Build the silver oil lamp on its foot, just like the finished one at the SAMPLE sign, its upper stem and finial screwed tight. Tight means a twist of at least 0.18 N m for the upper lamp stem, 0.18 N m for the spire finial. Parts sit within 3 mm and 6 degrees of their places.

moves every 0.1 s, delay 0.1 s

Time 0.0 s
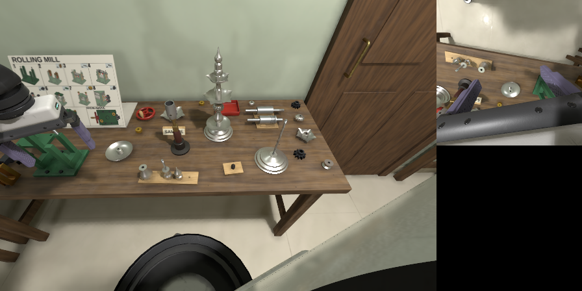C549 R414581314500600501409500459110e410551227 E476549

hold
E510498
E535494
E569487
E600481
E618478
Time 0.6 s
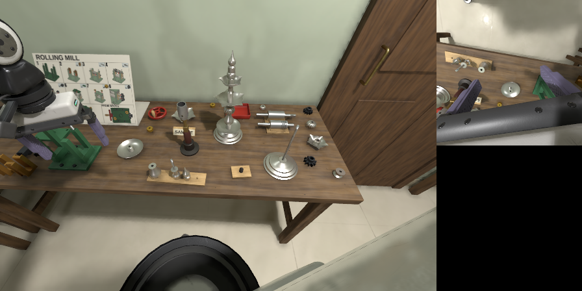C548 R423581322500600501405500469110e410551237 E482548

E617478
E597482
E562489
hold
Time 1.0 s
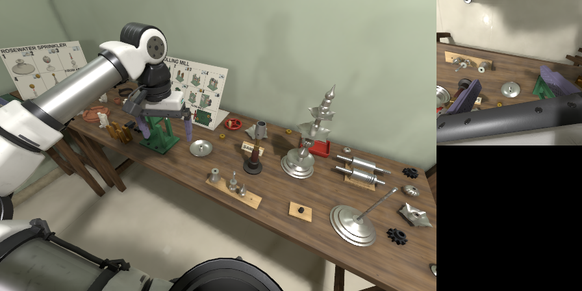C543 R472583347500600501401500515110e423553276 E509543

hold
hold
hold
hold
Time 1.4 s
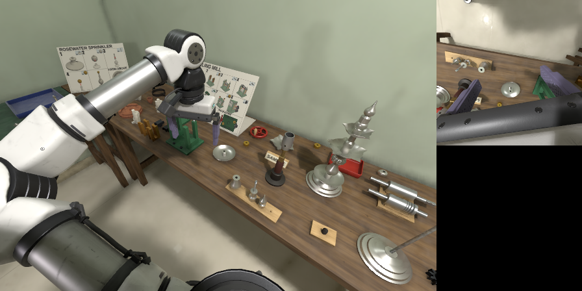C542 R485583349500600500403500526110e428553285 E515542

hold
R500500501499498500500
R500500501499494500500
R501501502498490501500
R501501502497487501500
R501502503497485500500
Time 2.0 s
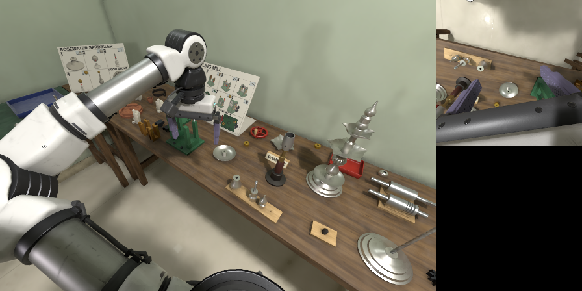C542 R485583350500600499402500519110e429552285 E515542

R502503504497483500500
R502503504496482500500
R502503504496482500500
R502503504497483500500
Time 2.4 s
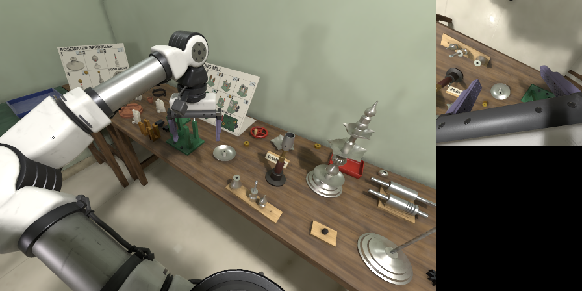C542 R486584351500600494400500495110e431550287 E515542

R502503504497483500500
R503504505497482499500
R503505506497482499500
R503505506497482499500e504495503
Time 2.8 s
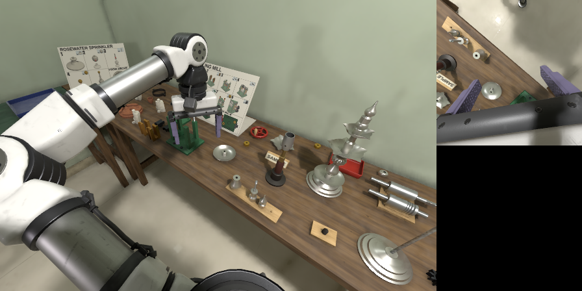C542 R487586353503599490404500470110e432548289 E515542

R503505505497483499500
R504505505497483498500
R505505506497482498460
R505506507497482498460
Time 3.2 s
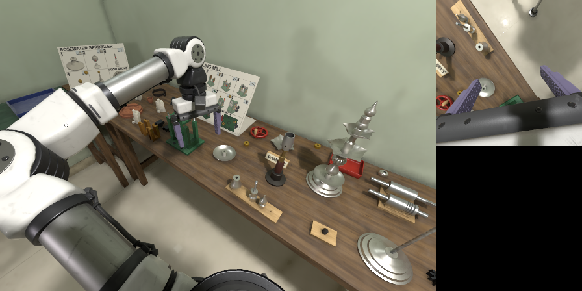C542 R488588355508599487415500448110e433547290 E515542

R505506507497482498460
R504507507498483498500
R504507508498483497460
R505507509498482497460
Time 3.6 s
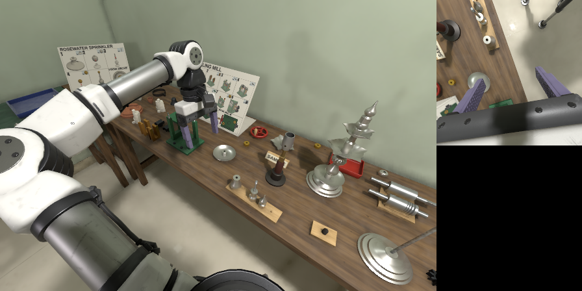C542 R490590358514598485431499428086e434548291 E515542

R505508509498482497468
R505509509499483497500
R505509510499483497500e499501499
R506510511499482496500e500501501
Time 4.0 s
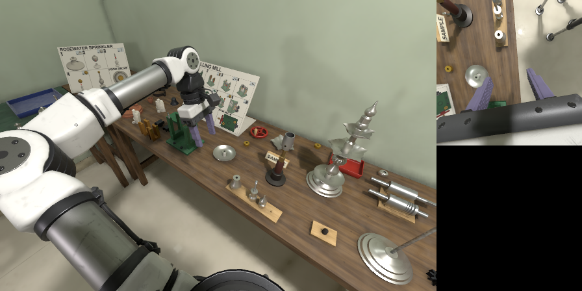C542 R492593362522597487451499413056e434549292 E515542

R506510513499482496500
R506512513500482496500
R507512513501483496500
R507513513501483495500
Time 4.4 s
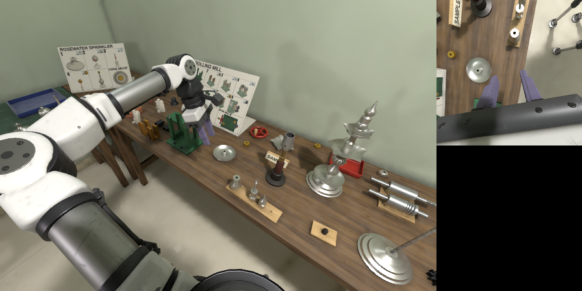C542 R494598367529595492474500403039e434550292 E515542

R507513514501483494500
R507514514502483494500
R507513513502483494500
R507513513502483494500
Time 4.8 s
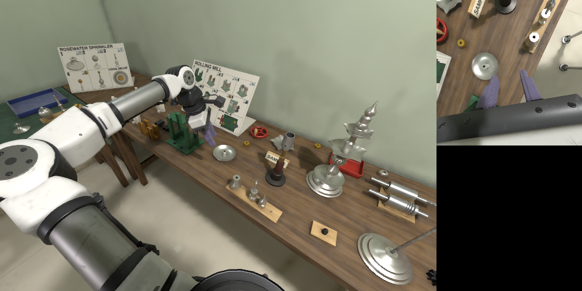C542 R497603372537593502498503400039e432554292 E515542

R507513514503483494500
R508513514503483494500
R508513514503483494500
R506513514503484494500
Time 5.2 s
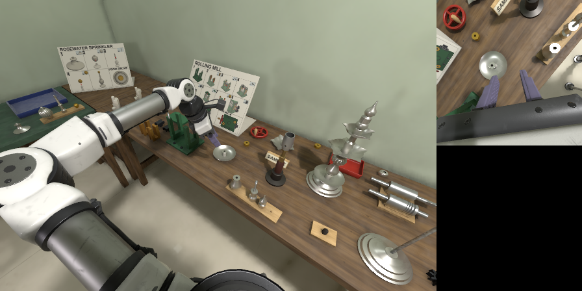C542 R500609378543589515523505403039e430556290 E515542

R506513513504484494500e497501495
R506513513504483493500e497499494
R506514513504483493500
R506514513504484494500
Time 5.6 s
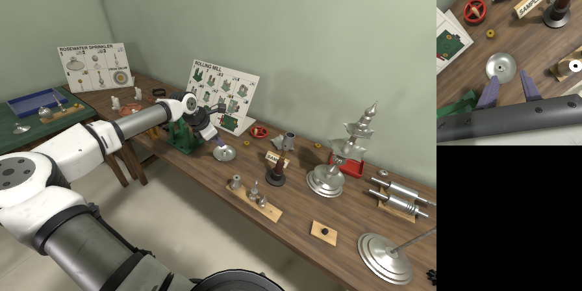C542 R502614383545584529545506411039e429557289 E515542

R506514513505484494500
R506513513505484494500
R505514514505483493500
R505514514505483494500e506491506
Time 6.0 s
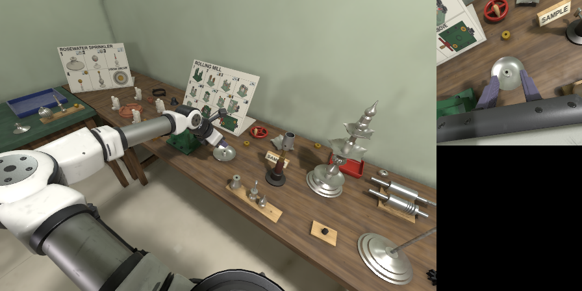C542 R505620388544578544565506424039e430555289 E515542

R505514513505484494500e504499507
R505514512505484493500e501512508
R505514512506484493500e495529506
R504513512506485494500e492543505
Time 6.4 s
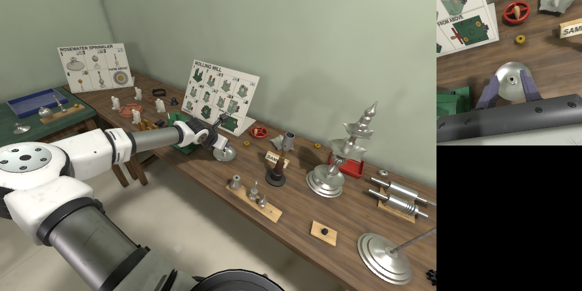C542 R507626394539571559581504442039e432555292 E515542

R503511512505486495500e493547504
R502508510504489496500e496540503
R502505507503492497500e499529503
R501502503
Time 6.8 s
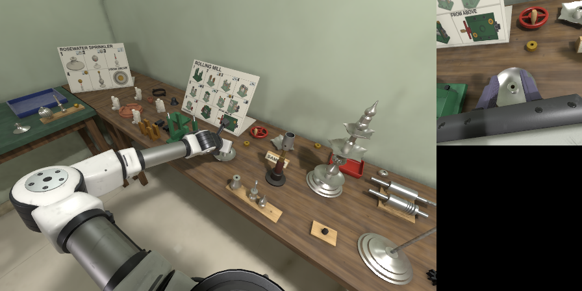C542 R509631398532564570591501458039e429572294 E515542

hold
hold
hold
R500500500500500500495
R500502500
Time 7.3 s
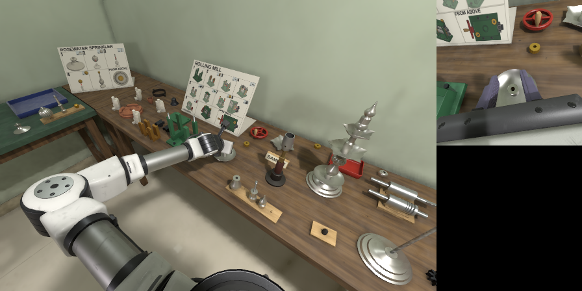C542 R509632399530562572592500461039e429576294 E515542

R499504500
R499506500
R499506500
R499506499
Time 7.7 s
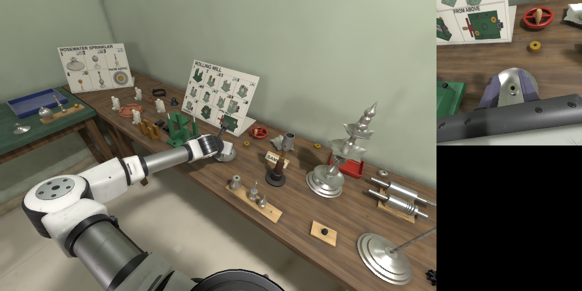C542 R509634399530562572592500461034e429577294 E515542

R499506499
R499506499
R499506499
R499506499501500500500
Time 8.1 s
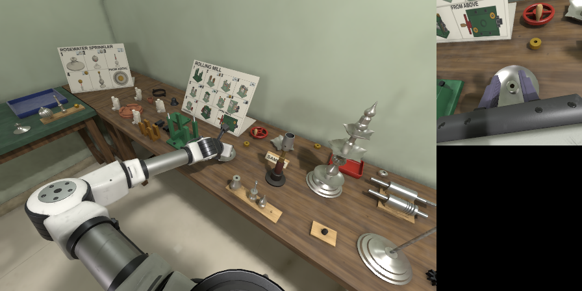C542 R508636398530562572592500461034e429579294 E515542

R500506499
R500506500
R500506500
R500506500
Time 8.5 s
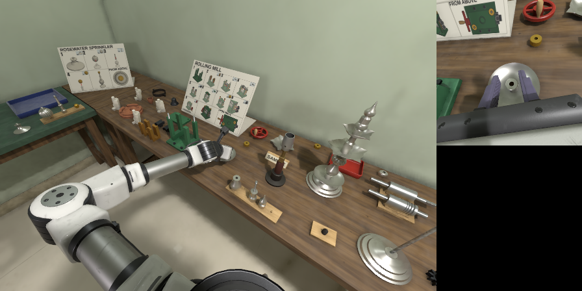C542 R508638398530561573592501461034e428582293 E515542

R500506500
R500506501
R501506500
R501505500e501502501
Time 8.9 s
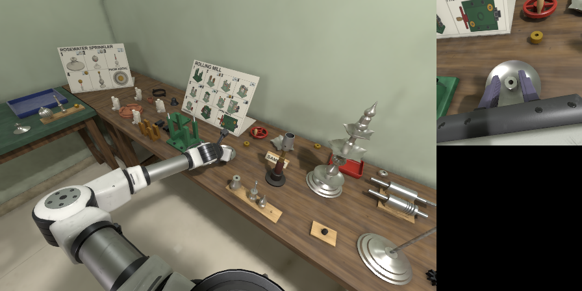C542 R508641398530562573592501461034e429585293 E515542

R501505500e501500502
R500504500e501502501
Re501502501
hold
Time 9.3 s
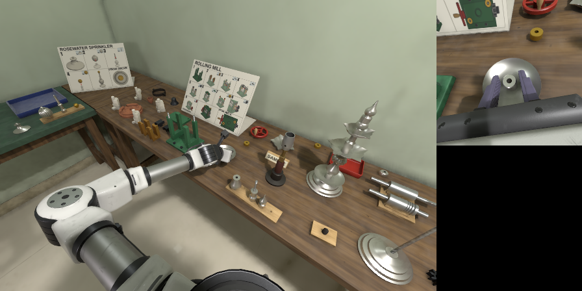C542 R508643398530562573592501461034e429586294 E515542

hold
R500499500500500500466
R500500500
hold
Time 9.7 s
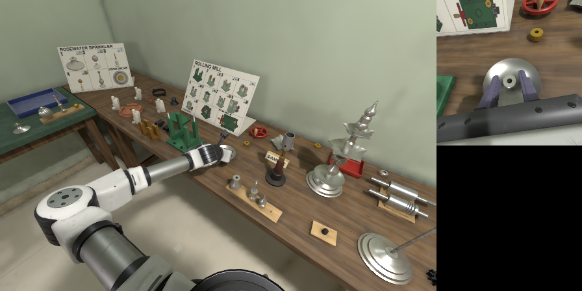C542 R508642398530562573592501461034e429585294 E515542

hold
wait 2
E496500
E478501
E448504
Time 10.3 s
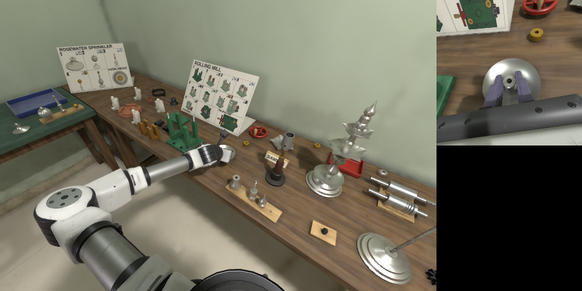C542 R507642398530561573592501462023e428585293 E515542

E413506
E382509
E360511
E350512
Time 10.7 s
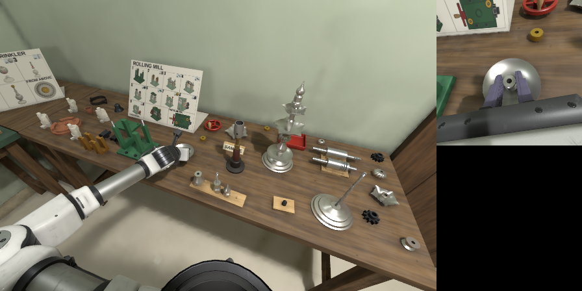C544 R449642390503561579600501496023e411585265 E494544

E352511
E368510
E395508
E431505
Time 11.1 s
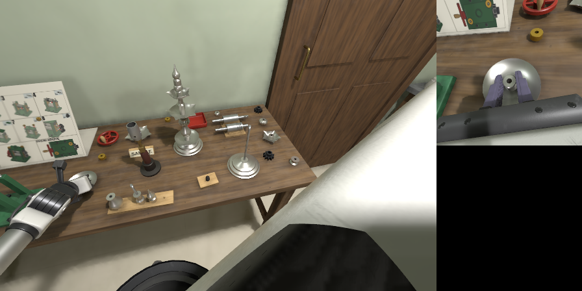C546 R368641334458561567585501553023e408584208 E460546

hold
hold
hold
hold
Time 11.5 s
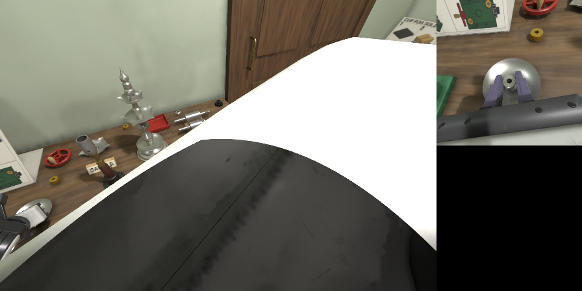C547 R352641309447561558574501567023e413583192 E450547

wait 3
E513499
E539496
E570492
E591490
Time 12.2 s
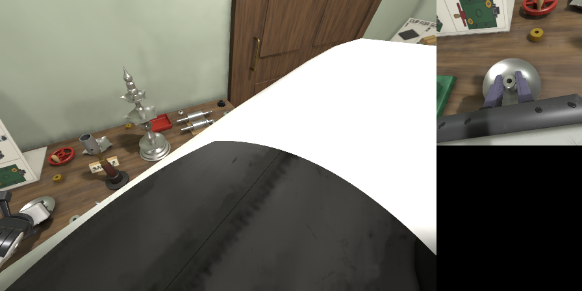C547 R355641315449561560577501564023e411584196 E452547

E591490
E568492
hold
hold
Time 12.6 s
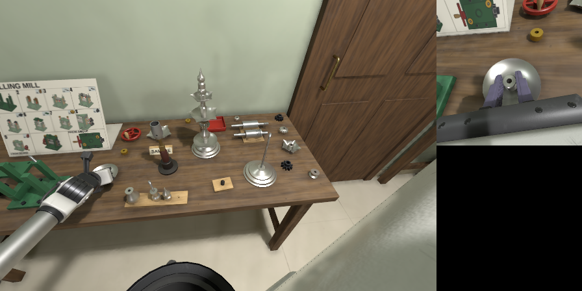C544 R393642360473561574594501533023e405584229 E473544

hold
hold
hold
hold
R500495500
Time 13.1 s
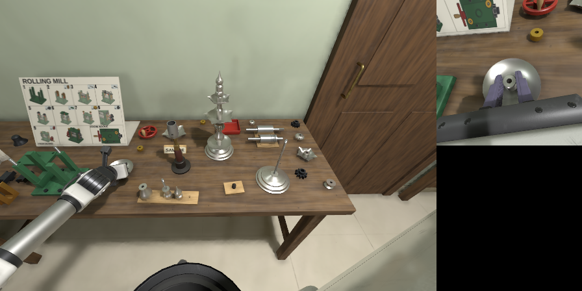C544 R401642366478561576596501528023e405584234 E476544

R500488500
R500477500
R500469499500500499500
R501463499500501499500e501468497
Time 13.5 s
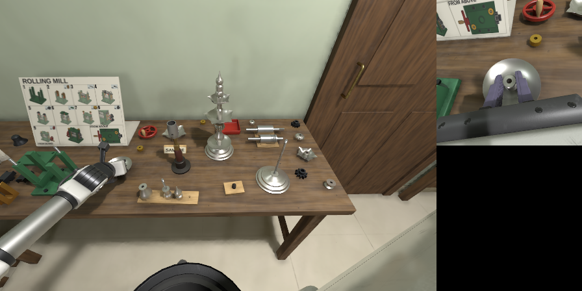C544 R401636365478562575596501528023e405581234 E476544

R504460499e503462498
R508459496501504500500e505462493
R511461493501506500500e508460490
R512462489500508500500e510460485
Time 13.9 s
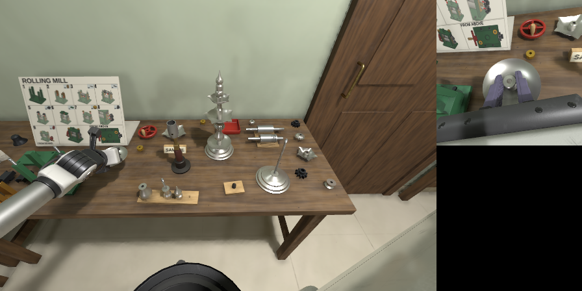C544 R403620364481561577597500524023e406567232 E476544

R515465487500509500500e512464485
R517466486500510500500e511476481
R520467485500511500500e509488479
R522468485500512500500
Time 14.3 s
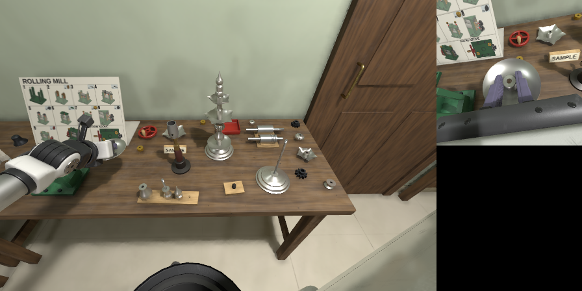C544 R410605359490562578599500512023e410553226 E476544

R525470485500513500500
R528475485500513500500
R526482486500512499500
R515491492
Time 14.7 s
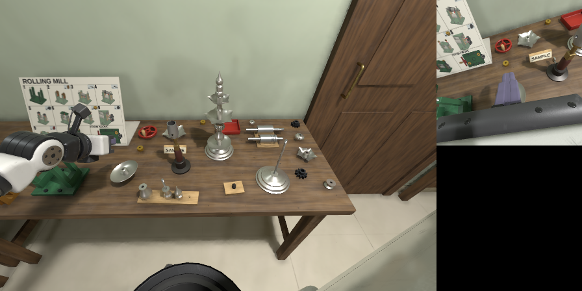C544 R420594353504562579600500495000e413552218 E476544

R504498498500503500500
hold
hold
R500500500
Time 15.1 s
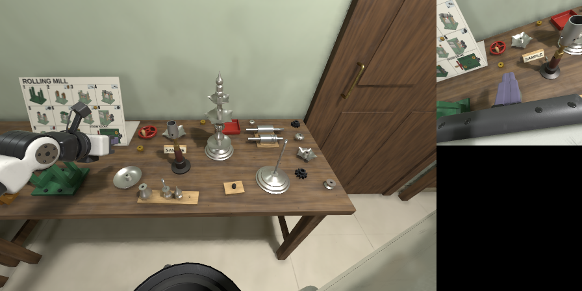C544 R422593352508562578600500490000e413554216 E476544

R500500500500500500534
R499503500500501500500
R497508501500503500500
R494516502500505500500
R491524503500507500500
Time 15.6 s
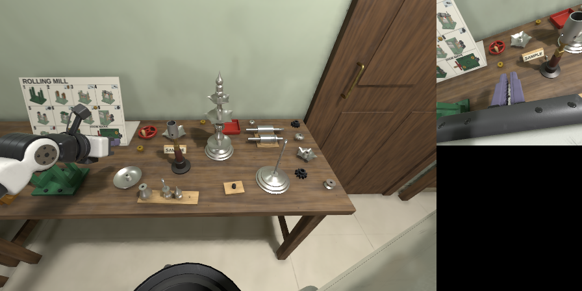C544 R421595352510562578599500487013e412556216 E476544

R490532504499508500500
R490537506499508500500
R491539506500508500500
R492540506500507500500
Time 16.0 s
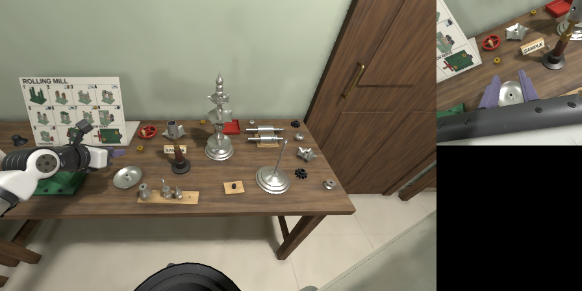C544 R418608354518562576597500476034e409570219 E476544

R494540505500506500500
R495540505500505501500
R495538504500505501500
R496535503500504500500
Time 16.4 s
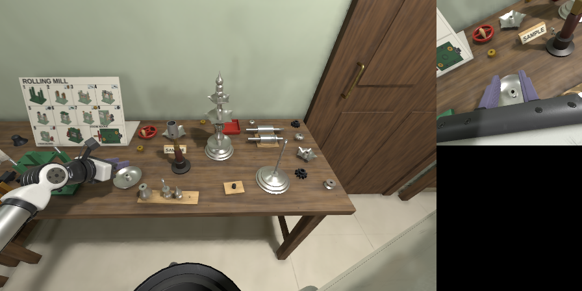C544 R415624356525562575595501468034e407584222 E476544

R498529502
R499521501500501500500
R499511501
hold
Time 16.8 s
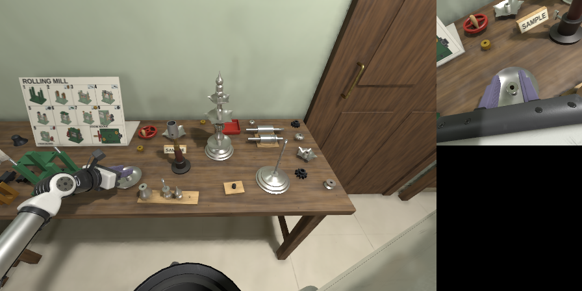C544 R414635357527562574594501465034e408592224 E476544

hold
R500500500
hold
R500502500
R501504500
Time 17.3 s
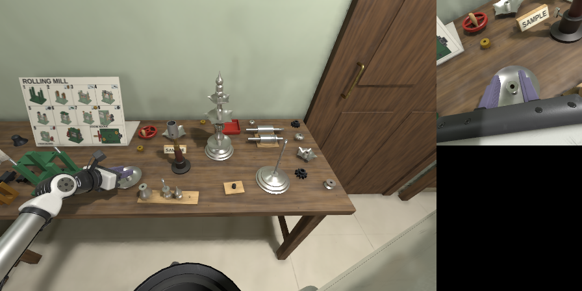C544 R414636357527562574594501465034e408593224 E476544

R501505501
R501506501
R501506500
R501506500
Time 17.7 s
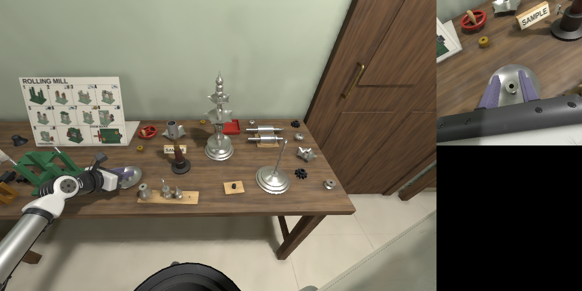C544 R414638357527562574594501465034e408594225 E476544

R500505500
R500506500
R500506500
R500506500
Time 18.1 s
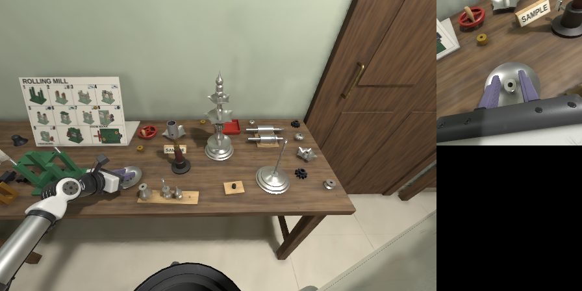C544 R414640357527562574594501465034e408595225 E476544

R500506501
R500506501
R500505500
R500503500
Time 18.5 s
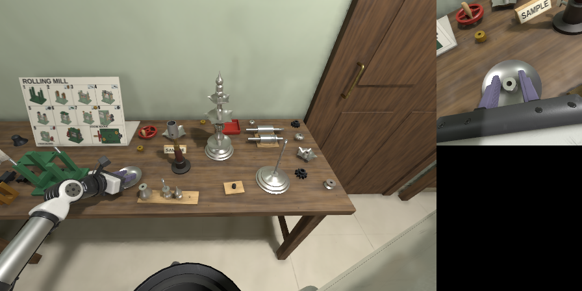C544 R414643357527562574594501465034e408597225 E476544

R500500500
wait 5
R500500500500500500495
hold
hold
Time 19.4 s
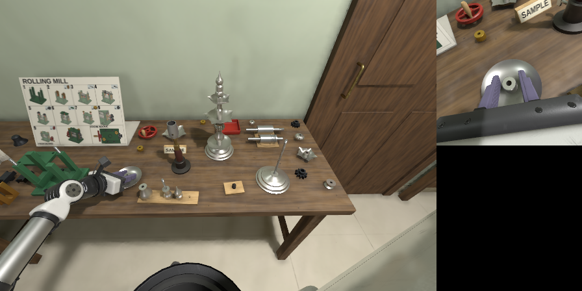C544 R414643357527562574594501465034e408597225 E476544

R500500500500500500495
hold
R500500500500500500495
hold
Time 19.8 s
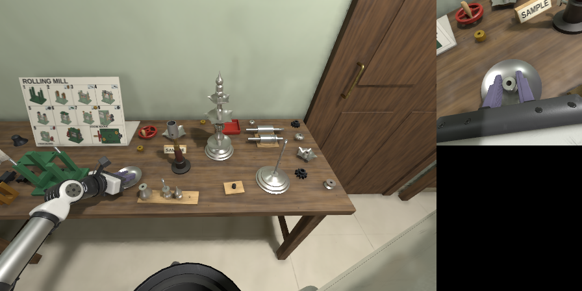C544 R414643357527562574594501465023e408597225 E476544

hold
hold
R500500500500500500495
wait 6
R500499500
R500498500
R500495500
R500493500
R500493500
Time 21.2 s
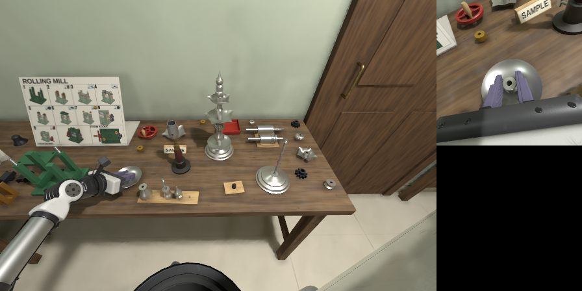C544 R415642357527562574594500465023e408597225 E476544

R500493500
R500494500
R499495500
hold
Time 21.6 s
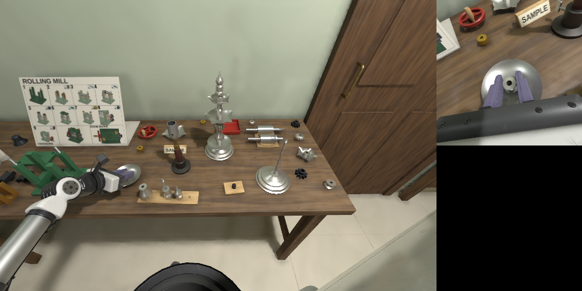C544 R414639357527562574594501465023e408595225 E476544

hold
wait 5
R501497500
R501493500
R500489500
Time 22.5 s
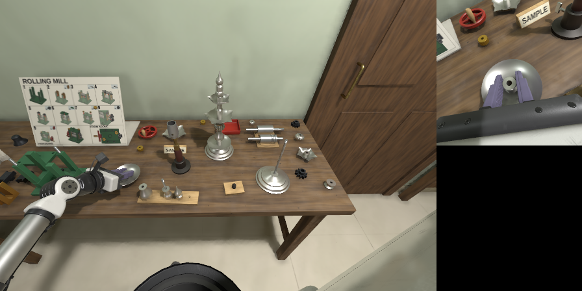C544 R414639357527562574594500465023e408595225 E476544

R499486499
R499482499
R500478499
R501473500500501500500
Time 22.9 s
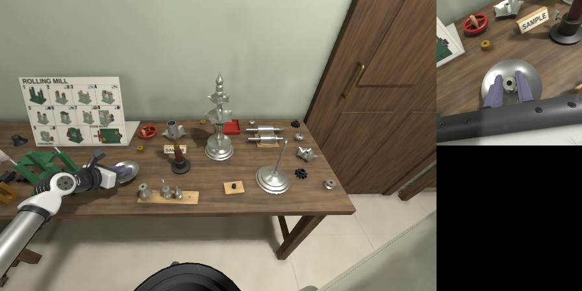C544 R414633357527562574594501465023e408592224 E476544

R503470499
R506468498500502500500
R509468496500502500500
R511468494500503500500
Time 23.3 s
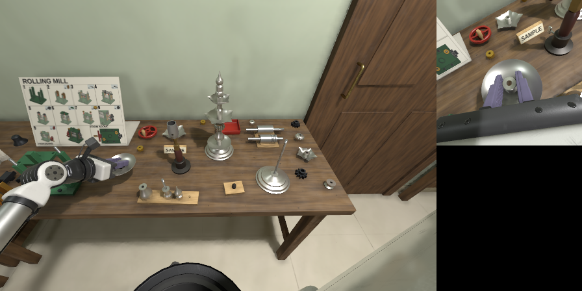C544 R415622357528562573593501464023e407585224 E476544

R513470493500503500500
R516471492500504500500
R518472492500504500500
R520473492500505500500
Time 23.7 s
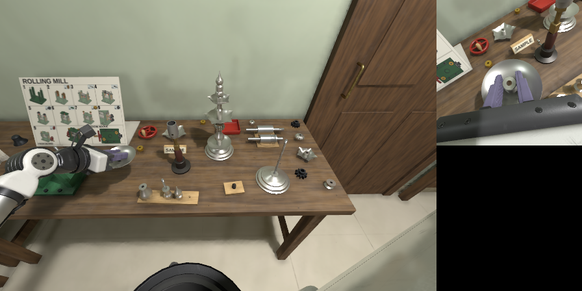C544 R421609354531562572591501460023e407579222 E476544

R521474493500505499500
R524476492500506499500
R525478491501506500500
R527480491501506500500
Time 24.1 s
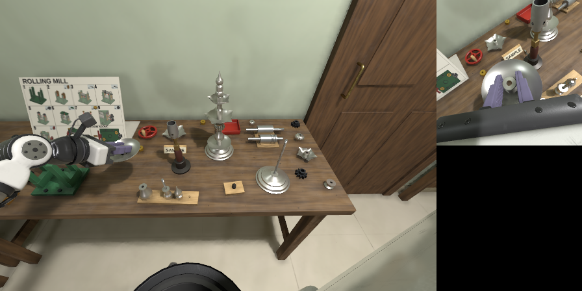C544 R429598351536562569588500453023e408575221 E476544

R528481491500506500500
R530483492500507500500
R530485492500507500500
R531487493500507499500
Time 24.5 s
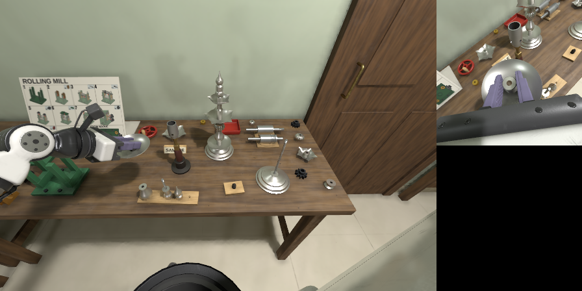C544 R441591347542562566584501446023e408572220 E476544

R531488494500507500500
R531488494500507500500
R531488493500507500500
R532490493500507499500
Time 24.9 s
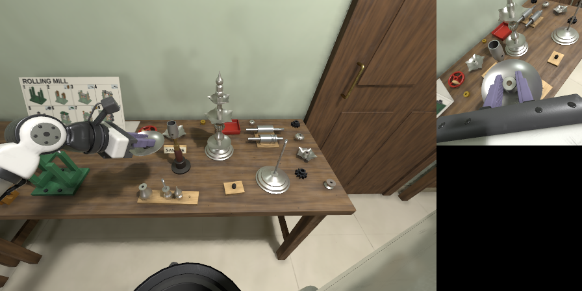C544 R454586345548562562578501438023e408570222 E476544

R533492494500507500500
R533494495500507500500
R534494494500507500500
R534496495500507499500
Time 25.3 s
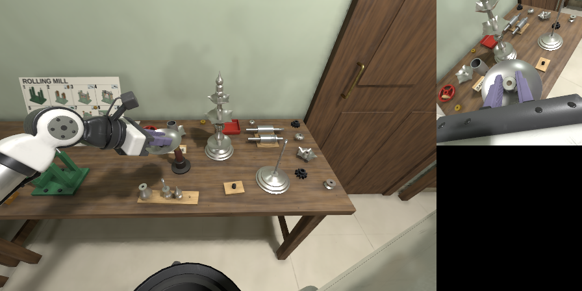C544 R467582342554562557572501431023e407567226 E476544

R534497496500506500500
R534499497500506500500
R534500498500506500500e499489517
R534500498500507499500e499490519
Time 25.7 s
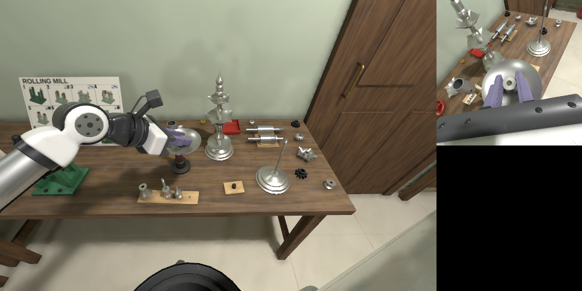C544 R481581341559562551565501424023e406564232 E476544

R534500498500507500500e499490520
R534500497500506500500
R534500498500506500500
R534499499501506500500
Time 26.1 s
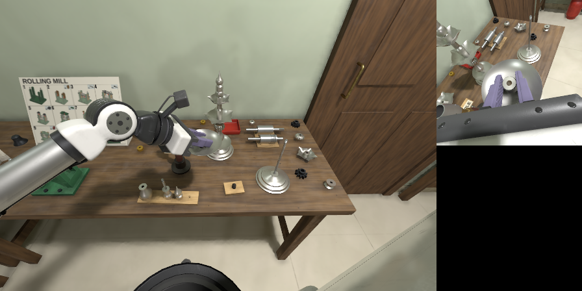C544 R495581340563562546558500419023e406560241 E476544

R533500500500506500500
R533500500500505499500
R532500500500505499500
R529500500500505500500
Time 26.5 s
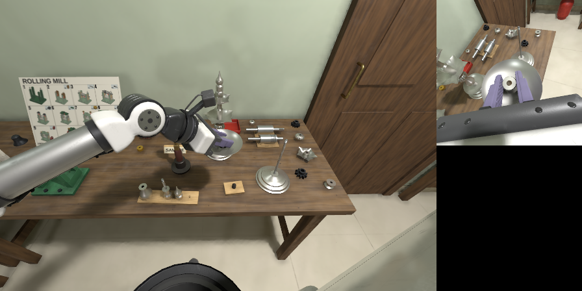C544 R509581340567562540551500414023e407555251 E476544

R525499501500504500500
R521498501500503500500
R517498501500503500500
R512499501
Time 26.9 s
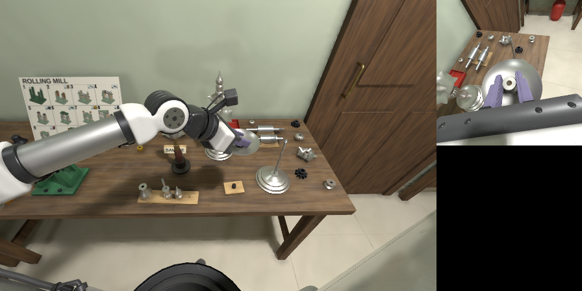C544 R519581340569562536546500411023e410550261 E476544

R509499501
R505499500
hold
R500500500
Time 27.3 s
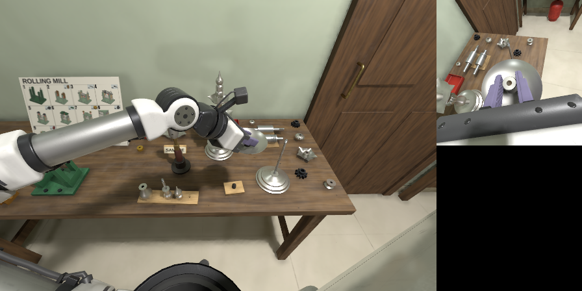C544 R524581341570562535545500411023e412548265 E476544

hold
hold
R503501501501501500500
R506502503
R511503505500501500500
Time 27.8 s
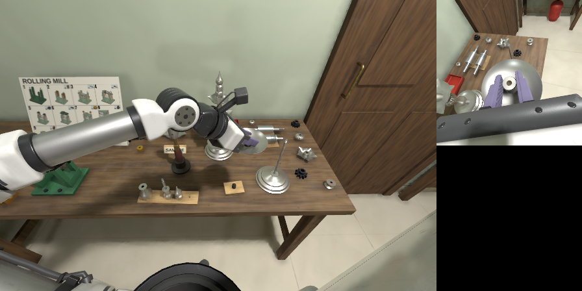C544 R524581341570562535544501410023e412548265 E476544

R514505506
R516506507500501500500e507498521
R517506508e506505525
R517506509500502499500e507504524
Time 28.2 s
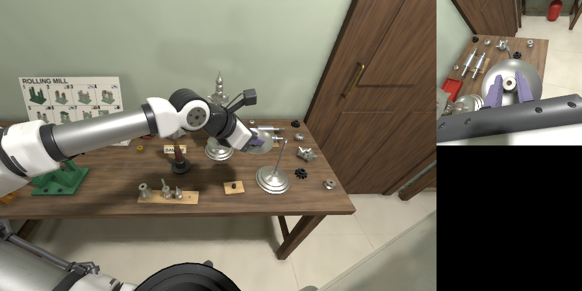C544 R529583343570562534543501410023e414546271 E476544

R516506508e509499520
R513505506500501500500e507499516
R509503504e504502512
R504502502e502503507
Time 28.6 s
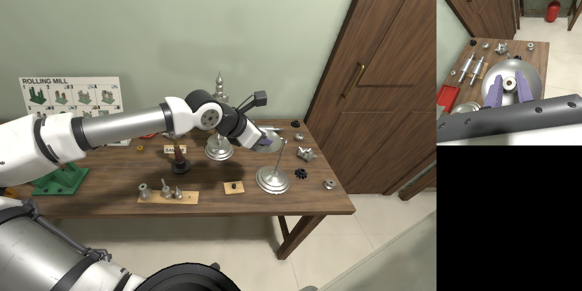C544 R536586346571562532541500409023e417547280 E476544

hold
hold
hold
R503500501
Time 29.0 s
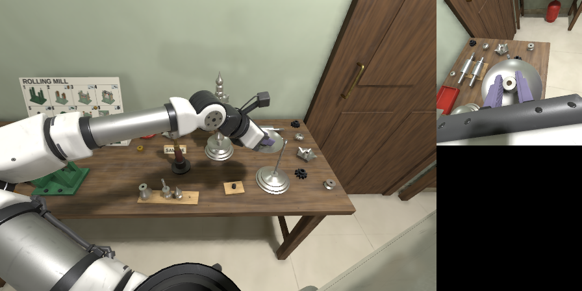C544 R537586347571562533541500409023e418548282 E476544

R506500502
R510500504e505502512
R514500505e506507517
R517500506e510503519
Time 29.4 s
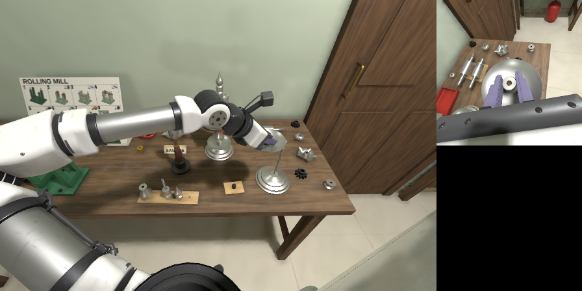C544 R540587348571562532541500409023e419547285 E476544

R518500507e513495518
R519499508e513498520
R518500508e512506522
R518502508e512505520
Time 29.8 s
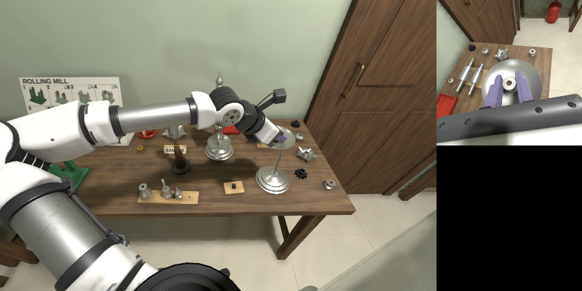C544 R547587351571562532541500409023e424547293 E476544

R518502508e513499517
R517503507e512503517
R515502506e510511518
R511503505
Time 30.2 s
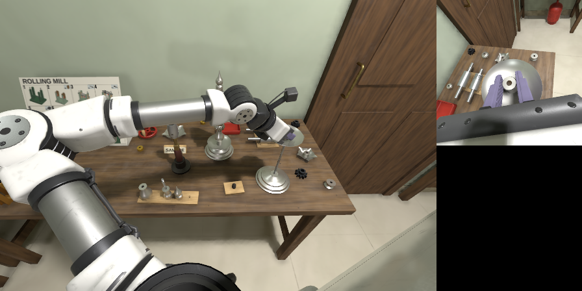C544 R555588354571562532541500409023e429549301 E476544

R507501503
R503500502
hold
R500500500
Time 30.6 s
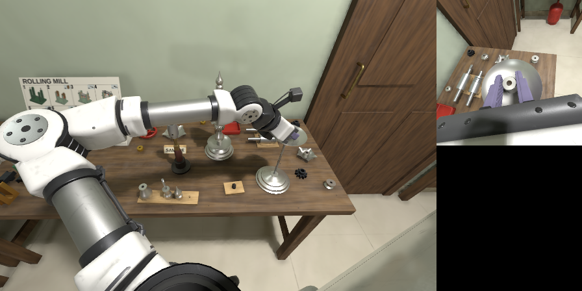C544 R557588356571562533541500409023e431551304 E476544

hold
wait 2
R499501499
R499502499
R499502499
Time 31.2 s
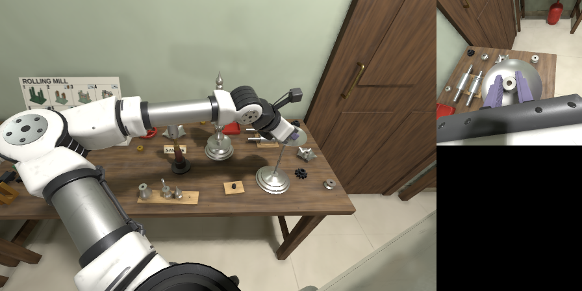C544 R557589355571562533541500409023e431551304 E476544

R500502500
R500502500
hold
R500501500
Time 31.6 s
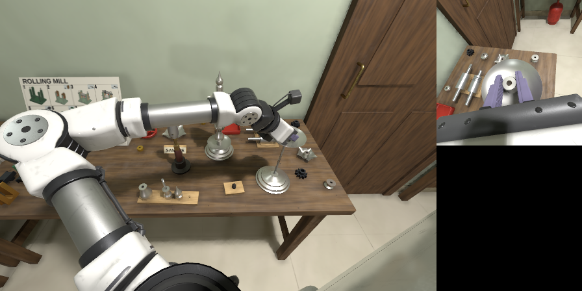C544 R557590355571562533541500409023e431551304 E476544

R500501500
R500502500
hold
R499501499
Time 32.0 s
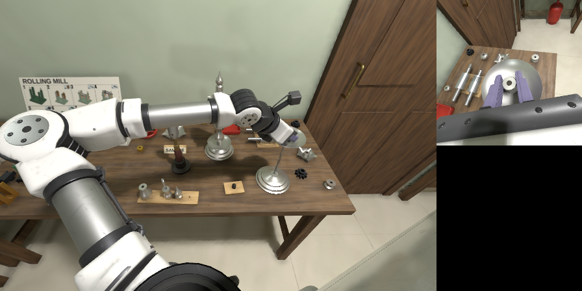C544 R557590355571562533541500409023e431551304 E476544

R499502499
hold
R500502500
R500502500
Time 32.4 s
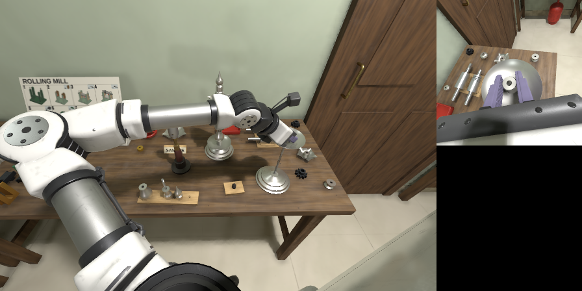C544 R557591355571562533541500409023e431552304 E476544

R500502500
R500502500
R500502500
hold
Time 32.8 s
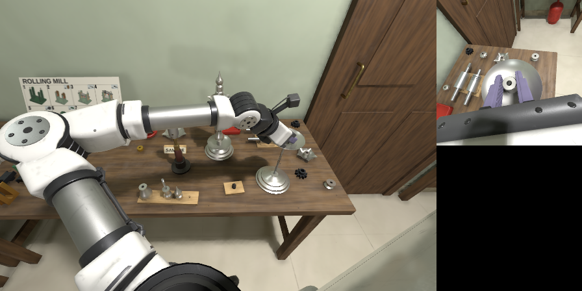C544 R557592355571562533541500409023e431552304 E476544

R500501500
R501501500
hold
hold
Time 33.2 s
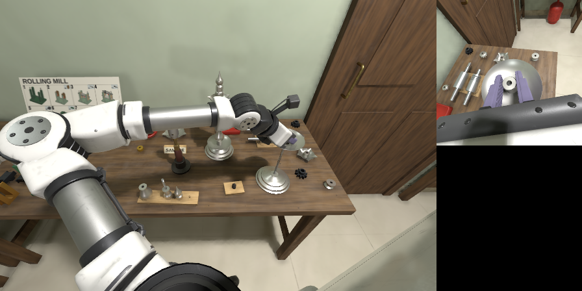C544 R557593355571562533541500409023e431552305 E476544

hold
R500501500
R499503500
R499505500
R499506500
R500506499
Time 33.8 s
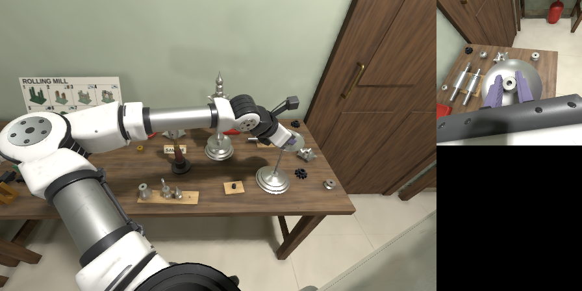C544 R557594355571562533541500409023e431553305 E476544

R500506499
R500506500
R500506500
R500505500
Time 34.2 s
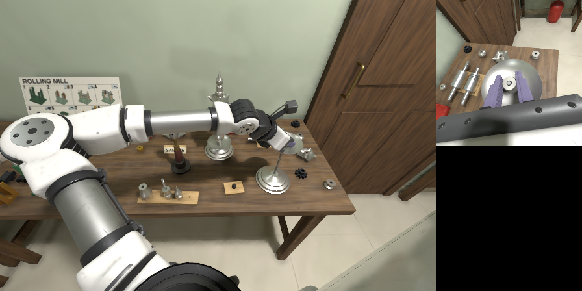C544 R557596355571562533541500409023e431553305 E476544

R500505500
R500506500
R500506500
R500506500
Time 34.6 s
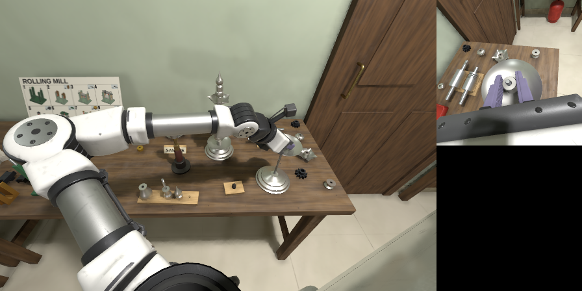C544 R557599355571562533541500409023e431554305 E476544

R500505500
R500506500
R499506500
R499506500
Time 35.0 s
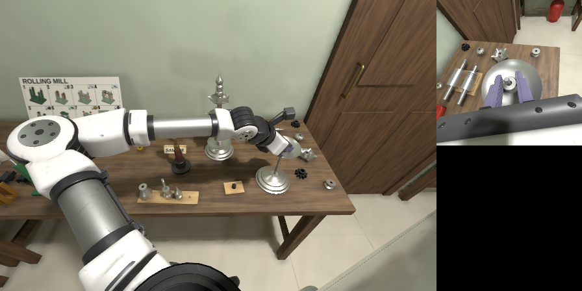C544 R557601355571562533541500409023e431555306 E476544

R500505500
R501505500
R501505500
R500506500
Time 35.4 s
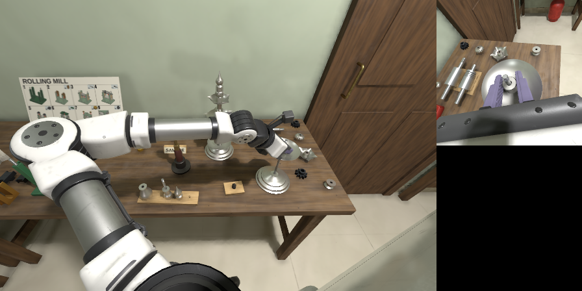C544 R557604355571562533541500409023e431556306 E476544

R500506500
R500506500
R500506500
R500506500
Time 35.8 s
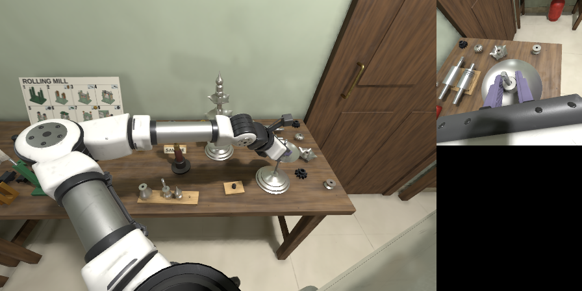C544 R557606355571562533541500409023e431558307 E476544

R500505499
R500505499
R500506499
R501506500
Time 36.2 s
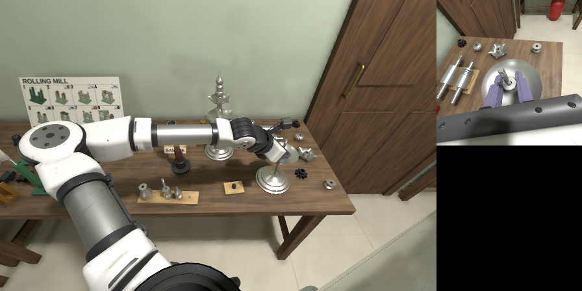C544 R557609355571562533541500409023e431559307 E476544

R501505499
R500505499
R501506499
R501507500
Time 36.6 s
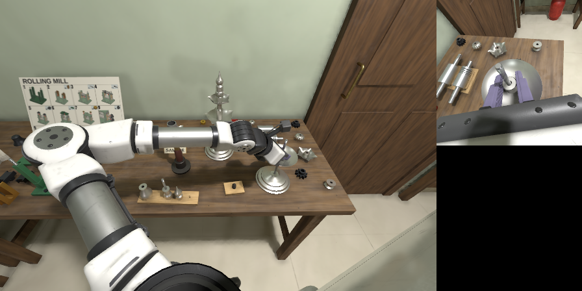C544 R557611355571562533541500409023e431561308 E476544

R501506500
R500498500
hold
hold
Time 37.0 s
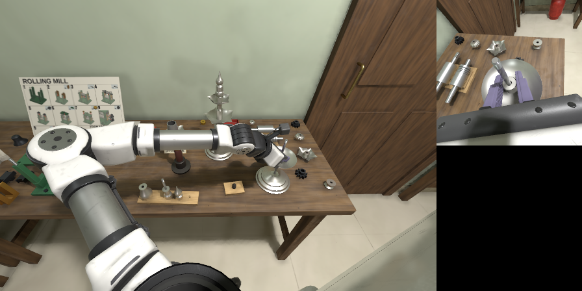C544 R557613355571562533541500409023e431562308 E476544

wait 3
R501500500
R501502500
R500504500
R500506499
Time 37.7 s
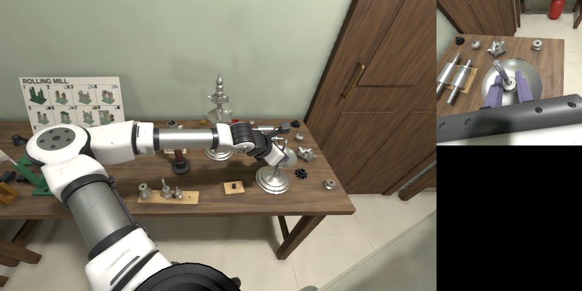C544 R557612355571562533541500409023e431562308 E476544

R500506499
R500506500
R500507500
R500507500
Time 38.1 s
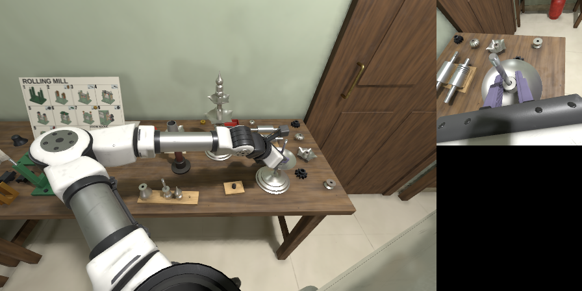C544 R557615355571562533541500409023e431563309 E476544

R500506500
R500505500
R501505500
R501506500
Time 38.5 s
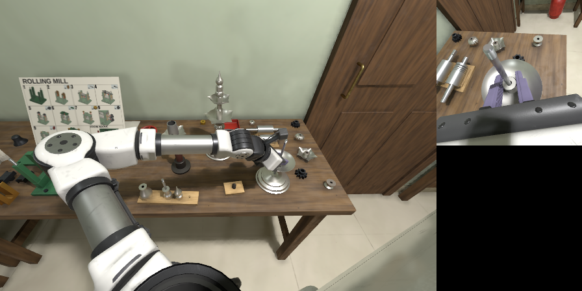C544 R557617355571562533541500409023e431565309 E476544

R501506500
R501506500
R501506500
R500506500
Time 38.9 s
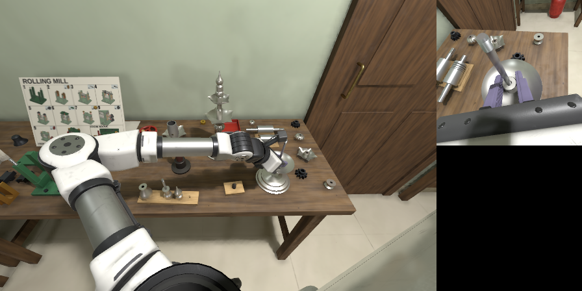C544 R557620355571562533541500409023e431567309 E476544

R500506500
R500506500
R500505500
R500505500
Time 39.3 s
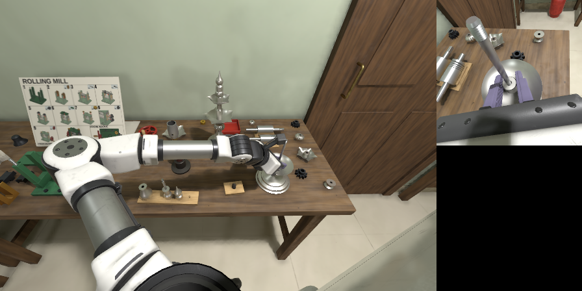C544 R557622355571562533541500409023e431570310 E476544

R500505500
R500506500
R500506500
R500506500
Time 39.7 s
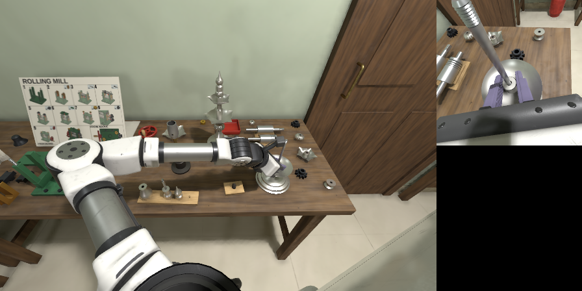C544 R557625355571562533541500409023e431572310 E476544

R500506500
R499507500
R499507500
R500506500
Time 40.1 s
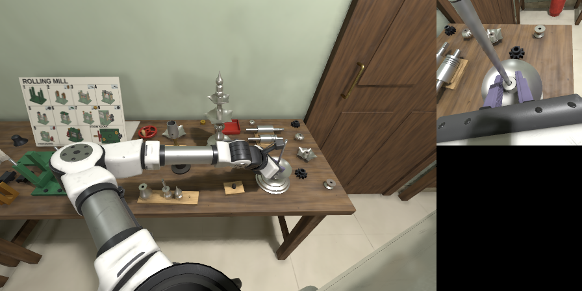C544 R557628355571562533541500409023e431574310 E476544

R500505500e501500501
R500506500e501500501
R500505500e502504501
R501504500e501505501
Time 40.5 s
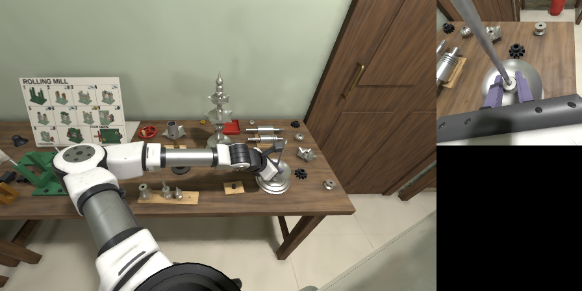C544 R557630355571562533541500409023e431575310 E476544

R500502500
R500502500
hold
R500501500
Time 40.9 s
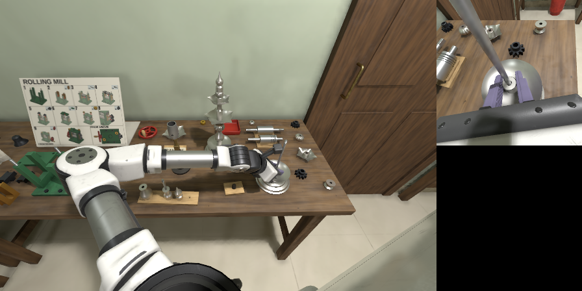C544 R557632355571562533541500409023e431577311 E476544

R500501500
R500501500
R500501500
R500502500
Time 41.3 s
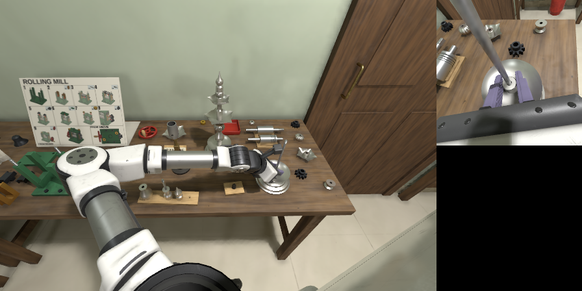C544 R557632355571562533541500409023e431578311 E476544

hold
R500502500
hold
R500502500
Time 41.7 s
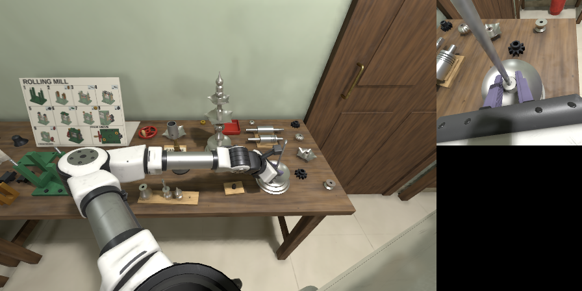C544 R557633355571562533541500409023e431578311 E476544

R500502500
R500502500
R500503500
R500500500
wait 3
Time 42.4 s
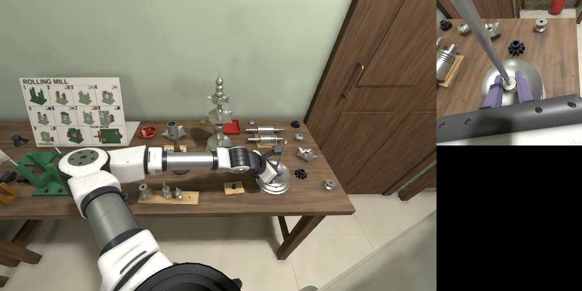C544 R557633355571562533541500409023e431579311 E476544

hold
hold
R500500500500500500514
R500500500500500500505
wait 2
R500500500500500500495
R500500500500500500495
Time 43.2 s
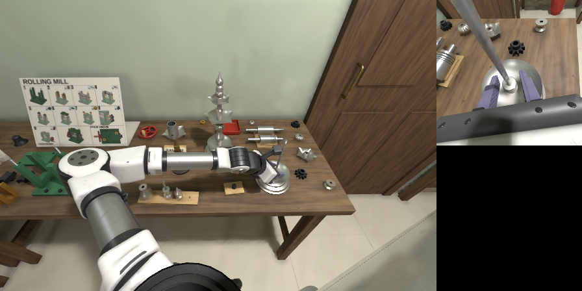C544 R557633355571562533541500409033e431579311 E476544

hold
hold
hold
hold
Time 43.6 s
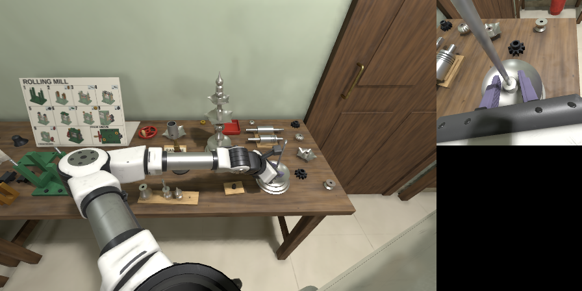C544 R557633355571562533541500409032e431579311 E476544

hold
hold
R497497498
R494493497
R489488495
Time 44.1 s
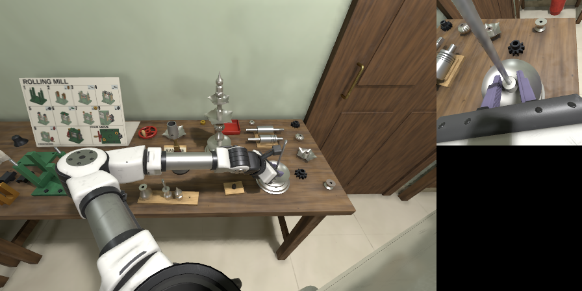C544 R556633355571562533541500409028e430579310 E476544

R485485494
R479481493
R474480493500500500530
R469478492e483462469
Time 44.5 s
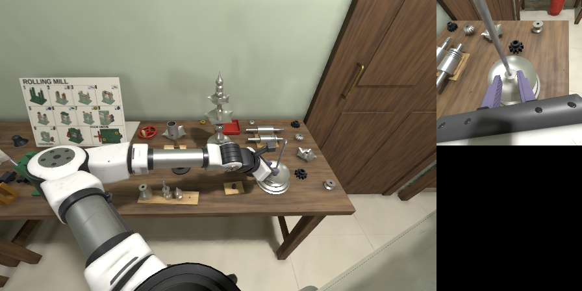C544 R549626352571562533541501409028e426572305 E476544

R467478493
R465479494
R463481494
R463481494500499499500
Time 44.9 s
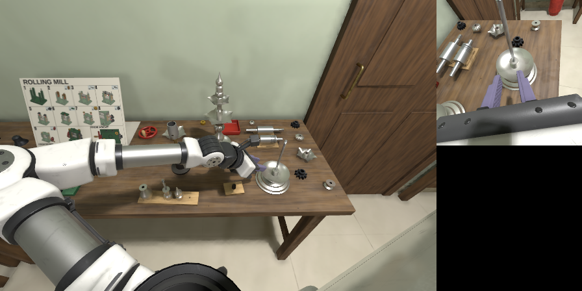C544 R535617350571562533542501409029e418558291 E476544

R463481495500498499500
R463481496500498499500
R462482496501497499500
R462485496501497499500
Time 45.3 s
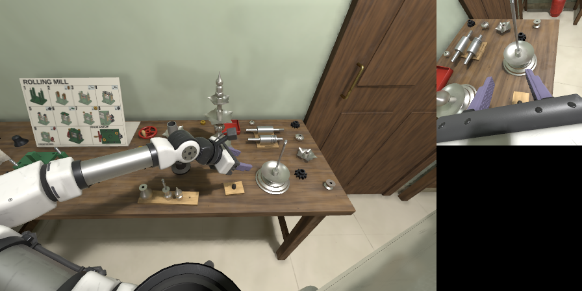C544 R520609348571561535544500410058e410562273 E476544

R462488496500496499500
R461491497500496499500
R461494496500496499500
R460497494500496499500
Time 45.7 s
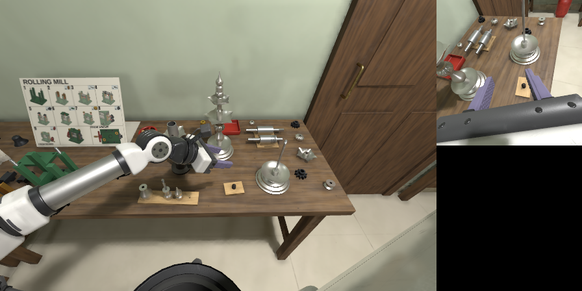C544 R504605346570560540549501413058e405570256 E476544

R459499492500495499500
R458500490500494500500
R459500489500493500500
R459500489500493500500
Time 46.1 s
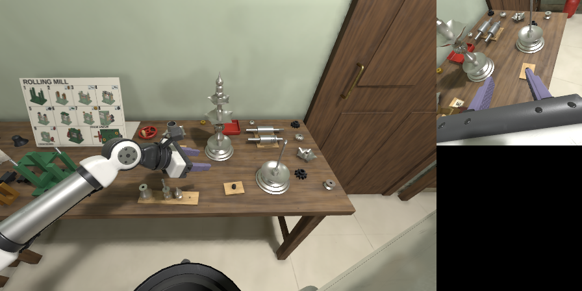C544 R487604342567559545555500417058e404577239 E476544

R458500490500493500500
R458500490500492500500
R458500491500491500500
R458500492501490500500
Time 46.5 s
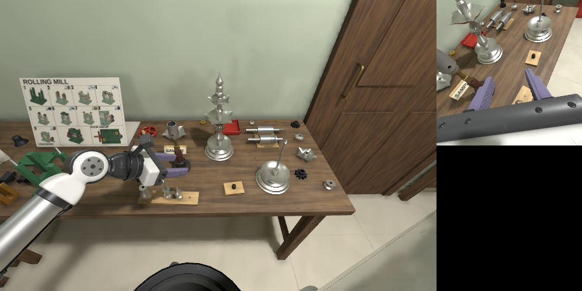C544 R470604337562558552564500423058e407581223 E476544

R457501493501490500500
R458505494500489500500
R459511497500488499500
R462518499501488499500
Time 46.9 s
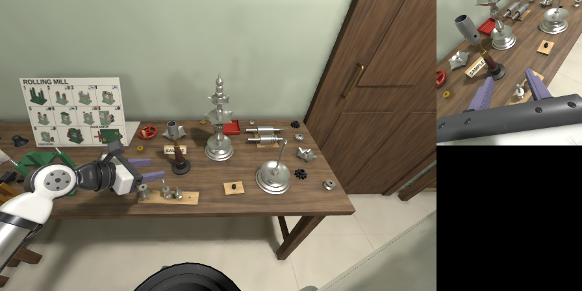C544 R453605335554558562575501434058e411585211 E476544

R465525501501488500500
R475530502500490500500
R486532503500493500500
R494531503500495500500
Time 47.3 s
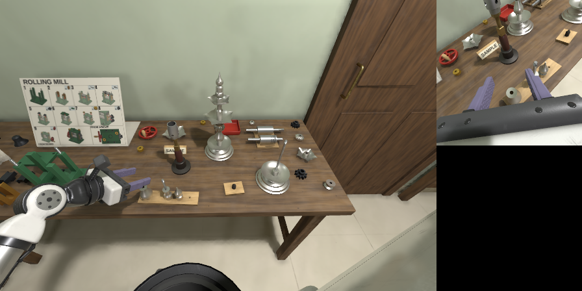C544 R440616335545556569584500446058e415589205 E476544

R498527503
R501520502
R501513502
R501507501
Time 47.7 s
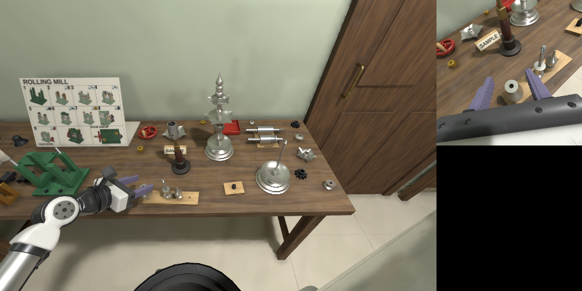C544 R440626336542556571586500449058e416594204 E476544

hold
hold
hold
R500502500
R500505500
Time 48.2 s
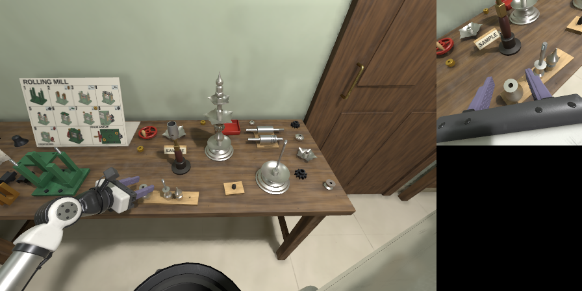C544 R440627336542557571586501449058e416594204 E476544

R500509500
R501511500
R501514500
R501516500
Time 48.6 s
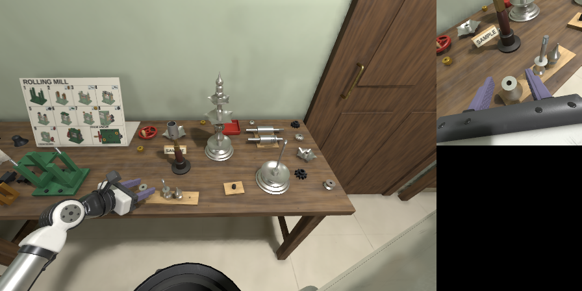C544 R440631336542557571586500449058e416596204 E476544

R500517500
R500516500
R500515500
R499513499
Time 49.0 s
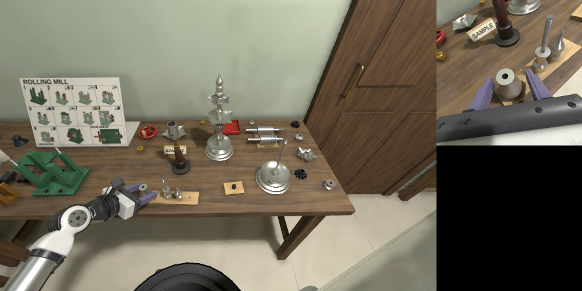C544 R440638336542556571586500449058e417599205 E476544

R499510500
R500507500
hold
hold
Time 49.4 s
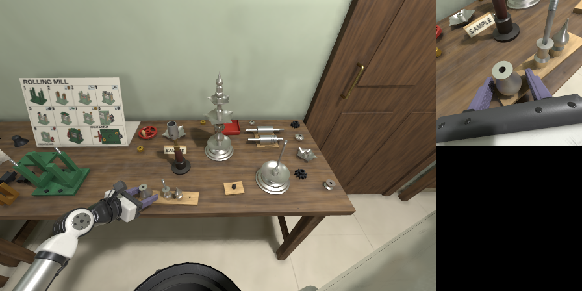C544 R440641336542557571586500449058e417602205 E476544

R500500500
hold
R500500500500500500494
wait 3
R500500500500500500494
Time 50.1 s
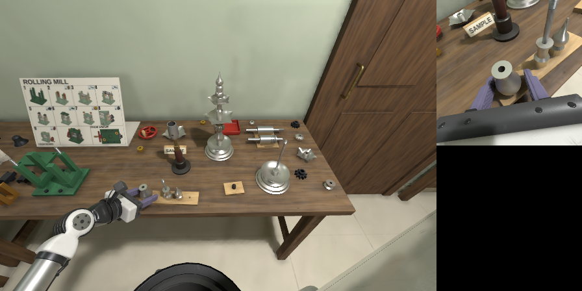C544 R440641336542557571586500449052e417602205 E476544

hold
R500500500500500500494
hold
R500500500500500500494
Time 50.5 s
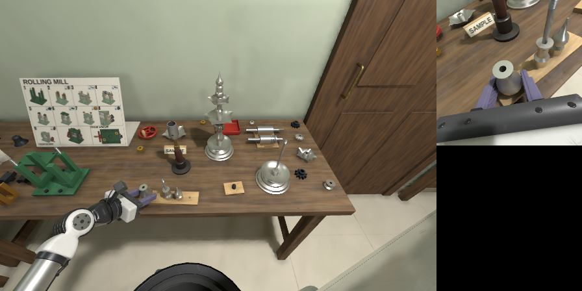C544 R440641336542557571586500449041e417602205 E476544

hold
R500500500500500500494
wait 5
R500499500
R500497500
R500494500
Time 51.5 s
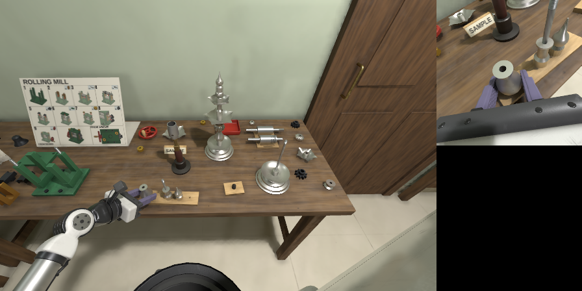C544 R440641336542557571586500449040e417602205 E476544

R501492500
R500490500
R500488500
R500488500
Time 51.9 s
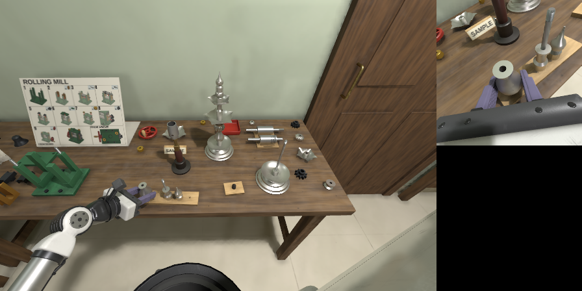C544 R440638336542557571586500449040e417600205 E476544

R500490500
R500493500
R500495500
hold
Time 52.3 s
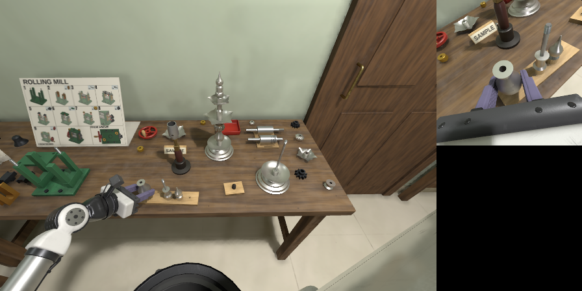C544 R440634336542557571586501449040e416598204 E476544

hold
hold
R500496500
R500492500
R500488500
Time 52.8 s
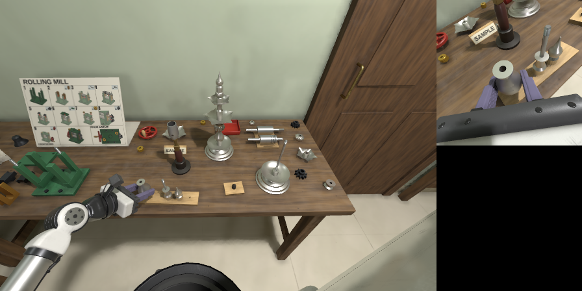C544 R440633336542557571586500449040e416597204 E476544

R499484500
R500479500
R501475500
R504471500500501500500
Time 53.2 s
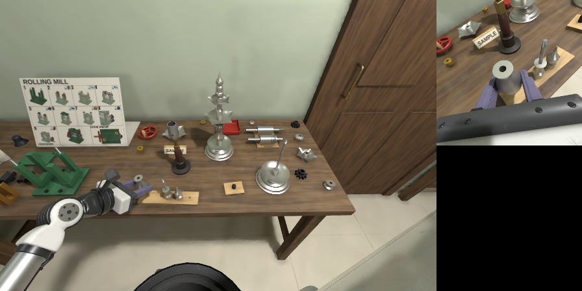C544 R440627336542557571586501449040e416594204 E476544

R506469499500502500500
R510467500501504500500
R513466501501505500500
R516467501500505500500
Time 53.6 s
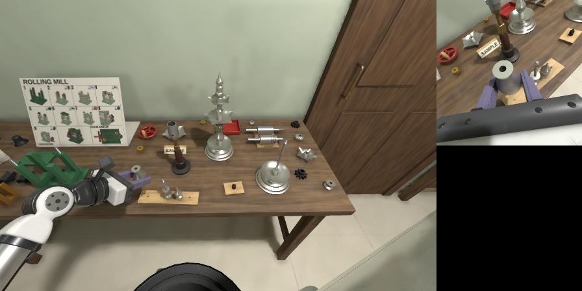C544 R442615336544557570584501446040e414588205 E476544

R518468500500506499500
R522470500500507499500
R526473502500507500500
R530478503500507500500
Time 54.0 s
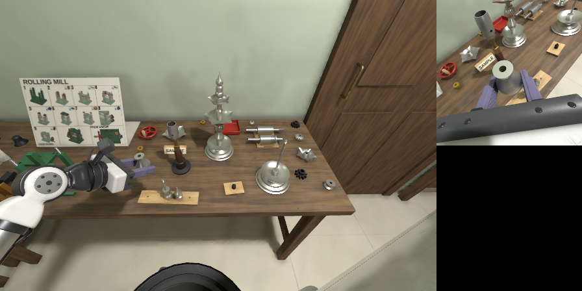C544 R450602336550557566580500440040e412583209 E476544

R532481503501507500500
R532483504501507499500
R533485506500506500500
R534487507500506500500
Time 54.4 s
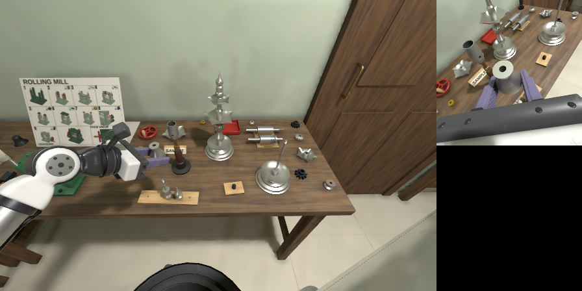C544 R462593338556556561573501432040e409578216 E476544

R535488507500506500500
R534489506500506499500e495484524
R535490505500506499500
R536492505501506500500
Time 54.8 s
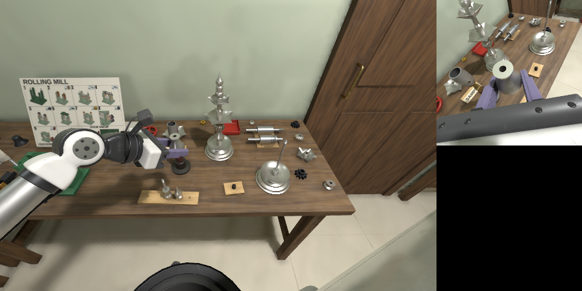C544 R477589341561557556567500426040e407571226 E476544

R536494504501506500500
R535496504500506500500
R534497504500505500500
R535498504500505500500
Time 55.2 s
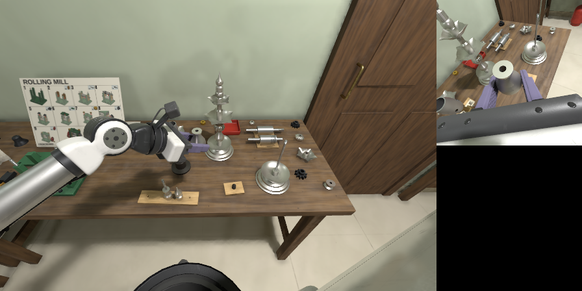C544 R491586343565557550561501421040e406565237 E476544

R535499503500505500500
R536500503500505499500
R536501503500505499500
R536502503500505500500
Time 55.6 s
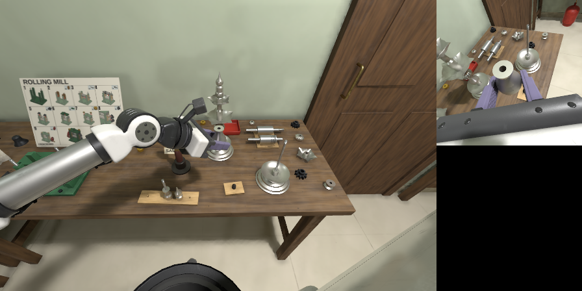C544 R506586344569557546555500417040e406559250 E476544

R536503502500505500500
R535503502501504500500
R534502502501504500500
R530502502500503500500
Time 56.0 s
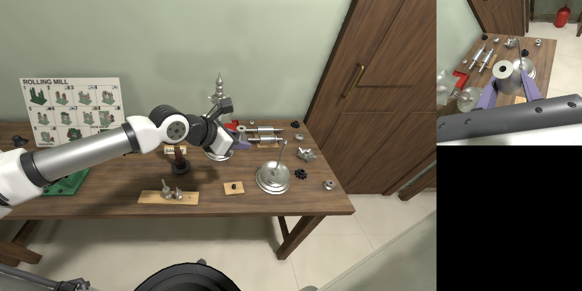C544 R521587345572557541549500413040e410551263 E476544

R526502501500503500500e511489524
R521502501e508498521
R517502501500502500500
R514501501
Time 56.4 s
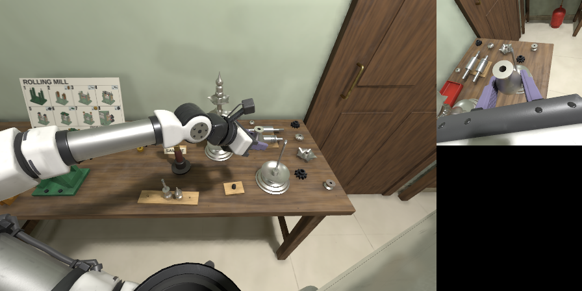C544 R532588346573557538546501411040e415546273 E476544

R510501500e504501511
R506500500e501503507
R502500500e500503503
hold
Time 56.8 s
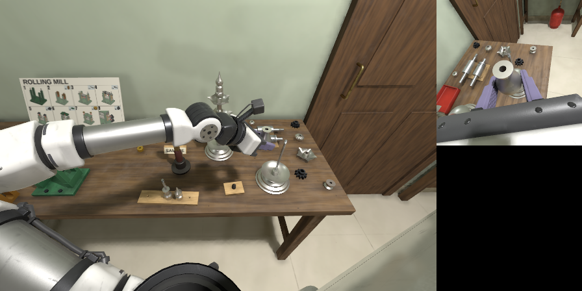C544 R536588346574557537545501410040e416546278 E476544

hold
R502499501
R505499502e502503507
R510500504e503508514
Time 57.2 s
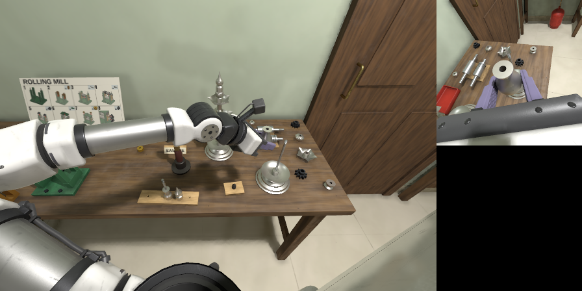C544 R537588347574557537545501410040e417546278 E476544

R514500505e505510519
R517499507e507508522
R518499508
R518499509e511502522
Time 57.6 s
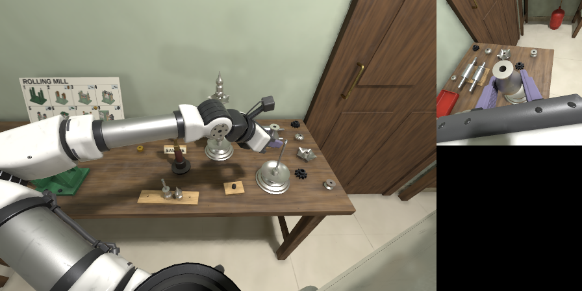C544 R543588349574557537545500410040e419549286 E476544

R519500508e511507523
R519500509
R518501509
R516501508
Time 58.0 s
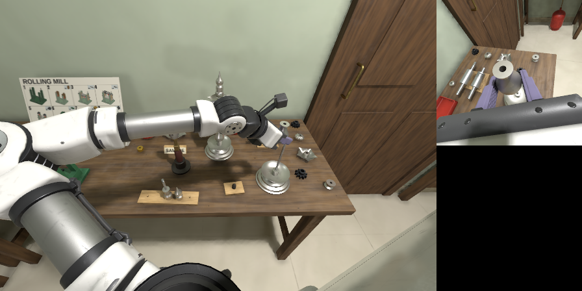C544 R550588353574557537544500410040e424550295 E476544

R514503506
R511503504
R507502503
R504501501
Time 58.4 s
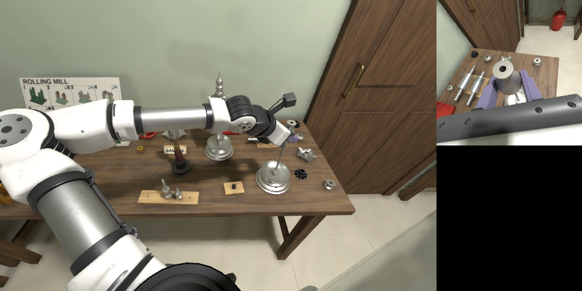C544 R556589355574557537545500410040e429548300 E476544

hold
R500500500
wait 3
R500501499
R500502499
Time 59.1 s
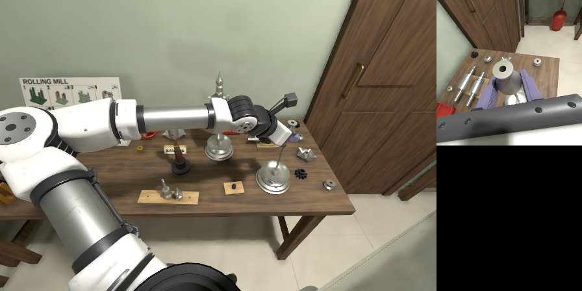C544 R556590355574557537545501410040e430548301 E476544

R500502500
R500502500
hold
hold
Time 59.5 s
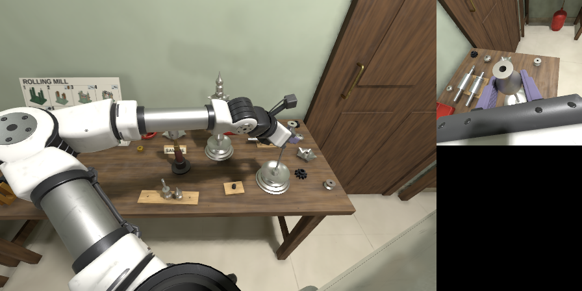C544 R556591355574557537545501410040e430548301 E476544

R500501500
R500502500
R500502500
R500501500
R500501500
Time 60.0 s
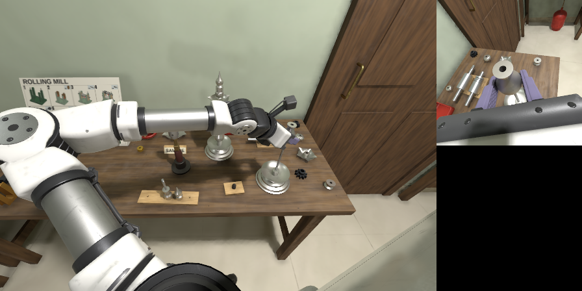C544 R556591355574557537545501410040e430549302 E476544

R500502500
R500502500
R500502500
hold
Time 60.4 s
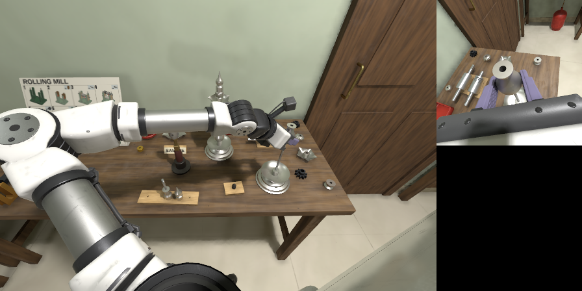C544 R556592355574557537545500410040e430549302 E476544

R500502500
hold
R500502500
hold
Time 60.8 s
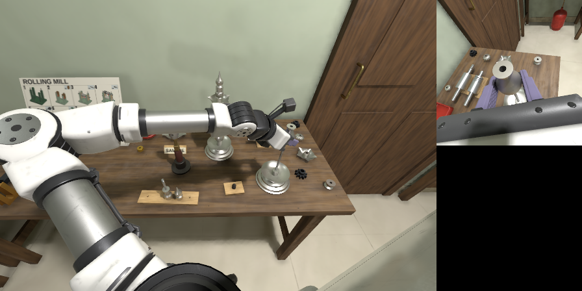C544 R556593355574557537545501410040e430549302 E476544

R500502500
R500502500
R500502499
hold
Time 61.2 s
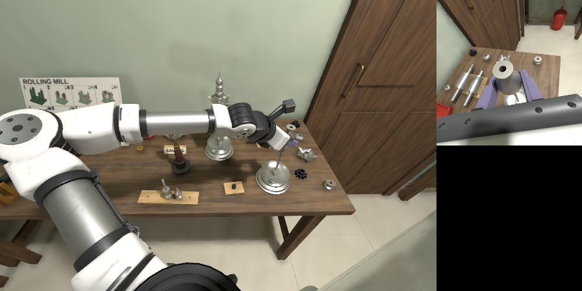C544 R556594355574557537545501410040e430550302 E476544

R499500500
hold
hold
R500500500
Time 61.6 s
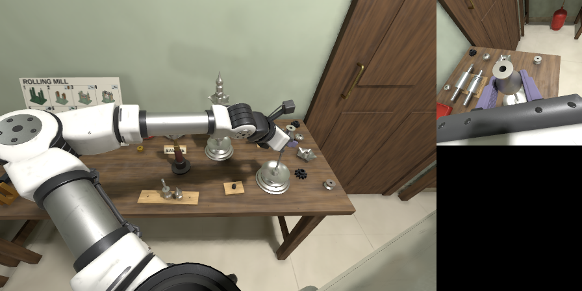C544 R556594355574557537545501410040e430550302 E476544

hold
R500502500500500499500
R500503500
R500505499
R500506499
R500507499
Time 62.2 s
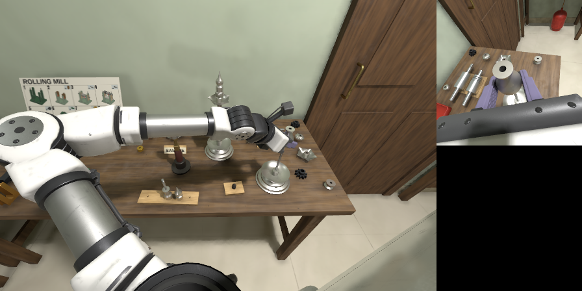C544 R556595355574556537545500411040e429551302 E476544

R500507500
R500506500
R500505500
R500505500
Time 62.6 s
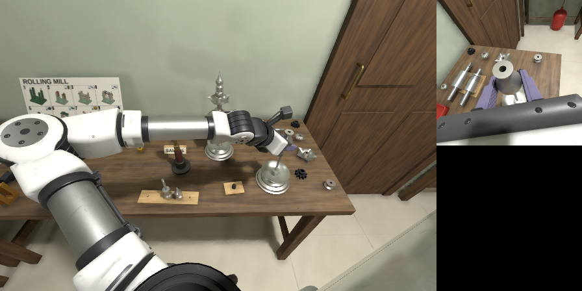C544 R556598355574556537545500410040e429552303 E476544

R500506500
R500506500
R500506500
R500505500
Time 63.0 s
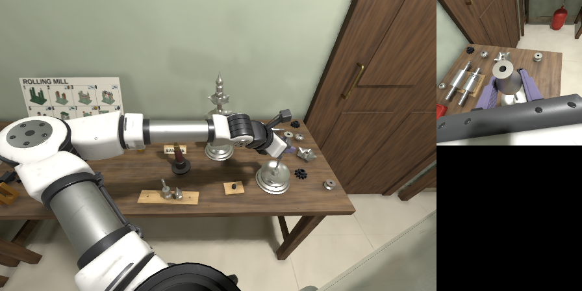C544 R556601355574556537545500410040e429554304 E476544

R499506500
R499506500
R499506500
R500505500
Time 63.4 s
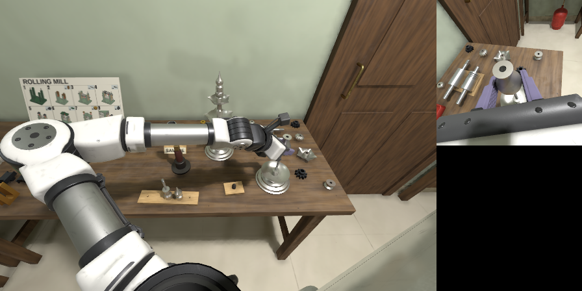C544 R556603355574556537545500410040e429556304 E476544

R500505500
R500505500
R500506500
R500506500
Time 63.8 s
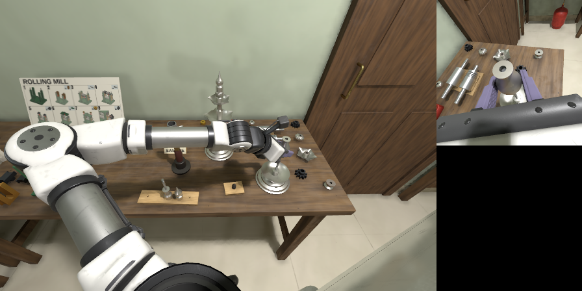C544 R556605355574556537545500410040e429558305 E476544

R499506500
R499506500
R499507500
R500506501
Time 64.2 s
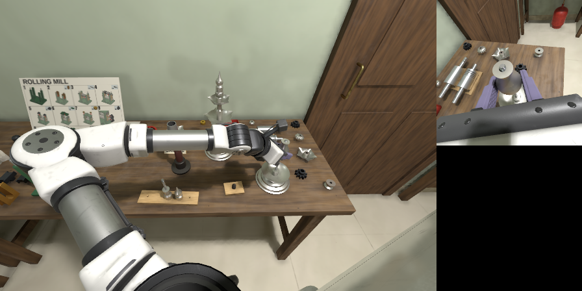C544 R556608355574556537545500410040e428560305 E476544

R500506500
R499505500
R499506500
R499506500e499501500
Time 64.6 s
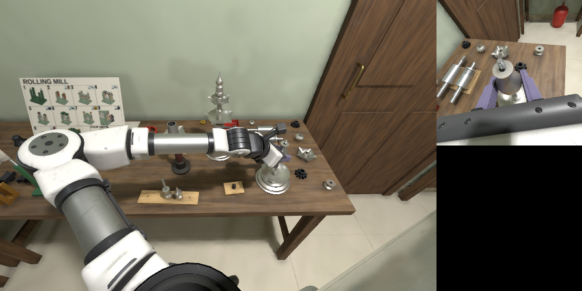C544 R556610355574556537544500410040e428563306 E476544

R499507500
R500506500
R500506500
R500505500
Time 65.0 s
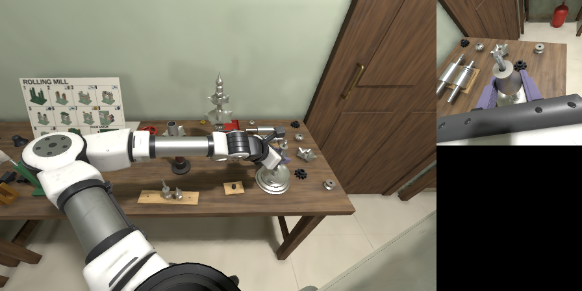C544 R556613355574556537545500410040e428565306 E476544

R500506500
R500506500
R500506500
R500506500
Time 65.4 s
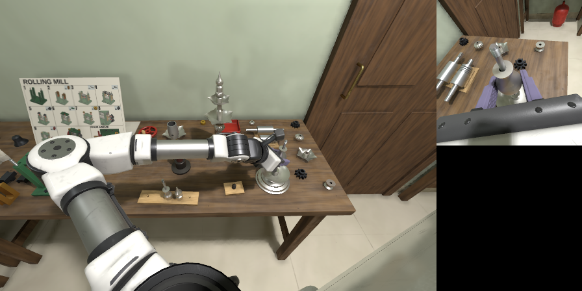C544 R556616355574556537545500410040e428567307 E476544

R500506500
R500506500
R500506500
R500506500
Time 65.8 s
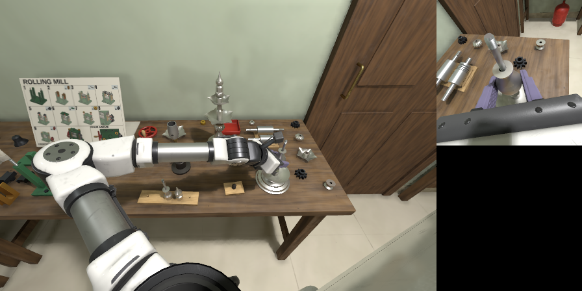C544 R556618355574556537545500410040e428570307 E476544

R500506499
R500506499
R500505499
R500505500
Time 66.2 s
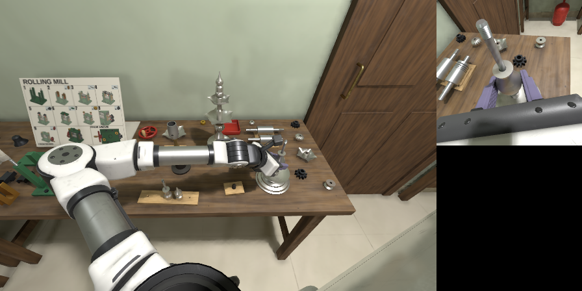C544 R556621355574556537545500410040e428573307 E476544

R500506500
R500506500
R500506500
R499506500
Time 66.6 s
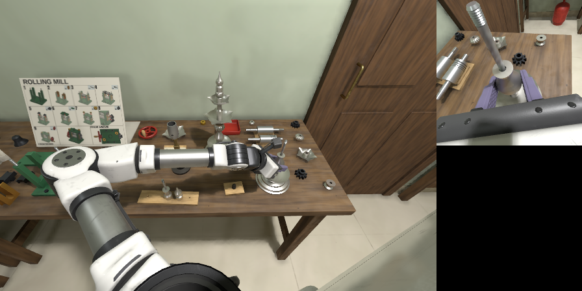C544 R556623355574556537545500410040e428575308 E476544

R499506500
R499506500
R500505500
R500504500
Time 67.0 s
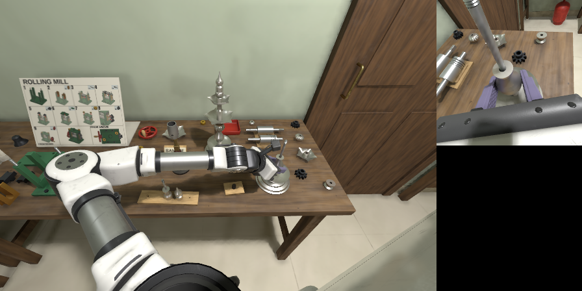C544 R556626355574556537545500410040e428578308 E476544

R500503500e501497501
Re500497502
R500501500
R500501499
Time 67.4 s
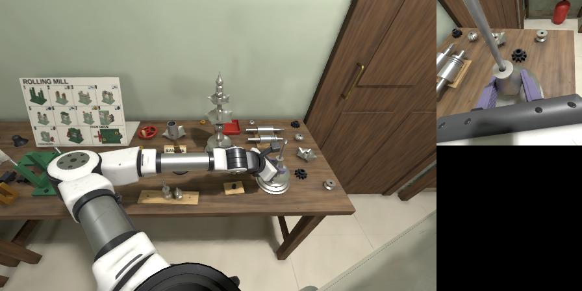C544 R556627355574556537545500410040e428578308 E476544

hold
R500501500
R499502500
R500502500
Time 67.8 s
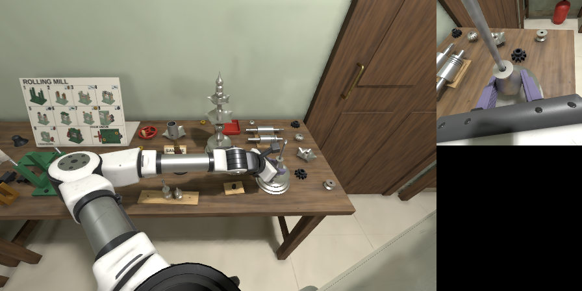C544 R556628355574556537545500410040e428579308 E476544

R500502500
R500502500
hold
R500500500500500500500
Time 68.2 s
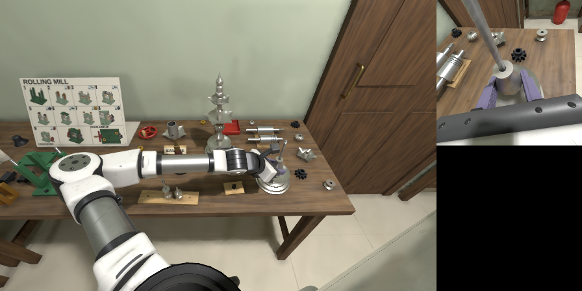C544 R556628355574556537545500410040e428580308 E476544

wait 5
R500500500500500500514
hold
hold
hold
hold
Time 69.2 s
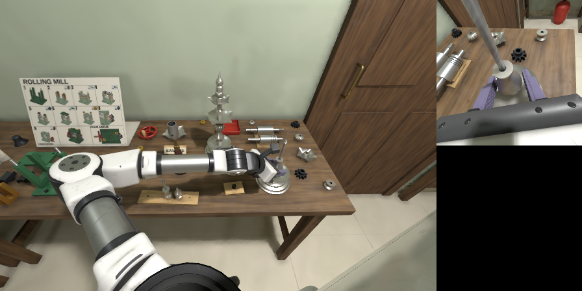C544 R556628355574556537545500410054e428580308 E476544

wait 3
R496498499
R492496497500500500507
R487492494
R483488491
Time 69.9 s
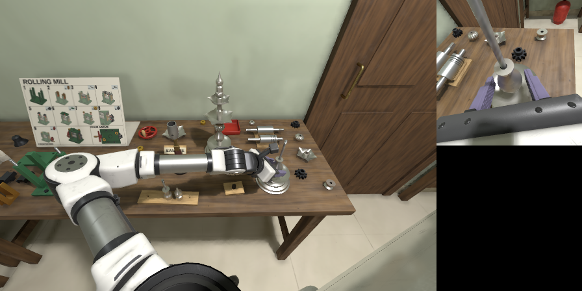C544 R555628355574556537545500411054e427578306 E476544

R480484491499500501500
R479480491499501502500e491455480
R480477492499501503500e496444479
R481474493498500504500e498448478
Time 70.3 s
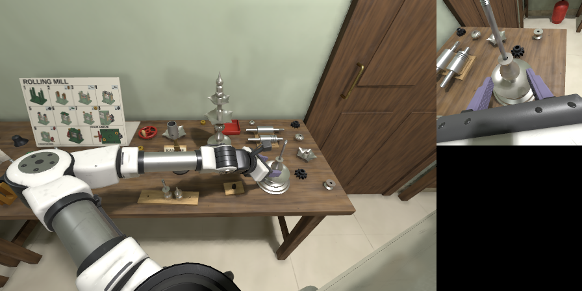C544 R547621351574557537544500410061e422567299 E476544

R482473495497500506500e496467479
R484473496497500506500e493488482
R486475497497500506500e495494486
R489478497497500506500
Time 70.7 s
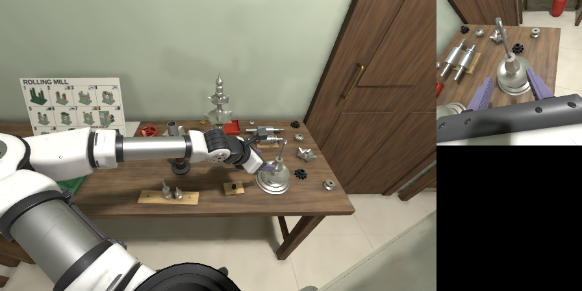C544 R539611349569563535544501410061e420553290 E476544

R493483498497500505500
R497488499498500504500
hold
R500498500
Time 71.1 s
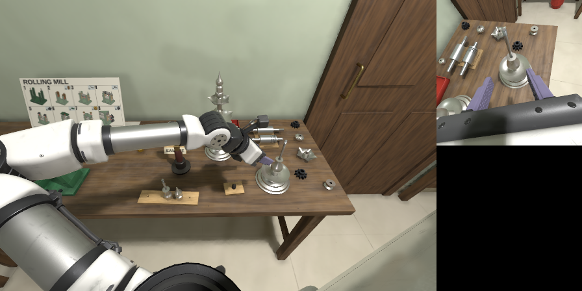C544 R536603348564569532544500410061e420549287 E476544

hold
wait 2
R500496500e500497500
R500488500e500489500
R500480500e500482500
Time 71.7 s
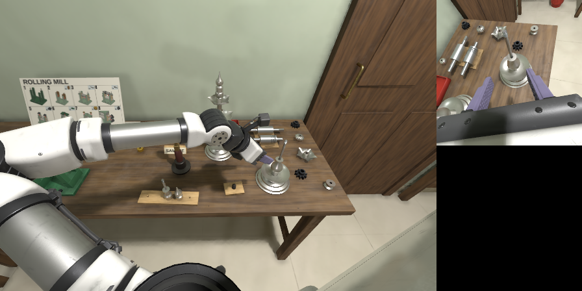C544 R536602348564570532544501410061e420549287 E476544

R500474500e500478500
R500473500e500477499
R500477500e500478500
R500478500e500478500
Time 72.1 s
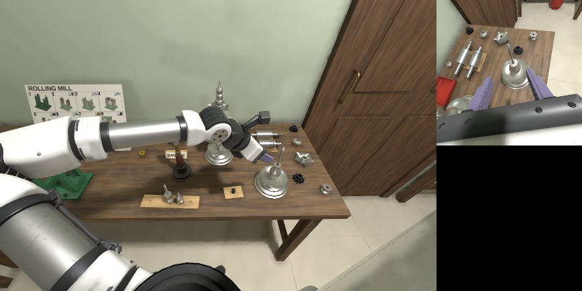C544 R536601348564570532544501410061e420548287 E476544

R500479500e500478501
R500477500e500477500
R500480500e500478501
R500485500e500479501
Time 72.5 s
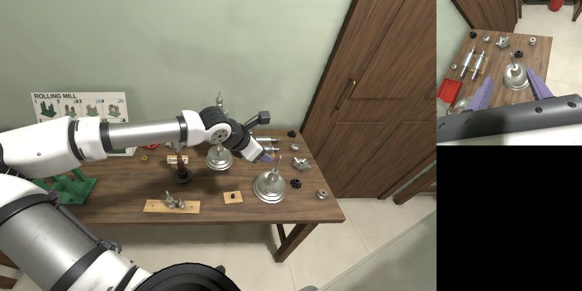C544 R536601348564570532544501410061e420549287 E476544

Re501488501
hold
hold
hold
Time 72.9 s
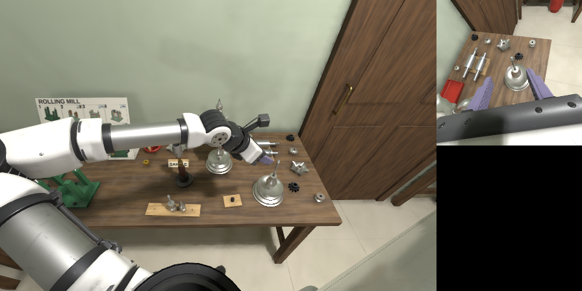C544 R536603348564570532544501410061e420549287 E476544

hold
B500500499
B504498491
B509494476
B516489459
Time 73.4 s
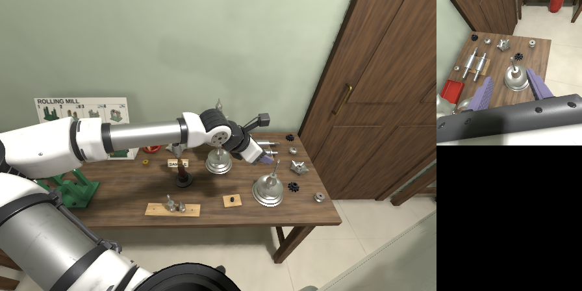C544 R536602348564570532544501410061e420549288 E476544

B520484445
B524481435
B526480430
B527480429
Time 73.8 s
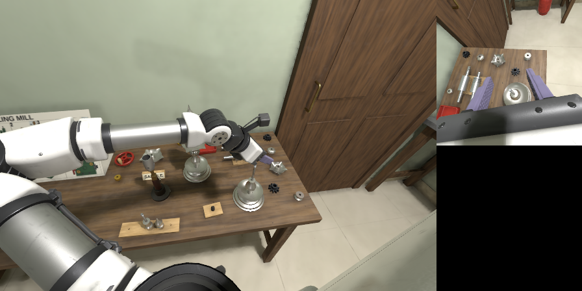C544 R536602348564570532544501410061e420549287 E476544

B525481432
B522483440
B518487451
B512491466
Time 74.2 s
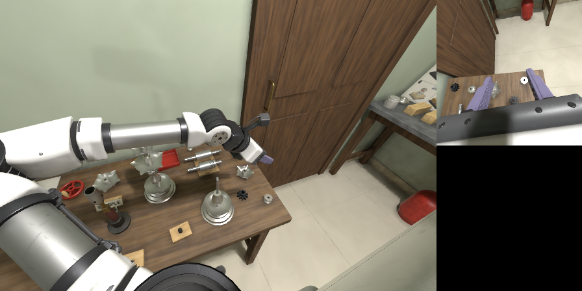C544 R536603348564570532544501410061e420549287 E476544

B506495482
hold
hold
hold
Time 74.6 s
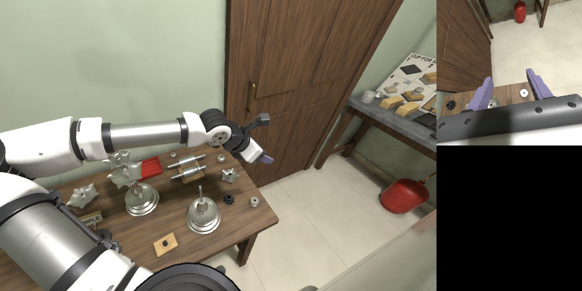C544 R536603348564570532544501410061e420549287 E476544

hold
hold
hold
hold
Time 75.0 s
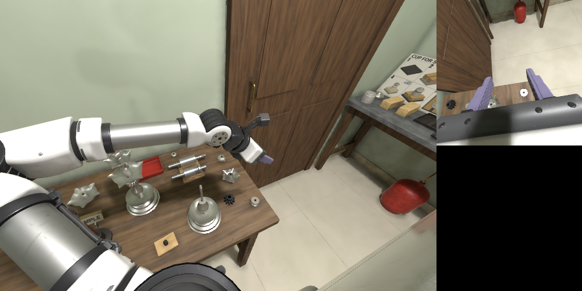C544 R536602348564570532544501410061e420549287 E476544

R499501503499499501500e501502503
R497501507499498502500e502504505
R495502512498496504500e503506509
R493504515497494506500e505503511
R491507520496493507500e508501514
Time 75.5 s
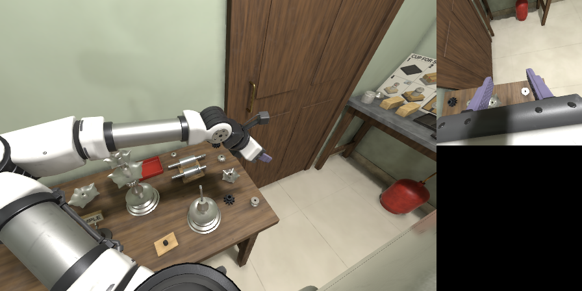C544 R535603350561572533547501412061e420550289 E476544

R489509523495492508500e510502516
R488510526494491509500e513498518
R487512528493490510500e516494519
R485513529493490510500e515502521
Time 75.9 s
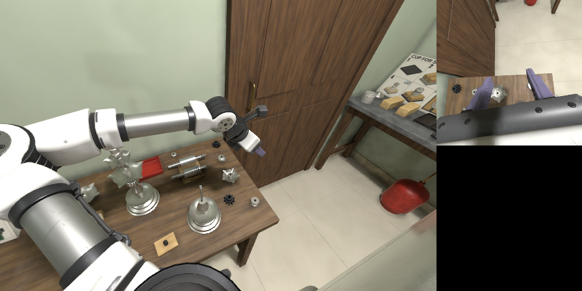C544 R531606359549581533556500417061e424551296 E476544

R485514528493490509500e514507521
R484517528492489509500e516503520
R484519527492489509500
R484519526492490509500
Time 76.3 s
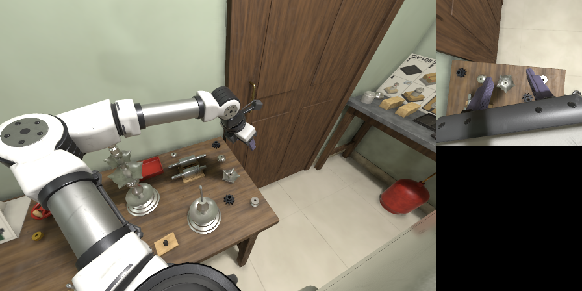C544 R525612371533589530568499426061e430552304 E476544

R484519525492490508500
R483520525492490508500
R482521526492490508500
R482521525491489507500
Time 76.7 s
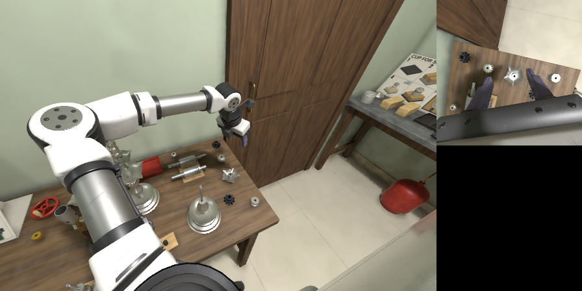C544 R518620381519596522578500437061e438552312 E476544

R483522524491489506500
R483524524491489506500
R483526524491490506500
R484529522491490505500
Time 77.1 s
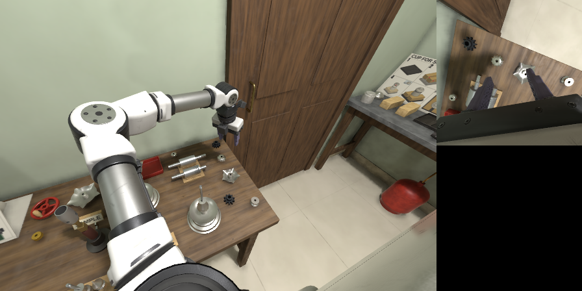C544 R511629391507599511586500449061e446556319 E476544

R485532520492491505500
R489536513495494503500
R494537507497497502500
R498533502
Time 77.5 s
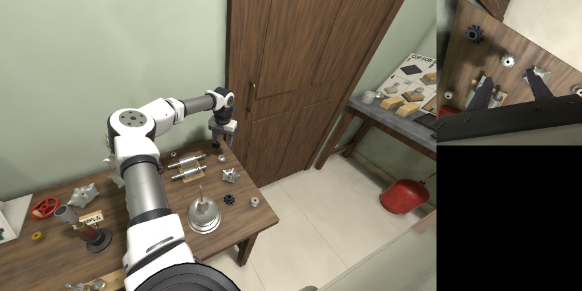C544 R505642399500600500592500460061e455565326 E476544

R500527501
R500520500
R501513500
R500507500
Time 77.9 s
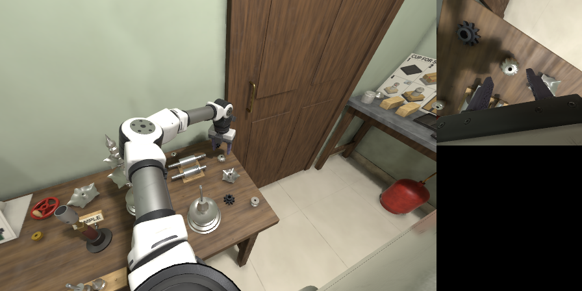C544 R505654400499600499592500461061e456572328 E476544

hold
hold
hold
R501502500
R501505500
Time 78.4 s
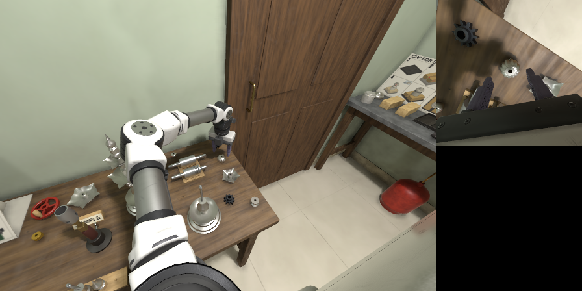C544 R505656400499600499592500461061e456573328 E476544

R501509499
R501513499
R501516499
R501518500
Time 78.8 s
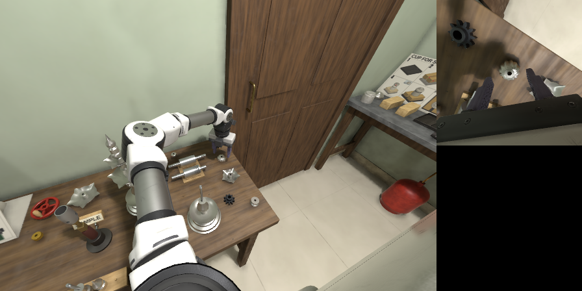C544 R505659400499600499592500461061e457574328 E476544

R500516501
R500515500
R500511500
R500508500
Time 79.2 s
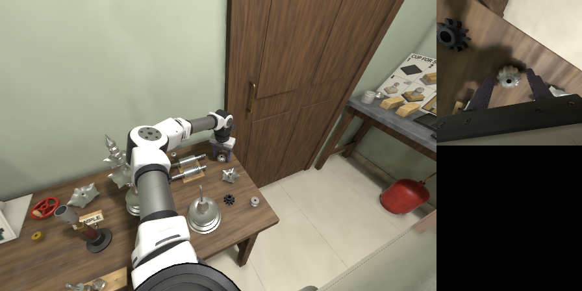C544 R505666400500600499592500461061e458578329 E476544

hold
hold
hold
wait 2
R500501500
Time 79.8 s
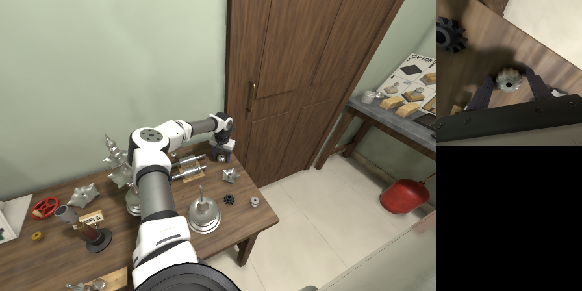C544 R505668400499600499592500461061e458579329 E476544

R500502500
hold
R500502500
hold
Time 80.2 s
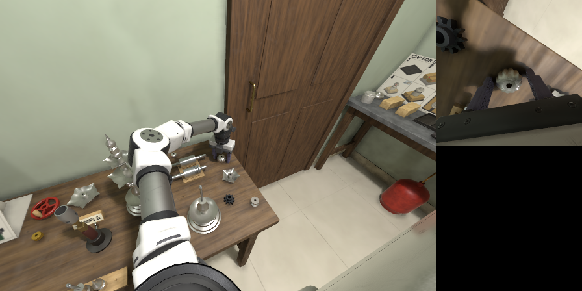C544 R505668400499600499592500461061e458580329 E476544

R500502499
hold
R500502500
hold
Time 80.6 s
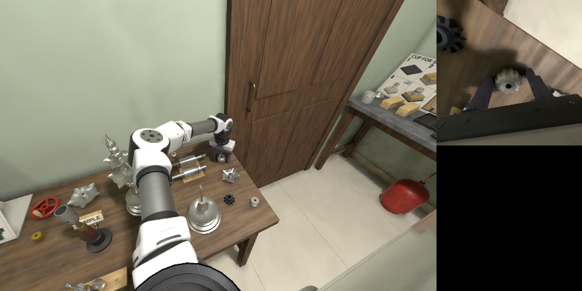C544 R505669399499600499592500461061e458580329 E476544

R501501500
R500500500
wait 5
R500500500500500500495
hold
R500500500500500500495
hold
hold
R500500500500500500495
hold
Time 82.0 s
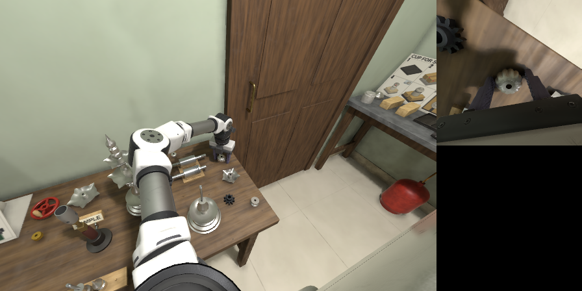C544 R505669399499600499592500461056e458580329 E476544

R500500500500500500495
R500500500500500500495
hold
R500500500500500500495
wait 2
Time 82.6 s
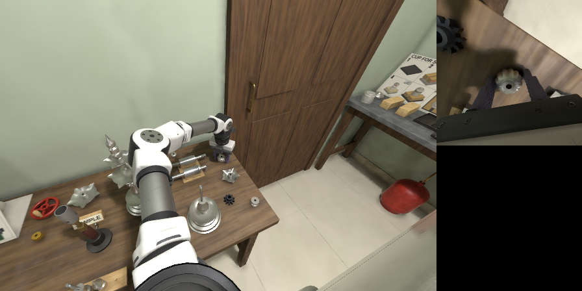C544 R505669399499600499592500461051e458580329 E476544

R500500500500500500495
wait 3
R500500500500500500495
hold
R500500500500500500504
hold
hold
R500499500
R501497500
R501494500
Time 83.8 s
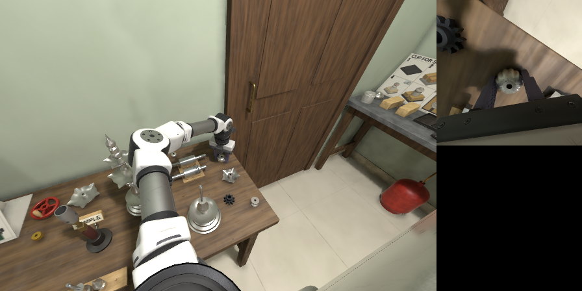C544 R505669399499600499592500461045e458580329 E476544

R501492500
R500491499
R499491499
R499493500
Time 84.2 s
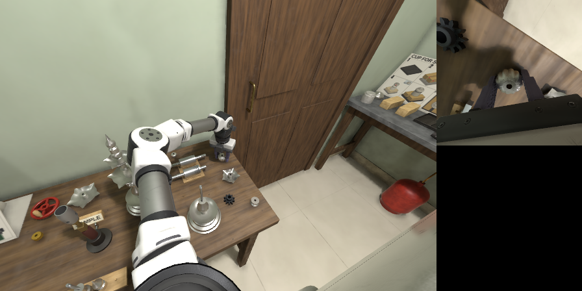C544 R505666399500600499592500461045e458579329 E476544

R500495500
hold
hold
hold
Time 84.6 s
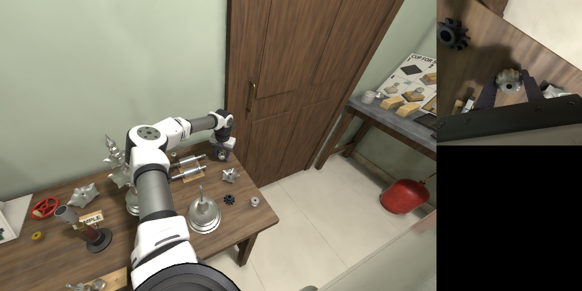C544 R505664399499600499592500461045e457577329 E476544

R500496500
R500492500
R500487500
R500485499
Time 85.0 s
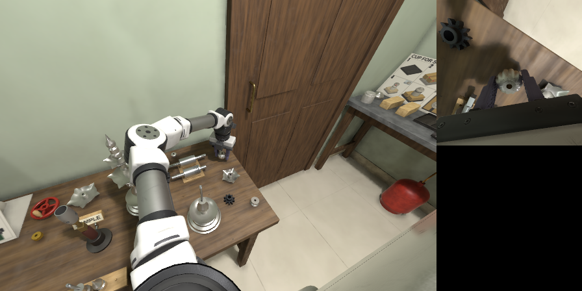C544 R505662399499600499592500461045e457576329 E476544

R499480498
R499476497
R500472495
R500469494
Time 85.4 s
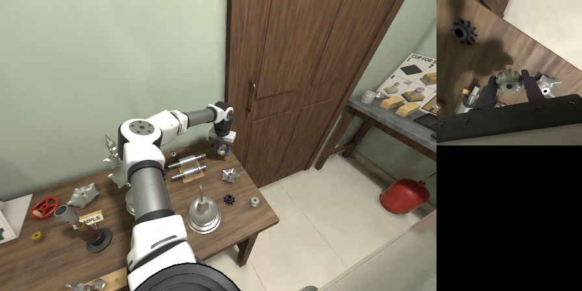C544 R505654398499600500592500461045e455572328 E476544

R498467492
R497466489
R496467486
R496469483
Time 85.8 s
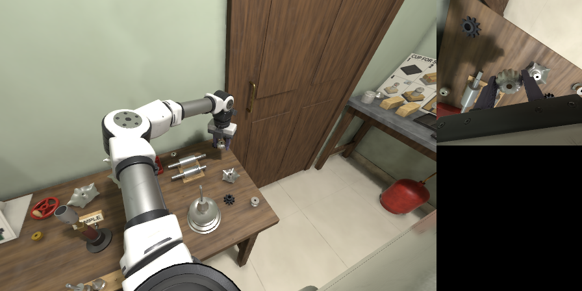C544 R504640394499600500592500461045e452564325 E476544

R496471481
R496472479
R495473477
R495474477
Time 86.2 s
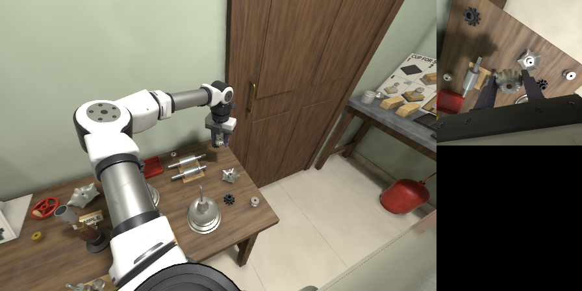C544 R503628386499600500592500461045e447555319 E476544

R494476476
R494477474e481496483
R494479473e480499483
R493480473e480502483
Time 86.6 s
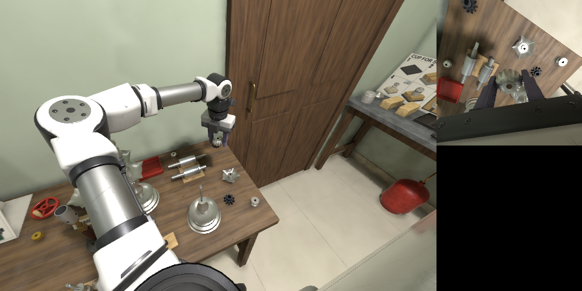C544 R500618376499600500592500461045e440549312 E476544

R493481472e480503483
R493483470e481501481
R492485469
R491487467e482500479
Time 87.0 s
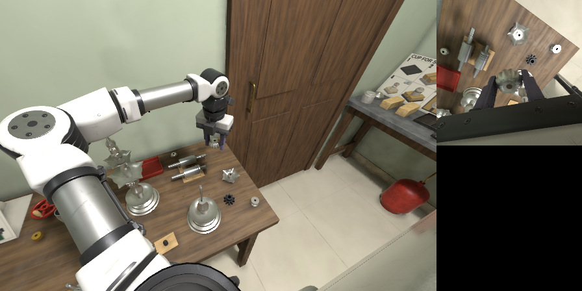C544 R497611364500600500592500461045e432550305 E476544

R491488466e480508480
R491490467e481507479
R491492467
R492493466
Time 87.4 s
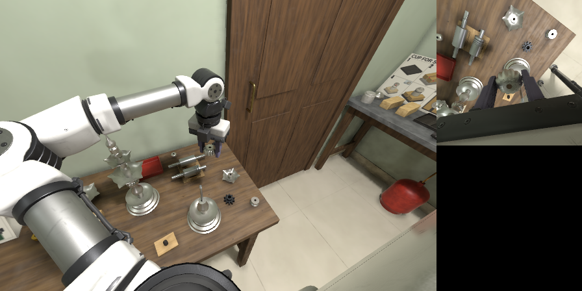C544 R494606351500600500592500461045e424551296 E476544

R491494466
R491495468
R492496471
R494498475
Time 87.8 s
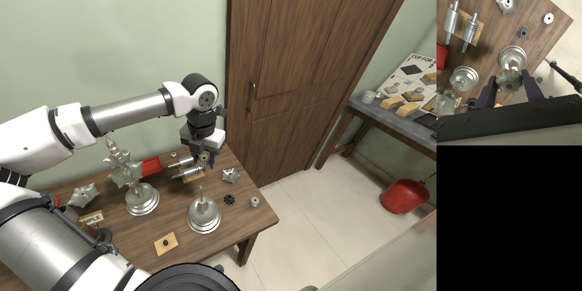C544 R490604337499600500592500461045e418549285 E476544

R495499479
R495500483
R496500487
R498500491
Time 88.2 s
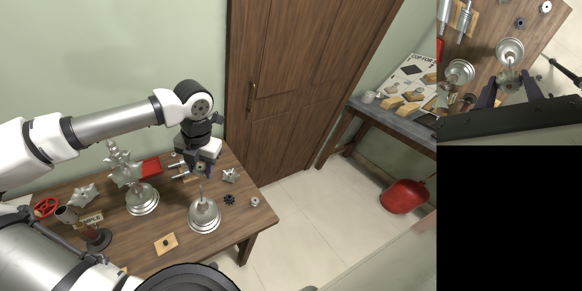C544 R488604329499600500592500461045e415549278 E476544

hold
hold
hold
R500502500
R500504500
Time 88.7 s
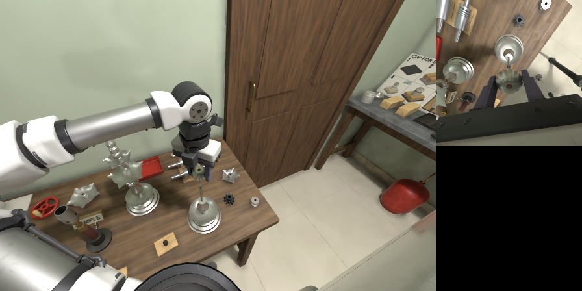C544 R488604327499600499592500461045e414549276 E476544

R500508500
R500512501
R500515500
R500516500
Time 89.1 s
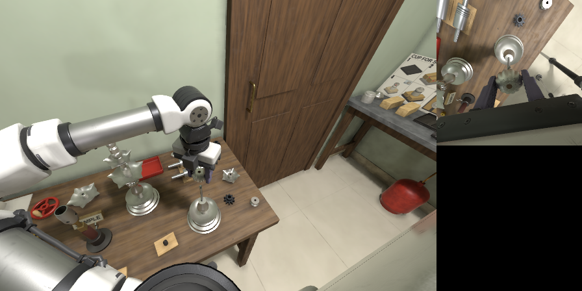C544 R488607328499600499592500461045e414550276 E476544

R500514499
R500513500
R500509500
R500506500
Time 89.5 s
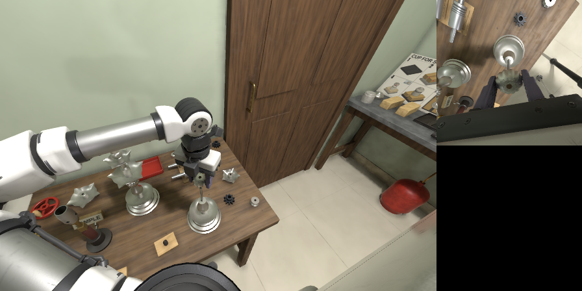C544 R488613327499600499592500461045e414553277 E476544

hold
R499501499
hold
R500500500
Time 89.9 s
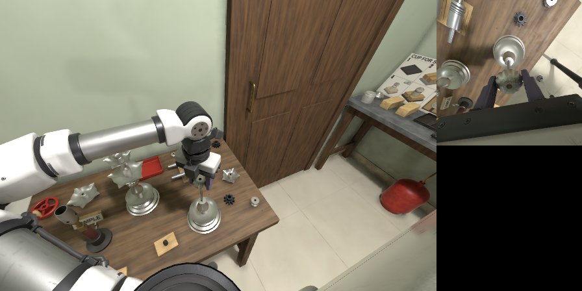C544 R488615327499600499592500461045e413553277 E476544

hold
hold
R500501500
hold
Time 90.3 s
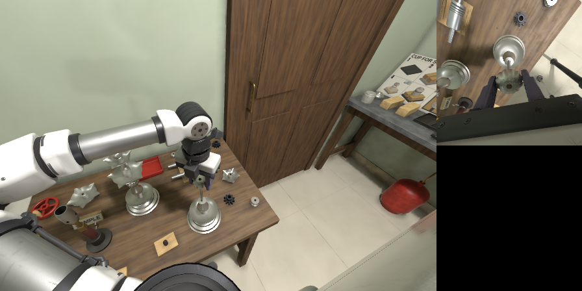C544 R488615327499600499592500461045e413554277 E476544

R500502500
hold
R500502500
hold
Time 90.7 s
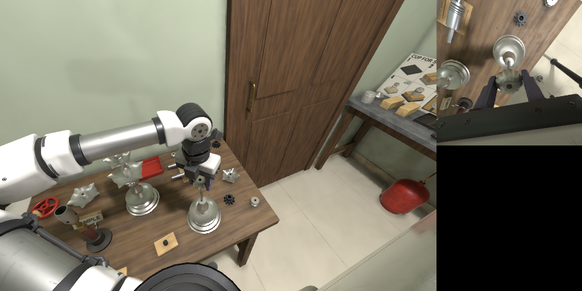C544 R488616327499600499592500461045e413554277 E476544

R500502500
hold
R499502500
hold
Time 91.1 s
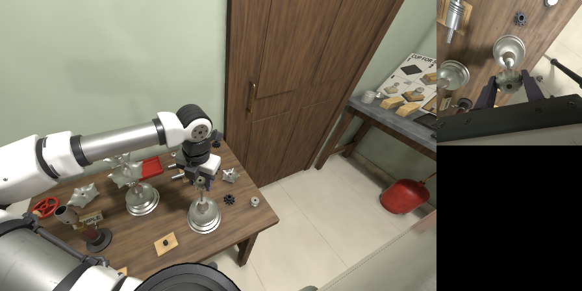C544 R488616327499600499592500461045e413554277 E476544

R500502500
hold
R500502500
R500502500
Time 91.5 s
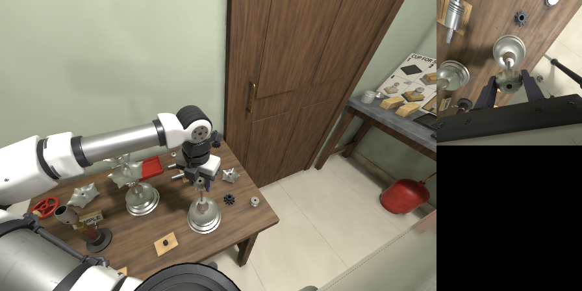C544 R487617327499600499592500461045e413554277 E476544

hold
R501501500
R500502500
R500502500
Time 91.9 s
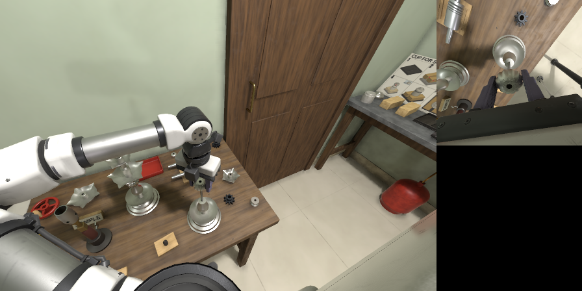C544 R488618327499600499592500461045e413555277 E476544

hold
R500501500
R500502500
hold
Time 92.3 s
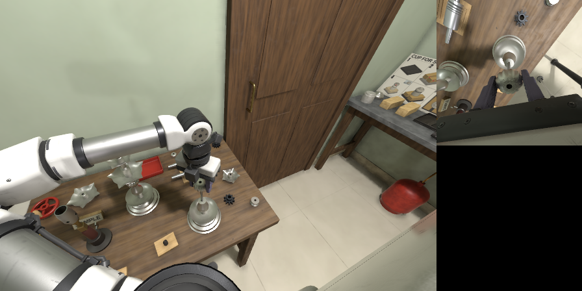C544 R487619327499600499592500461045e413555277 E476544

R500501501
hold
hold
R500500500
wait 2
R500502500
R500505500
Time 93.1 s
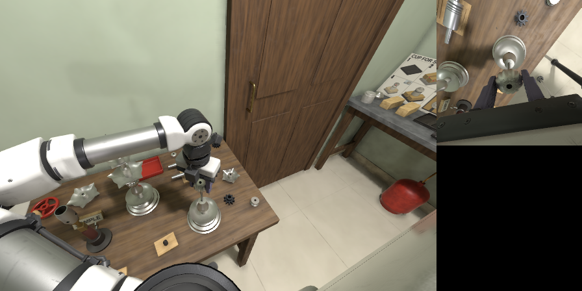C544 R487619328499600499592500461045e413555278 E476544

R500507500
R500506500
R500506500
R500506500
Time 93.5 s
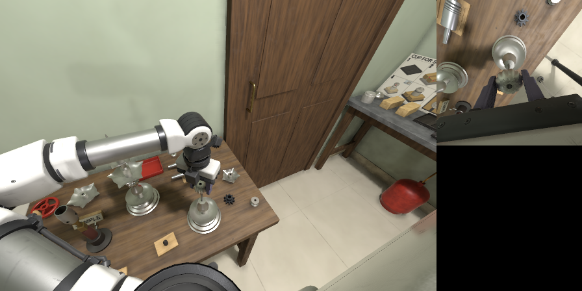C544 R487621328500600499592500461045e413556278 E476544

R500506500
R500506500
R500506500
R500506499
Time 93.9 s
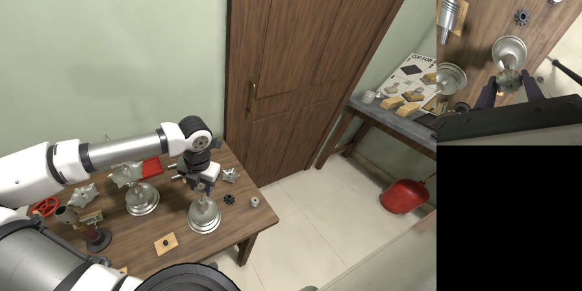C544 R487624328499600499592500461045e413557278 E476544

R500505500
R500505500
R500506500
R500506500
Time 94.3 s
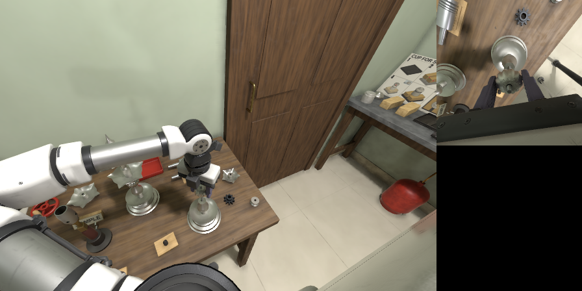C544 R487626328499600499592500461045e413558279 E476544

R500506500
R500505500
R500506499
R500506499
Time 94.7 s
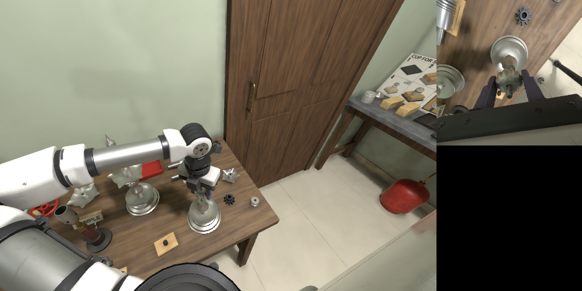C544 R487629328499600499592500461045e413559279 E476544

R500506500
R500505500
R500505500
R500506500
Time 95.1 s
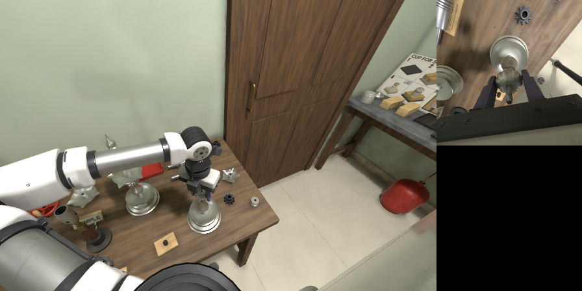C544 R487631327499600499592500461045e412561280 E476544

R500506501
R500506501
R500505500
R500505500
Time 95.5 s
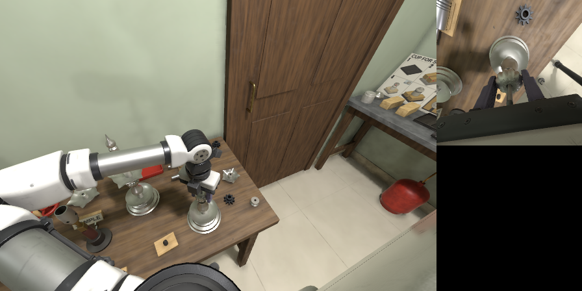C544 R487634328499600499592500461045e412562280 E476544

R500504500
R500503501
R500502500e499505500
R500502500
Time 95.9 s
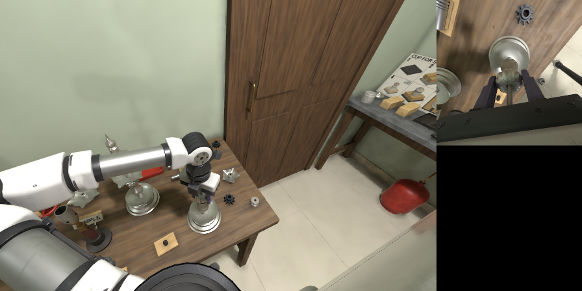C544 R487636328499600499592500461045e412563281 E476544

R500503500
hold
R500501500
hold
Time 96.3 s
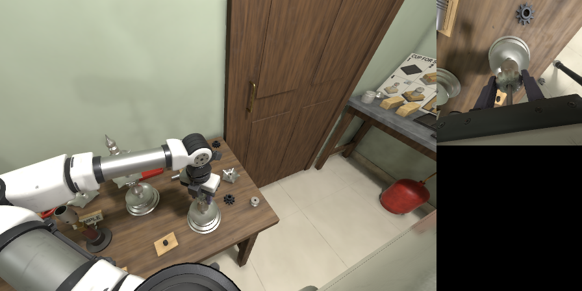C544 R487637328499600499592500461045e412564281 E476544

hold
R500500500500500500515
R500500500500500500513
hold
hold
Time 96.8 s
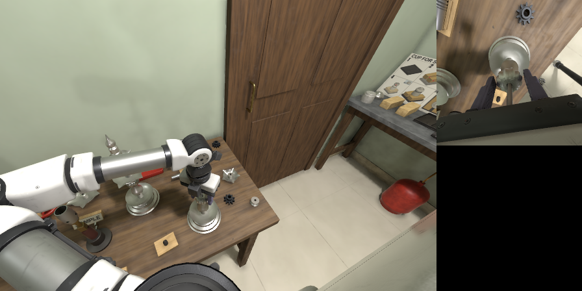C544 R487637328499600499592500461058e412564281 E476544

hold
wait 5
R501496500
R501491501
R503485504
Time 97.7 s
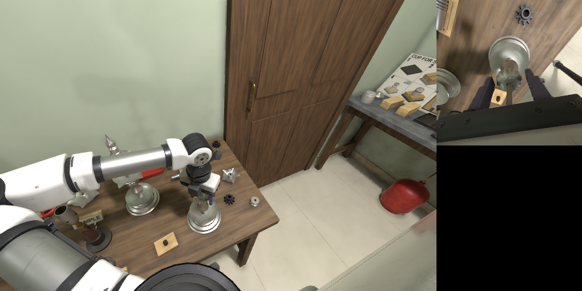C544 R488636328500600499592500461058e412564281 E476544

R505481508
R511478514500502500500
R517478519500503500500
R523485523500505500500
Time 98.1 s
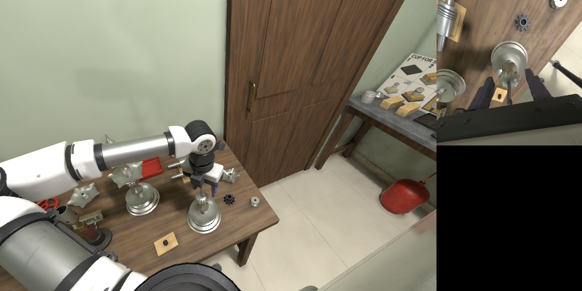C544 R491628332499600500591500459058e414560283 E476544

R527493524500506500500
R533501518500507500500
R537505511500507500495
R539509504500507499500
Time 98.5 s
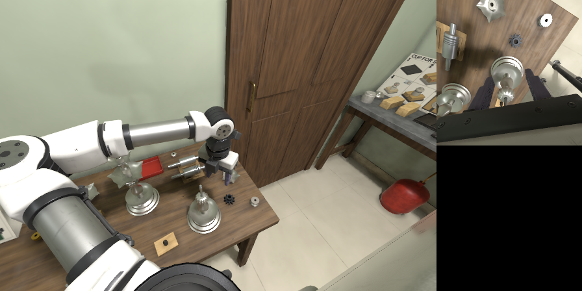C544 R503625340499600499588500452058e422558297 E476544

R539511500501507499495
R539513498501507500500
R538514497500507500497
R536517497500507500500
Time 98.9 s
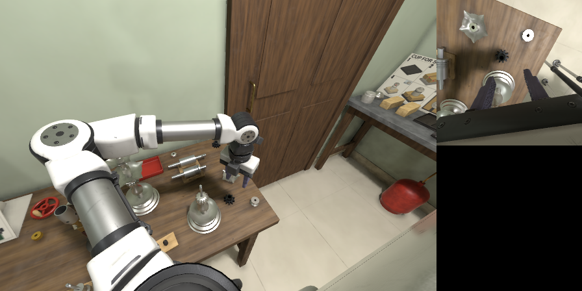C544 R519630340499600500582501443053e433560310 E476544

R534520498500506499500
R529525500500506500500
R524530503500506500500
R519532504
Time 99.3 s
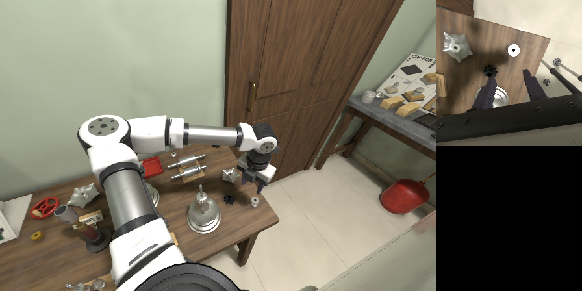C544 R532639340499600499577500436050e444564320 E476544

R513532503500503499500e511522510
R509529502501503499500
R506524501
R504518501500501500500
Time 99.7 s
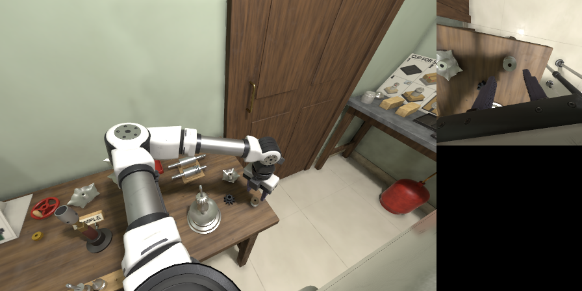C544 R537652341500600500574500433050e450573325 E476544

R502513502500501500500
R501507501
hold
hold
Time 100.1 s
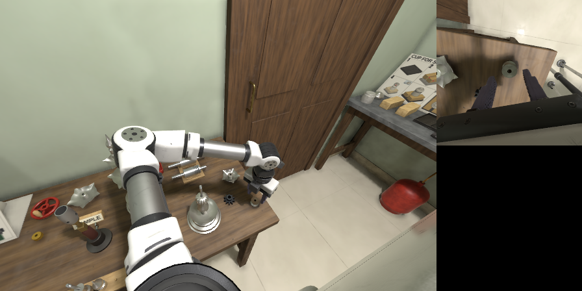C544 R538657342500600500573500432050e452576326 E476544

R500502500
R501505500
R501509499
R501512499
R500515500
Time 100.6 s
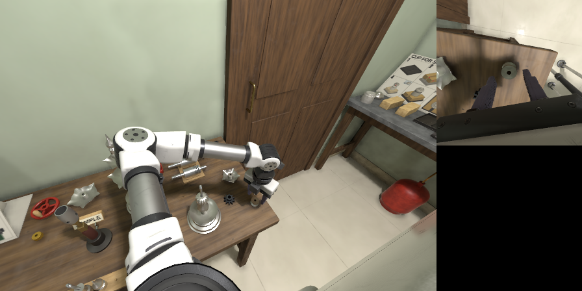C544 R538659341500600500573500432050e452577326 E476544

R500516501
R500515500
R500513500
R500509500
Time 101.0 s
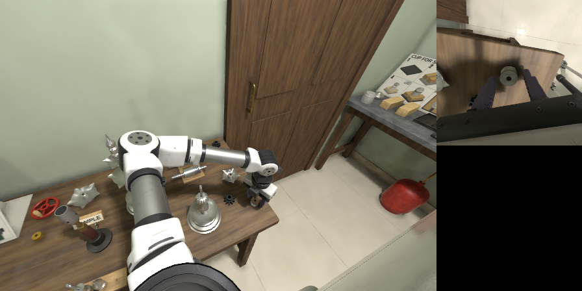C544 R538665341500600500573500432050e453580327 E476544

R500506500
R500503499
hold
hold
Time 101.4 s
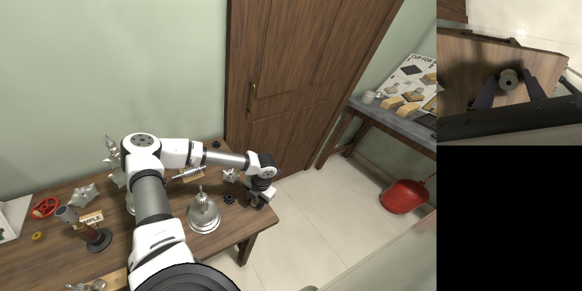C544 R538668341500600500573500432050e453582327 E476544

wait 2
R500501500
R500502500
hold
R501502501
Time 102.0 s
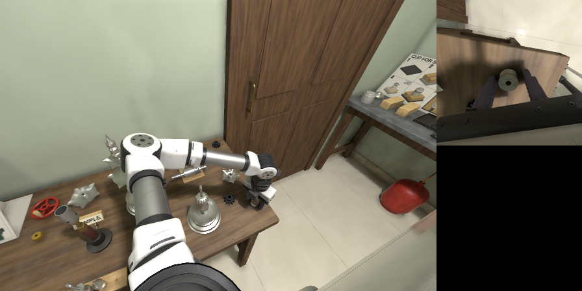C544 R538668341500600500573500432050e453582327 E476544

R500502501
R500502500
hold
hold
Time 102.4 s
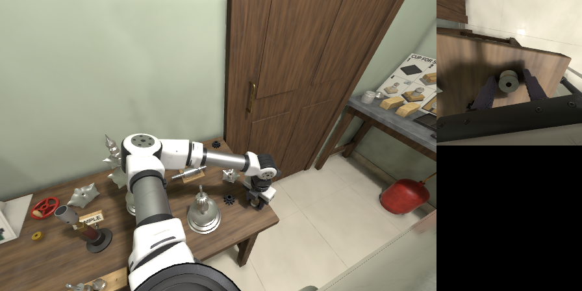C544 R538669341500600500573500432050e454582327 E476544

hold
R500500500500500500495
hold
R500500500500500500495
R500500500500500500495
hold
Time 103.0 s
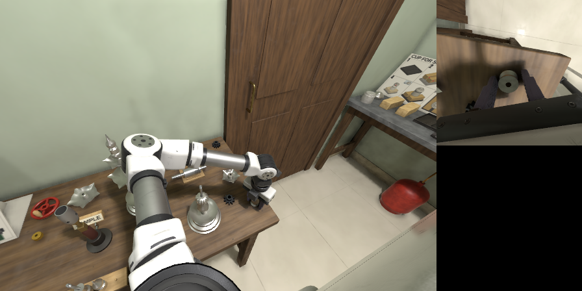C544 R538669341500600500573500432045e454582327 E476544

R500500500500500500495
hold
R500500500500500500495
hold
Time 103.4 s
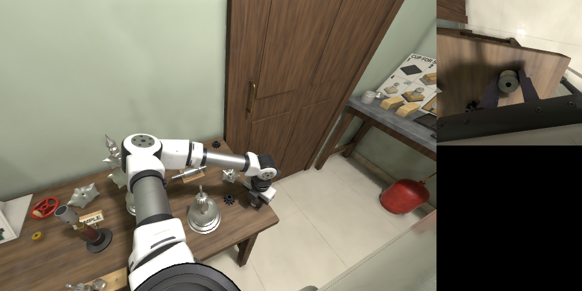C544 R538669341500600500573500432035e454582327 E476544

R500500500500500500495
hold
R500500500500500500495
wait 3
R500500500500500500504
hold
hold
R500498500
R500497500
R500494500
R500493500
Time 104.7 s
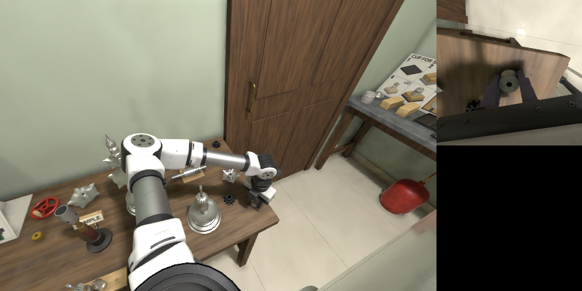C544 R538668341500600500573500432031e454582327 E476544

R500492500
R500492499
R500493500
R500494500
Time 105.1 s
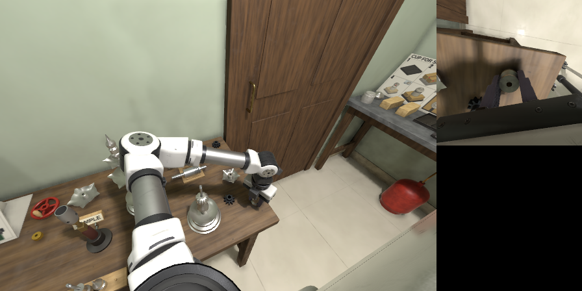C544 R538665341500600500573500432031e453580327 E476544

hold
hold
hold
R500497500
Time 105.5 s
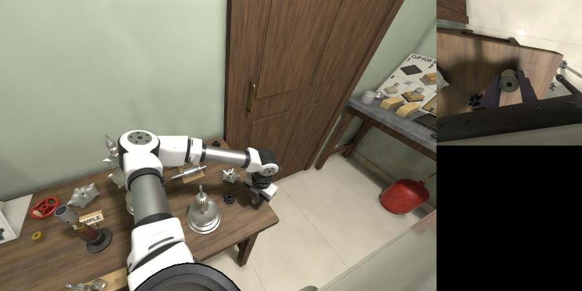C544 R538664341500600500573500432031e453580327 E476544

R500493500
R499489500
R499486499
R498481499
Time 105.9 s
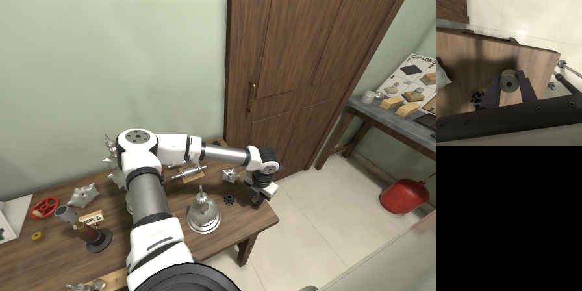C544 R538661341500600500573500432031e453578327 E476544

R498477500
R497474499
R496471499
R495469499
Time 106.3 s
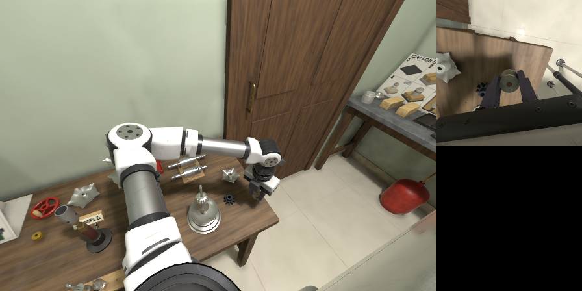C544 R537651341500600500573500432031e451573325 E476544

R493468499500499500500
R491468498500498500500
R488468497
R485469496499497500500
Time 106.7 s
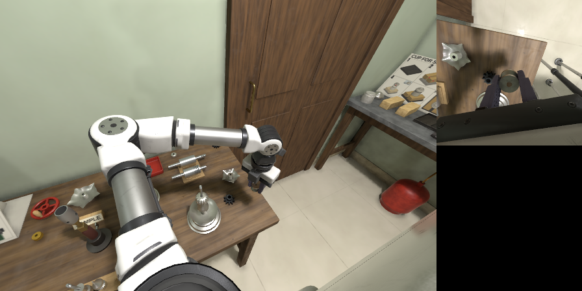C544 R534638340500600500574500433031e447566322 E476544

R483470496499497500500
R482472496500496501500
R481473496500496501500
R479474495500495500500e482491482
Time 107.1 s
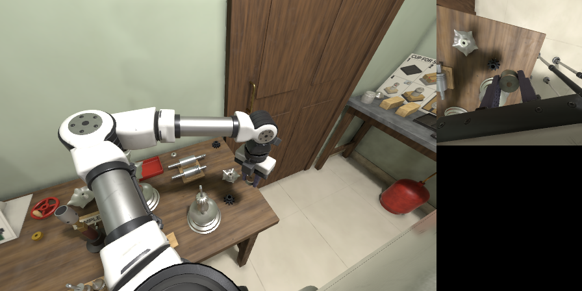C544 R527626338499600500577500437031e441559316 E476544

R477474495500495500500
R476476494500495500500
R475478493499495500500
R473482492499494500500
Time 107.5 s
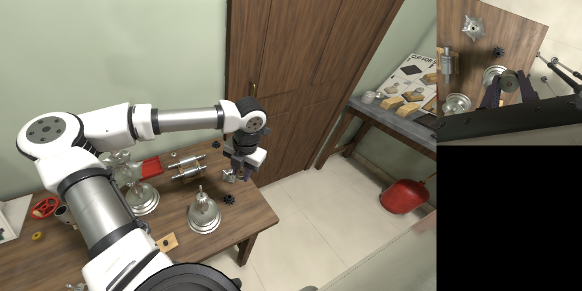C544 R517616336500600500582500442031e433555308 E476544

R471484492500494500500
R470486492500494501500
R470488492500494501500
R471490492499494500500
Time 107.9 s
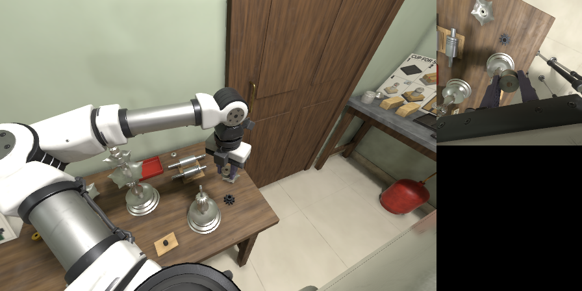C544 R505609333500600500586500449031e424552297 E476544

R471491493499494500500
R473493493500494500500
R476495493500495500500
R481497493500496500500
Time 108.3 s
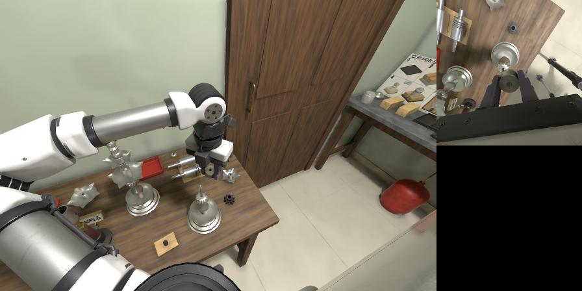C544 R494606330500600500590500457031e417552285 E476544

R484498495500497500500
R488499497500498501500
R492499498500498501500
R496500499
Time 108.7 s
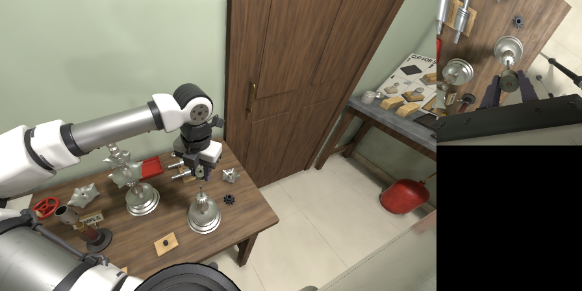C544 R488605328500600500592500460031e414553278 E476544

R498500499
hold
hold
R500502500
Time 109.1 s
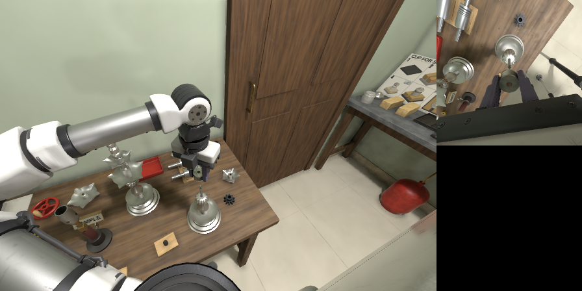C544 R487605327499600500592501461031e413553276 E476544

R500505500
R500508500
R501510499
R501512499
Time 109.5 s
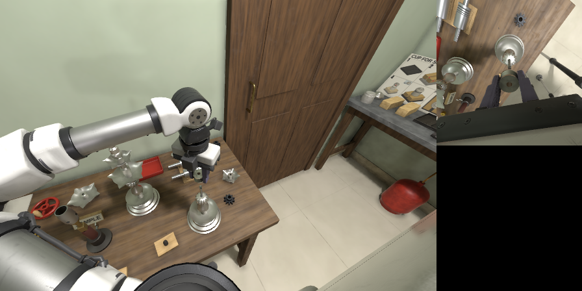C544 R487607327499600500592501461031e413553277 E476544

R500514500
R500514500
R500512500e498510502
R500509500e498508501
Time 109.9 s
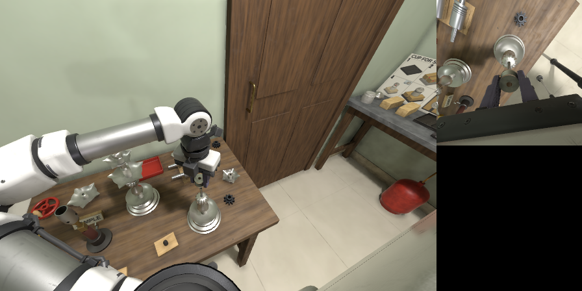C544 R487613327499600500592501461031e413556277 E476544

R500506500
hold
hold
R500500500
hold
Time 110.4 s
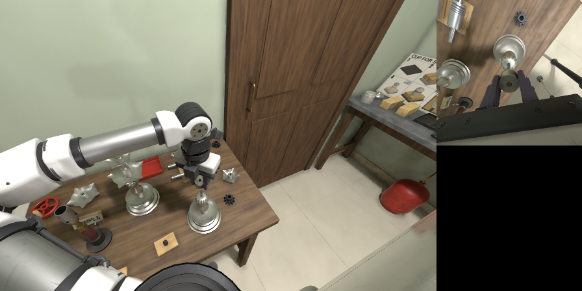C544 R487615327499600500592501461031e412557278 E476544

hold
R500501500
hold
R500502500
R500502500
R500502500
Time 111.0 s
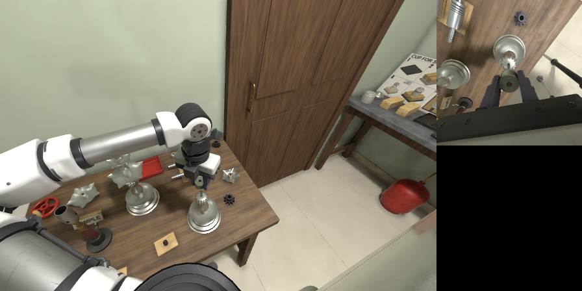C544 R487615327499600500592501461031e412558278 E476544

R500502500
hold
R500501500
R499502500
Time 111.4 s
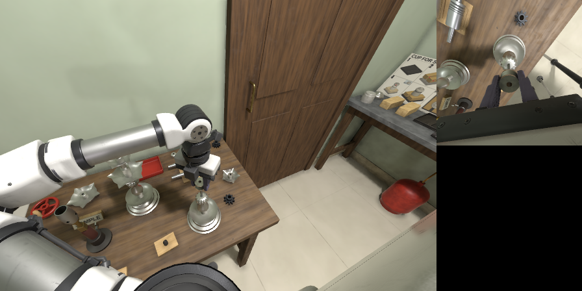C544 R487616327499600500592501461031e412558278 E476544

hold
R500502500
R500502500
R500502500
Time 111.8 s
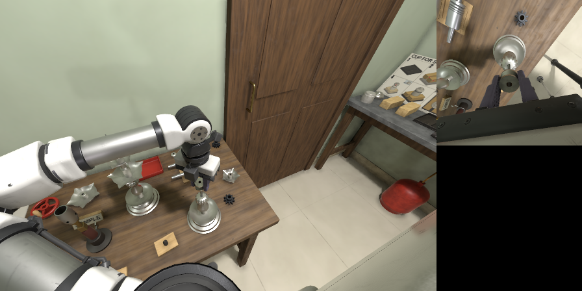C544 R487617327499600500592501461031e412558278 E476544

hold
R500502500
R500502500
R500503500
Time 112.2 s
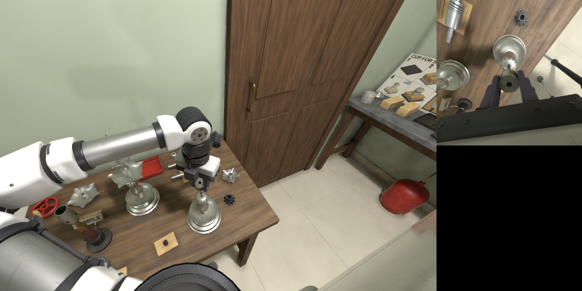C544 R487618327499600500592501461031e412559278 E476544

R500503500
R500505500
R500505500
R500505500
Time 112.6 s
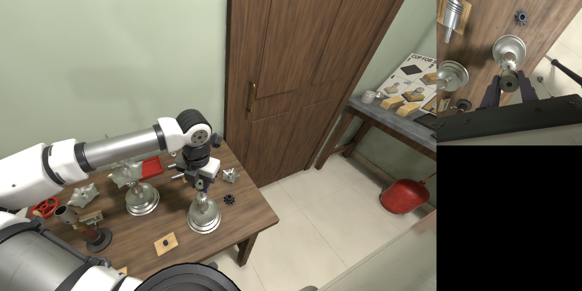C544 R487619327499600500592500461031e412559278 E476544

R500505500
R500506500
R500506500
R500506500
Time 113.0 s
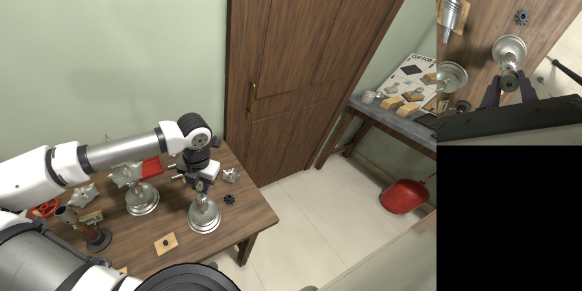C544 R487622327499600500592501461031e412560278 E476544

R500506500
R500506500
R500506499
R500506499
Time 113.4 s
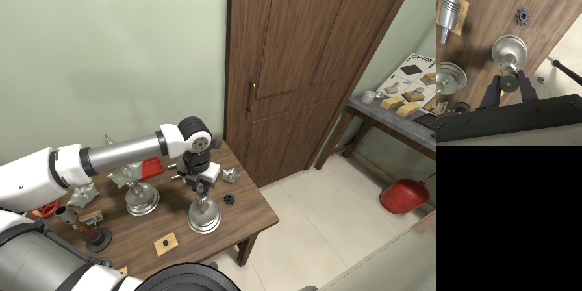C544 R487624327499600500592501461031e412561278 E476544

R500506500
R500506500
R500506500
R500506500
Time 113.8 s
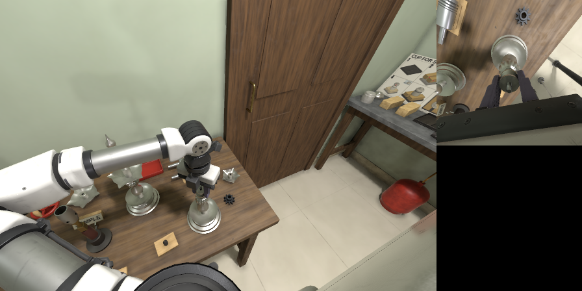C544 R487627327499600500592501461031e412563279 E476544

R500506500
R500506500
R500505500
R500504500
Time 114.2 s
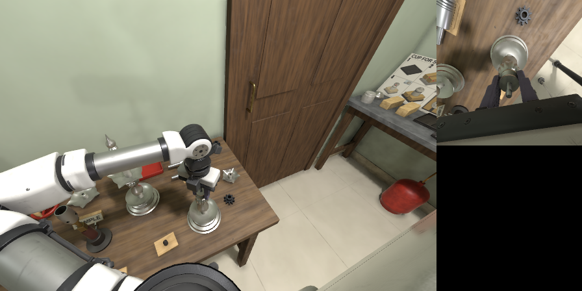C544 R487629327499600500592501461031e412564279 E476544

R500503501
R500503501
hold
R500502500
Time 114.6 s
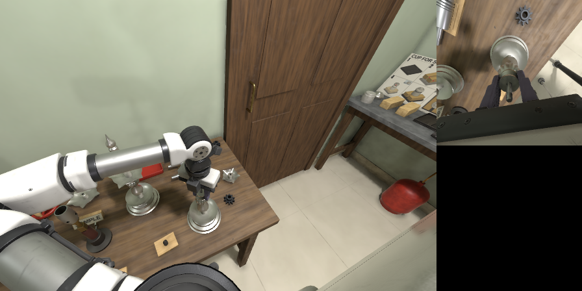C544 R487631327499600500592501461031e412564280 E476544

hold
R500500500
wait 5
R500500500500500500514
R500500499500500500511
hold
hold
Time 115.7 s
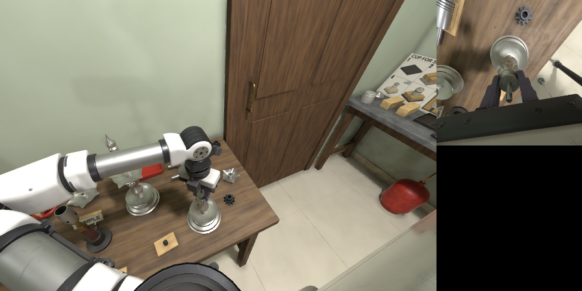C544 R487631327499600500592501461035e412564279 E476544

hold
hold
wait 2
R500495500
R500490500
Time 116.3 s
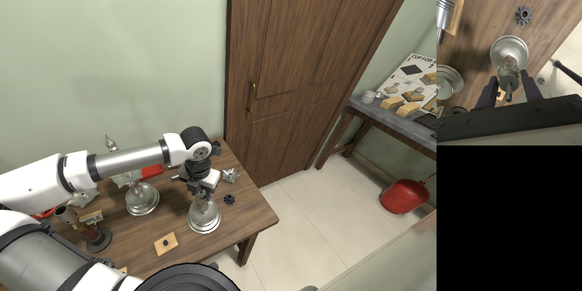C544 R487631327499600500592501461042e412564279 E476544

R500483500
R499477499
R496469498
R492465496
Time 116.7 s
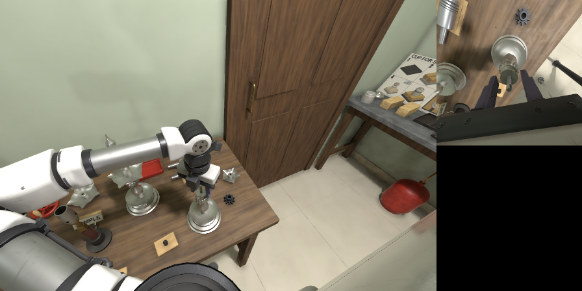C544 R487624327499600500592501461042e412561278 E476544

R486464493
R479466489
R471474484
R466483479
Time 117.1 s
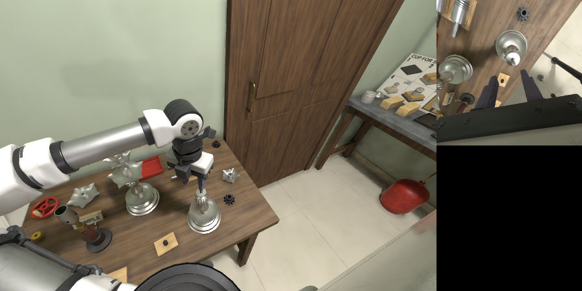C544 R482610324499600500592501461042e410556270 E476544

R464490477500499499500
R464493477
R463494478500499500500
R462494478500498500500
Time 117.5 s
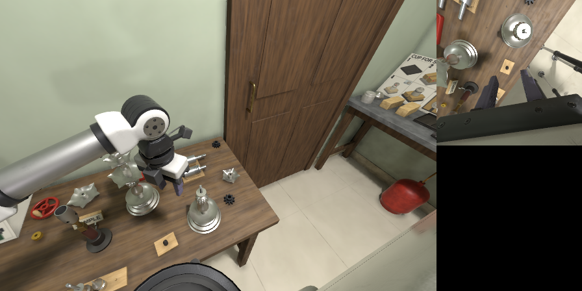C544 R468604315501600501592500462042e406559250 E476544

R461495478501498500500e505502446
R461495477501498500495e509499447
R461495477501498500500e512499449
R461495478501498500495e515496451
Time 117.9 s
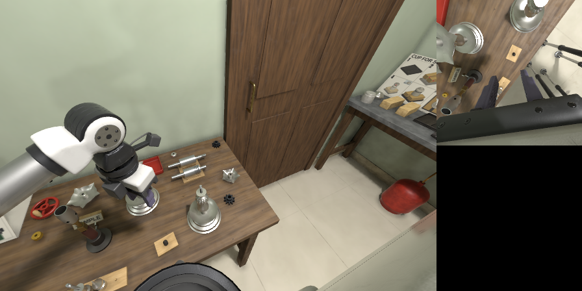C544 R452602306501600502593500464042e408561228 E476544

R460496480501498500500e515499456
R460497481501498500496e514503464
R459499484501498500500e515498468
R458500488502497500500e514496475
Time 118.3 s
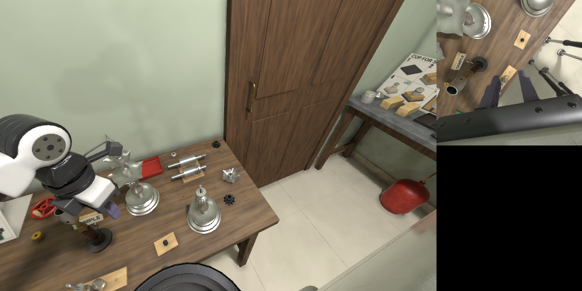C544 R436600298501600504594500467034e414562210 E476544

R457500493502497500500e509500483
R457500498502497499500
R456499503502497499500
R456499507502496500500
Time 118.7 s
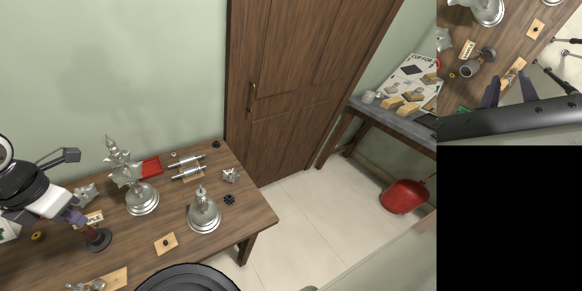C544 R418600294502600506596500470034e417562202 E476544

R457500511503497500500
R457500514503497500500
R458500517503497500500
R459499519502497500500
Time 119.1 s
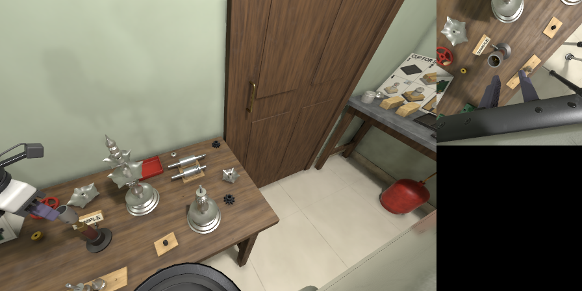C544 R400600298503599510597499475034e415564206 E476544

R462500522502498500500
R465501526503499501500
R469506531503500501500
R471511535503500500500
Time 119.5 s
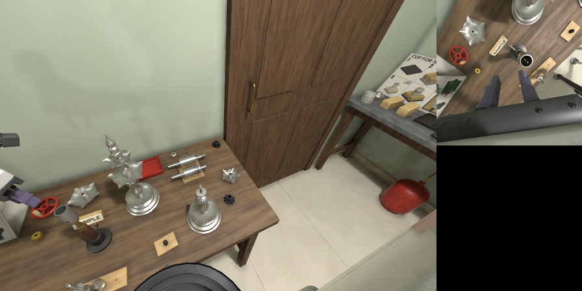C544 R384600306504599514597499478034e411565216 E476544

R475517536
R479522534502500500500
R482525534502500501500
R484526535502500500500
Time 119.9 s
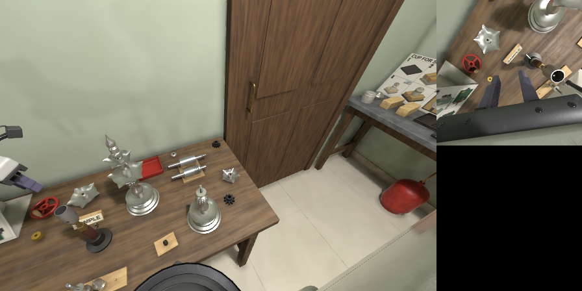C544 R374607320504599516597499477034e406568229 E476544

R486525534502500500500
R489524531
R492521527502500501500
R496517523
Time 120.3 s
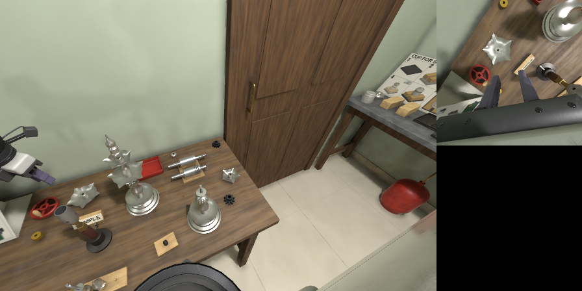C544 R367617333505598518597499477034e404573242 E476544

R497512517
R499509512
R500505506
hold
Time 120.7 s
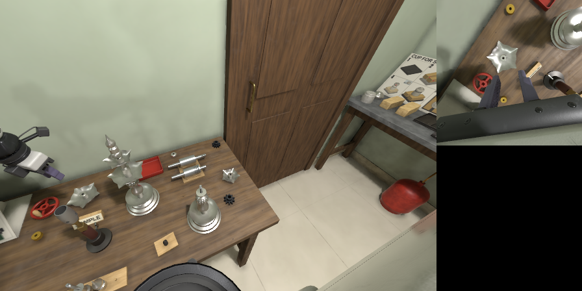C544 R366622340504598519597500477034e404576249 E476544

hold
hold
hold
R500500501e501486499
Re502471500
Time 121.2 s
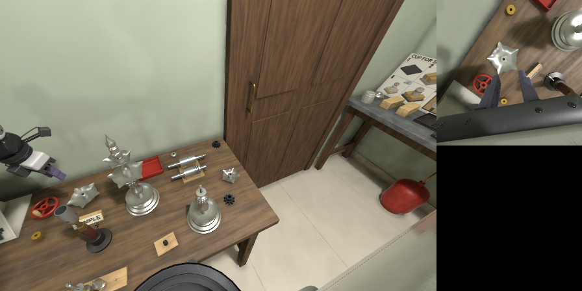C544 R366623341504598519597500477034e404576249 E476544

Re504463500
Re505464503
Re507465504
Re509465506
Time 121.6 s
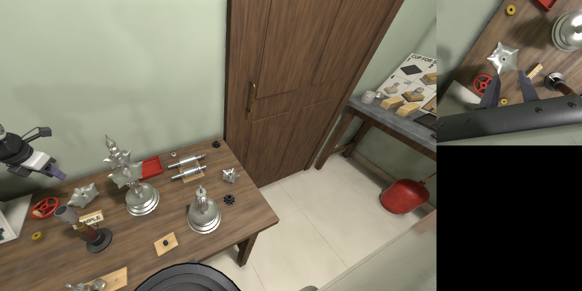C544 R366623341504598519597500477034e405563249 E476544

Re510467508
Re511469510
Re511472512
Re508481509
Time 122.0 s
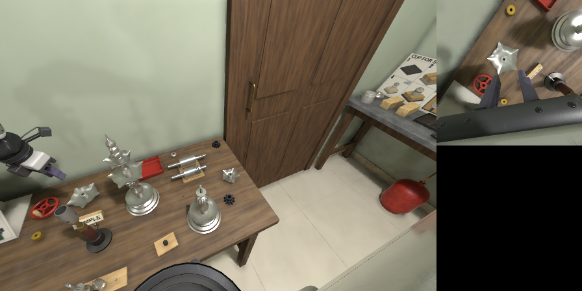C544 R366623341504598520597500478034e409550253 E476544

hold
hold
hold
R499504502
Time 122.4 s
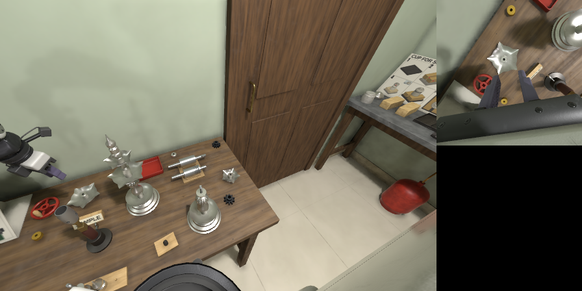C544 R366623341504598520597500477034e411545255 E476544

R497509504
R495518508e494520506
R494524511e493525509
R494529512
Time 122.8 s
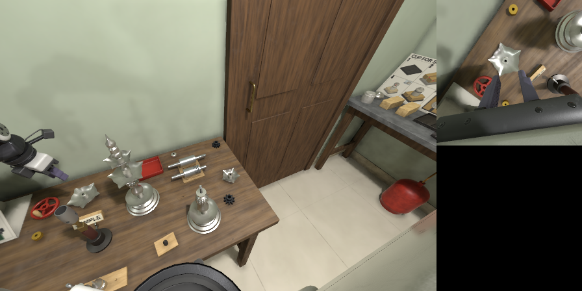C544 R365628343504598519597500477034e410549257 E476544

R494531512
R495534509
R496535507
R497535504
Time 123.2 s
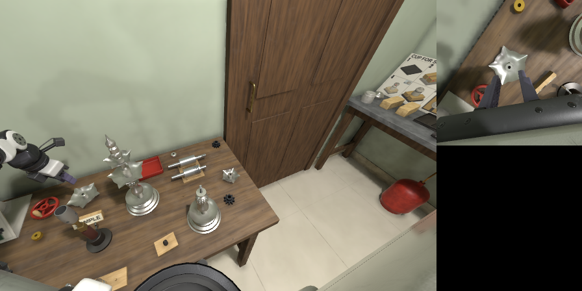C544 R362641347505598519597500477034e408559262 E476544

R499535501
R500533499
R500529500
R501522501
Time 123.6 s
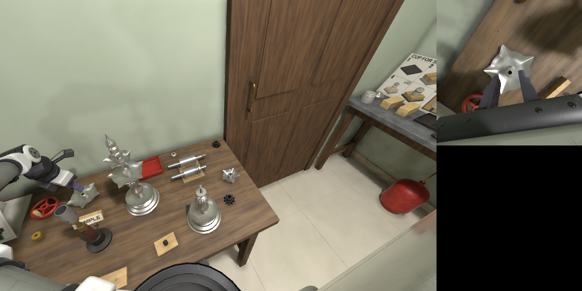C544 R362655348504598519597500477034e407568265 E476544

R501515500
R501508499
hold
hold
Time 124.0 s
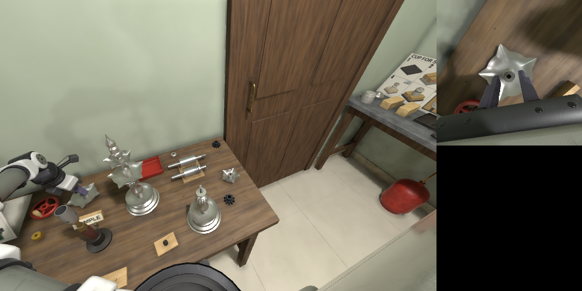C544 R362660348504598520597500477034e406572266 E476544

hold
R499502501500500500497
R498505502
R498509502
R499511501
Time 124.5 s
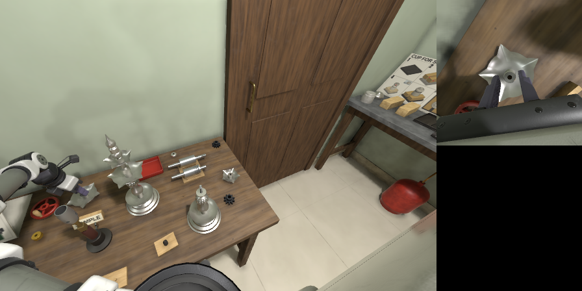C544 R362662348504598520597500477033e406572266 E476544

R499510500
R499507500
hold
R500502500
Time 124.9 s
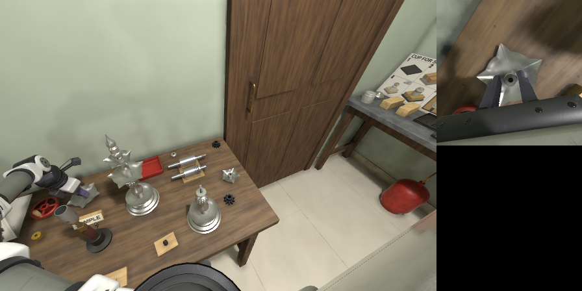C544 R361665348504598519597500477031e407575267 E476544

hold
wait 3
R500501501
R500502501
hold
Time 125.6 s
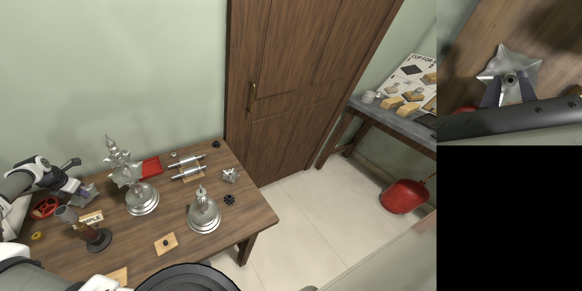C544 R361666348504598520597500477031e407576268 E476544

R501502500
R501502500
R500502500
R500502500
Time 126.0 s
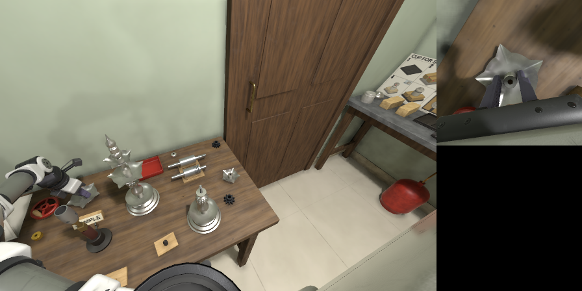C544 R362667349504598519597500477031e407576268 E476544

R500502500
R500502500
R500502500
hold
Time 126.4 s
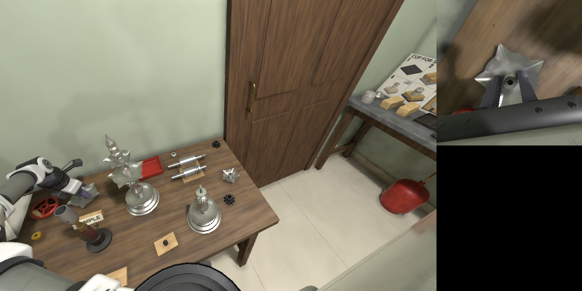C544 R361667349504598519597500477031e407577268 E476544

R500500500
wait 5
R500500500500500500495
hold
hold
hold
hold
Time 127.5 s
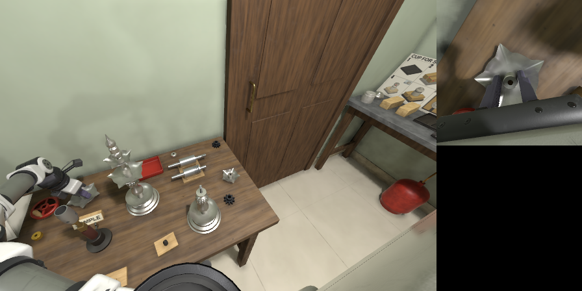C544 R362667349504598519597500477031e407577268 E476544

R500500500500500500495
hold
R500500500500500500495
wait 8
R500499500
R501497500
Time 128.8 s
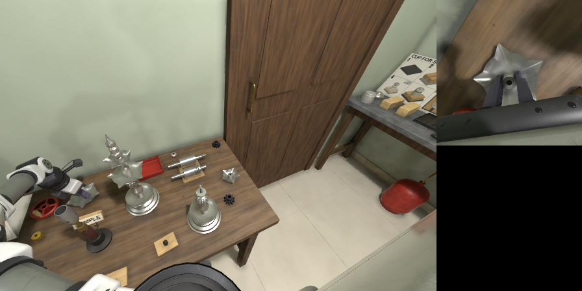C544 R362667349504598519597500477023e407577268 E476544

R501494500
R500491500
R500491500
R500492500
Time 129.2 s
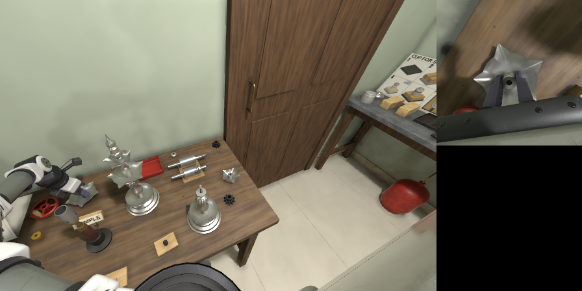C544 R362665349504598519597500477023e407575267 E476544

R500493500
R499495500
hold
R500499500
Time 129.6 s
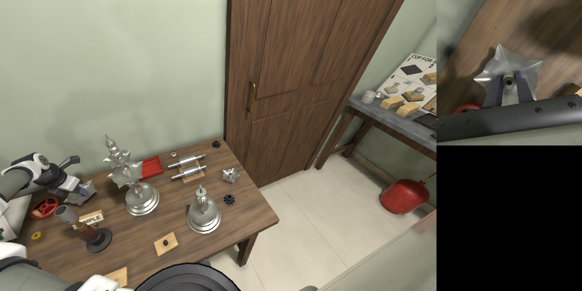C544 R362663349504598519597500477023e407574267 E476544

hold
hold
R500496500
R500491500
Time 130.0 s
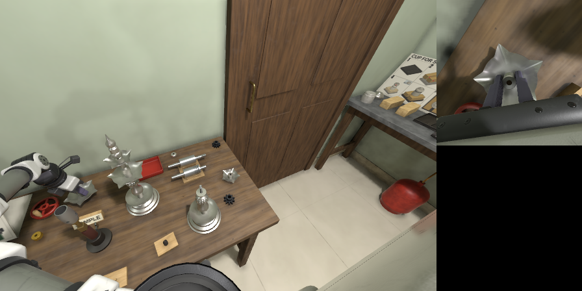C544 R362663349504598519597500477023e407574267 E476544

R500486500
R500484499
R501479500
R501474500
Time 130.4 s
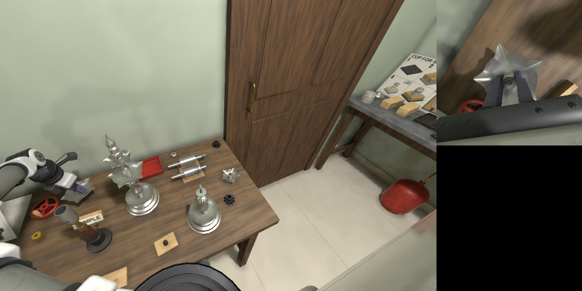C544 R362657348504598519597500478023e407571266 E476544

R502470499
R501468497
R502466494
R502464491
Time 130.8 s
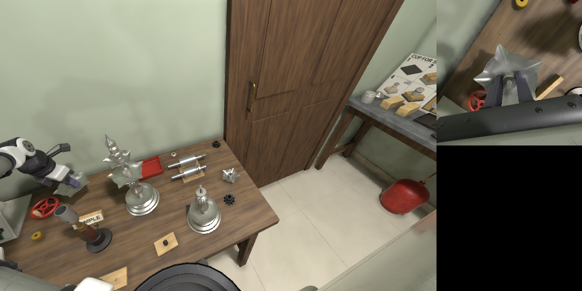C544 R362645348504598520597501477023e407564264 E476544

R503464488
R504465486
R505466486500500499500
R505466485
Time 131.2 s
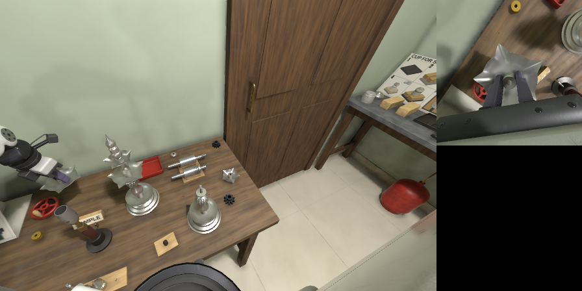C544 R364630343504598520597501478023e408555258 E476544

R505467484e503486479
R506468483e501493476
R507471482e500498474
R509474481e500501472
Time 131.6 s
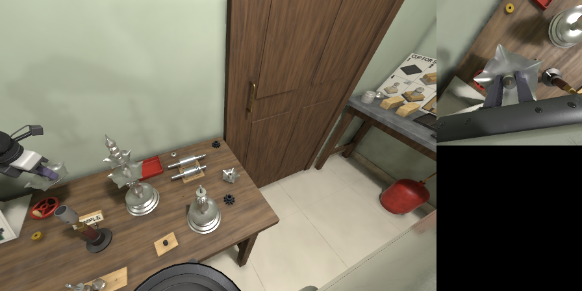C544 R366617336504598520597500478023e409549249 E476544

R511477478e500504470
R513478476e502503469
R516480474500501500500e503503468
R518482474e505501468
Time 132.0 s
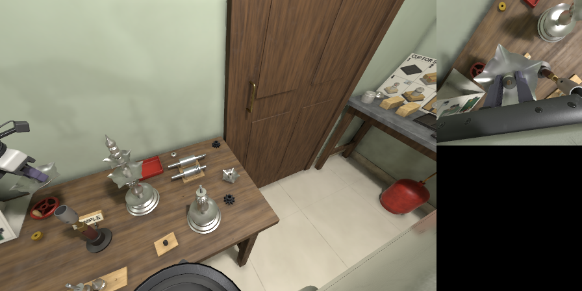C544 R371607327504598520597500478023e410549237 E476544

R518484474
R519486473500501499500e507499470
R521488472500502499500e506505470
R522489472500502499500e508504470
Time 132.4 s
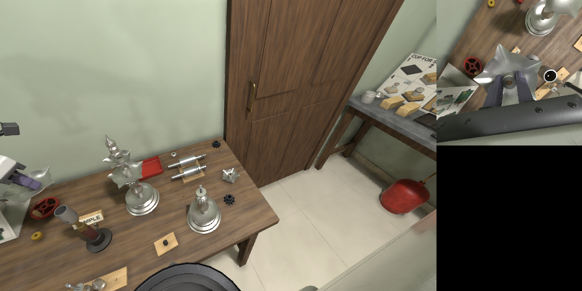C544 R378601316504598520597501476023e412549224 E476544

R523491473500502500500
R524492474500502500500
R527495475499503499500
R529497477499504499500
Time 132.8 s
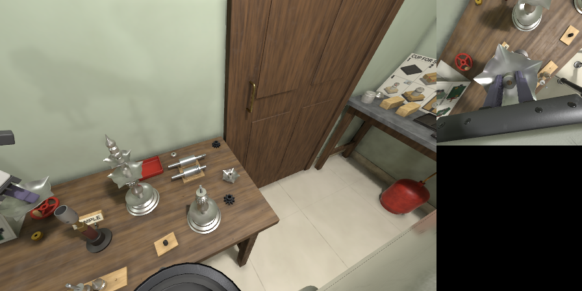C544 R388598305505598520596501473023e417549211 E476544

R532500480500504499500
R533501484500505500500
R535501487500506500500
R536500491500506499500
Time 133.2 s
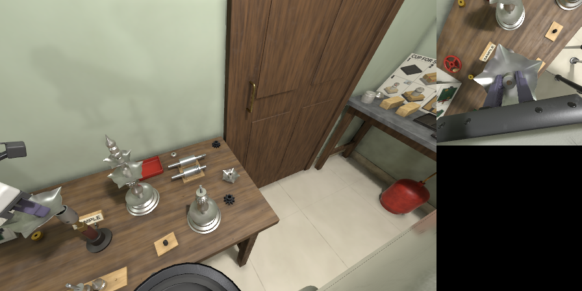C544 R401598298506598519594501467023e423548201 E476544

R536500494500506499500
R535501496500506499500
R536502498500507500500
R537502499500507500500
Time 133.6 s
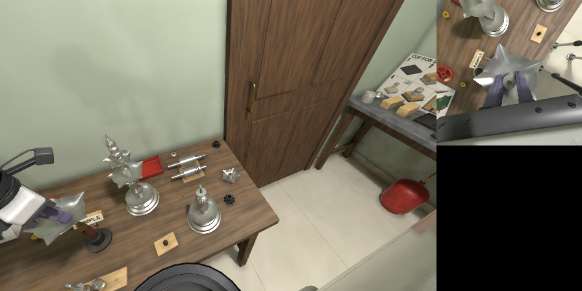C544 R416598295508598519591500459023e426548196 E476544

R537502501500506500500
R536503503500506499500
R536504506500506499500e498494507
R536505509500506499500e495494511
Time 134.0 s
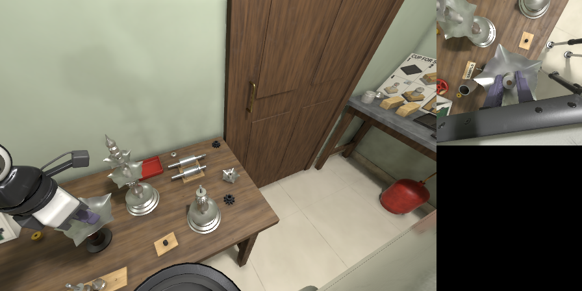C544 R431599296510598518587500451023e427548195 E476544

R535505511500505500500e486507516
R534506512500505500500e482512519
R533508513500505500500
R533508514500504500500
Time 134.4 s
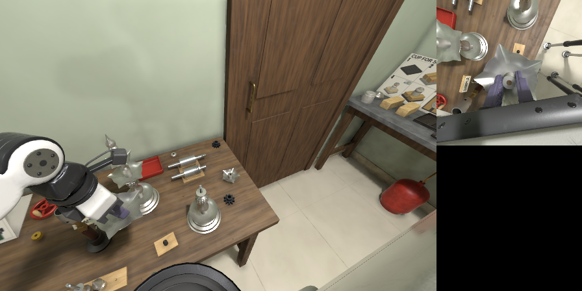C544 R445602301511598517583500445023e423549201 E476544

R534508516500504499500e486497529
R533509516500504499500e481508534
R530510517500504500500e482506538
R528510517500503500500
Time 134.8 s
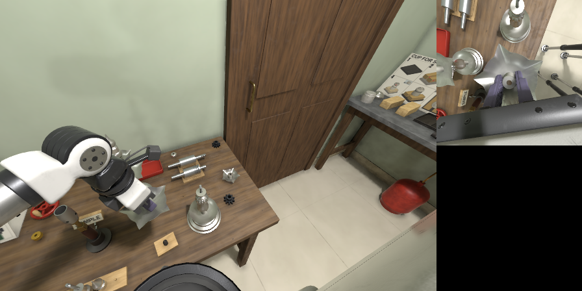C544 R459605307512598516580500440023e416548213 E476544

R525508517501503500500
R521507515e491504532
R516505513500502500500e488513530
R513504512e491510526
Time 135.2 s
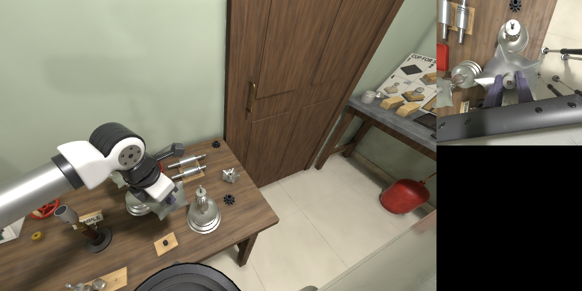C544 R468609314512598516578500437023e412548227 E476544

R509502510500501500500
R507502507
hold
R501500501
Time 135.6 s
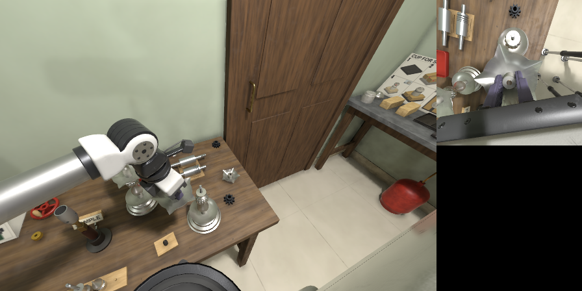C544 R472610317513598515577500436023e409550236 E476544

hold
hold
R502499501
R504500503
R508500506
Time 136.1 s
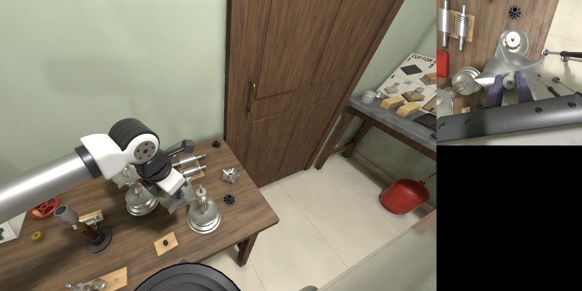C544 R472610318513598516577500436023e410549237 E476544

R511500507
R513500509
R514500510
R515501510e498504525
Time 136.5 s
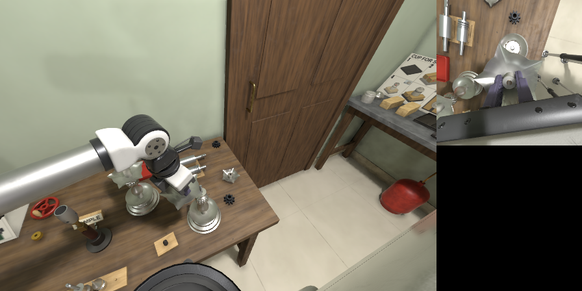C544 R477610321513598516577500436023e410547243 E476544

R515502509e496513527
R515502510e498511526
R514502510
R513503509
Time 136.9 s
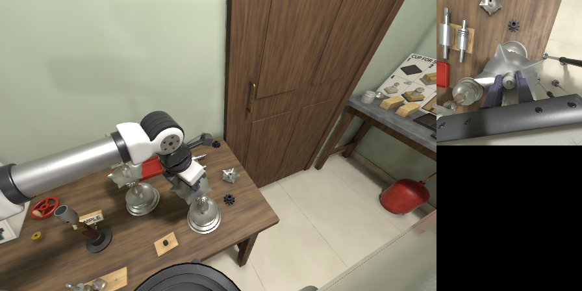C544 R483611325513598515577500436023e409550254 E476544

R511504507
R509504505
R506502504
hold
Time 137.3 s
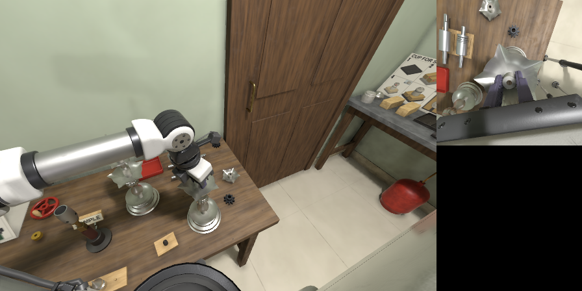C544 R487613328513598515577500436023e410549261 E476544

hold
hold
R500500500
R500501500
R501501500
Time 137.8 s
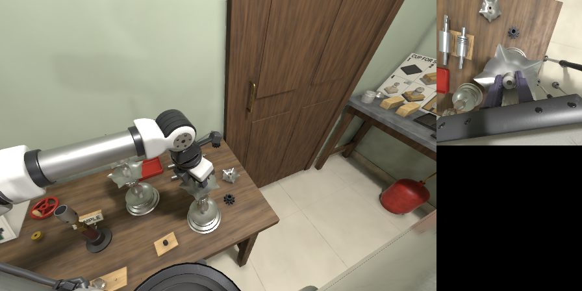C544 R488613328513598516577500436023e411549262 E476544

R501501500
R500501500
R500501499
R500501499
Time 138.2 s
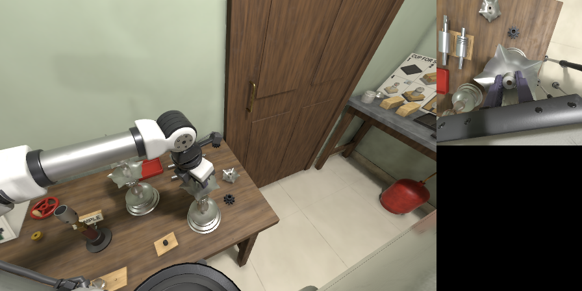C544 R488614328513598516577500436023e411549262 E476544

R500502499
R500502500
R500502500
R500501500
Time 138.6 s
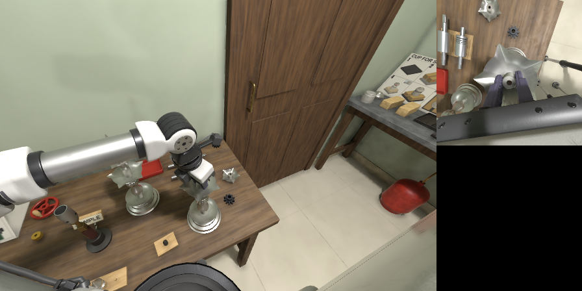C544 R488614328513598516577500436023e411549262 E476544

R500501500
R501501500
R501502500
hold
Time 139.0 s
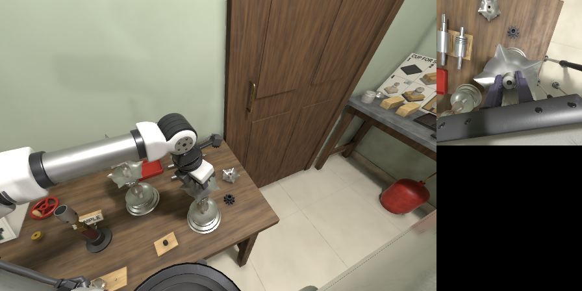C544 R488615328513598516577500436023e411549262 E476544

R500501500
R500501500
R500502500
R500502500
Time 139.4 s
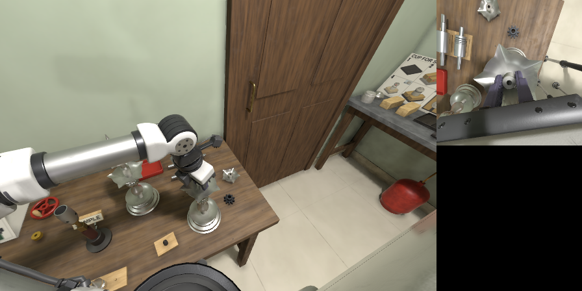C544 R488616328513598516577500436023e411550263 E476544

R499502500
R499503500
R500504500
R500505500
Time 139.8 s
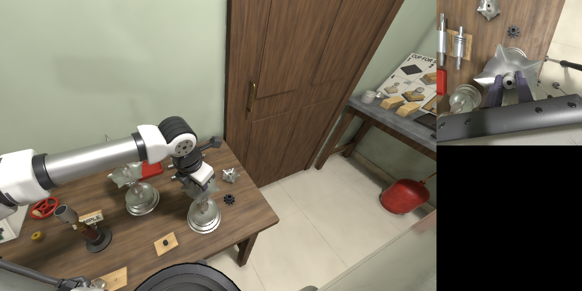C544 R488617328513598516577500436023e410550263 E476544

R500504500
R499504500
R499504500
R500505500
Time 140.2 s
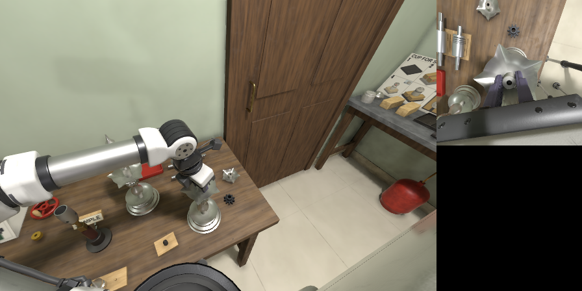C544 R488619328513598516577500436023e410551263 E476544

R500505500
R500504500
R501503500
R501503500
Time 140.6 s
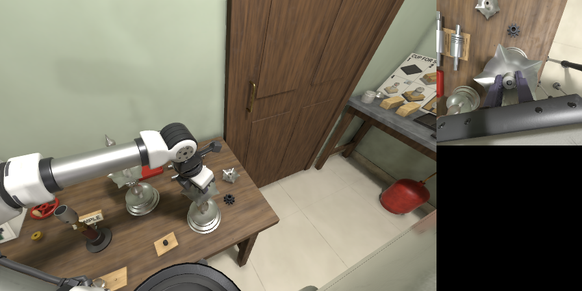C544 R488621328513598516577500436023e410551263 E476544

R501503500
R500503499
R500502499
R500502500
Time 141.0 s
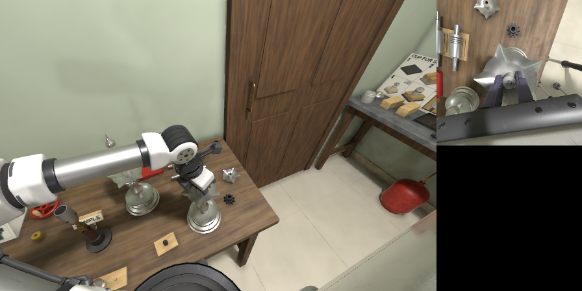C544 R488622328513598516577500436023e410552264 E476544

R500501500
R500501500
R499501500
R500502500
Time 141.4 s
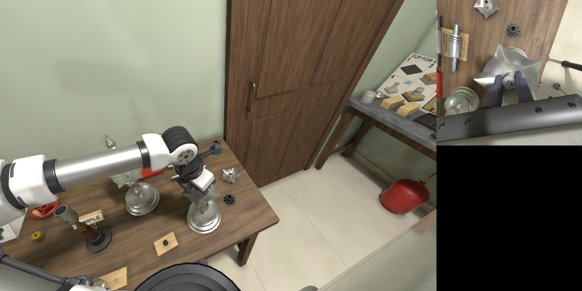C544 R488623328513598516577500436023e410552264 E476544

R500502500
R500500500
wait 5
R500500500500500500515
R500500500500500500506
hold
hold
hold
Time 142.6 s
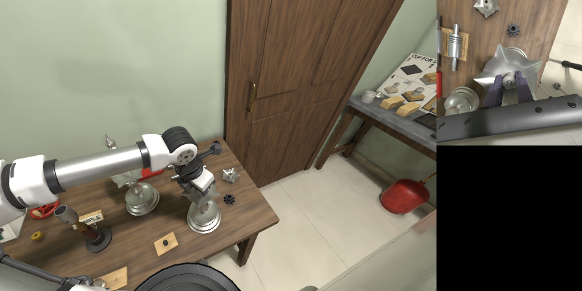C544 R488623328513598516577500436023e410552264 E476544

hold
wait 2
R500495500
R500490500
R499483500
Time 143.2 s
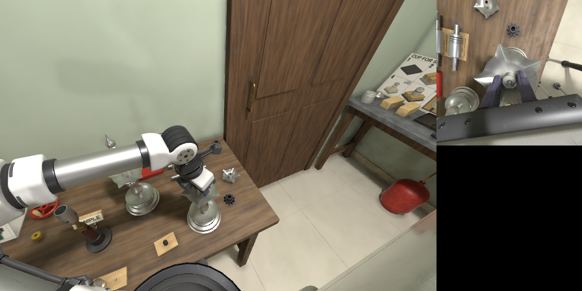C544 R488622328513598516577500436029e410552264 E476544

R498478499
R490474495499497501500
R482475490497494502500
R473479485496490503500e495505474
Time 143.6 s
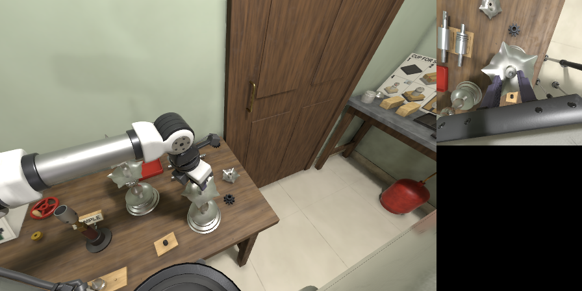C544 R485613327511598515579500438029e410549260 E476544

R469485482495487503510e492512471
R466493480496484502500
R466499481496482502500
R469502481497481501500
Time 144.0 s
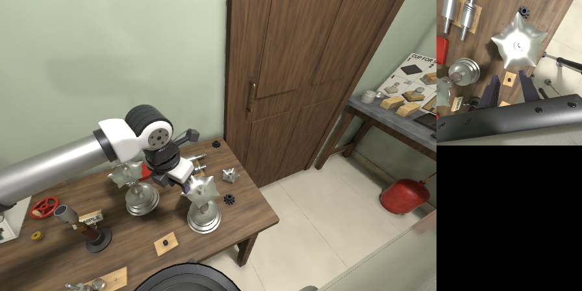C544 R473608319506599511589500455039e409551248 E476544

R472502483497481501500
R474501484497481501500
R475500484497481501500
R476501485498481501500
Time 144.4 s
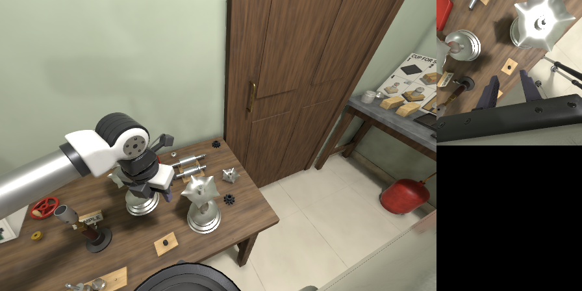C544 R461608312502600508598500480039e410550233 E476544

R477501485498481500500
R478501485499481500500
R478500485499481500500
R479500486498482501500
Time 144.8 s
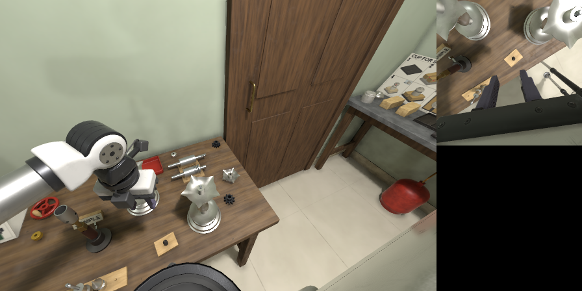C544 R452608306500600506600500507039e413549222 E476544

R479500486498481500500
R480501486499481500500
R481501486499481500500
R481501486499481500500
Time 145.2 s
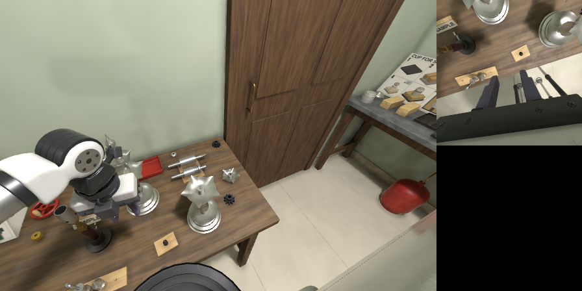C544 R444609300499600504594500533039e417547212 E476544

R481501486499481500500
R481502486499481500500e505509483
R481501486499482500500e501518484
R481502485499482499500e504514483
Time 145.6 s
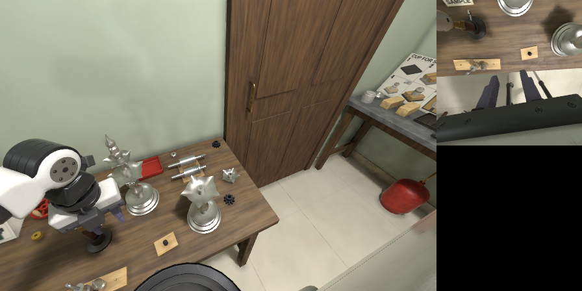C544 R436609294498600503582500558039e421548205 E476544

R482502485499481499500e509504483
R483503485499481500500
R483503486500481500500
R482504487500481500500
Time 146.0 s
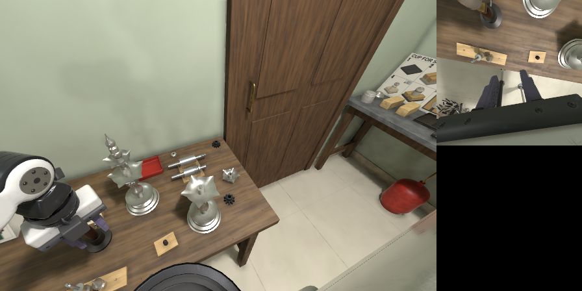C544 R429610288499600501564500577039e423551198 E476544

R483505487499481499500
R484506486499481499500
R484506487500481500500
R484507487500481500500
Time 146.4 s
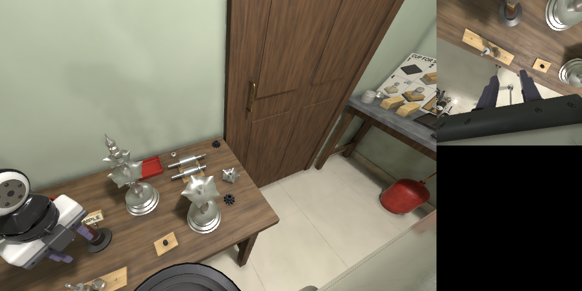C544 R422612282500600500540500591039e427551193 E476544

R485508488499481500500
R485509488499481499500
R486510488500481499500
R487511489500482500500
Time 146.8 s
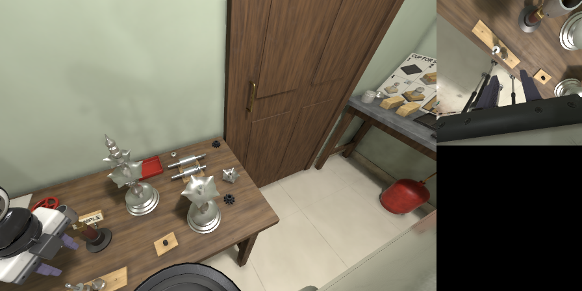C544 R416615277501600500514500599039e431550189 E476544

R488513489500482500500
R487516489500481500500
R488519489500481500500
R491525491500484500500
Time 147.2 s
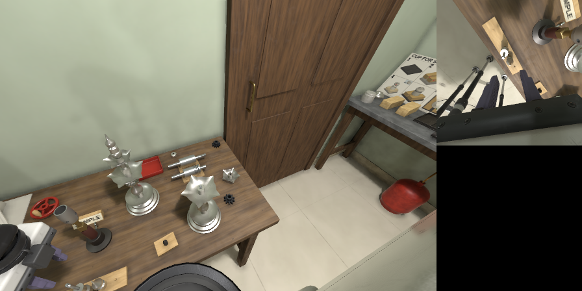C544 R411621273501600500488500599039e433551187 E476544

R494530493500487500500
R496530497500490500500
R497526499499493501500
R498519500499496501500e494511501
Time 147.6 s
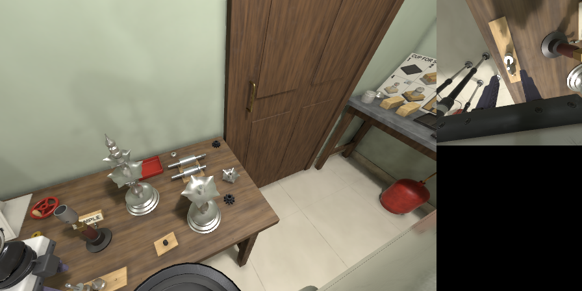C544 R408633271501600500470500596039e432555186 E476544

R499513499500498500500e497510499
R500507499
hold
hold
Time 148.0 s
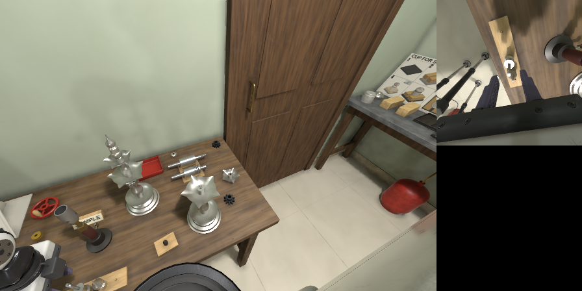C544 R408638270501600500468501595039e430558186 E476544

hold
R499503500
R499507500
R499513500500499501500
R499518499
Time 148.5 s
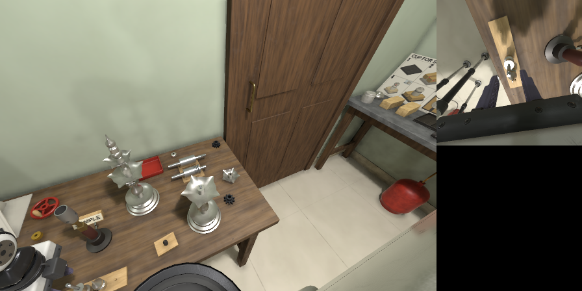C544 R408639271501600500468500595039e430559186 E476544

R499521499
R499523500
R500523500
R499523500
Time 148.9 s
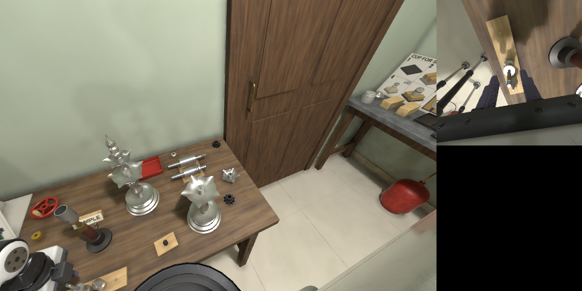C544 R407647270500600500467500594039e428563187 E476544

R499522499
R500521499
R501516500
R501510501
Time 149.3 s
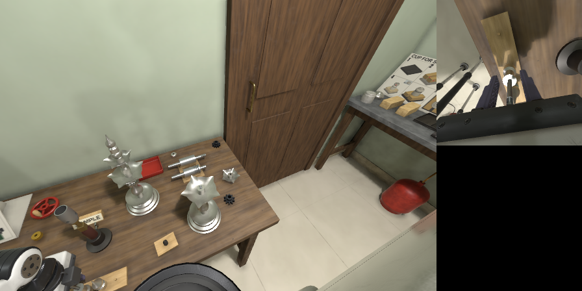C544 R407657270500600500467500594039e427568187 E476544

R500505500
hold
hold
hold
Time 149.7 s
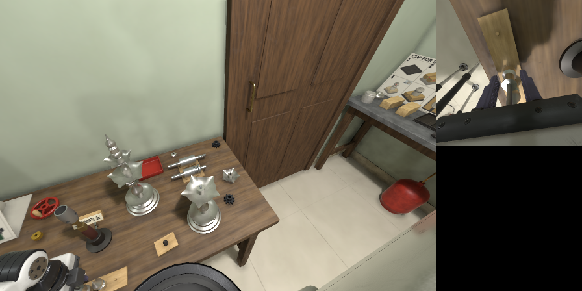C544 R407660270500600500467500594039e426570188 E476544

R501501500
R502502501
hold
hold
hold
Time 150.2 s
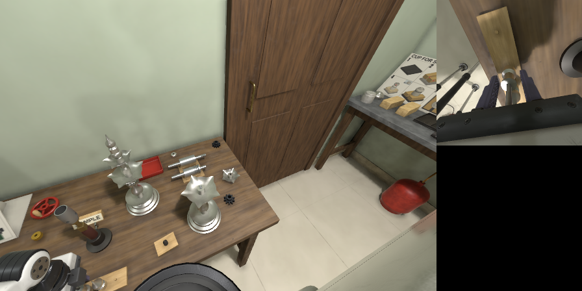C544 R408660270500600500467500594039e426570188 E476544

R500500500500500500493
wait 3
R500500500500500500493
R500500500500500500493
R500500500500500500493
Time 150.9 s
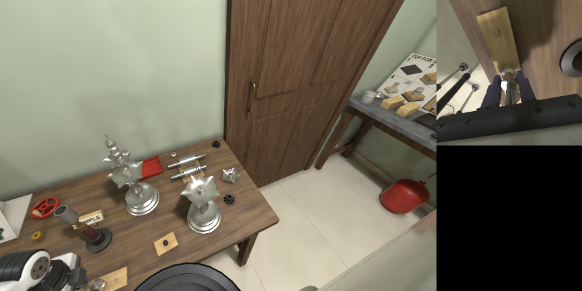C544 R408660270500600500467500594028e426570188 E476544

R500500500500500500493
hold
hold
R500500500500500500493
R500500500500500500504
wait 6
R500498500
R500497500
R500494500
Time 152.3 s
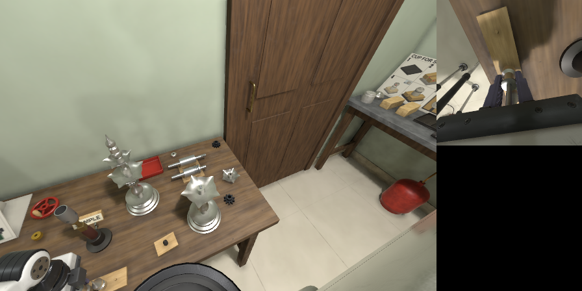C544 R408660270500600500467500594023e426570188 E476544

R500492499
R500491499
R501492499
R501493500
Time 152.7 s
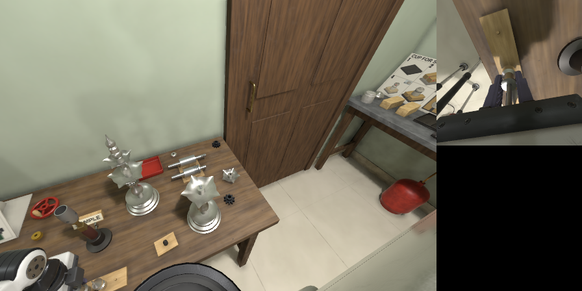C544 R408657270500600500467500594023e427568188 E476544

R500495501
hold
R499499500
hold
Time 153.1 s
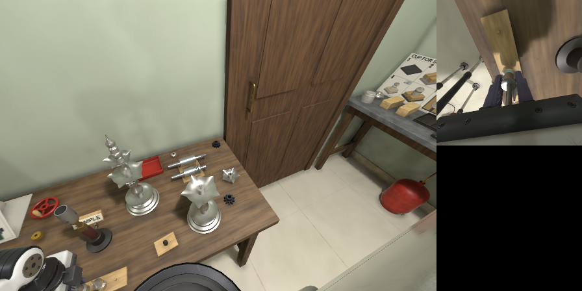C544 R408655270500600500467500594023e427567187 E476544

hold
R501496500
R501493500
R501488500
R500485500
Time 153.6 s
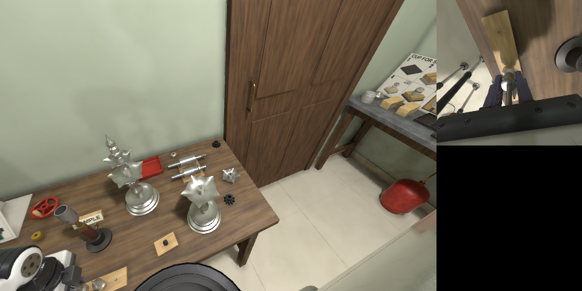C544 R408654270500600500467500594023e427566187 E476544

R499482500
R499479500
R500474500
R501471501
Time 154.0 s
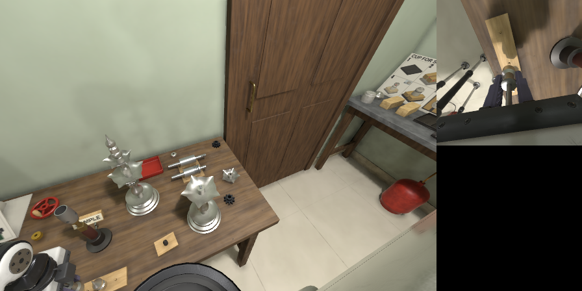C544 R408647270500600500467500594023e429562187 E476544

R502469501e506488498
R503469502
R506469504500501500500
R509470507
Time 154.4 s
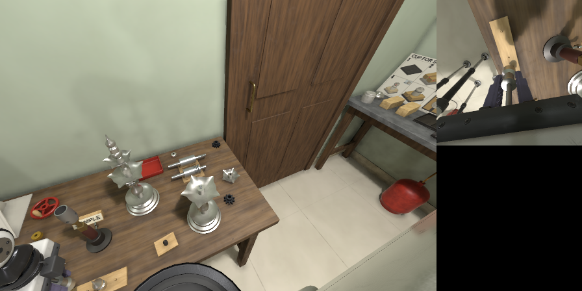C544 R409634271500600500467500594023e431556186 E476544

R512471509500501499500
R514473511500501499500
R517475513e497494506
R519477514500502500500e493504506
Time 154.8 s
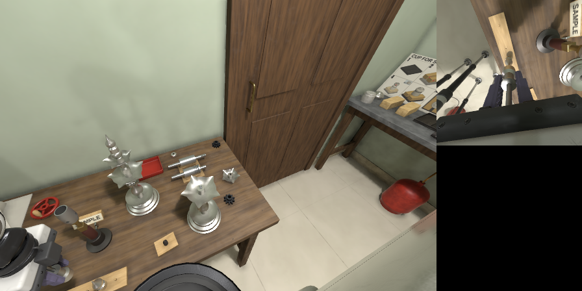C544 R413622274500600500468500595023e433550187 E476544

R519478515e491505508
R520480516500502500500
R521481517
R522483517500502500500e489497515
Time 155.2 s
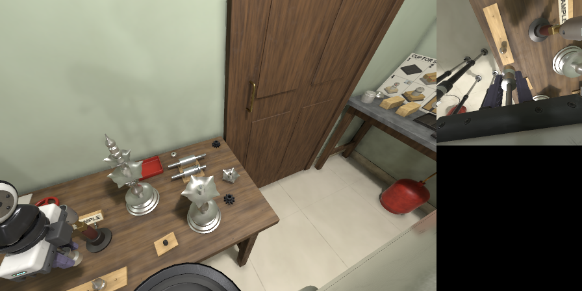C544 R421613280500600500470500596023e430550191 E476544

R523484518500502500500e484506516
R524486519500502499500e484503519
R524488519500502499500
R524490519500502500500
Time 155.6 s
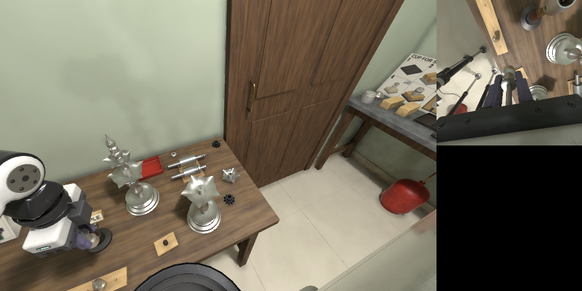C544 R430606288500600500473500596023e425549198 E476544

R525491520500502500500e483502526
R525491520500502500500e481507529
R525492520500502499500
R525492519500502500500
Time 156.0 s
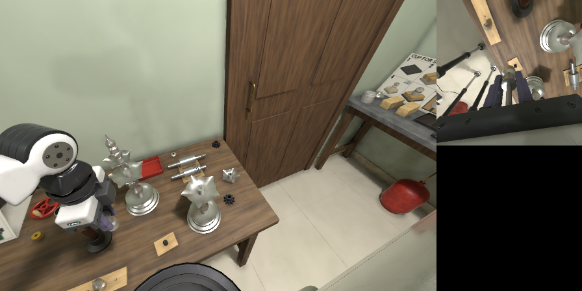C544 R440603296500600500476500597023e418548208 E476544

R526492519500502500500e491492531
R525493519501502500500e487504535
R525495520500502499500e487504536
R526496519500502499500e494494535
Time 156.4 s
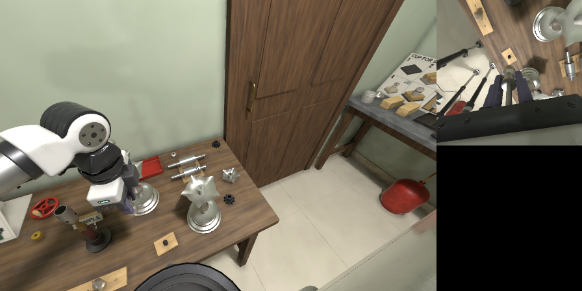C544 R451599303500600500478500598023e414546221 E476544

R528496518500502500500e496493536
R529497518501502500500e493504540
R529498518500502500500e494503542
R528499518500502500500e500495539
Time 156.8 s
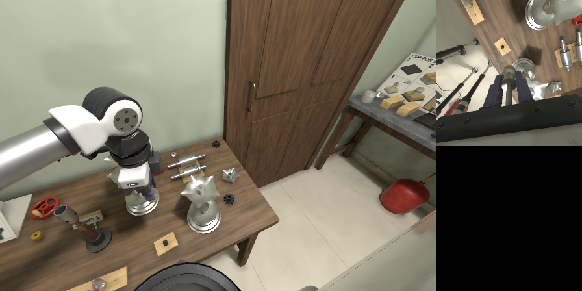C544 R462598311500600500481500598023e411545237 E476544

R528498518500502500500e504489536
R527497517e505491535
R526498516500502500500e501503538
R524499515e502507538
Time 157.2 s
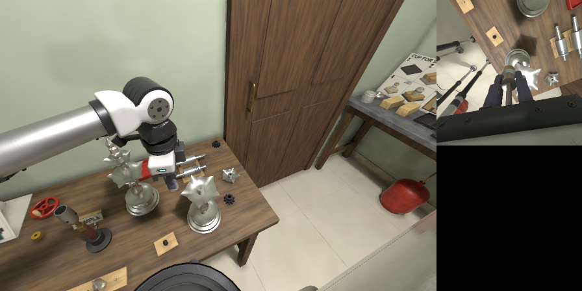C544 R473597318500600500484500599023e412542252 E476544

R523499515501502499500e505503532
R521499513e509495526
R518499510500501500500e508494521
R515499508500501500500
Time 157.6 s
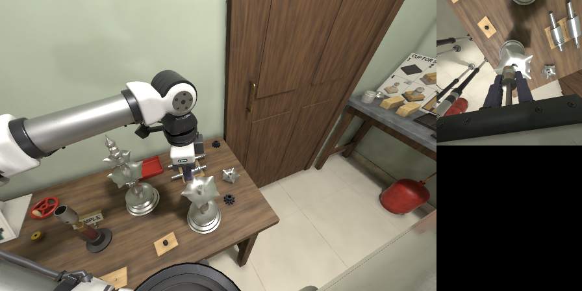C544 R483597324500600500486500599023e414543266 E476544

R511500506
R508500504
hold
hold
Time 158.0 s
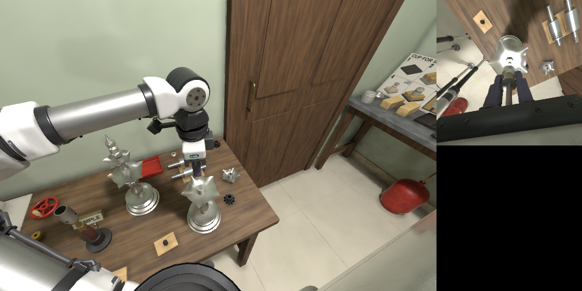C544 R488597327500600500487500599023e416541272 E476544

hold
R500502500
R500505500
R500509500
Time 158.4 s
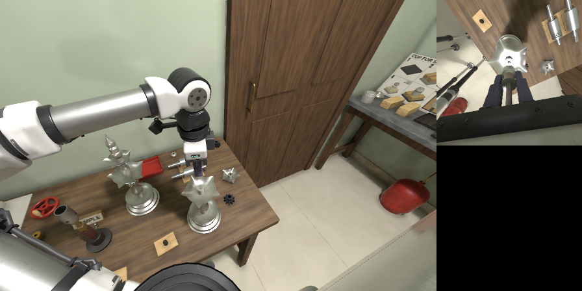C544 R488598327500600500487500599023e416541272 E476544

R500512500
R500515500
R500516501
R500516501
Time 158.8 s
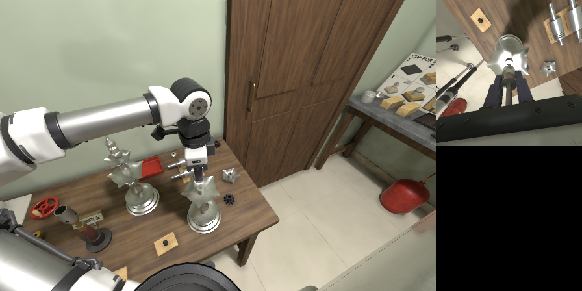C544 R488603327500600500487500599023e416543273 E476544

R500514500
R500510499
R500506500
R500503500
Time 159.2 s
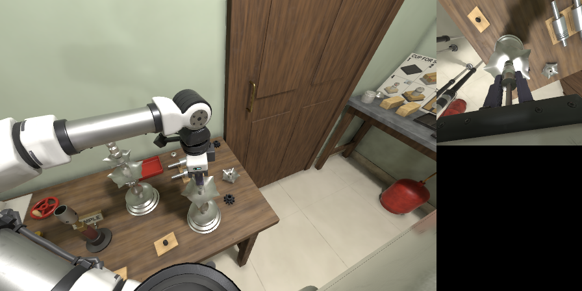C544 R488608327500600500487500599023e416544274 E476544

hold
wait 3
R500500499
R500501499
hold
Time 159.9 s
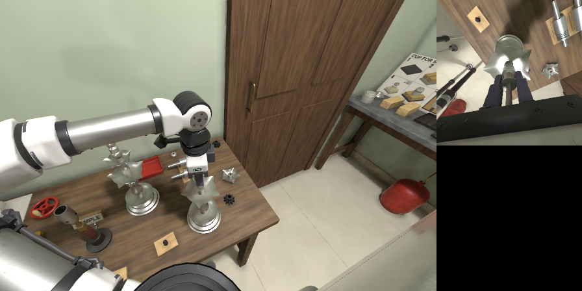C544 R488609327500600500487500599023e415545274 E476544

R500501500
hold
R500501500
hold
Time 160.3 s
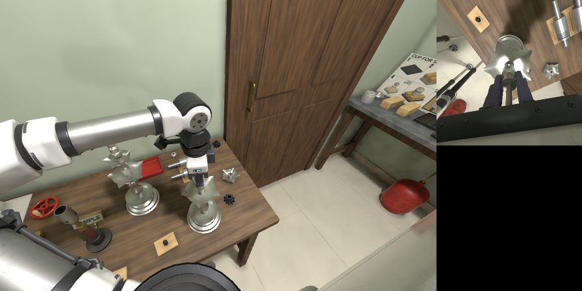C544 R488609327500600500487500599023e415545274 E476544

hold
R500500499
R500501499
R500502500
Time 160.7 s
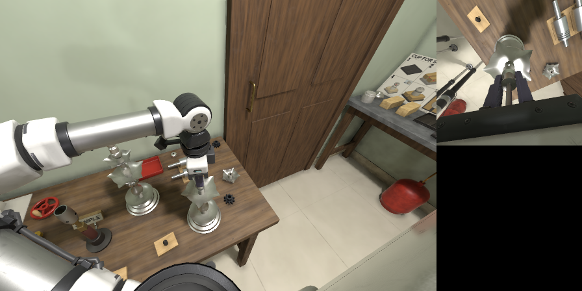C544 R488610327500600500487500599023e415545274 E476544

hold
R500501501
hold
R500501500
hold
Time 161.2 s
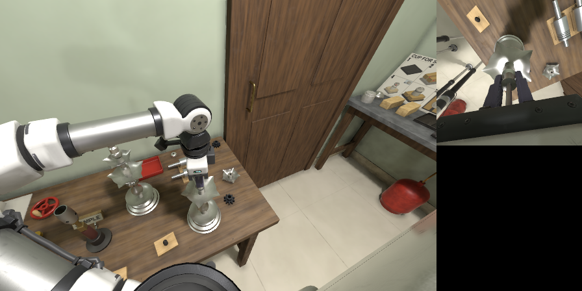C544 R488610327500600500487500599023e415545274 E476544

R500501499
hold
R500501499
R500501500
R500502500
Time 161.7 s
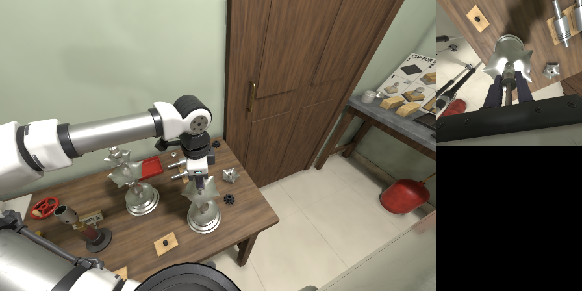C544 R488611327500600500487500599023e415545274 E476544

R500500500
hold
hold
R500499500
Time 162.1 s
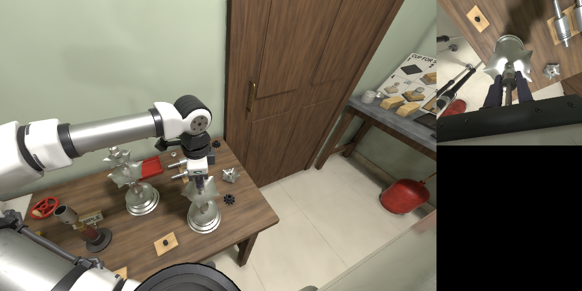C544 R488611327500600500487500599023e415545274 E476544

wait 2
R500500500500504500500
R501500500500509500500
R501501500500518500500
R500501500500528500500
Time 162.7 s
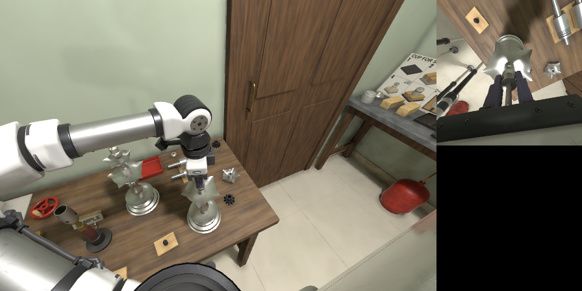C544 R488611327500600500493500600023e415546274 E476544

R500501500500537500500
R500501500500544500500
R500501500500548501500
R500501500500550500500
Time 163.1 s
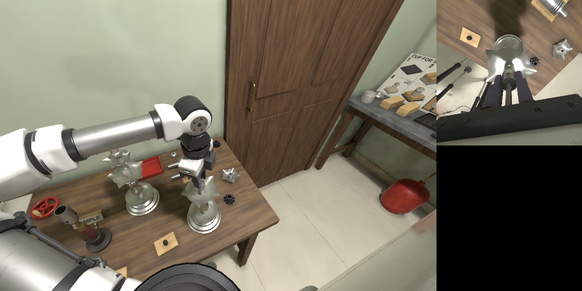C544 R488611327500600500540500591023e414552276 E476544

R500501500500551500500
R500501500499551500500
R500500501500550501500
R500501501500550500500
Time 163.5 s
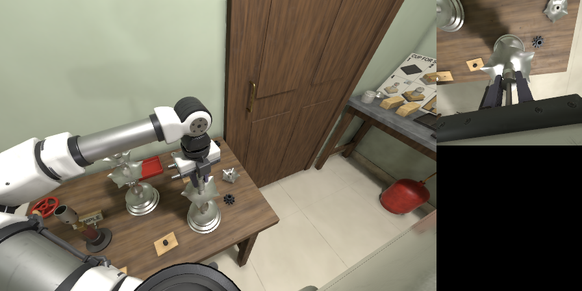C544 R488612327500600499590500543023e412559278 E476544

R500501501500550500500
R500501501500551500500
R501500501500551500500
R501500501500550500500
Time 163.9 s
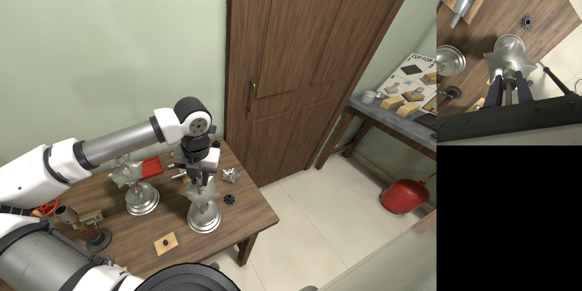C544 R487612327499600500596501473023e412566280 E476544

R501501501500550500500
R501501501500551500500
R502500501500551500500
R502500500499551500500
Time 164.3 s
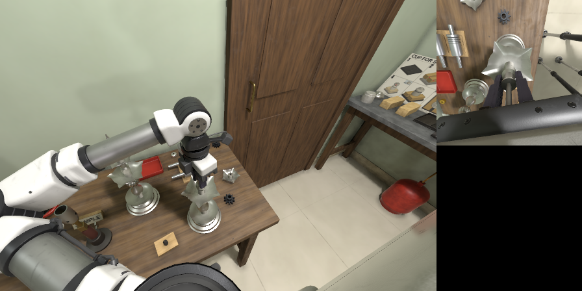C544 R487612327499600500555501417023e412572282 E476544

R502501500499550500500
R502501500500550500500
R502501500500551500500
R502500499499551500500
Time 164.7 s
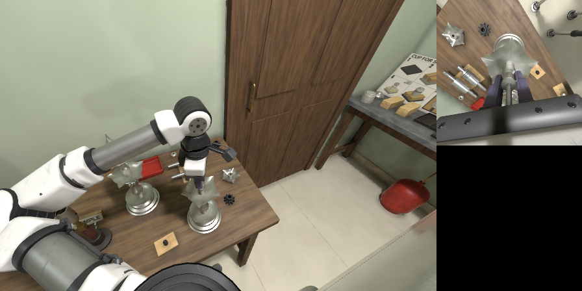C544 R487612328499600501488500401023e412578284 E476544

R502500499499551500500
R502501499499551500500
R501501499499551500500
R501500499499550500500
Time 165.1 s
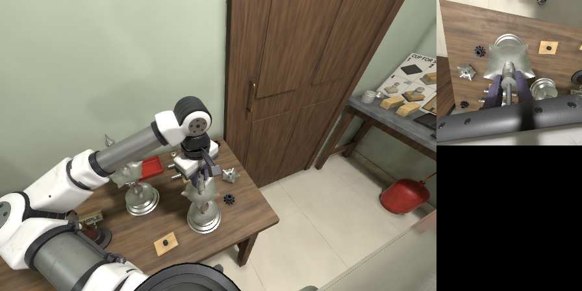C544 R488612328499600501425500433023e413583286 E476544

R501500499500550500500
R501500498500551500500
R501501498500550500500
R501501498499545500500
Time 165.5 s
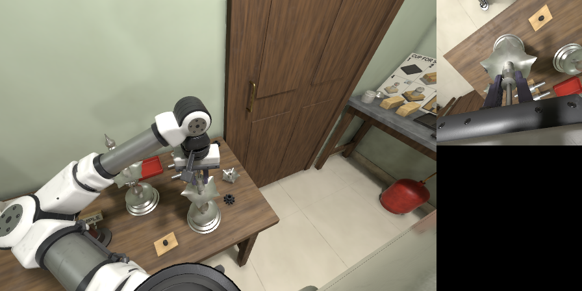C544 R488612328500600501400500498023e414587287 E476544

R501500498499537500500
R500500498499522500500
hold
R500500498500501500500
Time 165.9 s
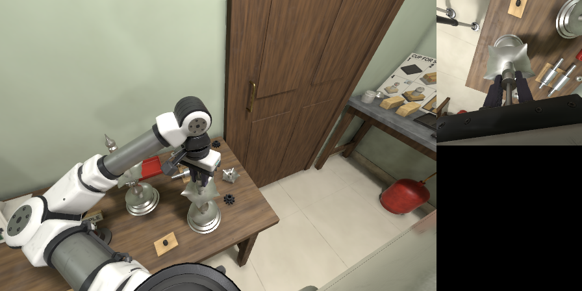C544 R488612328500600500412500547023e415590289 E476544

hold
R500500500500500500500
hold
hold
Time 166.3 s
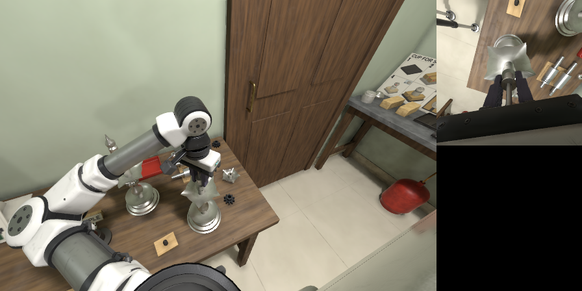C544 R488612328500600501413500549023e415591289 E476544

hold
R500500500500500500500
hold
hold
hold
R500500500500500500514
R500500500500500500509
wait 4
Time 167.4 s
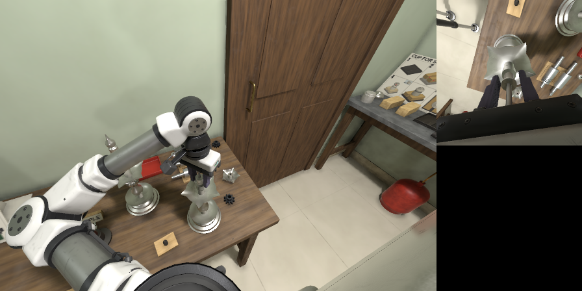C544 R488612328500600500413500549032e415590289 E476544

hold
hold
R500500499500487500500e495483494
R500500498500474500500
R500500498500461500500e489434478
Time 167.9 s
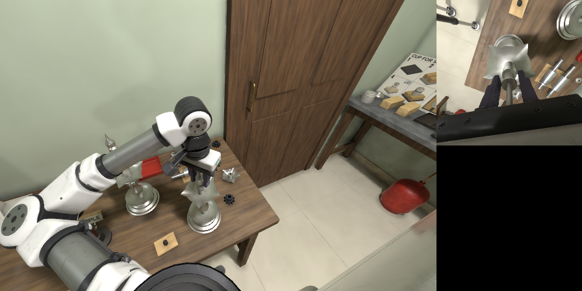C544 R488612328500600500408500539032e415588288 E476544

R500500500500453500500e491418473
R498500500500448500500
R500500500501447499500e502469489
R500500501501447499500
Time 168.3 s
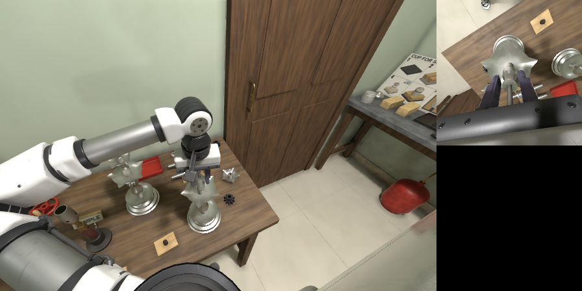C544 R488612328500600500403500474032e412564280 E476544

R500499500500447500500
R500500499500447500500e502489497
R500500500500447500500
R500500500500447499500
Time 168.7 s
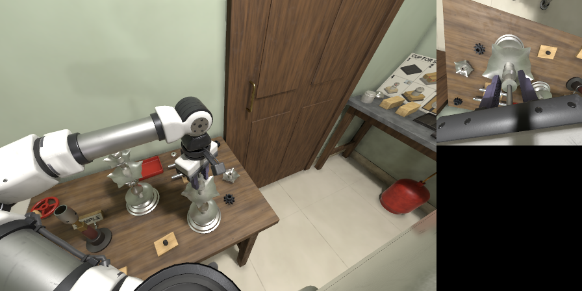C544 R488612328499600500447500415032e413556278 E476544

R500499500501447500500
R500499499501448500500e504484495
R501500499500448500500e500497499
R500501500500447499500
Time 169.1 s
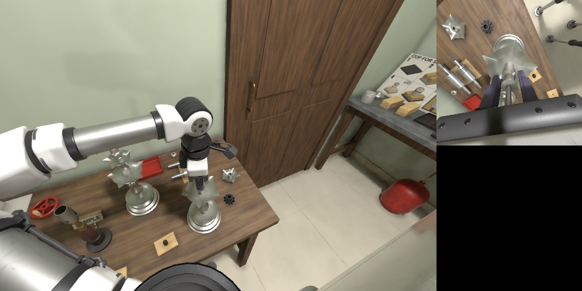C544 R487612328499600500519501402032e414549276 E476544

R500501501500447500500e499503501
R500499501500447500500e500500500
R501500500501447500500e500504502
R500500500501447500500e500500500
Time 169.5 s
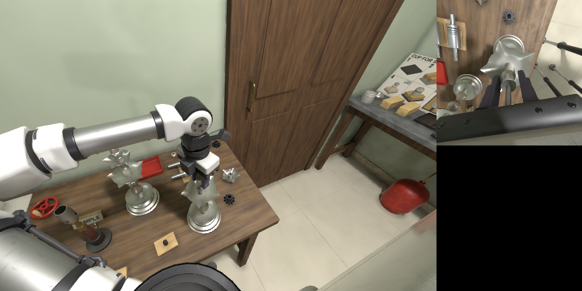C544 R488612327499600500581500441032e414549276 E476544

R500500500500447500500e501496499
R500500500500447500500e501496499
R500500500500447500500e499505501
R500500500500447500500e500500500
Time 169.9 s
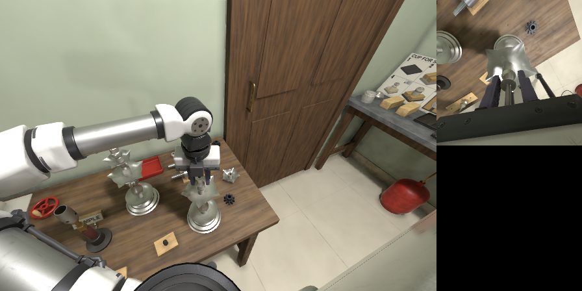C544 R488612327499600500599501512032e415548275 E476544

R499500500500449500500e499504501
R499500500500456500500e499503501
R500500501501467500500
R500500500500481500500
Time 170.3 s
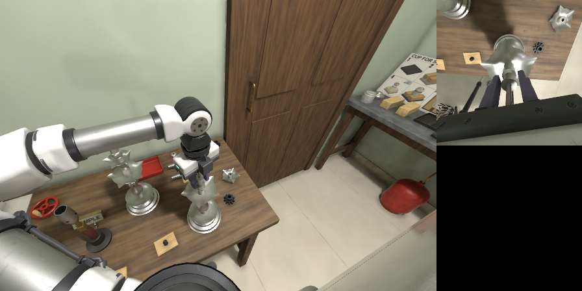C544 R488612327500600499571500571032e414550276 E476544

hold
R500500500500499500500
hold
R500500500500500500497
hold
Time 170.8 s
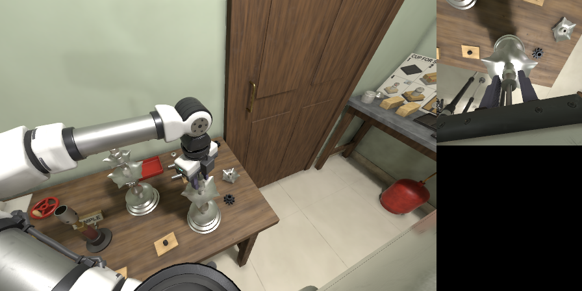C544 R488612327500600499562500578032e414549275 E476544

R500500500
hold
hold
R500500500500500500497
hold
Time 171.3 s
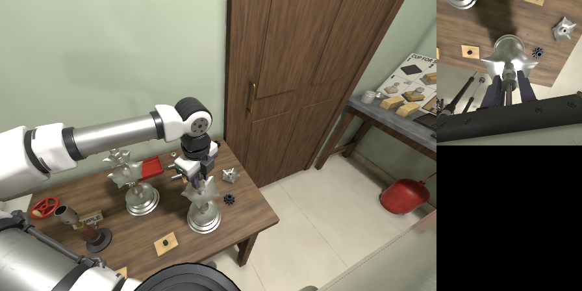C544 R488612327500600499563500578026e414549275 E476544

R500500500500500500497
hold
R500500500500500500497
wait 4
R500500500500507500500
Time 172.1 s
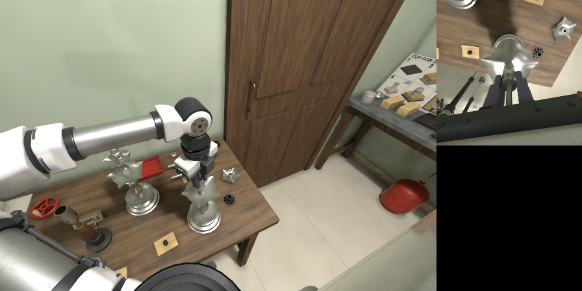C544 R488612327500600499562500578023e414549275 E476544

R500500500500518500500
R500501500500530500500
R500501500500540500500
R500501500500547500500
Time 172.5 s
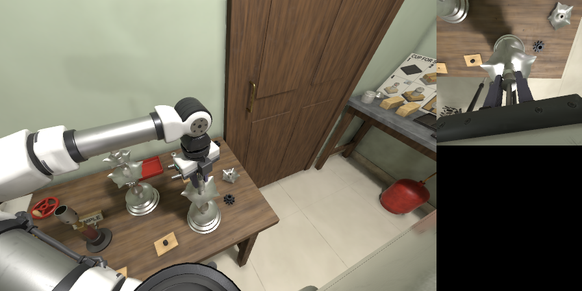C544 R488612327500600500583500556023e414551276 E476544

R500501500500549500500
R501501500500549500500
R501501501500549500500
R501501501500550500500
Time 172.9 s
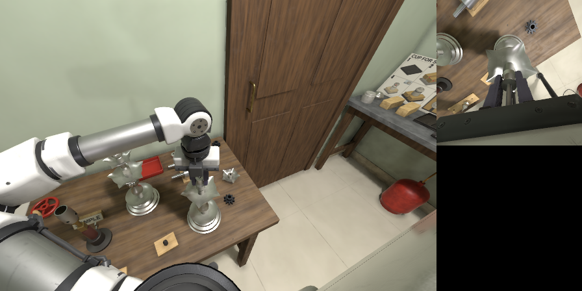C544 R488612327499600500600501491023e412558278 E476544

R501501500500549500500
R501500500500549500500
R501500500499549500500
R501501500499550500500
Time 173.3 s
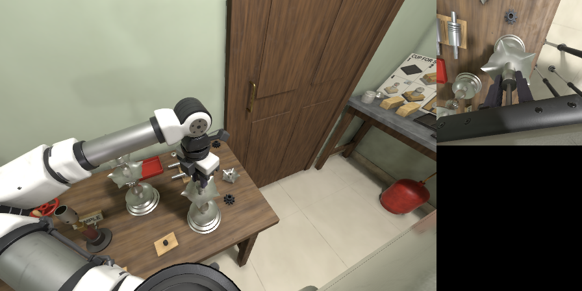C544 R487612327499600500571501429023e412565280 E476544

R501501500500549500500
R501501500500549500500
R501501500500549500500
R501500500499550500500
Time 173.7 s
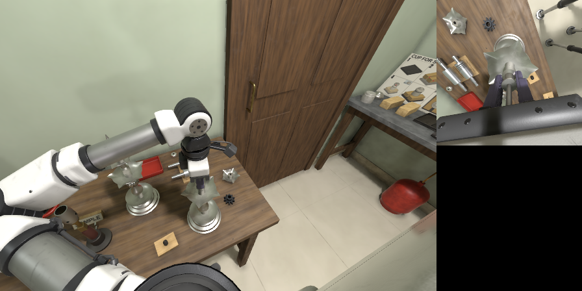C544 R487612328499600501509501400023e412571282 E476544

R501500500499549500500
R501501500499549500500
R501501500500549500500
R501501500500549500500
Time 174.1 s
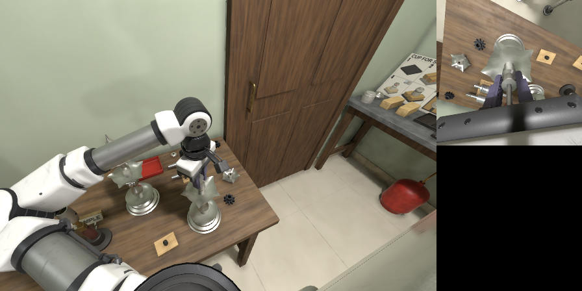C544 R488612328499600501443500418023e412577284 E476544

R501501500500549500500
R501501499499549500500
R501500499499544500500
R501500499500535500500
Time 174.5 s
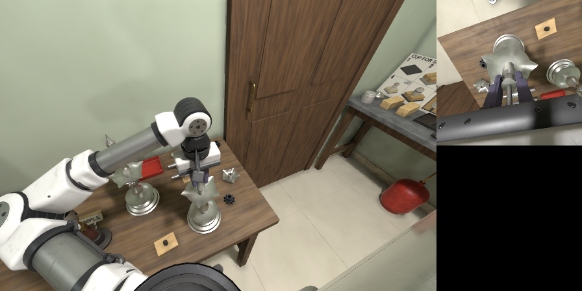C544 R488612328499600501404500472023e413582285 E476544

R501500500500521500500
R501500499500509500500
hold
hold
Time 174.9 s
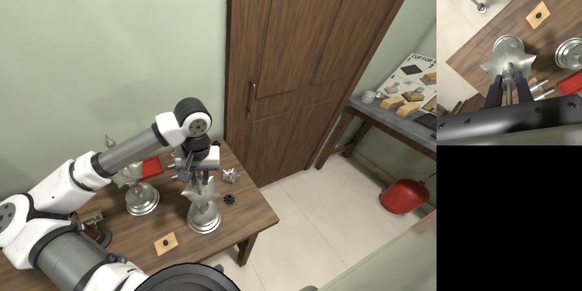C544 R488612328500600501400500498023e414584286 E476544

R500500500500500500500
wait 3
R500500500500499500509
hold
R500500500500500500500
hold
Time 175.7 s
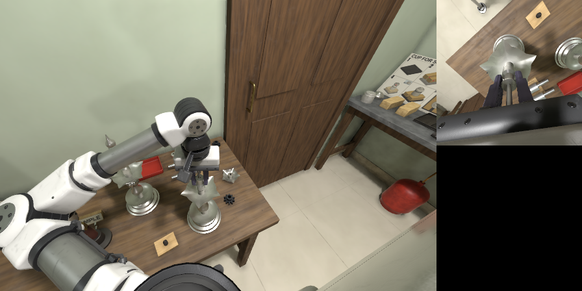C544 R488612328500600501400500498023e413584286 E476544

hold
hold
R500500500500497500500
R501500499500487500500e497480495
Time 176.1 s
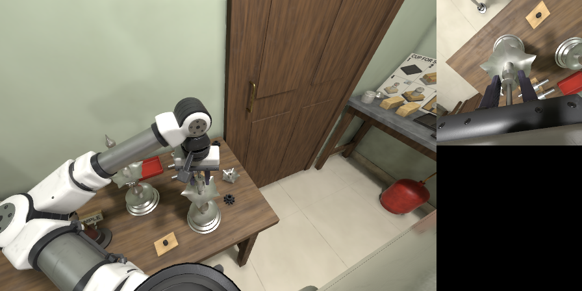C544 R488612328500600501400500498032e413584286 E476544

R501500499500475500500e494458487
R500499499500461500500e495437480
R500500500500451500500e498445482
R500500500500446499500
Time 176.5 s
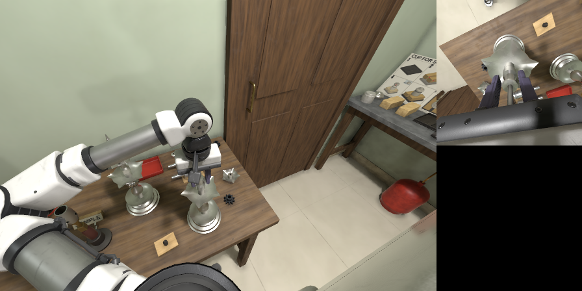C544 R488612328499600501406499466032e412569282 E476544

R500500500500446499500
R500500500500446500500
R500500501501446500500e502487496
R500500501501446500500
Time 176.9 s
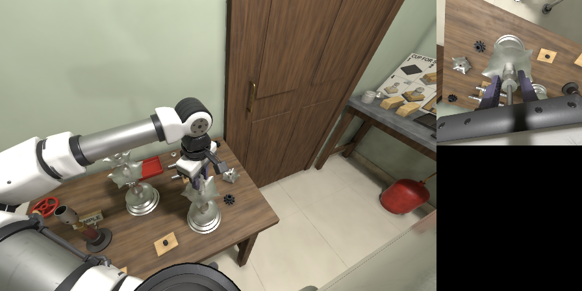C544 R488612328499600500455500411032e413557278 E476544

R499500500500446500500
R500500500500445500500
R501500500501445500500e503487496
R500500500501446500500e499500499
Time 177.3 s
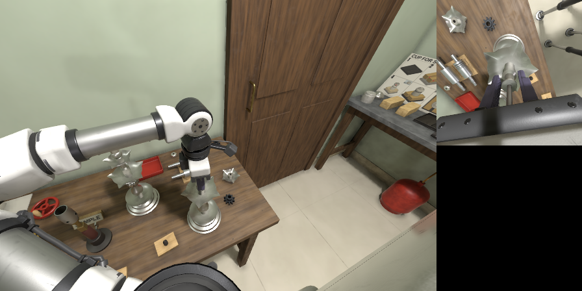C544 R488612328499600500530500405032e414550276 E476544

R500500500500446499500
R500500500500446499500e499503500
R500499499500446500500e500501499
R500499500500446500500e500499499
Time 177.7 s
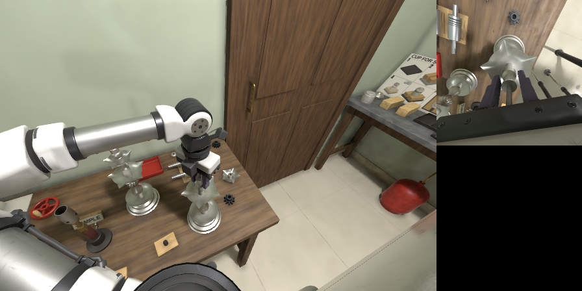C544 R488613327499600499588500452032e414549276 E476544

R500500500500448500500e500500500
R500500500501456500500e498506501
R500500500500467501500
R500500500500482500500
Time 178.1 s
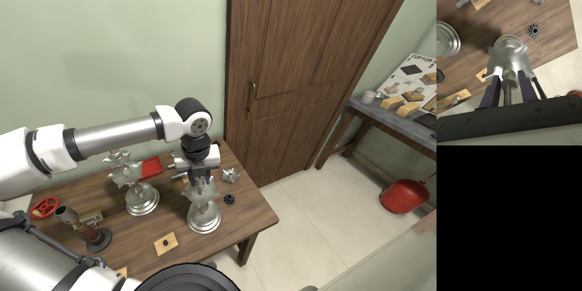C544 R488612327500600500598500521032e414550276 E476544

hold
hold
R500500500500500500497
hold
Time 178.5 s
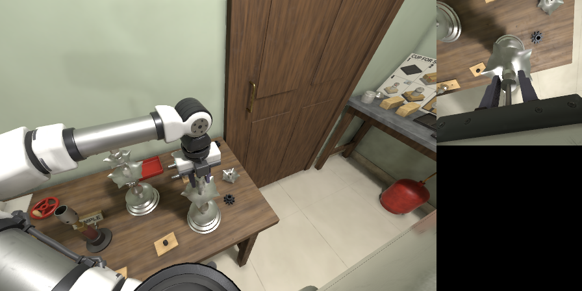C544 R488612327500600500593500536032e414549275 E476544

R500500500
hold
R499500500500501500497
hold
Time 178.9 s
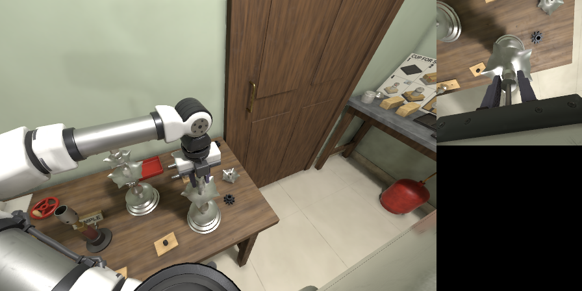C544 R488612327500600500593500536026e414549275 E476544

R500500500500500500497
hold
R501500500500500500497
hold
hold
R500500500
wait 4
R500500500500501500500
R500500500500507500500
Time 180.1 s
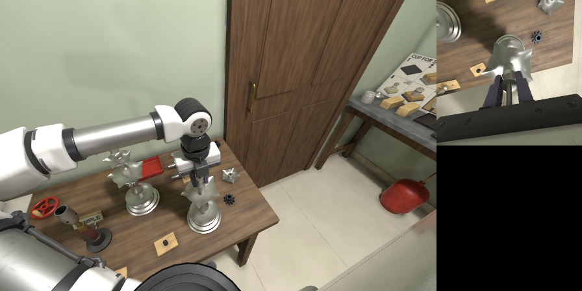C544 R488612327500600500593500536023e414549275 E476544

R500500500500513500500
R500500500500516500500
R500500500500516500500
R500500500500517500500
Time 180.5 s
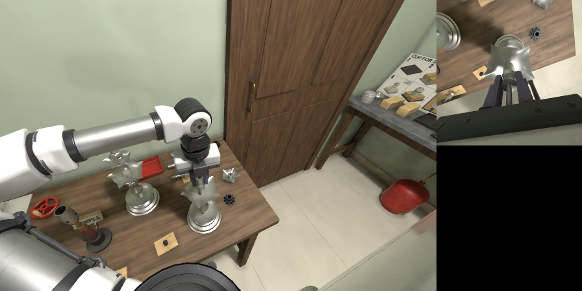C544 R488612327500600500598500522023e414551276 E476544

R500500500500517500500
R500500500500516500500
R500500500500516500500
R500500500500516500500
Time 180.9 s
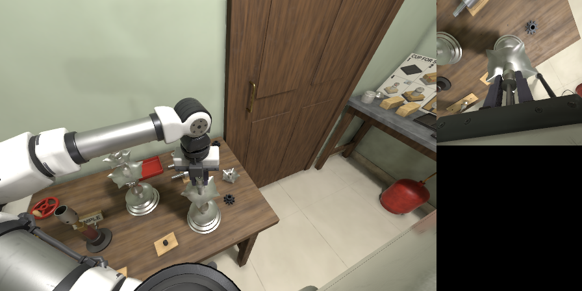C544 R487612327500600500600500499023e413553276 E476544

R500500500500517500500
R500500500500517500500
R500500500500516500500
R500500500500516500500
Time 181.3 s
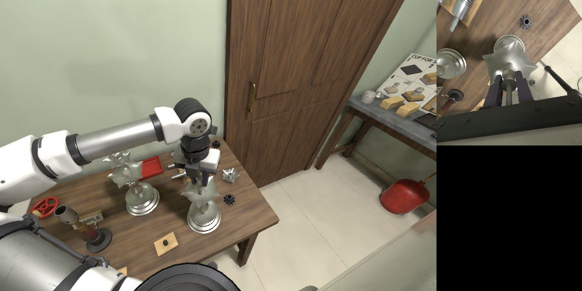C544 R487612327500600500597500475023e413556277 E476544

R500500500500516500500
R500500500500516500500
R500500500500516500500
R500500500500516500500
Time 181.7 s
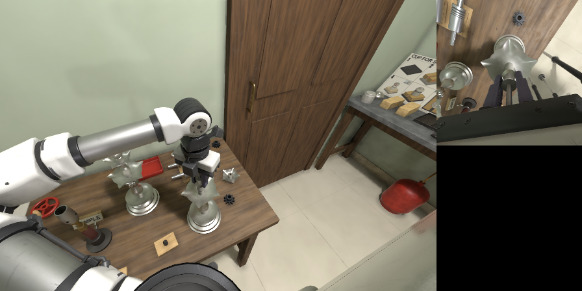C544 R487612327499600500589500454023e412558278 E476544

R500500500500515500500
R500500500500510500500
hold
hold
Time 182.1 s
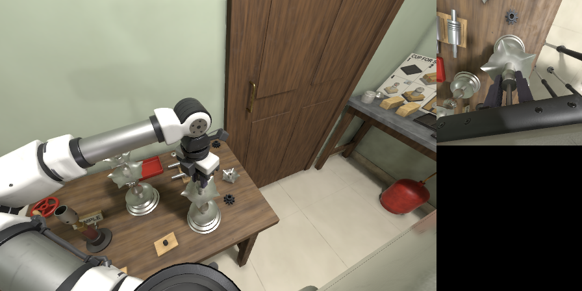C544 R487612327499600500578500437023e412560278 E476544

hold
R500500500500510500500
R500500500500526500500
R500500500500538500500
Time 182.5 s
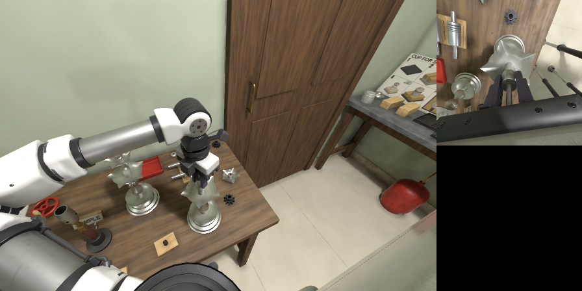C544 R487612327499600500575500434023e412561279 E476544

R500500500500542500500
R500500500500542500500
R500500500500542501500
R501500500500542500500
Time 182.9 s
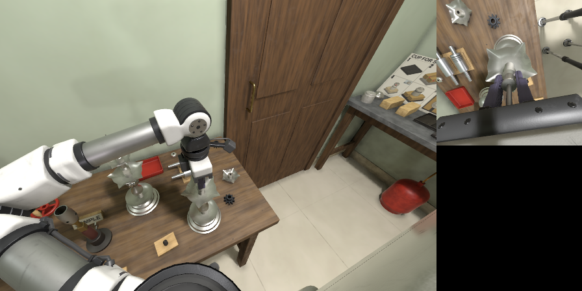C544 R487612328499600500528500404023e412566280 E476544

R501500500500542500500
R500500500500542500500
R500500500500543500500
R500500500499543500500
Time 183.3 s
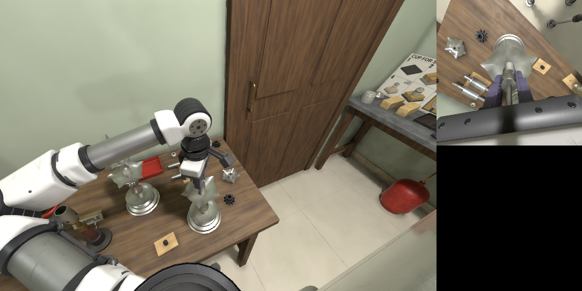C544 R488612328499600501469500405023e412571282 E476544

R500500500499542500500
R500500501500542500500
R500500501500542500500
R500500500500542500500
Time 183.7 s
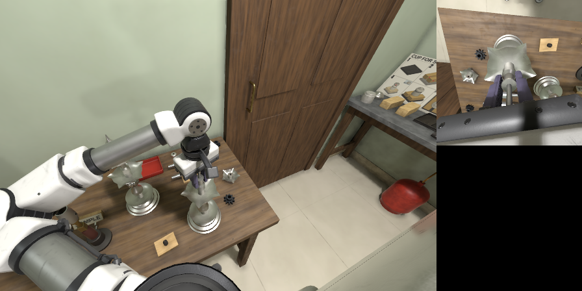C544 R488613328500600500421500439023e412577284 E476544

R500500500500542500500
R500500500500542500500
R500500500500542500500
R500500500500542500500
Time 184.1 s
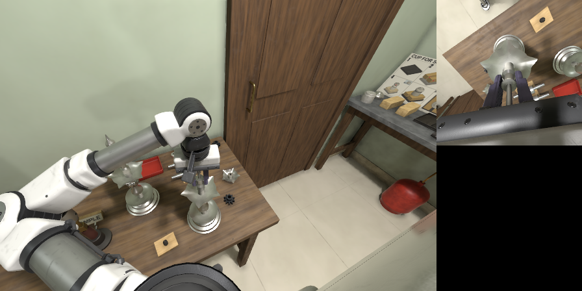C544 R488613328500600500400500494023e413581285 E476544

R501500500500543500500
R500500500500542500500
R500500500500532500500
R500500500500516500500
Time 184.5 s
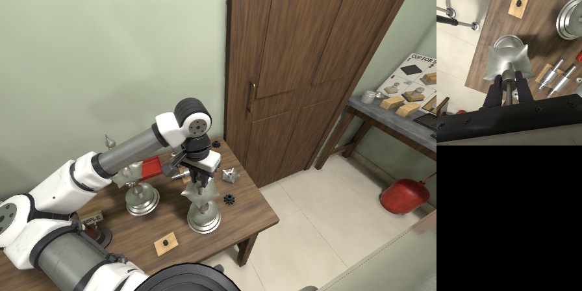C544 R488613328500600500414500551023e414585286 E476544

hold
hold
R500500500500500500514
hold
hold
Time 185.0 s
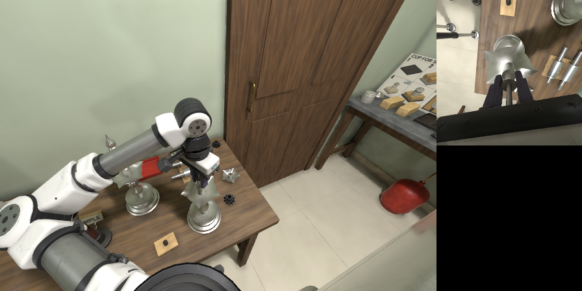C544 R488613328500600500422500563023e414586287 E476544

hold
hold
hold
R500500500500494500500
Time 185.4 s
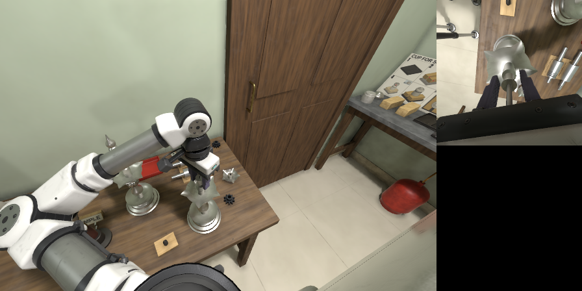C544 R488613328500600500422500563037e414586287 E476544

R500500500500473500500
R500500500500451500500
R500500500500439500500
R500500499500436500500
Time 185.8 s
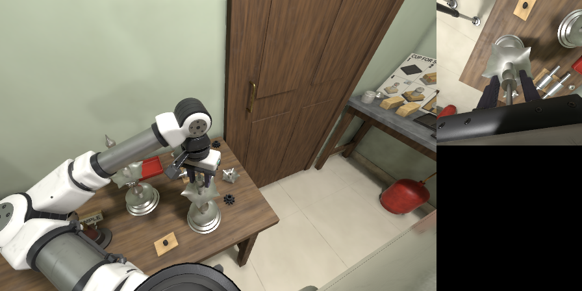C544 R488613328500600501402500522037e413583286 E476544

R500500499501436500500
R500500500501437500500
R500500500500437500500
R500500500500436499500
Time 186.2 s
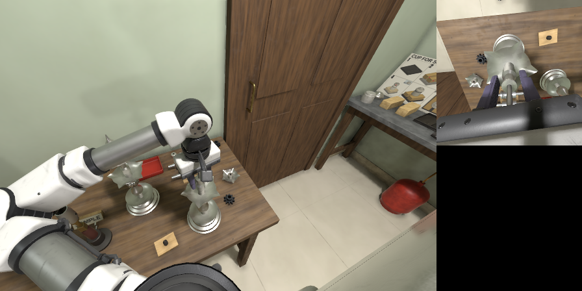C544 R488613328499600501422500438037e412576284 E476544

R499500500500436499500
R499499500501436500500
R500499500501437500500
R501500500500437500500
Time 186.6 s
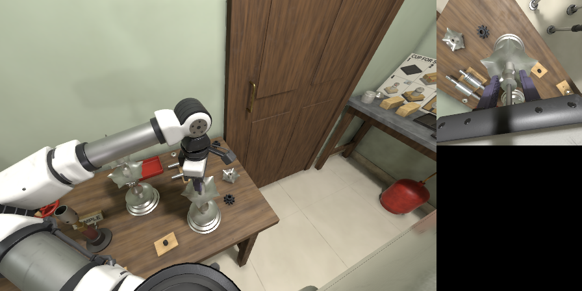C544 R487612328499600501501501400037e412567281 E476544

R500500500500437499500
R500500501500442500500
R500500500500463500500
hold
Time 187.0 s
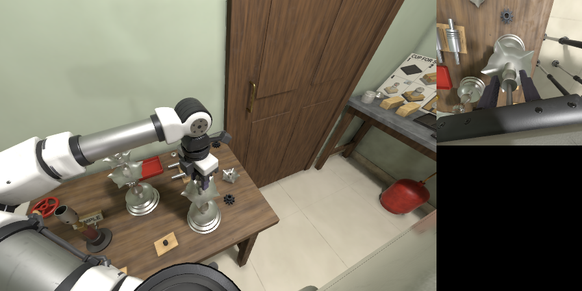C544 R487613328499600499574501433037e413558278 E476544

hold
hold
hold
R500500500500500500497
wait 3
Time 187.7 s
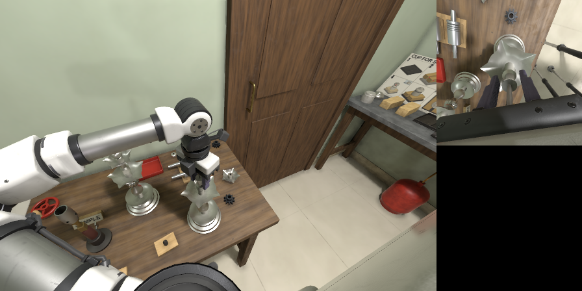C544 R487613327499600499578500437037e413557278 E476544

R500500500500500500497
hold
R500500500500500500497
hold
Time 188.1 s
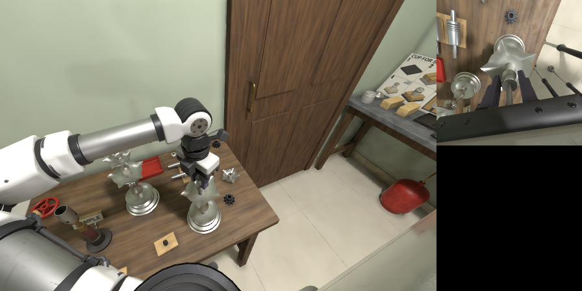C544 R487613327499600499578500437031e413557278 E476544

R500500500500500500497
hold
R500500500500500500497
hold
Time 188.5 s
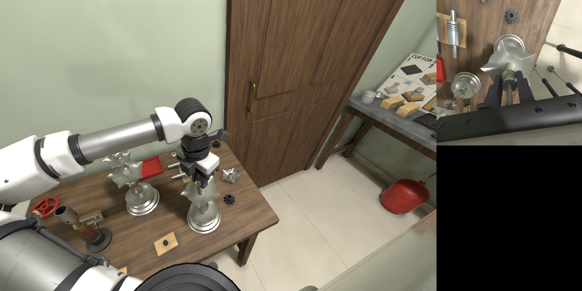C544 R487613327499600499578500437025e413557278 E476544

R500500500500500500497
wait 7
R500500500500504500500
R500500500500518500500
R500500500500533500500
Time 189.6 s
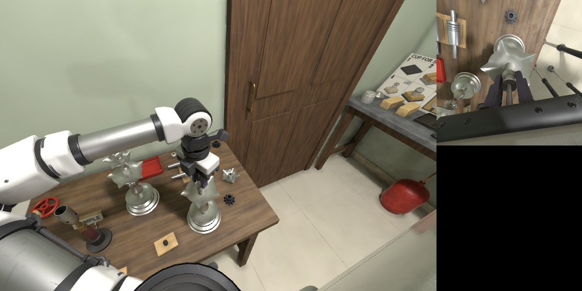C544 R487613327499600499577500436023e413557278 E476544

R500500500500541500500
R500500500500542500500
R500500500500542500500
R500500500500543500500
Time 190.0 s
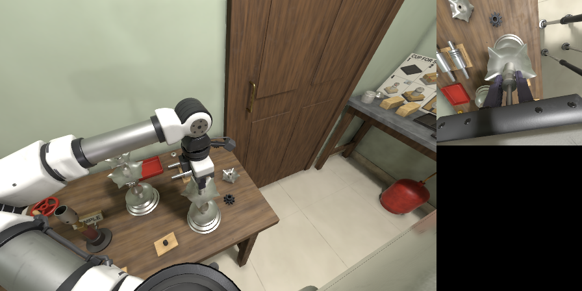C544 R487613328499600500535500406023e412562279 E476544

R500500500500543500500
R500500500500542500500
R500500500500542500500
R500500500500542500500
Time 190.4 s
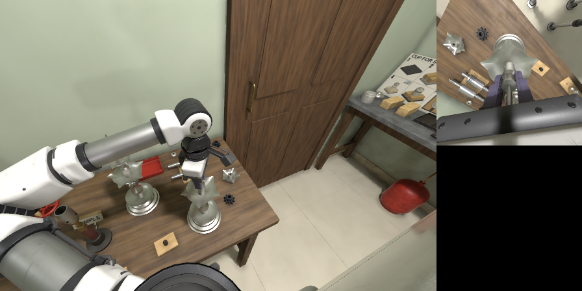C544 R488613328499600501476500403023e412568281 E476544

R500500500499542500500
R500500500499542500500
R500500500500542500500
R500500500500542500500
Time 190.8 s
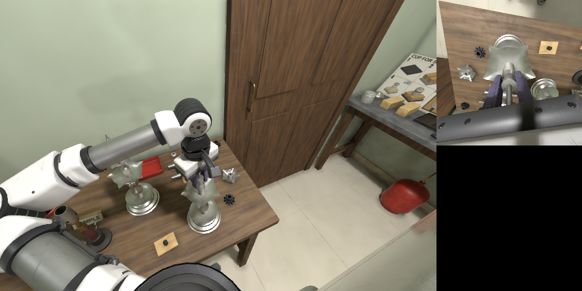C544 R488613328499600500426500433023e412573283 E476544

R500500500500543500500
R500500500500543500500
R500500500500542500500
R500500500500542500500
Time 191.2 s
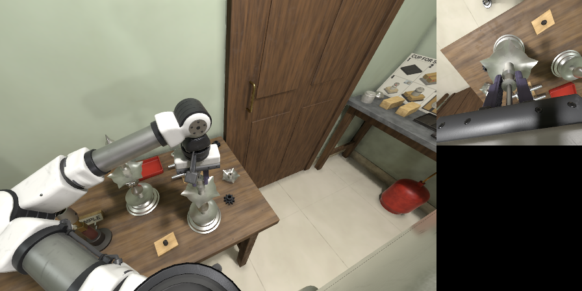C544 R488613328500600501401500487023e412578284 E476544

R500500500500542500500
R500500500500542500500
R500500500500538500500
R500500500500524500500
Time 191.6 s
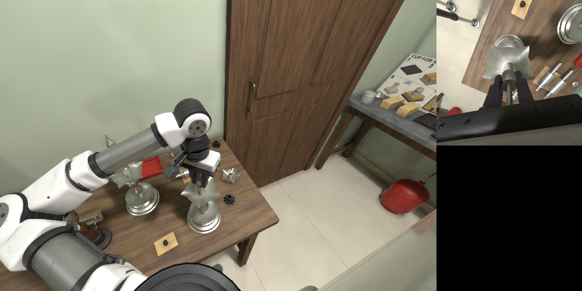C544 R488613328500600501411500545023e413582285 E476544

hold
hold
R500500500500500500514
hold
hold
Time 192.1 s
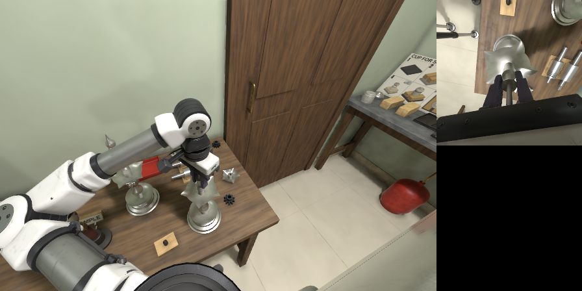C544 R488613328500600501422500563023e413584286 E476544

hold
hold
hold
hold
R500500500500494500500
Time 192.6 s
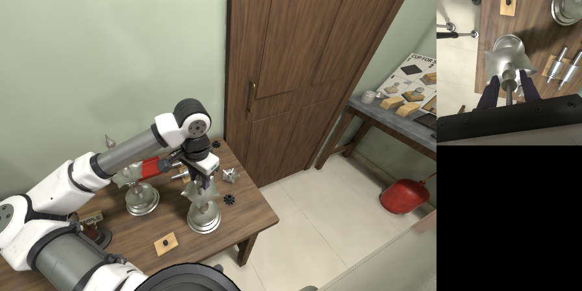C544 R488613328500600501422500563037e413584286 E476544

R500500500500473500500
R500500500500451500500
R500500500500439500500
R500500500500436500500
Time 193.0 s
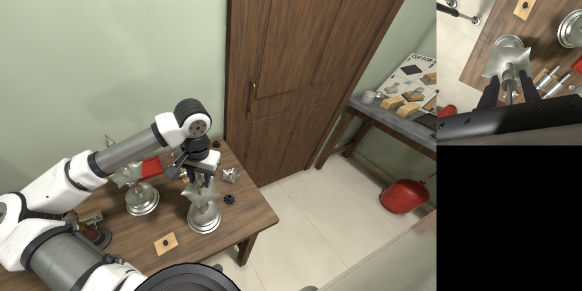C544 R488613328500600501402500522037e413581285 E476544

R500500500501436500500
R500500500501436500500
R500500499500437500500
R500500500500437499500
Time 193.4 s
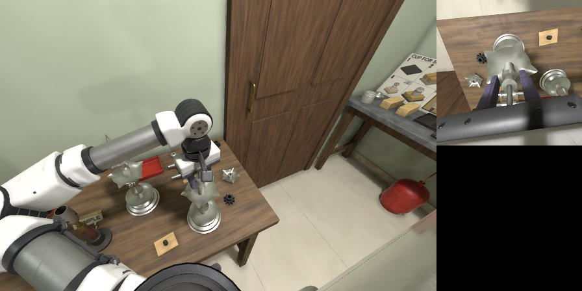C544 R488613328499600501422500437037e412573283 E476544

R499499500501436499500
R499499500501436500500
R500500499500437500500
R501500500500437500500
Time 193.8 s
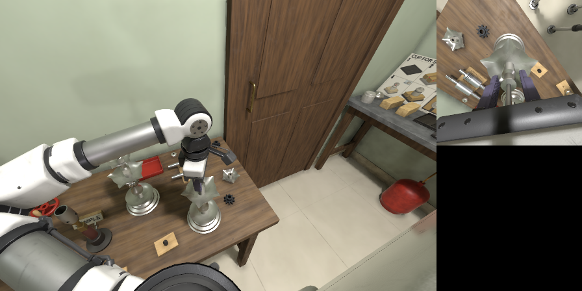C544 R487613328498600500501500400037e412564280 E476544

R500500501500436499500
R500500500500442499500
R500500500501464500500
R500500500500486500500
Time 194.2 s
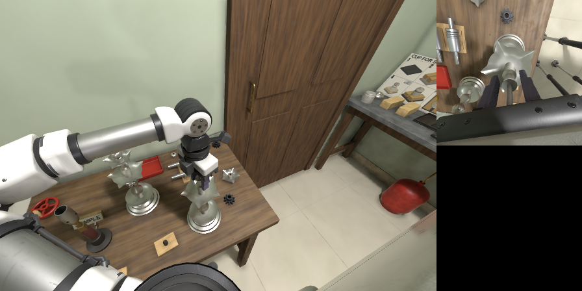C544 R487613327499600499575500433037e413555277 E476544

R500500500500498500500
hold
hold
R500500500500500500497
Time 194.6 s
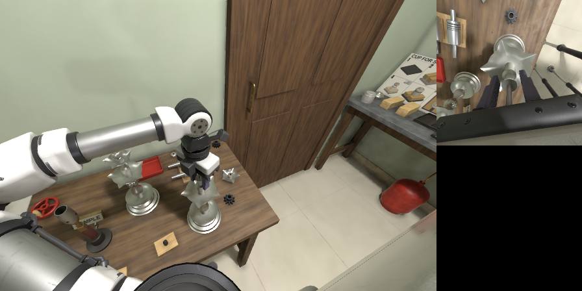C544 R487613327499600499578501437037e413554277 E476544

hold
hold
hold
R500500500500500500497
hold
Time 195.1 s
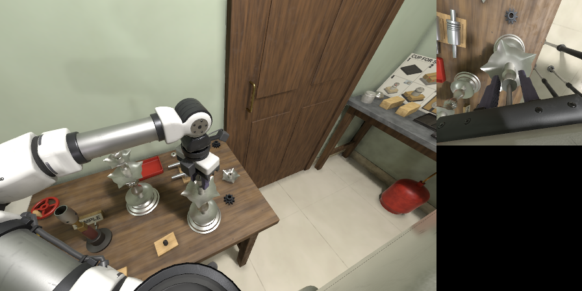C544 R487613327499600499578500437031e413554277 E476544

R500500500500500500497
hold
R500500500500500500497
hold
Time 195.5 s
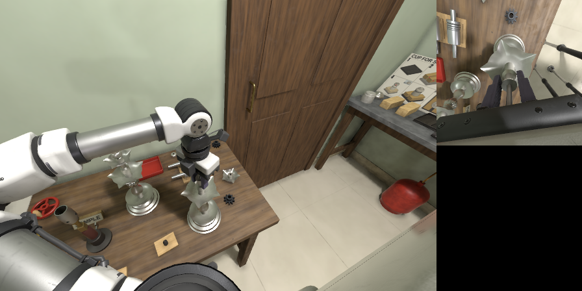C544 R487613327499600499578500437025e413554277 E476544

R500500500500500500497
hold
R500500500500500500497
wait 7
R500500500500504500500
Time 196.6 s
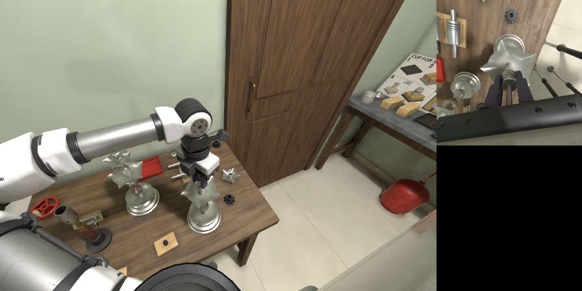C544 R487613327499600499578500437023e413554277 E476544

R500500500500519500500
R500500500500533500500
R500500500500541500500
R500500500500542500500
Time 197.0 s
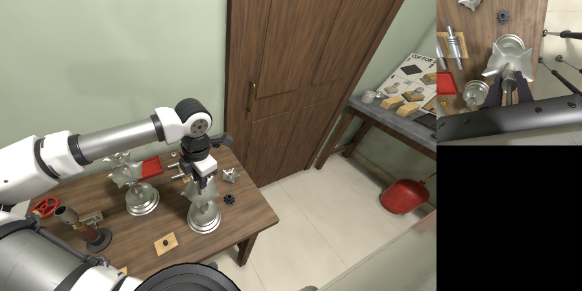C544 R487613328499600500555500417023e413556278 E476544

R500500500500542500500
R500500500500542500500
R500500500500542500500
R500500500500542500500
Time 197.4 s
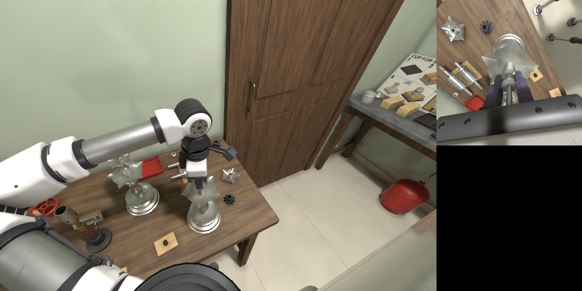C544 R487613328499600501498501400023e412563279 E476544

R500500500500543500500
R500500500500543500500
R500500500500542500500
R500500500500542500500
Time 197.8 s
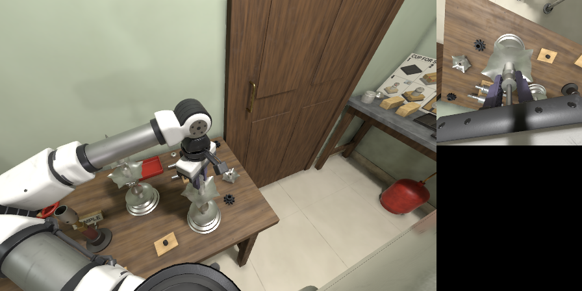C544 R488613328499600501442501419023e412568281 E476544

R500500500500542501500
R500500500500542501500
R500500500499542500500
R500500500499542500500
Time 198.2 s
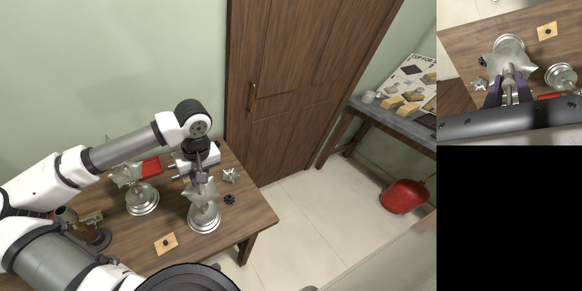C544 R488613328499600502406500465023e412573282 E476544

R500500500500542500500
R500500500500543500500
R500500500500543500500
R500500500500542500500
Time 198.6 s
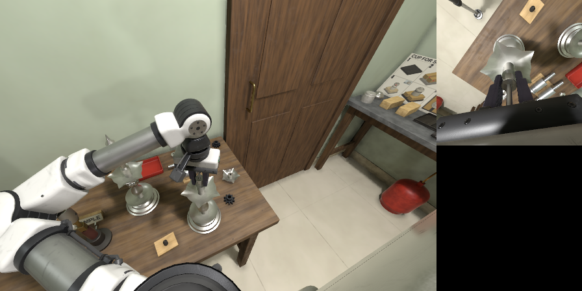C544 R488613328500600501403500524023e412578284 E476544

R500500500500538500500
R500500500500524500500
hold
hold
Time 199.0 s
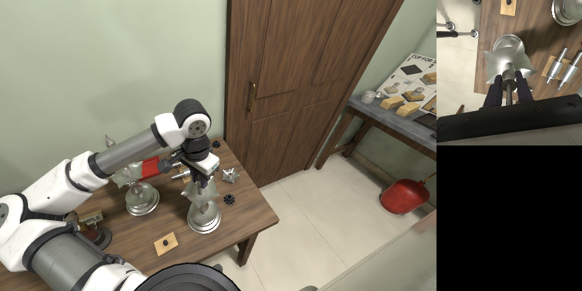C544 R488613328501600501422500563023e413582285 E476544

R500500500500500500514
hold
hold
hold
hold
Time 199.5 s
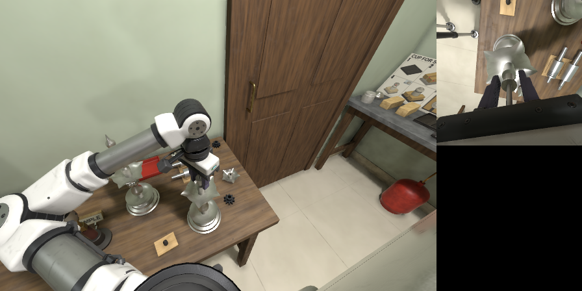C544 R488613328501600501422500563037e413582285 E476544

hold
R500500500500494500500
R500500500500473500500
R500500500500451500500
R500500500500439500500
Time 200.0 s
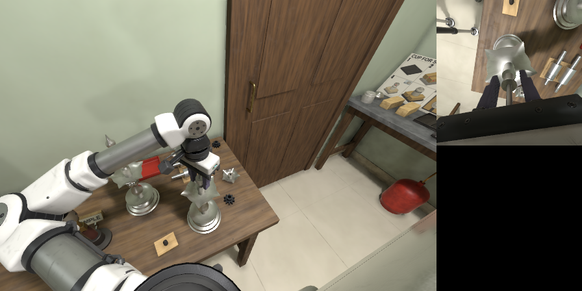C544 R488613328500600501414500551037e413581285 E476544

R500500500500436500500
R499500500501436500500
R499500499501436500500
R500500499500437500500
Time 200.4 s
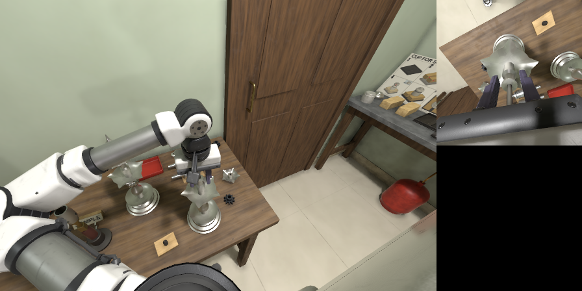C544 R488613328499600501406500466037e412573283 E476544

R500500500500437499500
R500500500500436500500
R500500500500436500500
R500499500501437500500
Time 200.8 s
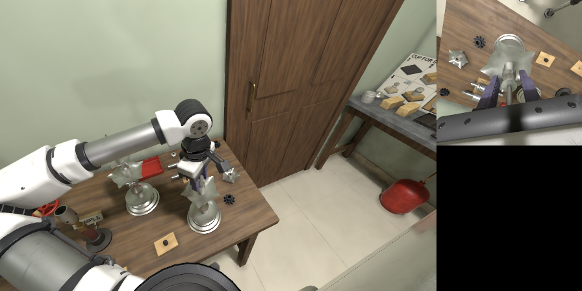C544 R487613328498600500468500405037e412565280 E476544

R500499500501437500500
R500500500501436500500
R500500500501442499500
R500500500500464499500
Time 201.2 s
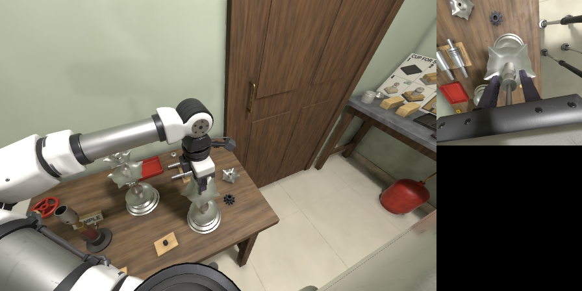C544 R487613328498600500554501416037e413555278 E476544

R500500500500486500500
hold
R500500500
hold
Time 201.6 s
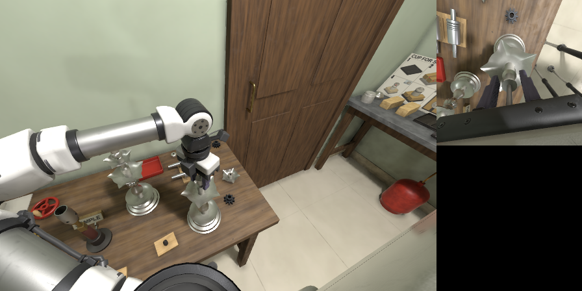C544 R487613327498600499578501438037e414551277 E476544

hold
R500500500500500500497
hold
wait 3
R500500500500500500497
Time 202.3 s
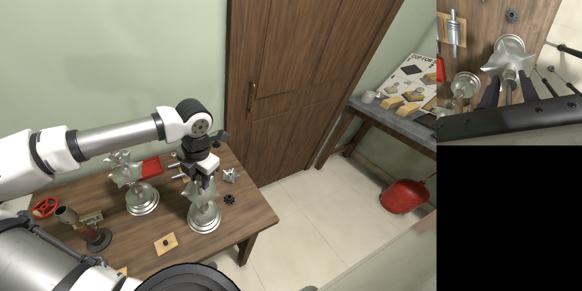C544 R487613327498600499578501437034e414551276 E476544

hold
R500500500500500500497
hold
R500500500500500500497
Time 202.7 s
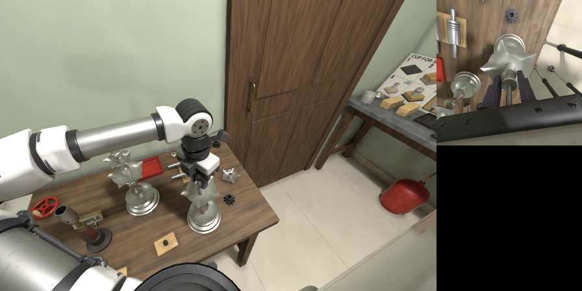C544 R487613327498600499578501437028e414551276 E476544

hold
R500500500500500500497
hold
R500500500500500500497
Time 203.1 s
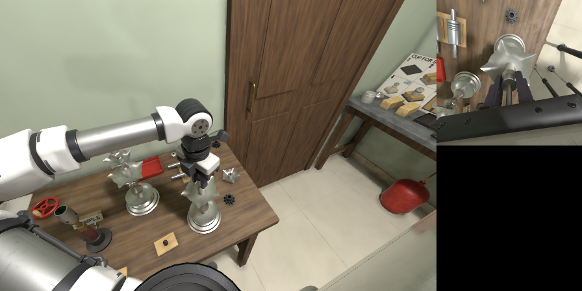C544 R487613327498600499578501437023e414551276 E476544

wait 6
R500500500500504500500
R500500500500519500500
R500500500500533500500
R500500500500541500500
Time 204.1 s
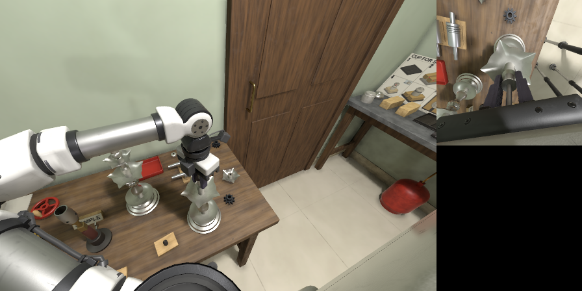C544 R487613327498600500571501430023e414552277 E476544

R500500500499542500500
R500500500499542500500
R500500500500542500500
R500500500500542500500
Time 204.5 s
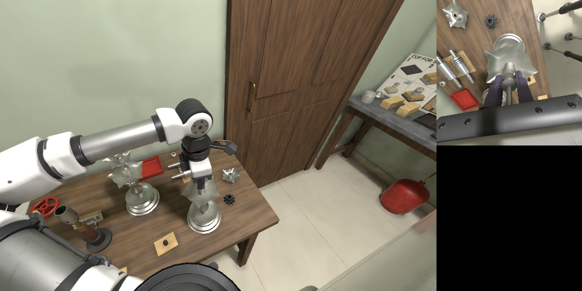C544 R487613328498600500521500402023e412559279 E476544

R500500500500542500500
R500500500499542500500
R500500500499543500500
R500500500500543500500
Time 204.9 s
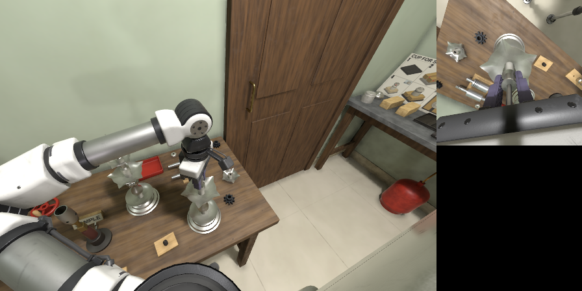C544 R487613328498600501462500407023e412565280 E476544

R500500500500542500500
R500500500500542500500
R500500500500542500500
R500500500500542500500
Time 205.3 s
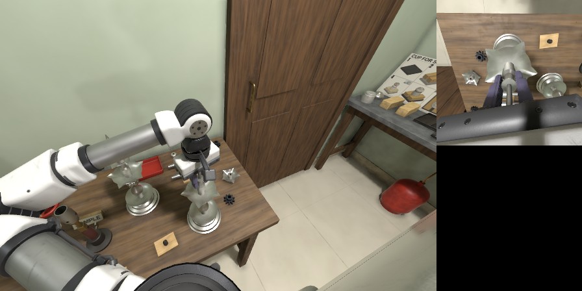C544 R488613328499600501416500445023e412570282 E476544

R500500500500542500500
R500500500500542500500
R500500500500542500500
R500500500500543500500
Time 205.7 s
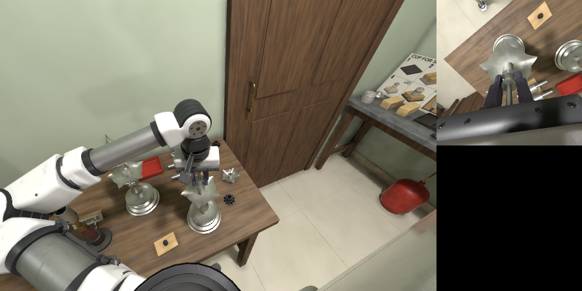C544 R488613328500600502400500501023e412576283 E476544

R500500500500543500500
R500500500500538500500
R500500500500524500500
hold
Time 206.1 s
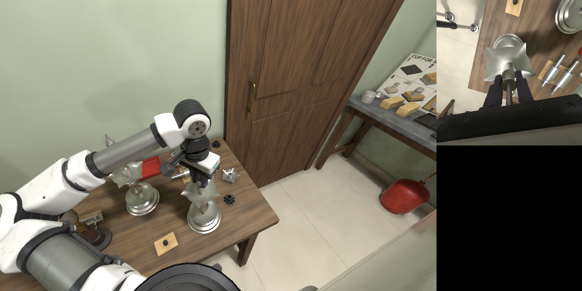C544 R488613328501600501417500556023e412580284 E476544

hold
R500500500500500500514
hold
hold
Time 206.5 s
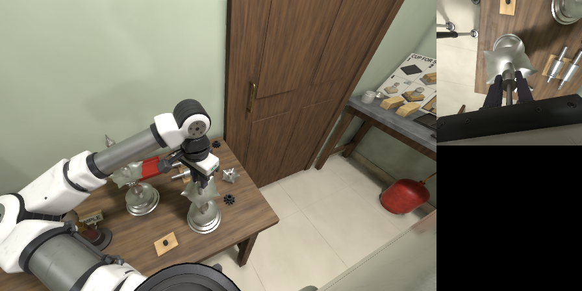C544 R488613328501600501423500563023e412581284 E476544

hold
hold
hold
R500500500500494500500
R500500500500473500500
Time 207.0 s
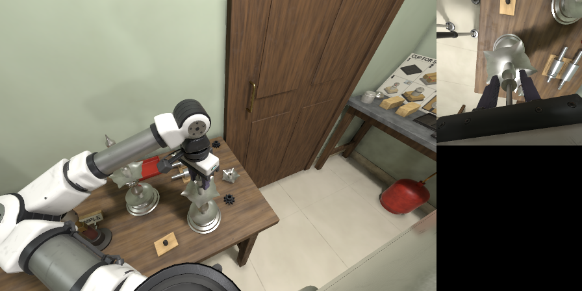C544 R488613328501600501422500563037e412581284 E476544

R500500500500451500500
R500500500500439500500
R500500500500436500500
R499500499501436500500
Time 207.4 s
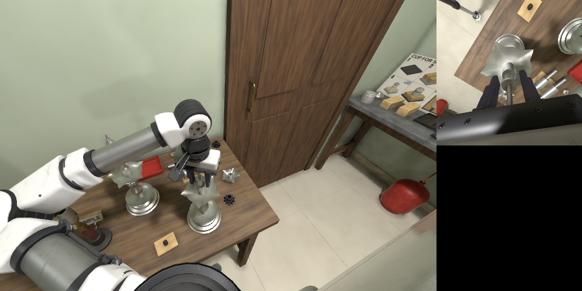C544 R488613328500600502401500511037e412576283 E476544

R499500499501436500500
R500500500500437500500
R500499501500437499500
R500500500500436499500
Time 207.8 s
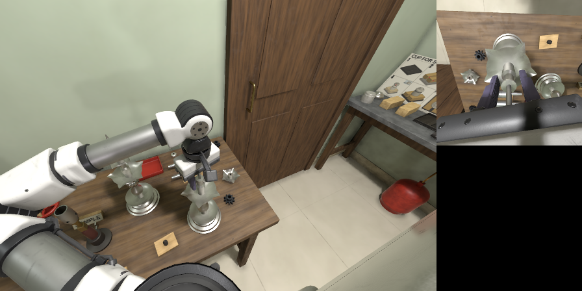C544 R488613328498600501430500429037e412567281 E476544

R500500499501436500500
R500500500501437500500
R500500500500437500500
R500500500500436499500
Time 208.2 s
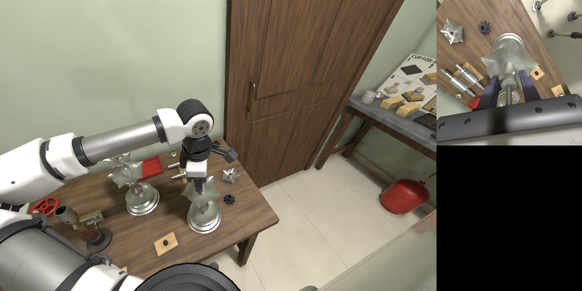C544 R487613328497600500511501401037e413558279 E476544

R500499500500442500500
R500500500500464500500
R500500500500486500500
hold
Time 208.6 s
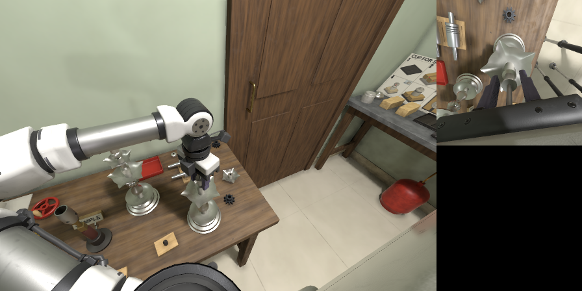C544 R487613328498600499576501435037e414550277 E476544

hold
hold
R500500500500501500497
hold
hold
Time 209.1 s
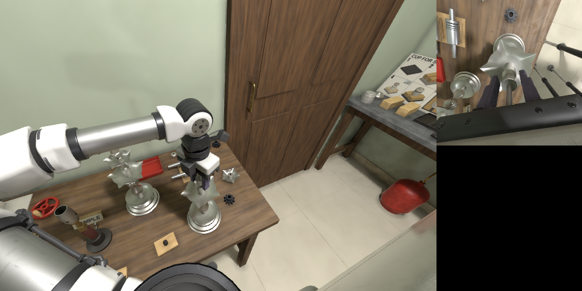C544 R487613327498600498577500437037e414550276 E476544

hold
R500500500500500500497
hold
R500500500500500500497
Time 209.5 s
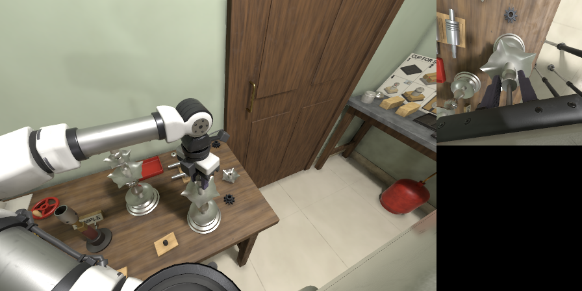C544 R487613327498600498577500437031e414550276 E476544

hold
R500500500500500500497
hold
R500500500500500500497
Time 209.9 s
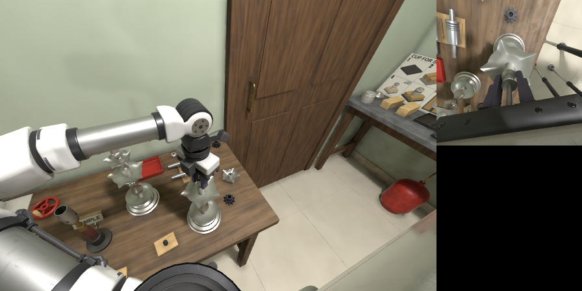C544 R487613327498600498577500437025e414550276 E476544

hold
R500500500500500500497
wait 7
R500500500500503500500
R500500500500518500500
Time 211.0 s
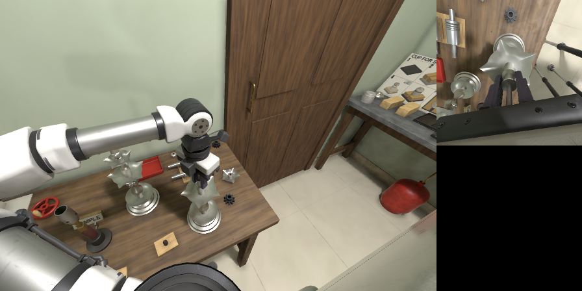C544 R487613327498600498577500436023e414550276 E476544

R500500500500533500500
R500500500500541500500
R500500500500542500500
R500500500500542500500
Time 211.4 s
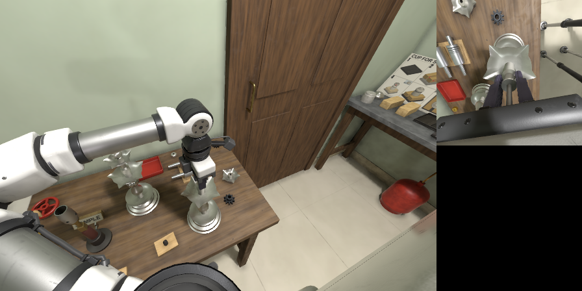C544 R487613328498600499541500409023e413554278 E476544

R500500500500542500500
R500500500500542500500
R500500500500543500500
R500500500500543500500
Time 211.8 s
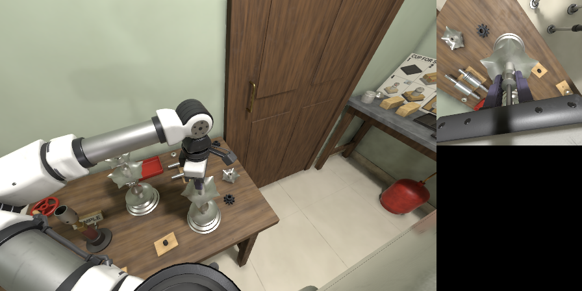C544 R487613328498600501483500401023e412560279 E476544

R500500500500542500500
R500500500499542500500
R500500500499542500500
R500500500500542500500
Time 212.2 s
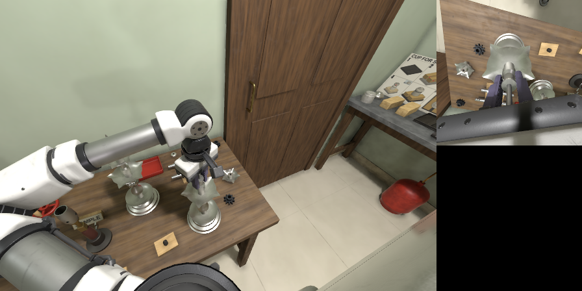C544 R488613328498600501430500428023e412566281 E476544

R500500500500542500500
R500500500500542500500
R500500500500542500500
R500500500500542500500
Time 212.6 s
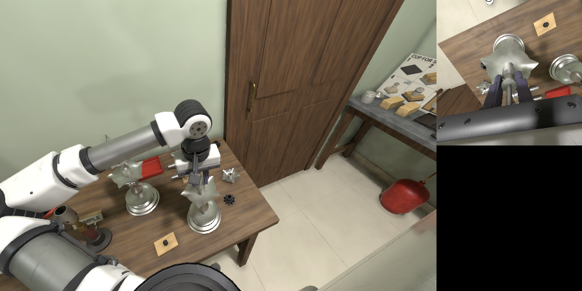C544 R488613328500600502402500480023e412572282 E476544

R500500500500543500500
R500500500500543500500
R500500500500542500500
R500500500500538500500
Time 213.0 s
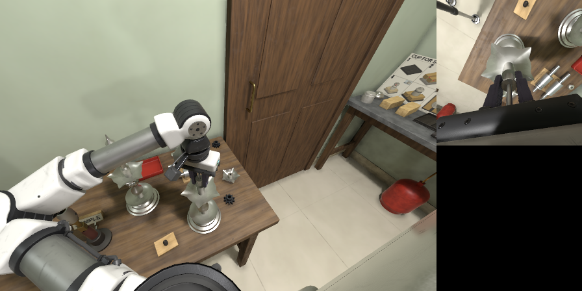C544 R488613328501600502408500539023e412577283 E476544

R500500500500524500500
hold
hold
R500500500500500500514
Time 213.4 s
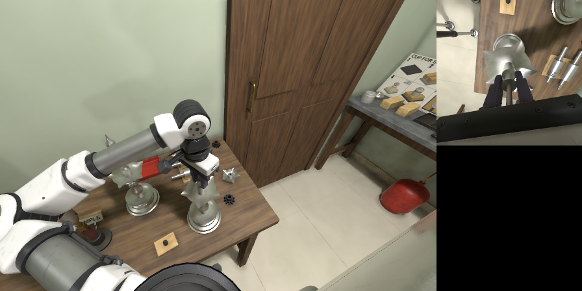C544 R488613328501600502422500563023e412580284 E476544

hold
hold
hold
hold
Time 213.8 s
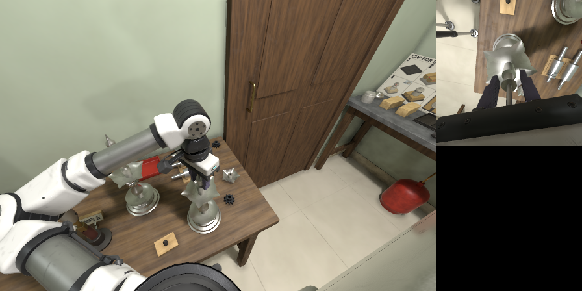C544 R488613328501600502422500563038e412580284 E476544

hold
R500500500500494500500
R500500500500473500500
R500500500500451500500
R500500500500439500500
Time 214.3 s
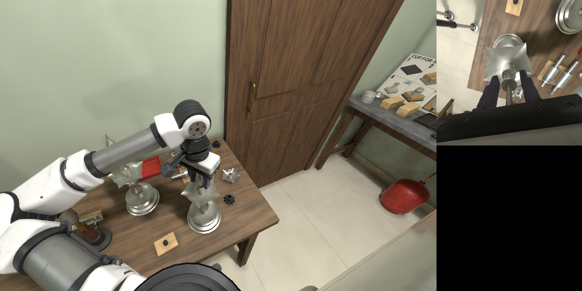C544 R488613328501600502409500542038e412579283 E476544

R499500500500436500500
R499500500501436500500
R500500499501436500500
R500499499500437500500
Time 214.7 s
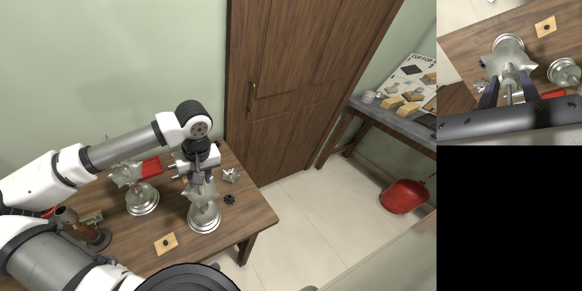C544 R488613328498600502410500456038e412571282 E476544

R500500500500437499500
R500500500501436500500
R500500500501436500500
R500500500500437500500
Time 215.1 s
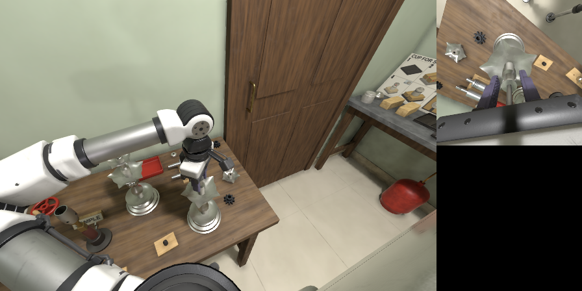C544 R488613328497600501479500402038e412562280 E476544

R500500500500437499500
R500500499501436499500
R500500499501442500500
R500499500500464500500
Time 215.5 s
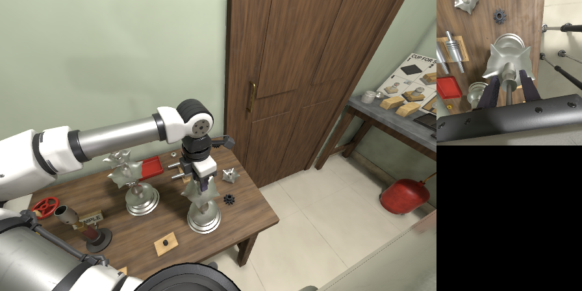C544 R487613327498600499563501422038e414552277 E476544

R500499500500486500500
hold
R500500500
hold
hold
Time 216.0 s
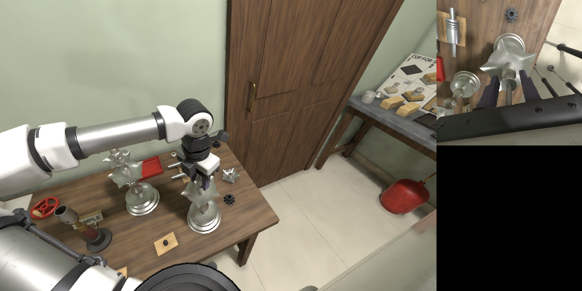C544 R487613327498600499578501438038e415548276 E476544

R500500500500500500497
hold
R500500500
R500500500500500500497
hold
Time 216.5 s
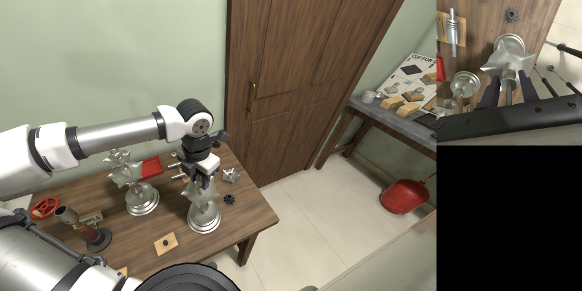C544 R487613327498600499578501438031e415548276 E476544

R500500500500500500497
hold
R500500500500500500497
hold
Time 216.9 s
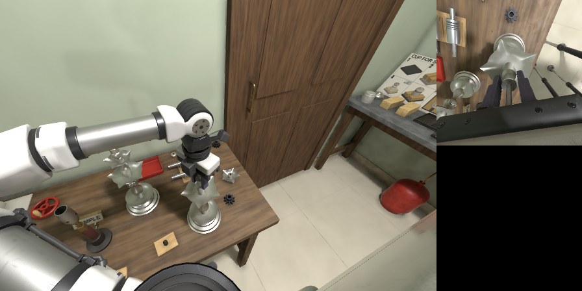C544 R487613327498600499578501438025e415548276 E476544

R500500500500500500497
hold
R500500500500501500497
hold
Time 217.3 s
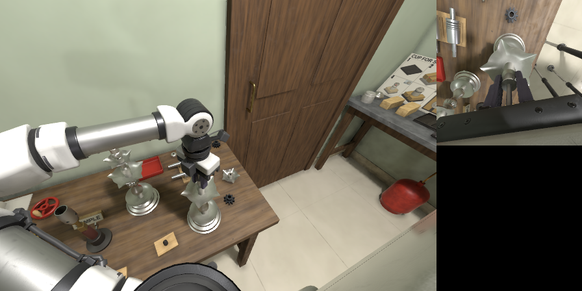C544 R487613327498600499578501438024e415548276 E476544

R500500500500500500500
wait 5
R500500500500504500500
R500500500500517500500
R500500500500531500500
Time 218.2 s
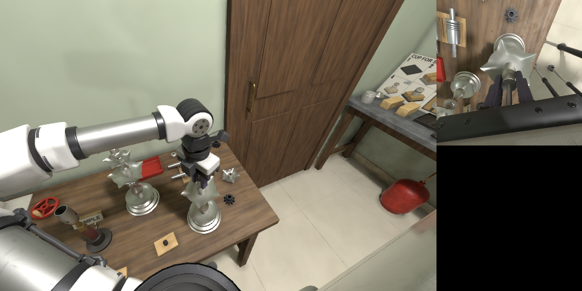C544 R487613327498600499577501436024e415548276 E476544

R500501500499536500500
R500501500500528500500
R500500501500519500500
R500500500500514500500
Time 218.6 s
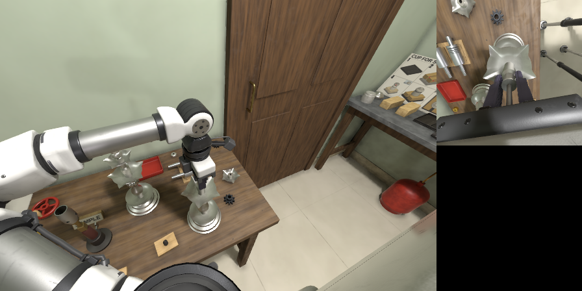C544 R487613328498600499544500410024e414553278 E476544

R500500500500500500500
hold
hold
hold
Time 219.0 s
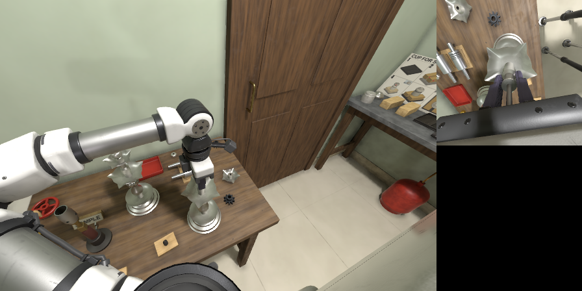C544 R487613328498600500539501408024e413554278 E476544

hold
R500500500500500500514
hold
hold
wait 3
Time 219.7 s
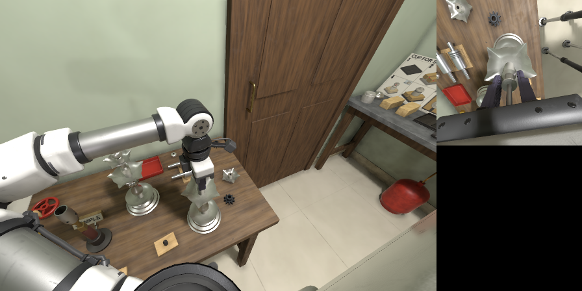C544 R487613328498600500539501408036e413554278 E476544

hold
R500500500500496500500
R500500500500480500500
R500500500500464500500
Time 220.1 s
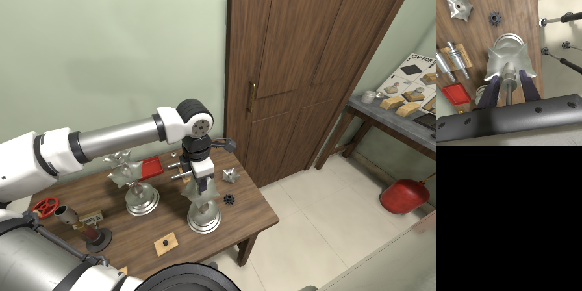C544 R487613328498600499543501410038e414554278 E476544

R500500500500460500500
R500500500500474500500
hold
hold
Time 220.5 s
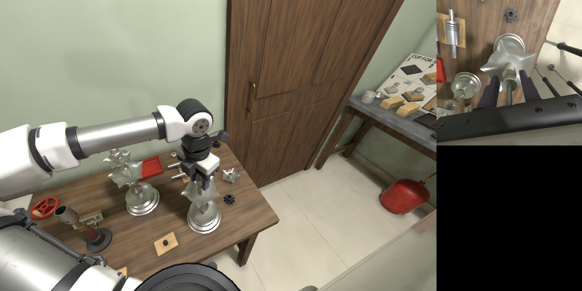C544 R487613327498600498578500437038e415548276 E476544

hold
hold
R500500500500500500493
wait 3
R500500500500500500493
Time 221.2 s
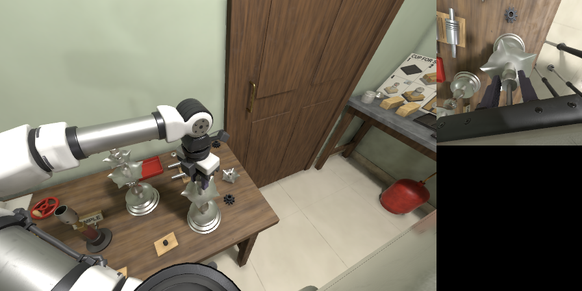C544 R487613327498600498578500437031e415548276 E476544

hold
R500500500500500500493
hold
R500500500500500500493
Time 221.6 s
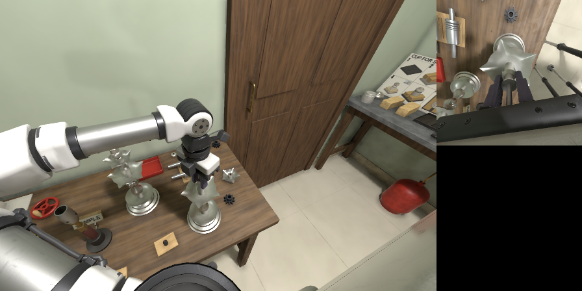C544 R487613327498600498578500437023e415548276 E476544

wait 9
R500500500500501500500
R500500500500505500500
R500500500500509500500
R500500500500511500500
R500500500500509500500
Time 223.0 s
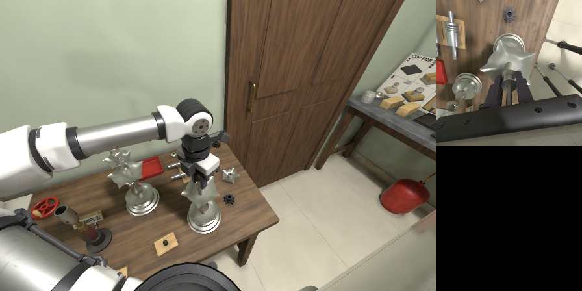C544 R487613327498600498574500433023e415549276 E476544

R500500500500506500500
R500500500500505500500
R500500500500505500500
R500500500500505500500
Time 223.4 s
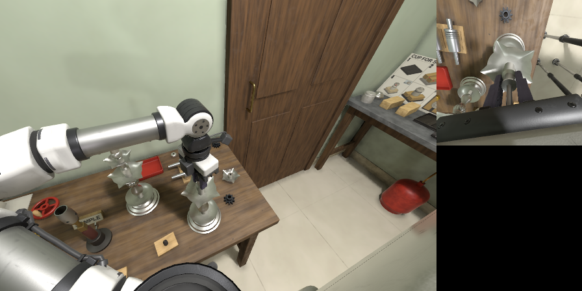C544 R487613327498600499568500426023e414550277 E476544

R500500500500504500500
R500500500500504500500
R500500500500505500500
R500500500500499500500
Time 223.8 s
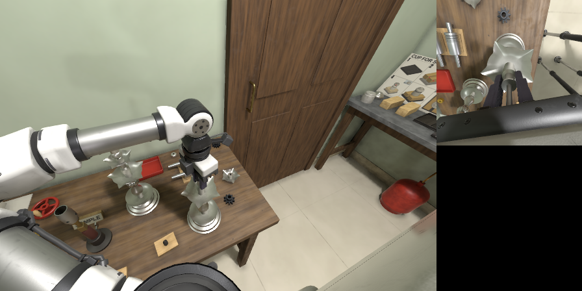C544 R487613327498600499564500423023e414550277 E476544

hold
hold
hold
hold
R500500500500500500514
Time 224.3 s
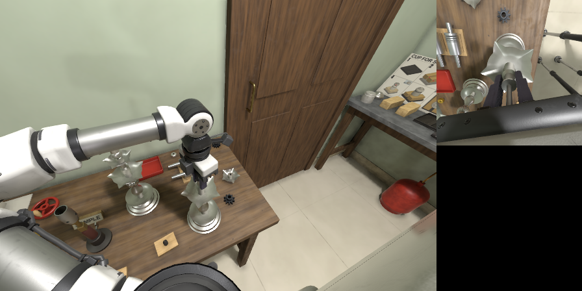C544 R487613327498600499564500423023e414550277 E476544

hold
hold
hold
hold
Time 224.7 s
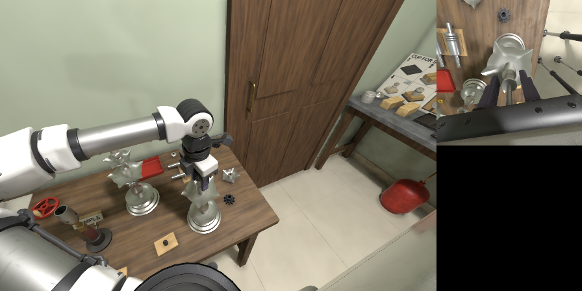C544 R487613327498600499564500423037e414550277 E476544

hold
R500500500500495500500
R500500500500480500500
R500500500500479500500
hold
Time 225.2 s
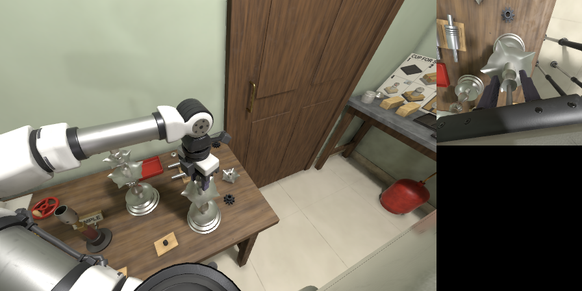C544 R487613327498600498576500435037e415549276 E476544

hold
hold
hold
R500500500500500500463
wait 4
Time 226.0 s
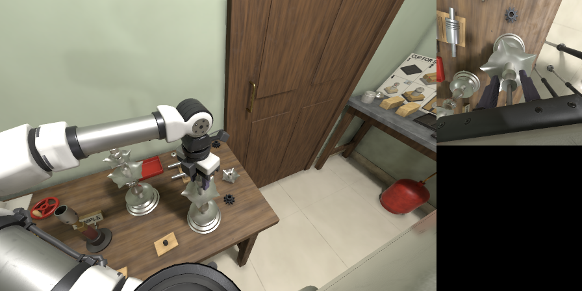C544 R487613327498600498578500438037e415548276 E476544

hold
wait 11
R500500500500501500500
R500500500500505500500
R500500500500509500500
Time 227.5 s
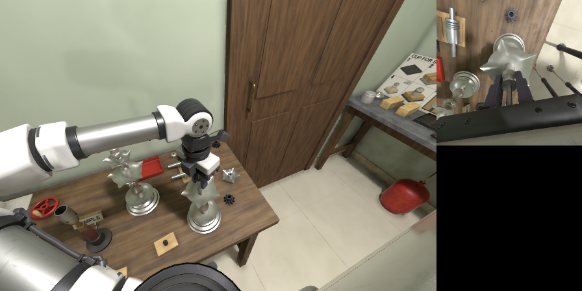C544 R487613327498600498578500438023e415548276 E476544

R500500500500511500500
R500500500500509500500
R500500500500506500500
R500500500500505500500
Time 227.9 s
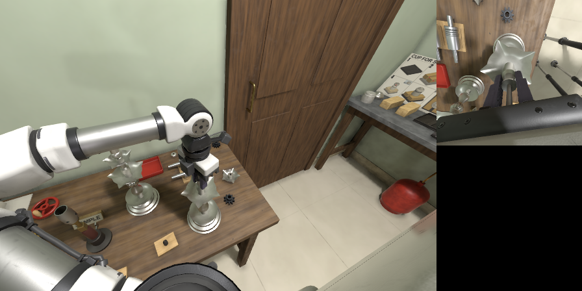C544 R487613327498600498570500429023e415549276 E476544

R500500500500505500500
R500500500500505500500
R500500500500505500500
R500500500500500500500
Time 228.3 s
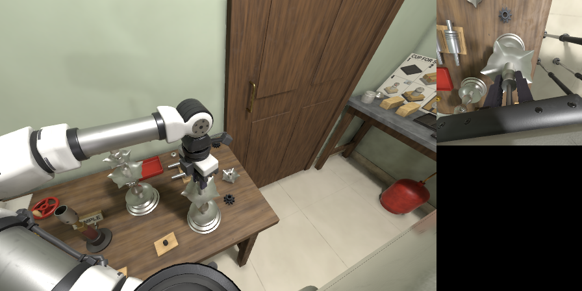C544 R487613327498600499566500425023e414550277 E476544

hold
hold
hold
hold
R500500500500499500515
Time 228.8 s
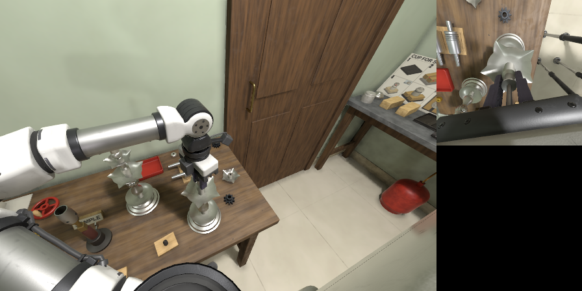C544 R487613327498600499566500425023e414550277 E476544

R500500500500499500514
hold
hold
hold
hold
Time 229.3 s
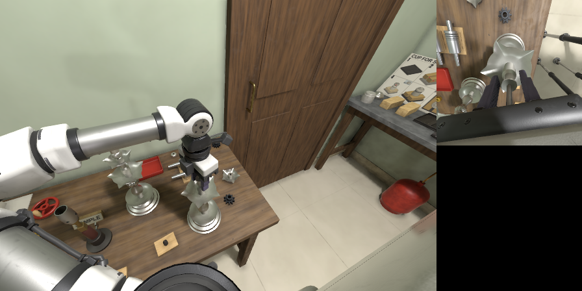C544 R487613327498600499566500425037e414550277 E476544

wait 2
R501496500
R502491501501500499500
R505487505
R508486510501499499500
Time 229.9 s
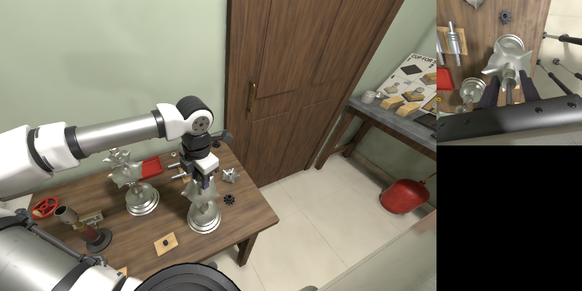C544 R488611328499600499567500425037e415549276 E476544

R514486517e509498520
R519487522e511509532
R523491527e514510537
R524495530500499500500
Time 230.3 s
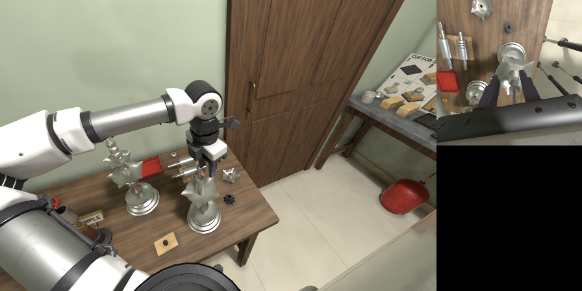C544 R494605335499600500567500426037e418549284 E476544

R523499531500495500500
R521502533500492500500
R519506534500489500500
R518508534501487500497
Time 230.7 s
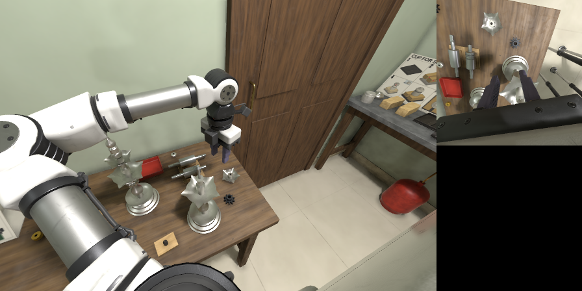C544 R503605348499600499573500431037e426549298 E476544

R517509533501486500500
R515510532501486500500
R513514532501486500500
R511519530501487500497
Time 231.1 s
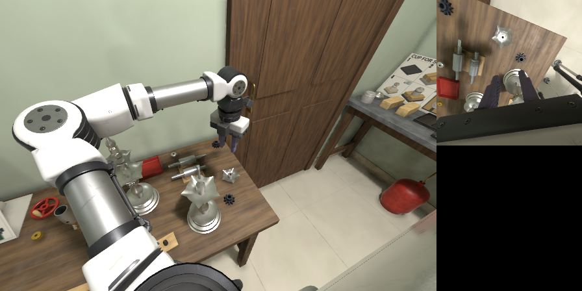C544 R510609362499600499585500447034e436550308 E476544

R511525526500490500500
R510530521500493500496
R507533514501495499500
R504533510501497499500
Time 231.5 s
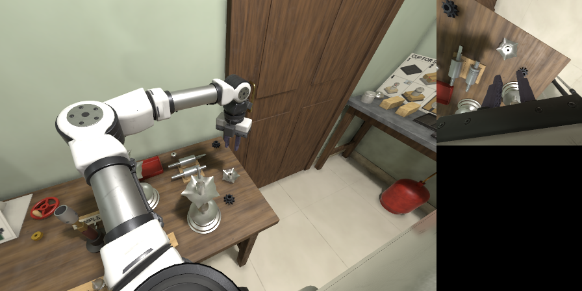C544 R514620372499600499591500459027e443554316 E476544

R502530506
R502525503
R501518501
R500512501
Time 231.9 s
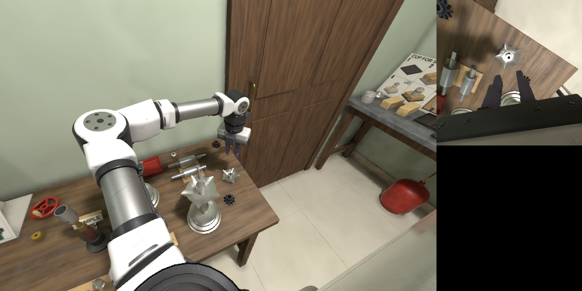C544 R515632374500600499592500460027e444560319 E476544

R500507501500499500500
hold
hold
hold
Re501493499
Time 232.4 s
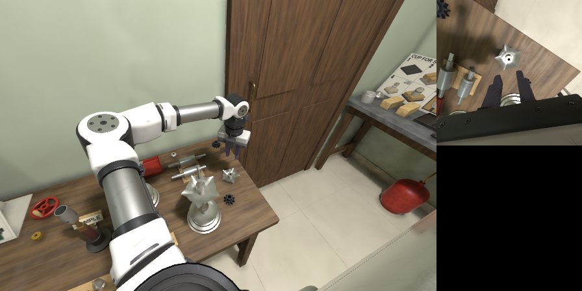C544 R515634374500600499592500461027e444562320 E476544

Re505480498
Re510469497
Re513466497
Re515467497
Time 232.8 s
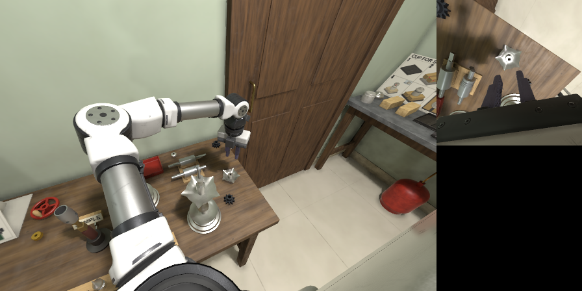C544 R515634374500600499592500461027e447555319 E476544

Re516468496
Re515474496
hold
hold
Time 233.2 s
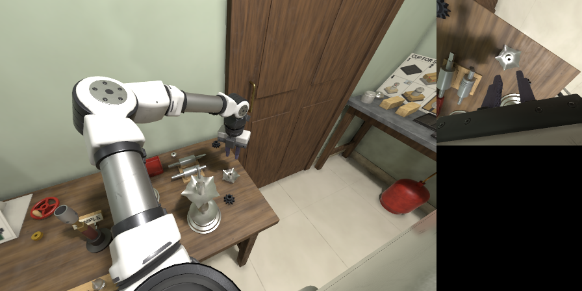C544 R515634374500600499592500461027e453543318 E476544

hold
R500504499
R500509499e496510503
R500516499e492520505
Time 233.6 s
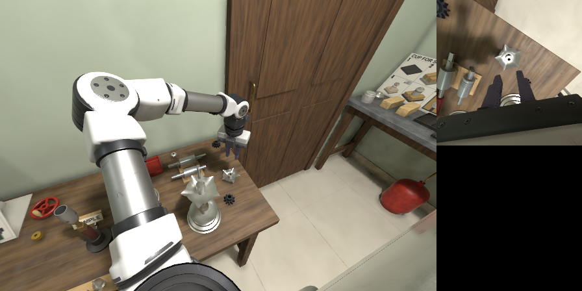C544 R515635374500600499592500461027e453542318 E476544

R499522499e490526506
R499527498e491530507
R500530498e495526507
R500532499e500521507
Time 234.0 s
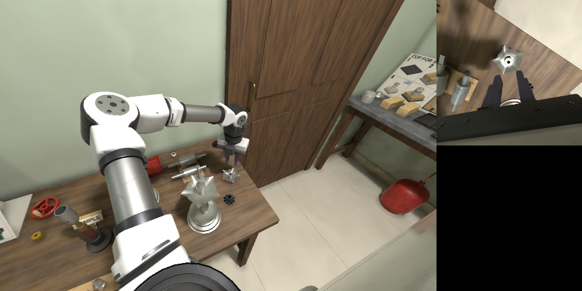C544 R515644373500600499592500461027e450552320 E476544

R499532500e502516506
R499529500e501516505
R500525500
R500519500
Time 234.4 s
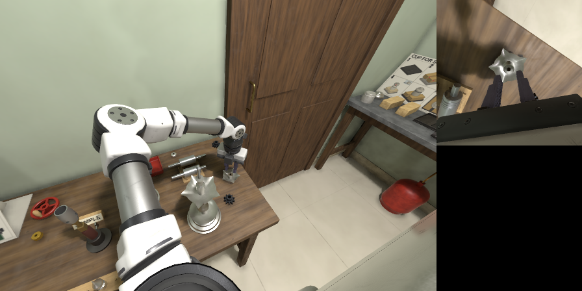C544 R515657373500600499592500461027e450560323 E476544

R500513500
R499506500
hold
R500500500
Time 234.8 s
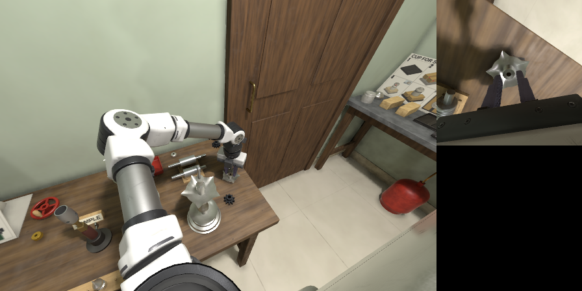C544 R514661373500600499592500461027e451563324 E476544

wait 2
R501502501
R501503501
R501504501
R500504501
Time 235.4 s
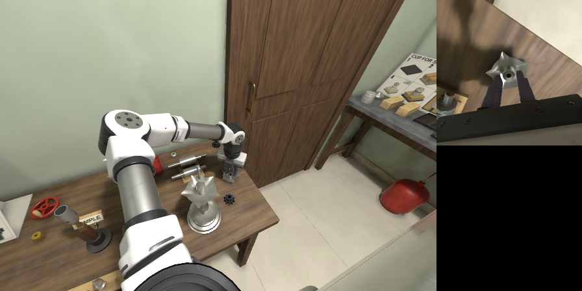C544 R515662373500600499592500461027e451564324 E476544

R500505501
R500505500
R500505500
R500504500
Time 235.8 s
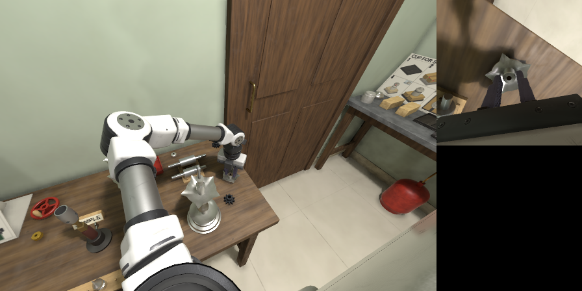C544 R515664374500600499592500461027e451565324 E476544

R500503500
R500502500
R500502500
R500502500
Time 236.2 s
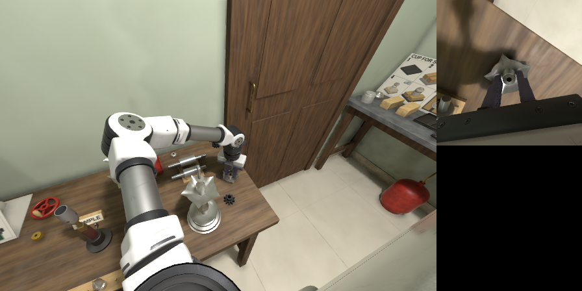C544 R515665374500600499592500461027e451566325 E476544

R501502500
R501502500
R500502500
R500502500
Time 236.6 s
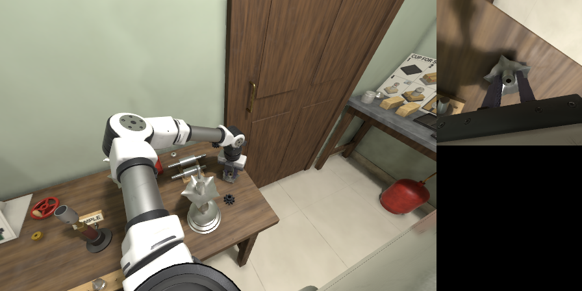C544 R515666374500600499592500461027e452566325 E476544

R500500500
hold
hold
hold
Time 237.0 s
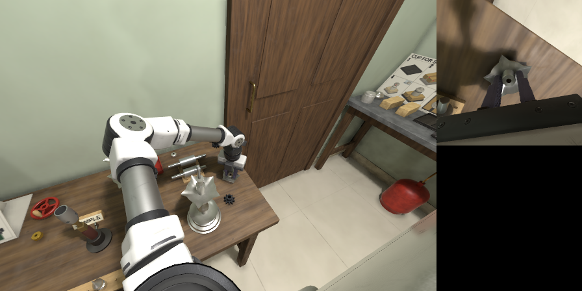C544 R515666374500600499592500461027e452566325 E476544

hold
hold
R500500500500500500496
hold
hold
hold
hold
R500500500500500500496
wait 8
R499499501
R499498501
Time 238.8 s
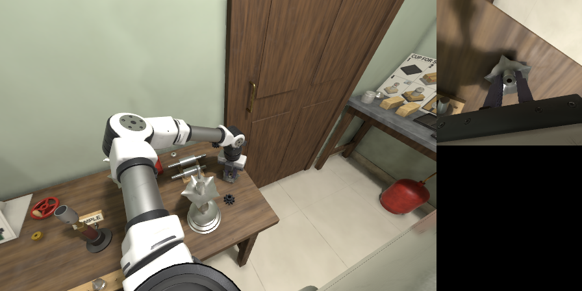C544 R515666374500600499592500461023e452566325 E476544

R499495500
R500493499
R500493500
R500493500
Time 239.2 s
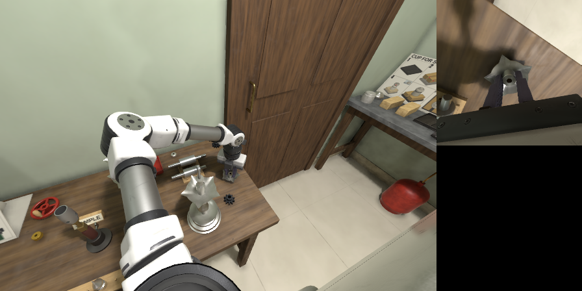C544 R515664374500600499592500461023e451565325 E476544

R500494500
R500496500
R500498500
hold
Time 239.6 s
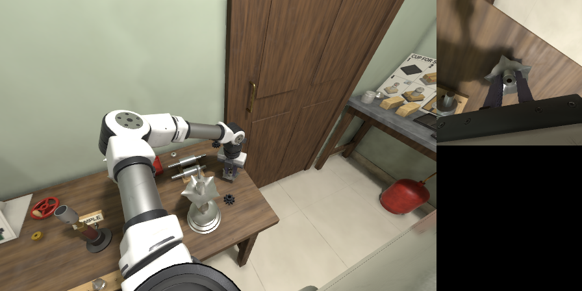C544 R515662374500600499592500461023e451564324 E476544

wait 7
R500498499
R501495499
R501491500
R500489500
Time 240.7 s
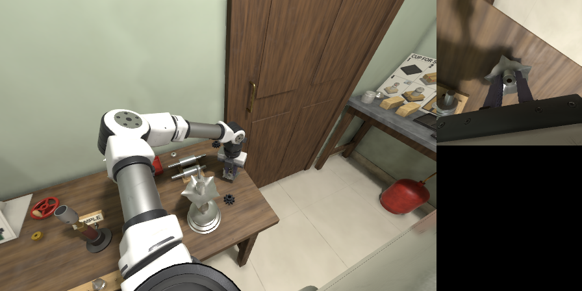C544 R515661373500600499592500461023e451563324 E476544

R499487500
R499485501
R500481501
R501479501
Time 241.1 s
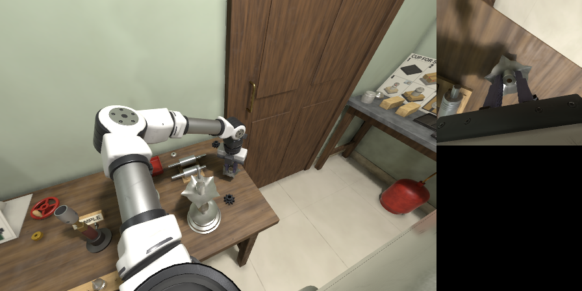C544 R515655374500600499592500461023e450560323 E476544

R500476500
R500474500
R500473499500501500500
R500472498
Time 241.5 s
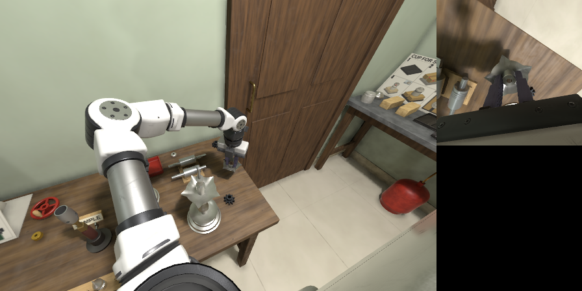C544 R515645374500600499592500461023e449555321 E476544

R499472497500501500500e494491493
R498472497500502500500e491499494
R498473496e492498494
R498473495500502500500e492498494
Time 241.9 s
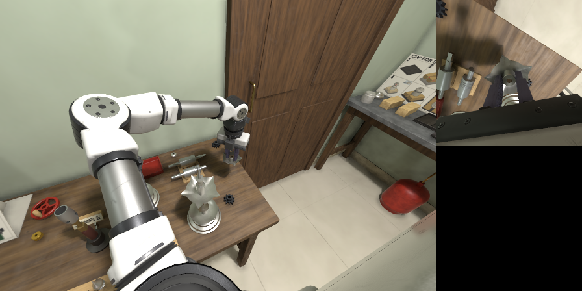C544 R514634373500600500591500459023e447552318 E476544

R498473494500503501500e491501494
R497474494500503500500e492499494
R497474494500503500500e494493493
R496472493500503500500e493495493
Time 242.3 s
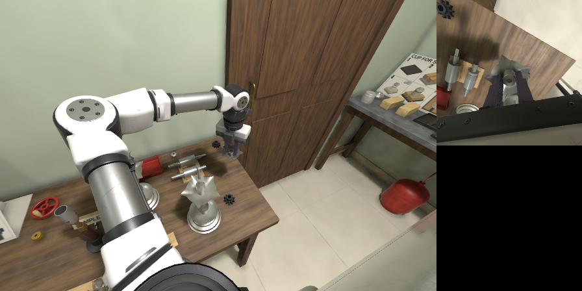C544 R513623370500600500590500456023e444551316 E476544

R496472491499503500500e492501494
R495473491499503500500e492499493
R495474491500503500500e494494492
R496475491500504500500e494498494
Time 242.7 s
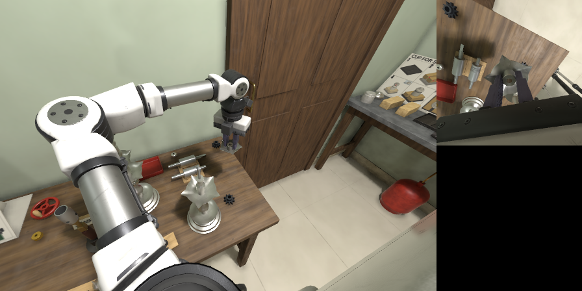C544 R511612367500600500588500452023e440550312 E476544

R496475489500504500500e492504495
R495476489500504500500e492502494
R493476487500504500500
R493478484499504500500
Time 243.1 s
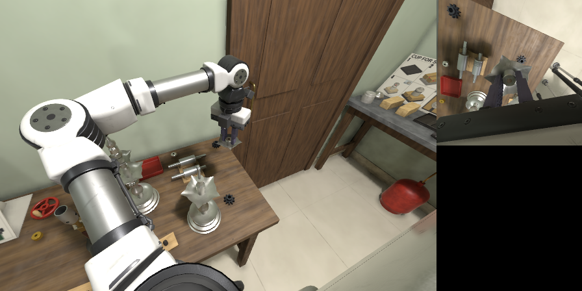C544 R509602362500600500585500447023e437550310 E476544

R493479481499503501500
R493481480500503500500
R494483479500503500500
R495485478500503500500
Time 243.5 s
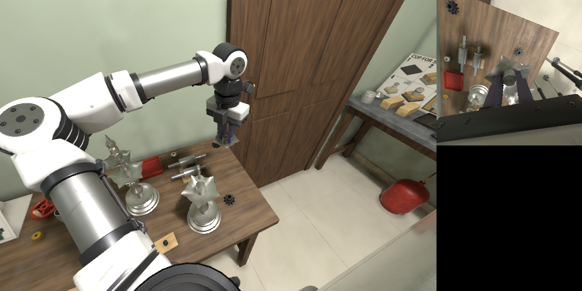C544 R506593355500600500582500443023e434546304 E476544

R496487479499503500500
R495489480499503500500
R495491483500503500500
R496492485500502500500
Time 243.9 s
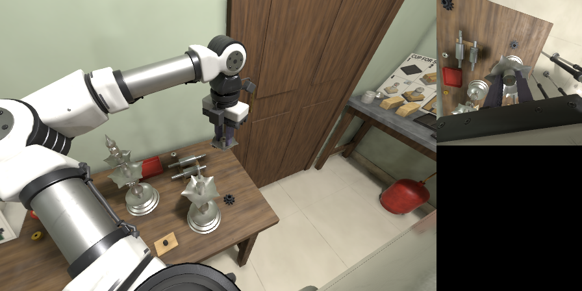C544 R505588346500600500580500439023e430544299 E476544

R497493488500502500500
R497495490
R498496493
R499497494
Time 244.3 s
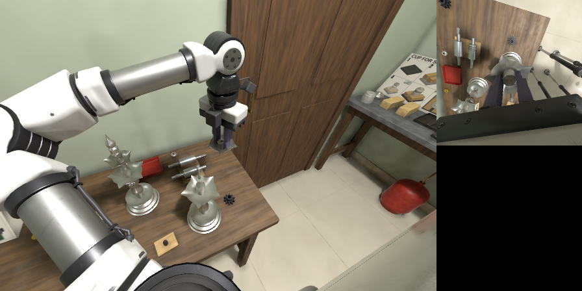C544 R503586342500600500578500438023e428543295 E476544

R499498496499501500500
hold
R500500500500500500500
hold
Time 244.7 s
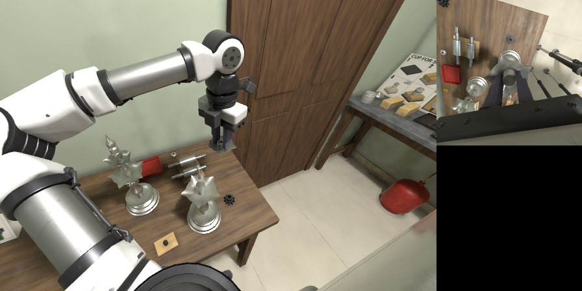C544 R503585340500600499578500437023e427542294 E476544

hold
R498500499
R495500497
R492500494
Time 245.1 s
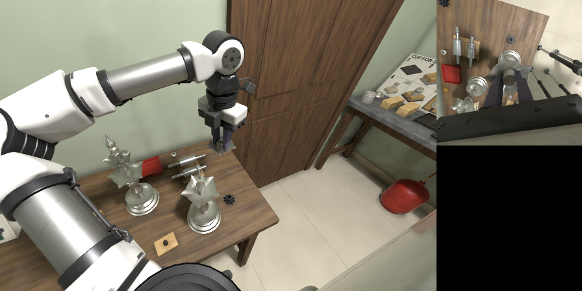C544 R503585340500600500578500437023e427542294 E476544

R489500492500501500500
R487500490
R486501489
R486501488
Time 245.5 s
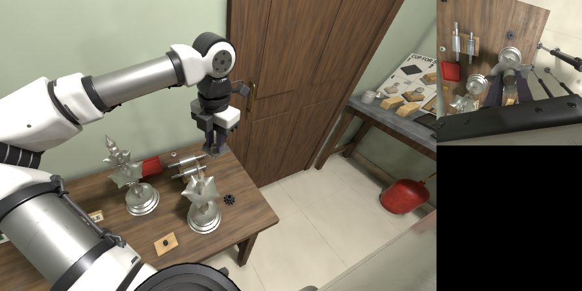C544 R498586337500600500577500437023e424544290 E476544

R486501488
R486501488
R486503488
R487504489
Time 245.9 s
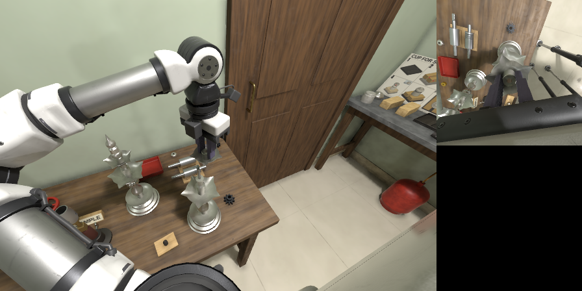C544 R492586332500600500577500437023e419546284 E476544

R489505490
R492504493
R494503495
hold
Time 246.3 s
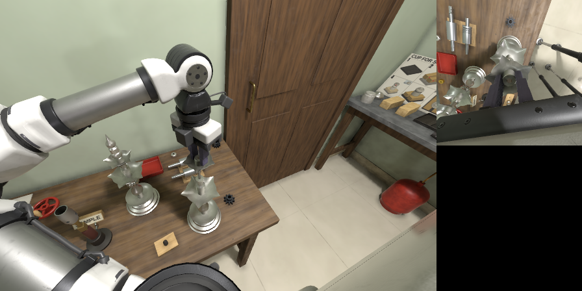C544 R488588328500600500577500437023e416548278 E476544

R499501499
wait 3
R499500500
R499501500
R500502500
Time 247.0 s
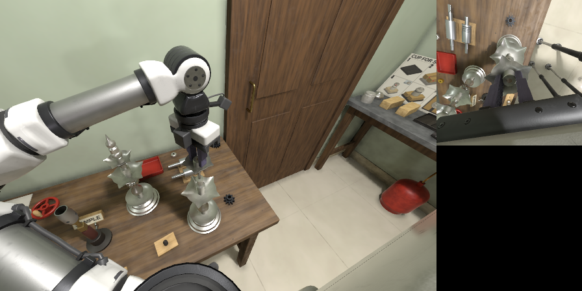C544 R487589328500600500577500437023e415548277 E476544

R501502500
R501502500
R500502500
R500502500
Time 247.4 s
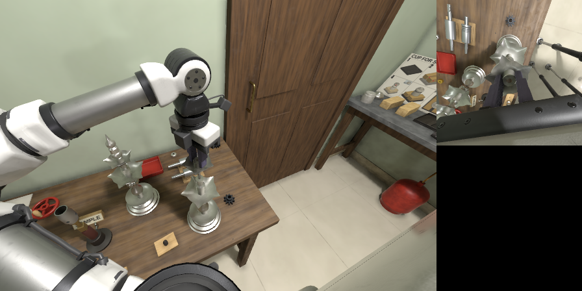C544 R488590328500600500577500437023e415549277 E476544

hold
R500501500
R500502500
hold
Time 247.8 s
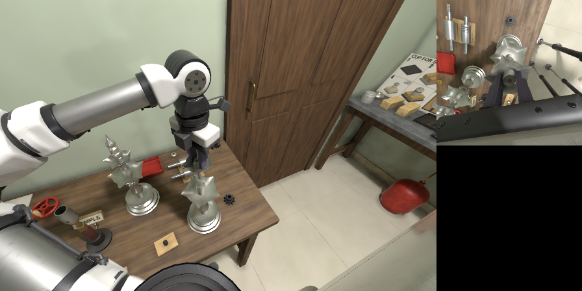C544 R488590328500600500577500437023e415549277 E476544

R500501500
R500501500
R500502500
R500502500
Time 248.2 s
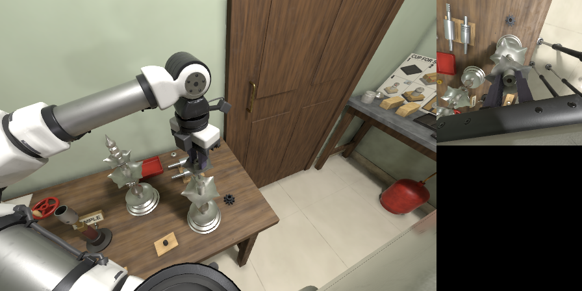C544 R488591328500600500577500437023e415549277 E476544

R500502500
R500502500
R500502500
R500502500
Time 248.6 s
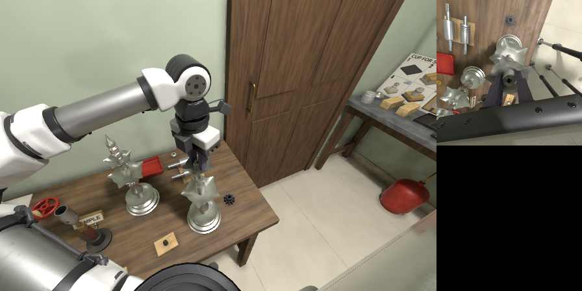C544 R488592328500600500577500437023e415550277 E476544

R500503500
R500504500
R500504500
R500505500
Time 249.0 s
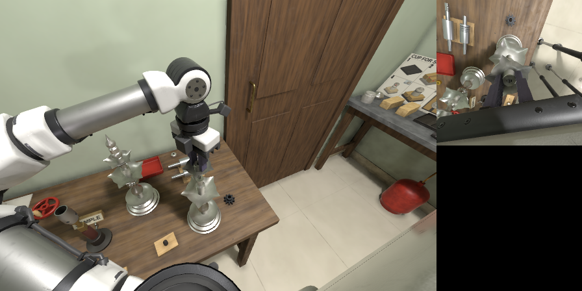C544 R488593328500600500577500437023e415550277 E476544

R500505500
R500505500
R500504500
R500504500
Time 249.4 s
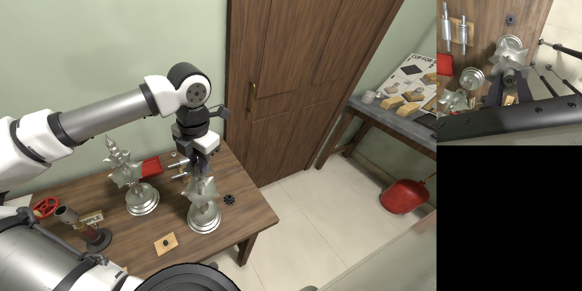C544 R488595328500600500577500437023e414551277 E476544

R500504500
R500504500
R500504500
R500505500
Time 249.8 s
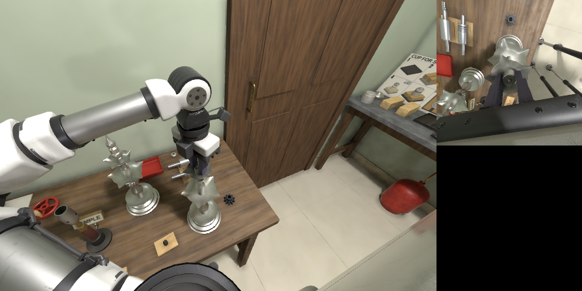C544 R488597328500600500577500437023e414552278 E476544

R500505500
R500504500
R500504500
R500505500
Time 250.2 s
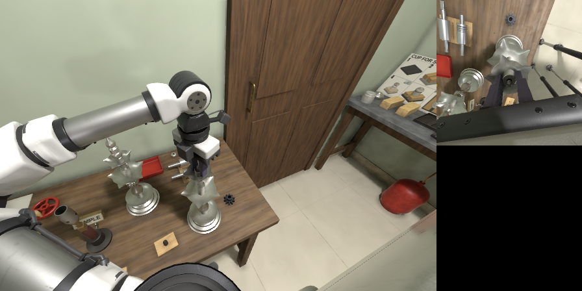C544 R488599328500600500577500437023e414553278 E476544

R500505500
R500504500
R500504499
R500505499
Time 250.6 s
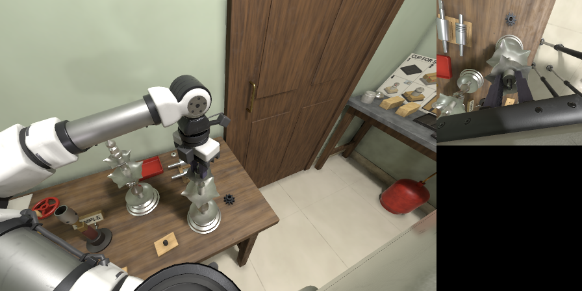C544 R488601328500600500577500437023e414554278 E476544

R500505500
R500503500
R500502500
R500502500
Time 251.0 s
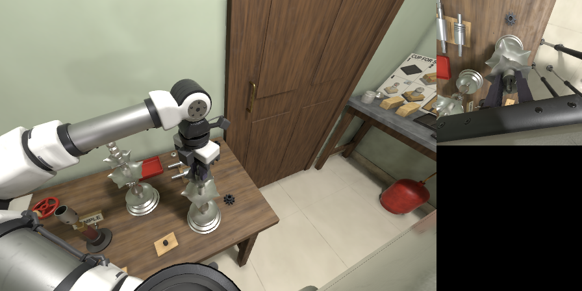C544 R488603327500600500577500437023e413555278 E476544

R500502500
R500502500
hold
R500501500
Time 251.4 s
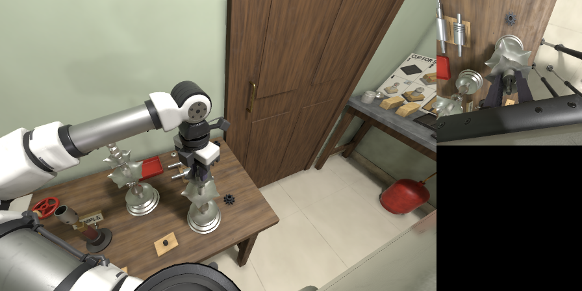C544 R488604328500600500577500437023e413555278 E476544

R500502500
hold
R500500500
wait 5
R500500500500500500515
R500500500500500500506
hold
hold
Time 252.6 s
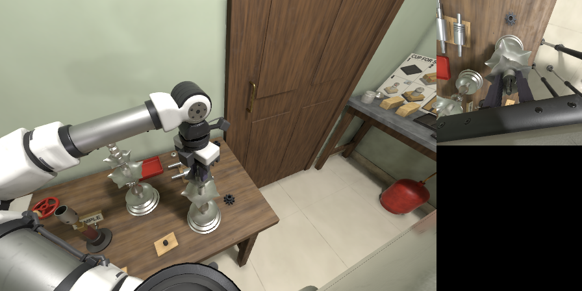C544 R488604328500600500577500437030e413555278 E476544

hold
hold
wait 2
R500497500
R500493500
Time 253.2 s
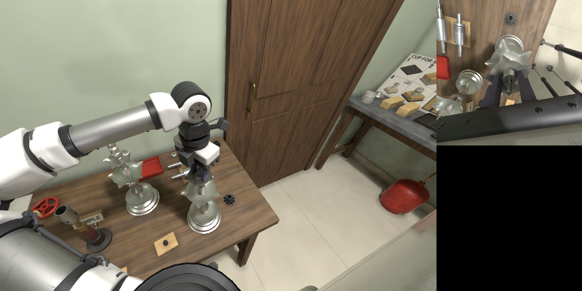C544 R488604328500600500577500437029e413555278 E476544

R500488500
R500484500
R500478500
R500475500
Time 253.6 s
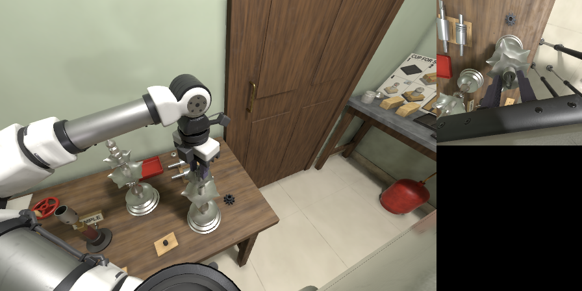C544 R488599328500600500577500437029e414553277 E476544

R500473500
R500474500
R500478501
R500482500
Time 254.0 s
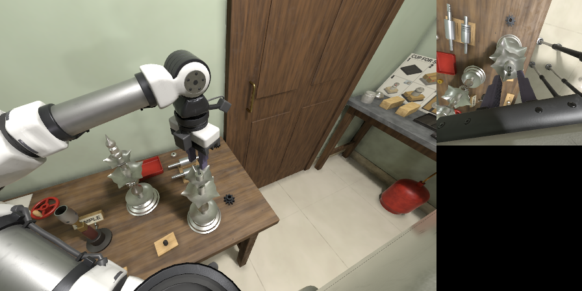C544 R488589328500600500577500437029e415548277 E476544

R500487500
R500490499
hold
hold
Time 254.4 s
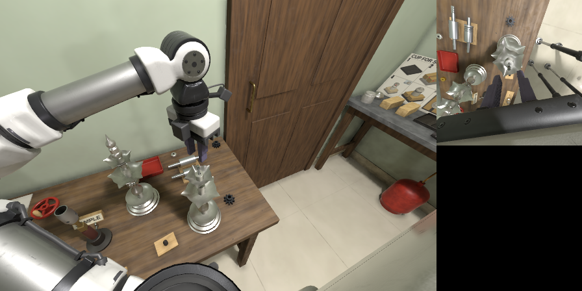C544 R488583327500600500577500437029e416545277 E476544

hold
hold
B500497500
B501492500
B502485500
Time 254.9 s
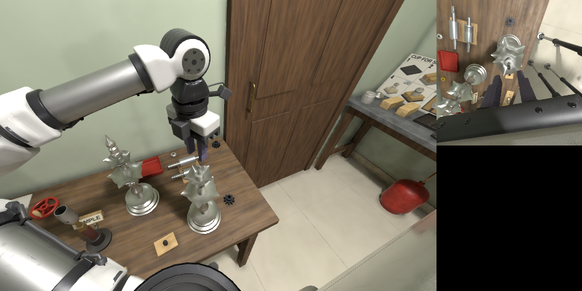C544 R488582327500600500577500437029e416545277 E476544

R501500501 B504479500
B504473500
B505469500
B505465500
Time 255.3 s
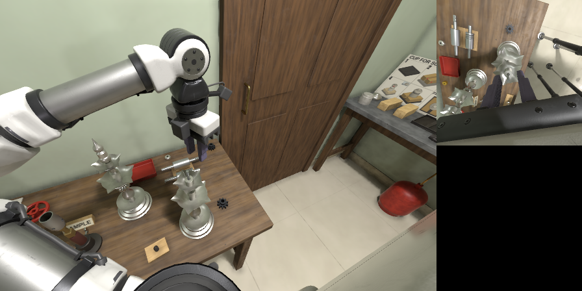C544 R488582327500600500577500437029e415545276 E476544

B506461500
B506458500
B507457500
B507456500
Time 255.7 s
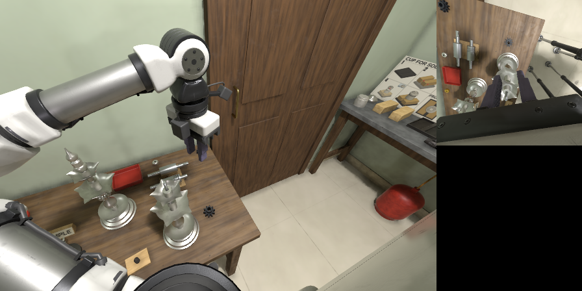C544 R488582327500600500577500437029e414545275 E476544

B507456500
B506456500
B506458500
B506461500
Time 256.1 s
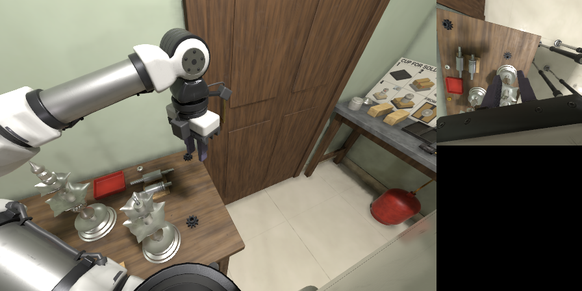C544 R488582327500600500577500437029e414545275 E476544

B505465500
B504469500
B504474500
B503479500
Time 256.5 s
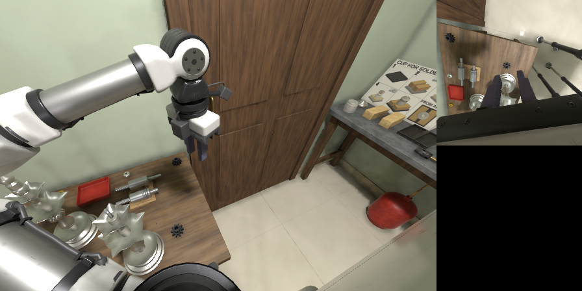C544 R488582327500600500577500437029e415545276 E476544

B503485500
B501491500
hold
hold
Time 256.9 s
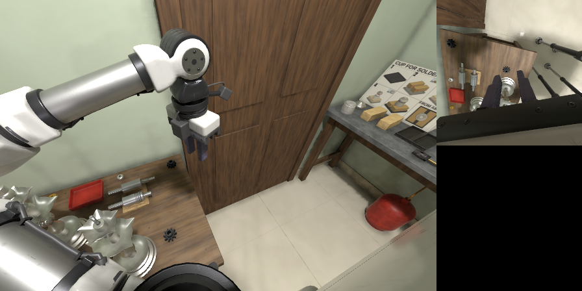C544 R488582327500600500577500437029e416545276 E476544

hold
hold
hold
hold
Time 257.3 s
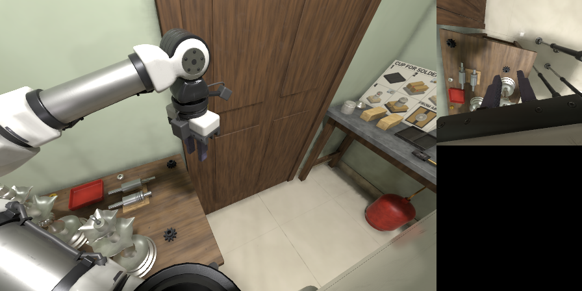C544 R488582327500600500577500437029e416545277 E476544

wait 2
R500501501500501500500
R499502503500503499500e500500499
R498503507500505499500e499499498
R496504510501506498500e499500498
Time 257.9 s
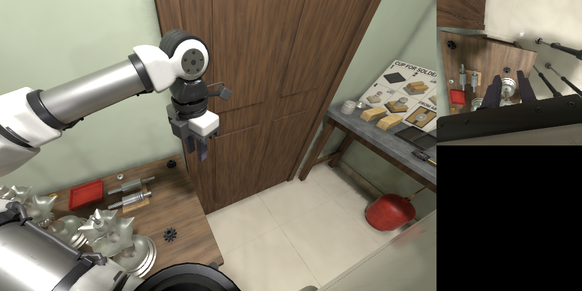C544 R487583328500600500576500435029e416545277 E476544

R495505512501509498500e498501498
R493507515502511498500e498502497
R491509518502513498500e498501496
R489511521503515497500e498501495
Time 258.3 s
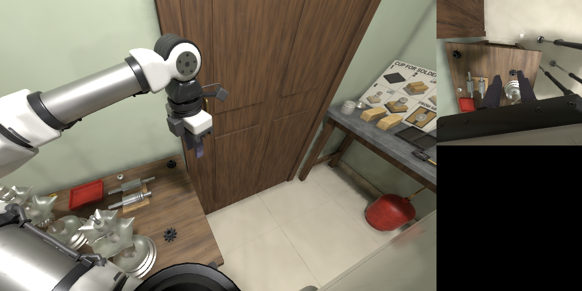C544 R485585334503600501566499425029e416546276 E476544

R486512523504517497500e497501494
R483513524505519498500e497502494
R479515525505520499500e497502494
R476517526506521500500e497502494
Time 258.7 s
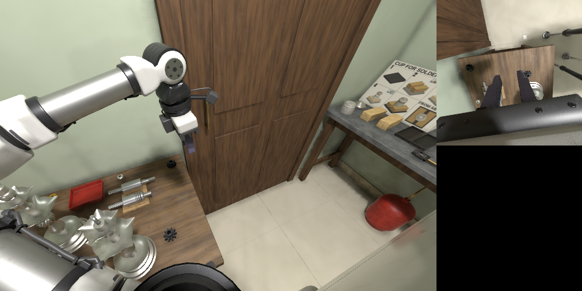C544 R479590343507600505545501411029e415546274 E476544

R473518527507522500500e497501493
R469519527507523501500e497501492
R464521526508524503500e497502492
R461522525508524505500e497502492
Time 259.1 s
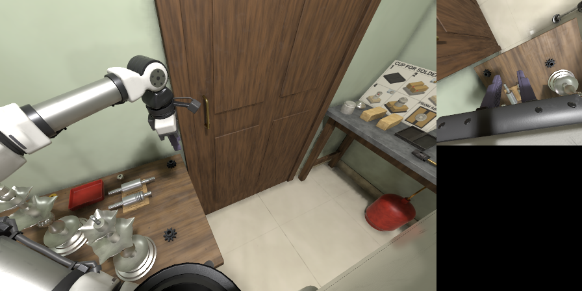C544 R467598354509599511516510402029e414547272 E476544

R459522522508525506500e497502492
R456522520508525507500e497501491
R453523517507525509500e497501491
R452523515507524510500e498501493
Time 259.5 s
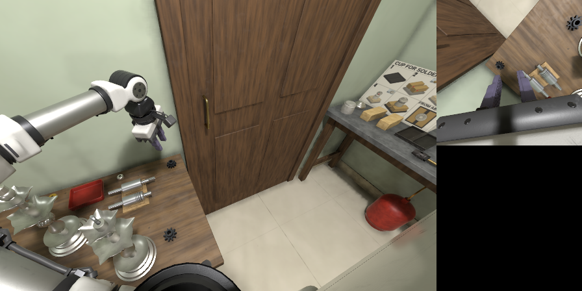C544 R450607363506598519480520404029e412548268 E476544

R452522512506524511500e497503492
R451520508505524511500e497502491
R452520505504523512500e498501492
R454519503503521512500e498500492
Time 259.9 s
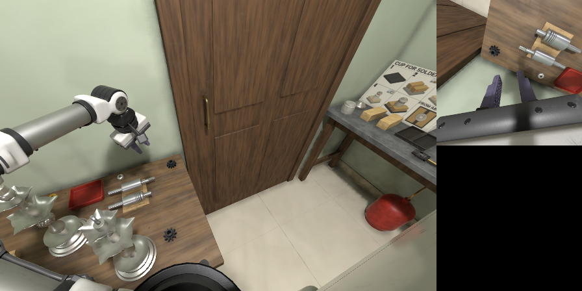C544 R430616368500597526446521419029e411549265 E476544

R457517500502520512500e499499493
R459515499501518512500e499499493
R463513497501516511500e499501494
R467511497500514510500e498502493
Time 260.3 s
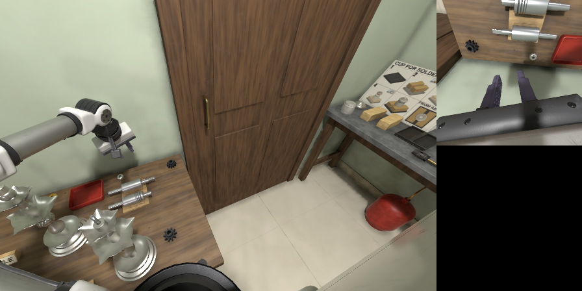C544 R413623368491595529423512437029e411549263 E476544

R472510496500513508500e499500495
R477508497500510507500
R482506497499508506500
R488504497499505504500
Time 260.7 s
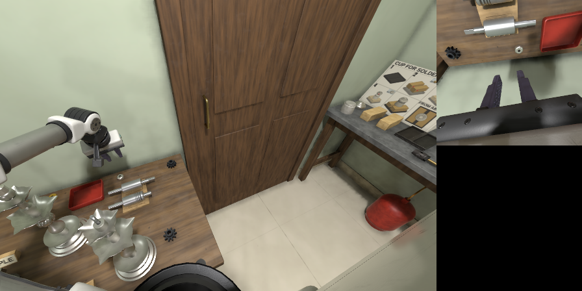C544 R402627366486594531413503451029e410550261 E476544

R493502498500503502500
hold
hold
R500501500500500500514
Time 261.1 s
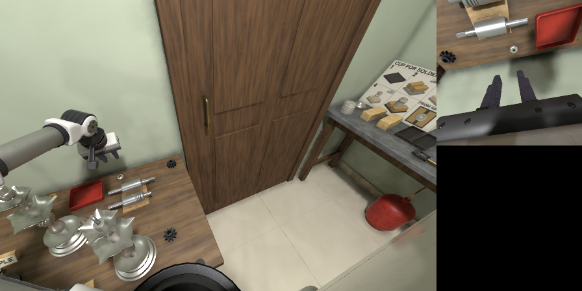C544 R399628366485594531411500455029e410550260 E476544

R498504501
R497509502
R495515504
R494521505
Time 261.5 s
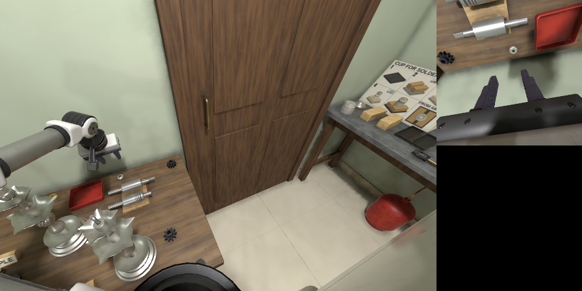C544 R399630366485594531411500455043e409552260 E476544

R492527506
R491532506
R490535506
R490535507
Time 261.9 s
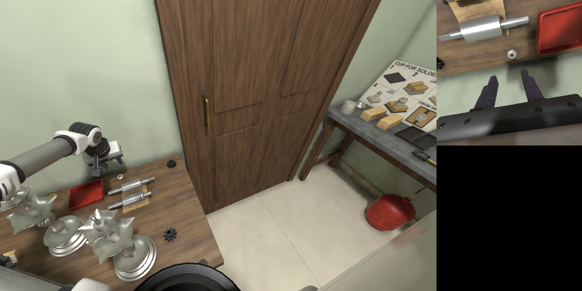C544 R395642368485594531411500455043e408558264 E476544

R491531507
R492526506
R494519504
R496513503
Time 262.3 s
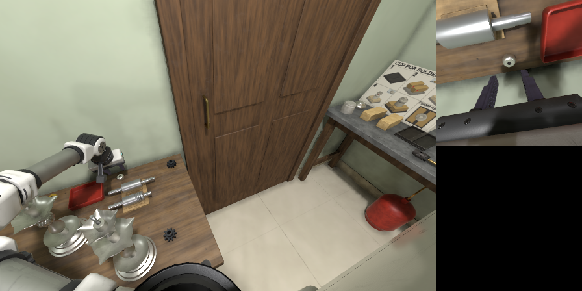C544 R392654371485594531411500455043e407567268 E476544

R498506502
hold
hold
hold
Re503488506
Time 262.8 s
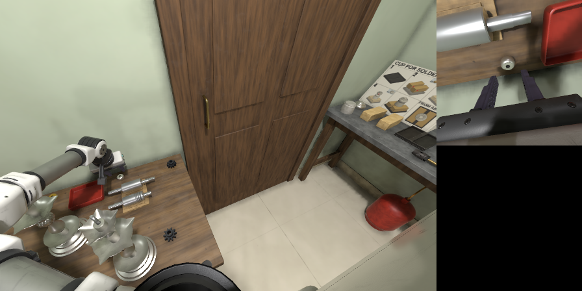C544 R391656372485594531411500455043e407569269 E476544

Re506478511
Re509472514
Re511472516
Re512473517
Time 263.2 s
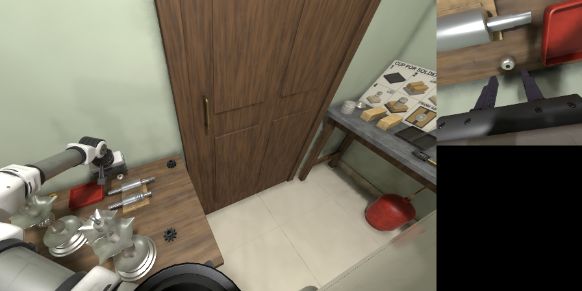C544 R391656372484594531411500455043e410562273 E476544

Re512477516
hold
hold
hold
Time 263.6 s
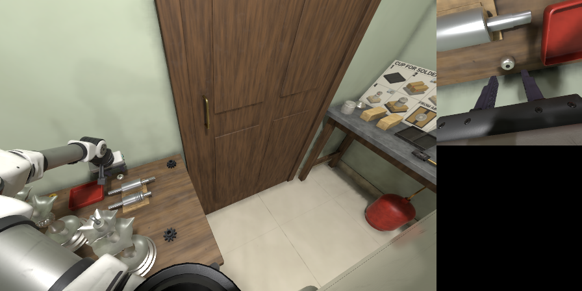C544 R391656372484594531411500455043e414553278 E476544

R500502500
R500504501
R500507501e497509500
R499510502e495515498
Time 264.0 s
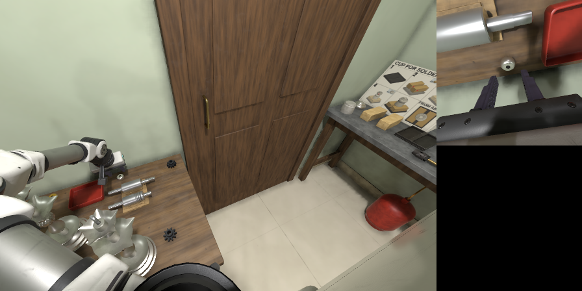C544 R391657372484594531411500455043e414554278 E476544

R499513501e494518497
R499514500e493521496
R500513499e494518496
R500512499e495517497
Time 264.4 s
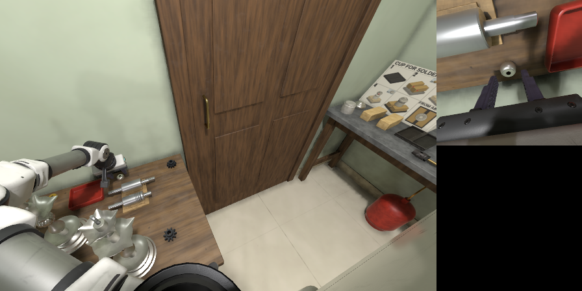C544 R390662372485594531411500455043e411561277 E476544

R500510500e497513499
R500507501e498510499
Re499505499
hold
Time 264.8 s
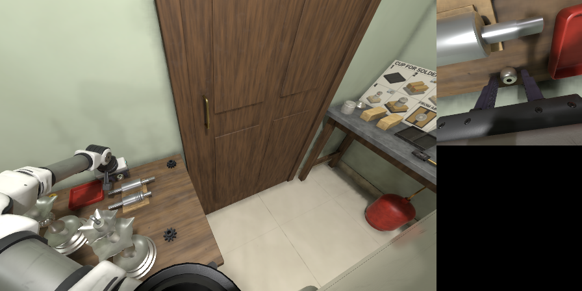C544 R391666372485594531411500455043e410566276 E476544

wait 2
R500501500
R500502500
hold
R500502500
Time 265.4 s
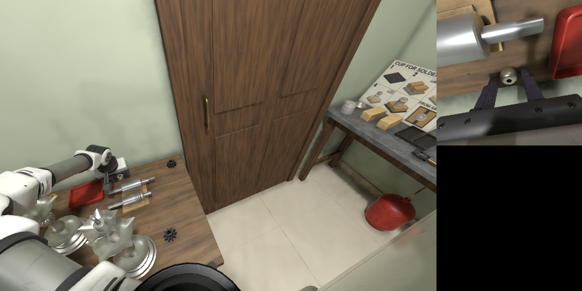C544 R391666372484594531411500455043e410567276 E476544

hold
R500502500
hold
R500502501
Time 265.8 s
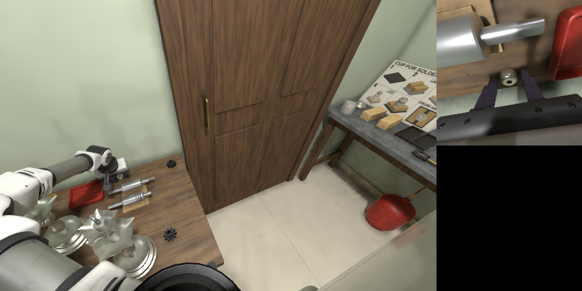C544 R391667372484594531411500455043e410567276 E476544

R501502501
R501502500
hold
R500501500
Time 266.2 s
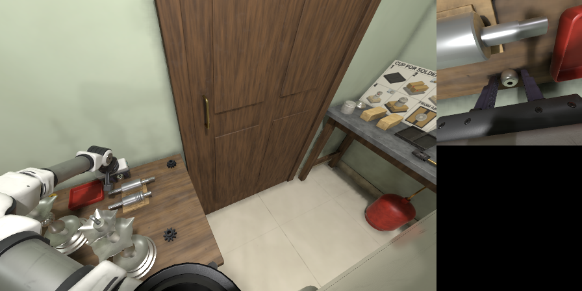C544 R391668372484594531411500455043e410568276 E476544

hold
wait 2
R500500500500500500496
hold
hold
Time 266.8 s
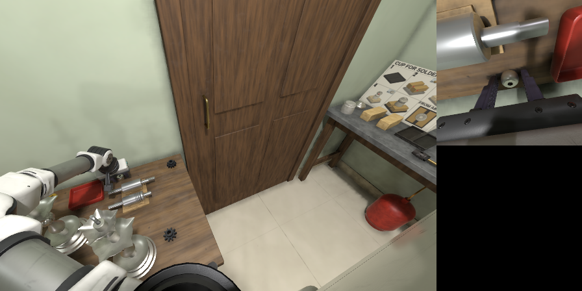C544 R391668372485594531411500455043e410568277 E476544

hold
R500500500500500500496
hold
R500500500500500500496
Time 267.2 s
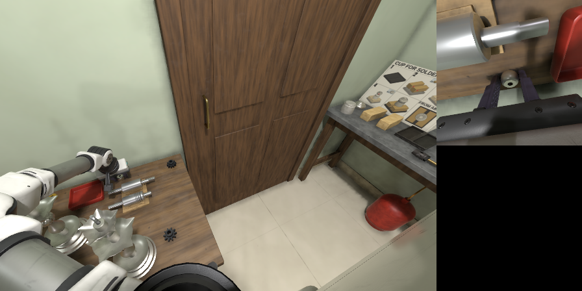C544 R391668372485594531411500455035e410568277 E476544

hold
R500500500500500500496
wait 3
R500499500500500500496
hold
hold
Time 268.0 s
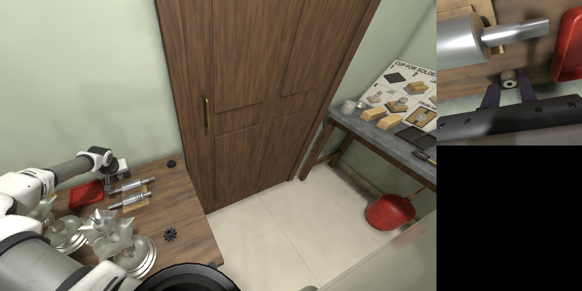C544 R391668372484594531411500455030e410568277 E476544

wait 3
R500499500
R500497500
R500494499
R500492499
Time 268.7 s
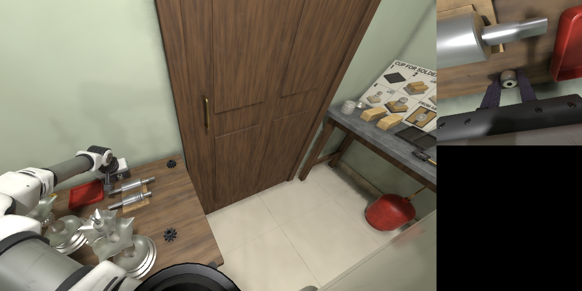C544 R391667372484594531411500455030e410567276 E476544

R500491500
R500491501
R499493500
R499495500
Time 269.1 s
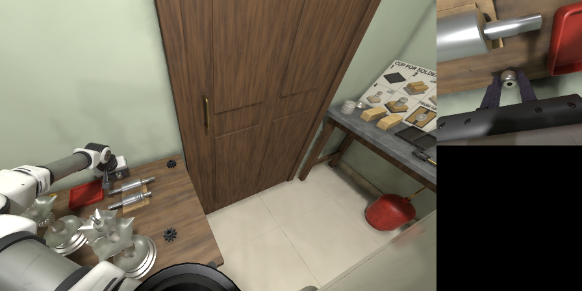C544 R391663372484594531411500455030e410565276 E476544

hold
hold
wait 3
R501497499
R501493499
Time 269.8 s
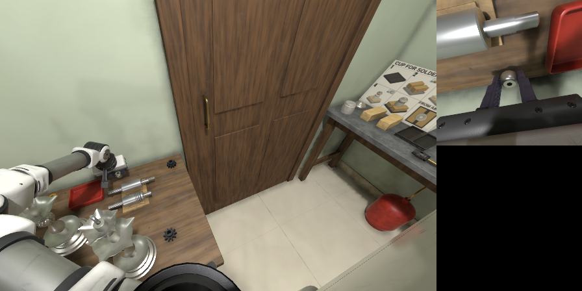C544 R391663372484594531411500455030e410565275 E476544

R501489498
R501487498
R502483497
R502478497
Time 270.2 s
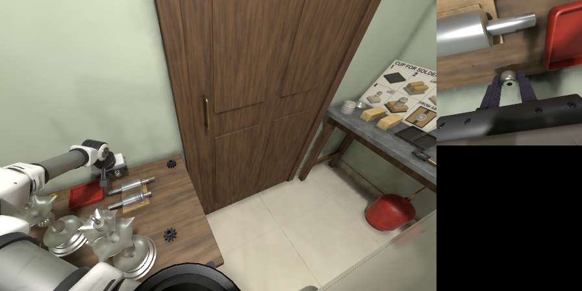C544 R391659372484594531411500455030e410562274 E476544

R503474496
R503471495
R505470494e499489486
R505468494499499500500e499490485
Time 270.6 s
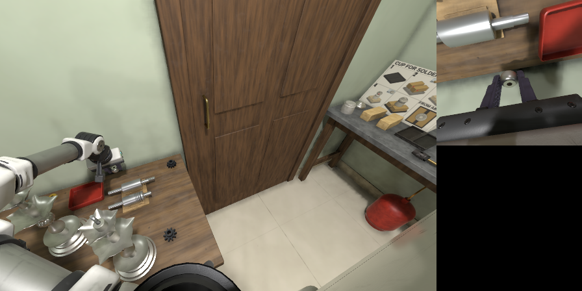C544 R392649370484594531411500455030e411556270 E476544

R505469494500497500500e499491486
R506469494500496500500e499492486
R507469493500494500500e499494486
R508469493500493500500e498498487
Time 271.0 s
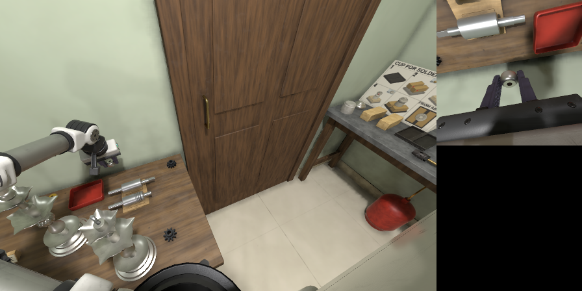C544 R394636367483594531412500452030e410552264 E476544

R509470494500492500500e497502488
R509470493500491500500e498500490
R510470493500490499500e499499492
R509469492500489500500e500498493
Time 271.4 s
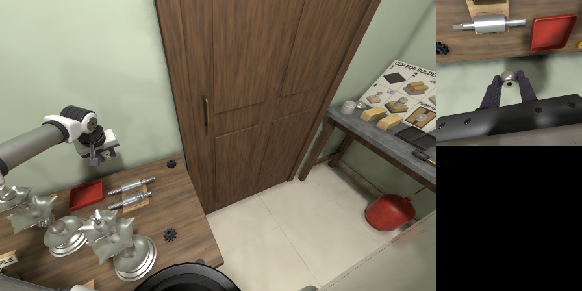C544 R398624365480594529418500442030e409552259 E476544

R510471492499488500500e500500495
R510471491499487500500e502494498
R511471490500486500500e502492497
R512471489500485500500e501495497
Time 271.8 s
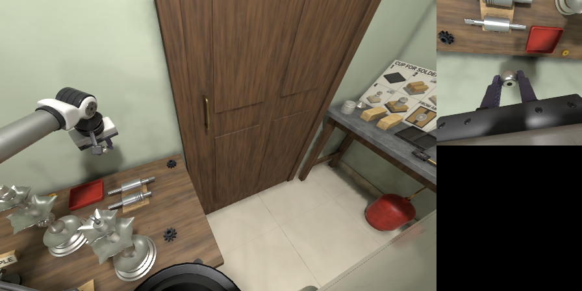C544 R402611361476594524429500429030e410550257 E476544

R513474489500485500500e500499499
R514476489500485500500e500501501
R514477488500485500500e501498501
R514479486500485500500e503492500
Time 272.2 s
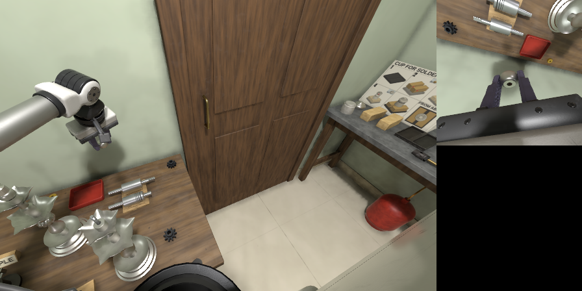C544 R407600357471594519446500416030e410549256 E476544

R513481484499485500500e502494499
R513484482499485500500e500499499
R512486481500485500500e501498497
R510486480500484500500
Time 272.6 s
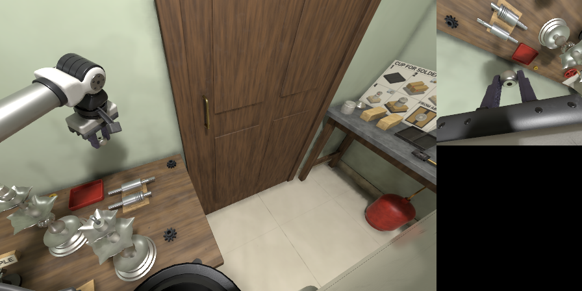C544 R413592350467594512465500406030e410547256 E476544

R509487479500484500500
R509488479500485499500
R509489479500485499500
R508489478499485500500
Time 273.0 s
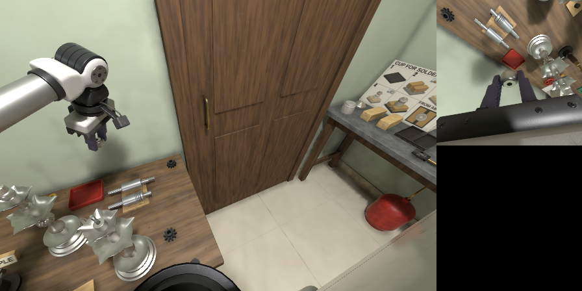C544 R416587342465594505486501401030e412543252 E476544

R508490477499485500500
R508491476499485500500
R508493476500484500500
R509494475500484500500
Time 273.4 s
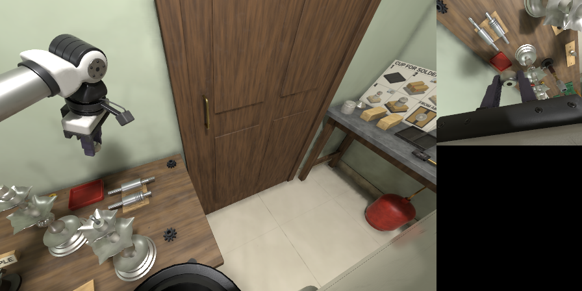C544 R420582333465594497508500400030e414539248 E476544

R510494474500485500500
R511495473499485500500e500500487
R511498471500485499500e496508487
R511501470500485499500e496509485
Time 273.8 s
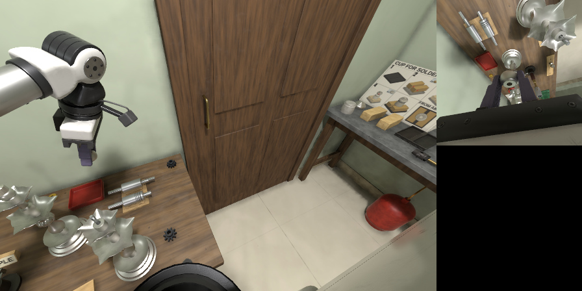C544 R424580322466594490529500404030e415536242 E476544

R511503468499485500500e497508482
R511504467499486500500e499508482
R510505469500487500500
R509506471500488500500
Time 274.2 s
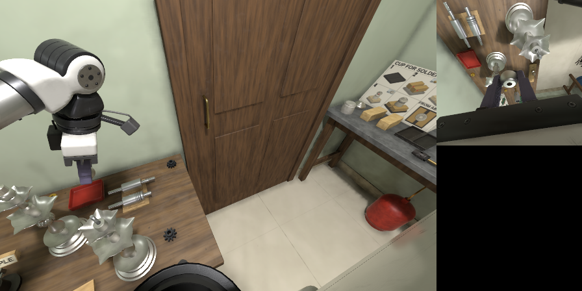C544 R428581309469594483548500413030e414540235 E476544

R508507475499489499500
R507506478499491499500e499508486
R505506481500493500500e498510488
R505506484500494500500e499507488
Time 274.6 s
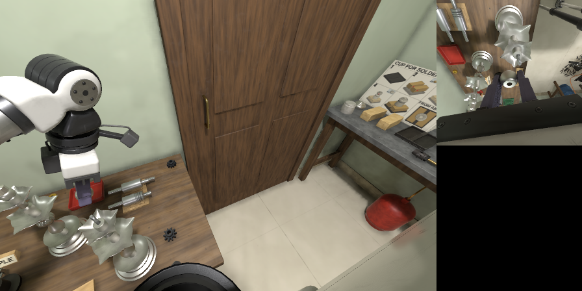C544 R432583298473594478561500421030e415541227 E476544

R504504488500496500500
R502502492500497500500
R501501496
hold
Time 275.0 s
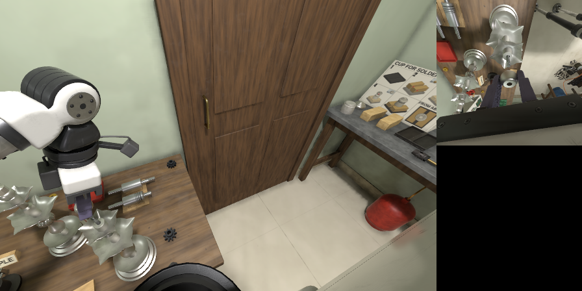C544 R433586293474594477566500425030e415543223 E476544

hold
hold
R500501500
R500503500
R500505500e502498499
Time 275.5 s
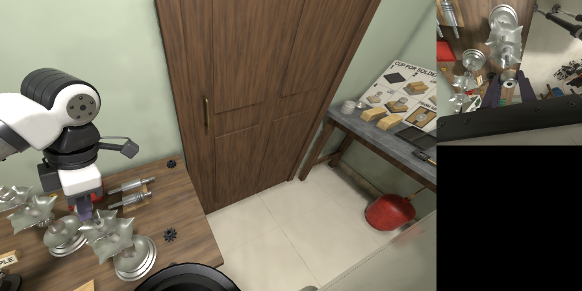C544 R433586293474594477567500426030e415543223 E476544

R500507501e504494498
R500508501e503495498
R499507500
R499506500
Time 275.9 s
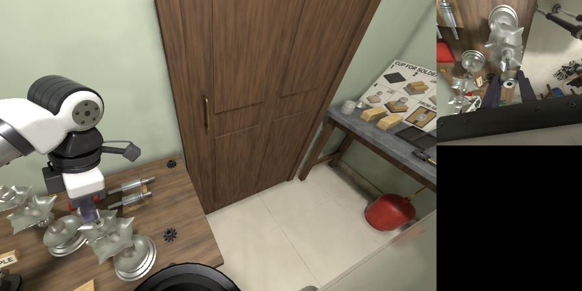C544 R433589293474594477567500426030e416542222 E476544

R500504500
hold
hold
R500500500
hold
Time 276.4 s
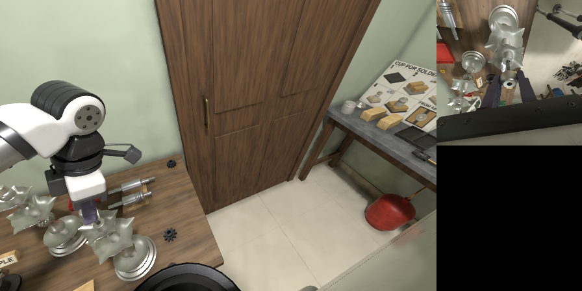C544 R433590293474594477567500426030e416542222 E476544

hold
R500501500
R500502500
R500502500
R500501500
R500501500
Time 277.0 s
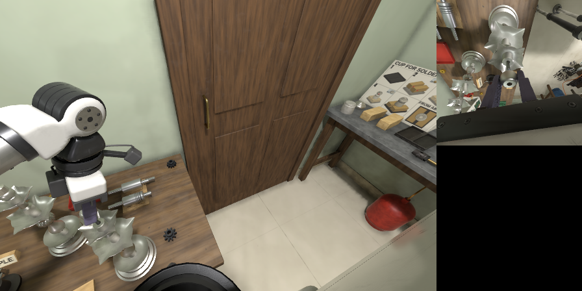C544 R433591293474594477567500426030e415542222 E476544

R500502500
R500502500
R500502500
R500502500
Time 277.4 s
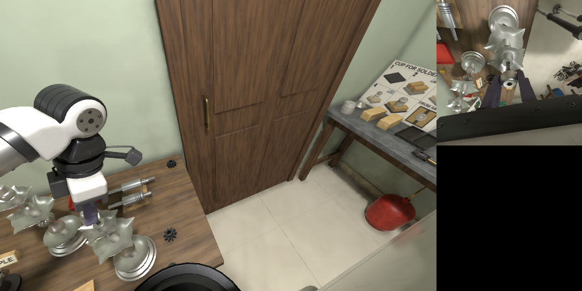C544 R433591293474594477567500426030e415543222 E476544

R500502500
hold
R500502500
R501502500
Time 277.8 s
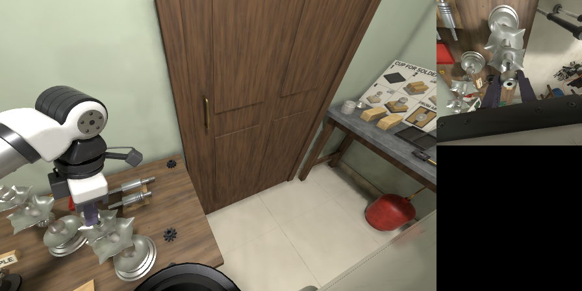C544 R433592293474594477567500426030e415543222 E476544

R501502500
R501502500
R500503500
hold
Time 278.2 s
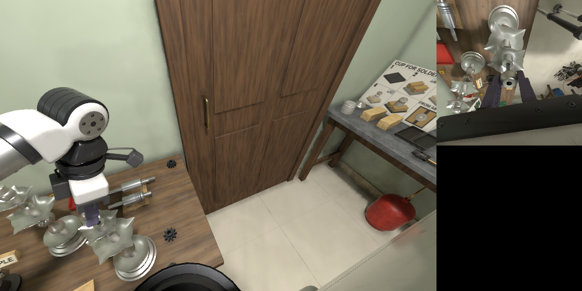C544 R433593293474594477567500425030e415543222 E476544

R500502501
R500502500
R500503500
R501504500
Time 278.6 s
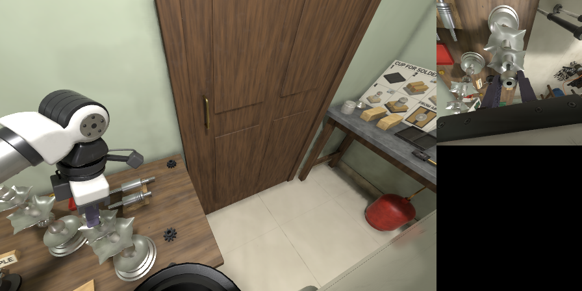C544 R433594293474594477567500426030e415544223 E476544

R501505500
R500500500
hold
hold
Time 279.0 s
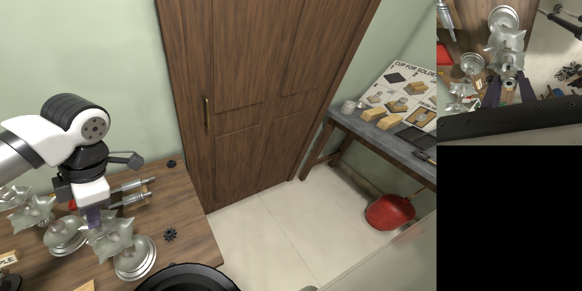C544 R433594293474594477567500426030e415544222 E476544

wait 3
R501500500
R501500500501500499500
R501500500501500498500
R500500500502500497500
R500500500503500497500
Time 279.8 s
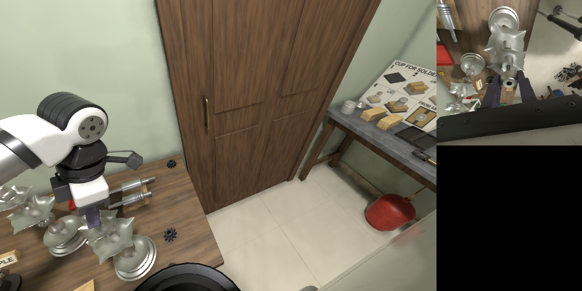C544 R433594293475594478567500426030e415545222 E476544

R500500500503500496500e502503491
R500500500503500496500e504498490
R500500500503500496500e506495489
R500500501504500497500
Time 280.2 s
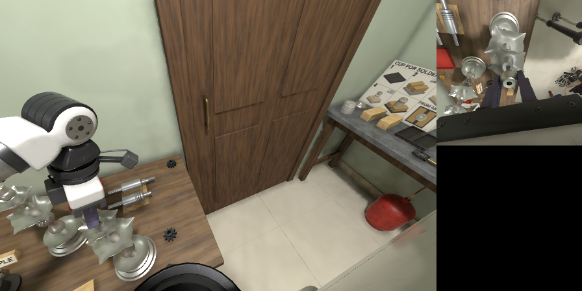C544 R433594293480596481567500426030e415546218 E476544

R500500500503500497500e504500492
R500499500502500498500
hold
hold
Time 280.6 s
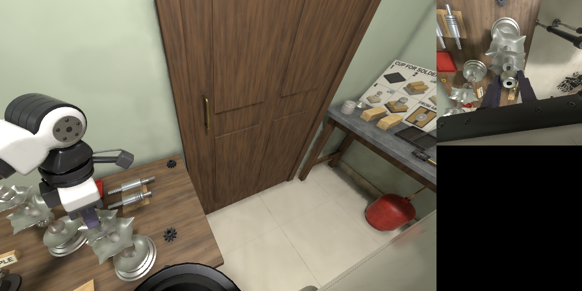C544 R433594293484598485567500425030e417545215 E476544

hold
R499501500
R499502500
R500503500
R500503500
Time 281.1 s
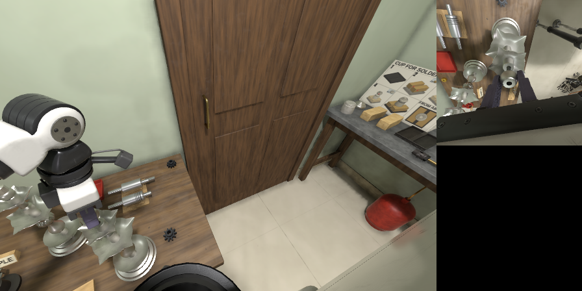C544 R433594293484598486567500426030e417545215 E476544

R500503500
R500502500
R500502500
R500502500
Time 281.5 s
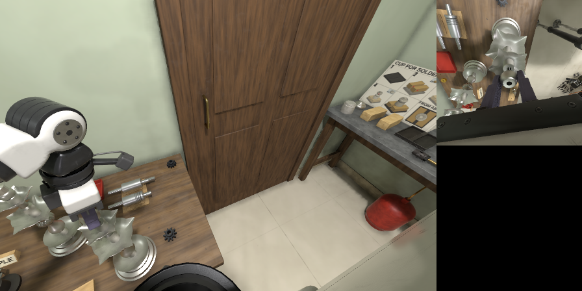C544 R433596293484598486567500426030e417546215 E476544

R500503500
R500503500
R501503500
R501503500
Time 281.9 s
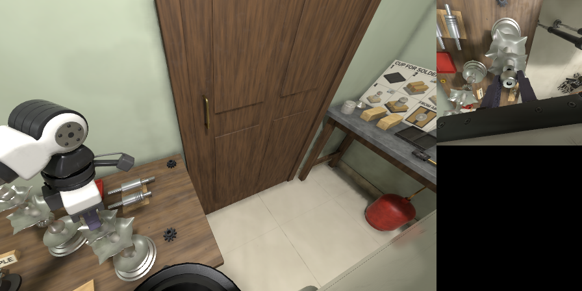C544 R433597293484598486567500426030e416546215 E476544

R500503500
R500503500
R500503500
R500504500
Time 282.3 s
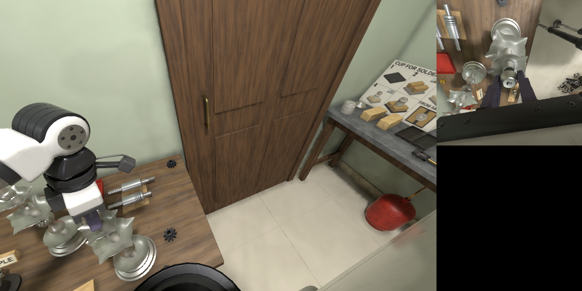C544 R433598293484598486567500426030e416547215 E476544

R500503500
R500503500
R500502500
R500502500
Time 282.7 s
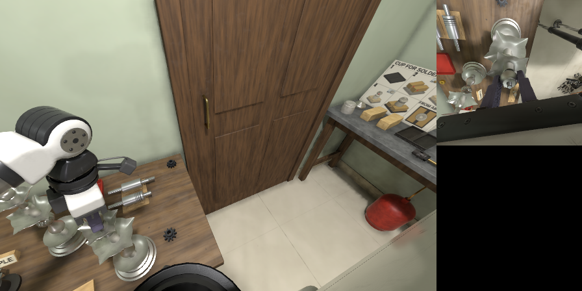C544 R433599293484598486567500426030e416547215 E476544

hold
R500502500
hold
R500500500
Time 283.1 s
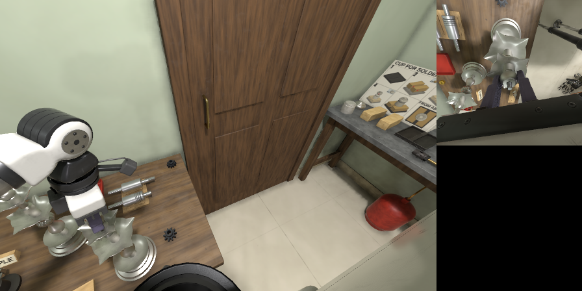C544 R433600293484598486567500426030e416548215 E476544

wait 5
R500500500500500500515
R500500500500500500510
hold
hold
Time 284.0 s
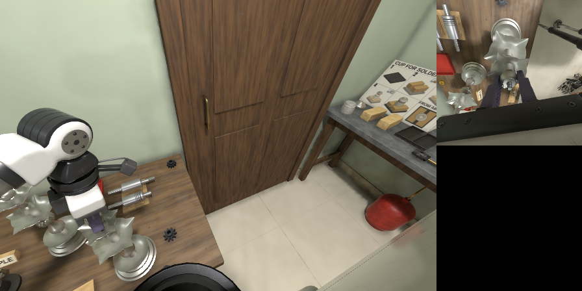C544 R433600293484598486567500426034e416548215 E476544

hold
hold
R500496500
R500491500
R500486500
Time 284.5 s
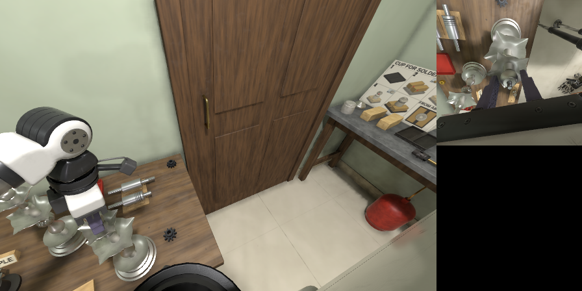C544 R433599293484598486567500426040e416547215 E476544

R499482500
R500477500
R500474500500499500500
R497474496501495499500
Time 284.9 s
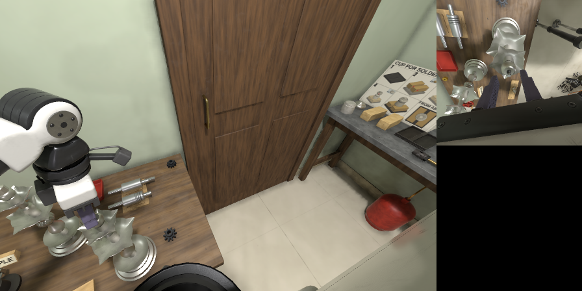C544 R433591293484598486567500426040e417545215 E476544

R492477492501491499500
R488483488502486498500
R486490487502484498500
R484495487502483498500
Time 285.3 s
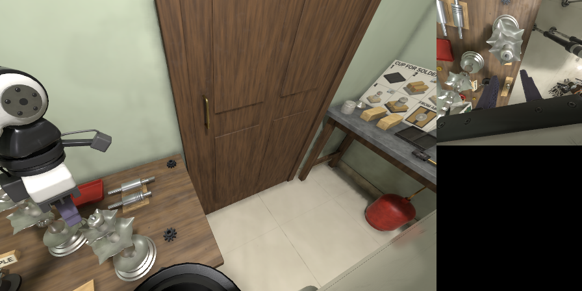C544 R429582289488598486577500436040e420542211 E476544

R483497487502483499500
R483497486502482499500
R484497485503482499500
R484498485503482499500
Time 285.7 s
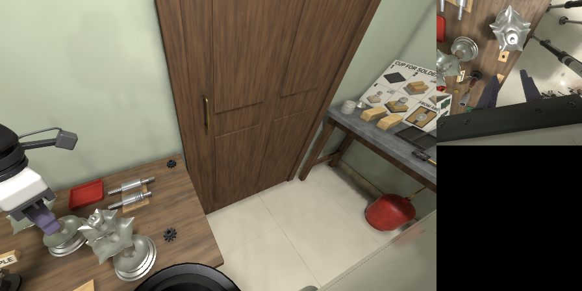C544 R423581283493599487590500457040e424543204 E476544

R483498486502483499500
R483499486502483499500
R483499485502483500500
R482500483501482500500
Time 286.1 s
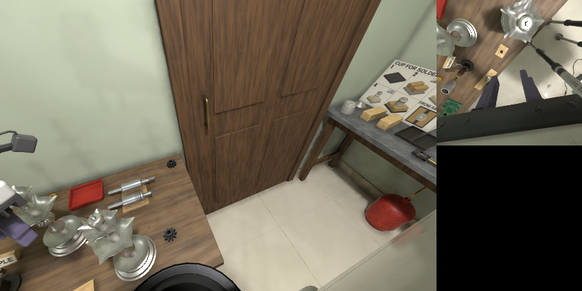C544 R416580277498599489598500481040e428543197 E476544

R481501483501482501500e507505488
R482502484501482501500e506506489
R484503486501483501500
R485503487501483500500
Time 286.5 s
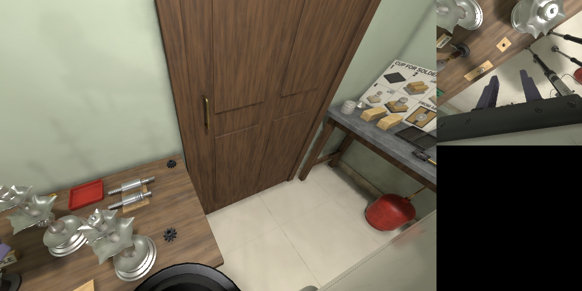C544 R409581270500600491600501506040e431545192 E476544

R485503487502482501500
R485504486502482501500
R486505486501483501500
R486505488501483501500
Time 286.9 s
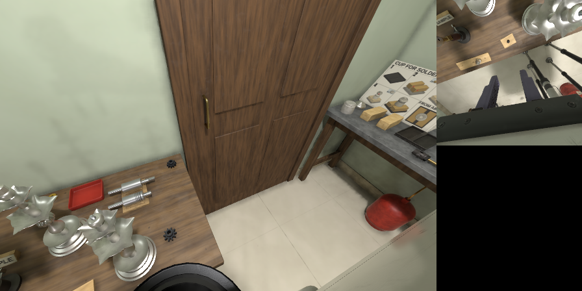C544 R403582265501600493595501531040e434546188 E476544

R486505489501482501500e502508494
R486507488501482501500e497518494
R486508489501483501500e494524494
R487508490501483501500e493524496
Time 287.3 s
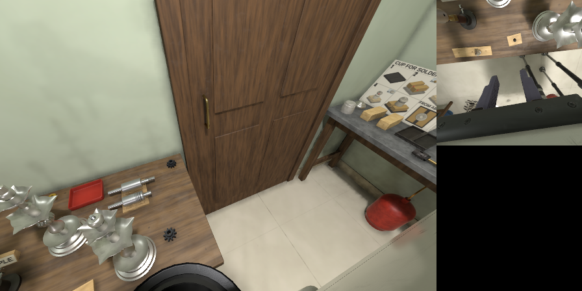C544 R397585260502600495584501554040e435549185 E476544

R487508490501482501500e494522497
R487509489501482501500e498517496
R487509489501483501500e499516496
R487509489500483501500e497520497
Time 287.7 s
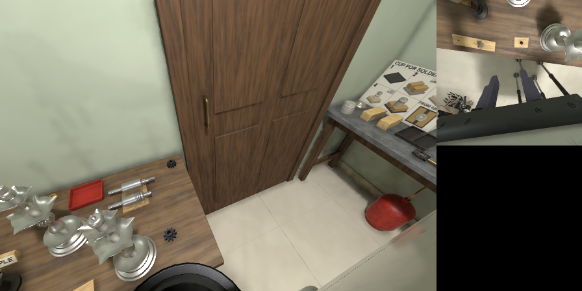C544 R392588256502600497568501573040e433558183 E476544

R487510491500482500500e497517498
R486511490501482500500e498517498
R486512489501482501500e498521498
R486513488501483501500e497525499
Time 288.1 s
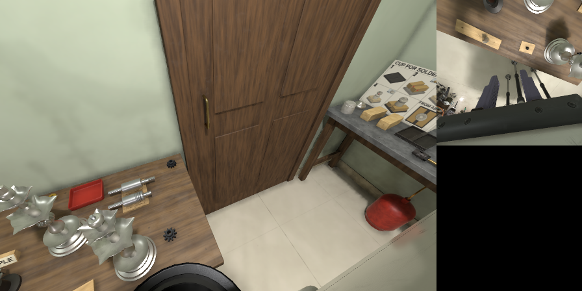C544 R386592251502600498548500588040e432565182 E476544

R486514488500483501500e498521499
R486515488500482501500e498521500
R486516488500482501500e498524500
R484518489500483501500e499519500
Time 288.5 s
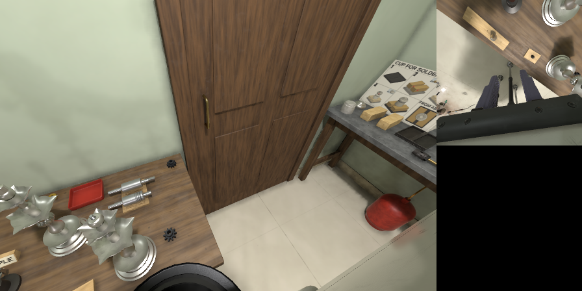C544 R381598247501600499524500597040e431574182 E476544

R483519489500483501500
R483524489500483500500
R482526489500483500500
R482532491500484500500
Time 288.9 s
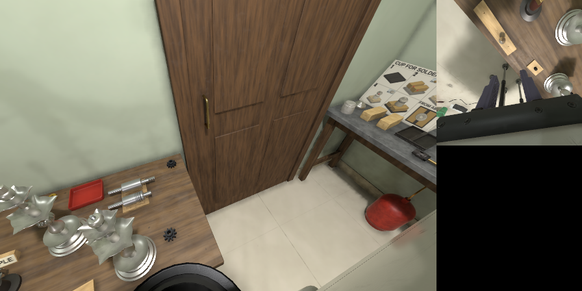C544 R374607242501600500500500600040e432581181 E476544

R484535494500486501500
R486536497500488501500
R488535498500490500500
R489533499500491500500e499508502
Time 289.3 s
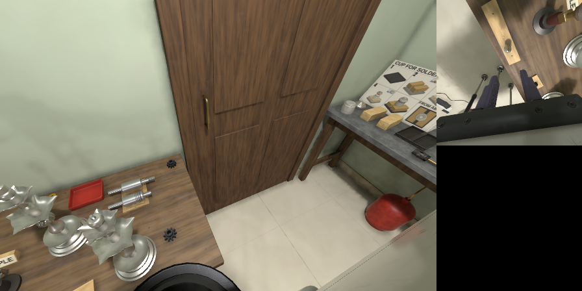C544 R368621240501600500481500598040e432587182 E476544

R490529500500492500500e500500500
R492523499500494501500e501493498
R494519499500495501500e501492498
R495515498500496500500e500494499
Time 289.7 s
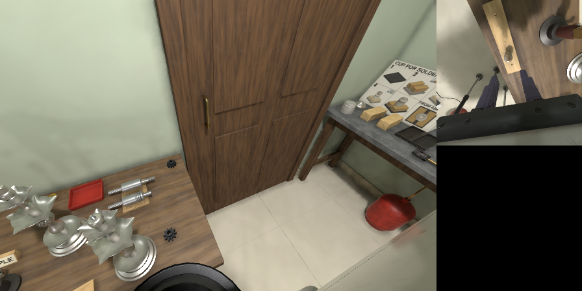C544 R364633240501600500471500596040e432588182 E476544

R496511499500497500500e499500501
R498506500
hold
hold
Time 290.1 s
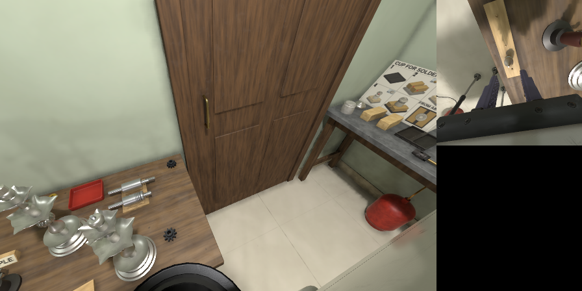C544 R363637239501600500467500595040e431588182 E476544

hold
R500503500
R500506500
R500511500
R500515499
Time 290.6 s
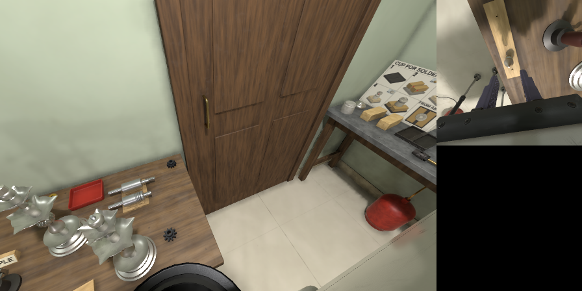C544 R363638239501600500467500595040e432588182 E476544

R500519499
R500521499
R499522500
R499523500
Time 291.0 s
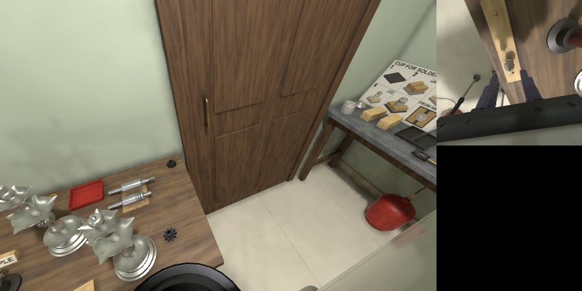C544 R363645239501600500467500595040e432592182 E476544

R500522501
R500522501
R501522501
R501522500
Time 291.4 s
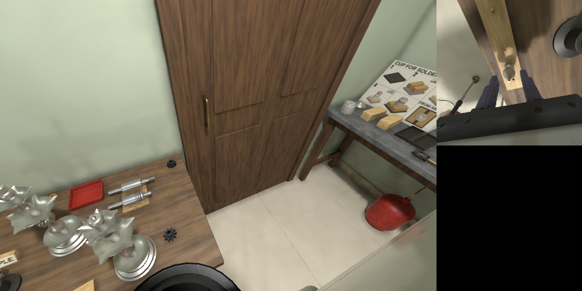C544 R362654239501600500467500595040e432596183 E476544

R501520500
R500517500
R500513500
R500510500
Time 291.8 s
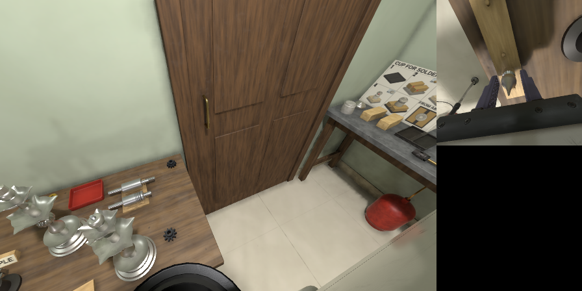C544 R363662239501600500467500595040e433600183 E476544

hold
hold
hold
R500501499
R500502499
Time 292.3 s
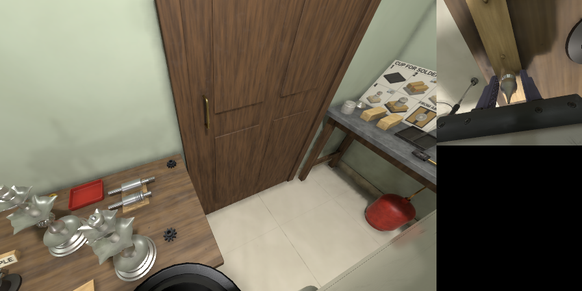C544 R363665239501600500467500595040e433601183 E476544

hold
R500501500
hold
hold
R500500500500500500492
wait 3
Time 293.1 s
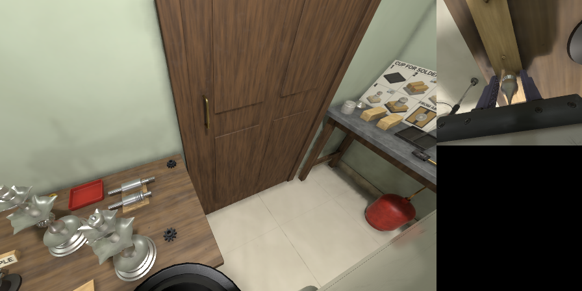C544 R363665239501600500467500595040e433601183 E476544

hold
R500500500500500500492
hold
R500500500500500500492
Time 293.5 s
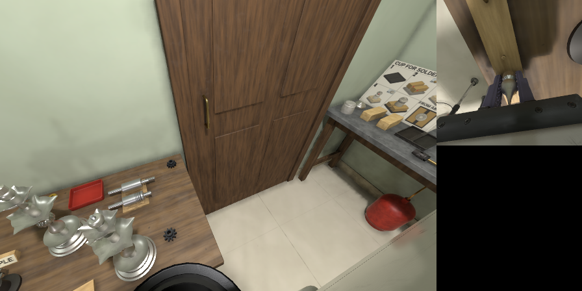C544 R363665239501600500467500595024e433601183 E476544

hold
R500500500500500500492
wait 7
Re497489499
Re496482498
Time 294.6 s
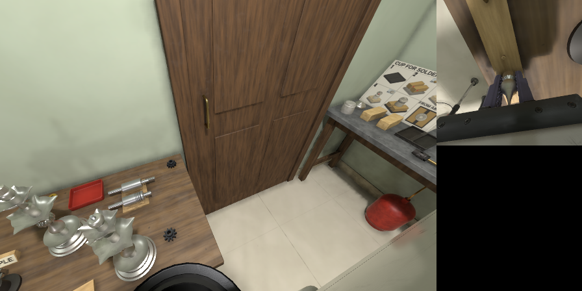C544 R363665239501600500467500595024e433601183 E476544

Re496479498
R500498500
R500497500
R500494501
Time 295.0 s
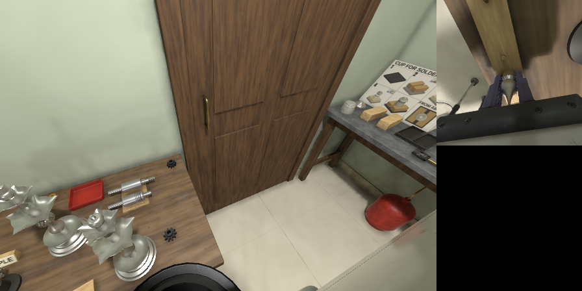C544 R363665239501600500467500595024e432594183 E476544

R500492501
R501491500
R501492499
R500493499
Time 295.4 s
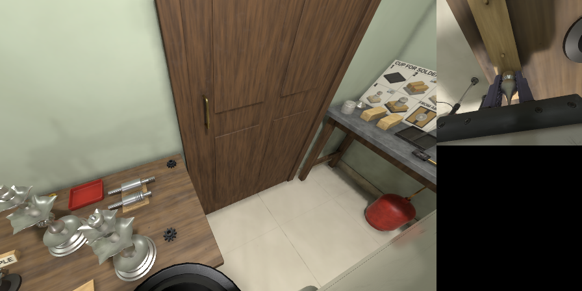C544 R363662239501600500467500595024e432593182 E476544

R499495500
hold
hold
hold
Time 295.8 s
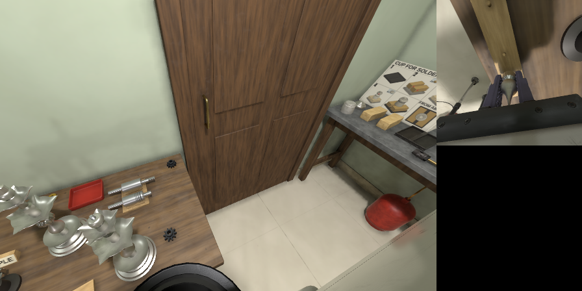C544 R363660239501600500467500595024e432592182 E476544

R501500501
R501500502 B500500502
R502500505500501500500 B500500504
R502500507500502500500 B500500506
R503500510500502500500 B500500508
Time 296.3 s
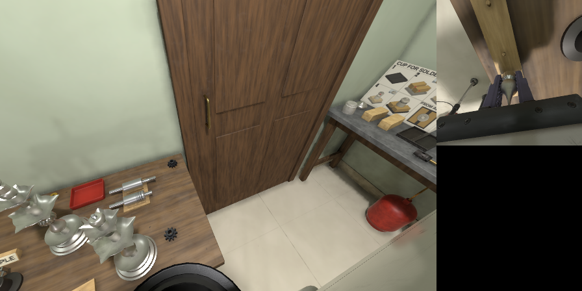C544 R363660240501600500468500595024e432592183 E476544

R504499511500502500500 B500500511
R505499514500502500500 B500500513
R505500516500503500500 B500500514
R506500518500504500500 B500500515
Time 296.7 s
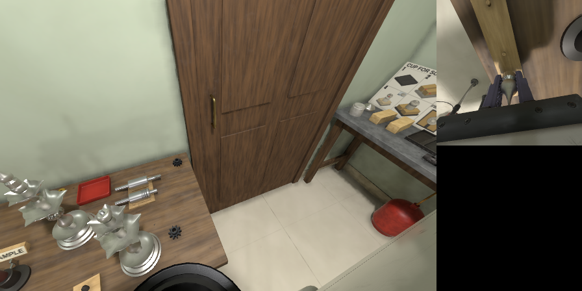C544 R365660245500600500471500596024e430592184 E476544

R507500519500504500500 B500500517
R508500520500504500500 B500500519
R509500522500504500500 B500500521
R510500524500504500500 B500500522
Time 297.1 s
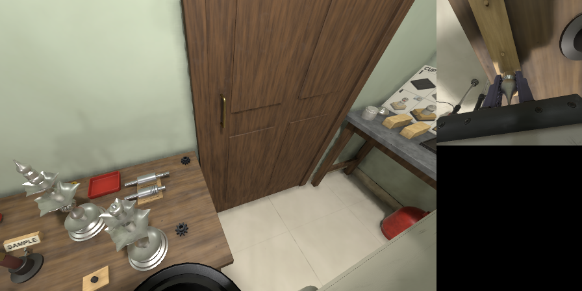C544 R368660253500600500477500597024e428592187 E476544

R511500524500504500500 B500500523
R512500525500505500500 B500500524
R513500525500505500500 B500500525
R514500526501505500500 B500500525
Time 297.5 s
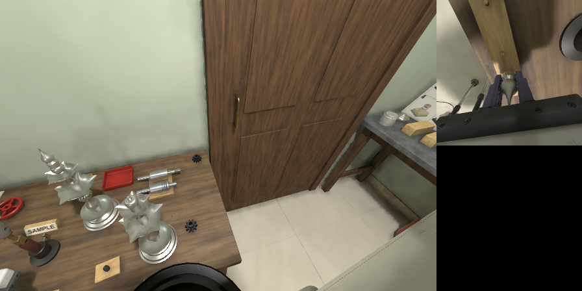C544 R372660263500600499483501599024e425592191 E476544

R514500526501505500500 B500500525
R514499526500506499500 B500500525
R515499526500505499500 B500500526
R515500525500505500500 B500500526
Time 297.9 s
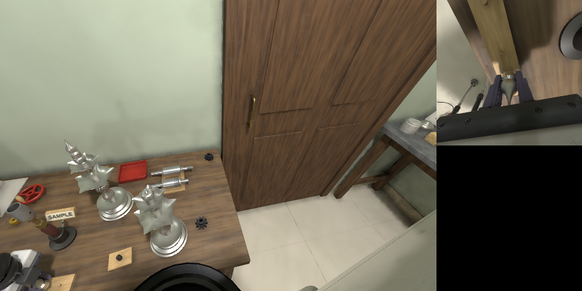C544 R378660274501600500491500600024e421592196 E476544

R516500525500505500500 B500500525
R516500524500505500500 B500500524
R516500523500505500500 B500500524
R515500521500505500500e494505512 B500500523
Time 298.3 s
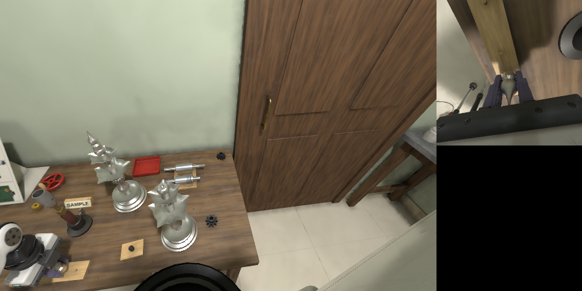C544 R385660284501600500497500600024e418592201 E476544

R514499520500504500500 B500500522
R514499519500504500500 B500500520
R514500518500504500500 B500500519
R513500516500504500500 B500500517
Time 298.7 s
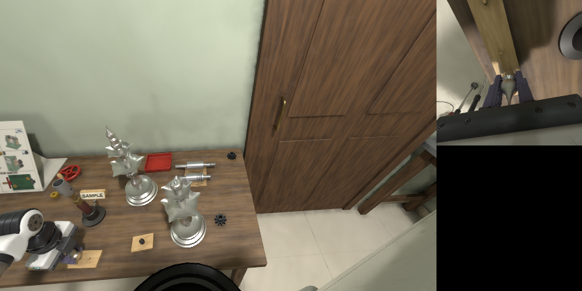C544 R390660292501600500504500600024e415594206 E476544

R511500514500503500500 B500500516
R510500512500503500500 B500500514
R509500510 B500500513
R508500509500502500500 B500500510
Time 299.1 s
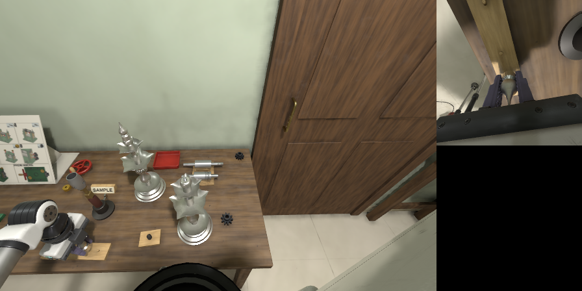C544 R395660298500600499508501600024e413594210 E476544

R506500507500502500500 B500500508
R505500505 B500500506
R503499503 B500500504
hold
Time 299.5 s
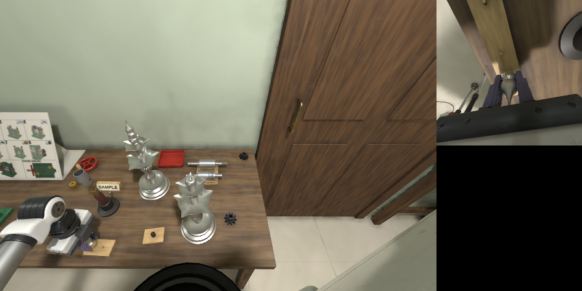C544 R397661300500600499510501599024e412594212 E476544

hold
R500500500
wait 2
R500496500
R500493500
R500488500
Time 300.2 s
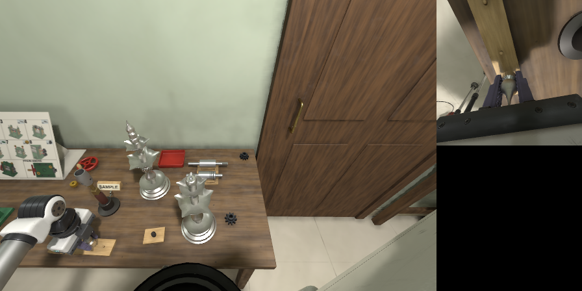C544 R397659300500600499510500599024e412594212 E476544

R500485499
R500481500
R500478500
R501474501
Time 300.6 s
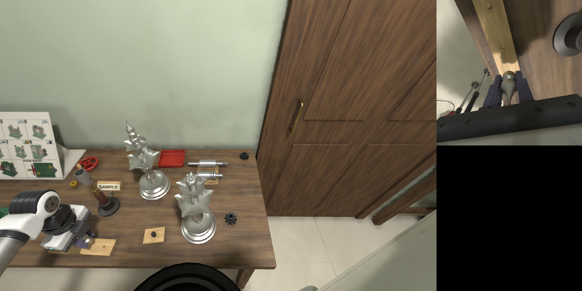C544 R397653300500600500510500599024e412591212 E476544

R503471501
R506469501
R509469501
R512470503
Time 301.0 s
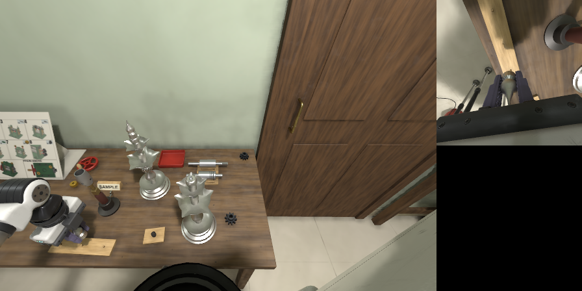C544 R399641301500600500510500599024e411585212 E476544

R514471504
R516472505
R517472504500499500500
R519473504e498491506
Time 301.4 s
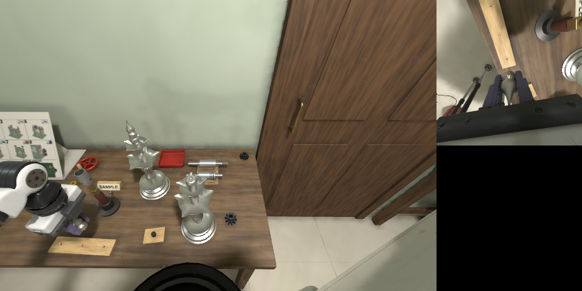C544 R405629302500600500510500599024e411579213 E476544

R520474504e498492506
R520475505e498489506
R520477504e499485506
R521475505e500477505
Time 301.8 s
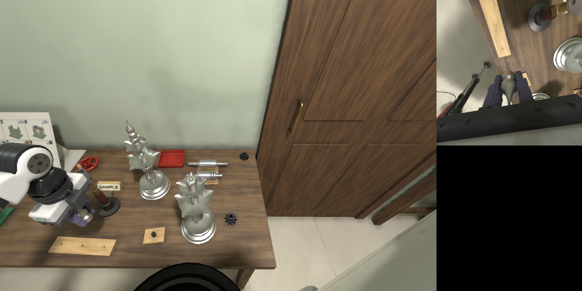C544 R413619304500600500509500600024e410575215 E476544

R522475505e502468505
R522474506e502469507
R521473505e502475508
R521474505e501482508
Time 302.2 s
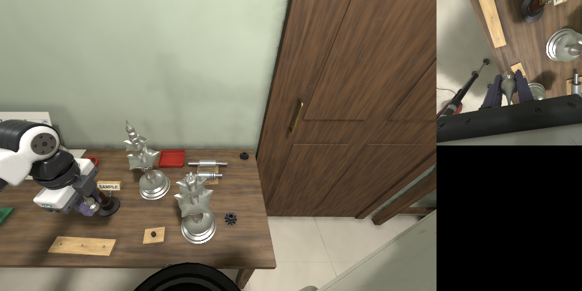C544 R422608306500600500509500600024e410563217 E476544

R520474503e501485508
R521475503
R522476504
R523478505
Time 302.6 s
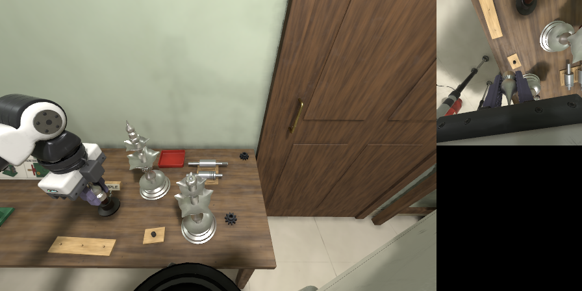C544 R431598308500600500509500600024e411556221 E476544

R524478505
R525479504
R526480504
R526482504
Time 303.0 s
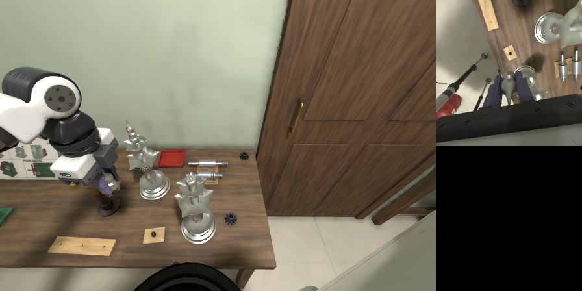C544 R441589310500600500509500600024e412549225 E476544

R527483505e499492518
R529487505e498495520
R531491506
R532495506
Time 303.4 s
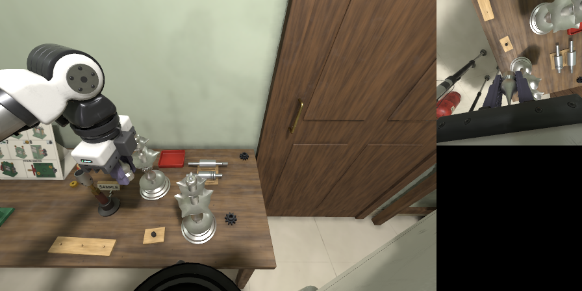C544 R452583312500600500509500600024e412545232 E476544

R533498507
R533500507e502492524
R533501508e501495527
R531501508e500498529
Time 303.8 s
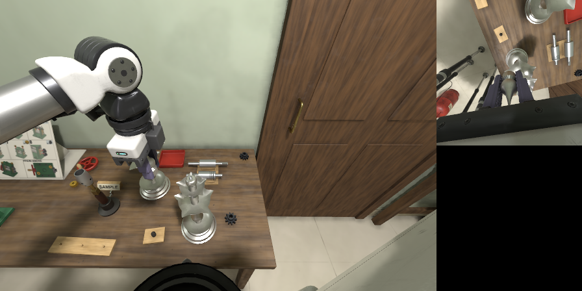C544 R465582314500600500509500600024e413539241 E476544

R529500507e498504533
R527500505e500503530
R524500505e503498523
R520500504e504496518
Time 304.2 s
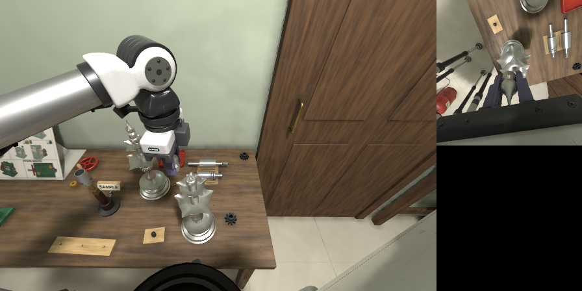C544 R477582317500600500509500600024e414540254 E476544

R516499503e502501518
R512499502e500505516
R508500502e499507514
R504500501
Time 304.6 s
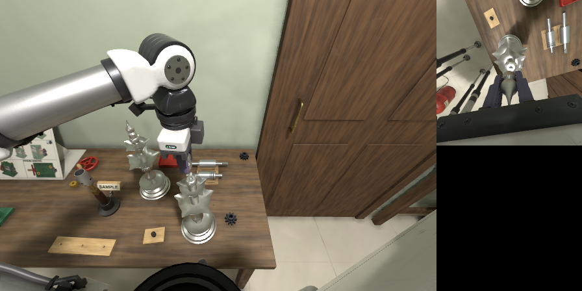C544 R483582318500600500509500600024e415539261 E476544

hold
R500500500
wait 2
R500502500
R500504501
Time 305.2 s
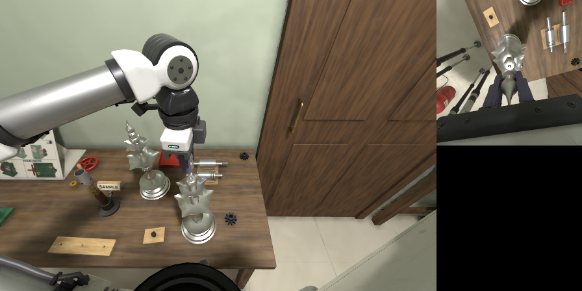C544 R484582319500600500509500600024e415540263 E476544

R499507501
R499509501
R500511500
R500512500
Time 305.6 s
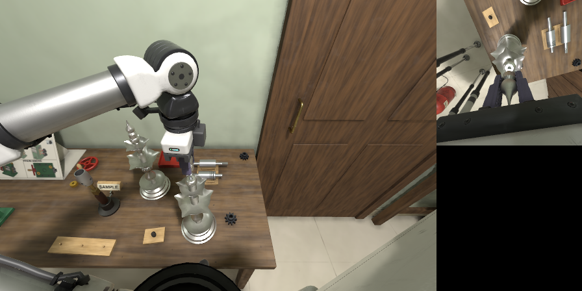C544 R484585319500600500509500600024e414541263 E476544

R500512500
R500511499
R500508500
R500505500
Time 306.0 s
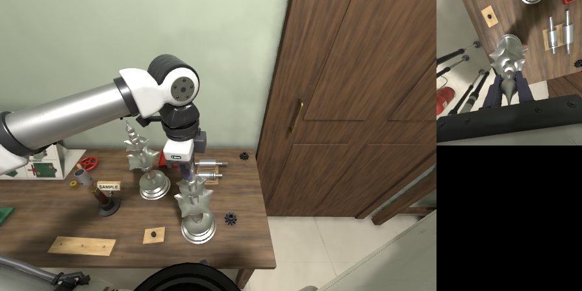C544 R484590319500600499509500600024e413543263 E476544

R500503500
hold
hold
hold
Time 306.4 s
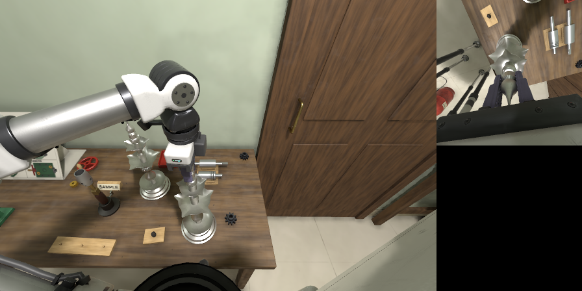C544 R484591319500600500509500600024e413543263 E476544

hold
R500500500
R500501500
hold
R500501500
R500501500
hold
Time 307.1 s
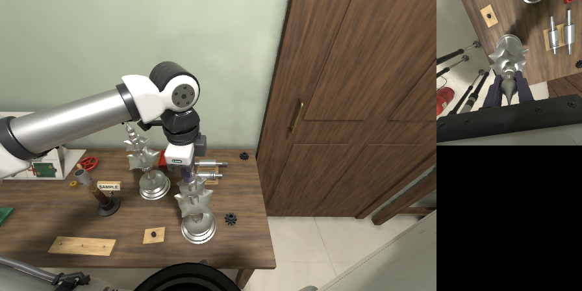C544 R484592319500600500509500600024e413543263 E476544

R500501500
hold
R500501500
R500501500
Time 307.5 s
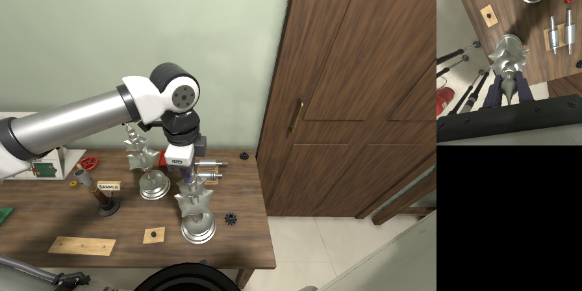C544 R484592319500600500509500600024e413544263 E476544

R500501500
R500501500
hold
R500501500
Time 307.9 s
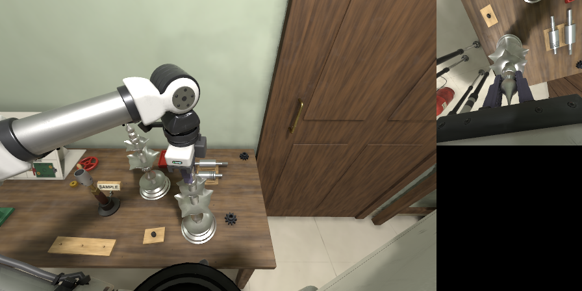C544 R484593319500600500509500600024e413544263 E476544

hold
R500501501
R500501501
R500501500
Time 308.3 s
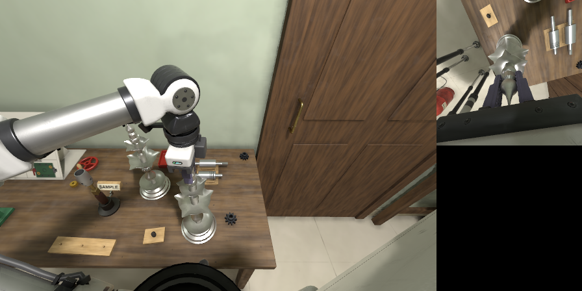C544 R484593319500600499509501600024e413544264 E476544

R500501500
R500501500
R500500500
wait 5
R500500501500502500504
R500500501500512500500
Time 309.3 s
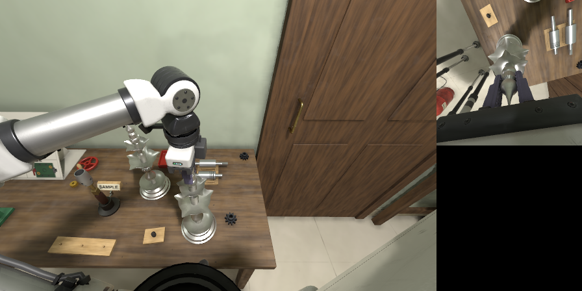C544 R484594319500600500509500600024e413544264 E476544

R500500501500525500500
R500501501500538500500
R500501501500547500500
R500501501500551500500
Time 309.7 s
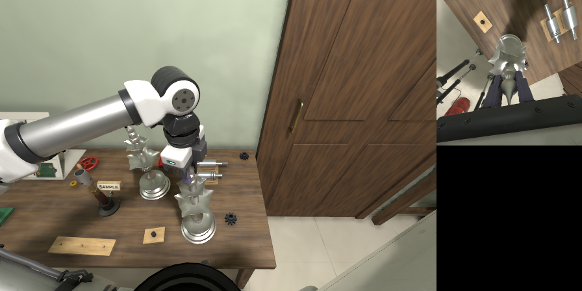C544 R484594319500600499539501592024e412549266 E476544

R500501501500551500500
R500501501500551500500
R500501501500551500500
R500501501500551500500
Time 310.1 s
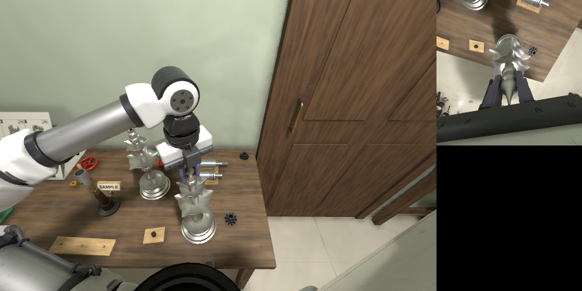C544 R483594319500600499590501544024e410560273 E476544

R500501501500551500500
R500501501500551500500
R500500501500551500500
R500501500500551500500
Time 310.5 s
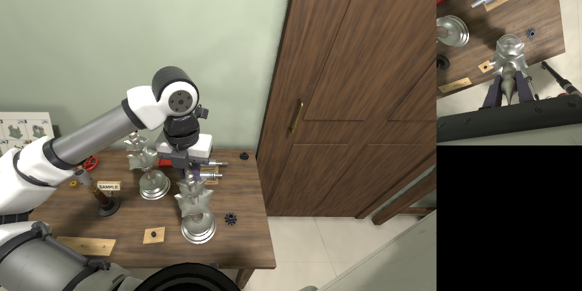C544 R483594319499600500597500474024e410570279 E476544

R500501500500552500500
R500501501500552500500
R500501501500551500500
R500500501500551500500
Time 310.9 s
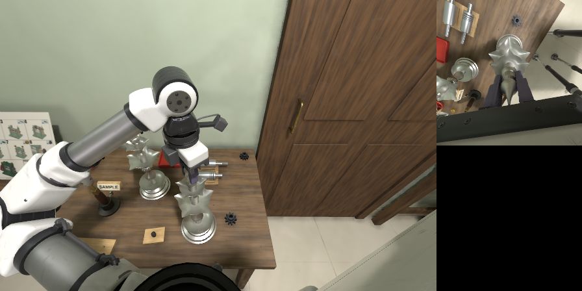C544 R483594319500600500556500417024e412579284 E476544

R500501501500551500500
R500501500500551500500
R500501500500551500500
R500501501500551500500
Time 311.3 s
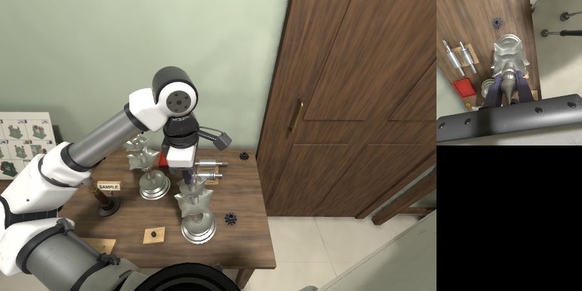C544 R483594320500600500488500401024e412579284 E476544

R500501501500551500500
R500501501500551500500
R500501501500549500500
R500501501500542500500
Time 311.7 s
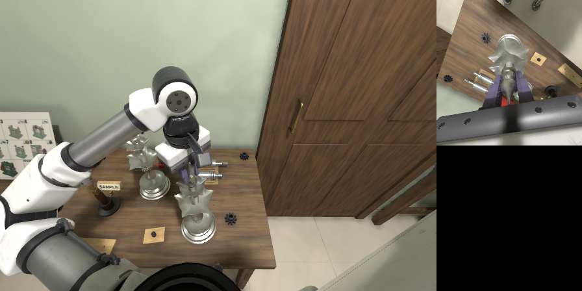C544 R484594320500600500425500434024e412579284 E476544

R500500501500532500500
R500500501500517500500
R500500501500506500500
hold
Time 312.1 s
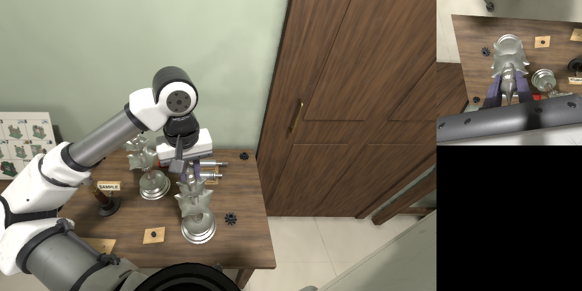C544 R484594320500600500403500474024e412579284 E476544

hold
R500501501500499500514e498495496
R500501501500499500510
hold
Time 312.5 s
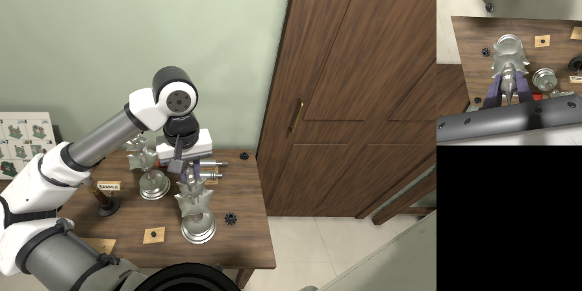C544 R484594320500600500403500475024e412578284 E476544

hold
R500500500
hold
R500500499500497500500e499495497
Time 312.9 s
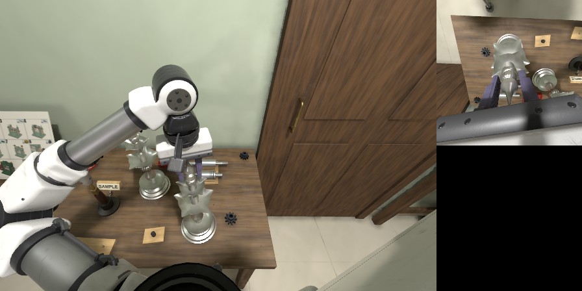C544 R484593320500600500403500474034e412577283 E476544

R500500500500487500500e495478486
R500500500500475500500e493455472
R500500499500463501500e496435461
R500499499500454500500e501440464
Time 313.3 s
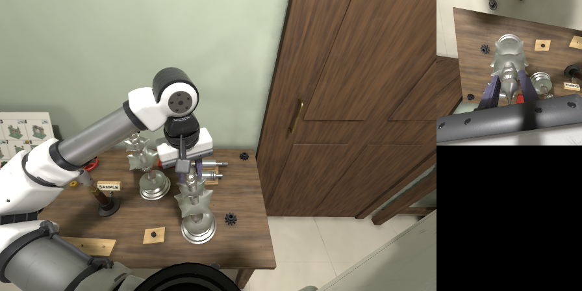C544 R484594320500600500409500458034e410569278 E476544

R500499500501449500500
R500500501501449499500e504476485
R500500500500449499500
R500500500500449500500e504483490
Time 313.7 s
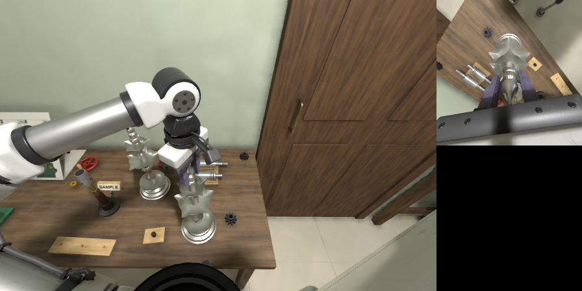C544 R483594320499600501456500410034e411550267 E476544

R500500500500449500500e503490494
R500500500500449500500e500500499
R499500500500449500500e500498497
R500500500500449500500e500499499
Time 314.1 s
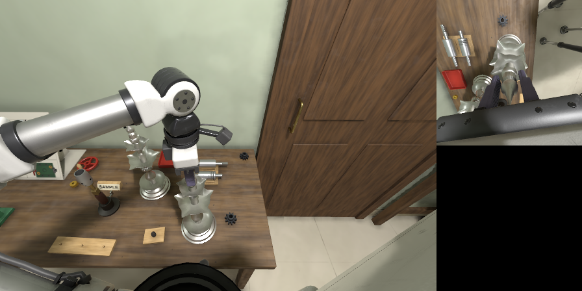C544 R483594319499600500526500404034e413545264 E476544

R500500500500449500500e499500499
R500500500501449500500e499503501
R500500500500449500500e500498498
R500500500500449500500e500500500
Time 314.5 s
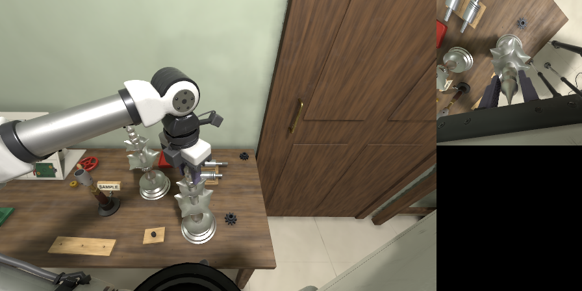C544 R483594319499600500584500445034e413545264 E476544

R500500500500448500500e499504502
R500500500500450500500e500500500
R500500500500458500500e501497499
R500500500500469500500e500502502
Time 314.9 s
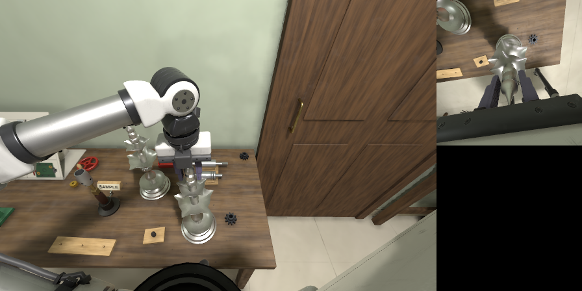C544 R483594319500600499599500514034e413545264 E476544

R500500500500483500500
hold
hold
R500500500500500500497
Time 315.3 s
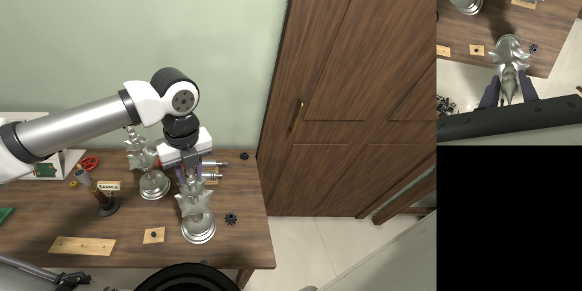C544 R483594319500600499591500542034e413545264 E476544

hold
hold
hold
R500500500500500500497
hold
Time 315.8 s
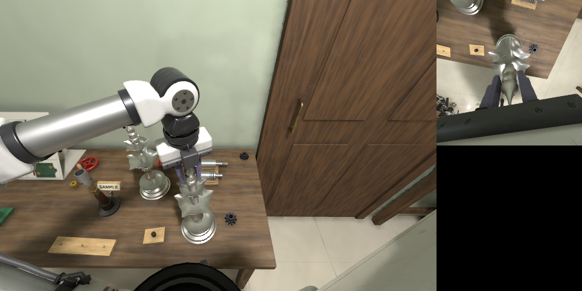C544 R483594319500600499591500542031e413545264 E476544

R500500500500500500497
hold
R500500500500500500497
hold
R500500500500500500497
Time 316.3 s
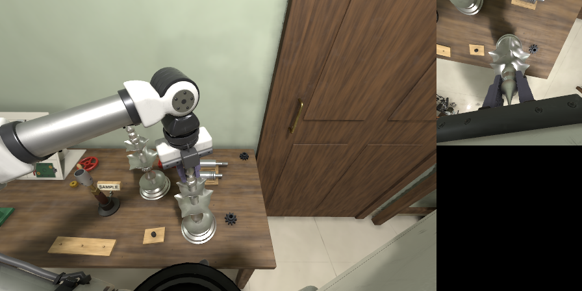C544 R483594319500600499591500542025e413545264 E476544

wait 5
R500500500500502500500
R500500500500507500500
R500500500500513500500
R500500500500516500500
R500500500500517500500
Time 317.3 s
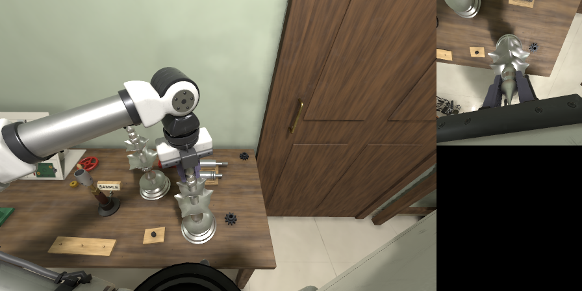C544 R483594319500600499594500534025e412547265 E476544

R500500500500516500500
R500500500500516500500
R500500500500516500500
R500500500500517500500
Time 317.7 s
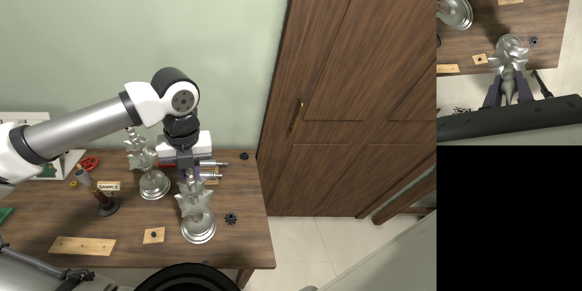C544 R483594319500600499599500511025e411550267 E476544

R500500500500517500500
R500500500500516500500
R500500500500516500500
R500500500500516500500
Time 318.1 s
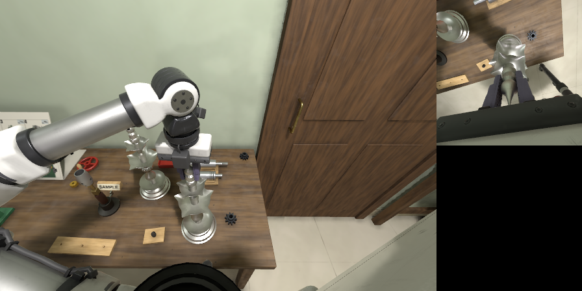C544 R483594319500600499599500487025e411554269 E476544

R500500500500516500500
R500500500500516500500
R500500500500516500500
R500500500500517500500
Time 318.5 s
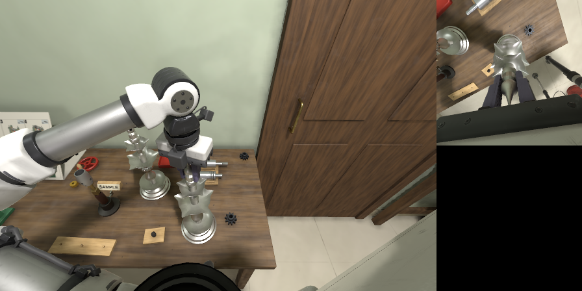C544 R483594319499600499594500465025e410558271 E476544

R500500500500517500500
R500500500500515500500
R500500500500509500500
hold
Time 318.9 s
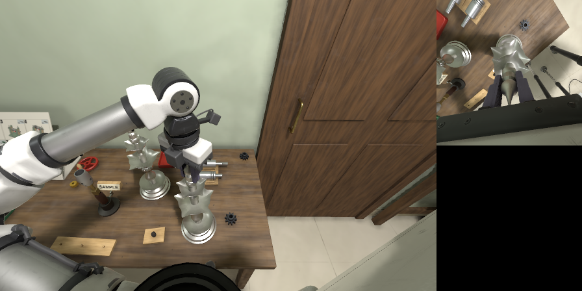C544 R483594319499600499583500445025e410561273 E476544

hold
R500500500500503500500
R500500499500518500500
R500500499500533500500
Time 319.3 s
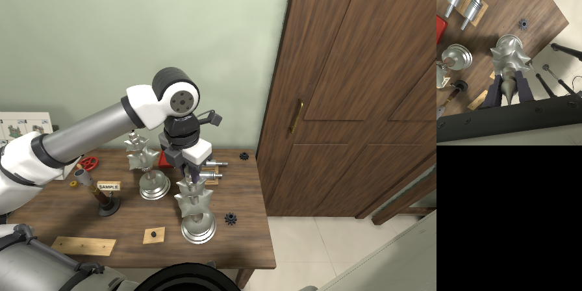C544 R483594319499600500581500441025e410562274 E476544

R500500499500541500500
R500500500500542500500
R500500500500542500500
R500500500500542500500
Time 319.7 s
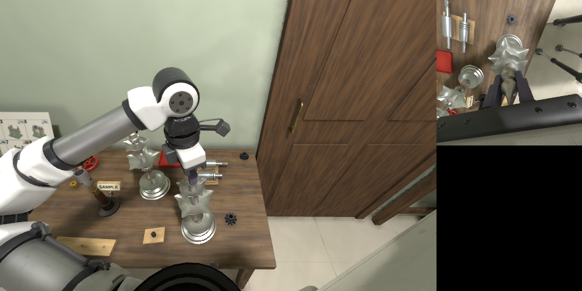C544 R483594319499600500541500409025e410569278 E476544

R500500500500543500500
R499500500500542500500
R499500500500542500500
R499500500500542500500
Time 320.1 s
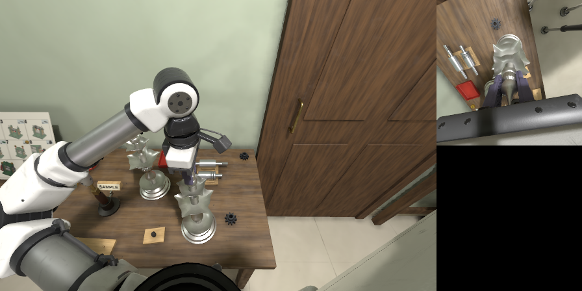C544 R483594320499600500482500402025e412578283 E476544

R500500500500542500500
R500500500500542500500
R500500500500542500500
R500500500500542500500
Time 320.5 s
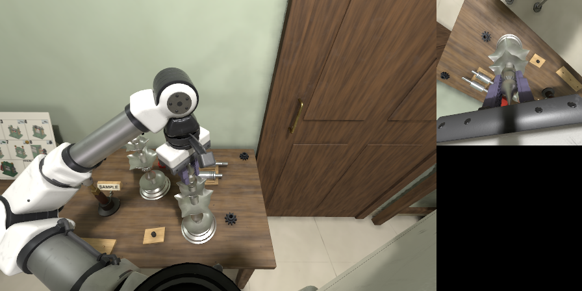C544 R484594320500600501430500428025e412579284 E476544

R500500500500543500500
R500500500500543500500
R500500500500542500500
R500500500500542500500
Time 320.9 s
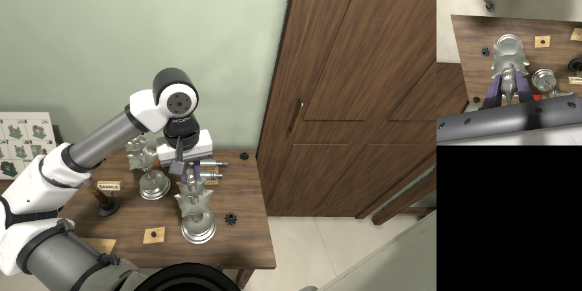C544 R484594319500600501402500481025e412579284 E476544

R500500500500542500500
R500500500500542500500
R500500500500539500500
R500500500500524500500
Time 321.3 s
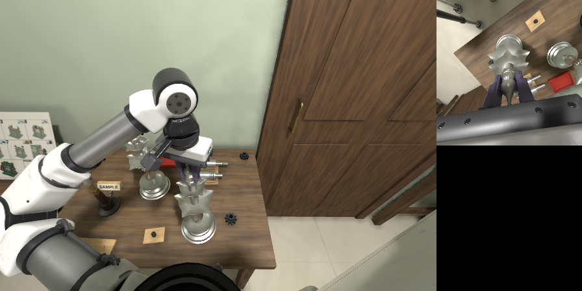C544 R484594319501600501408500539025e412579284 E476544

R500500500500509500500
hold
hold
R500500500500500500514
hold
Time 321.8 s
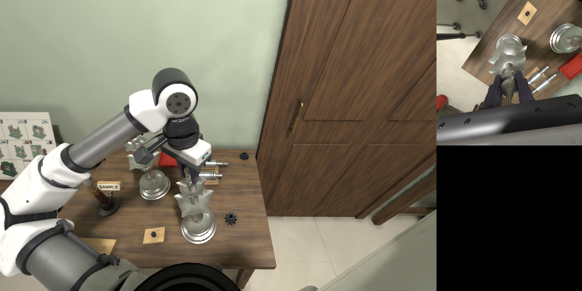C544 R484594319501600500418500558025e412579284 E476544

hold
hold
hold
hold
R500500500500494500500
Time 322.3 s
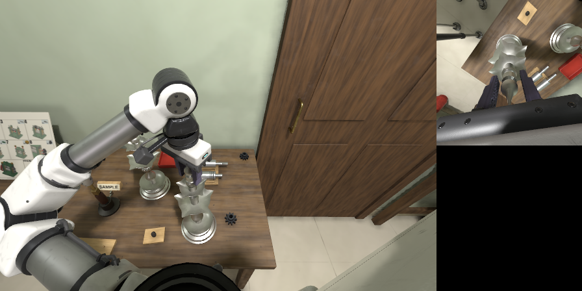C544 R484594319501600500418500558039e412579284 E476544

R500500500500473500500
R500500500500451500500
R500500500500439500500
R500500500500436500500
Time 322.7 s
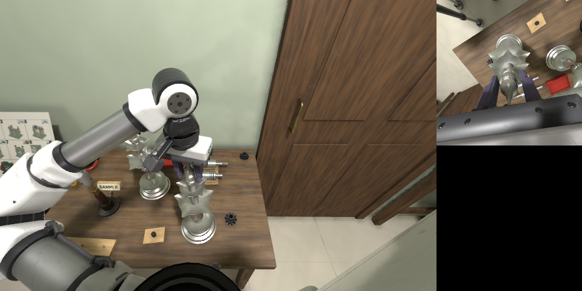C544 R484594319500600501401500515039e411575281 E476544

R500500501500436500500
R500499501500437500500
R500499500500437500500
R500500500501436500500
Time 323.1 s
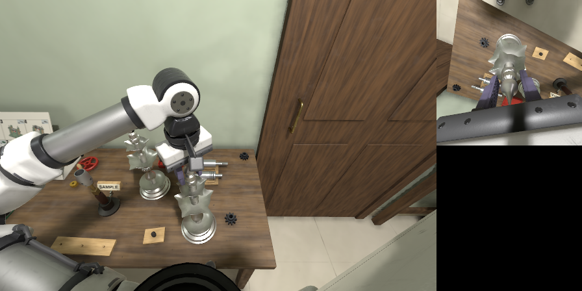C544 R483594320499600500426500432039e410561273 E476544

R500500500501436500500
R500500500501437499500
R500500499500437499500
R500500499500437500500
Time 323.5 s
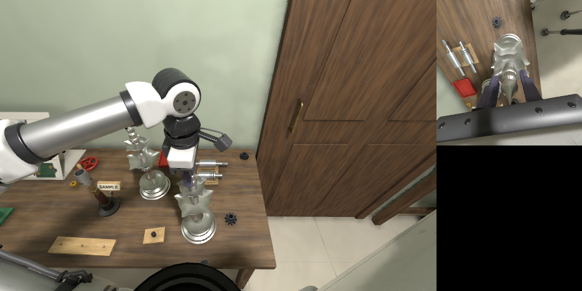C544 R483594320499600501507501400039e412547265 E476544

R500499500500437500500
R500500500500443500500
R500500500500500500500
hold
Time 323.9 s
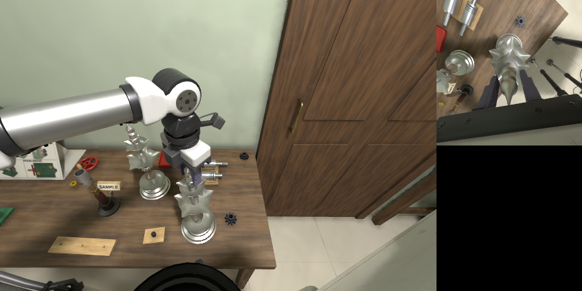C544 R483594319499600499577501436039e418532258 E476544

hold
hold
hold
hold
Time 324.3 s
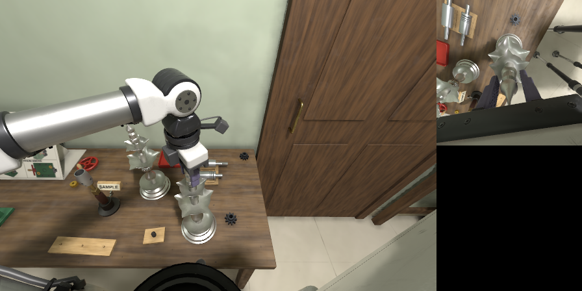C544 R483594319499600500559500419039e416536260 E476544

hold
hold
hold
Re496508504
Re491523512
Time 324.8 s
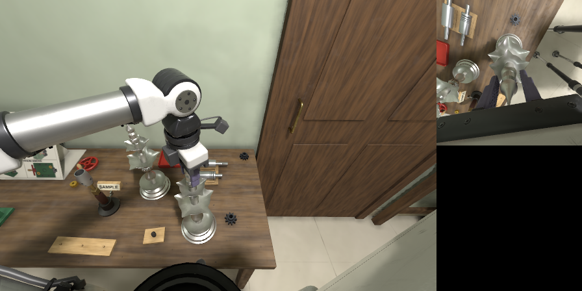C544 R483594319499600499559500419039e416536260 E476544

Re487535519
Re488540522
Re491540523
Re494541524
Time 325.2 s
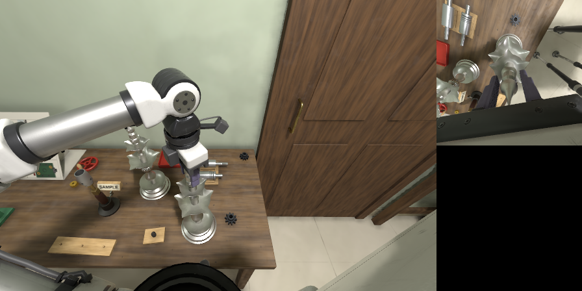C544 R483594319499600500559500419039e412548266 E476544

Re497541525
Re500540525
Re502538523
Re503525516
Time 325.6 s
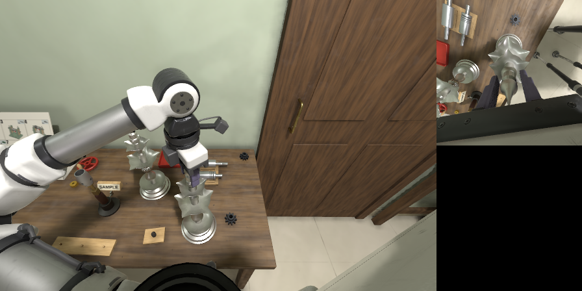C544 R483595319499600500559500419039e410565276 E476544

hold
hold
hold
R500500500500491500500
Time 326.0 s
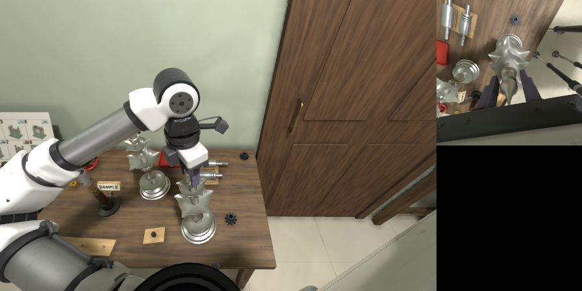C544 R483594319499600500559500419039e411572280 E476544

R500500500500468500500
R500500500500457500500
R500500500500470500500
R500500500
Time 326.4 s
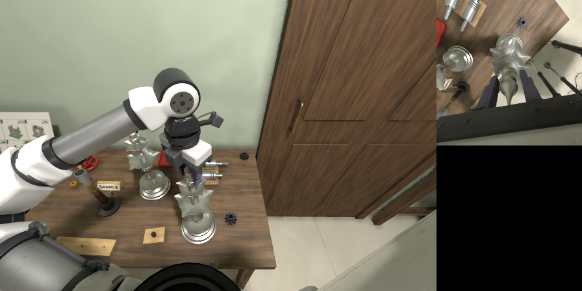C544 R483595319499600499583501445039e410566276 E476544

hold
hold
hold
R500500500500500500497
hold
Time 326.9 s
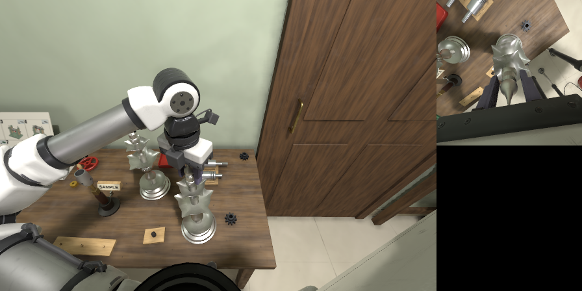C544 R483595319499600499588500453039e410564275 E476544

hold
hold
R500500500500500500497
hold
R500500500500500500497
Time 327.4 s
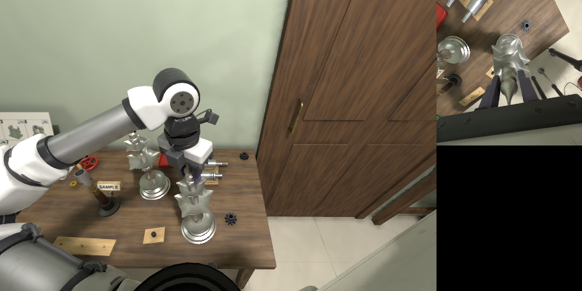C544 R483595319499600499588500453033e410564275 E476544

hold
R499500500500500500497
hold
R500500500500500500497
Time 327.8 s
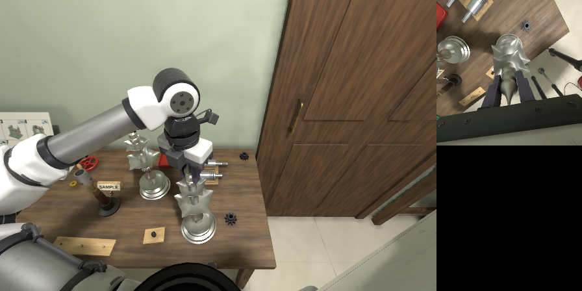C544 R483595319499600499588500453027e410564275 E476544

hold
R500500500500500500497
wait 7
R500500500500506500500
R500500500500522500500
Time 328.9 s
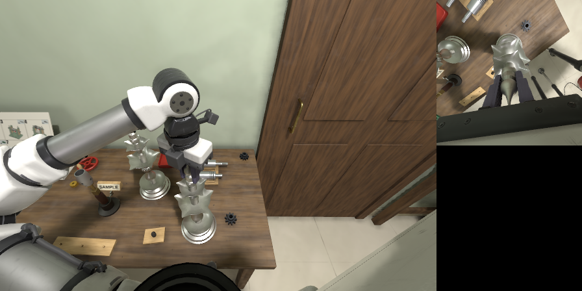C544 R483595319499600499588500453025e410564275 E476544

R500500500500535500500
R500500500500541500500
R500500500500542500500
R500500500500543500500
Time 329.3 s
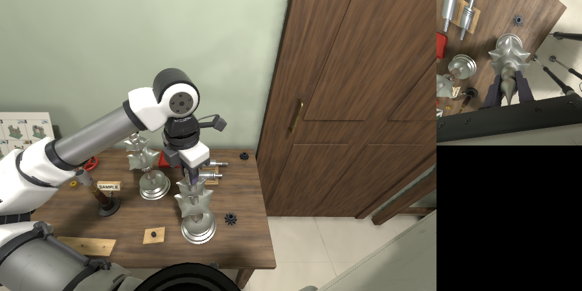C544 R483595319499600499562500421025e410570279 E476544

R500500501500543500500
R500500501500542500500
R500500500500542500500
R500500500500542500500
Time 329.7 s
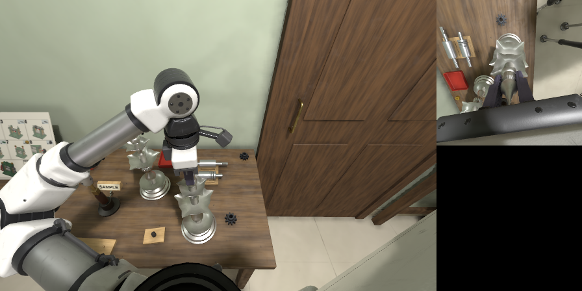C544 R483595319499600500506500400025e412578284 E476544

R500500500500542500500
R500500500500542500500
R500500500500542500500
R500500500500542500500
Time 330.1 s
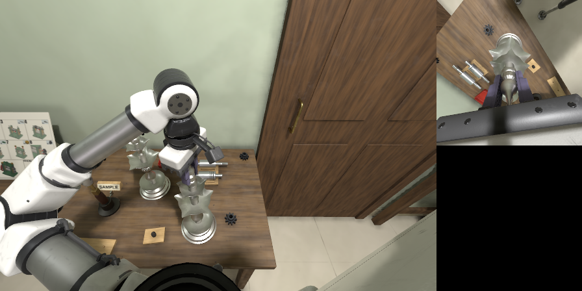C544 R483595320499600501449500414025e412579284 E476544

R500500500500542500500
R500500500500542500500
R500500500500543500500
R500500500500543500500
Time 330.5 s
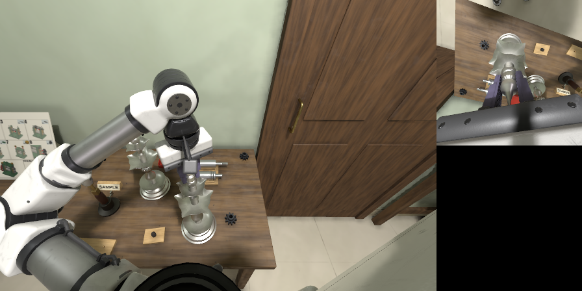C544 R484595320500600501410500457025e412580284 E476544

R500500500500542500500
R500500500500542500500
R500500500500542500500
R500500500500536500500
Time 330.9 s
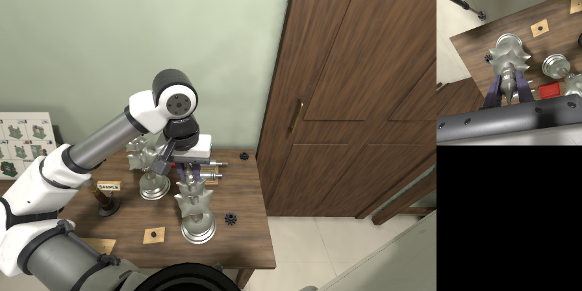C544 R484595320501600501401500516025e412580284 E476544

R500500500500521500500
hold
hold
R500500500500500500514
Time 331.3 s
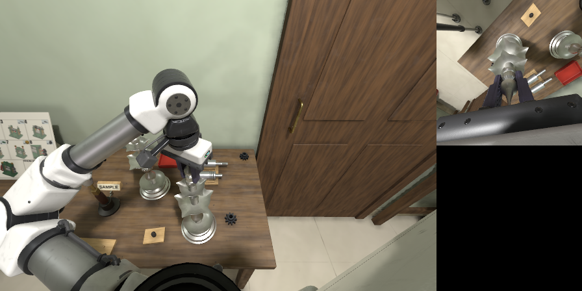C544 R484595319501600501412500548025e412580284 E476544

hold
hold
hold
hold
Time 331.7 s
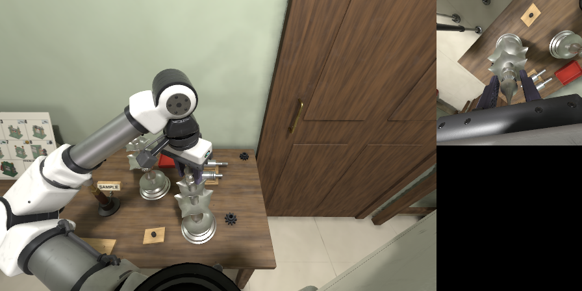C544 R484595319501600501412500548039e412580284 E476544

hold
R500500500500491500500
R500500500500468500500
R500500500500447500500
R499500499500438500500
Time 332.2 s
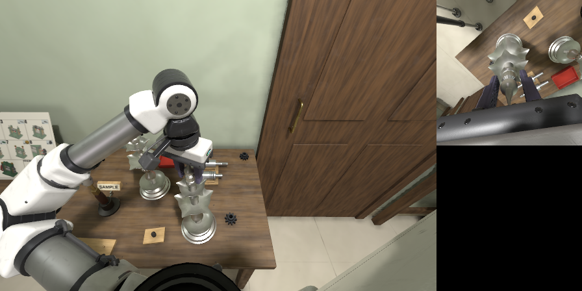C544 R484595320501600501405500531039e412578283 E476544

R500500499500437500500
R500500500500436500500
R500499500500436500500
R500499500500436500500
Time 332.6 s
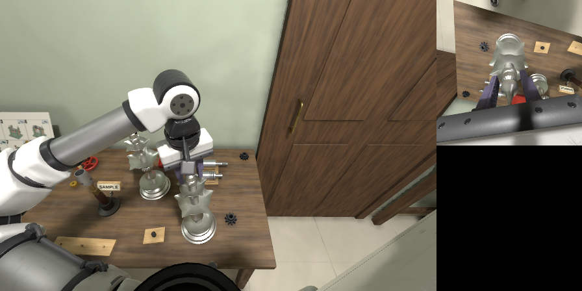C544 R484595320499600501416500446039e410565275 E476544

R500500500501437500500
R499500500501437499500
R499500499501437499500
R500500499500436500500
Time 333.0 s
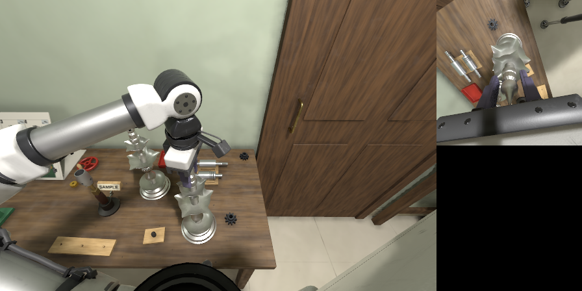C544 R483595320498600501490501401039e411550267 E476544

R501500500500436500500
R500499500500438500500
R500500500500447500500
R500500500500500500500
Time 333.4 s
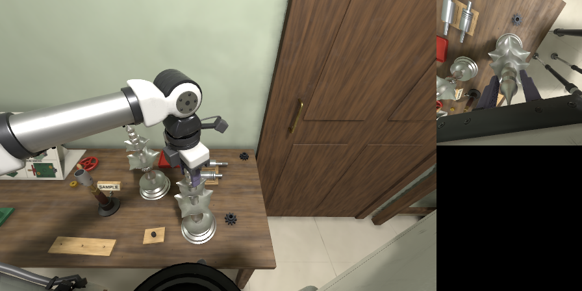C544 R483595319498600499571501430039e416535260 E476544

hold
hold
hold
hold
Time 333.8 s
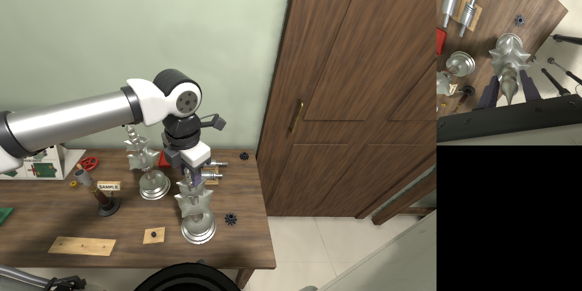C544 R483595319498600499571500430039e416536260 E476544

hold
hold
hold
hold
Re496508504
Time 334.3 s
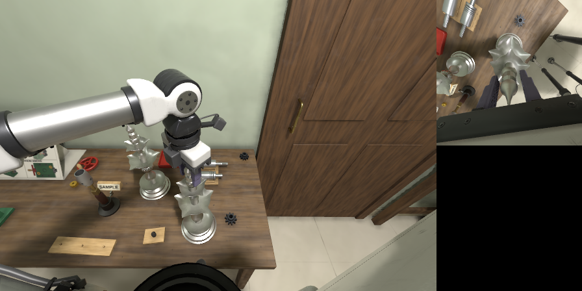C544 R483595319498600499571501430039e416536260 E476544

Re491523512
Re487535519
Re488540522
Re491540523
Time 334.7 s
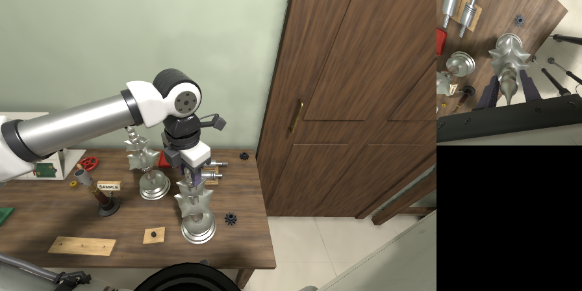C544 R483595319498600499571501430039e413544264 E476544

Re494540523
Re497540524
Re499541524
Re502540524
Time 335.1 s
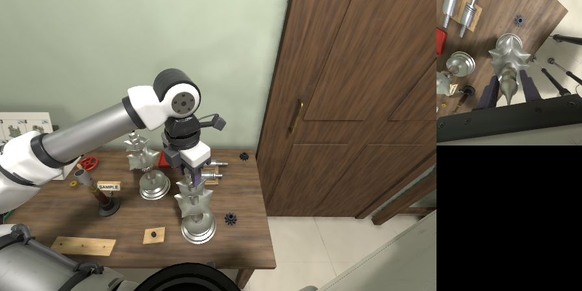C544 R483595319498600499571500430039e410560273 E476544

hold
Re502509507
hold
hold
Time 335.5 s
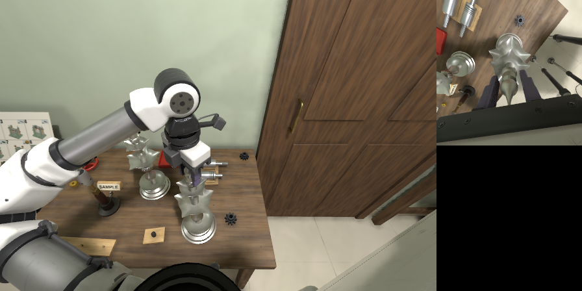C544 R483595319498600499571501430039e411571279 E476544

hold
R500500500500491500500
R500500500500468500500
R500500500500457500500
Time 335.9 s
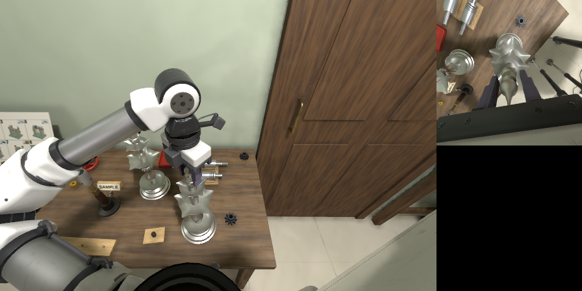C544 R483595319498600499577501437039e411571279 E476544

R500500500500470500500
R500500500
hold
hold
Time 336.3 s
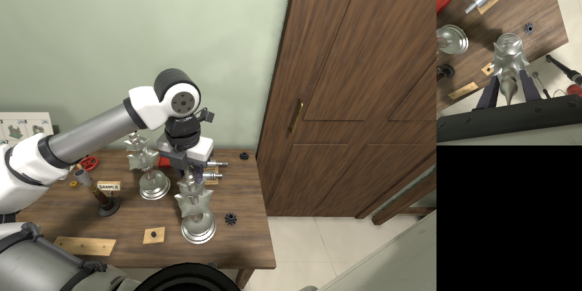C544 R483595319499600498595501468039e410564275 E476544

hold
R500500500500500500497
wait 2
R500500500500500500497
hold
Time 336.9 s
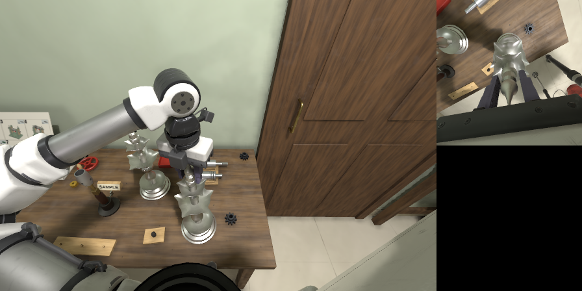C544 R483595319499600498595501468036e410564275 E476544

R499500500500500500497
hold
R500500500500500500497
hold
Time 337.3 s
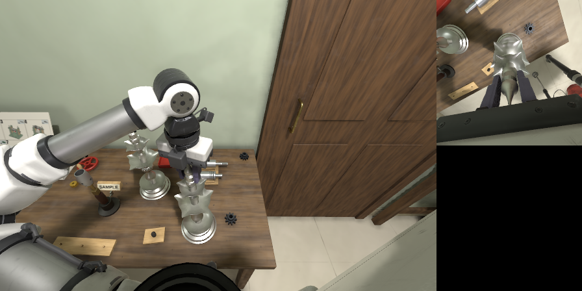C544 R483595319499600498595501468030e410564275 E476544

R500500500500500500497
hold
R500500500500500500497
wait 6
R500500500500506500500
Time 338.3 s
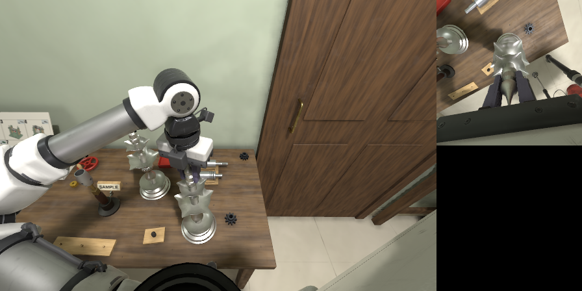C544 R483595319499600498595501468024e410564275 E476544

R500500500500521500500
R500500500500535500500
R500500500500542500500
R500500500500543500500
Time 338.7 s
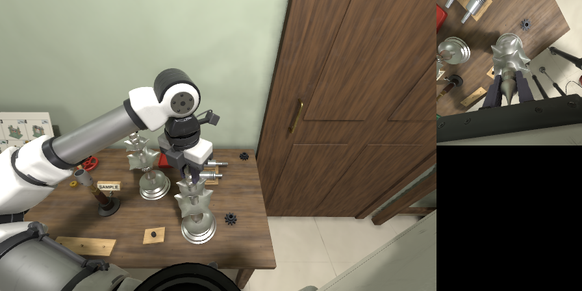C544 R483595319498600499583501444024e410568278 E476544

R500500500500542500500
R500500500500542500500
R500500500500542500500
R500500500500542500500
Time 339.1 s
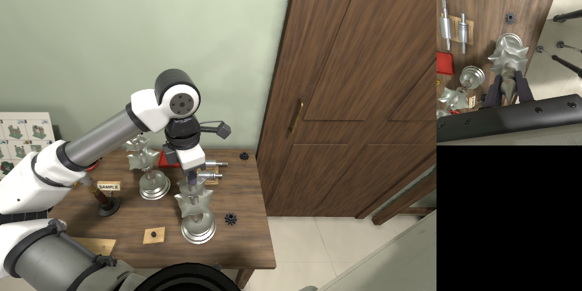C544 R483595319498600500537501407024e412576283 E476544

R500500500500542500500
R500500500500542500500
R500500500500542500500
R500500500500543500500
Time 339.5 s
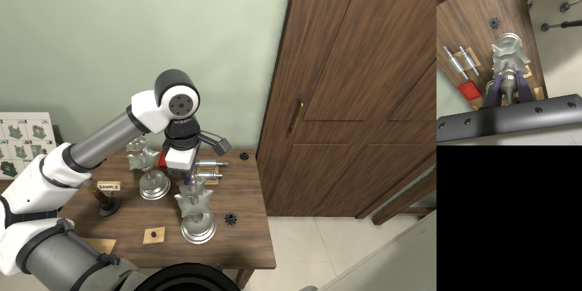C544 R483595320498600501479501402024e412579284 E476544

R500500500500543500500
R500500500500542500500
R500500500500542500500
R500500500500542500500
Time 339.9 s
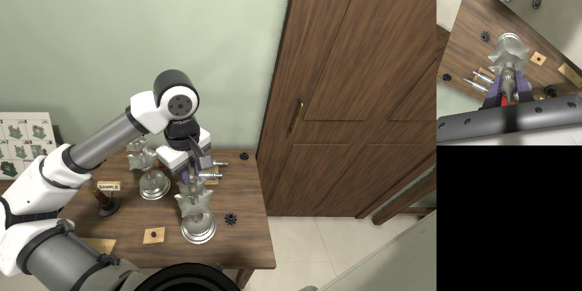C544 R483595320499600502427501432024e412580284 E476544

R500500500500542500500
R500500500500542500500
R500500500500542500500
R500500500500543500500
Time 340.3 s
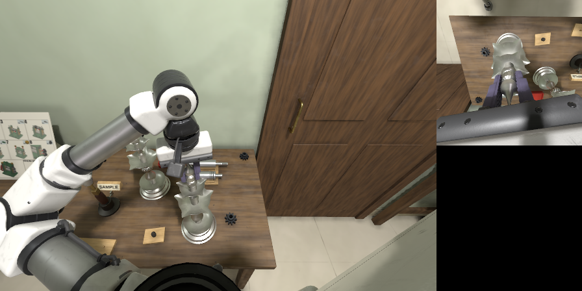C544 R484595320500600502401501484024e412580284 E476544

R500500500500536500500
R500500500500521500500
hold
hold
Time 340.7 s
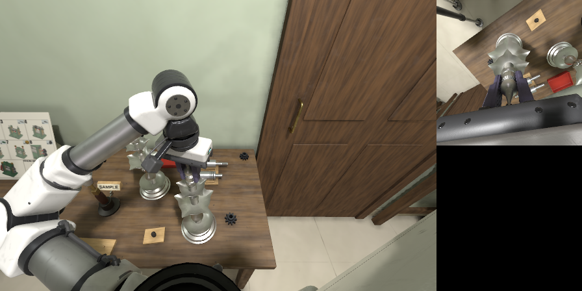C544 R484595319501600502405501532024e412581284 E476544

R500500500500500500514
hold
hold
hold
hold
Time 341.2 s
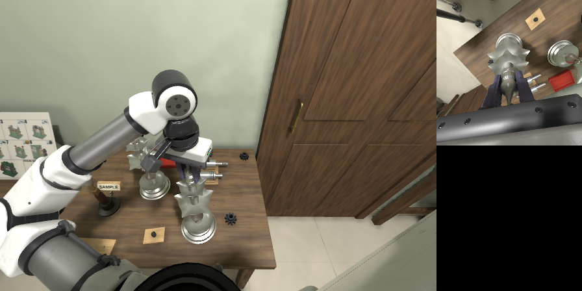C544 R484595319501600502405501533033e412581284 E476544

hold
hold
R500500500500491500500
R500500500500468500500
R500500500500447500500
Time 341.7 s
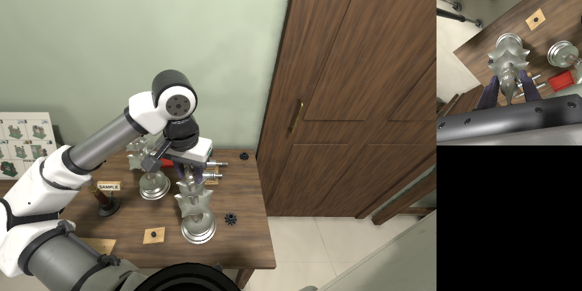C544 R484595320501600502404501529038e412580284 E476544

R499500500500438500500
R500500500500437500500
R500500499500436500500
R500499500500436500500
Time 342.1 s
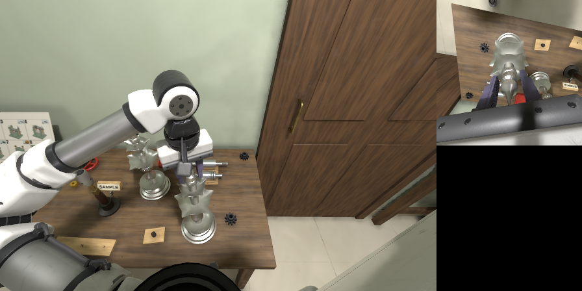C544 R484595320499600502413500451038e410568277 E476544

R499499500501436500500
R500500500501437500500
R500500499500437499500
R500500499500437499500
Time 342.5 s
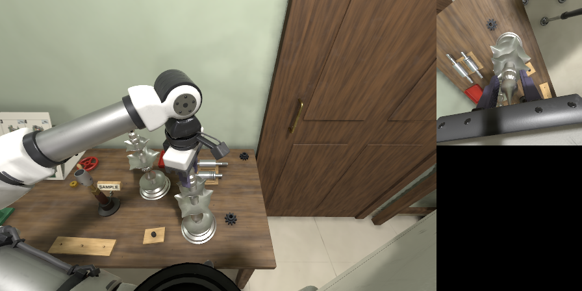C544 R483595320497600501484501401038e411554270 E476544

R500500500500436500500
R500500500501436500500
R500499500501437500500
R500499499500447500500
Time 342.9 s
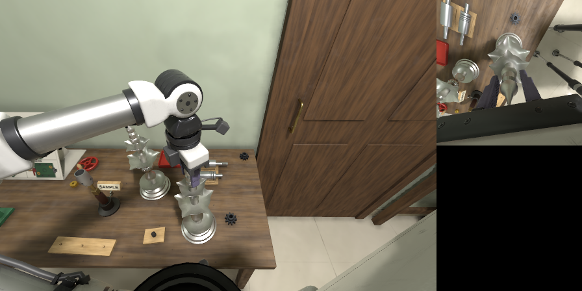C544 R483595319498600499568501426038e415539262 E476544

R500500500500469500500
R500500500500500500500
hold
hold
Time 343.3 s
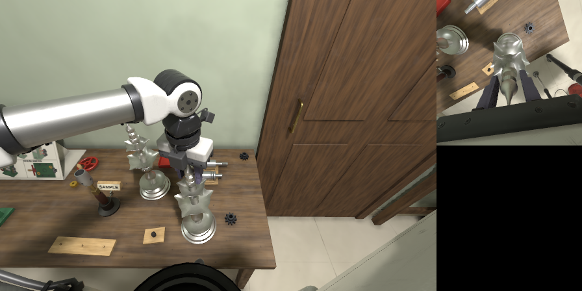C544 R483595319498600498593501463038e418532258 E476544

hold
hold
hold
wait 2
Re496508504
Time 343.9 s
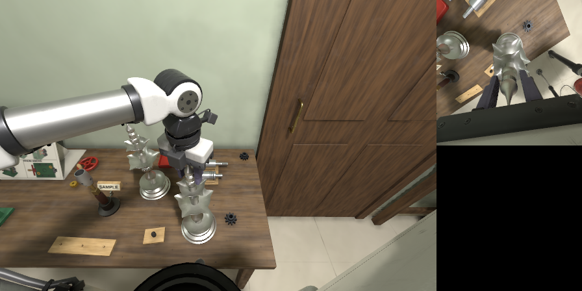C544 R483595319498600498591501458038e418533258 E476544

Re489524512
Re485536519
Re486541523
Re488543524
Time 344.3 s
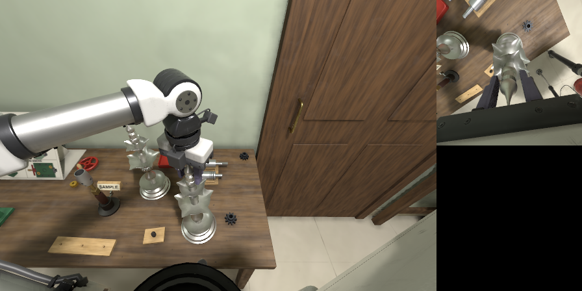C544 R483595319498600498591501458038e414541263 E476544

Re491543524
Re495541524
Re498540524
Re501541525
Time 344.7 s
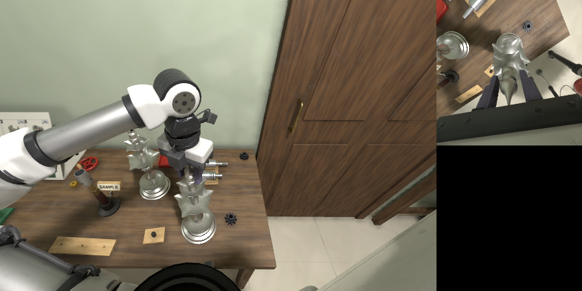C544 R483595319498600498591501458038e410558272 E476544

Re504540525
Re506539524
hold
hold
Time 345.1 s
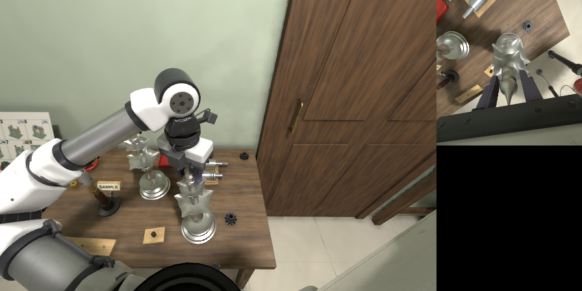C544 R483595319498600498591501458038e411575282 E476544

hold
hold
hold
Re498497497
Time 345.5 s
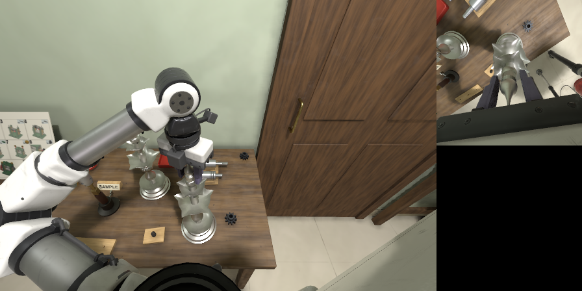C544 R483594319498600498591501458038e412576283 E476544

R500500500501500499500e497492492
Re496487489
R500500500501500499500
hold
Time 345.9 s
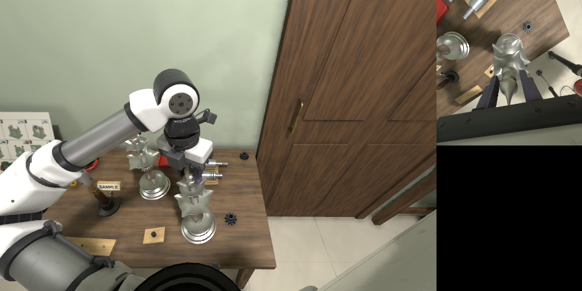C544 R483595319499600499591501458038e411574281 E476544

hold
hold
R501500500500487500500
R501500500500476500500
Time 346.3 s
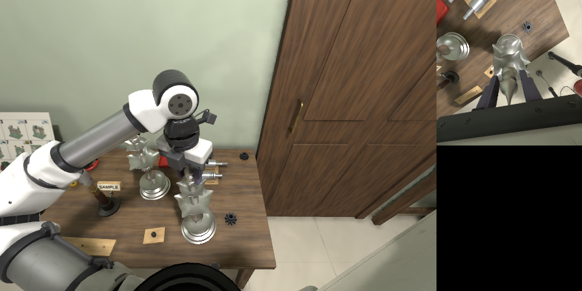C544 R483595319499600500591500460038e411573280 E476544

R500500500500481500500
hold
R499500501
hold
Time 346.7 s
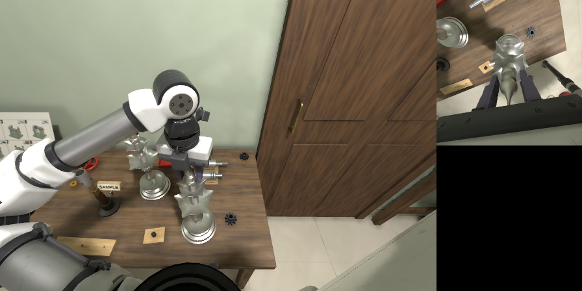C544 R483595319499600499598500480038e410569278 E476544

hold
hold
R500500500500500500497
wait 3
R500500500500500500497
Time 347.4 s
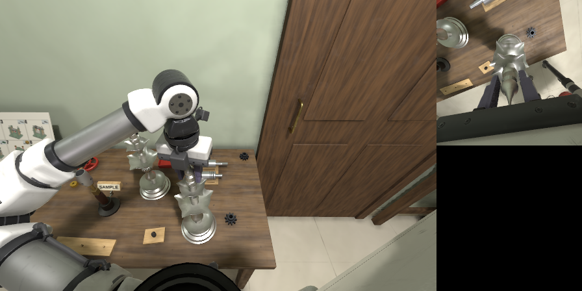C544 R483595319500600499598500480035e410570278 E476544

hold
R500500500500500500497
hold
R500500500500500500497
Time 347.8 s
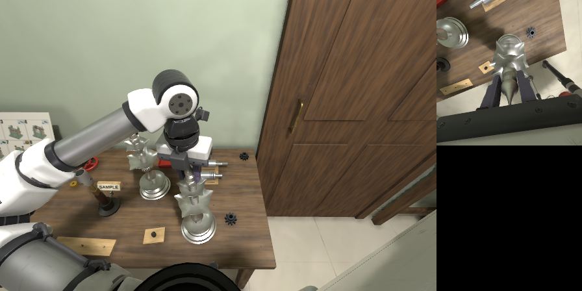C544 R483595319500600499598500480029e410570278 E476544

hold
R500500500500500500497
hold
R500500500500500500497
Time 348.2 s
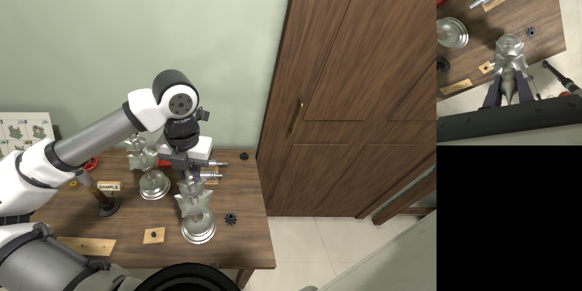C544 R483595319500600499598500480025e410570278 E476544

hold
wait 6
R500500500500509500500
R500500500500525500500
R500500500500538500500
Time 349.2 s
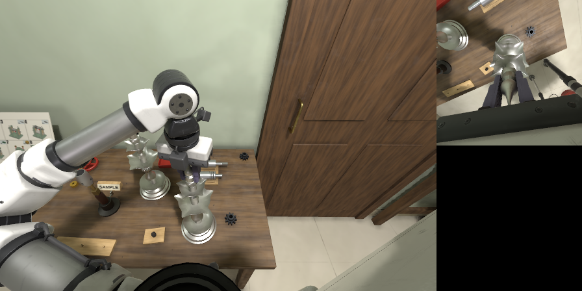C544 R483595319500600499596500472025e410570278 E476544

R500500500500542500500
R500500500500542500500
R500500500500542500500
R500500500500542500500
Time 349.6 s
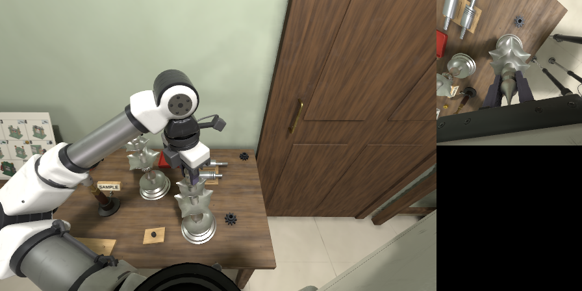C544 R483595319499600500564500423025e412577283 E476544

R500500500500542500500
R500500500500542500500
R500500500500542500500
R500500500500543500500
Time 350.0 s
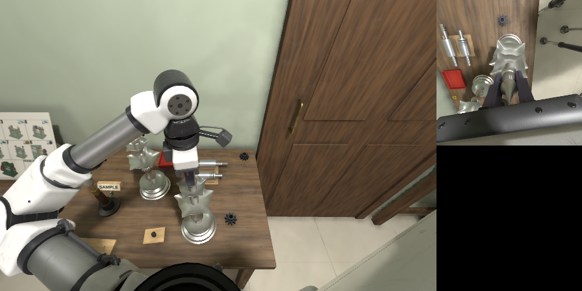C544 R483595319499600500510500401025e412580284 E476544

R500500500500543500500
R500500500500542500500
R500500500500542500500
R500500500500542500500
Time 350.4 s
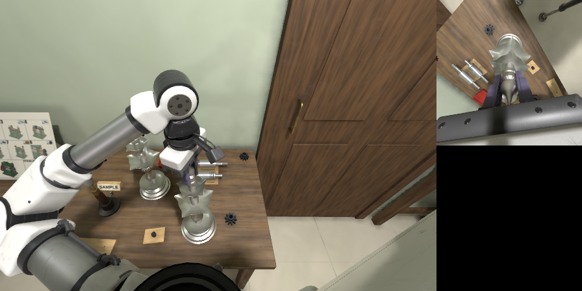C544 R483595320499600501452500412025e412580284 E476544

R500500500500542500500
R500500500500542500500
R500500500500542500500
R500500500500543500500
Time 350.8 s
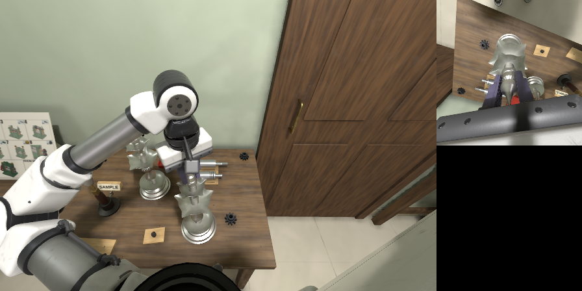C544 R484595320500600501411500454025e412580284 E476544

R500500500500543500500
R500500500500542500500
R500500500500533500500
R500500500500517500500
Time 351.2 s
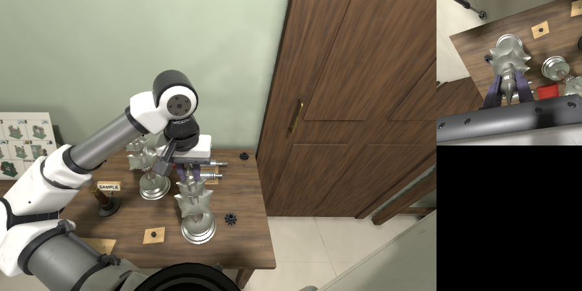C544 R484595319501600501401500512025e412580284 E476544

hold
hold
R500500500500500500514
hold
hold
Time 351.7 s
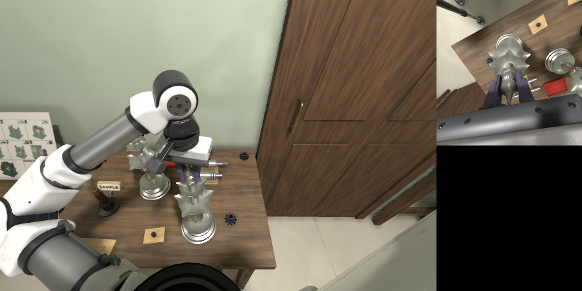C544 R484595319501600501402500520025e412580284 E476544

hold
hold
hold
R500500500500487500500
R500500500500463500500
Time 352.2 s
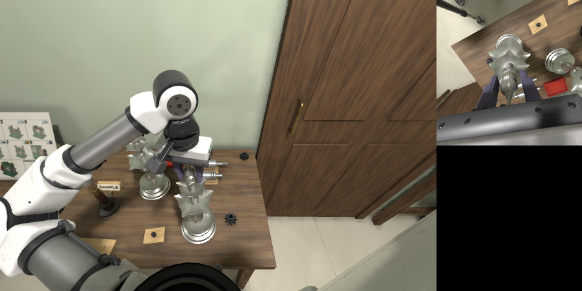C544 R484595319501600501402500520039e412580284 E476544

R500500500500444500500
R500500500500437500500
R500500500500436500500
R500500499500437500500
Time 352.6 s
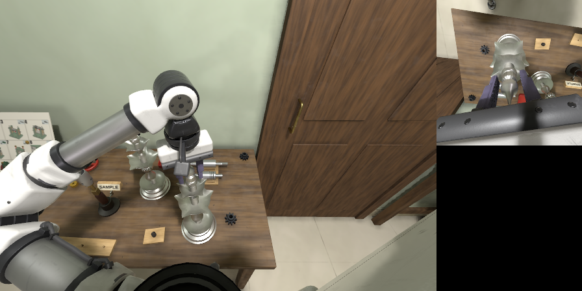C544 R484595320500600501410500455039e410571279 E476544

R500499499500437500500
R500499500501437500500
R499500501501436500500
R499500500500436499500
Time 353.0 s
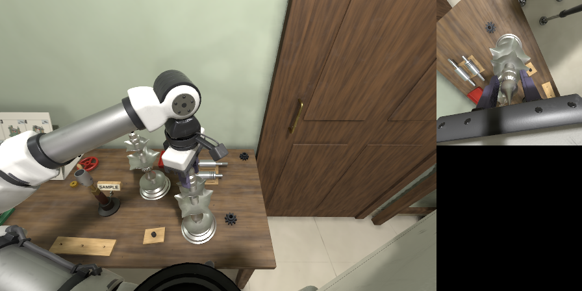C544 R483595320499600501479500402039e410557271 E476544

R500500499500436499500
R501500499501437500500
R500500500501437500500
R500500501500438500500
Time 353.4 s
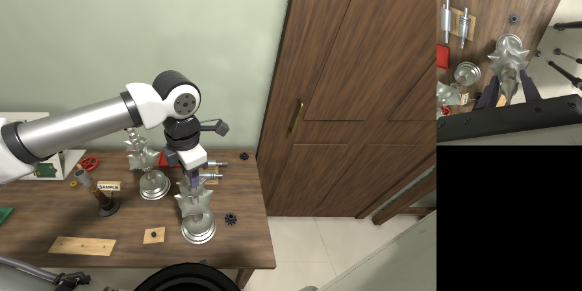C544 R483595319499600500563501423039e414542263 E476544

R500499501500450499500
R500500500500500500500
hold
hold
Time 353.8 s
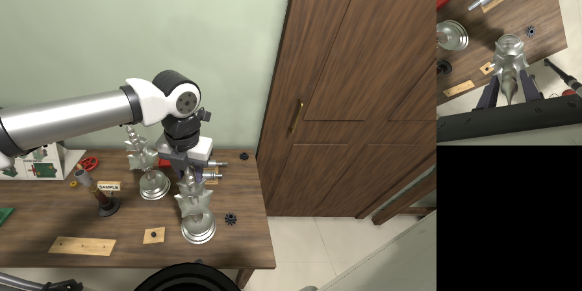C544 R483595319499600499595501468039e417533258 E476544

hold
hold
hold
hold
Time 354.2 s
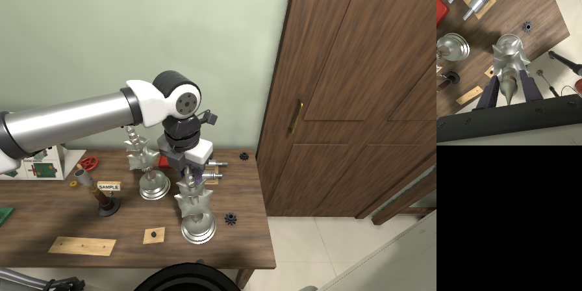C544 R483595319499600499590501457039e417535259 E476544

hold
hold
Re496508504
Re490523512
Re487535519
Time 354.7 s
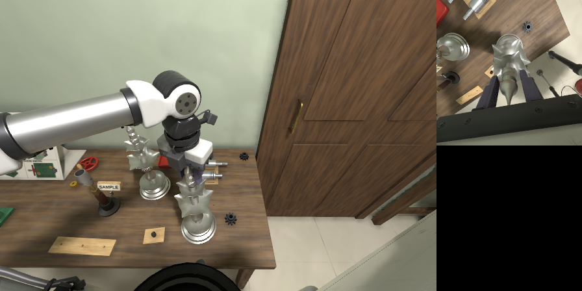C544 R483595319499600499590501457039e416536259 E476544

Re488540522
Re490540522
Re493541523
Re496541524
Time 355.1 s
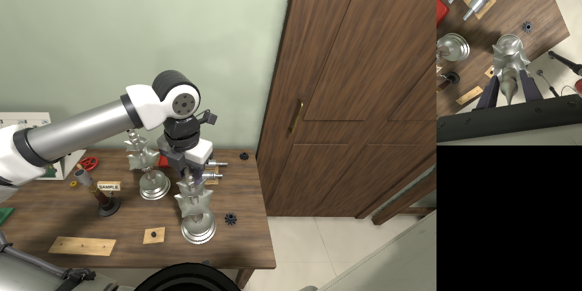C544 R483595319499600500590501457039e411551267 E476544

Re499540524
Re501538523
Re502526516
hold
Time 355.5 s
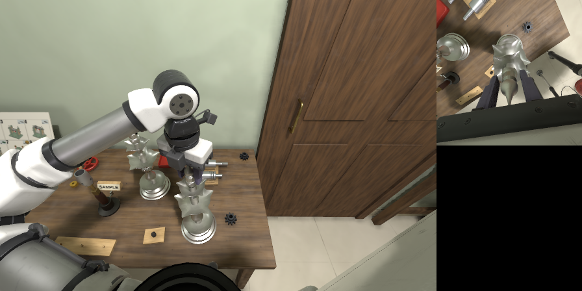C544 R483595319499600499590500457039e410568277 E476544

hold
hold
hold
R500500500500498500500
R500500500500480500500
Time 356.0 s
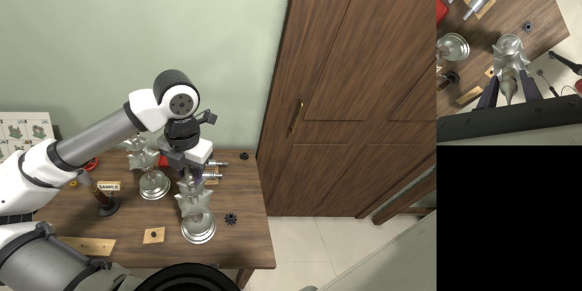C544 R483595319499600499590501457039e410570278 E476544

R500500500500458500500
R500500500500461500500
R500500500500481500500
R500500500
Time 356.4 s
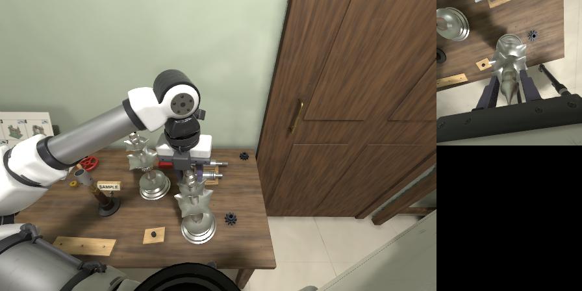C544 R483595319499600499600501497039e410563275 E476544

hold
hold
R500500500500500500497
hold
hold
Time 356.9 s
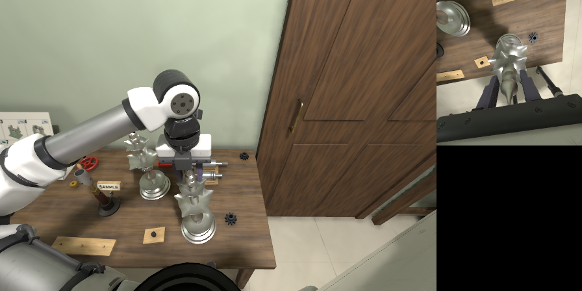C544 R483595319499600499600501501039e410563274 E476544

R500500500500500500497
hold
R500500500500500500497
hold
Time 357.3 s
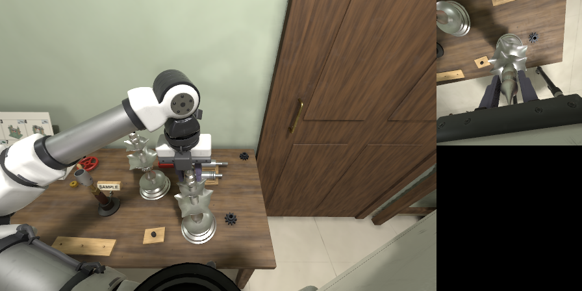C544 R483595319499600499600501501033e410563274 E476544

R500500500500500500497
hold
R500500500500500500497
hold
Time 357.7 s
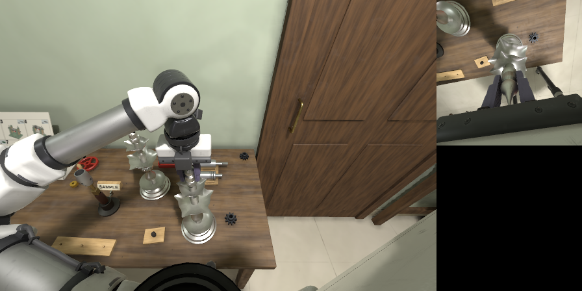C544 R483595319499600499600501501027e410563274 E476544

R500500500500500500497
hold
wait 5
R500500500500507500500
R500500500500522500500
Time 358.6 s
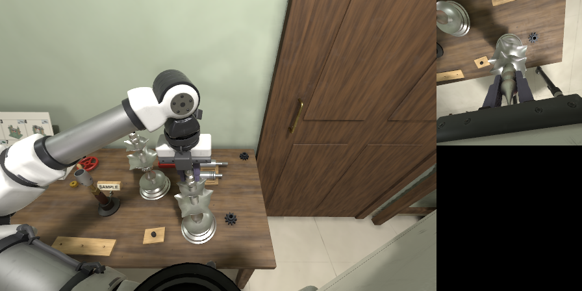C544 R483595319499600499600501500024e410563274 E476544

R500500500500535500500
R500500500500541500500
R500500500500542500500
R500500500500542500500
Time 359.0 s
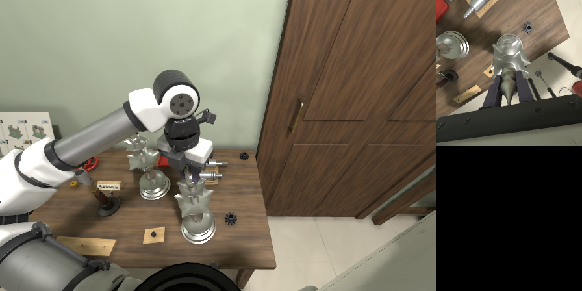C544 R483595319499600499589501454024e410569278 E476544

R500500500500542500500
R500500500500543500500
R500500500500543500500
R500500500500542500500
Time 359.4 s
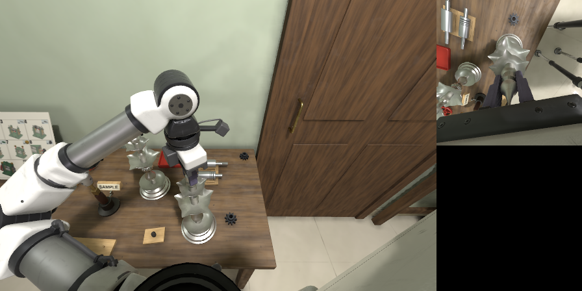C544 R483595319499600500547501412024e412577282 E476544

R500500500500542500500
R500500500500542500500
R500500500500542500500
R500500500500542500500
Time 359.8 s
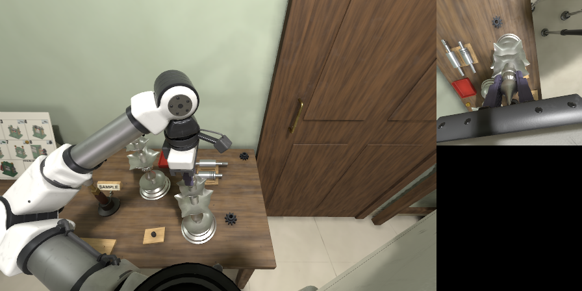C544 R483595320499600501489500401024e412580284 E476544

R500500500500542500500
R500500500500542500500
R500500500500542500500
R500500500500543500500
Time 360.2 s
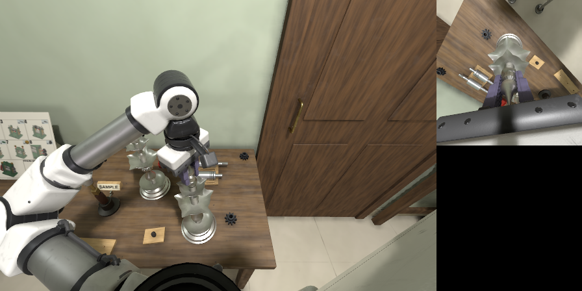C544 R483595320499600501435500424024e412580284 E476544

R500500500500543500500
R500500500500542500500
R500500500500542500500
R500500500500536500500
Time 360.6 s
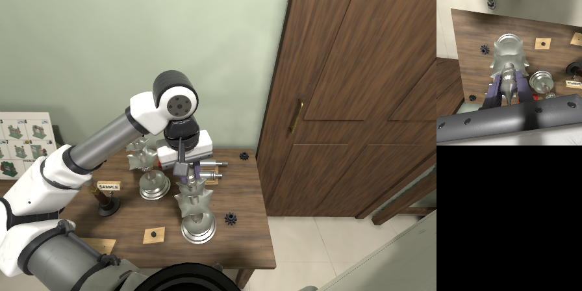C544 R484595320500600501404500474024e412580284 E476544

R500500500500521500500
hold
hold
R500500500500500500515
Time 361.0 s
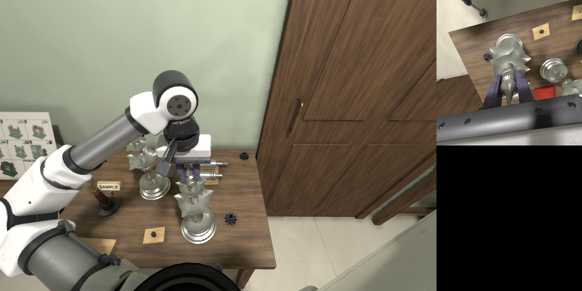C544 R484595320500600501400500500024e412580284 E476544

hold
hold
hold
hold
hold
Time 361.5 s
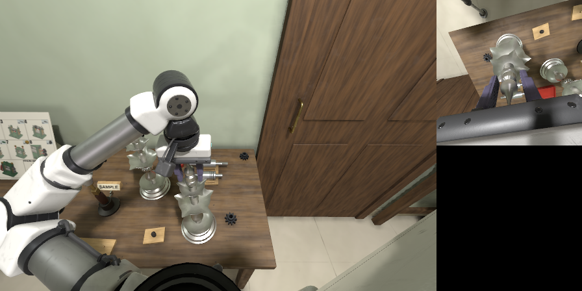C544 R484595320500600501400500500039e412580284 E476544

R500500500500491500500
R500500500500468500500
R500500500500447500500
R500500500500438500500
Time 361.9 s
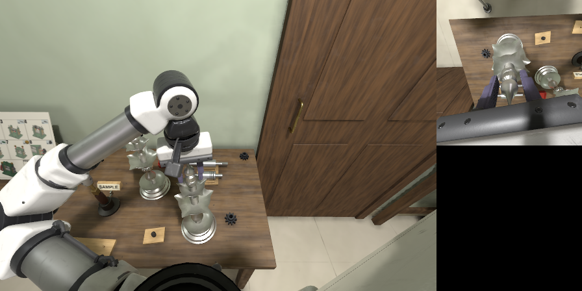C544 R484595320500600501404500471039e412578282 E476544

R500500499500437500500
R500500499500436500500
R499499500500436500500
R500499500500436500500
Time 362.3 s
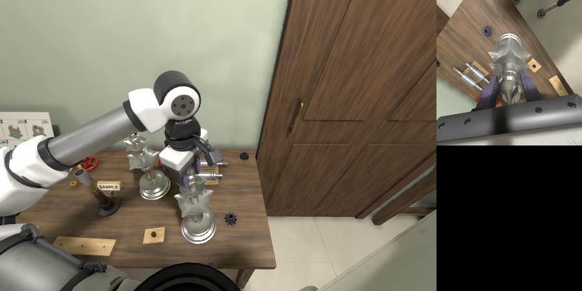C544 R483595319498600501463500407039e410565275 E476544

R500500500501437500500
R500500500501437500500
R499500500501437499500
R500500500500436499500
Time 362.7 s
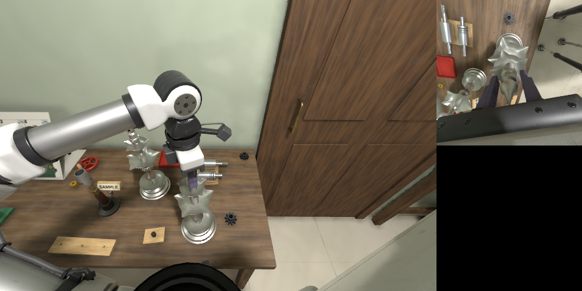C544 R483595319498600500549501413039e411550267 E476544

R500500500500436500500
R500500500500438500500
R500499500501447500500
R500500500500500500500
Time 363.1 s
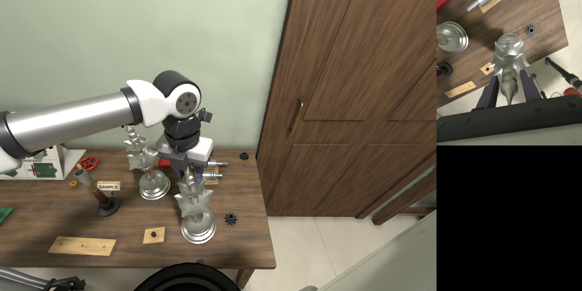C544 R483595319499600499598501482039e416535259 E476544

hold
hold
hold
hold
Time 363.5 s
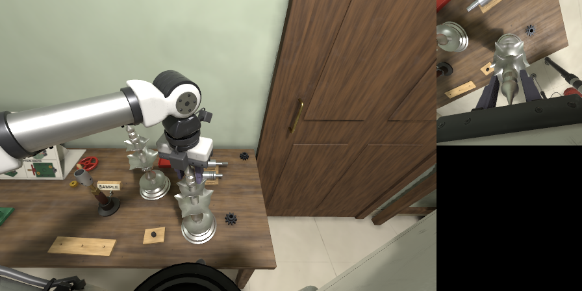C544 R483595319499600499596501473039e417535259 E476544

hold
hold
hold
hold
Re496508504
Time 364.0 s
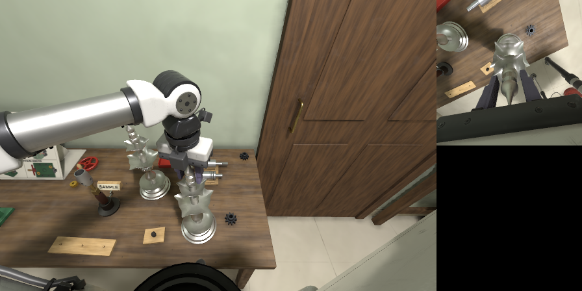C544 R483595319499600499596501473039e416535259 E476544

Re490523512
Re487535518
Re488540521
Re490542523
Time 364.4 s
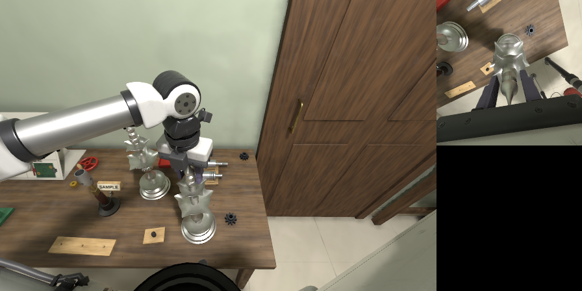C544 R483595319499600499596501473039e413543263 E476544

Re492542523
Re496540523
Re499539523
Re502537523
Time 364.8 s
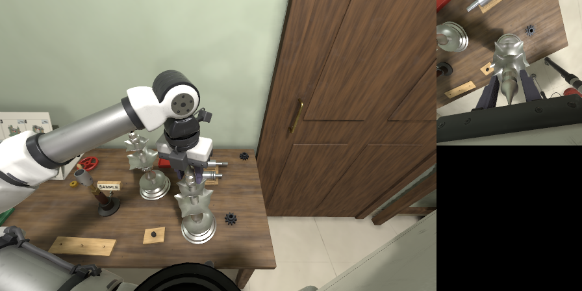C544 R483595319499600499596500473039e410560273 E476544

Re502526516
hold
hold
hold
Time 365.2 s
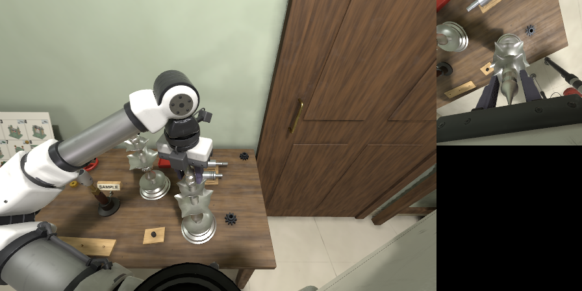C544 R483596319499600499596501473039e410571279 E476544

R500500500500491500500
R500500500500468500500
R500500500500457500500
R501500500500470500500
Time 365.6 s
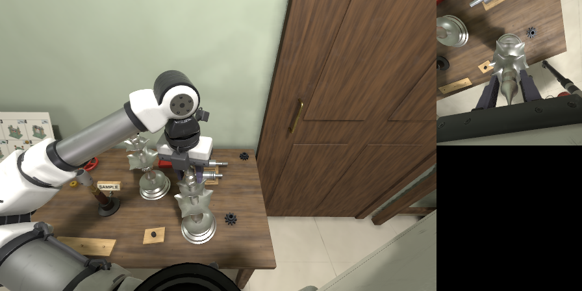C544 R483596319499600499600501491039e410568277 E476544

R501500500
R500500500
hold
hold
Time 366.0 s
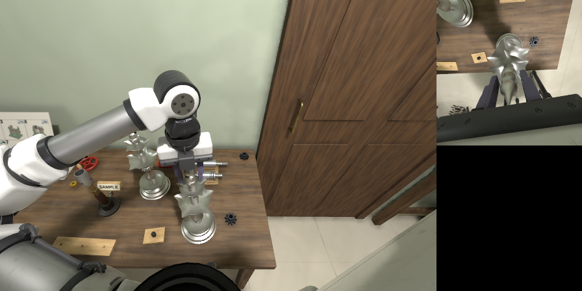C544 R483596319499600498599501517039e410564275 E476544

hold
R500500500500500500497
hold
hold
R500500500500500500497
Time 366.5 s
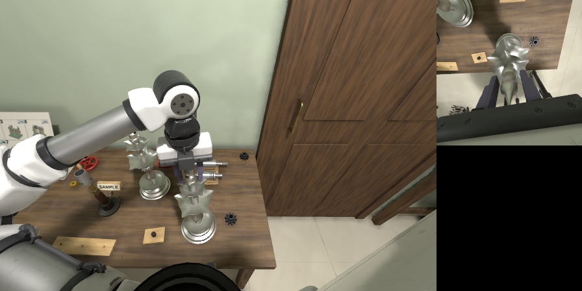C544 R483596319500600498599501517036e410564275 E476544

hold
R500500500500500500497
hold
R500500500500500500497
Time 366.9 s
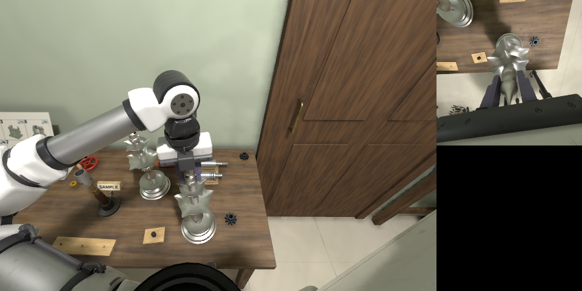C544 R483596319499600498599501517030e410564275 E476544

hold
R500500500500500500497
hold
R500500500500500500497
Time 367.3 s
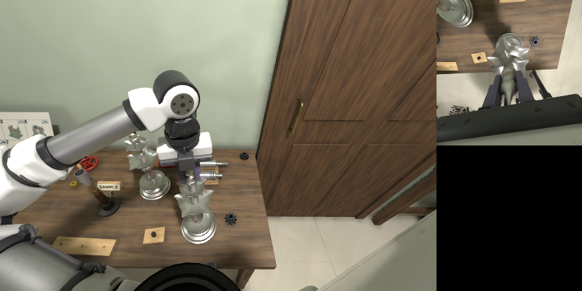C544 R483596319500600498599501517025e410564275 E476544

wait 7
R500500500500506500500
R500500500500521500500
R500500500500535500500
R500500500500542500500
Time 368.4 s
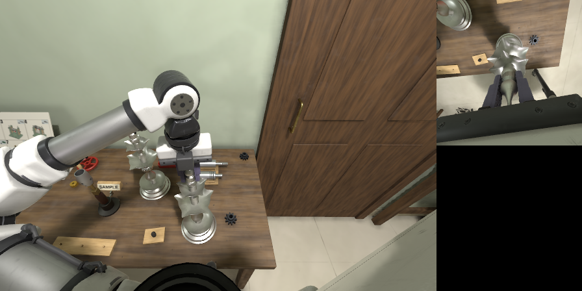C544 R483596319499600498600501505025e410565276 E476544

R500500500500543500500
R500500500500542500500
R500500500500542500500
R500500500500542500500
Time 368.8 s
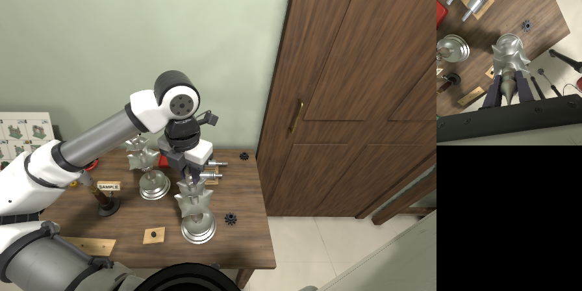C544 R483596319499600499586501448025e411573280 E476544

R500500500500542500500
R500500500500542500500
R500500500500542500500
R500500500500542500500
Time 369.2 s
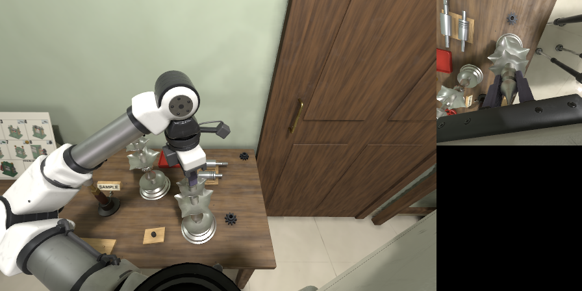C544 R483596319498600500542501409025e412580284 E476544

R500500500500542500500
R500500500500543500500
R500500500500543500500
R500500500500542500500
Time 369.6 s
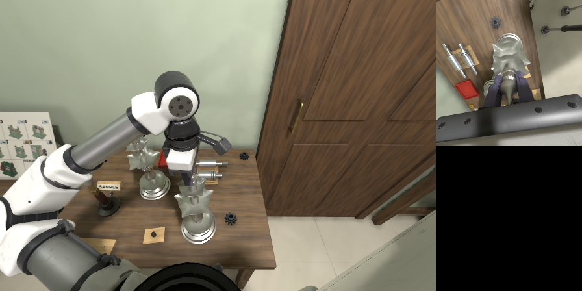C544 R483596320499600501483501401025e412580284 E476544

R500500500500542500500
R500500500500542500500
R500500500500542500500
R500500500500542500500
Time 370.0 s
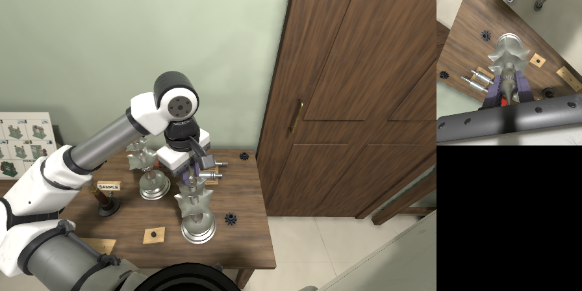C544 R483596320499600501431501428025e412580284 E476544

R500500500500542500500
R500500500500536500500
R500500500500521500500
hold
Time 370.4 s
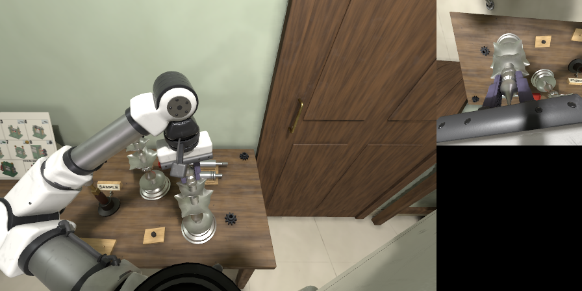C544 R484596320500600502403501477025e412581284 E476544

R500500500500501500500
hold
hold
R500500500500500500514
hold
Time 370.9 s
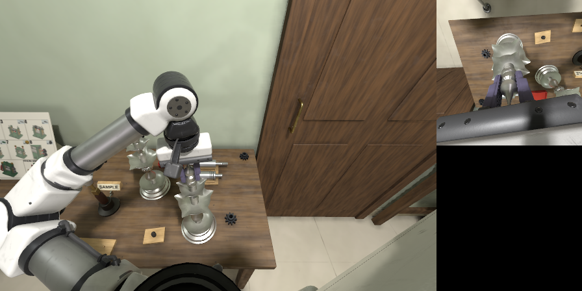C544 R484596320500600502401501483025e412581284 E476544

hold
hold
hold
hold
R500500500500491500500
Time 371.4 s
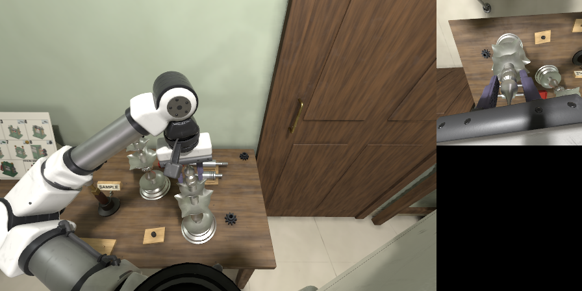C544 R484596320500600502401501483039e412581284 E476544

R500500500500468500500
R500500500500447500500
R500500500500438500500
R500500500500436500500
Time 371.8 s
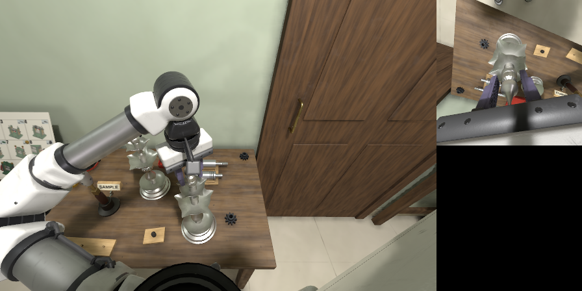C544 R484596320499600501422500437039e411575281 E476544

R500500499500436500500
R499499499500436500500
R499499500501437500500
R500500500501437500500
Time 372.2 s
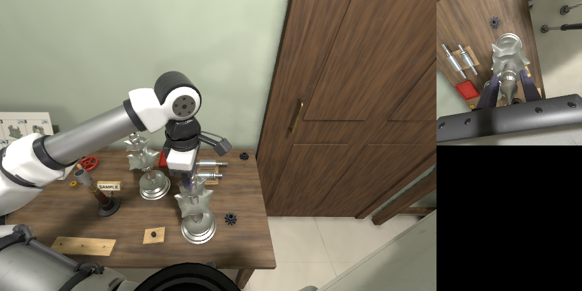C544 R483596319498600500501500400039e410561273 E476544

R500500500501437499500
R500500500500437499500
R500500500500436500500
R501500500500436500500
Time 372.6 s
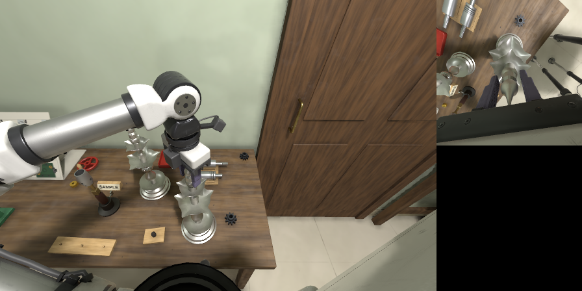C544 R483596319499600499578501438039e412547265 E476544

R500500499500437500500
R500499499501447500500
R500500500500500500500
hold
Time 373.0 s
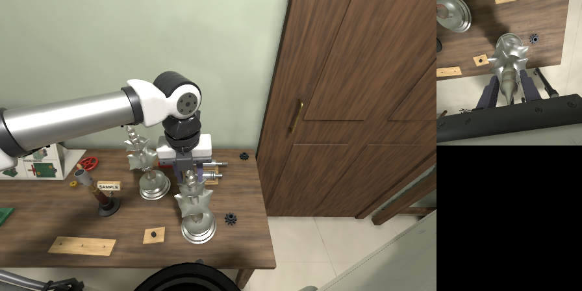C544 R483596319499600499599501511039e418532258 E476544

hold
hold
hold
hold
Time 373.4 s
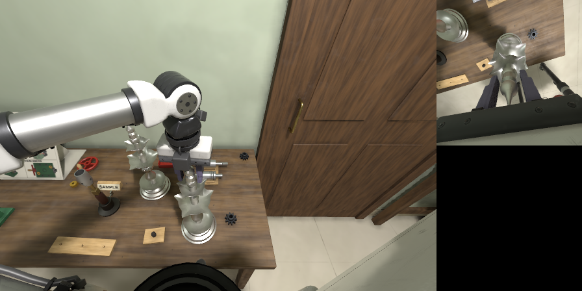C544 R483596319499600498599501489039e416536260 E476544

hold
hold
hold
Re496508504
Re490523512
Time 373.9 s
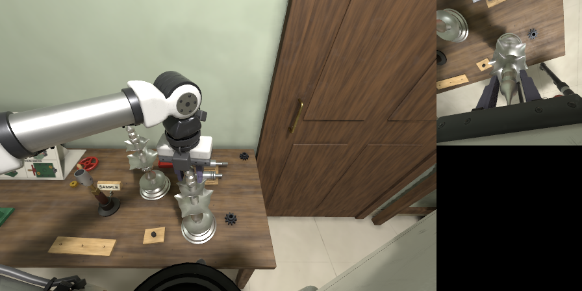C544 R483596319499600498599501489039e416536260 E476544

Re487535518
Re488540521
Re491540522
Re493541523
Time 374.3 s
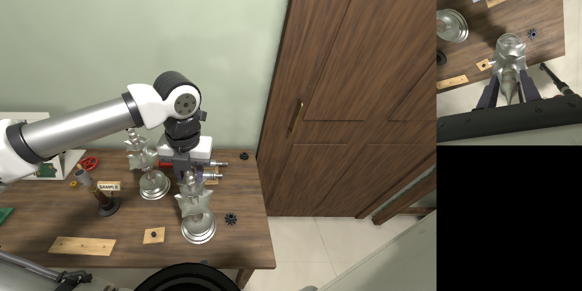C544 R483596319499600498599501489039e412548266 E476544

Re496542524
Re499541524
Re502538523
Re503525516
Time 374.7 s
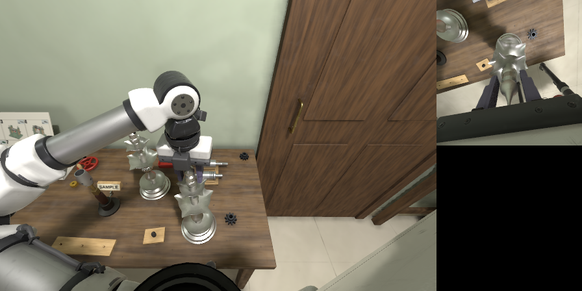C544 R483596319499600498599501489039e410565275 E476544

hold
hold
hold
R500500500500491500500
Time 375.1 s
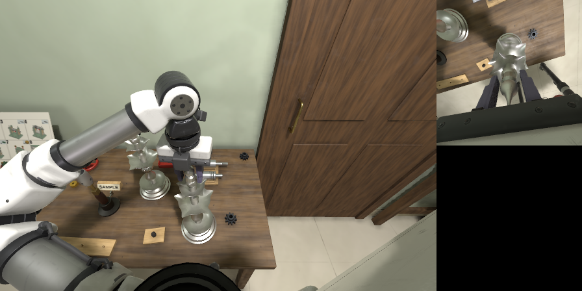C544 R483596319499600498599501489039e411571279 E476544

R500500500500468500500
R500500500500457500500
R500500500500470500500
R500500500
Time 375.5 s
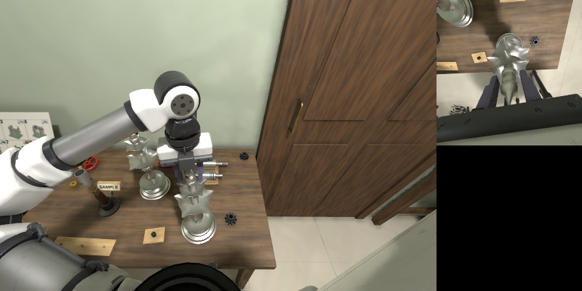C544 R483596319499600498597501524039e410565276 E476544

hold
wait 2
R500500500500500500497
R500500500
hold
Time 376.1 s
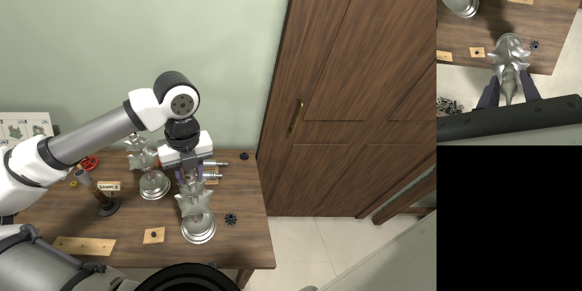C544 R483596319500600498594501533039e410564275 E476544

hold
R500500500500500500497
hold
R500500500500500500497
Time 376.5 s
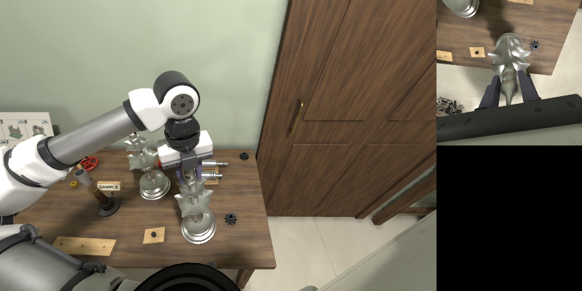C544 R483596319500600498594501533033e410564275 E476544

hold
R500500500500500500497
hold
R500500500500500500497
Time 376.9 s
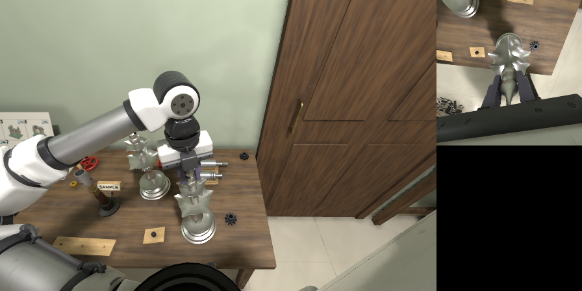C544 R483596319500600498594501533027e410564275 E476544

hold
R500500500500500500497
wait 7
R500500500500506500500
R500500500500522500500
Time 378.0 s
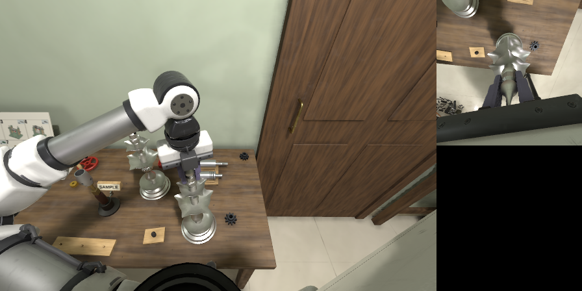C544 R483596319500600498594501534025e410564275 E476544

R500500500500535500500
R500500500500541500500
R500500500500542500500
R500500500500543500500
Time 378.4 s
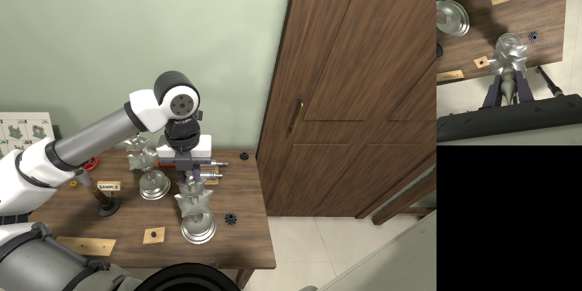C544 R483596319499600498600501493025e410570278 E476544

R500500500500543500500
R500500500500542500500
R500500500500542500500
R500500500500538500500
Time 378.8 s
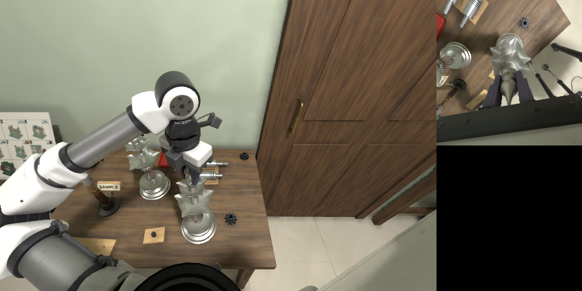C544 R483596319498600499578501438025e412577283 E476544

R500500500500528500500
R499500500500519501500
R499500500500515501500
R500500500500499500500
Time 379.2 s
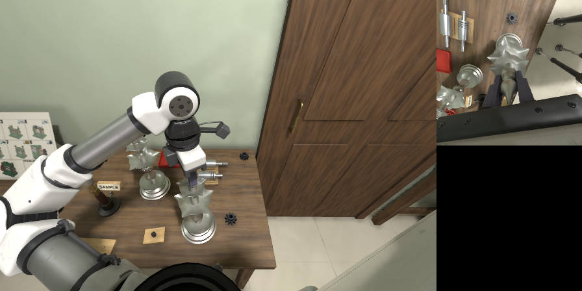C544 R483596319498600500546500411025e412579284 E476544

hold
hold
hold
hold
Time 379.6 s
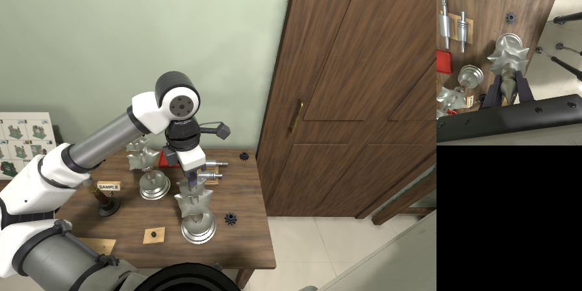C544 R483596319498600499547500412025e412578283 E476544

R500500500500500500514
hold
hold
hold
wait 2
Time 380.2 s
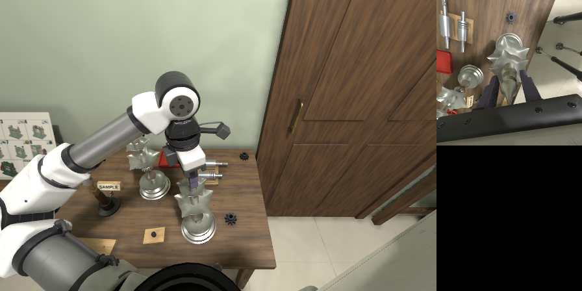C544 R483596319498600499547500412039e412578283 E476544

hold
R500500500500493500500
R500500500500475500500
R500500500500459500500
R500500500500452500500
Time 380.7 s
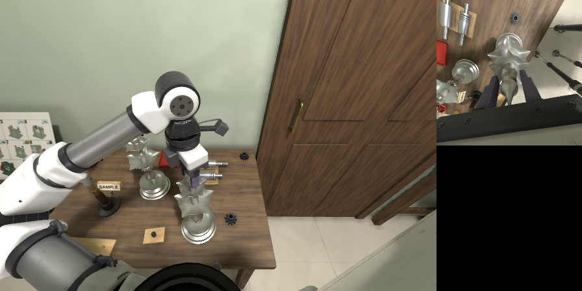C544 R483596319498600499565500424039e411576282 E476544

R500500500500458500500
R500500500500476500500
R501500500500492500500
hold
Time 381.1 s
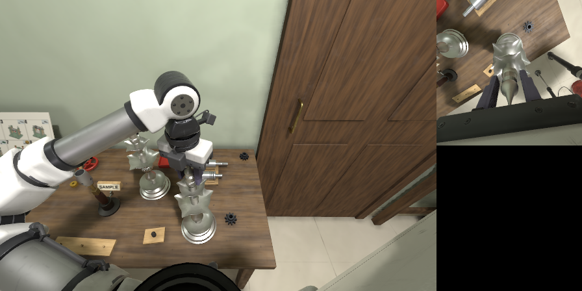C544 R483596319499600498593501462039e410568277 E476544

hold
hold
R499500500500500500493
hold
hold
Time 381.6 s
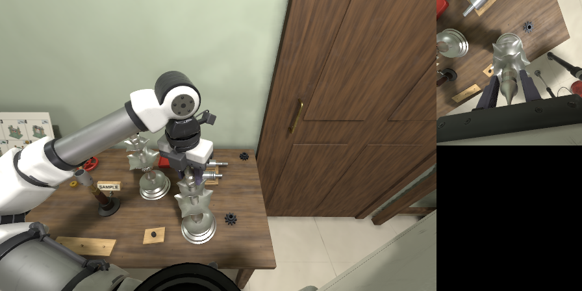C544 R483596319499600498593501462039e410567277 E476544

hold
hold
R500500500500500500493
hold
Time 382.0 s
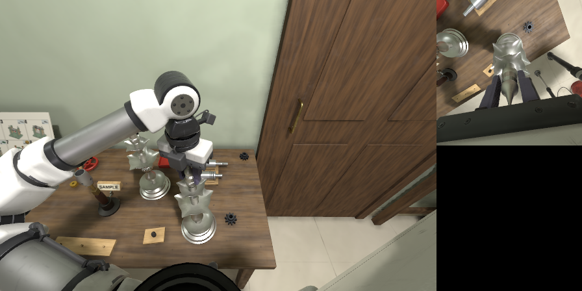C544 R483596319499600498593501462026e410567277 E476544

R500500500500500500493
hold
R500500500500500500493
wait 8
R500500500500502500500
R500500500500506500500
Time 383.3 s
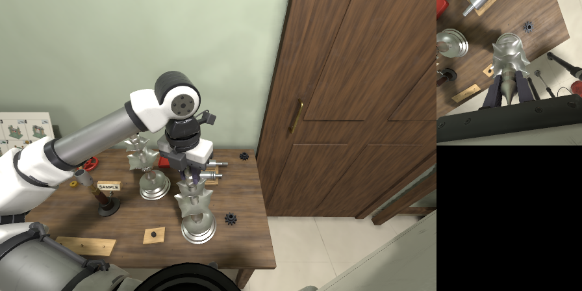C544 R483596319499600498593501462024e410567277 E476544

R500500500500510500500
R500500500500511500500
R500500500500508500500
R500500500500506500500
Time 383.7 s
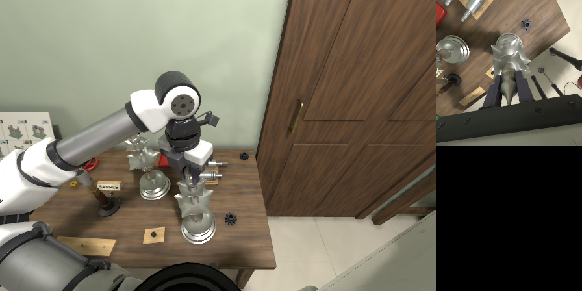C544 R483596319498600498587500451024e410569278 E476544

R500500500500505500500
R500500500500504500500
R500500500500504500500
R500500500500505500500
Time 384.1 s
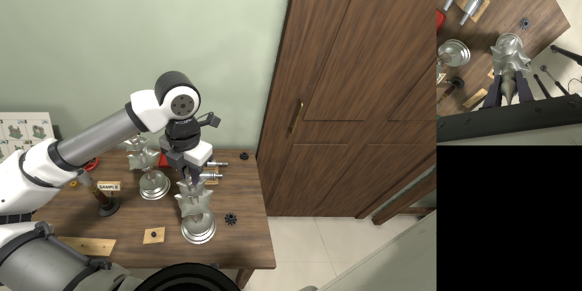C544 R483596319498600498585500447024e410570278 E476544

R500500500500505500500
R500500500500504500500
R500500500500499500500
hold
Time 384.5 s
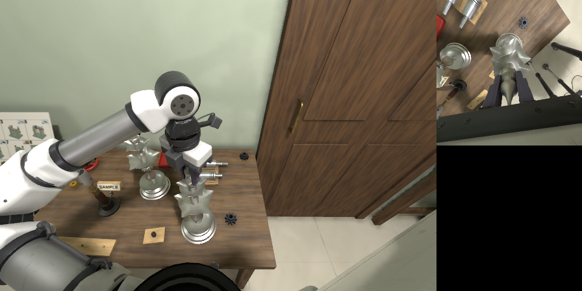C544 R483596319498600498582500442024e410570279 E476544

hold
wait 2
R500500500500500500515
hold
hold
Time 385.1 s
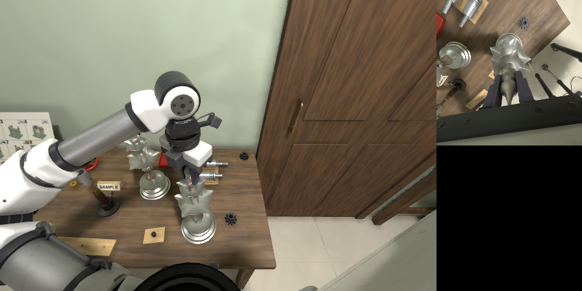C544 R483596319499600498583500444024e410570279 E476544

hold
hold
hold
R500500500500491500500
R500500500500479500500
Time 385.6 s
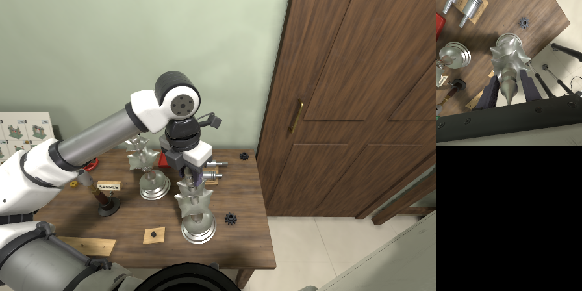C544 R483596319499600498583500444039e410570279 E476544

R500500500500481500500
hold
R500500500
hold
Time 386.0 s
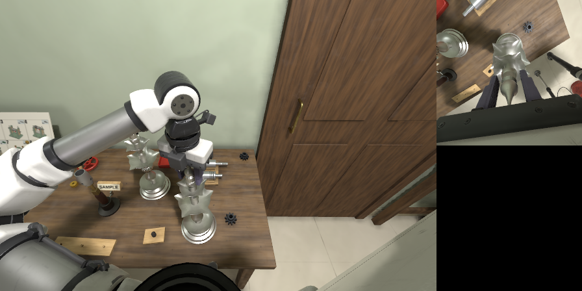C544 R483596319499600498593500462039e410567277 E476544

hold
R500500500500500500461
hold
hold
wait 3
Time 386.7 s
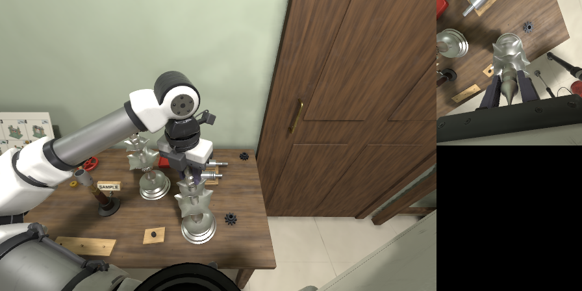C544 R483596319499600498593500462025e410567277 E476544

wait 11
R500500500500502500500
R500500500500506500500
R500500500500510500500
R500500500500511500500
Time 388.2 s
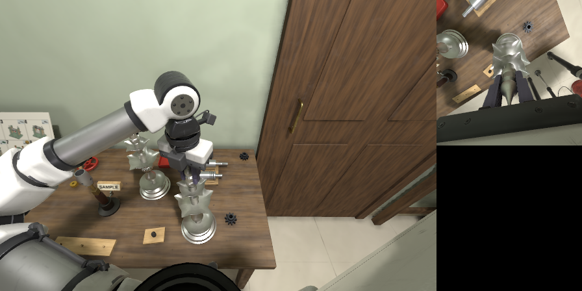C544 R483596319499600498591500460024e410567277 E476544

R500500500500508500500
R500500500500498500500
hold
hold
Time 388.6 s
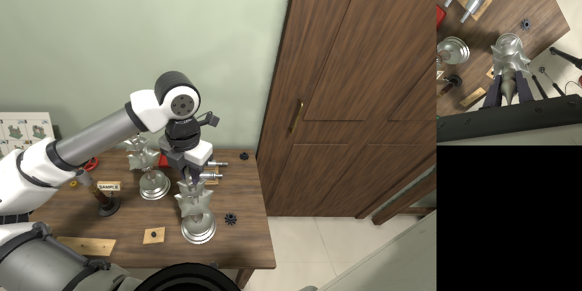C544 R483596319499600498588500452024e410568278 E476544

hold
hold
R500500500500500500515
hold
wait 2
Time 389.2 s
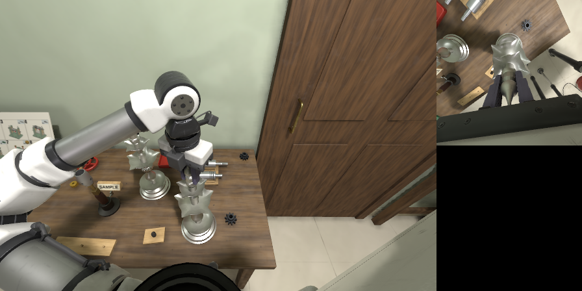C544 R483596319499600498589500454024e410568277 E476544

hold
hold
hold
R500497500500500500532e500494498
R500494500e500487495
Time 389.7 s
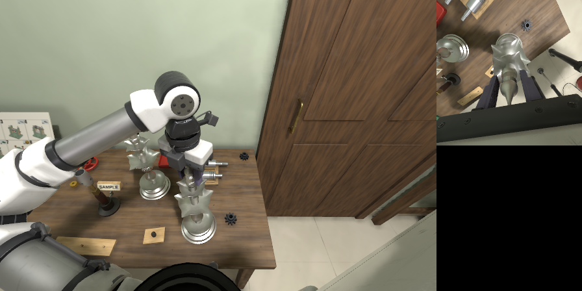C544 R483596319499600498589500454046e410568277 E476544

R501489501e501477492
R502486502e503470490
R502482505e506465491
R503479508499500500500e508466495
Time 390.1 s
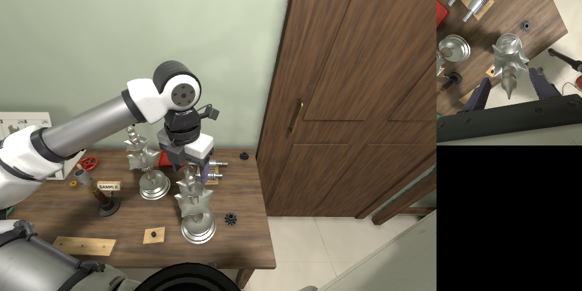C544 R484591319499600498589500454071e411559275 E476544

R505479510497500501500e511471505
R507480512496500502500
R508482515495500503500
R510484517494500503500
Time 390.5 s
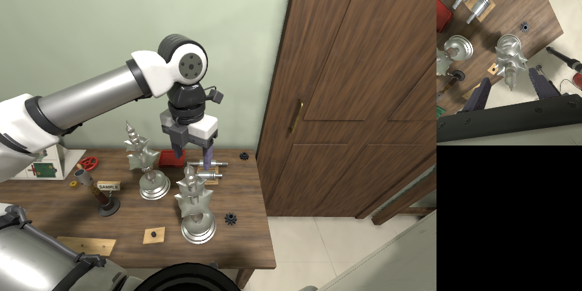C544 R486583324497600494589500454071e415547276 E476544

R512486518494500503500
R513488518493500504500
R513489518492500504500
R513490517492500505500
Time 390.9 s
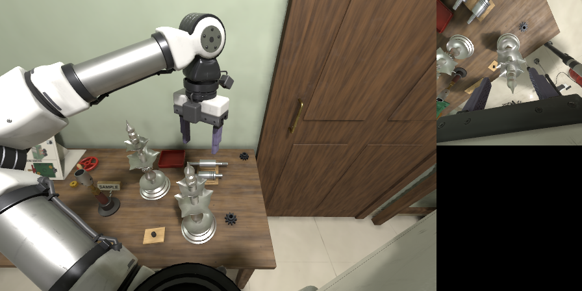C544 R491577331492598484589500454071e423541287 E476544

R513492516492500505500
R514494514492500504500
R513495513492500504500
R513496512492500504500e525490518
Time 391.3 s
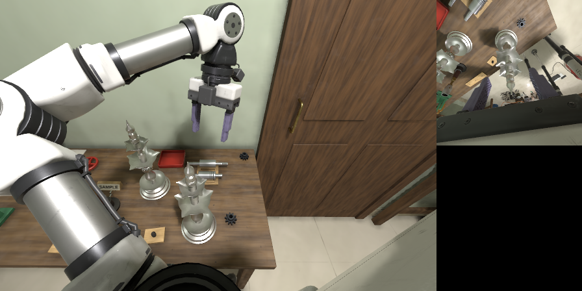C544 R496574338486595472589500454071e433536297 E476544

R512497510493500504500e524486512
R510497507495500503500e521485507
R507498505496500502500e515488504
R505499504e511491503
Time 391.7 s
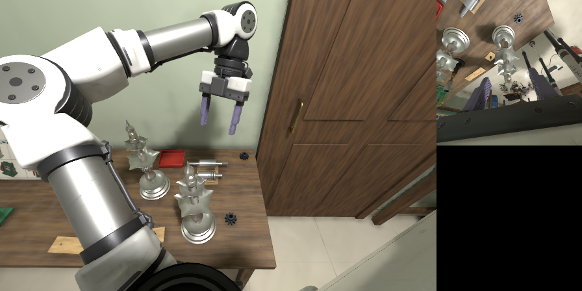C544 R500572341481591464589500454071e443531303 E476544

R503500503499500501500
hold
hold
hold
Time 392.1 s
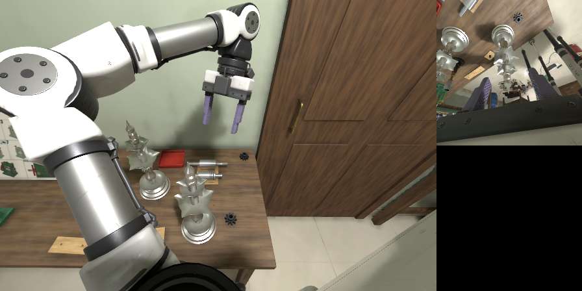C544 R502572342480590462589500455071e446529304 E476544

hold
hold
hold
hold
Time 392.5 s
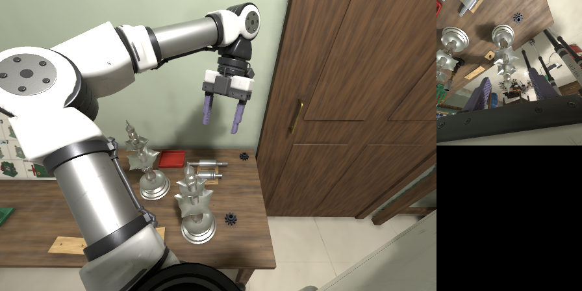C544 R502572342480590462589500455071e446529304 E476544

hold
hold
hold
hold
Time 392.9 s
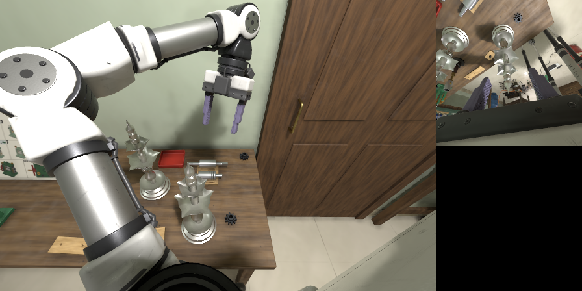C544 R502572342480590462589500455071e446529304 E476544

done
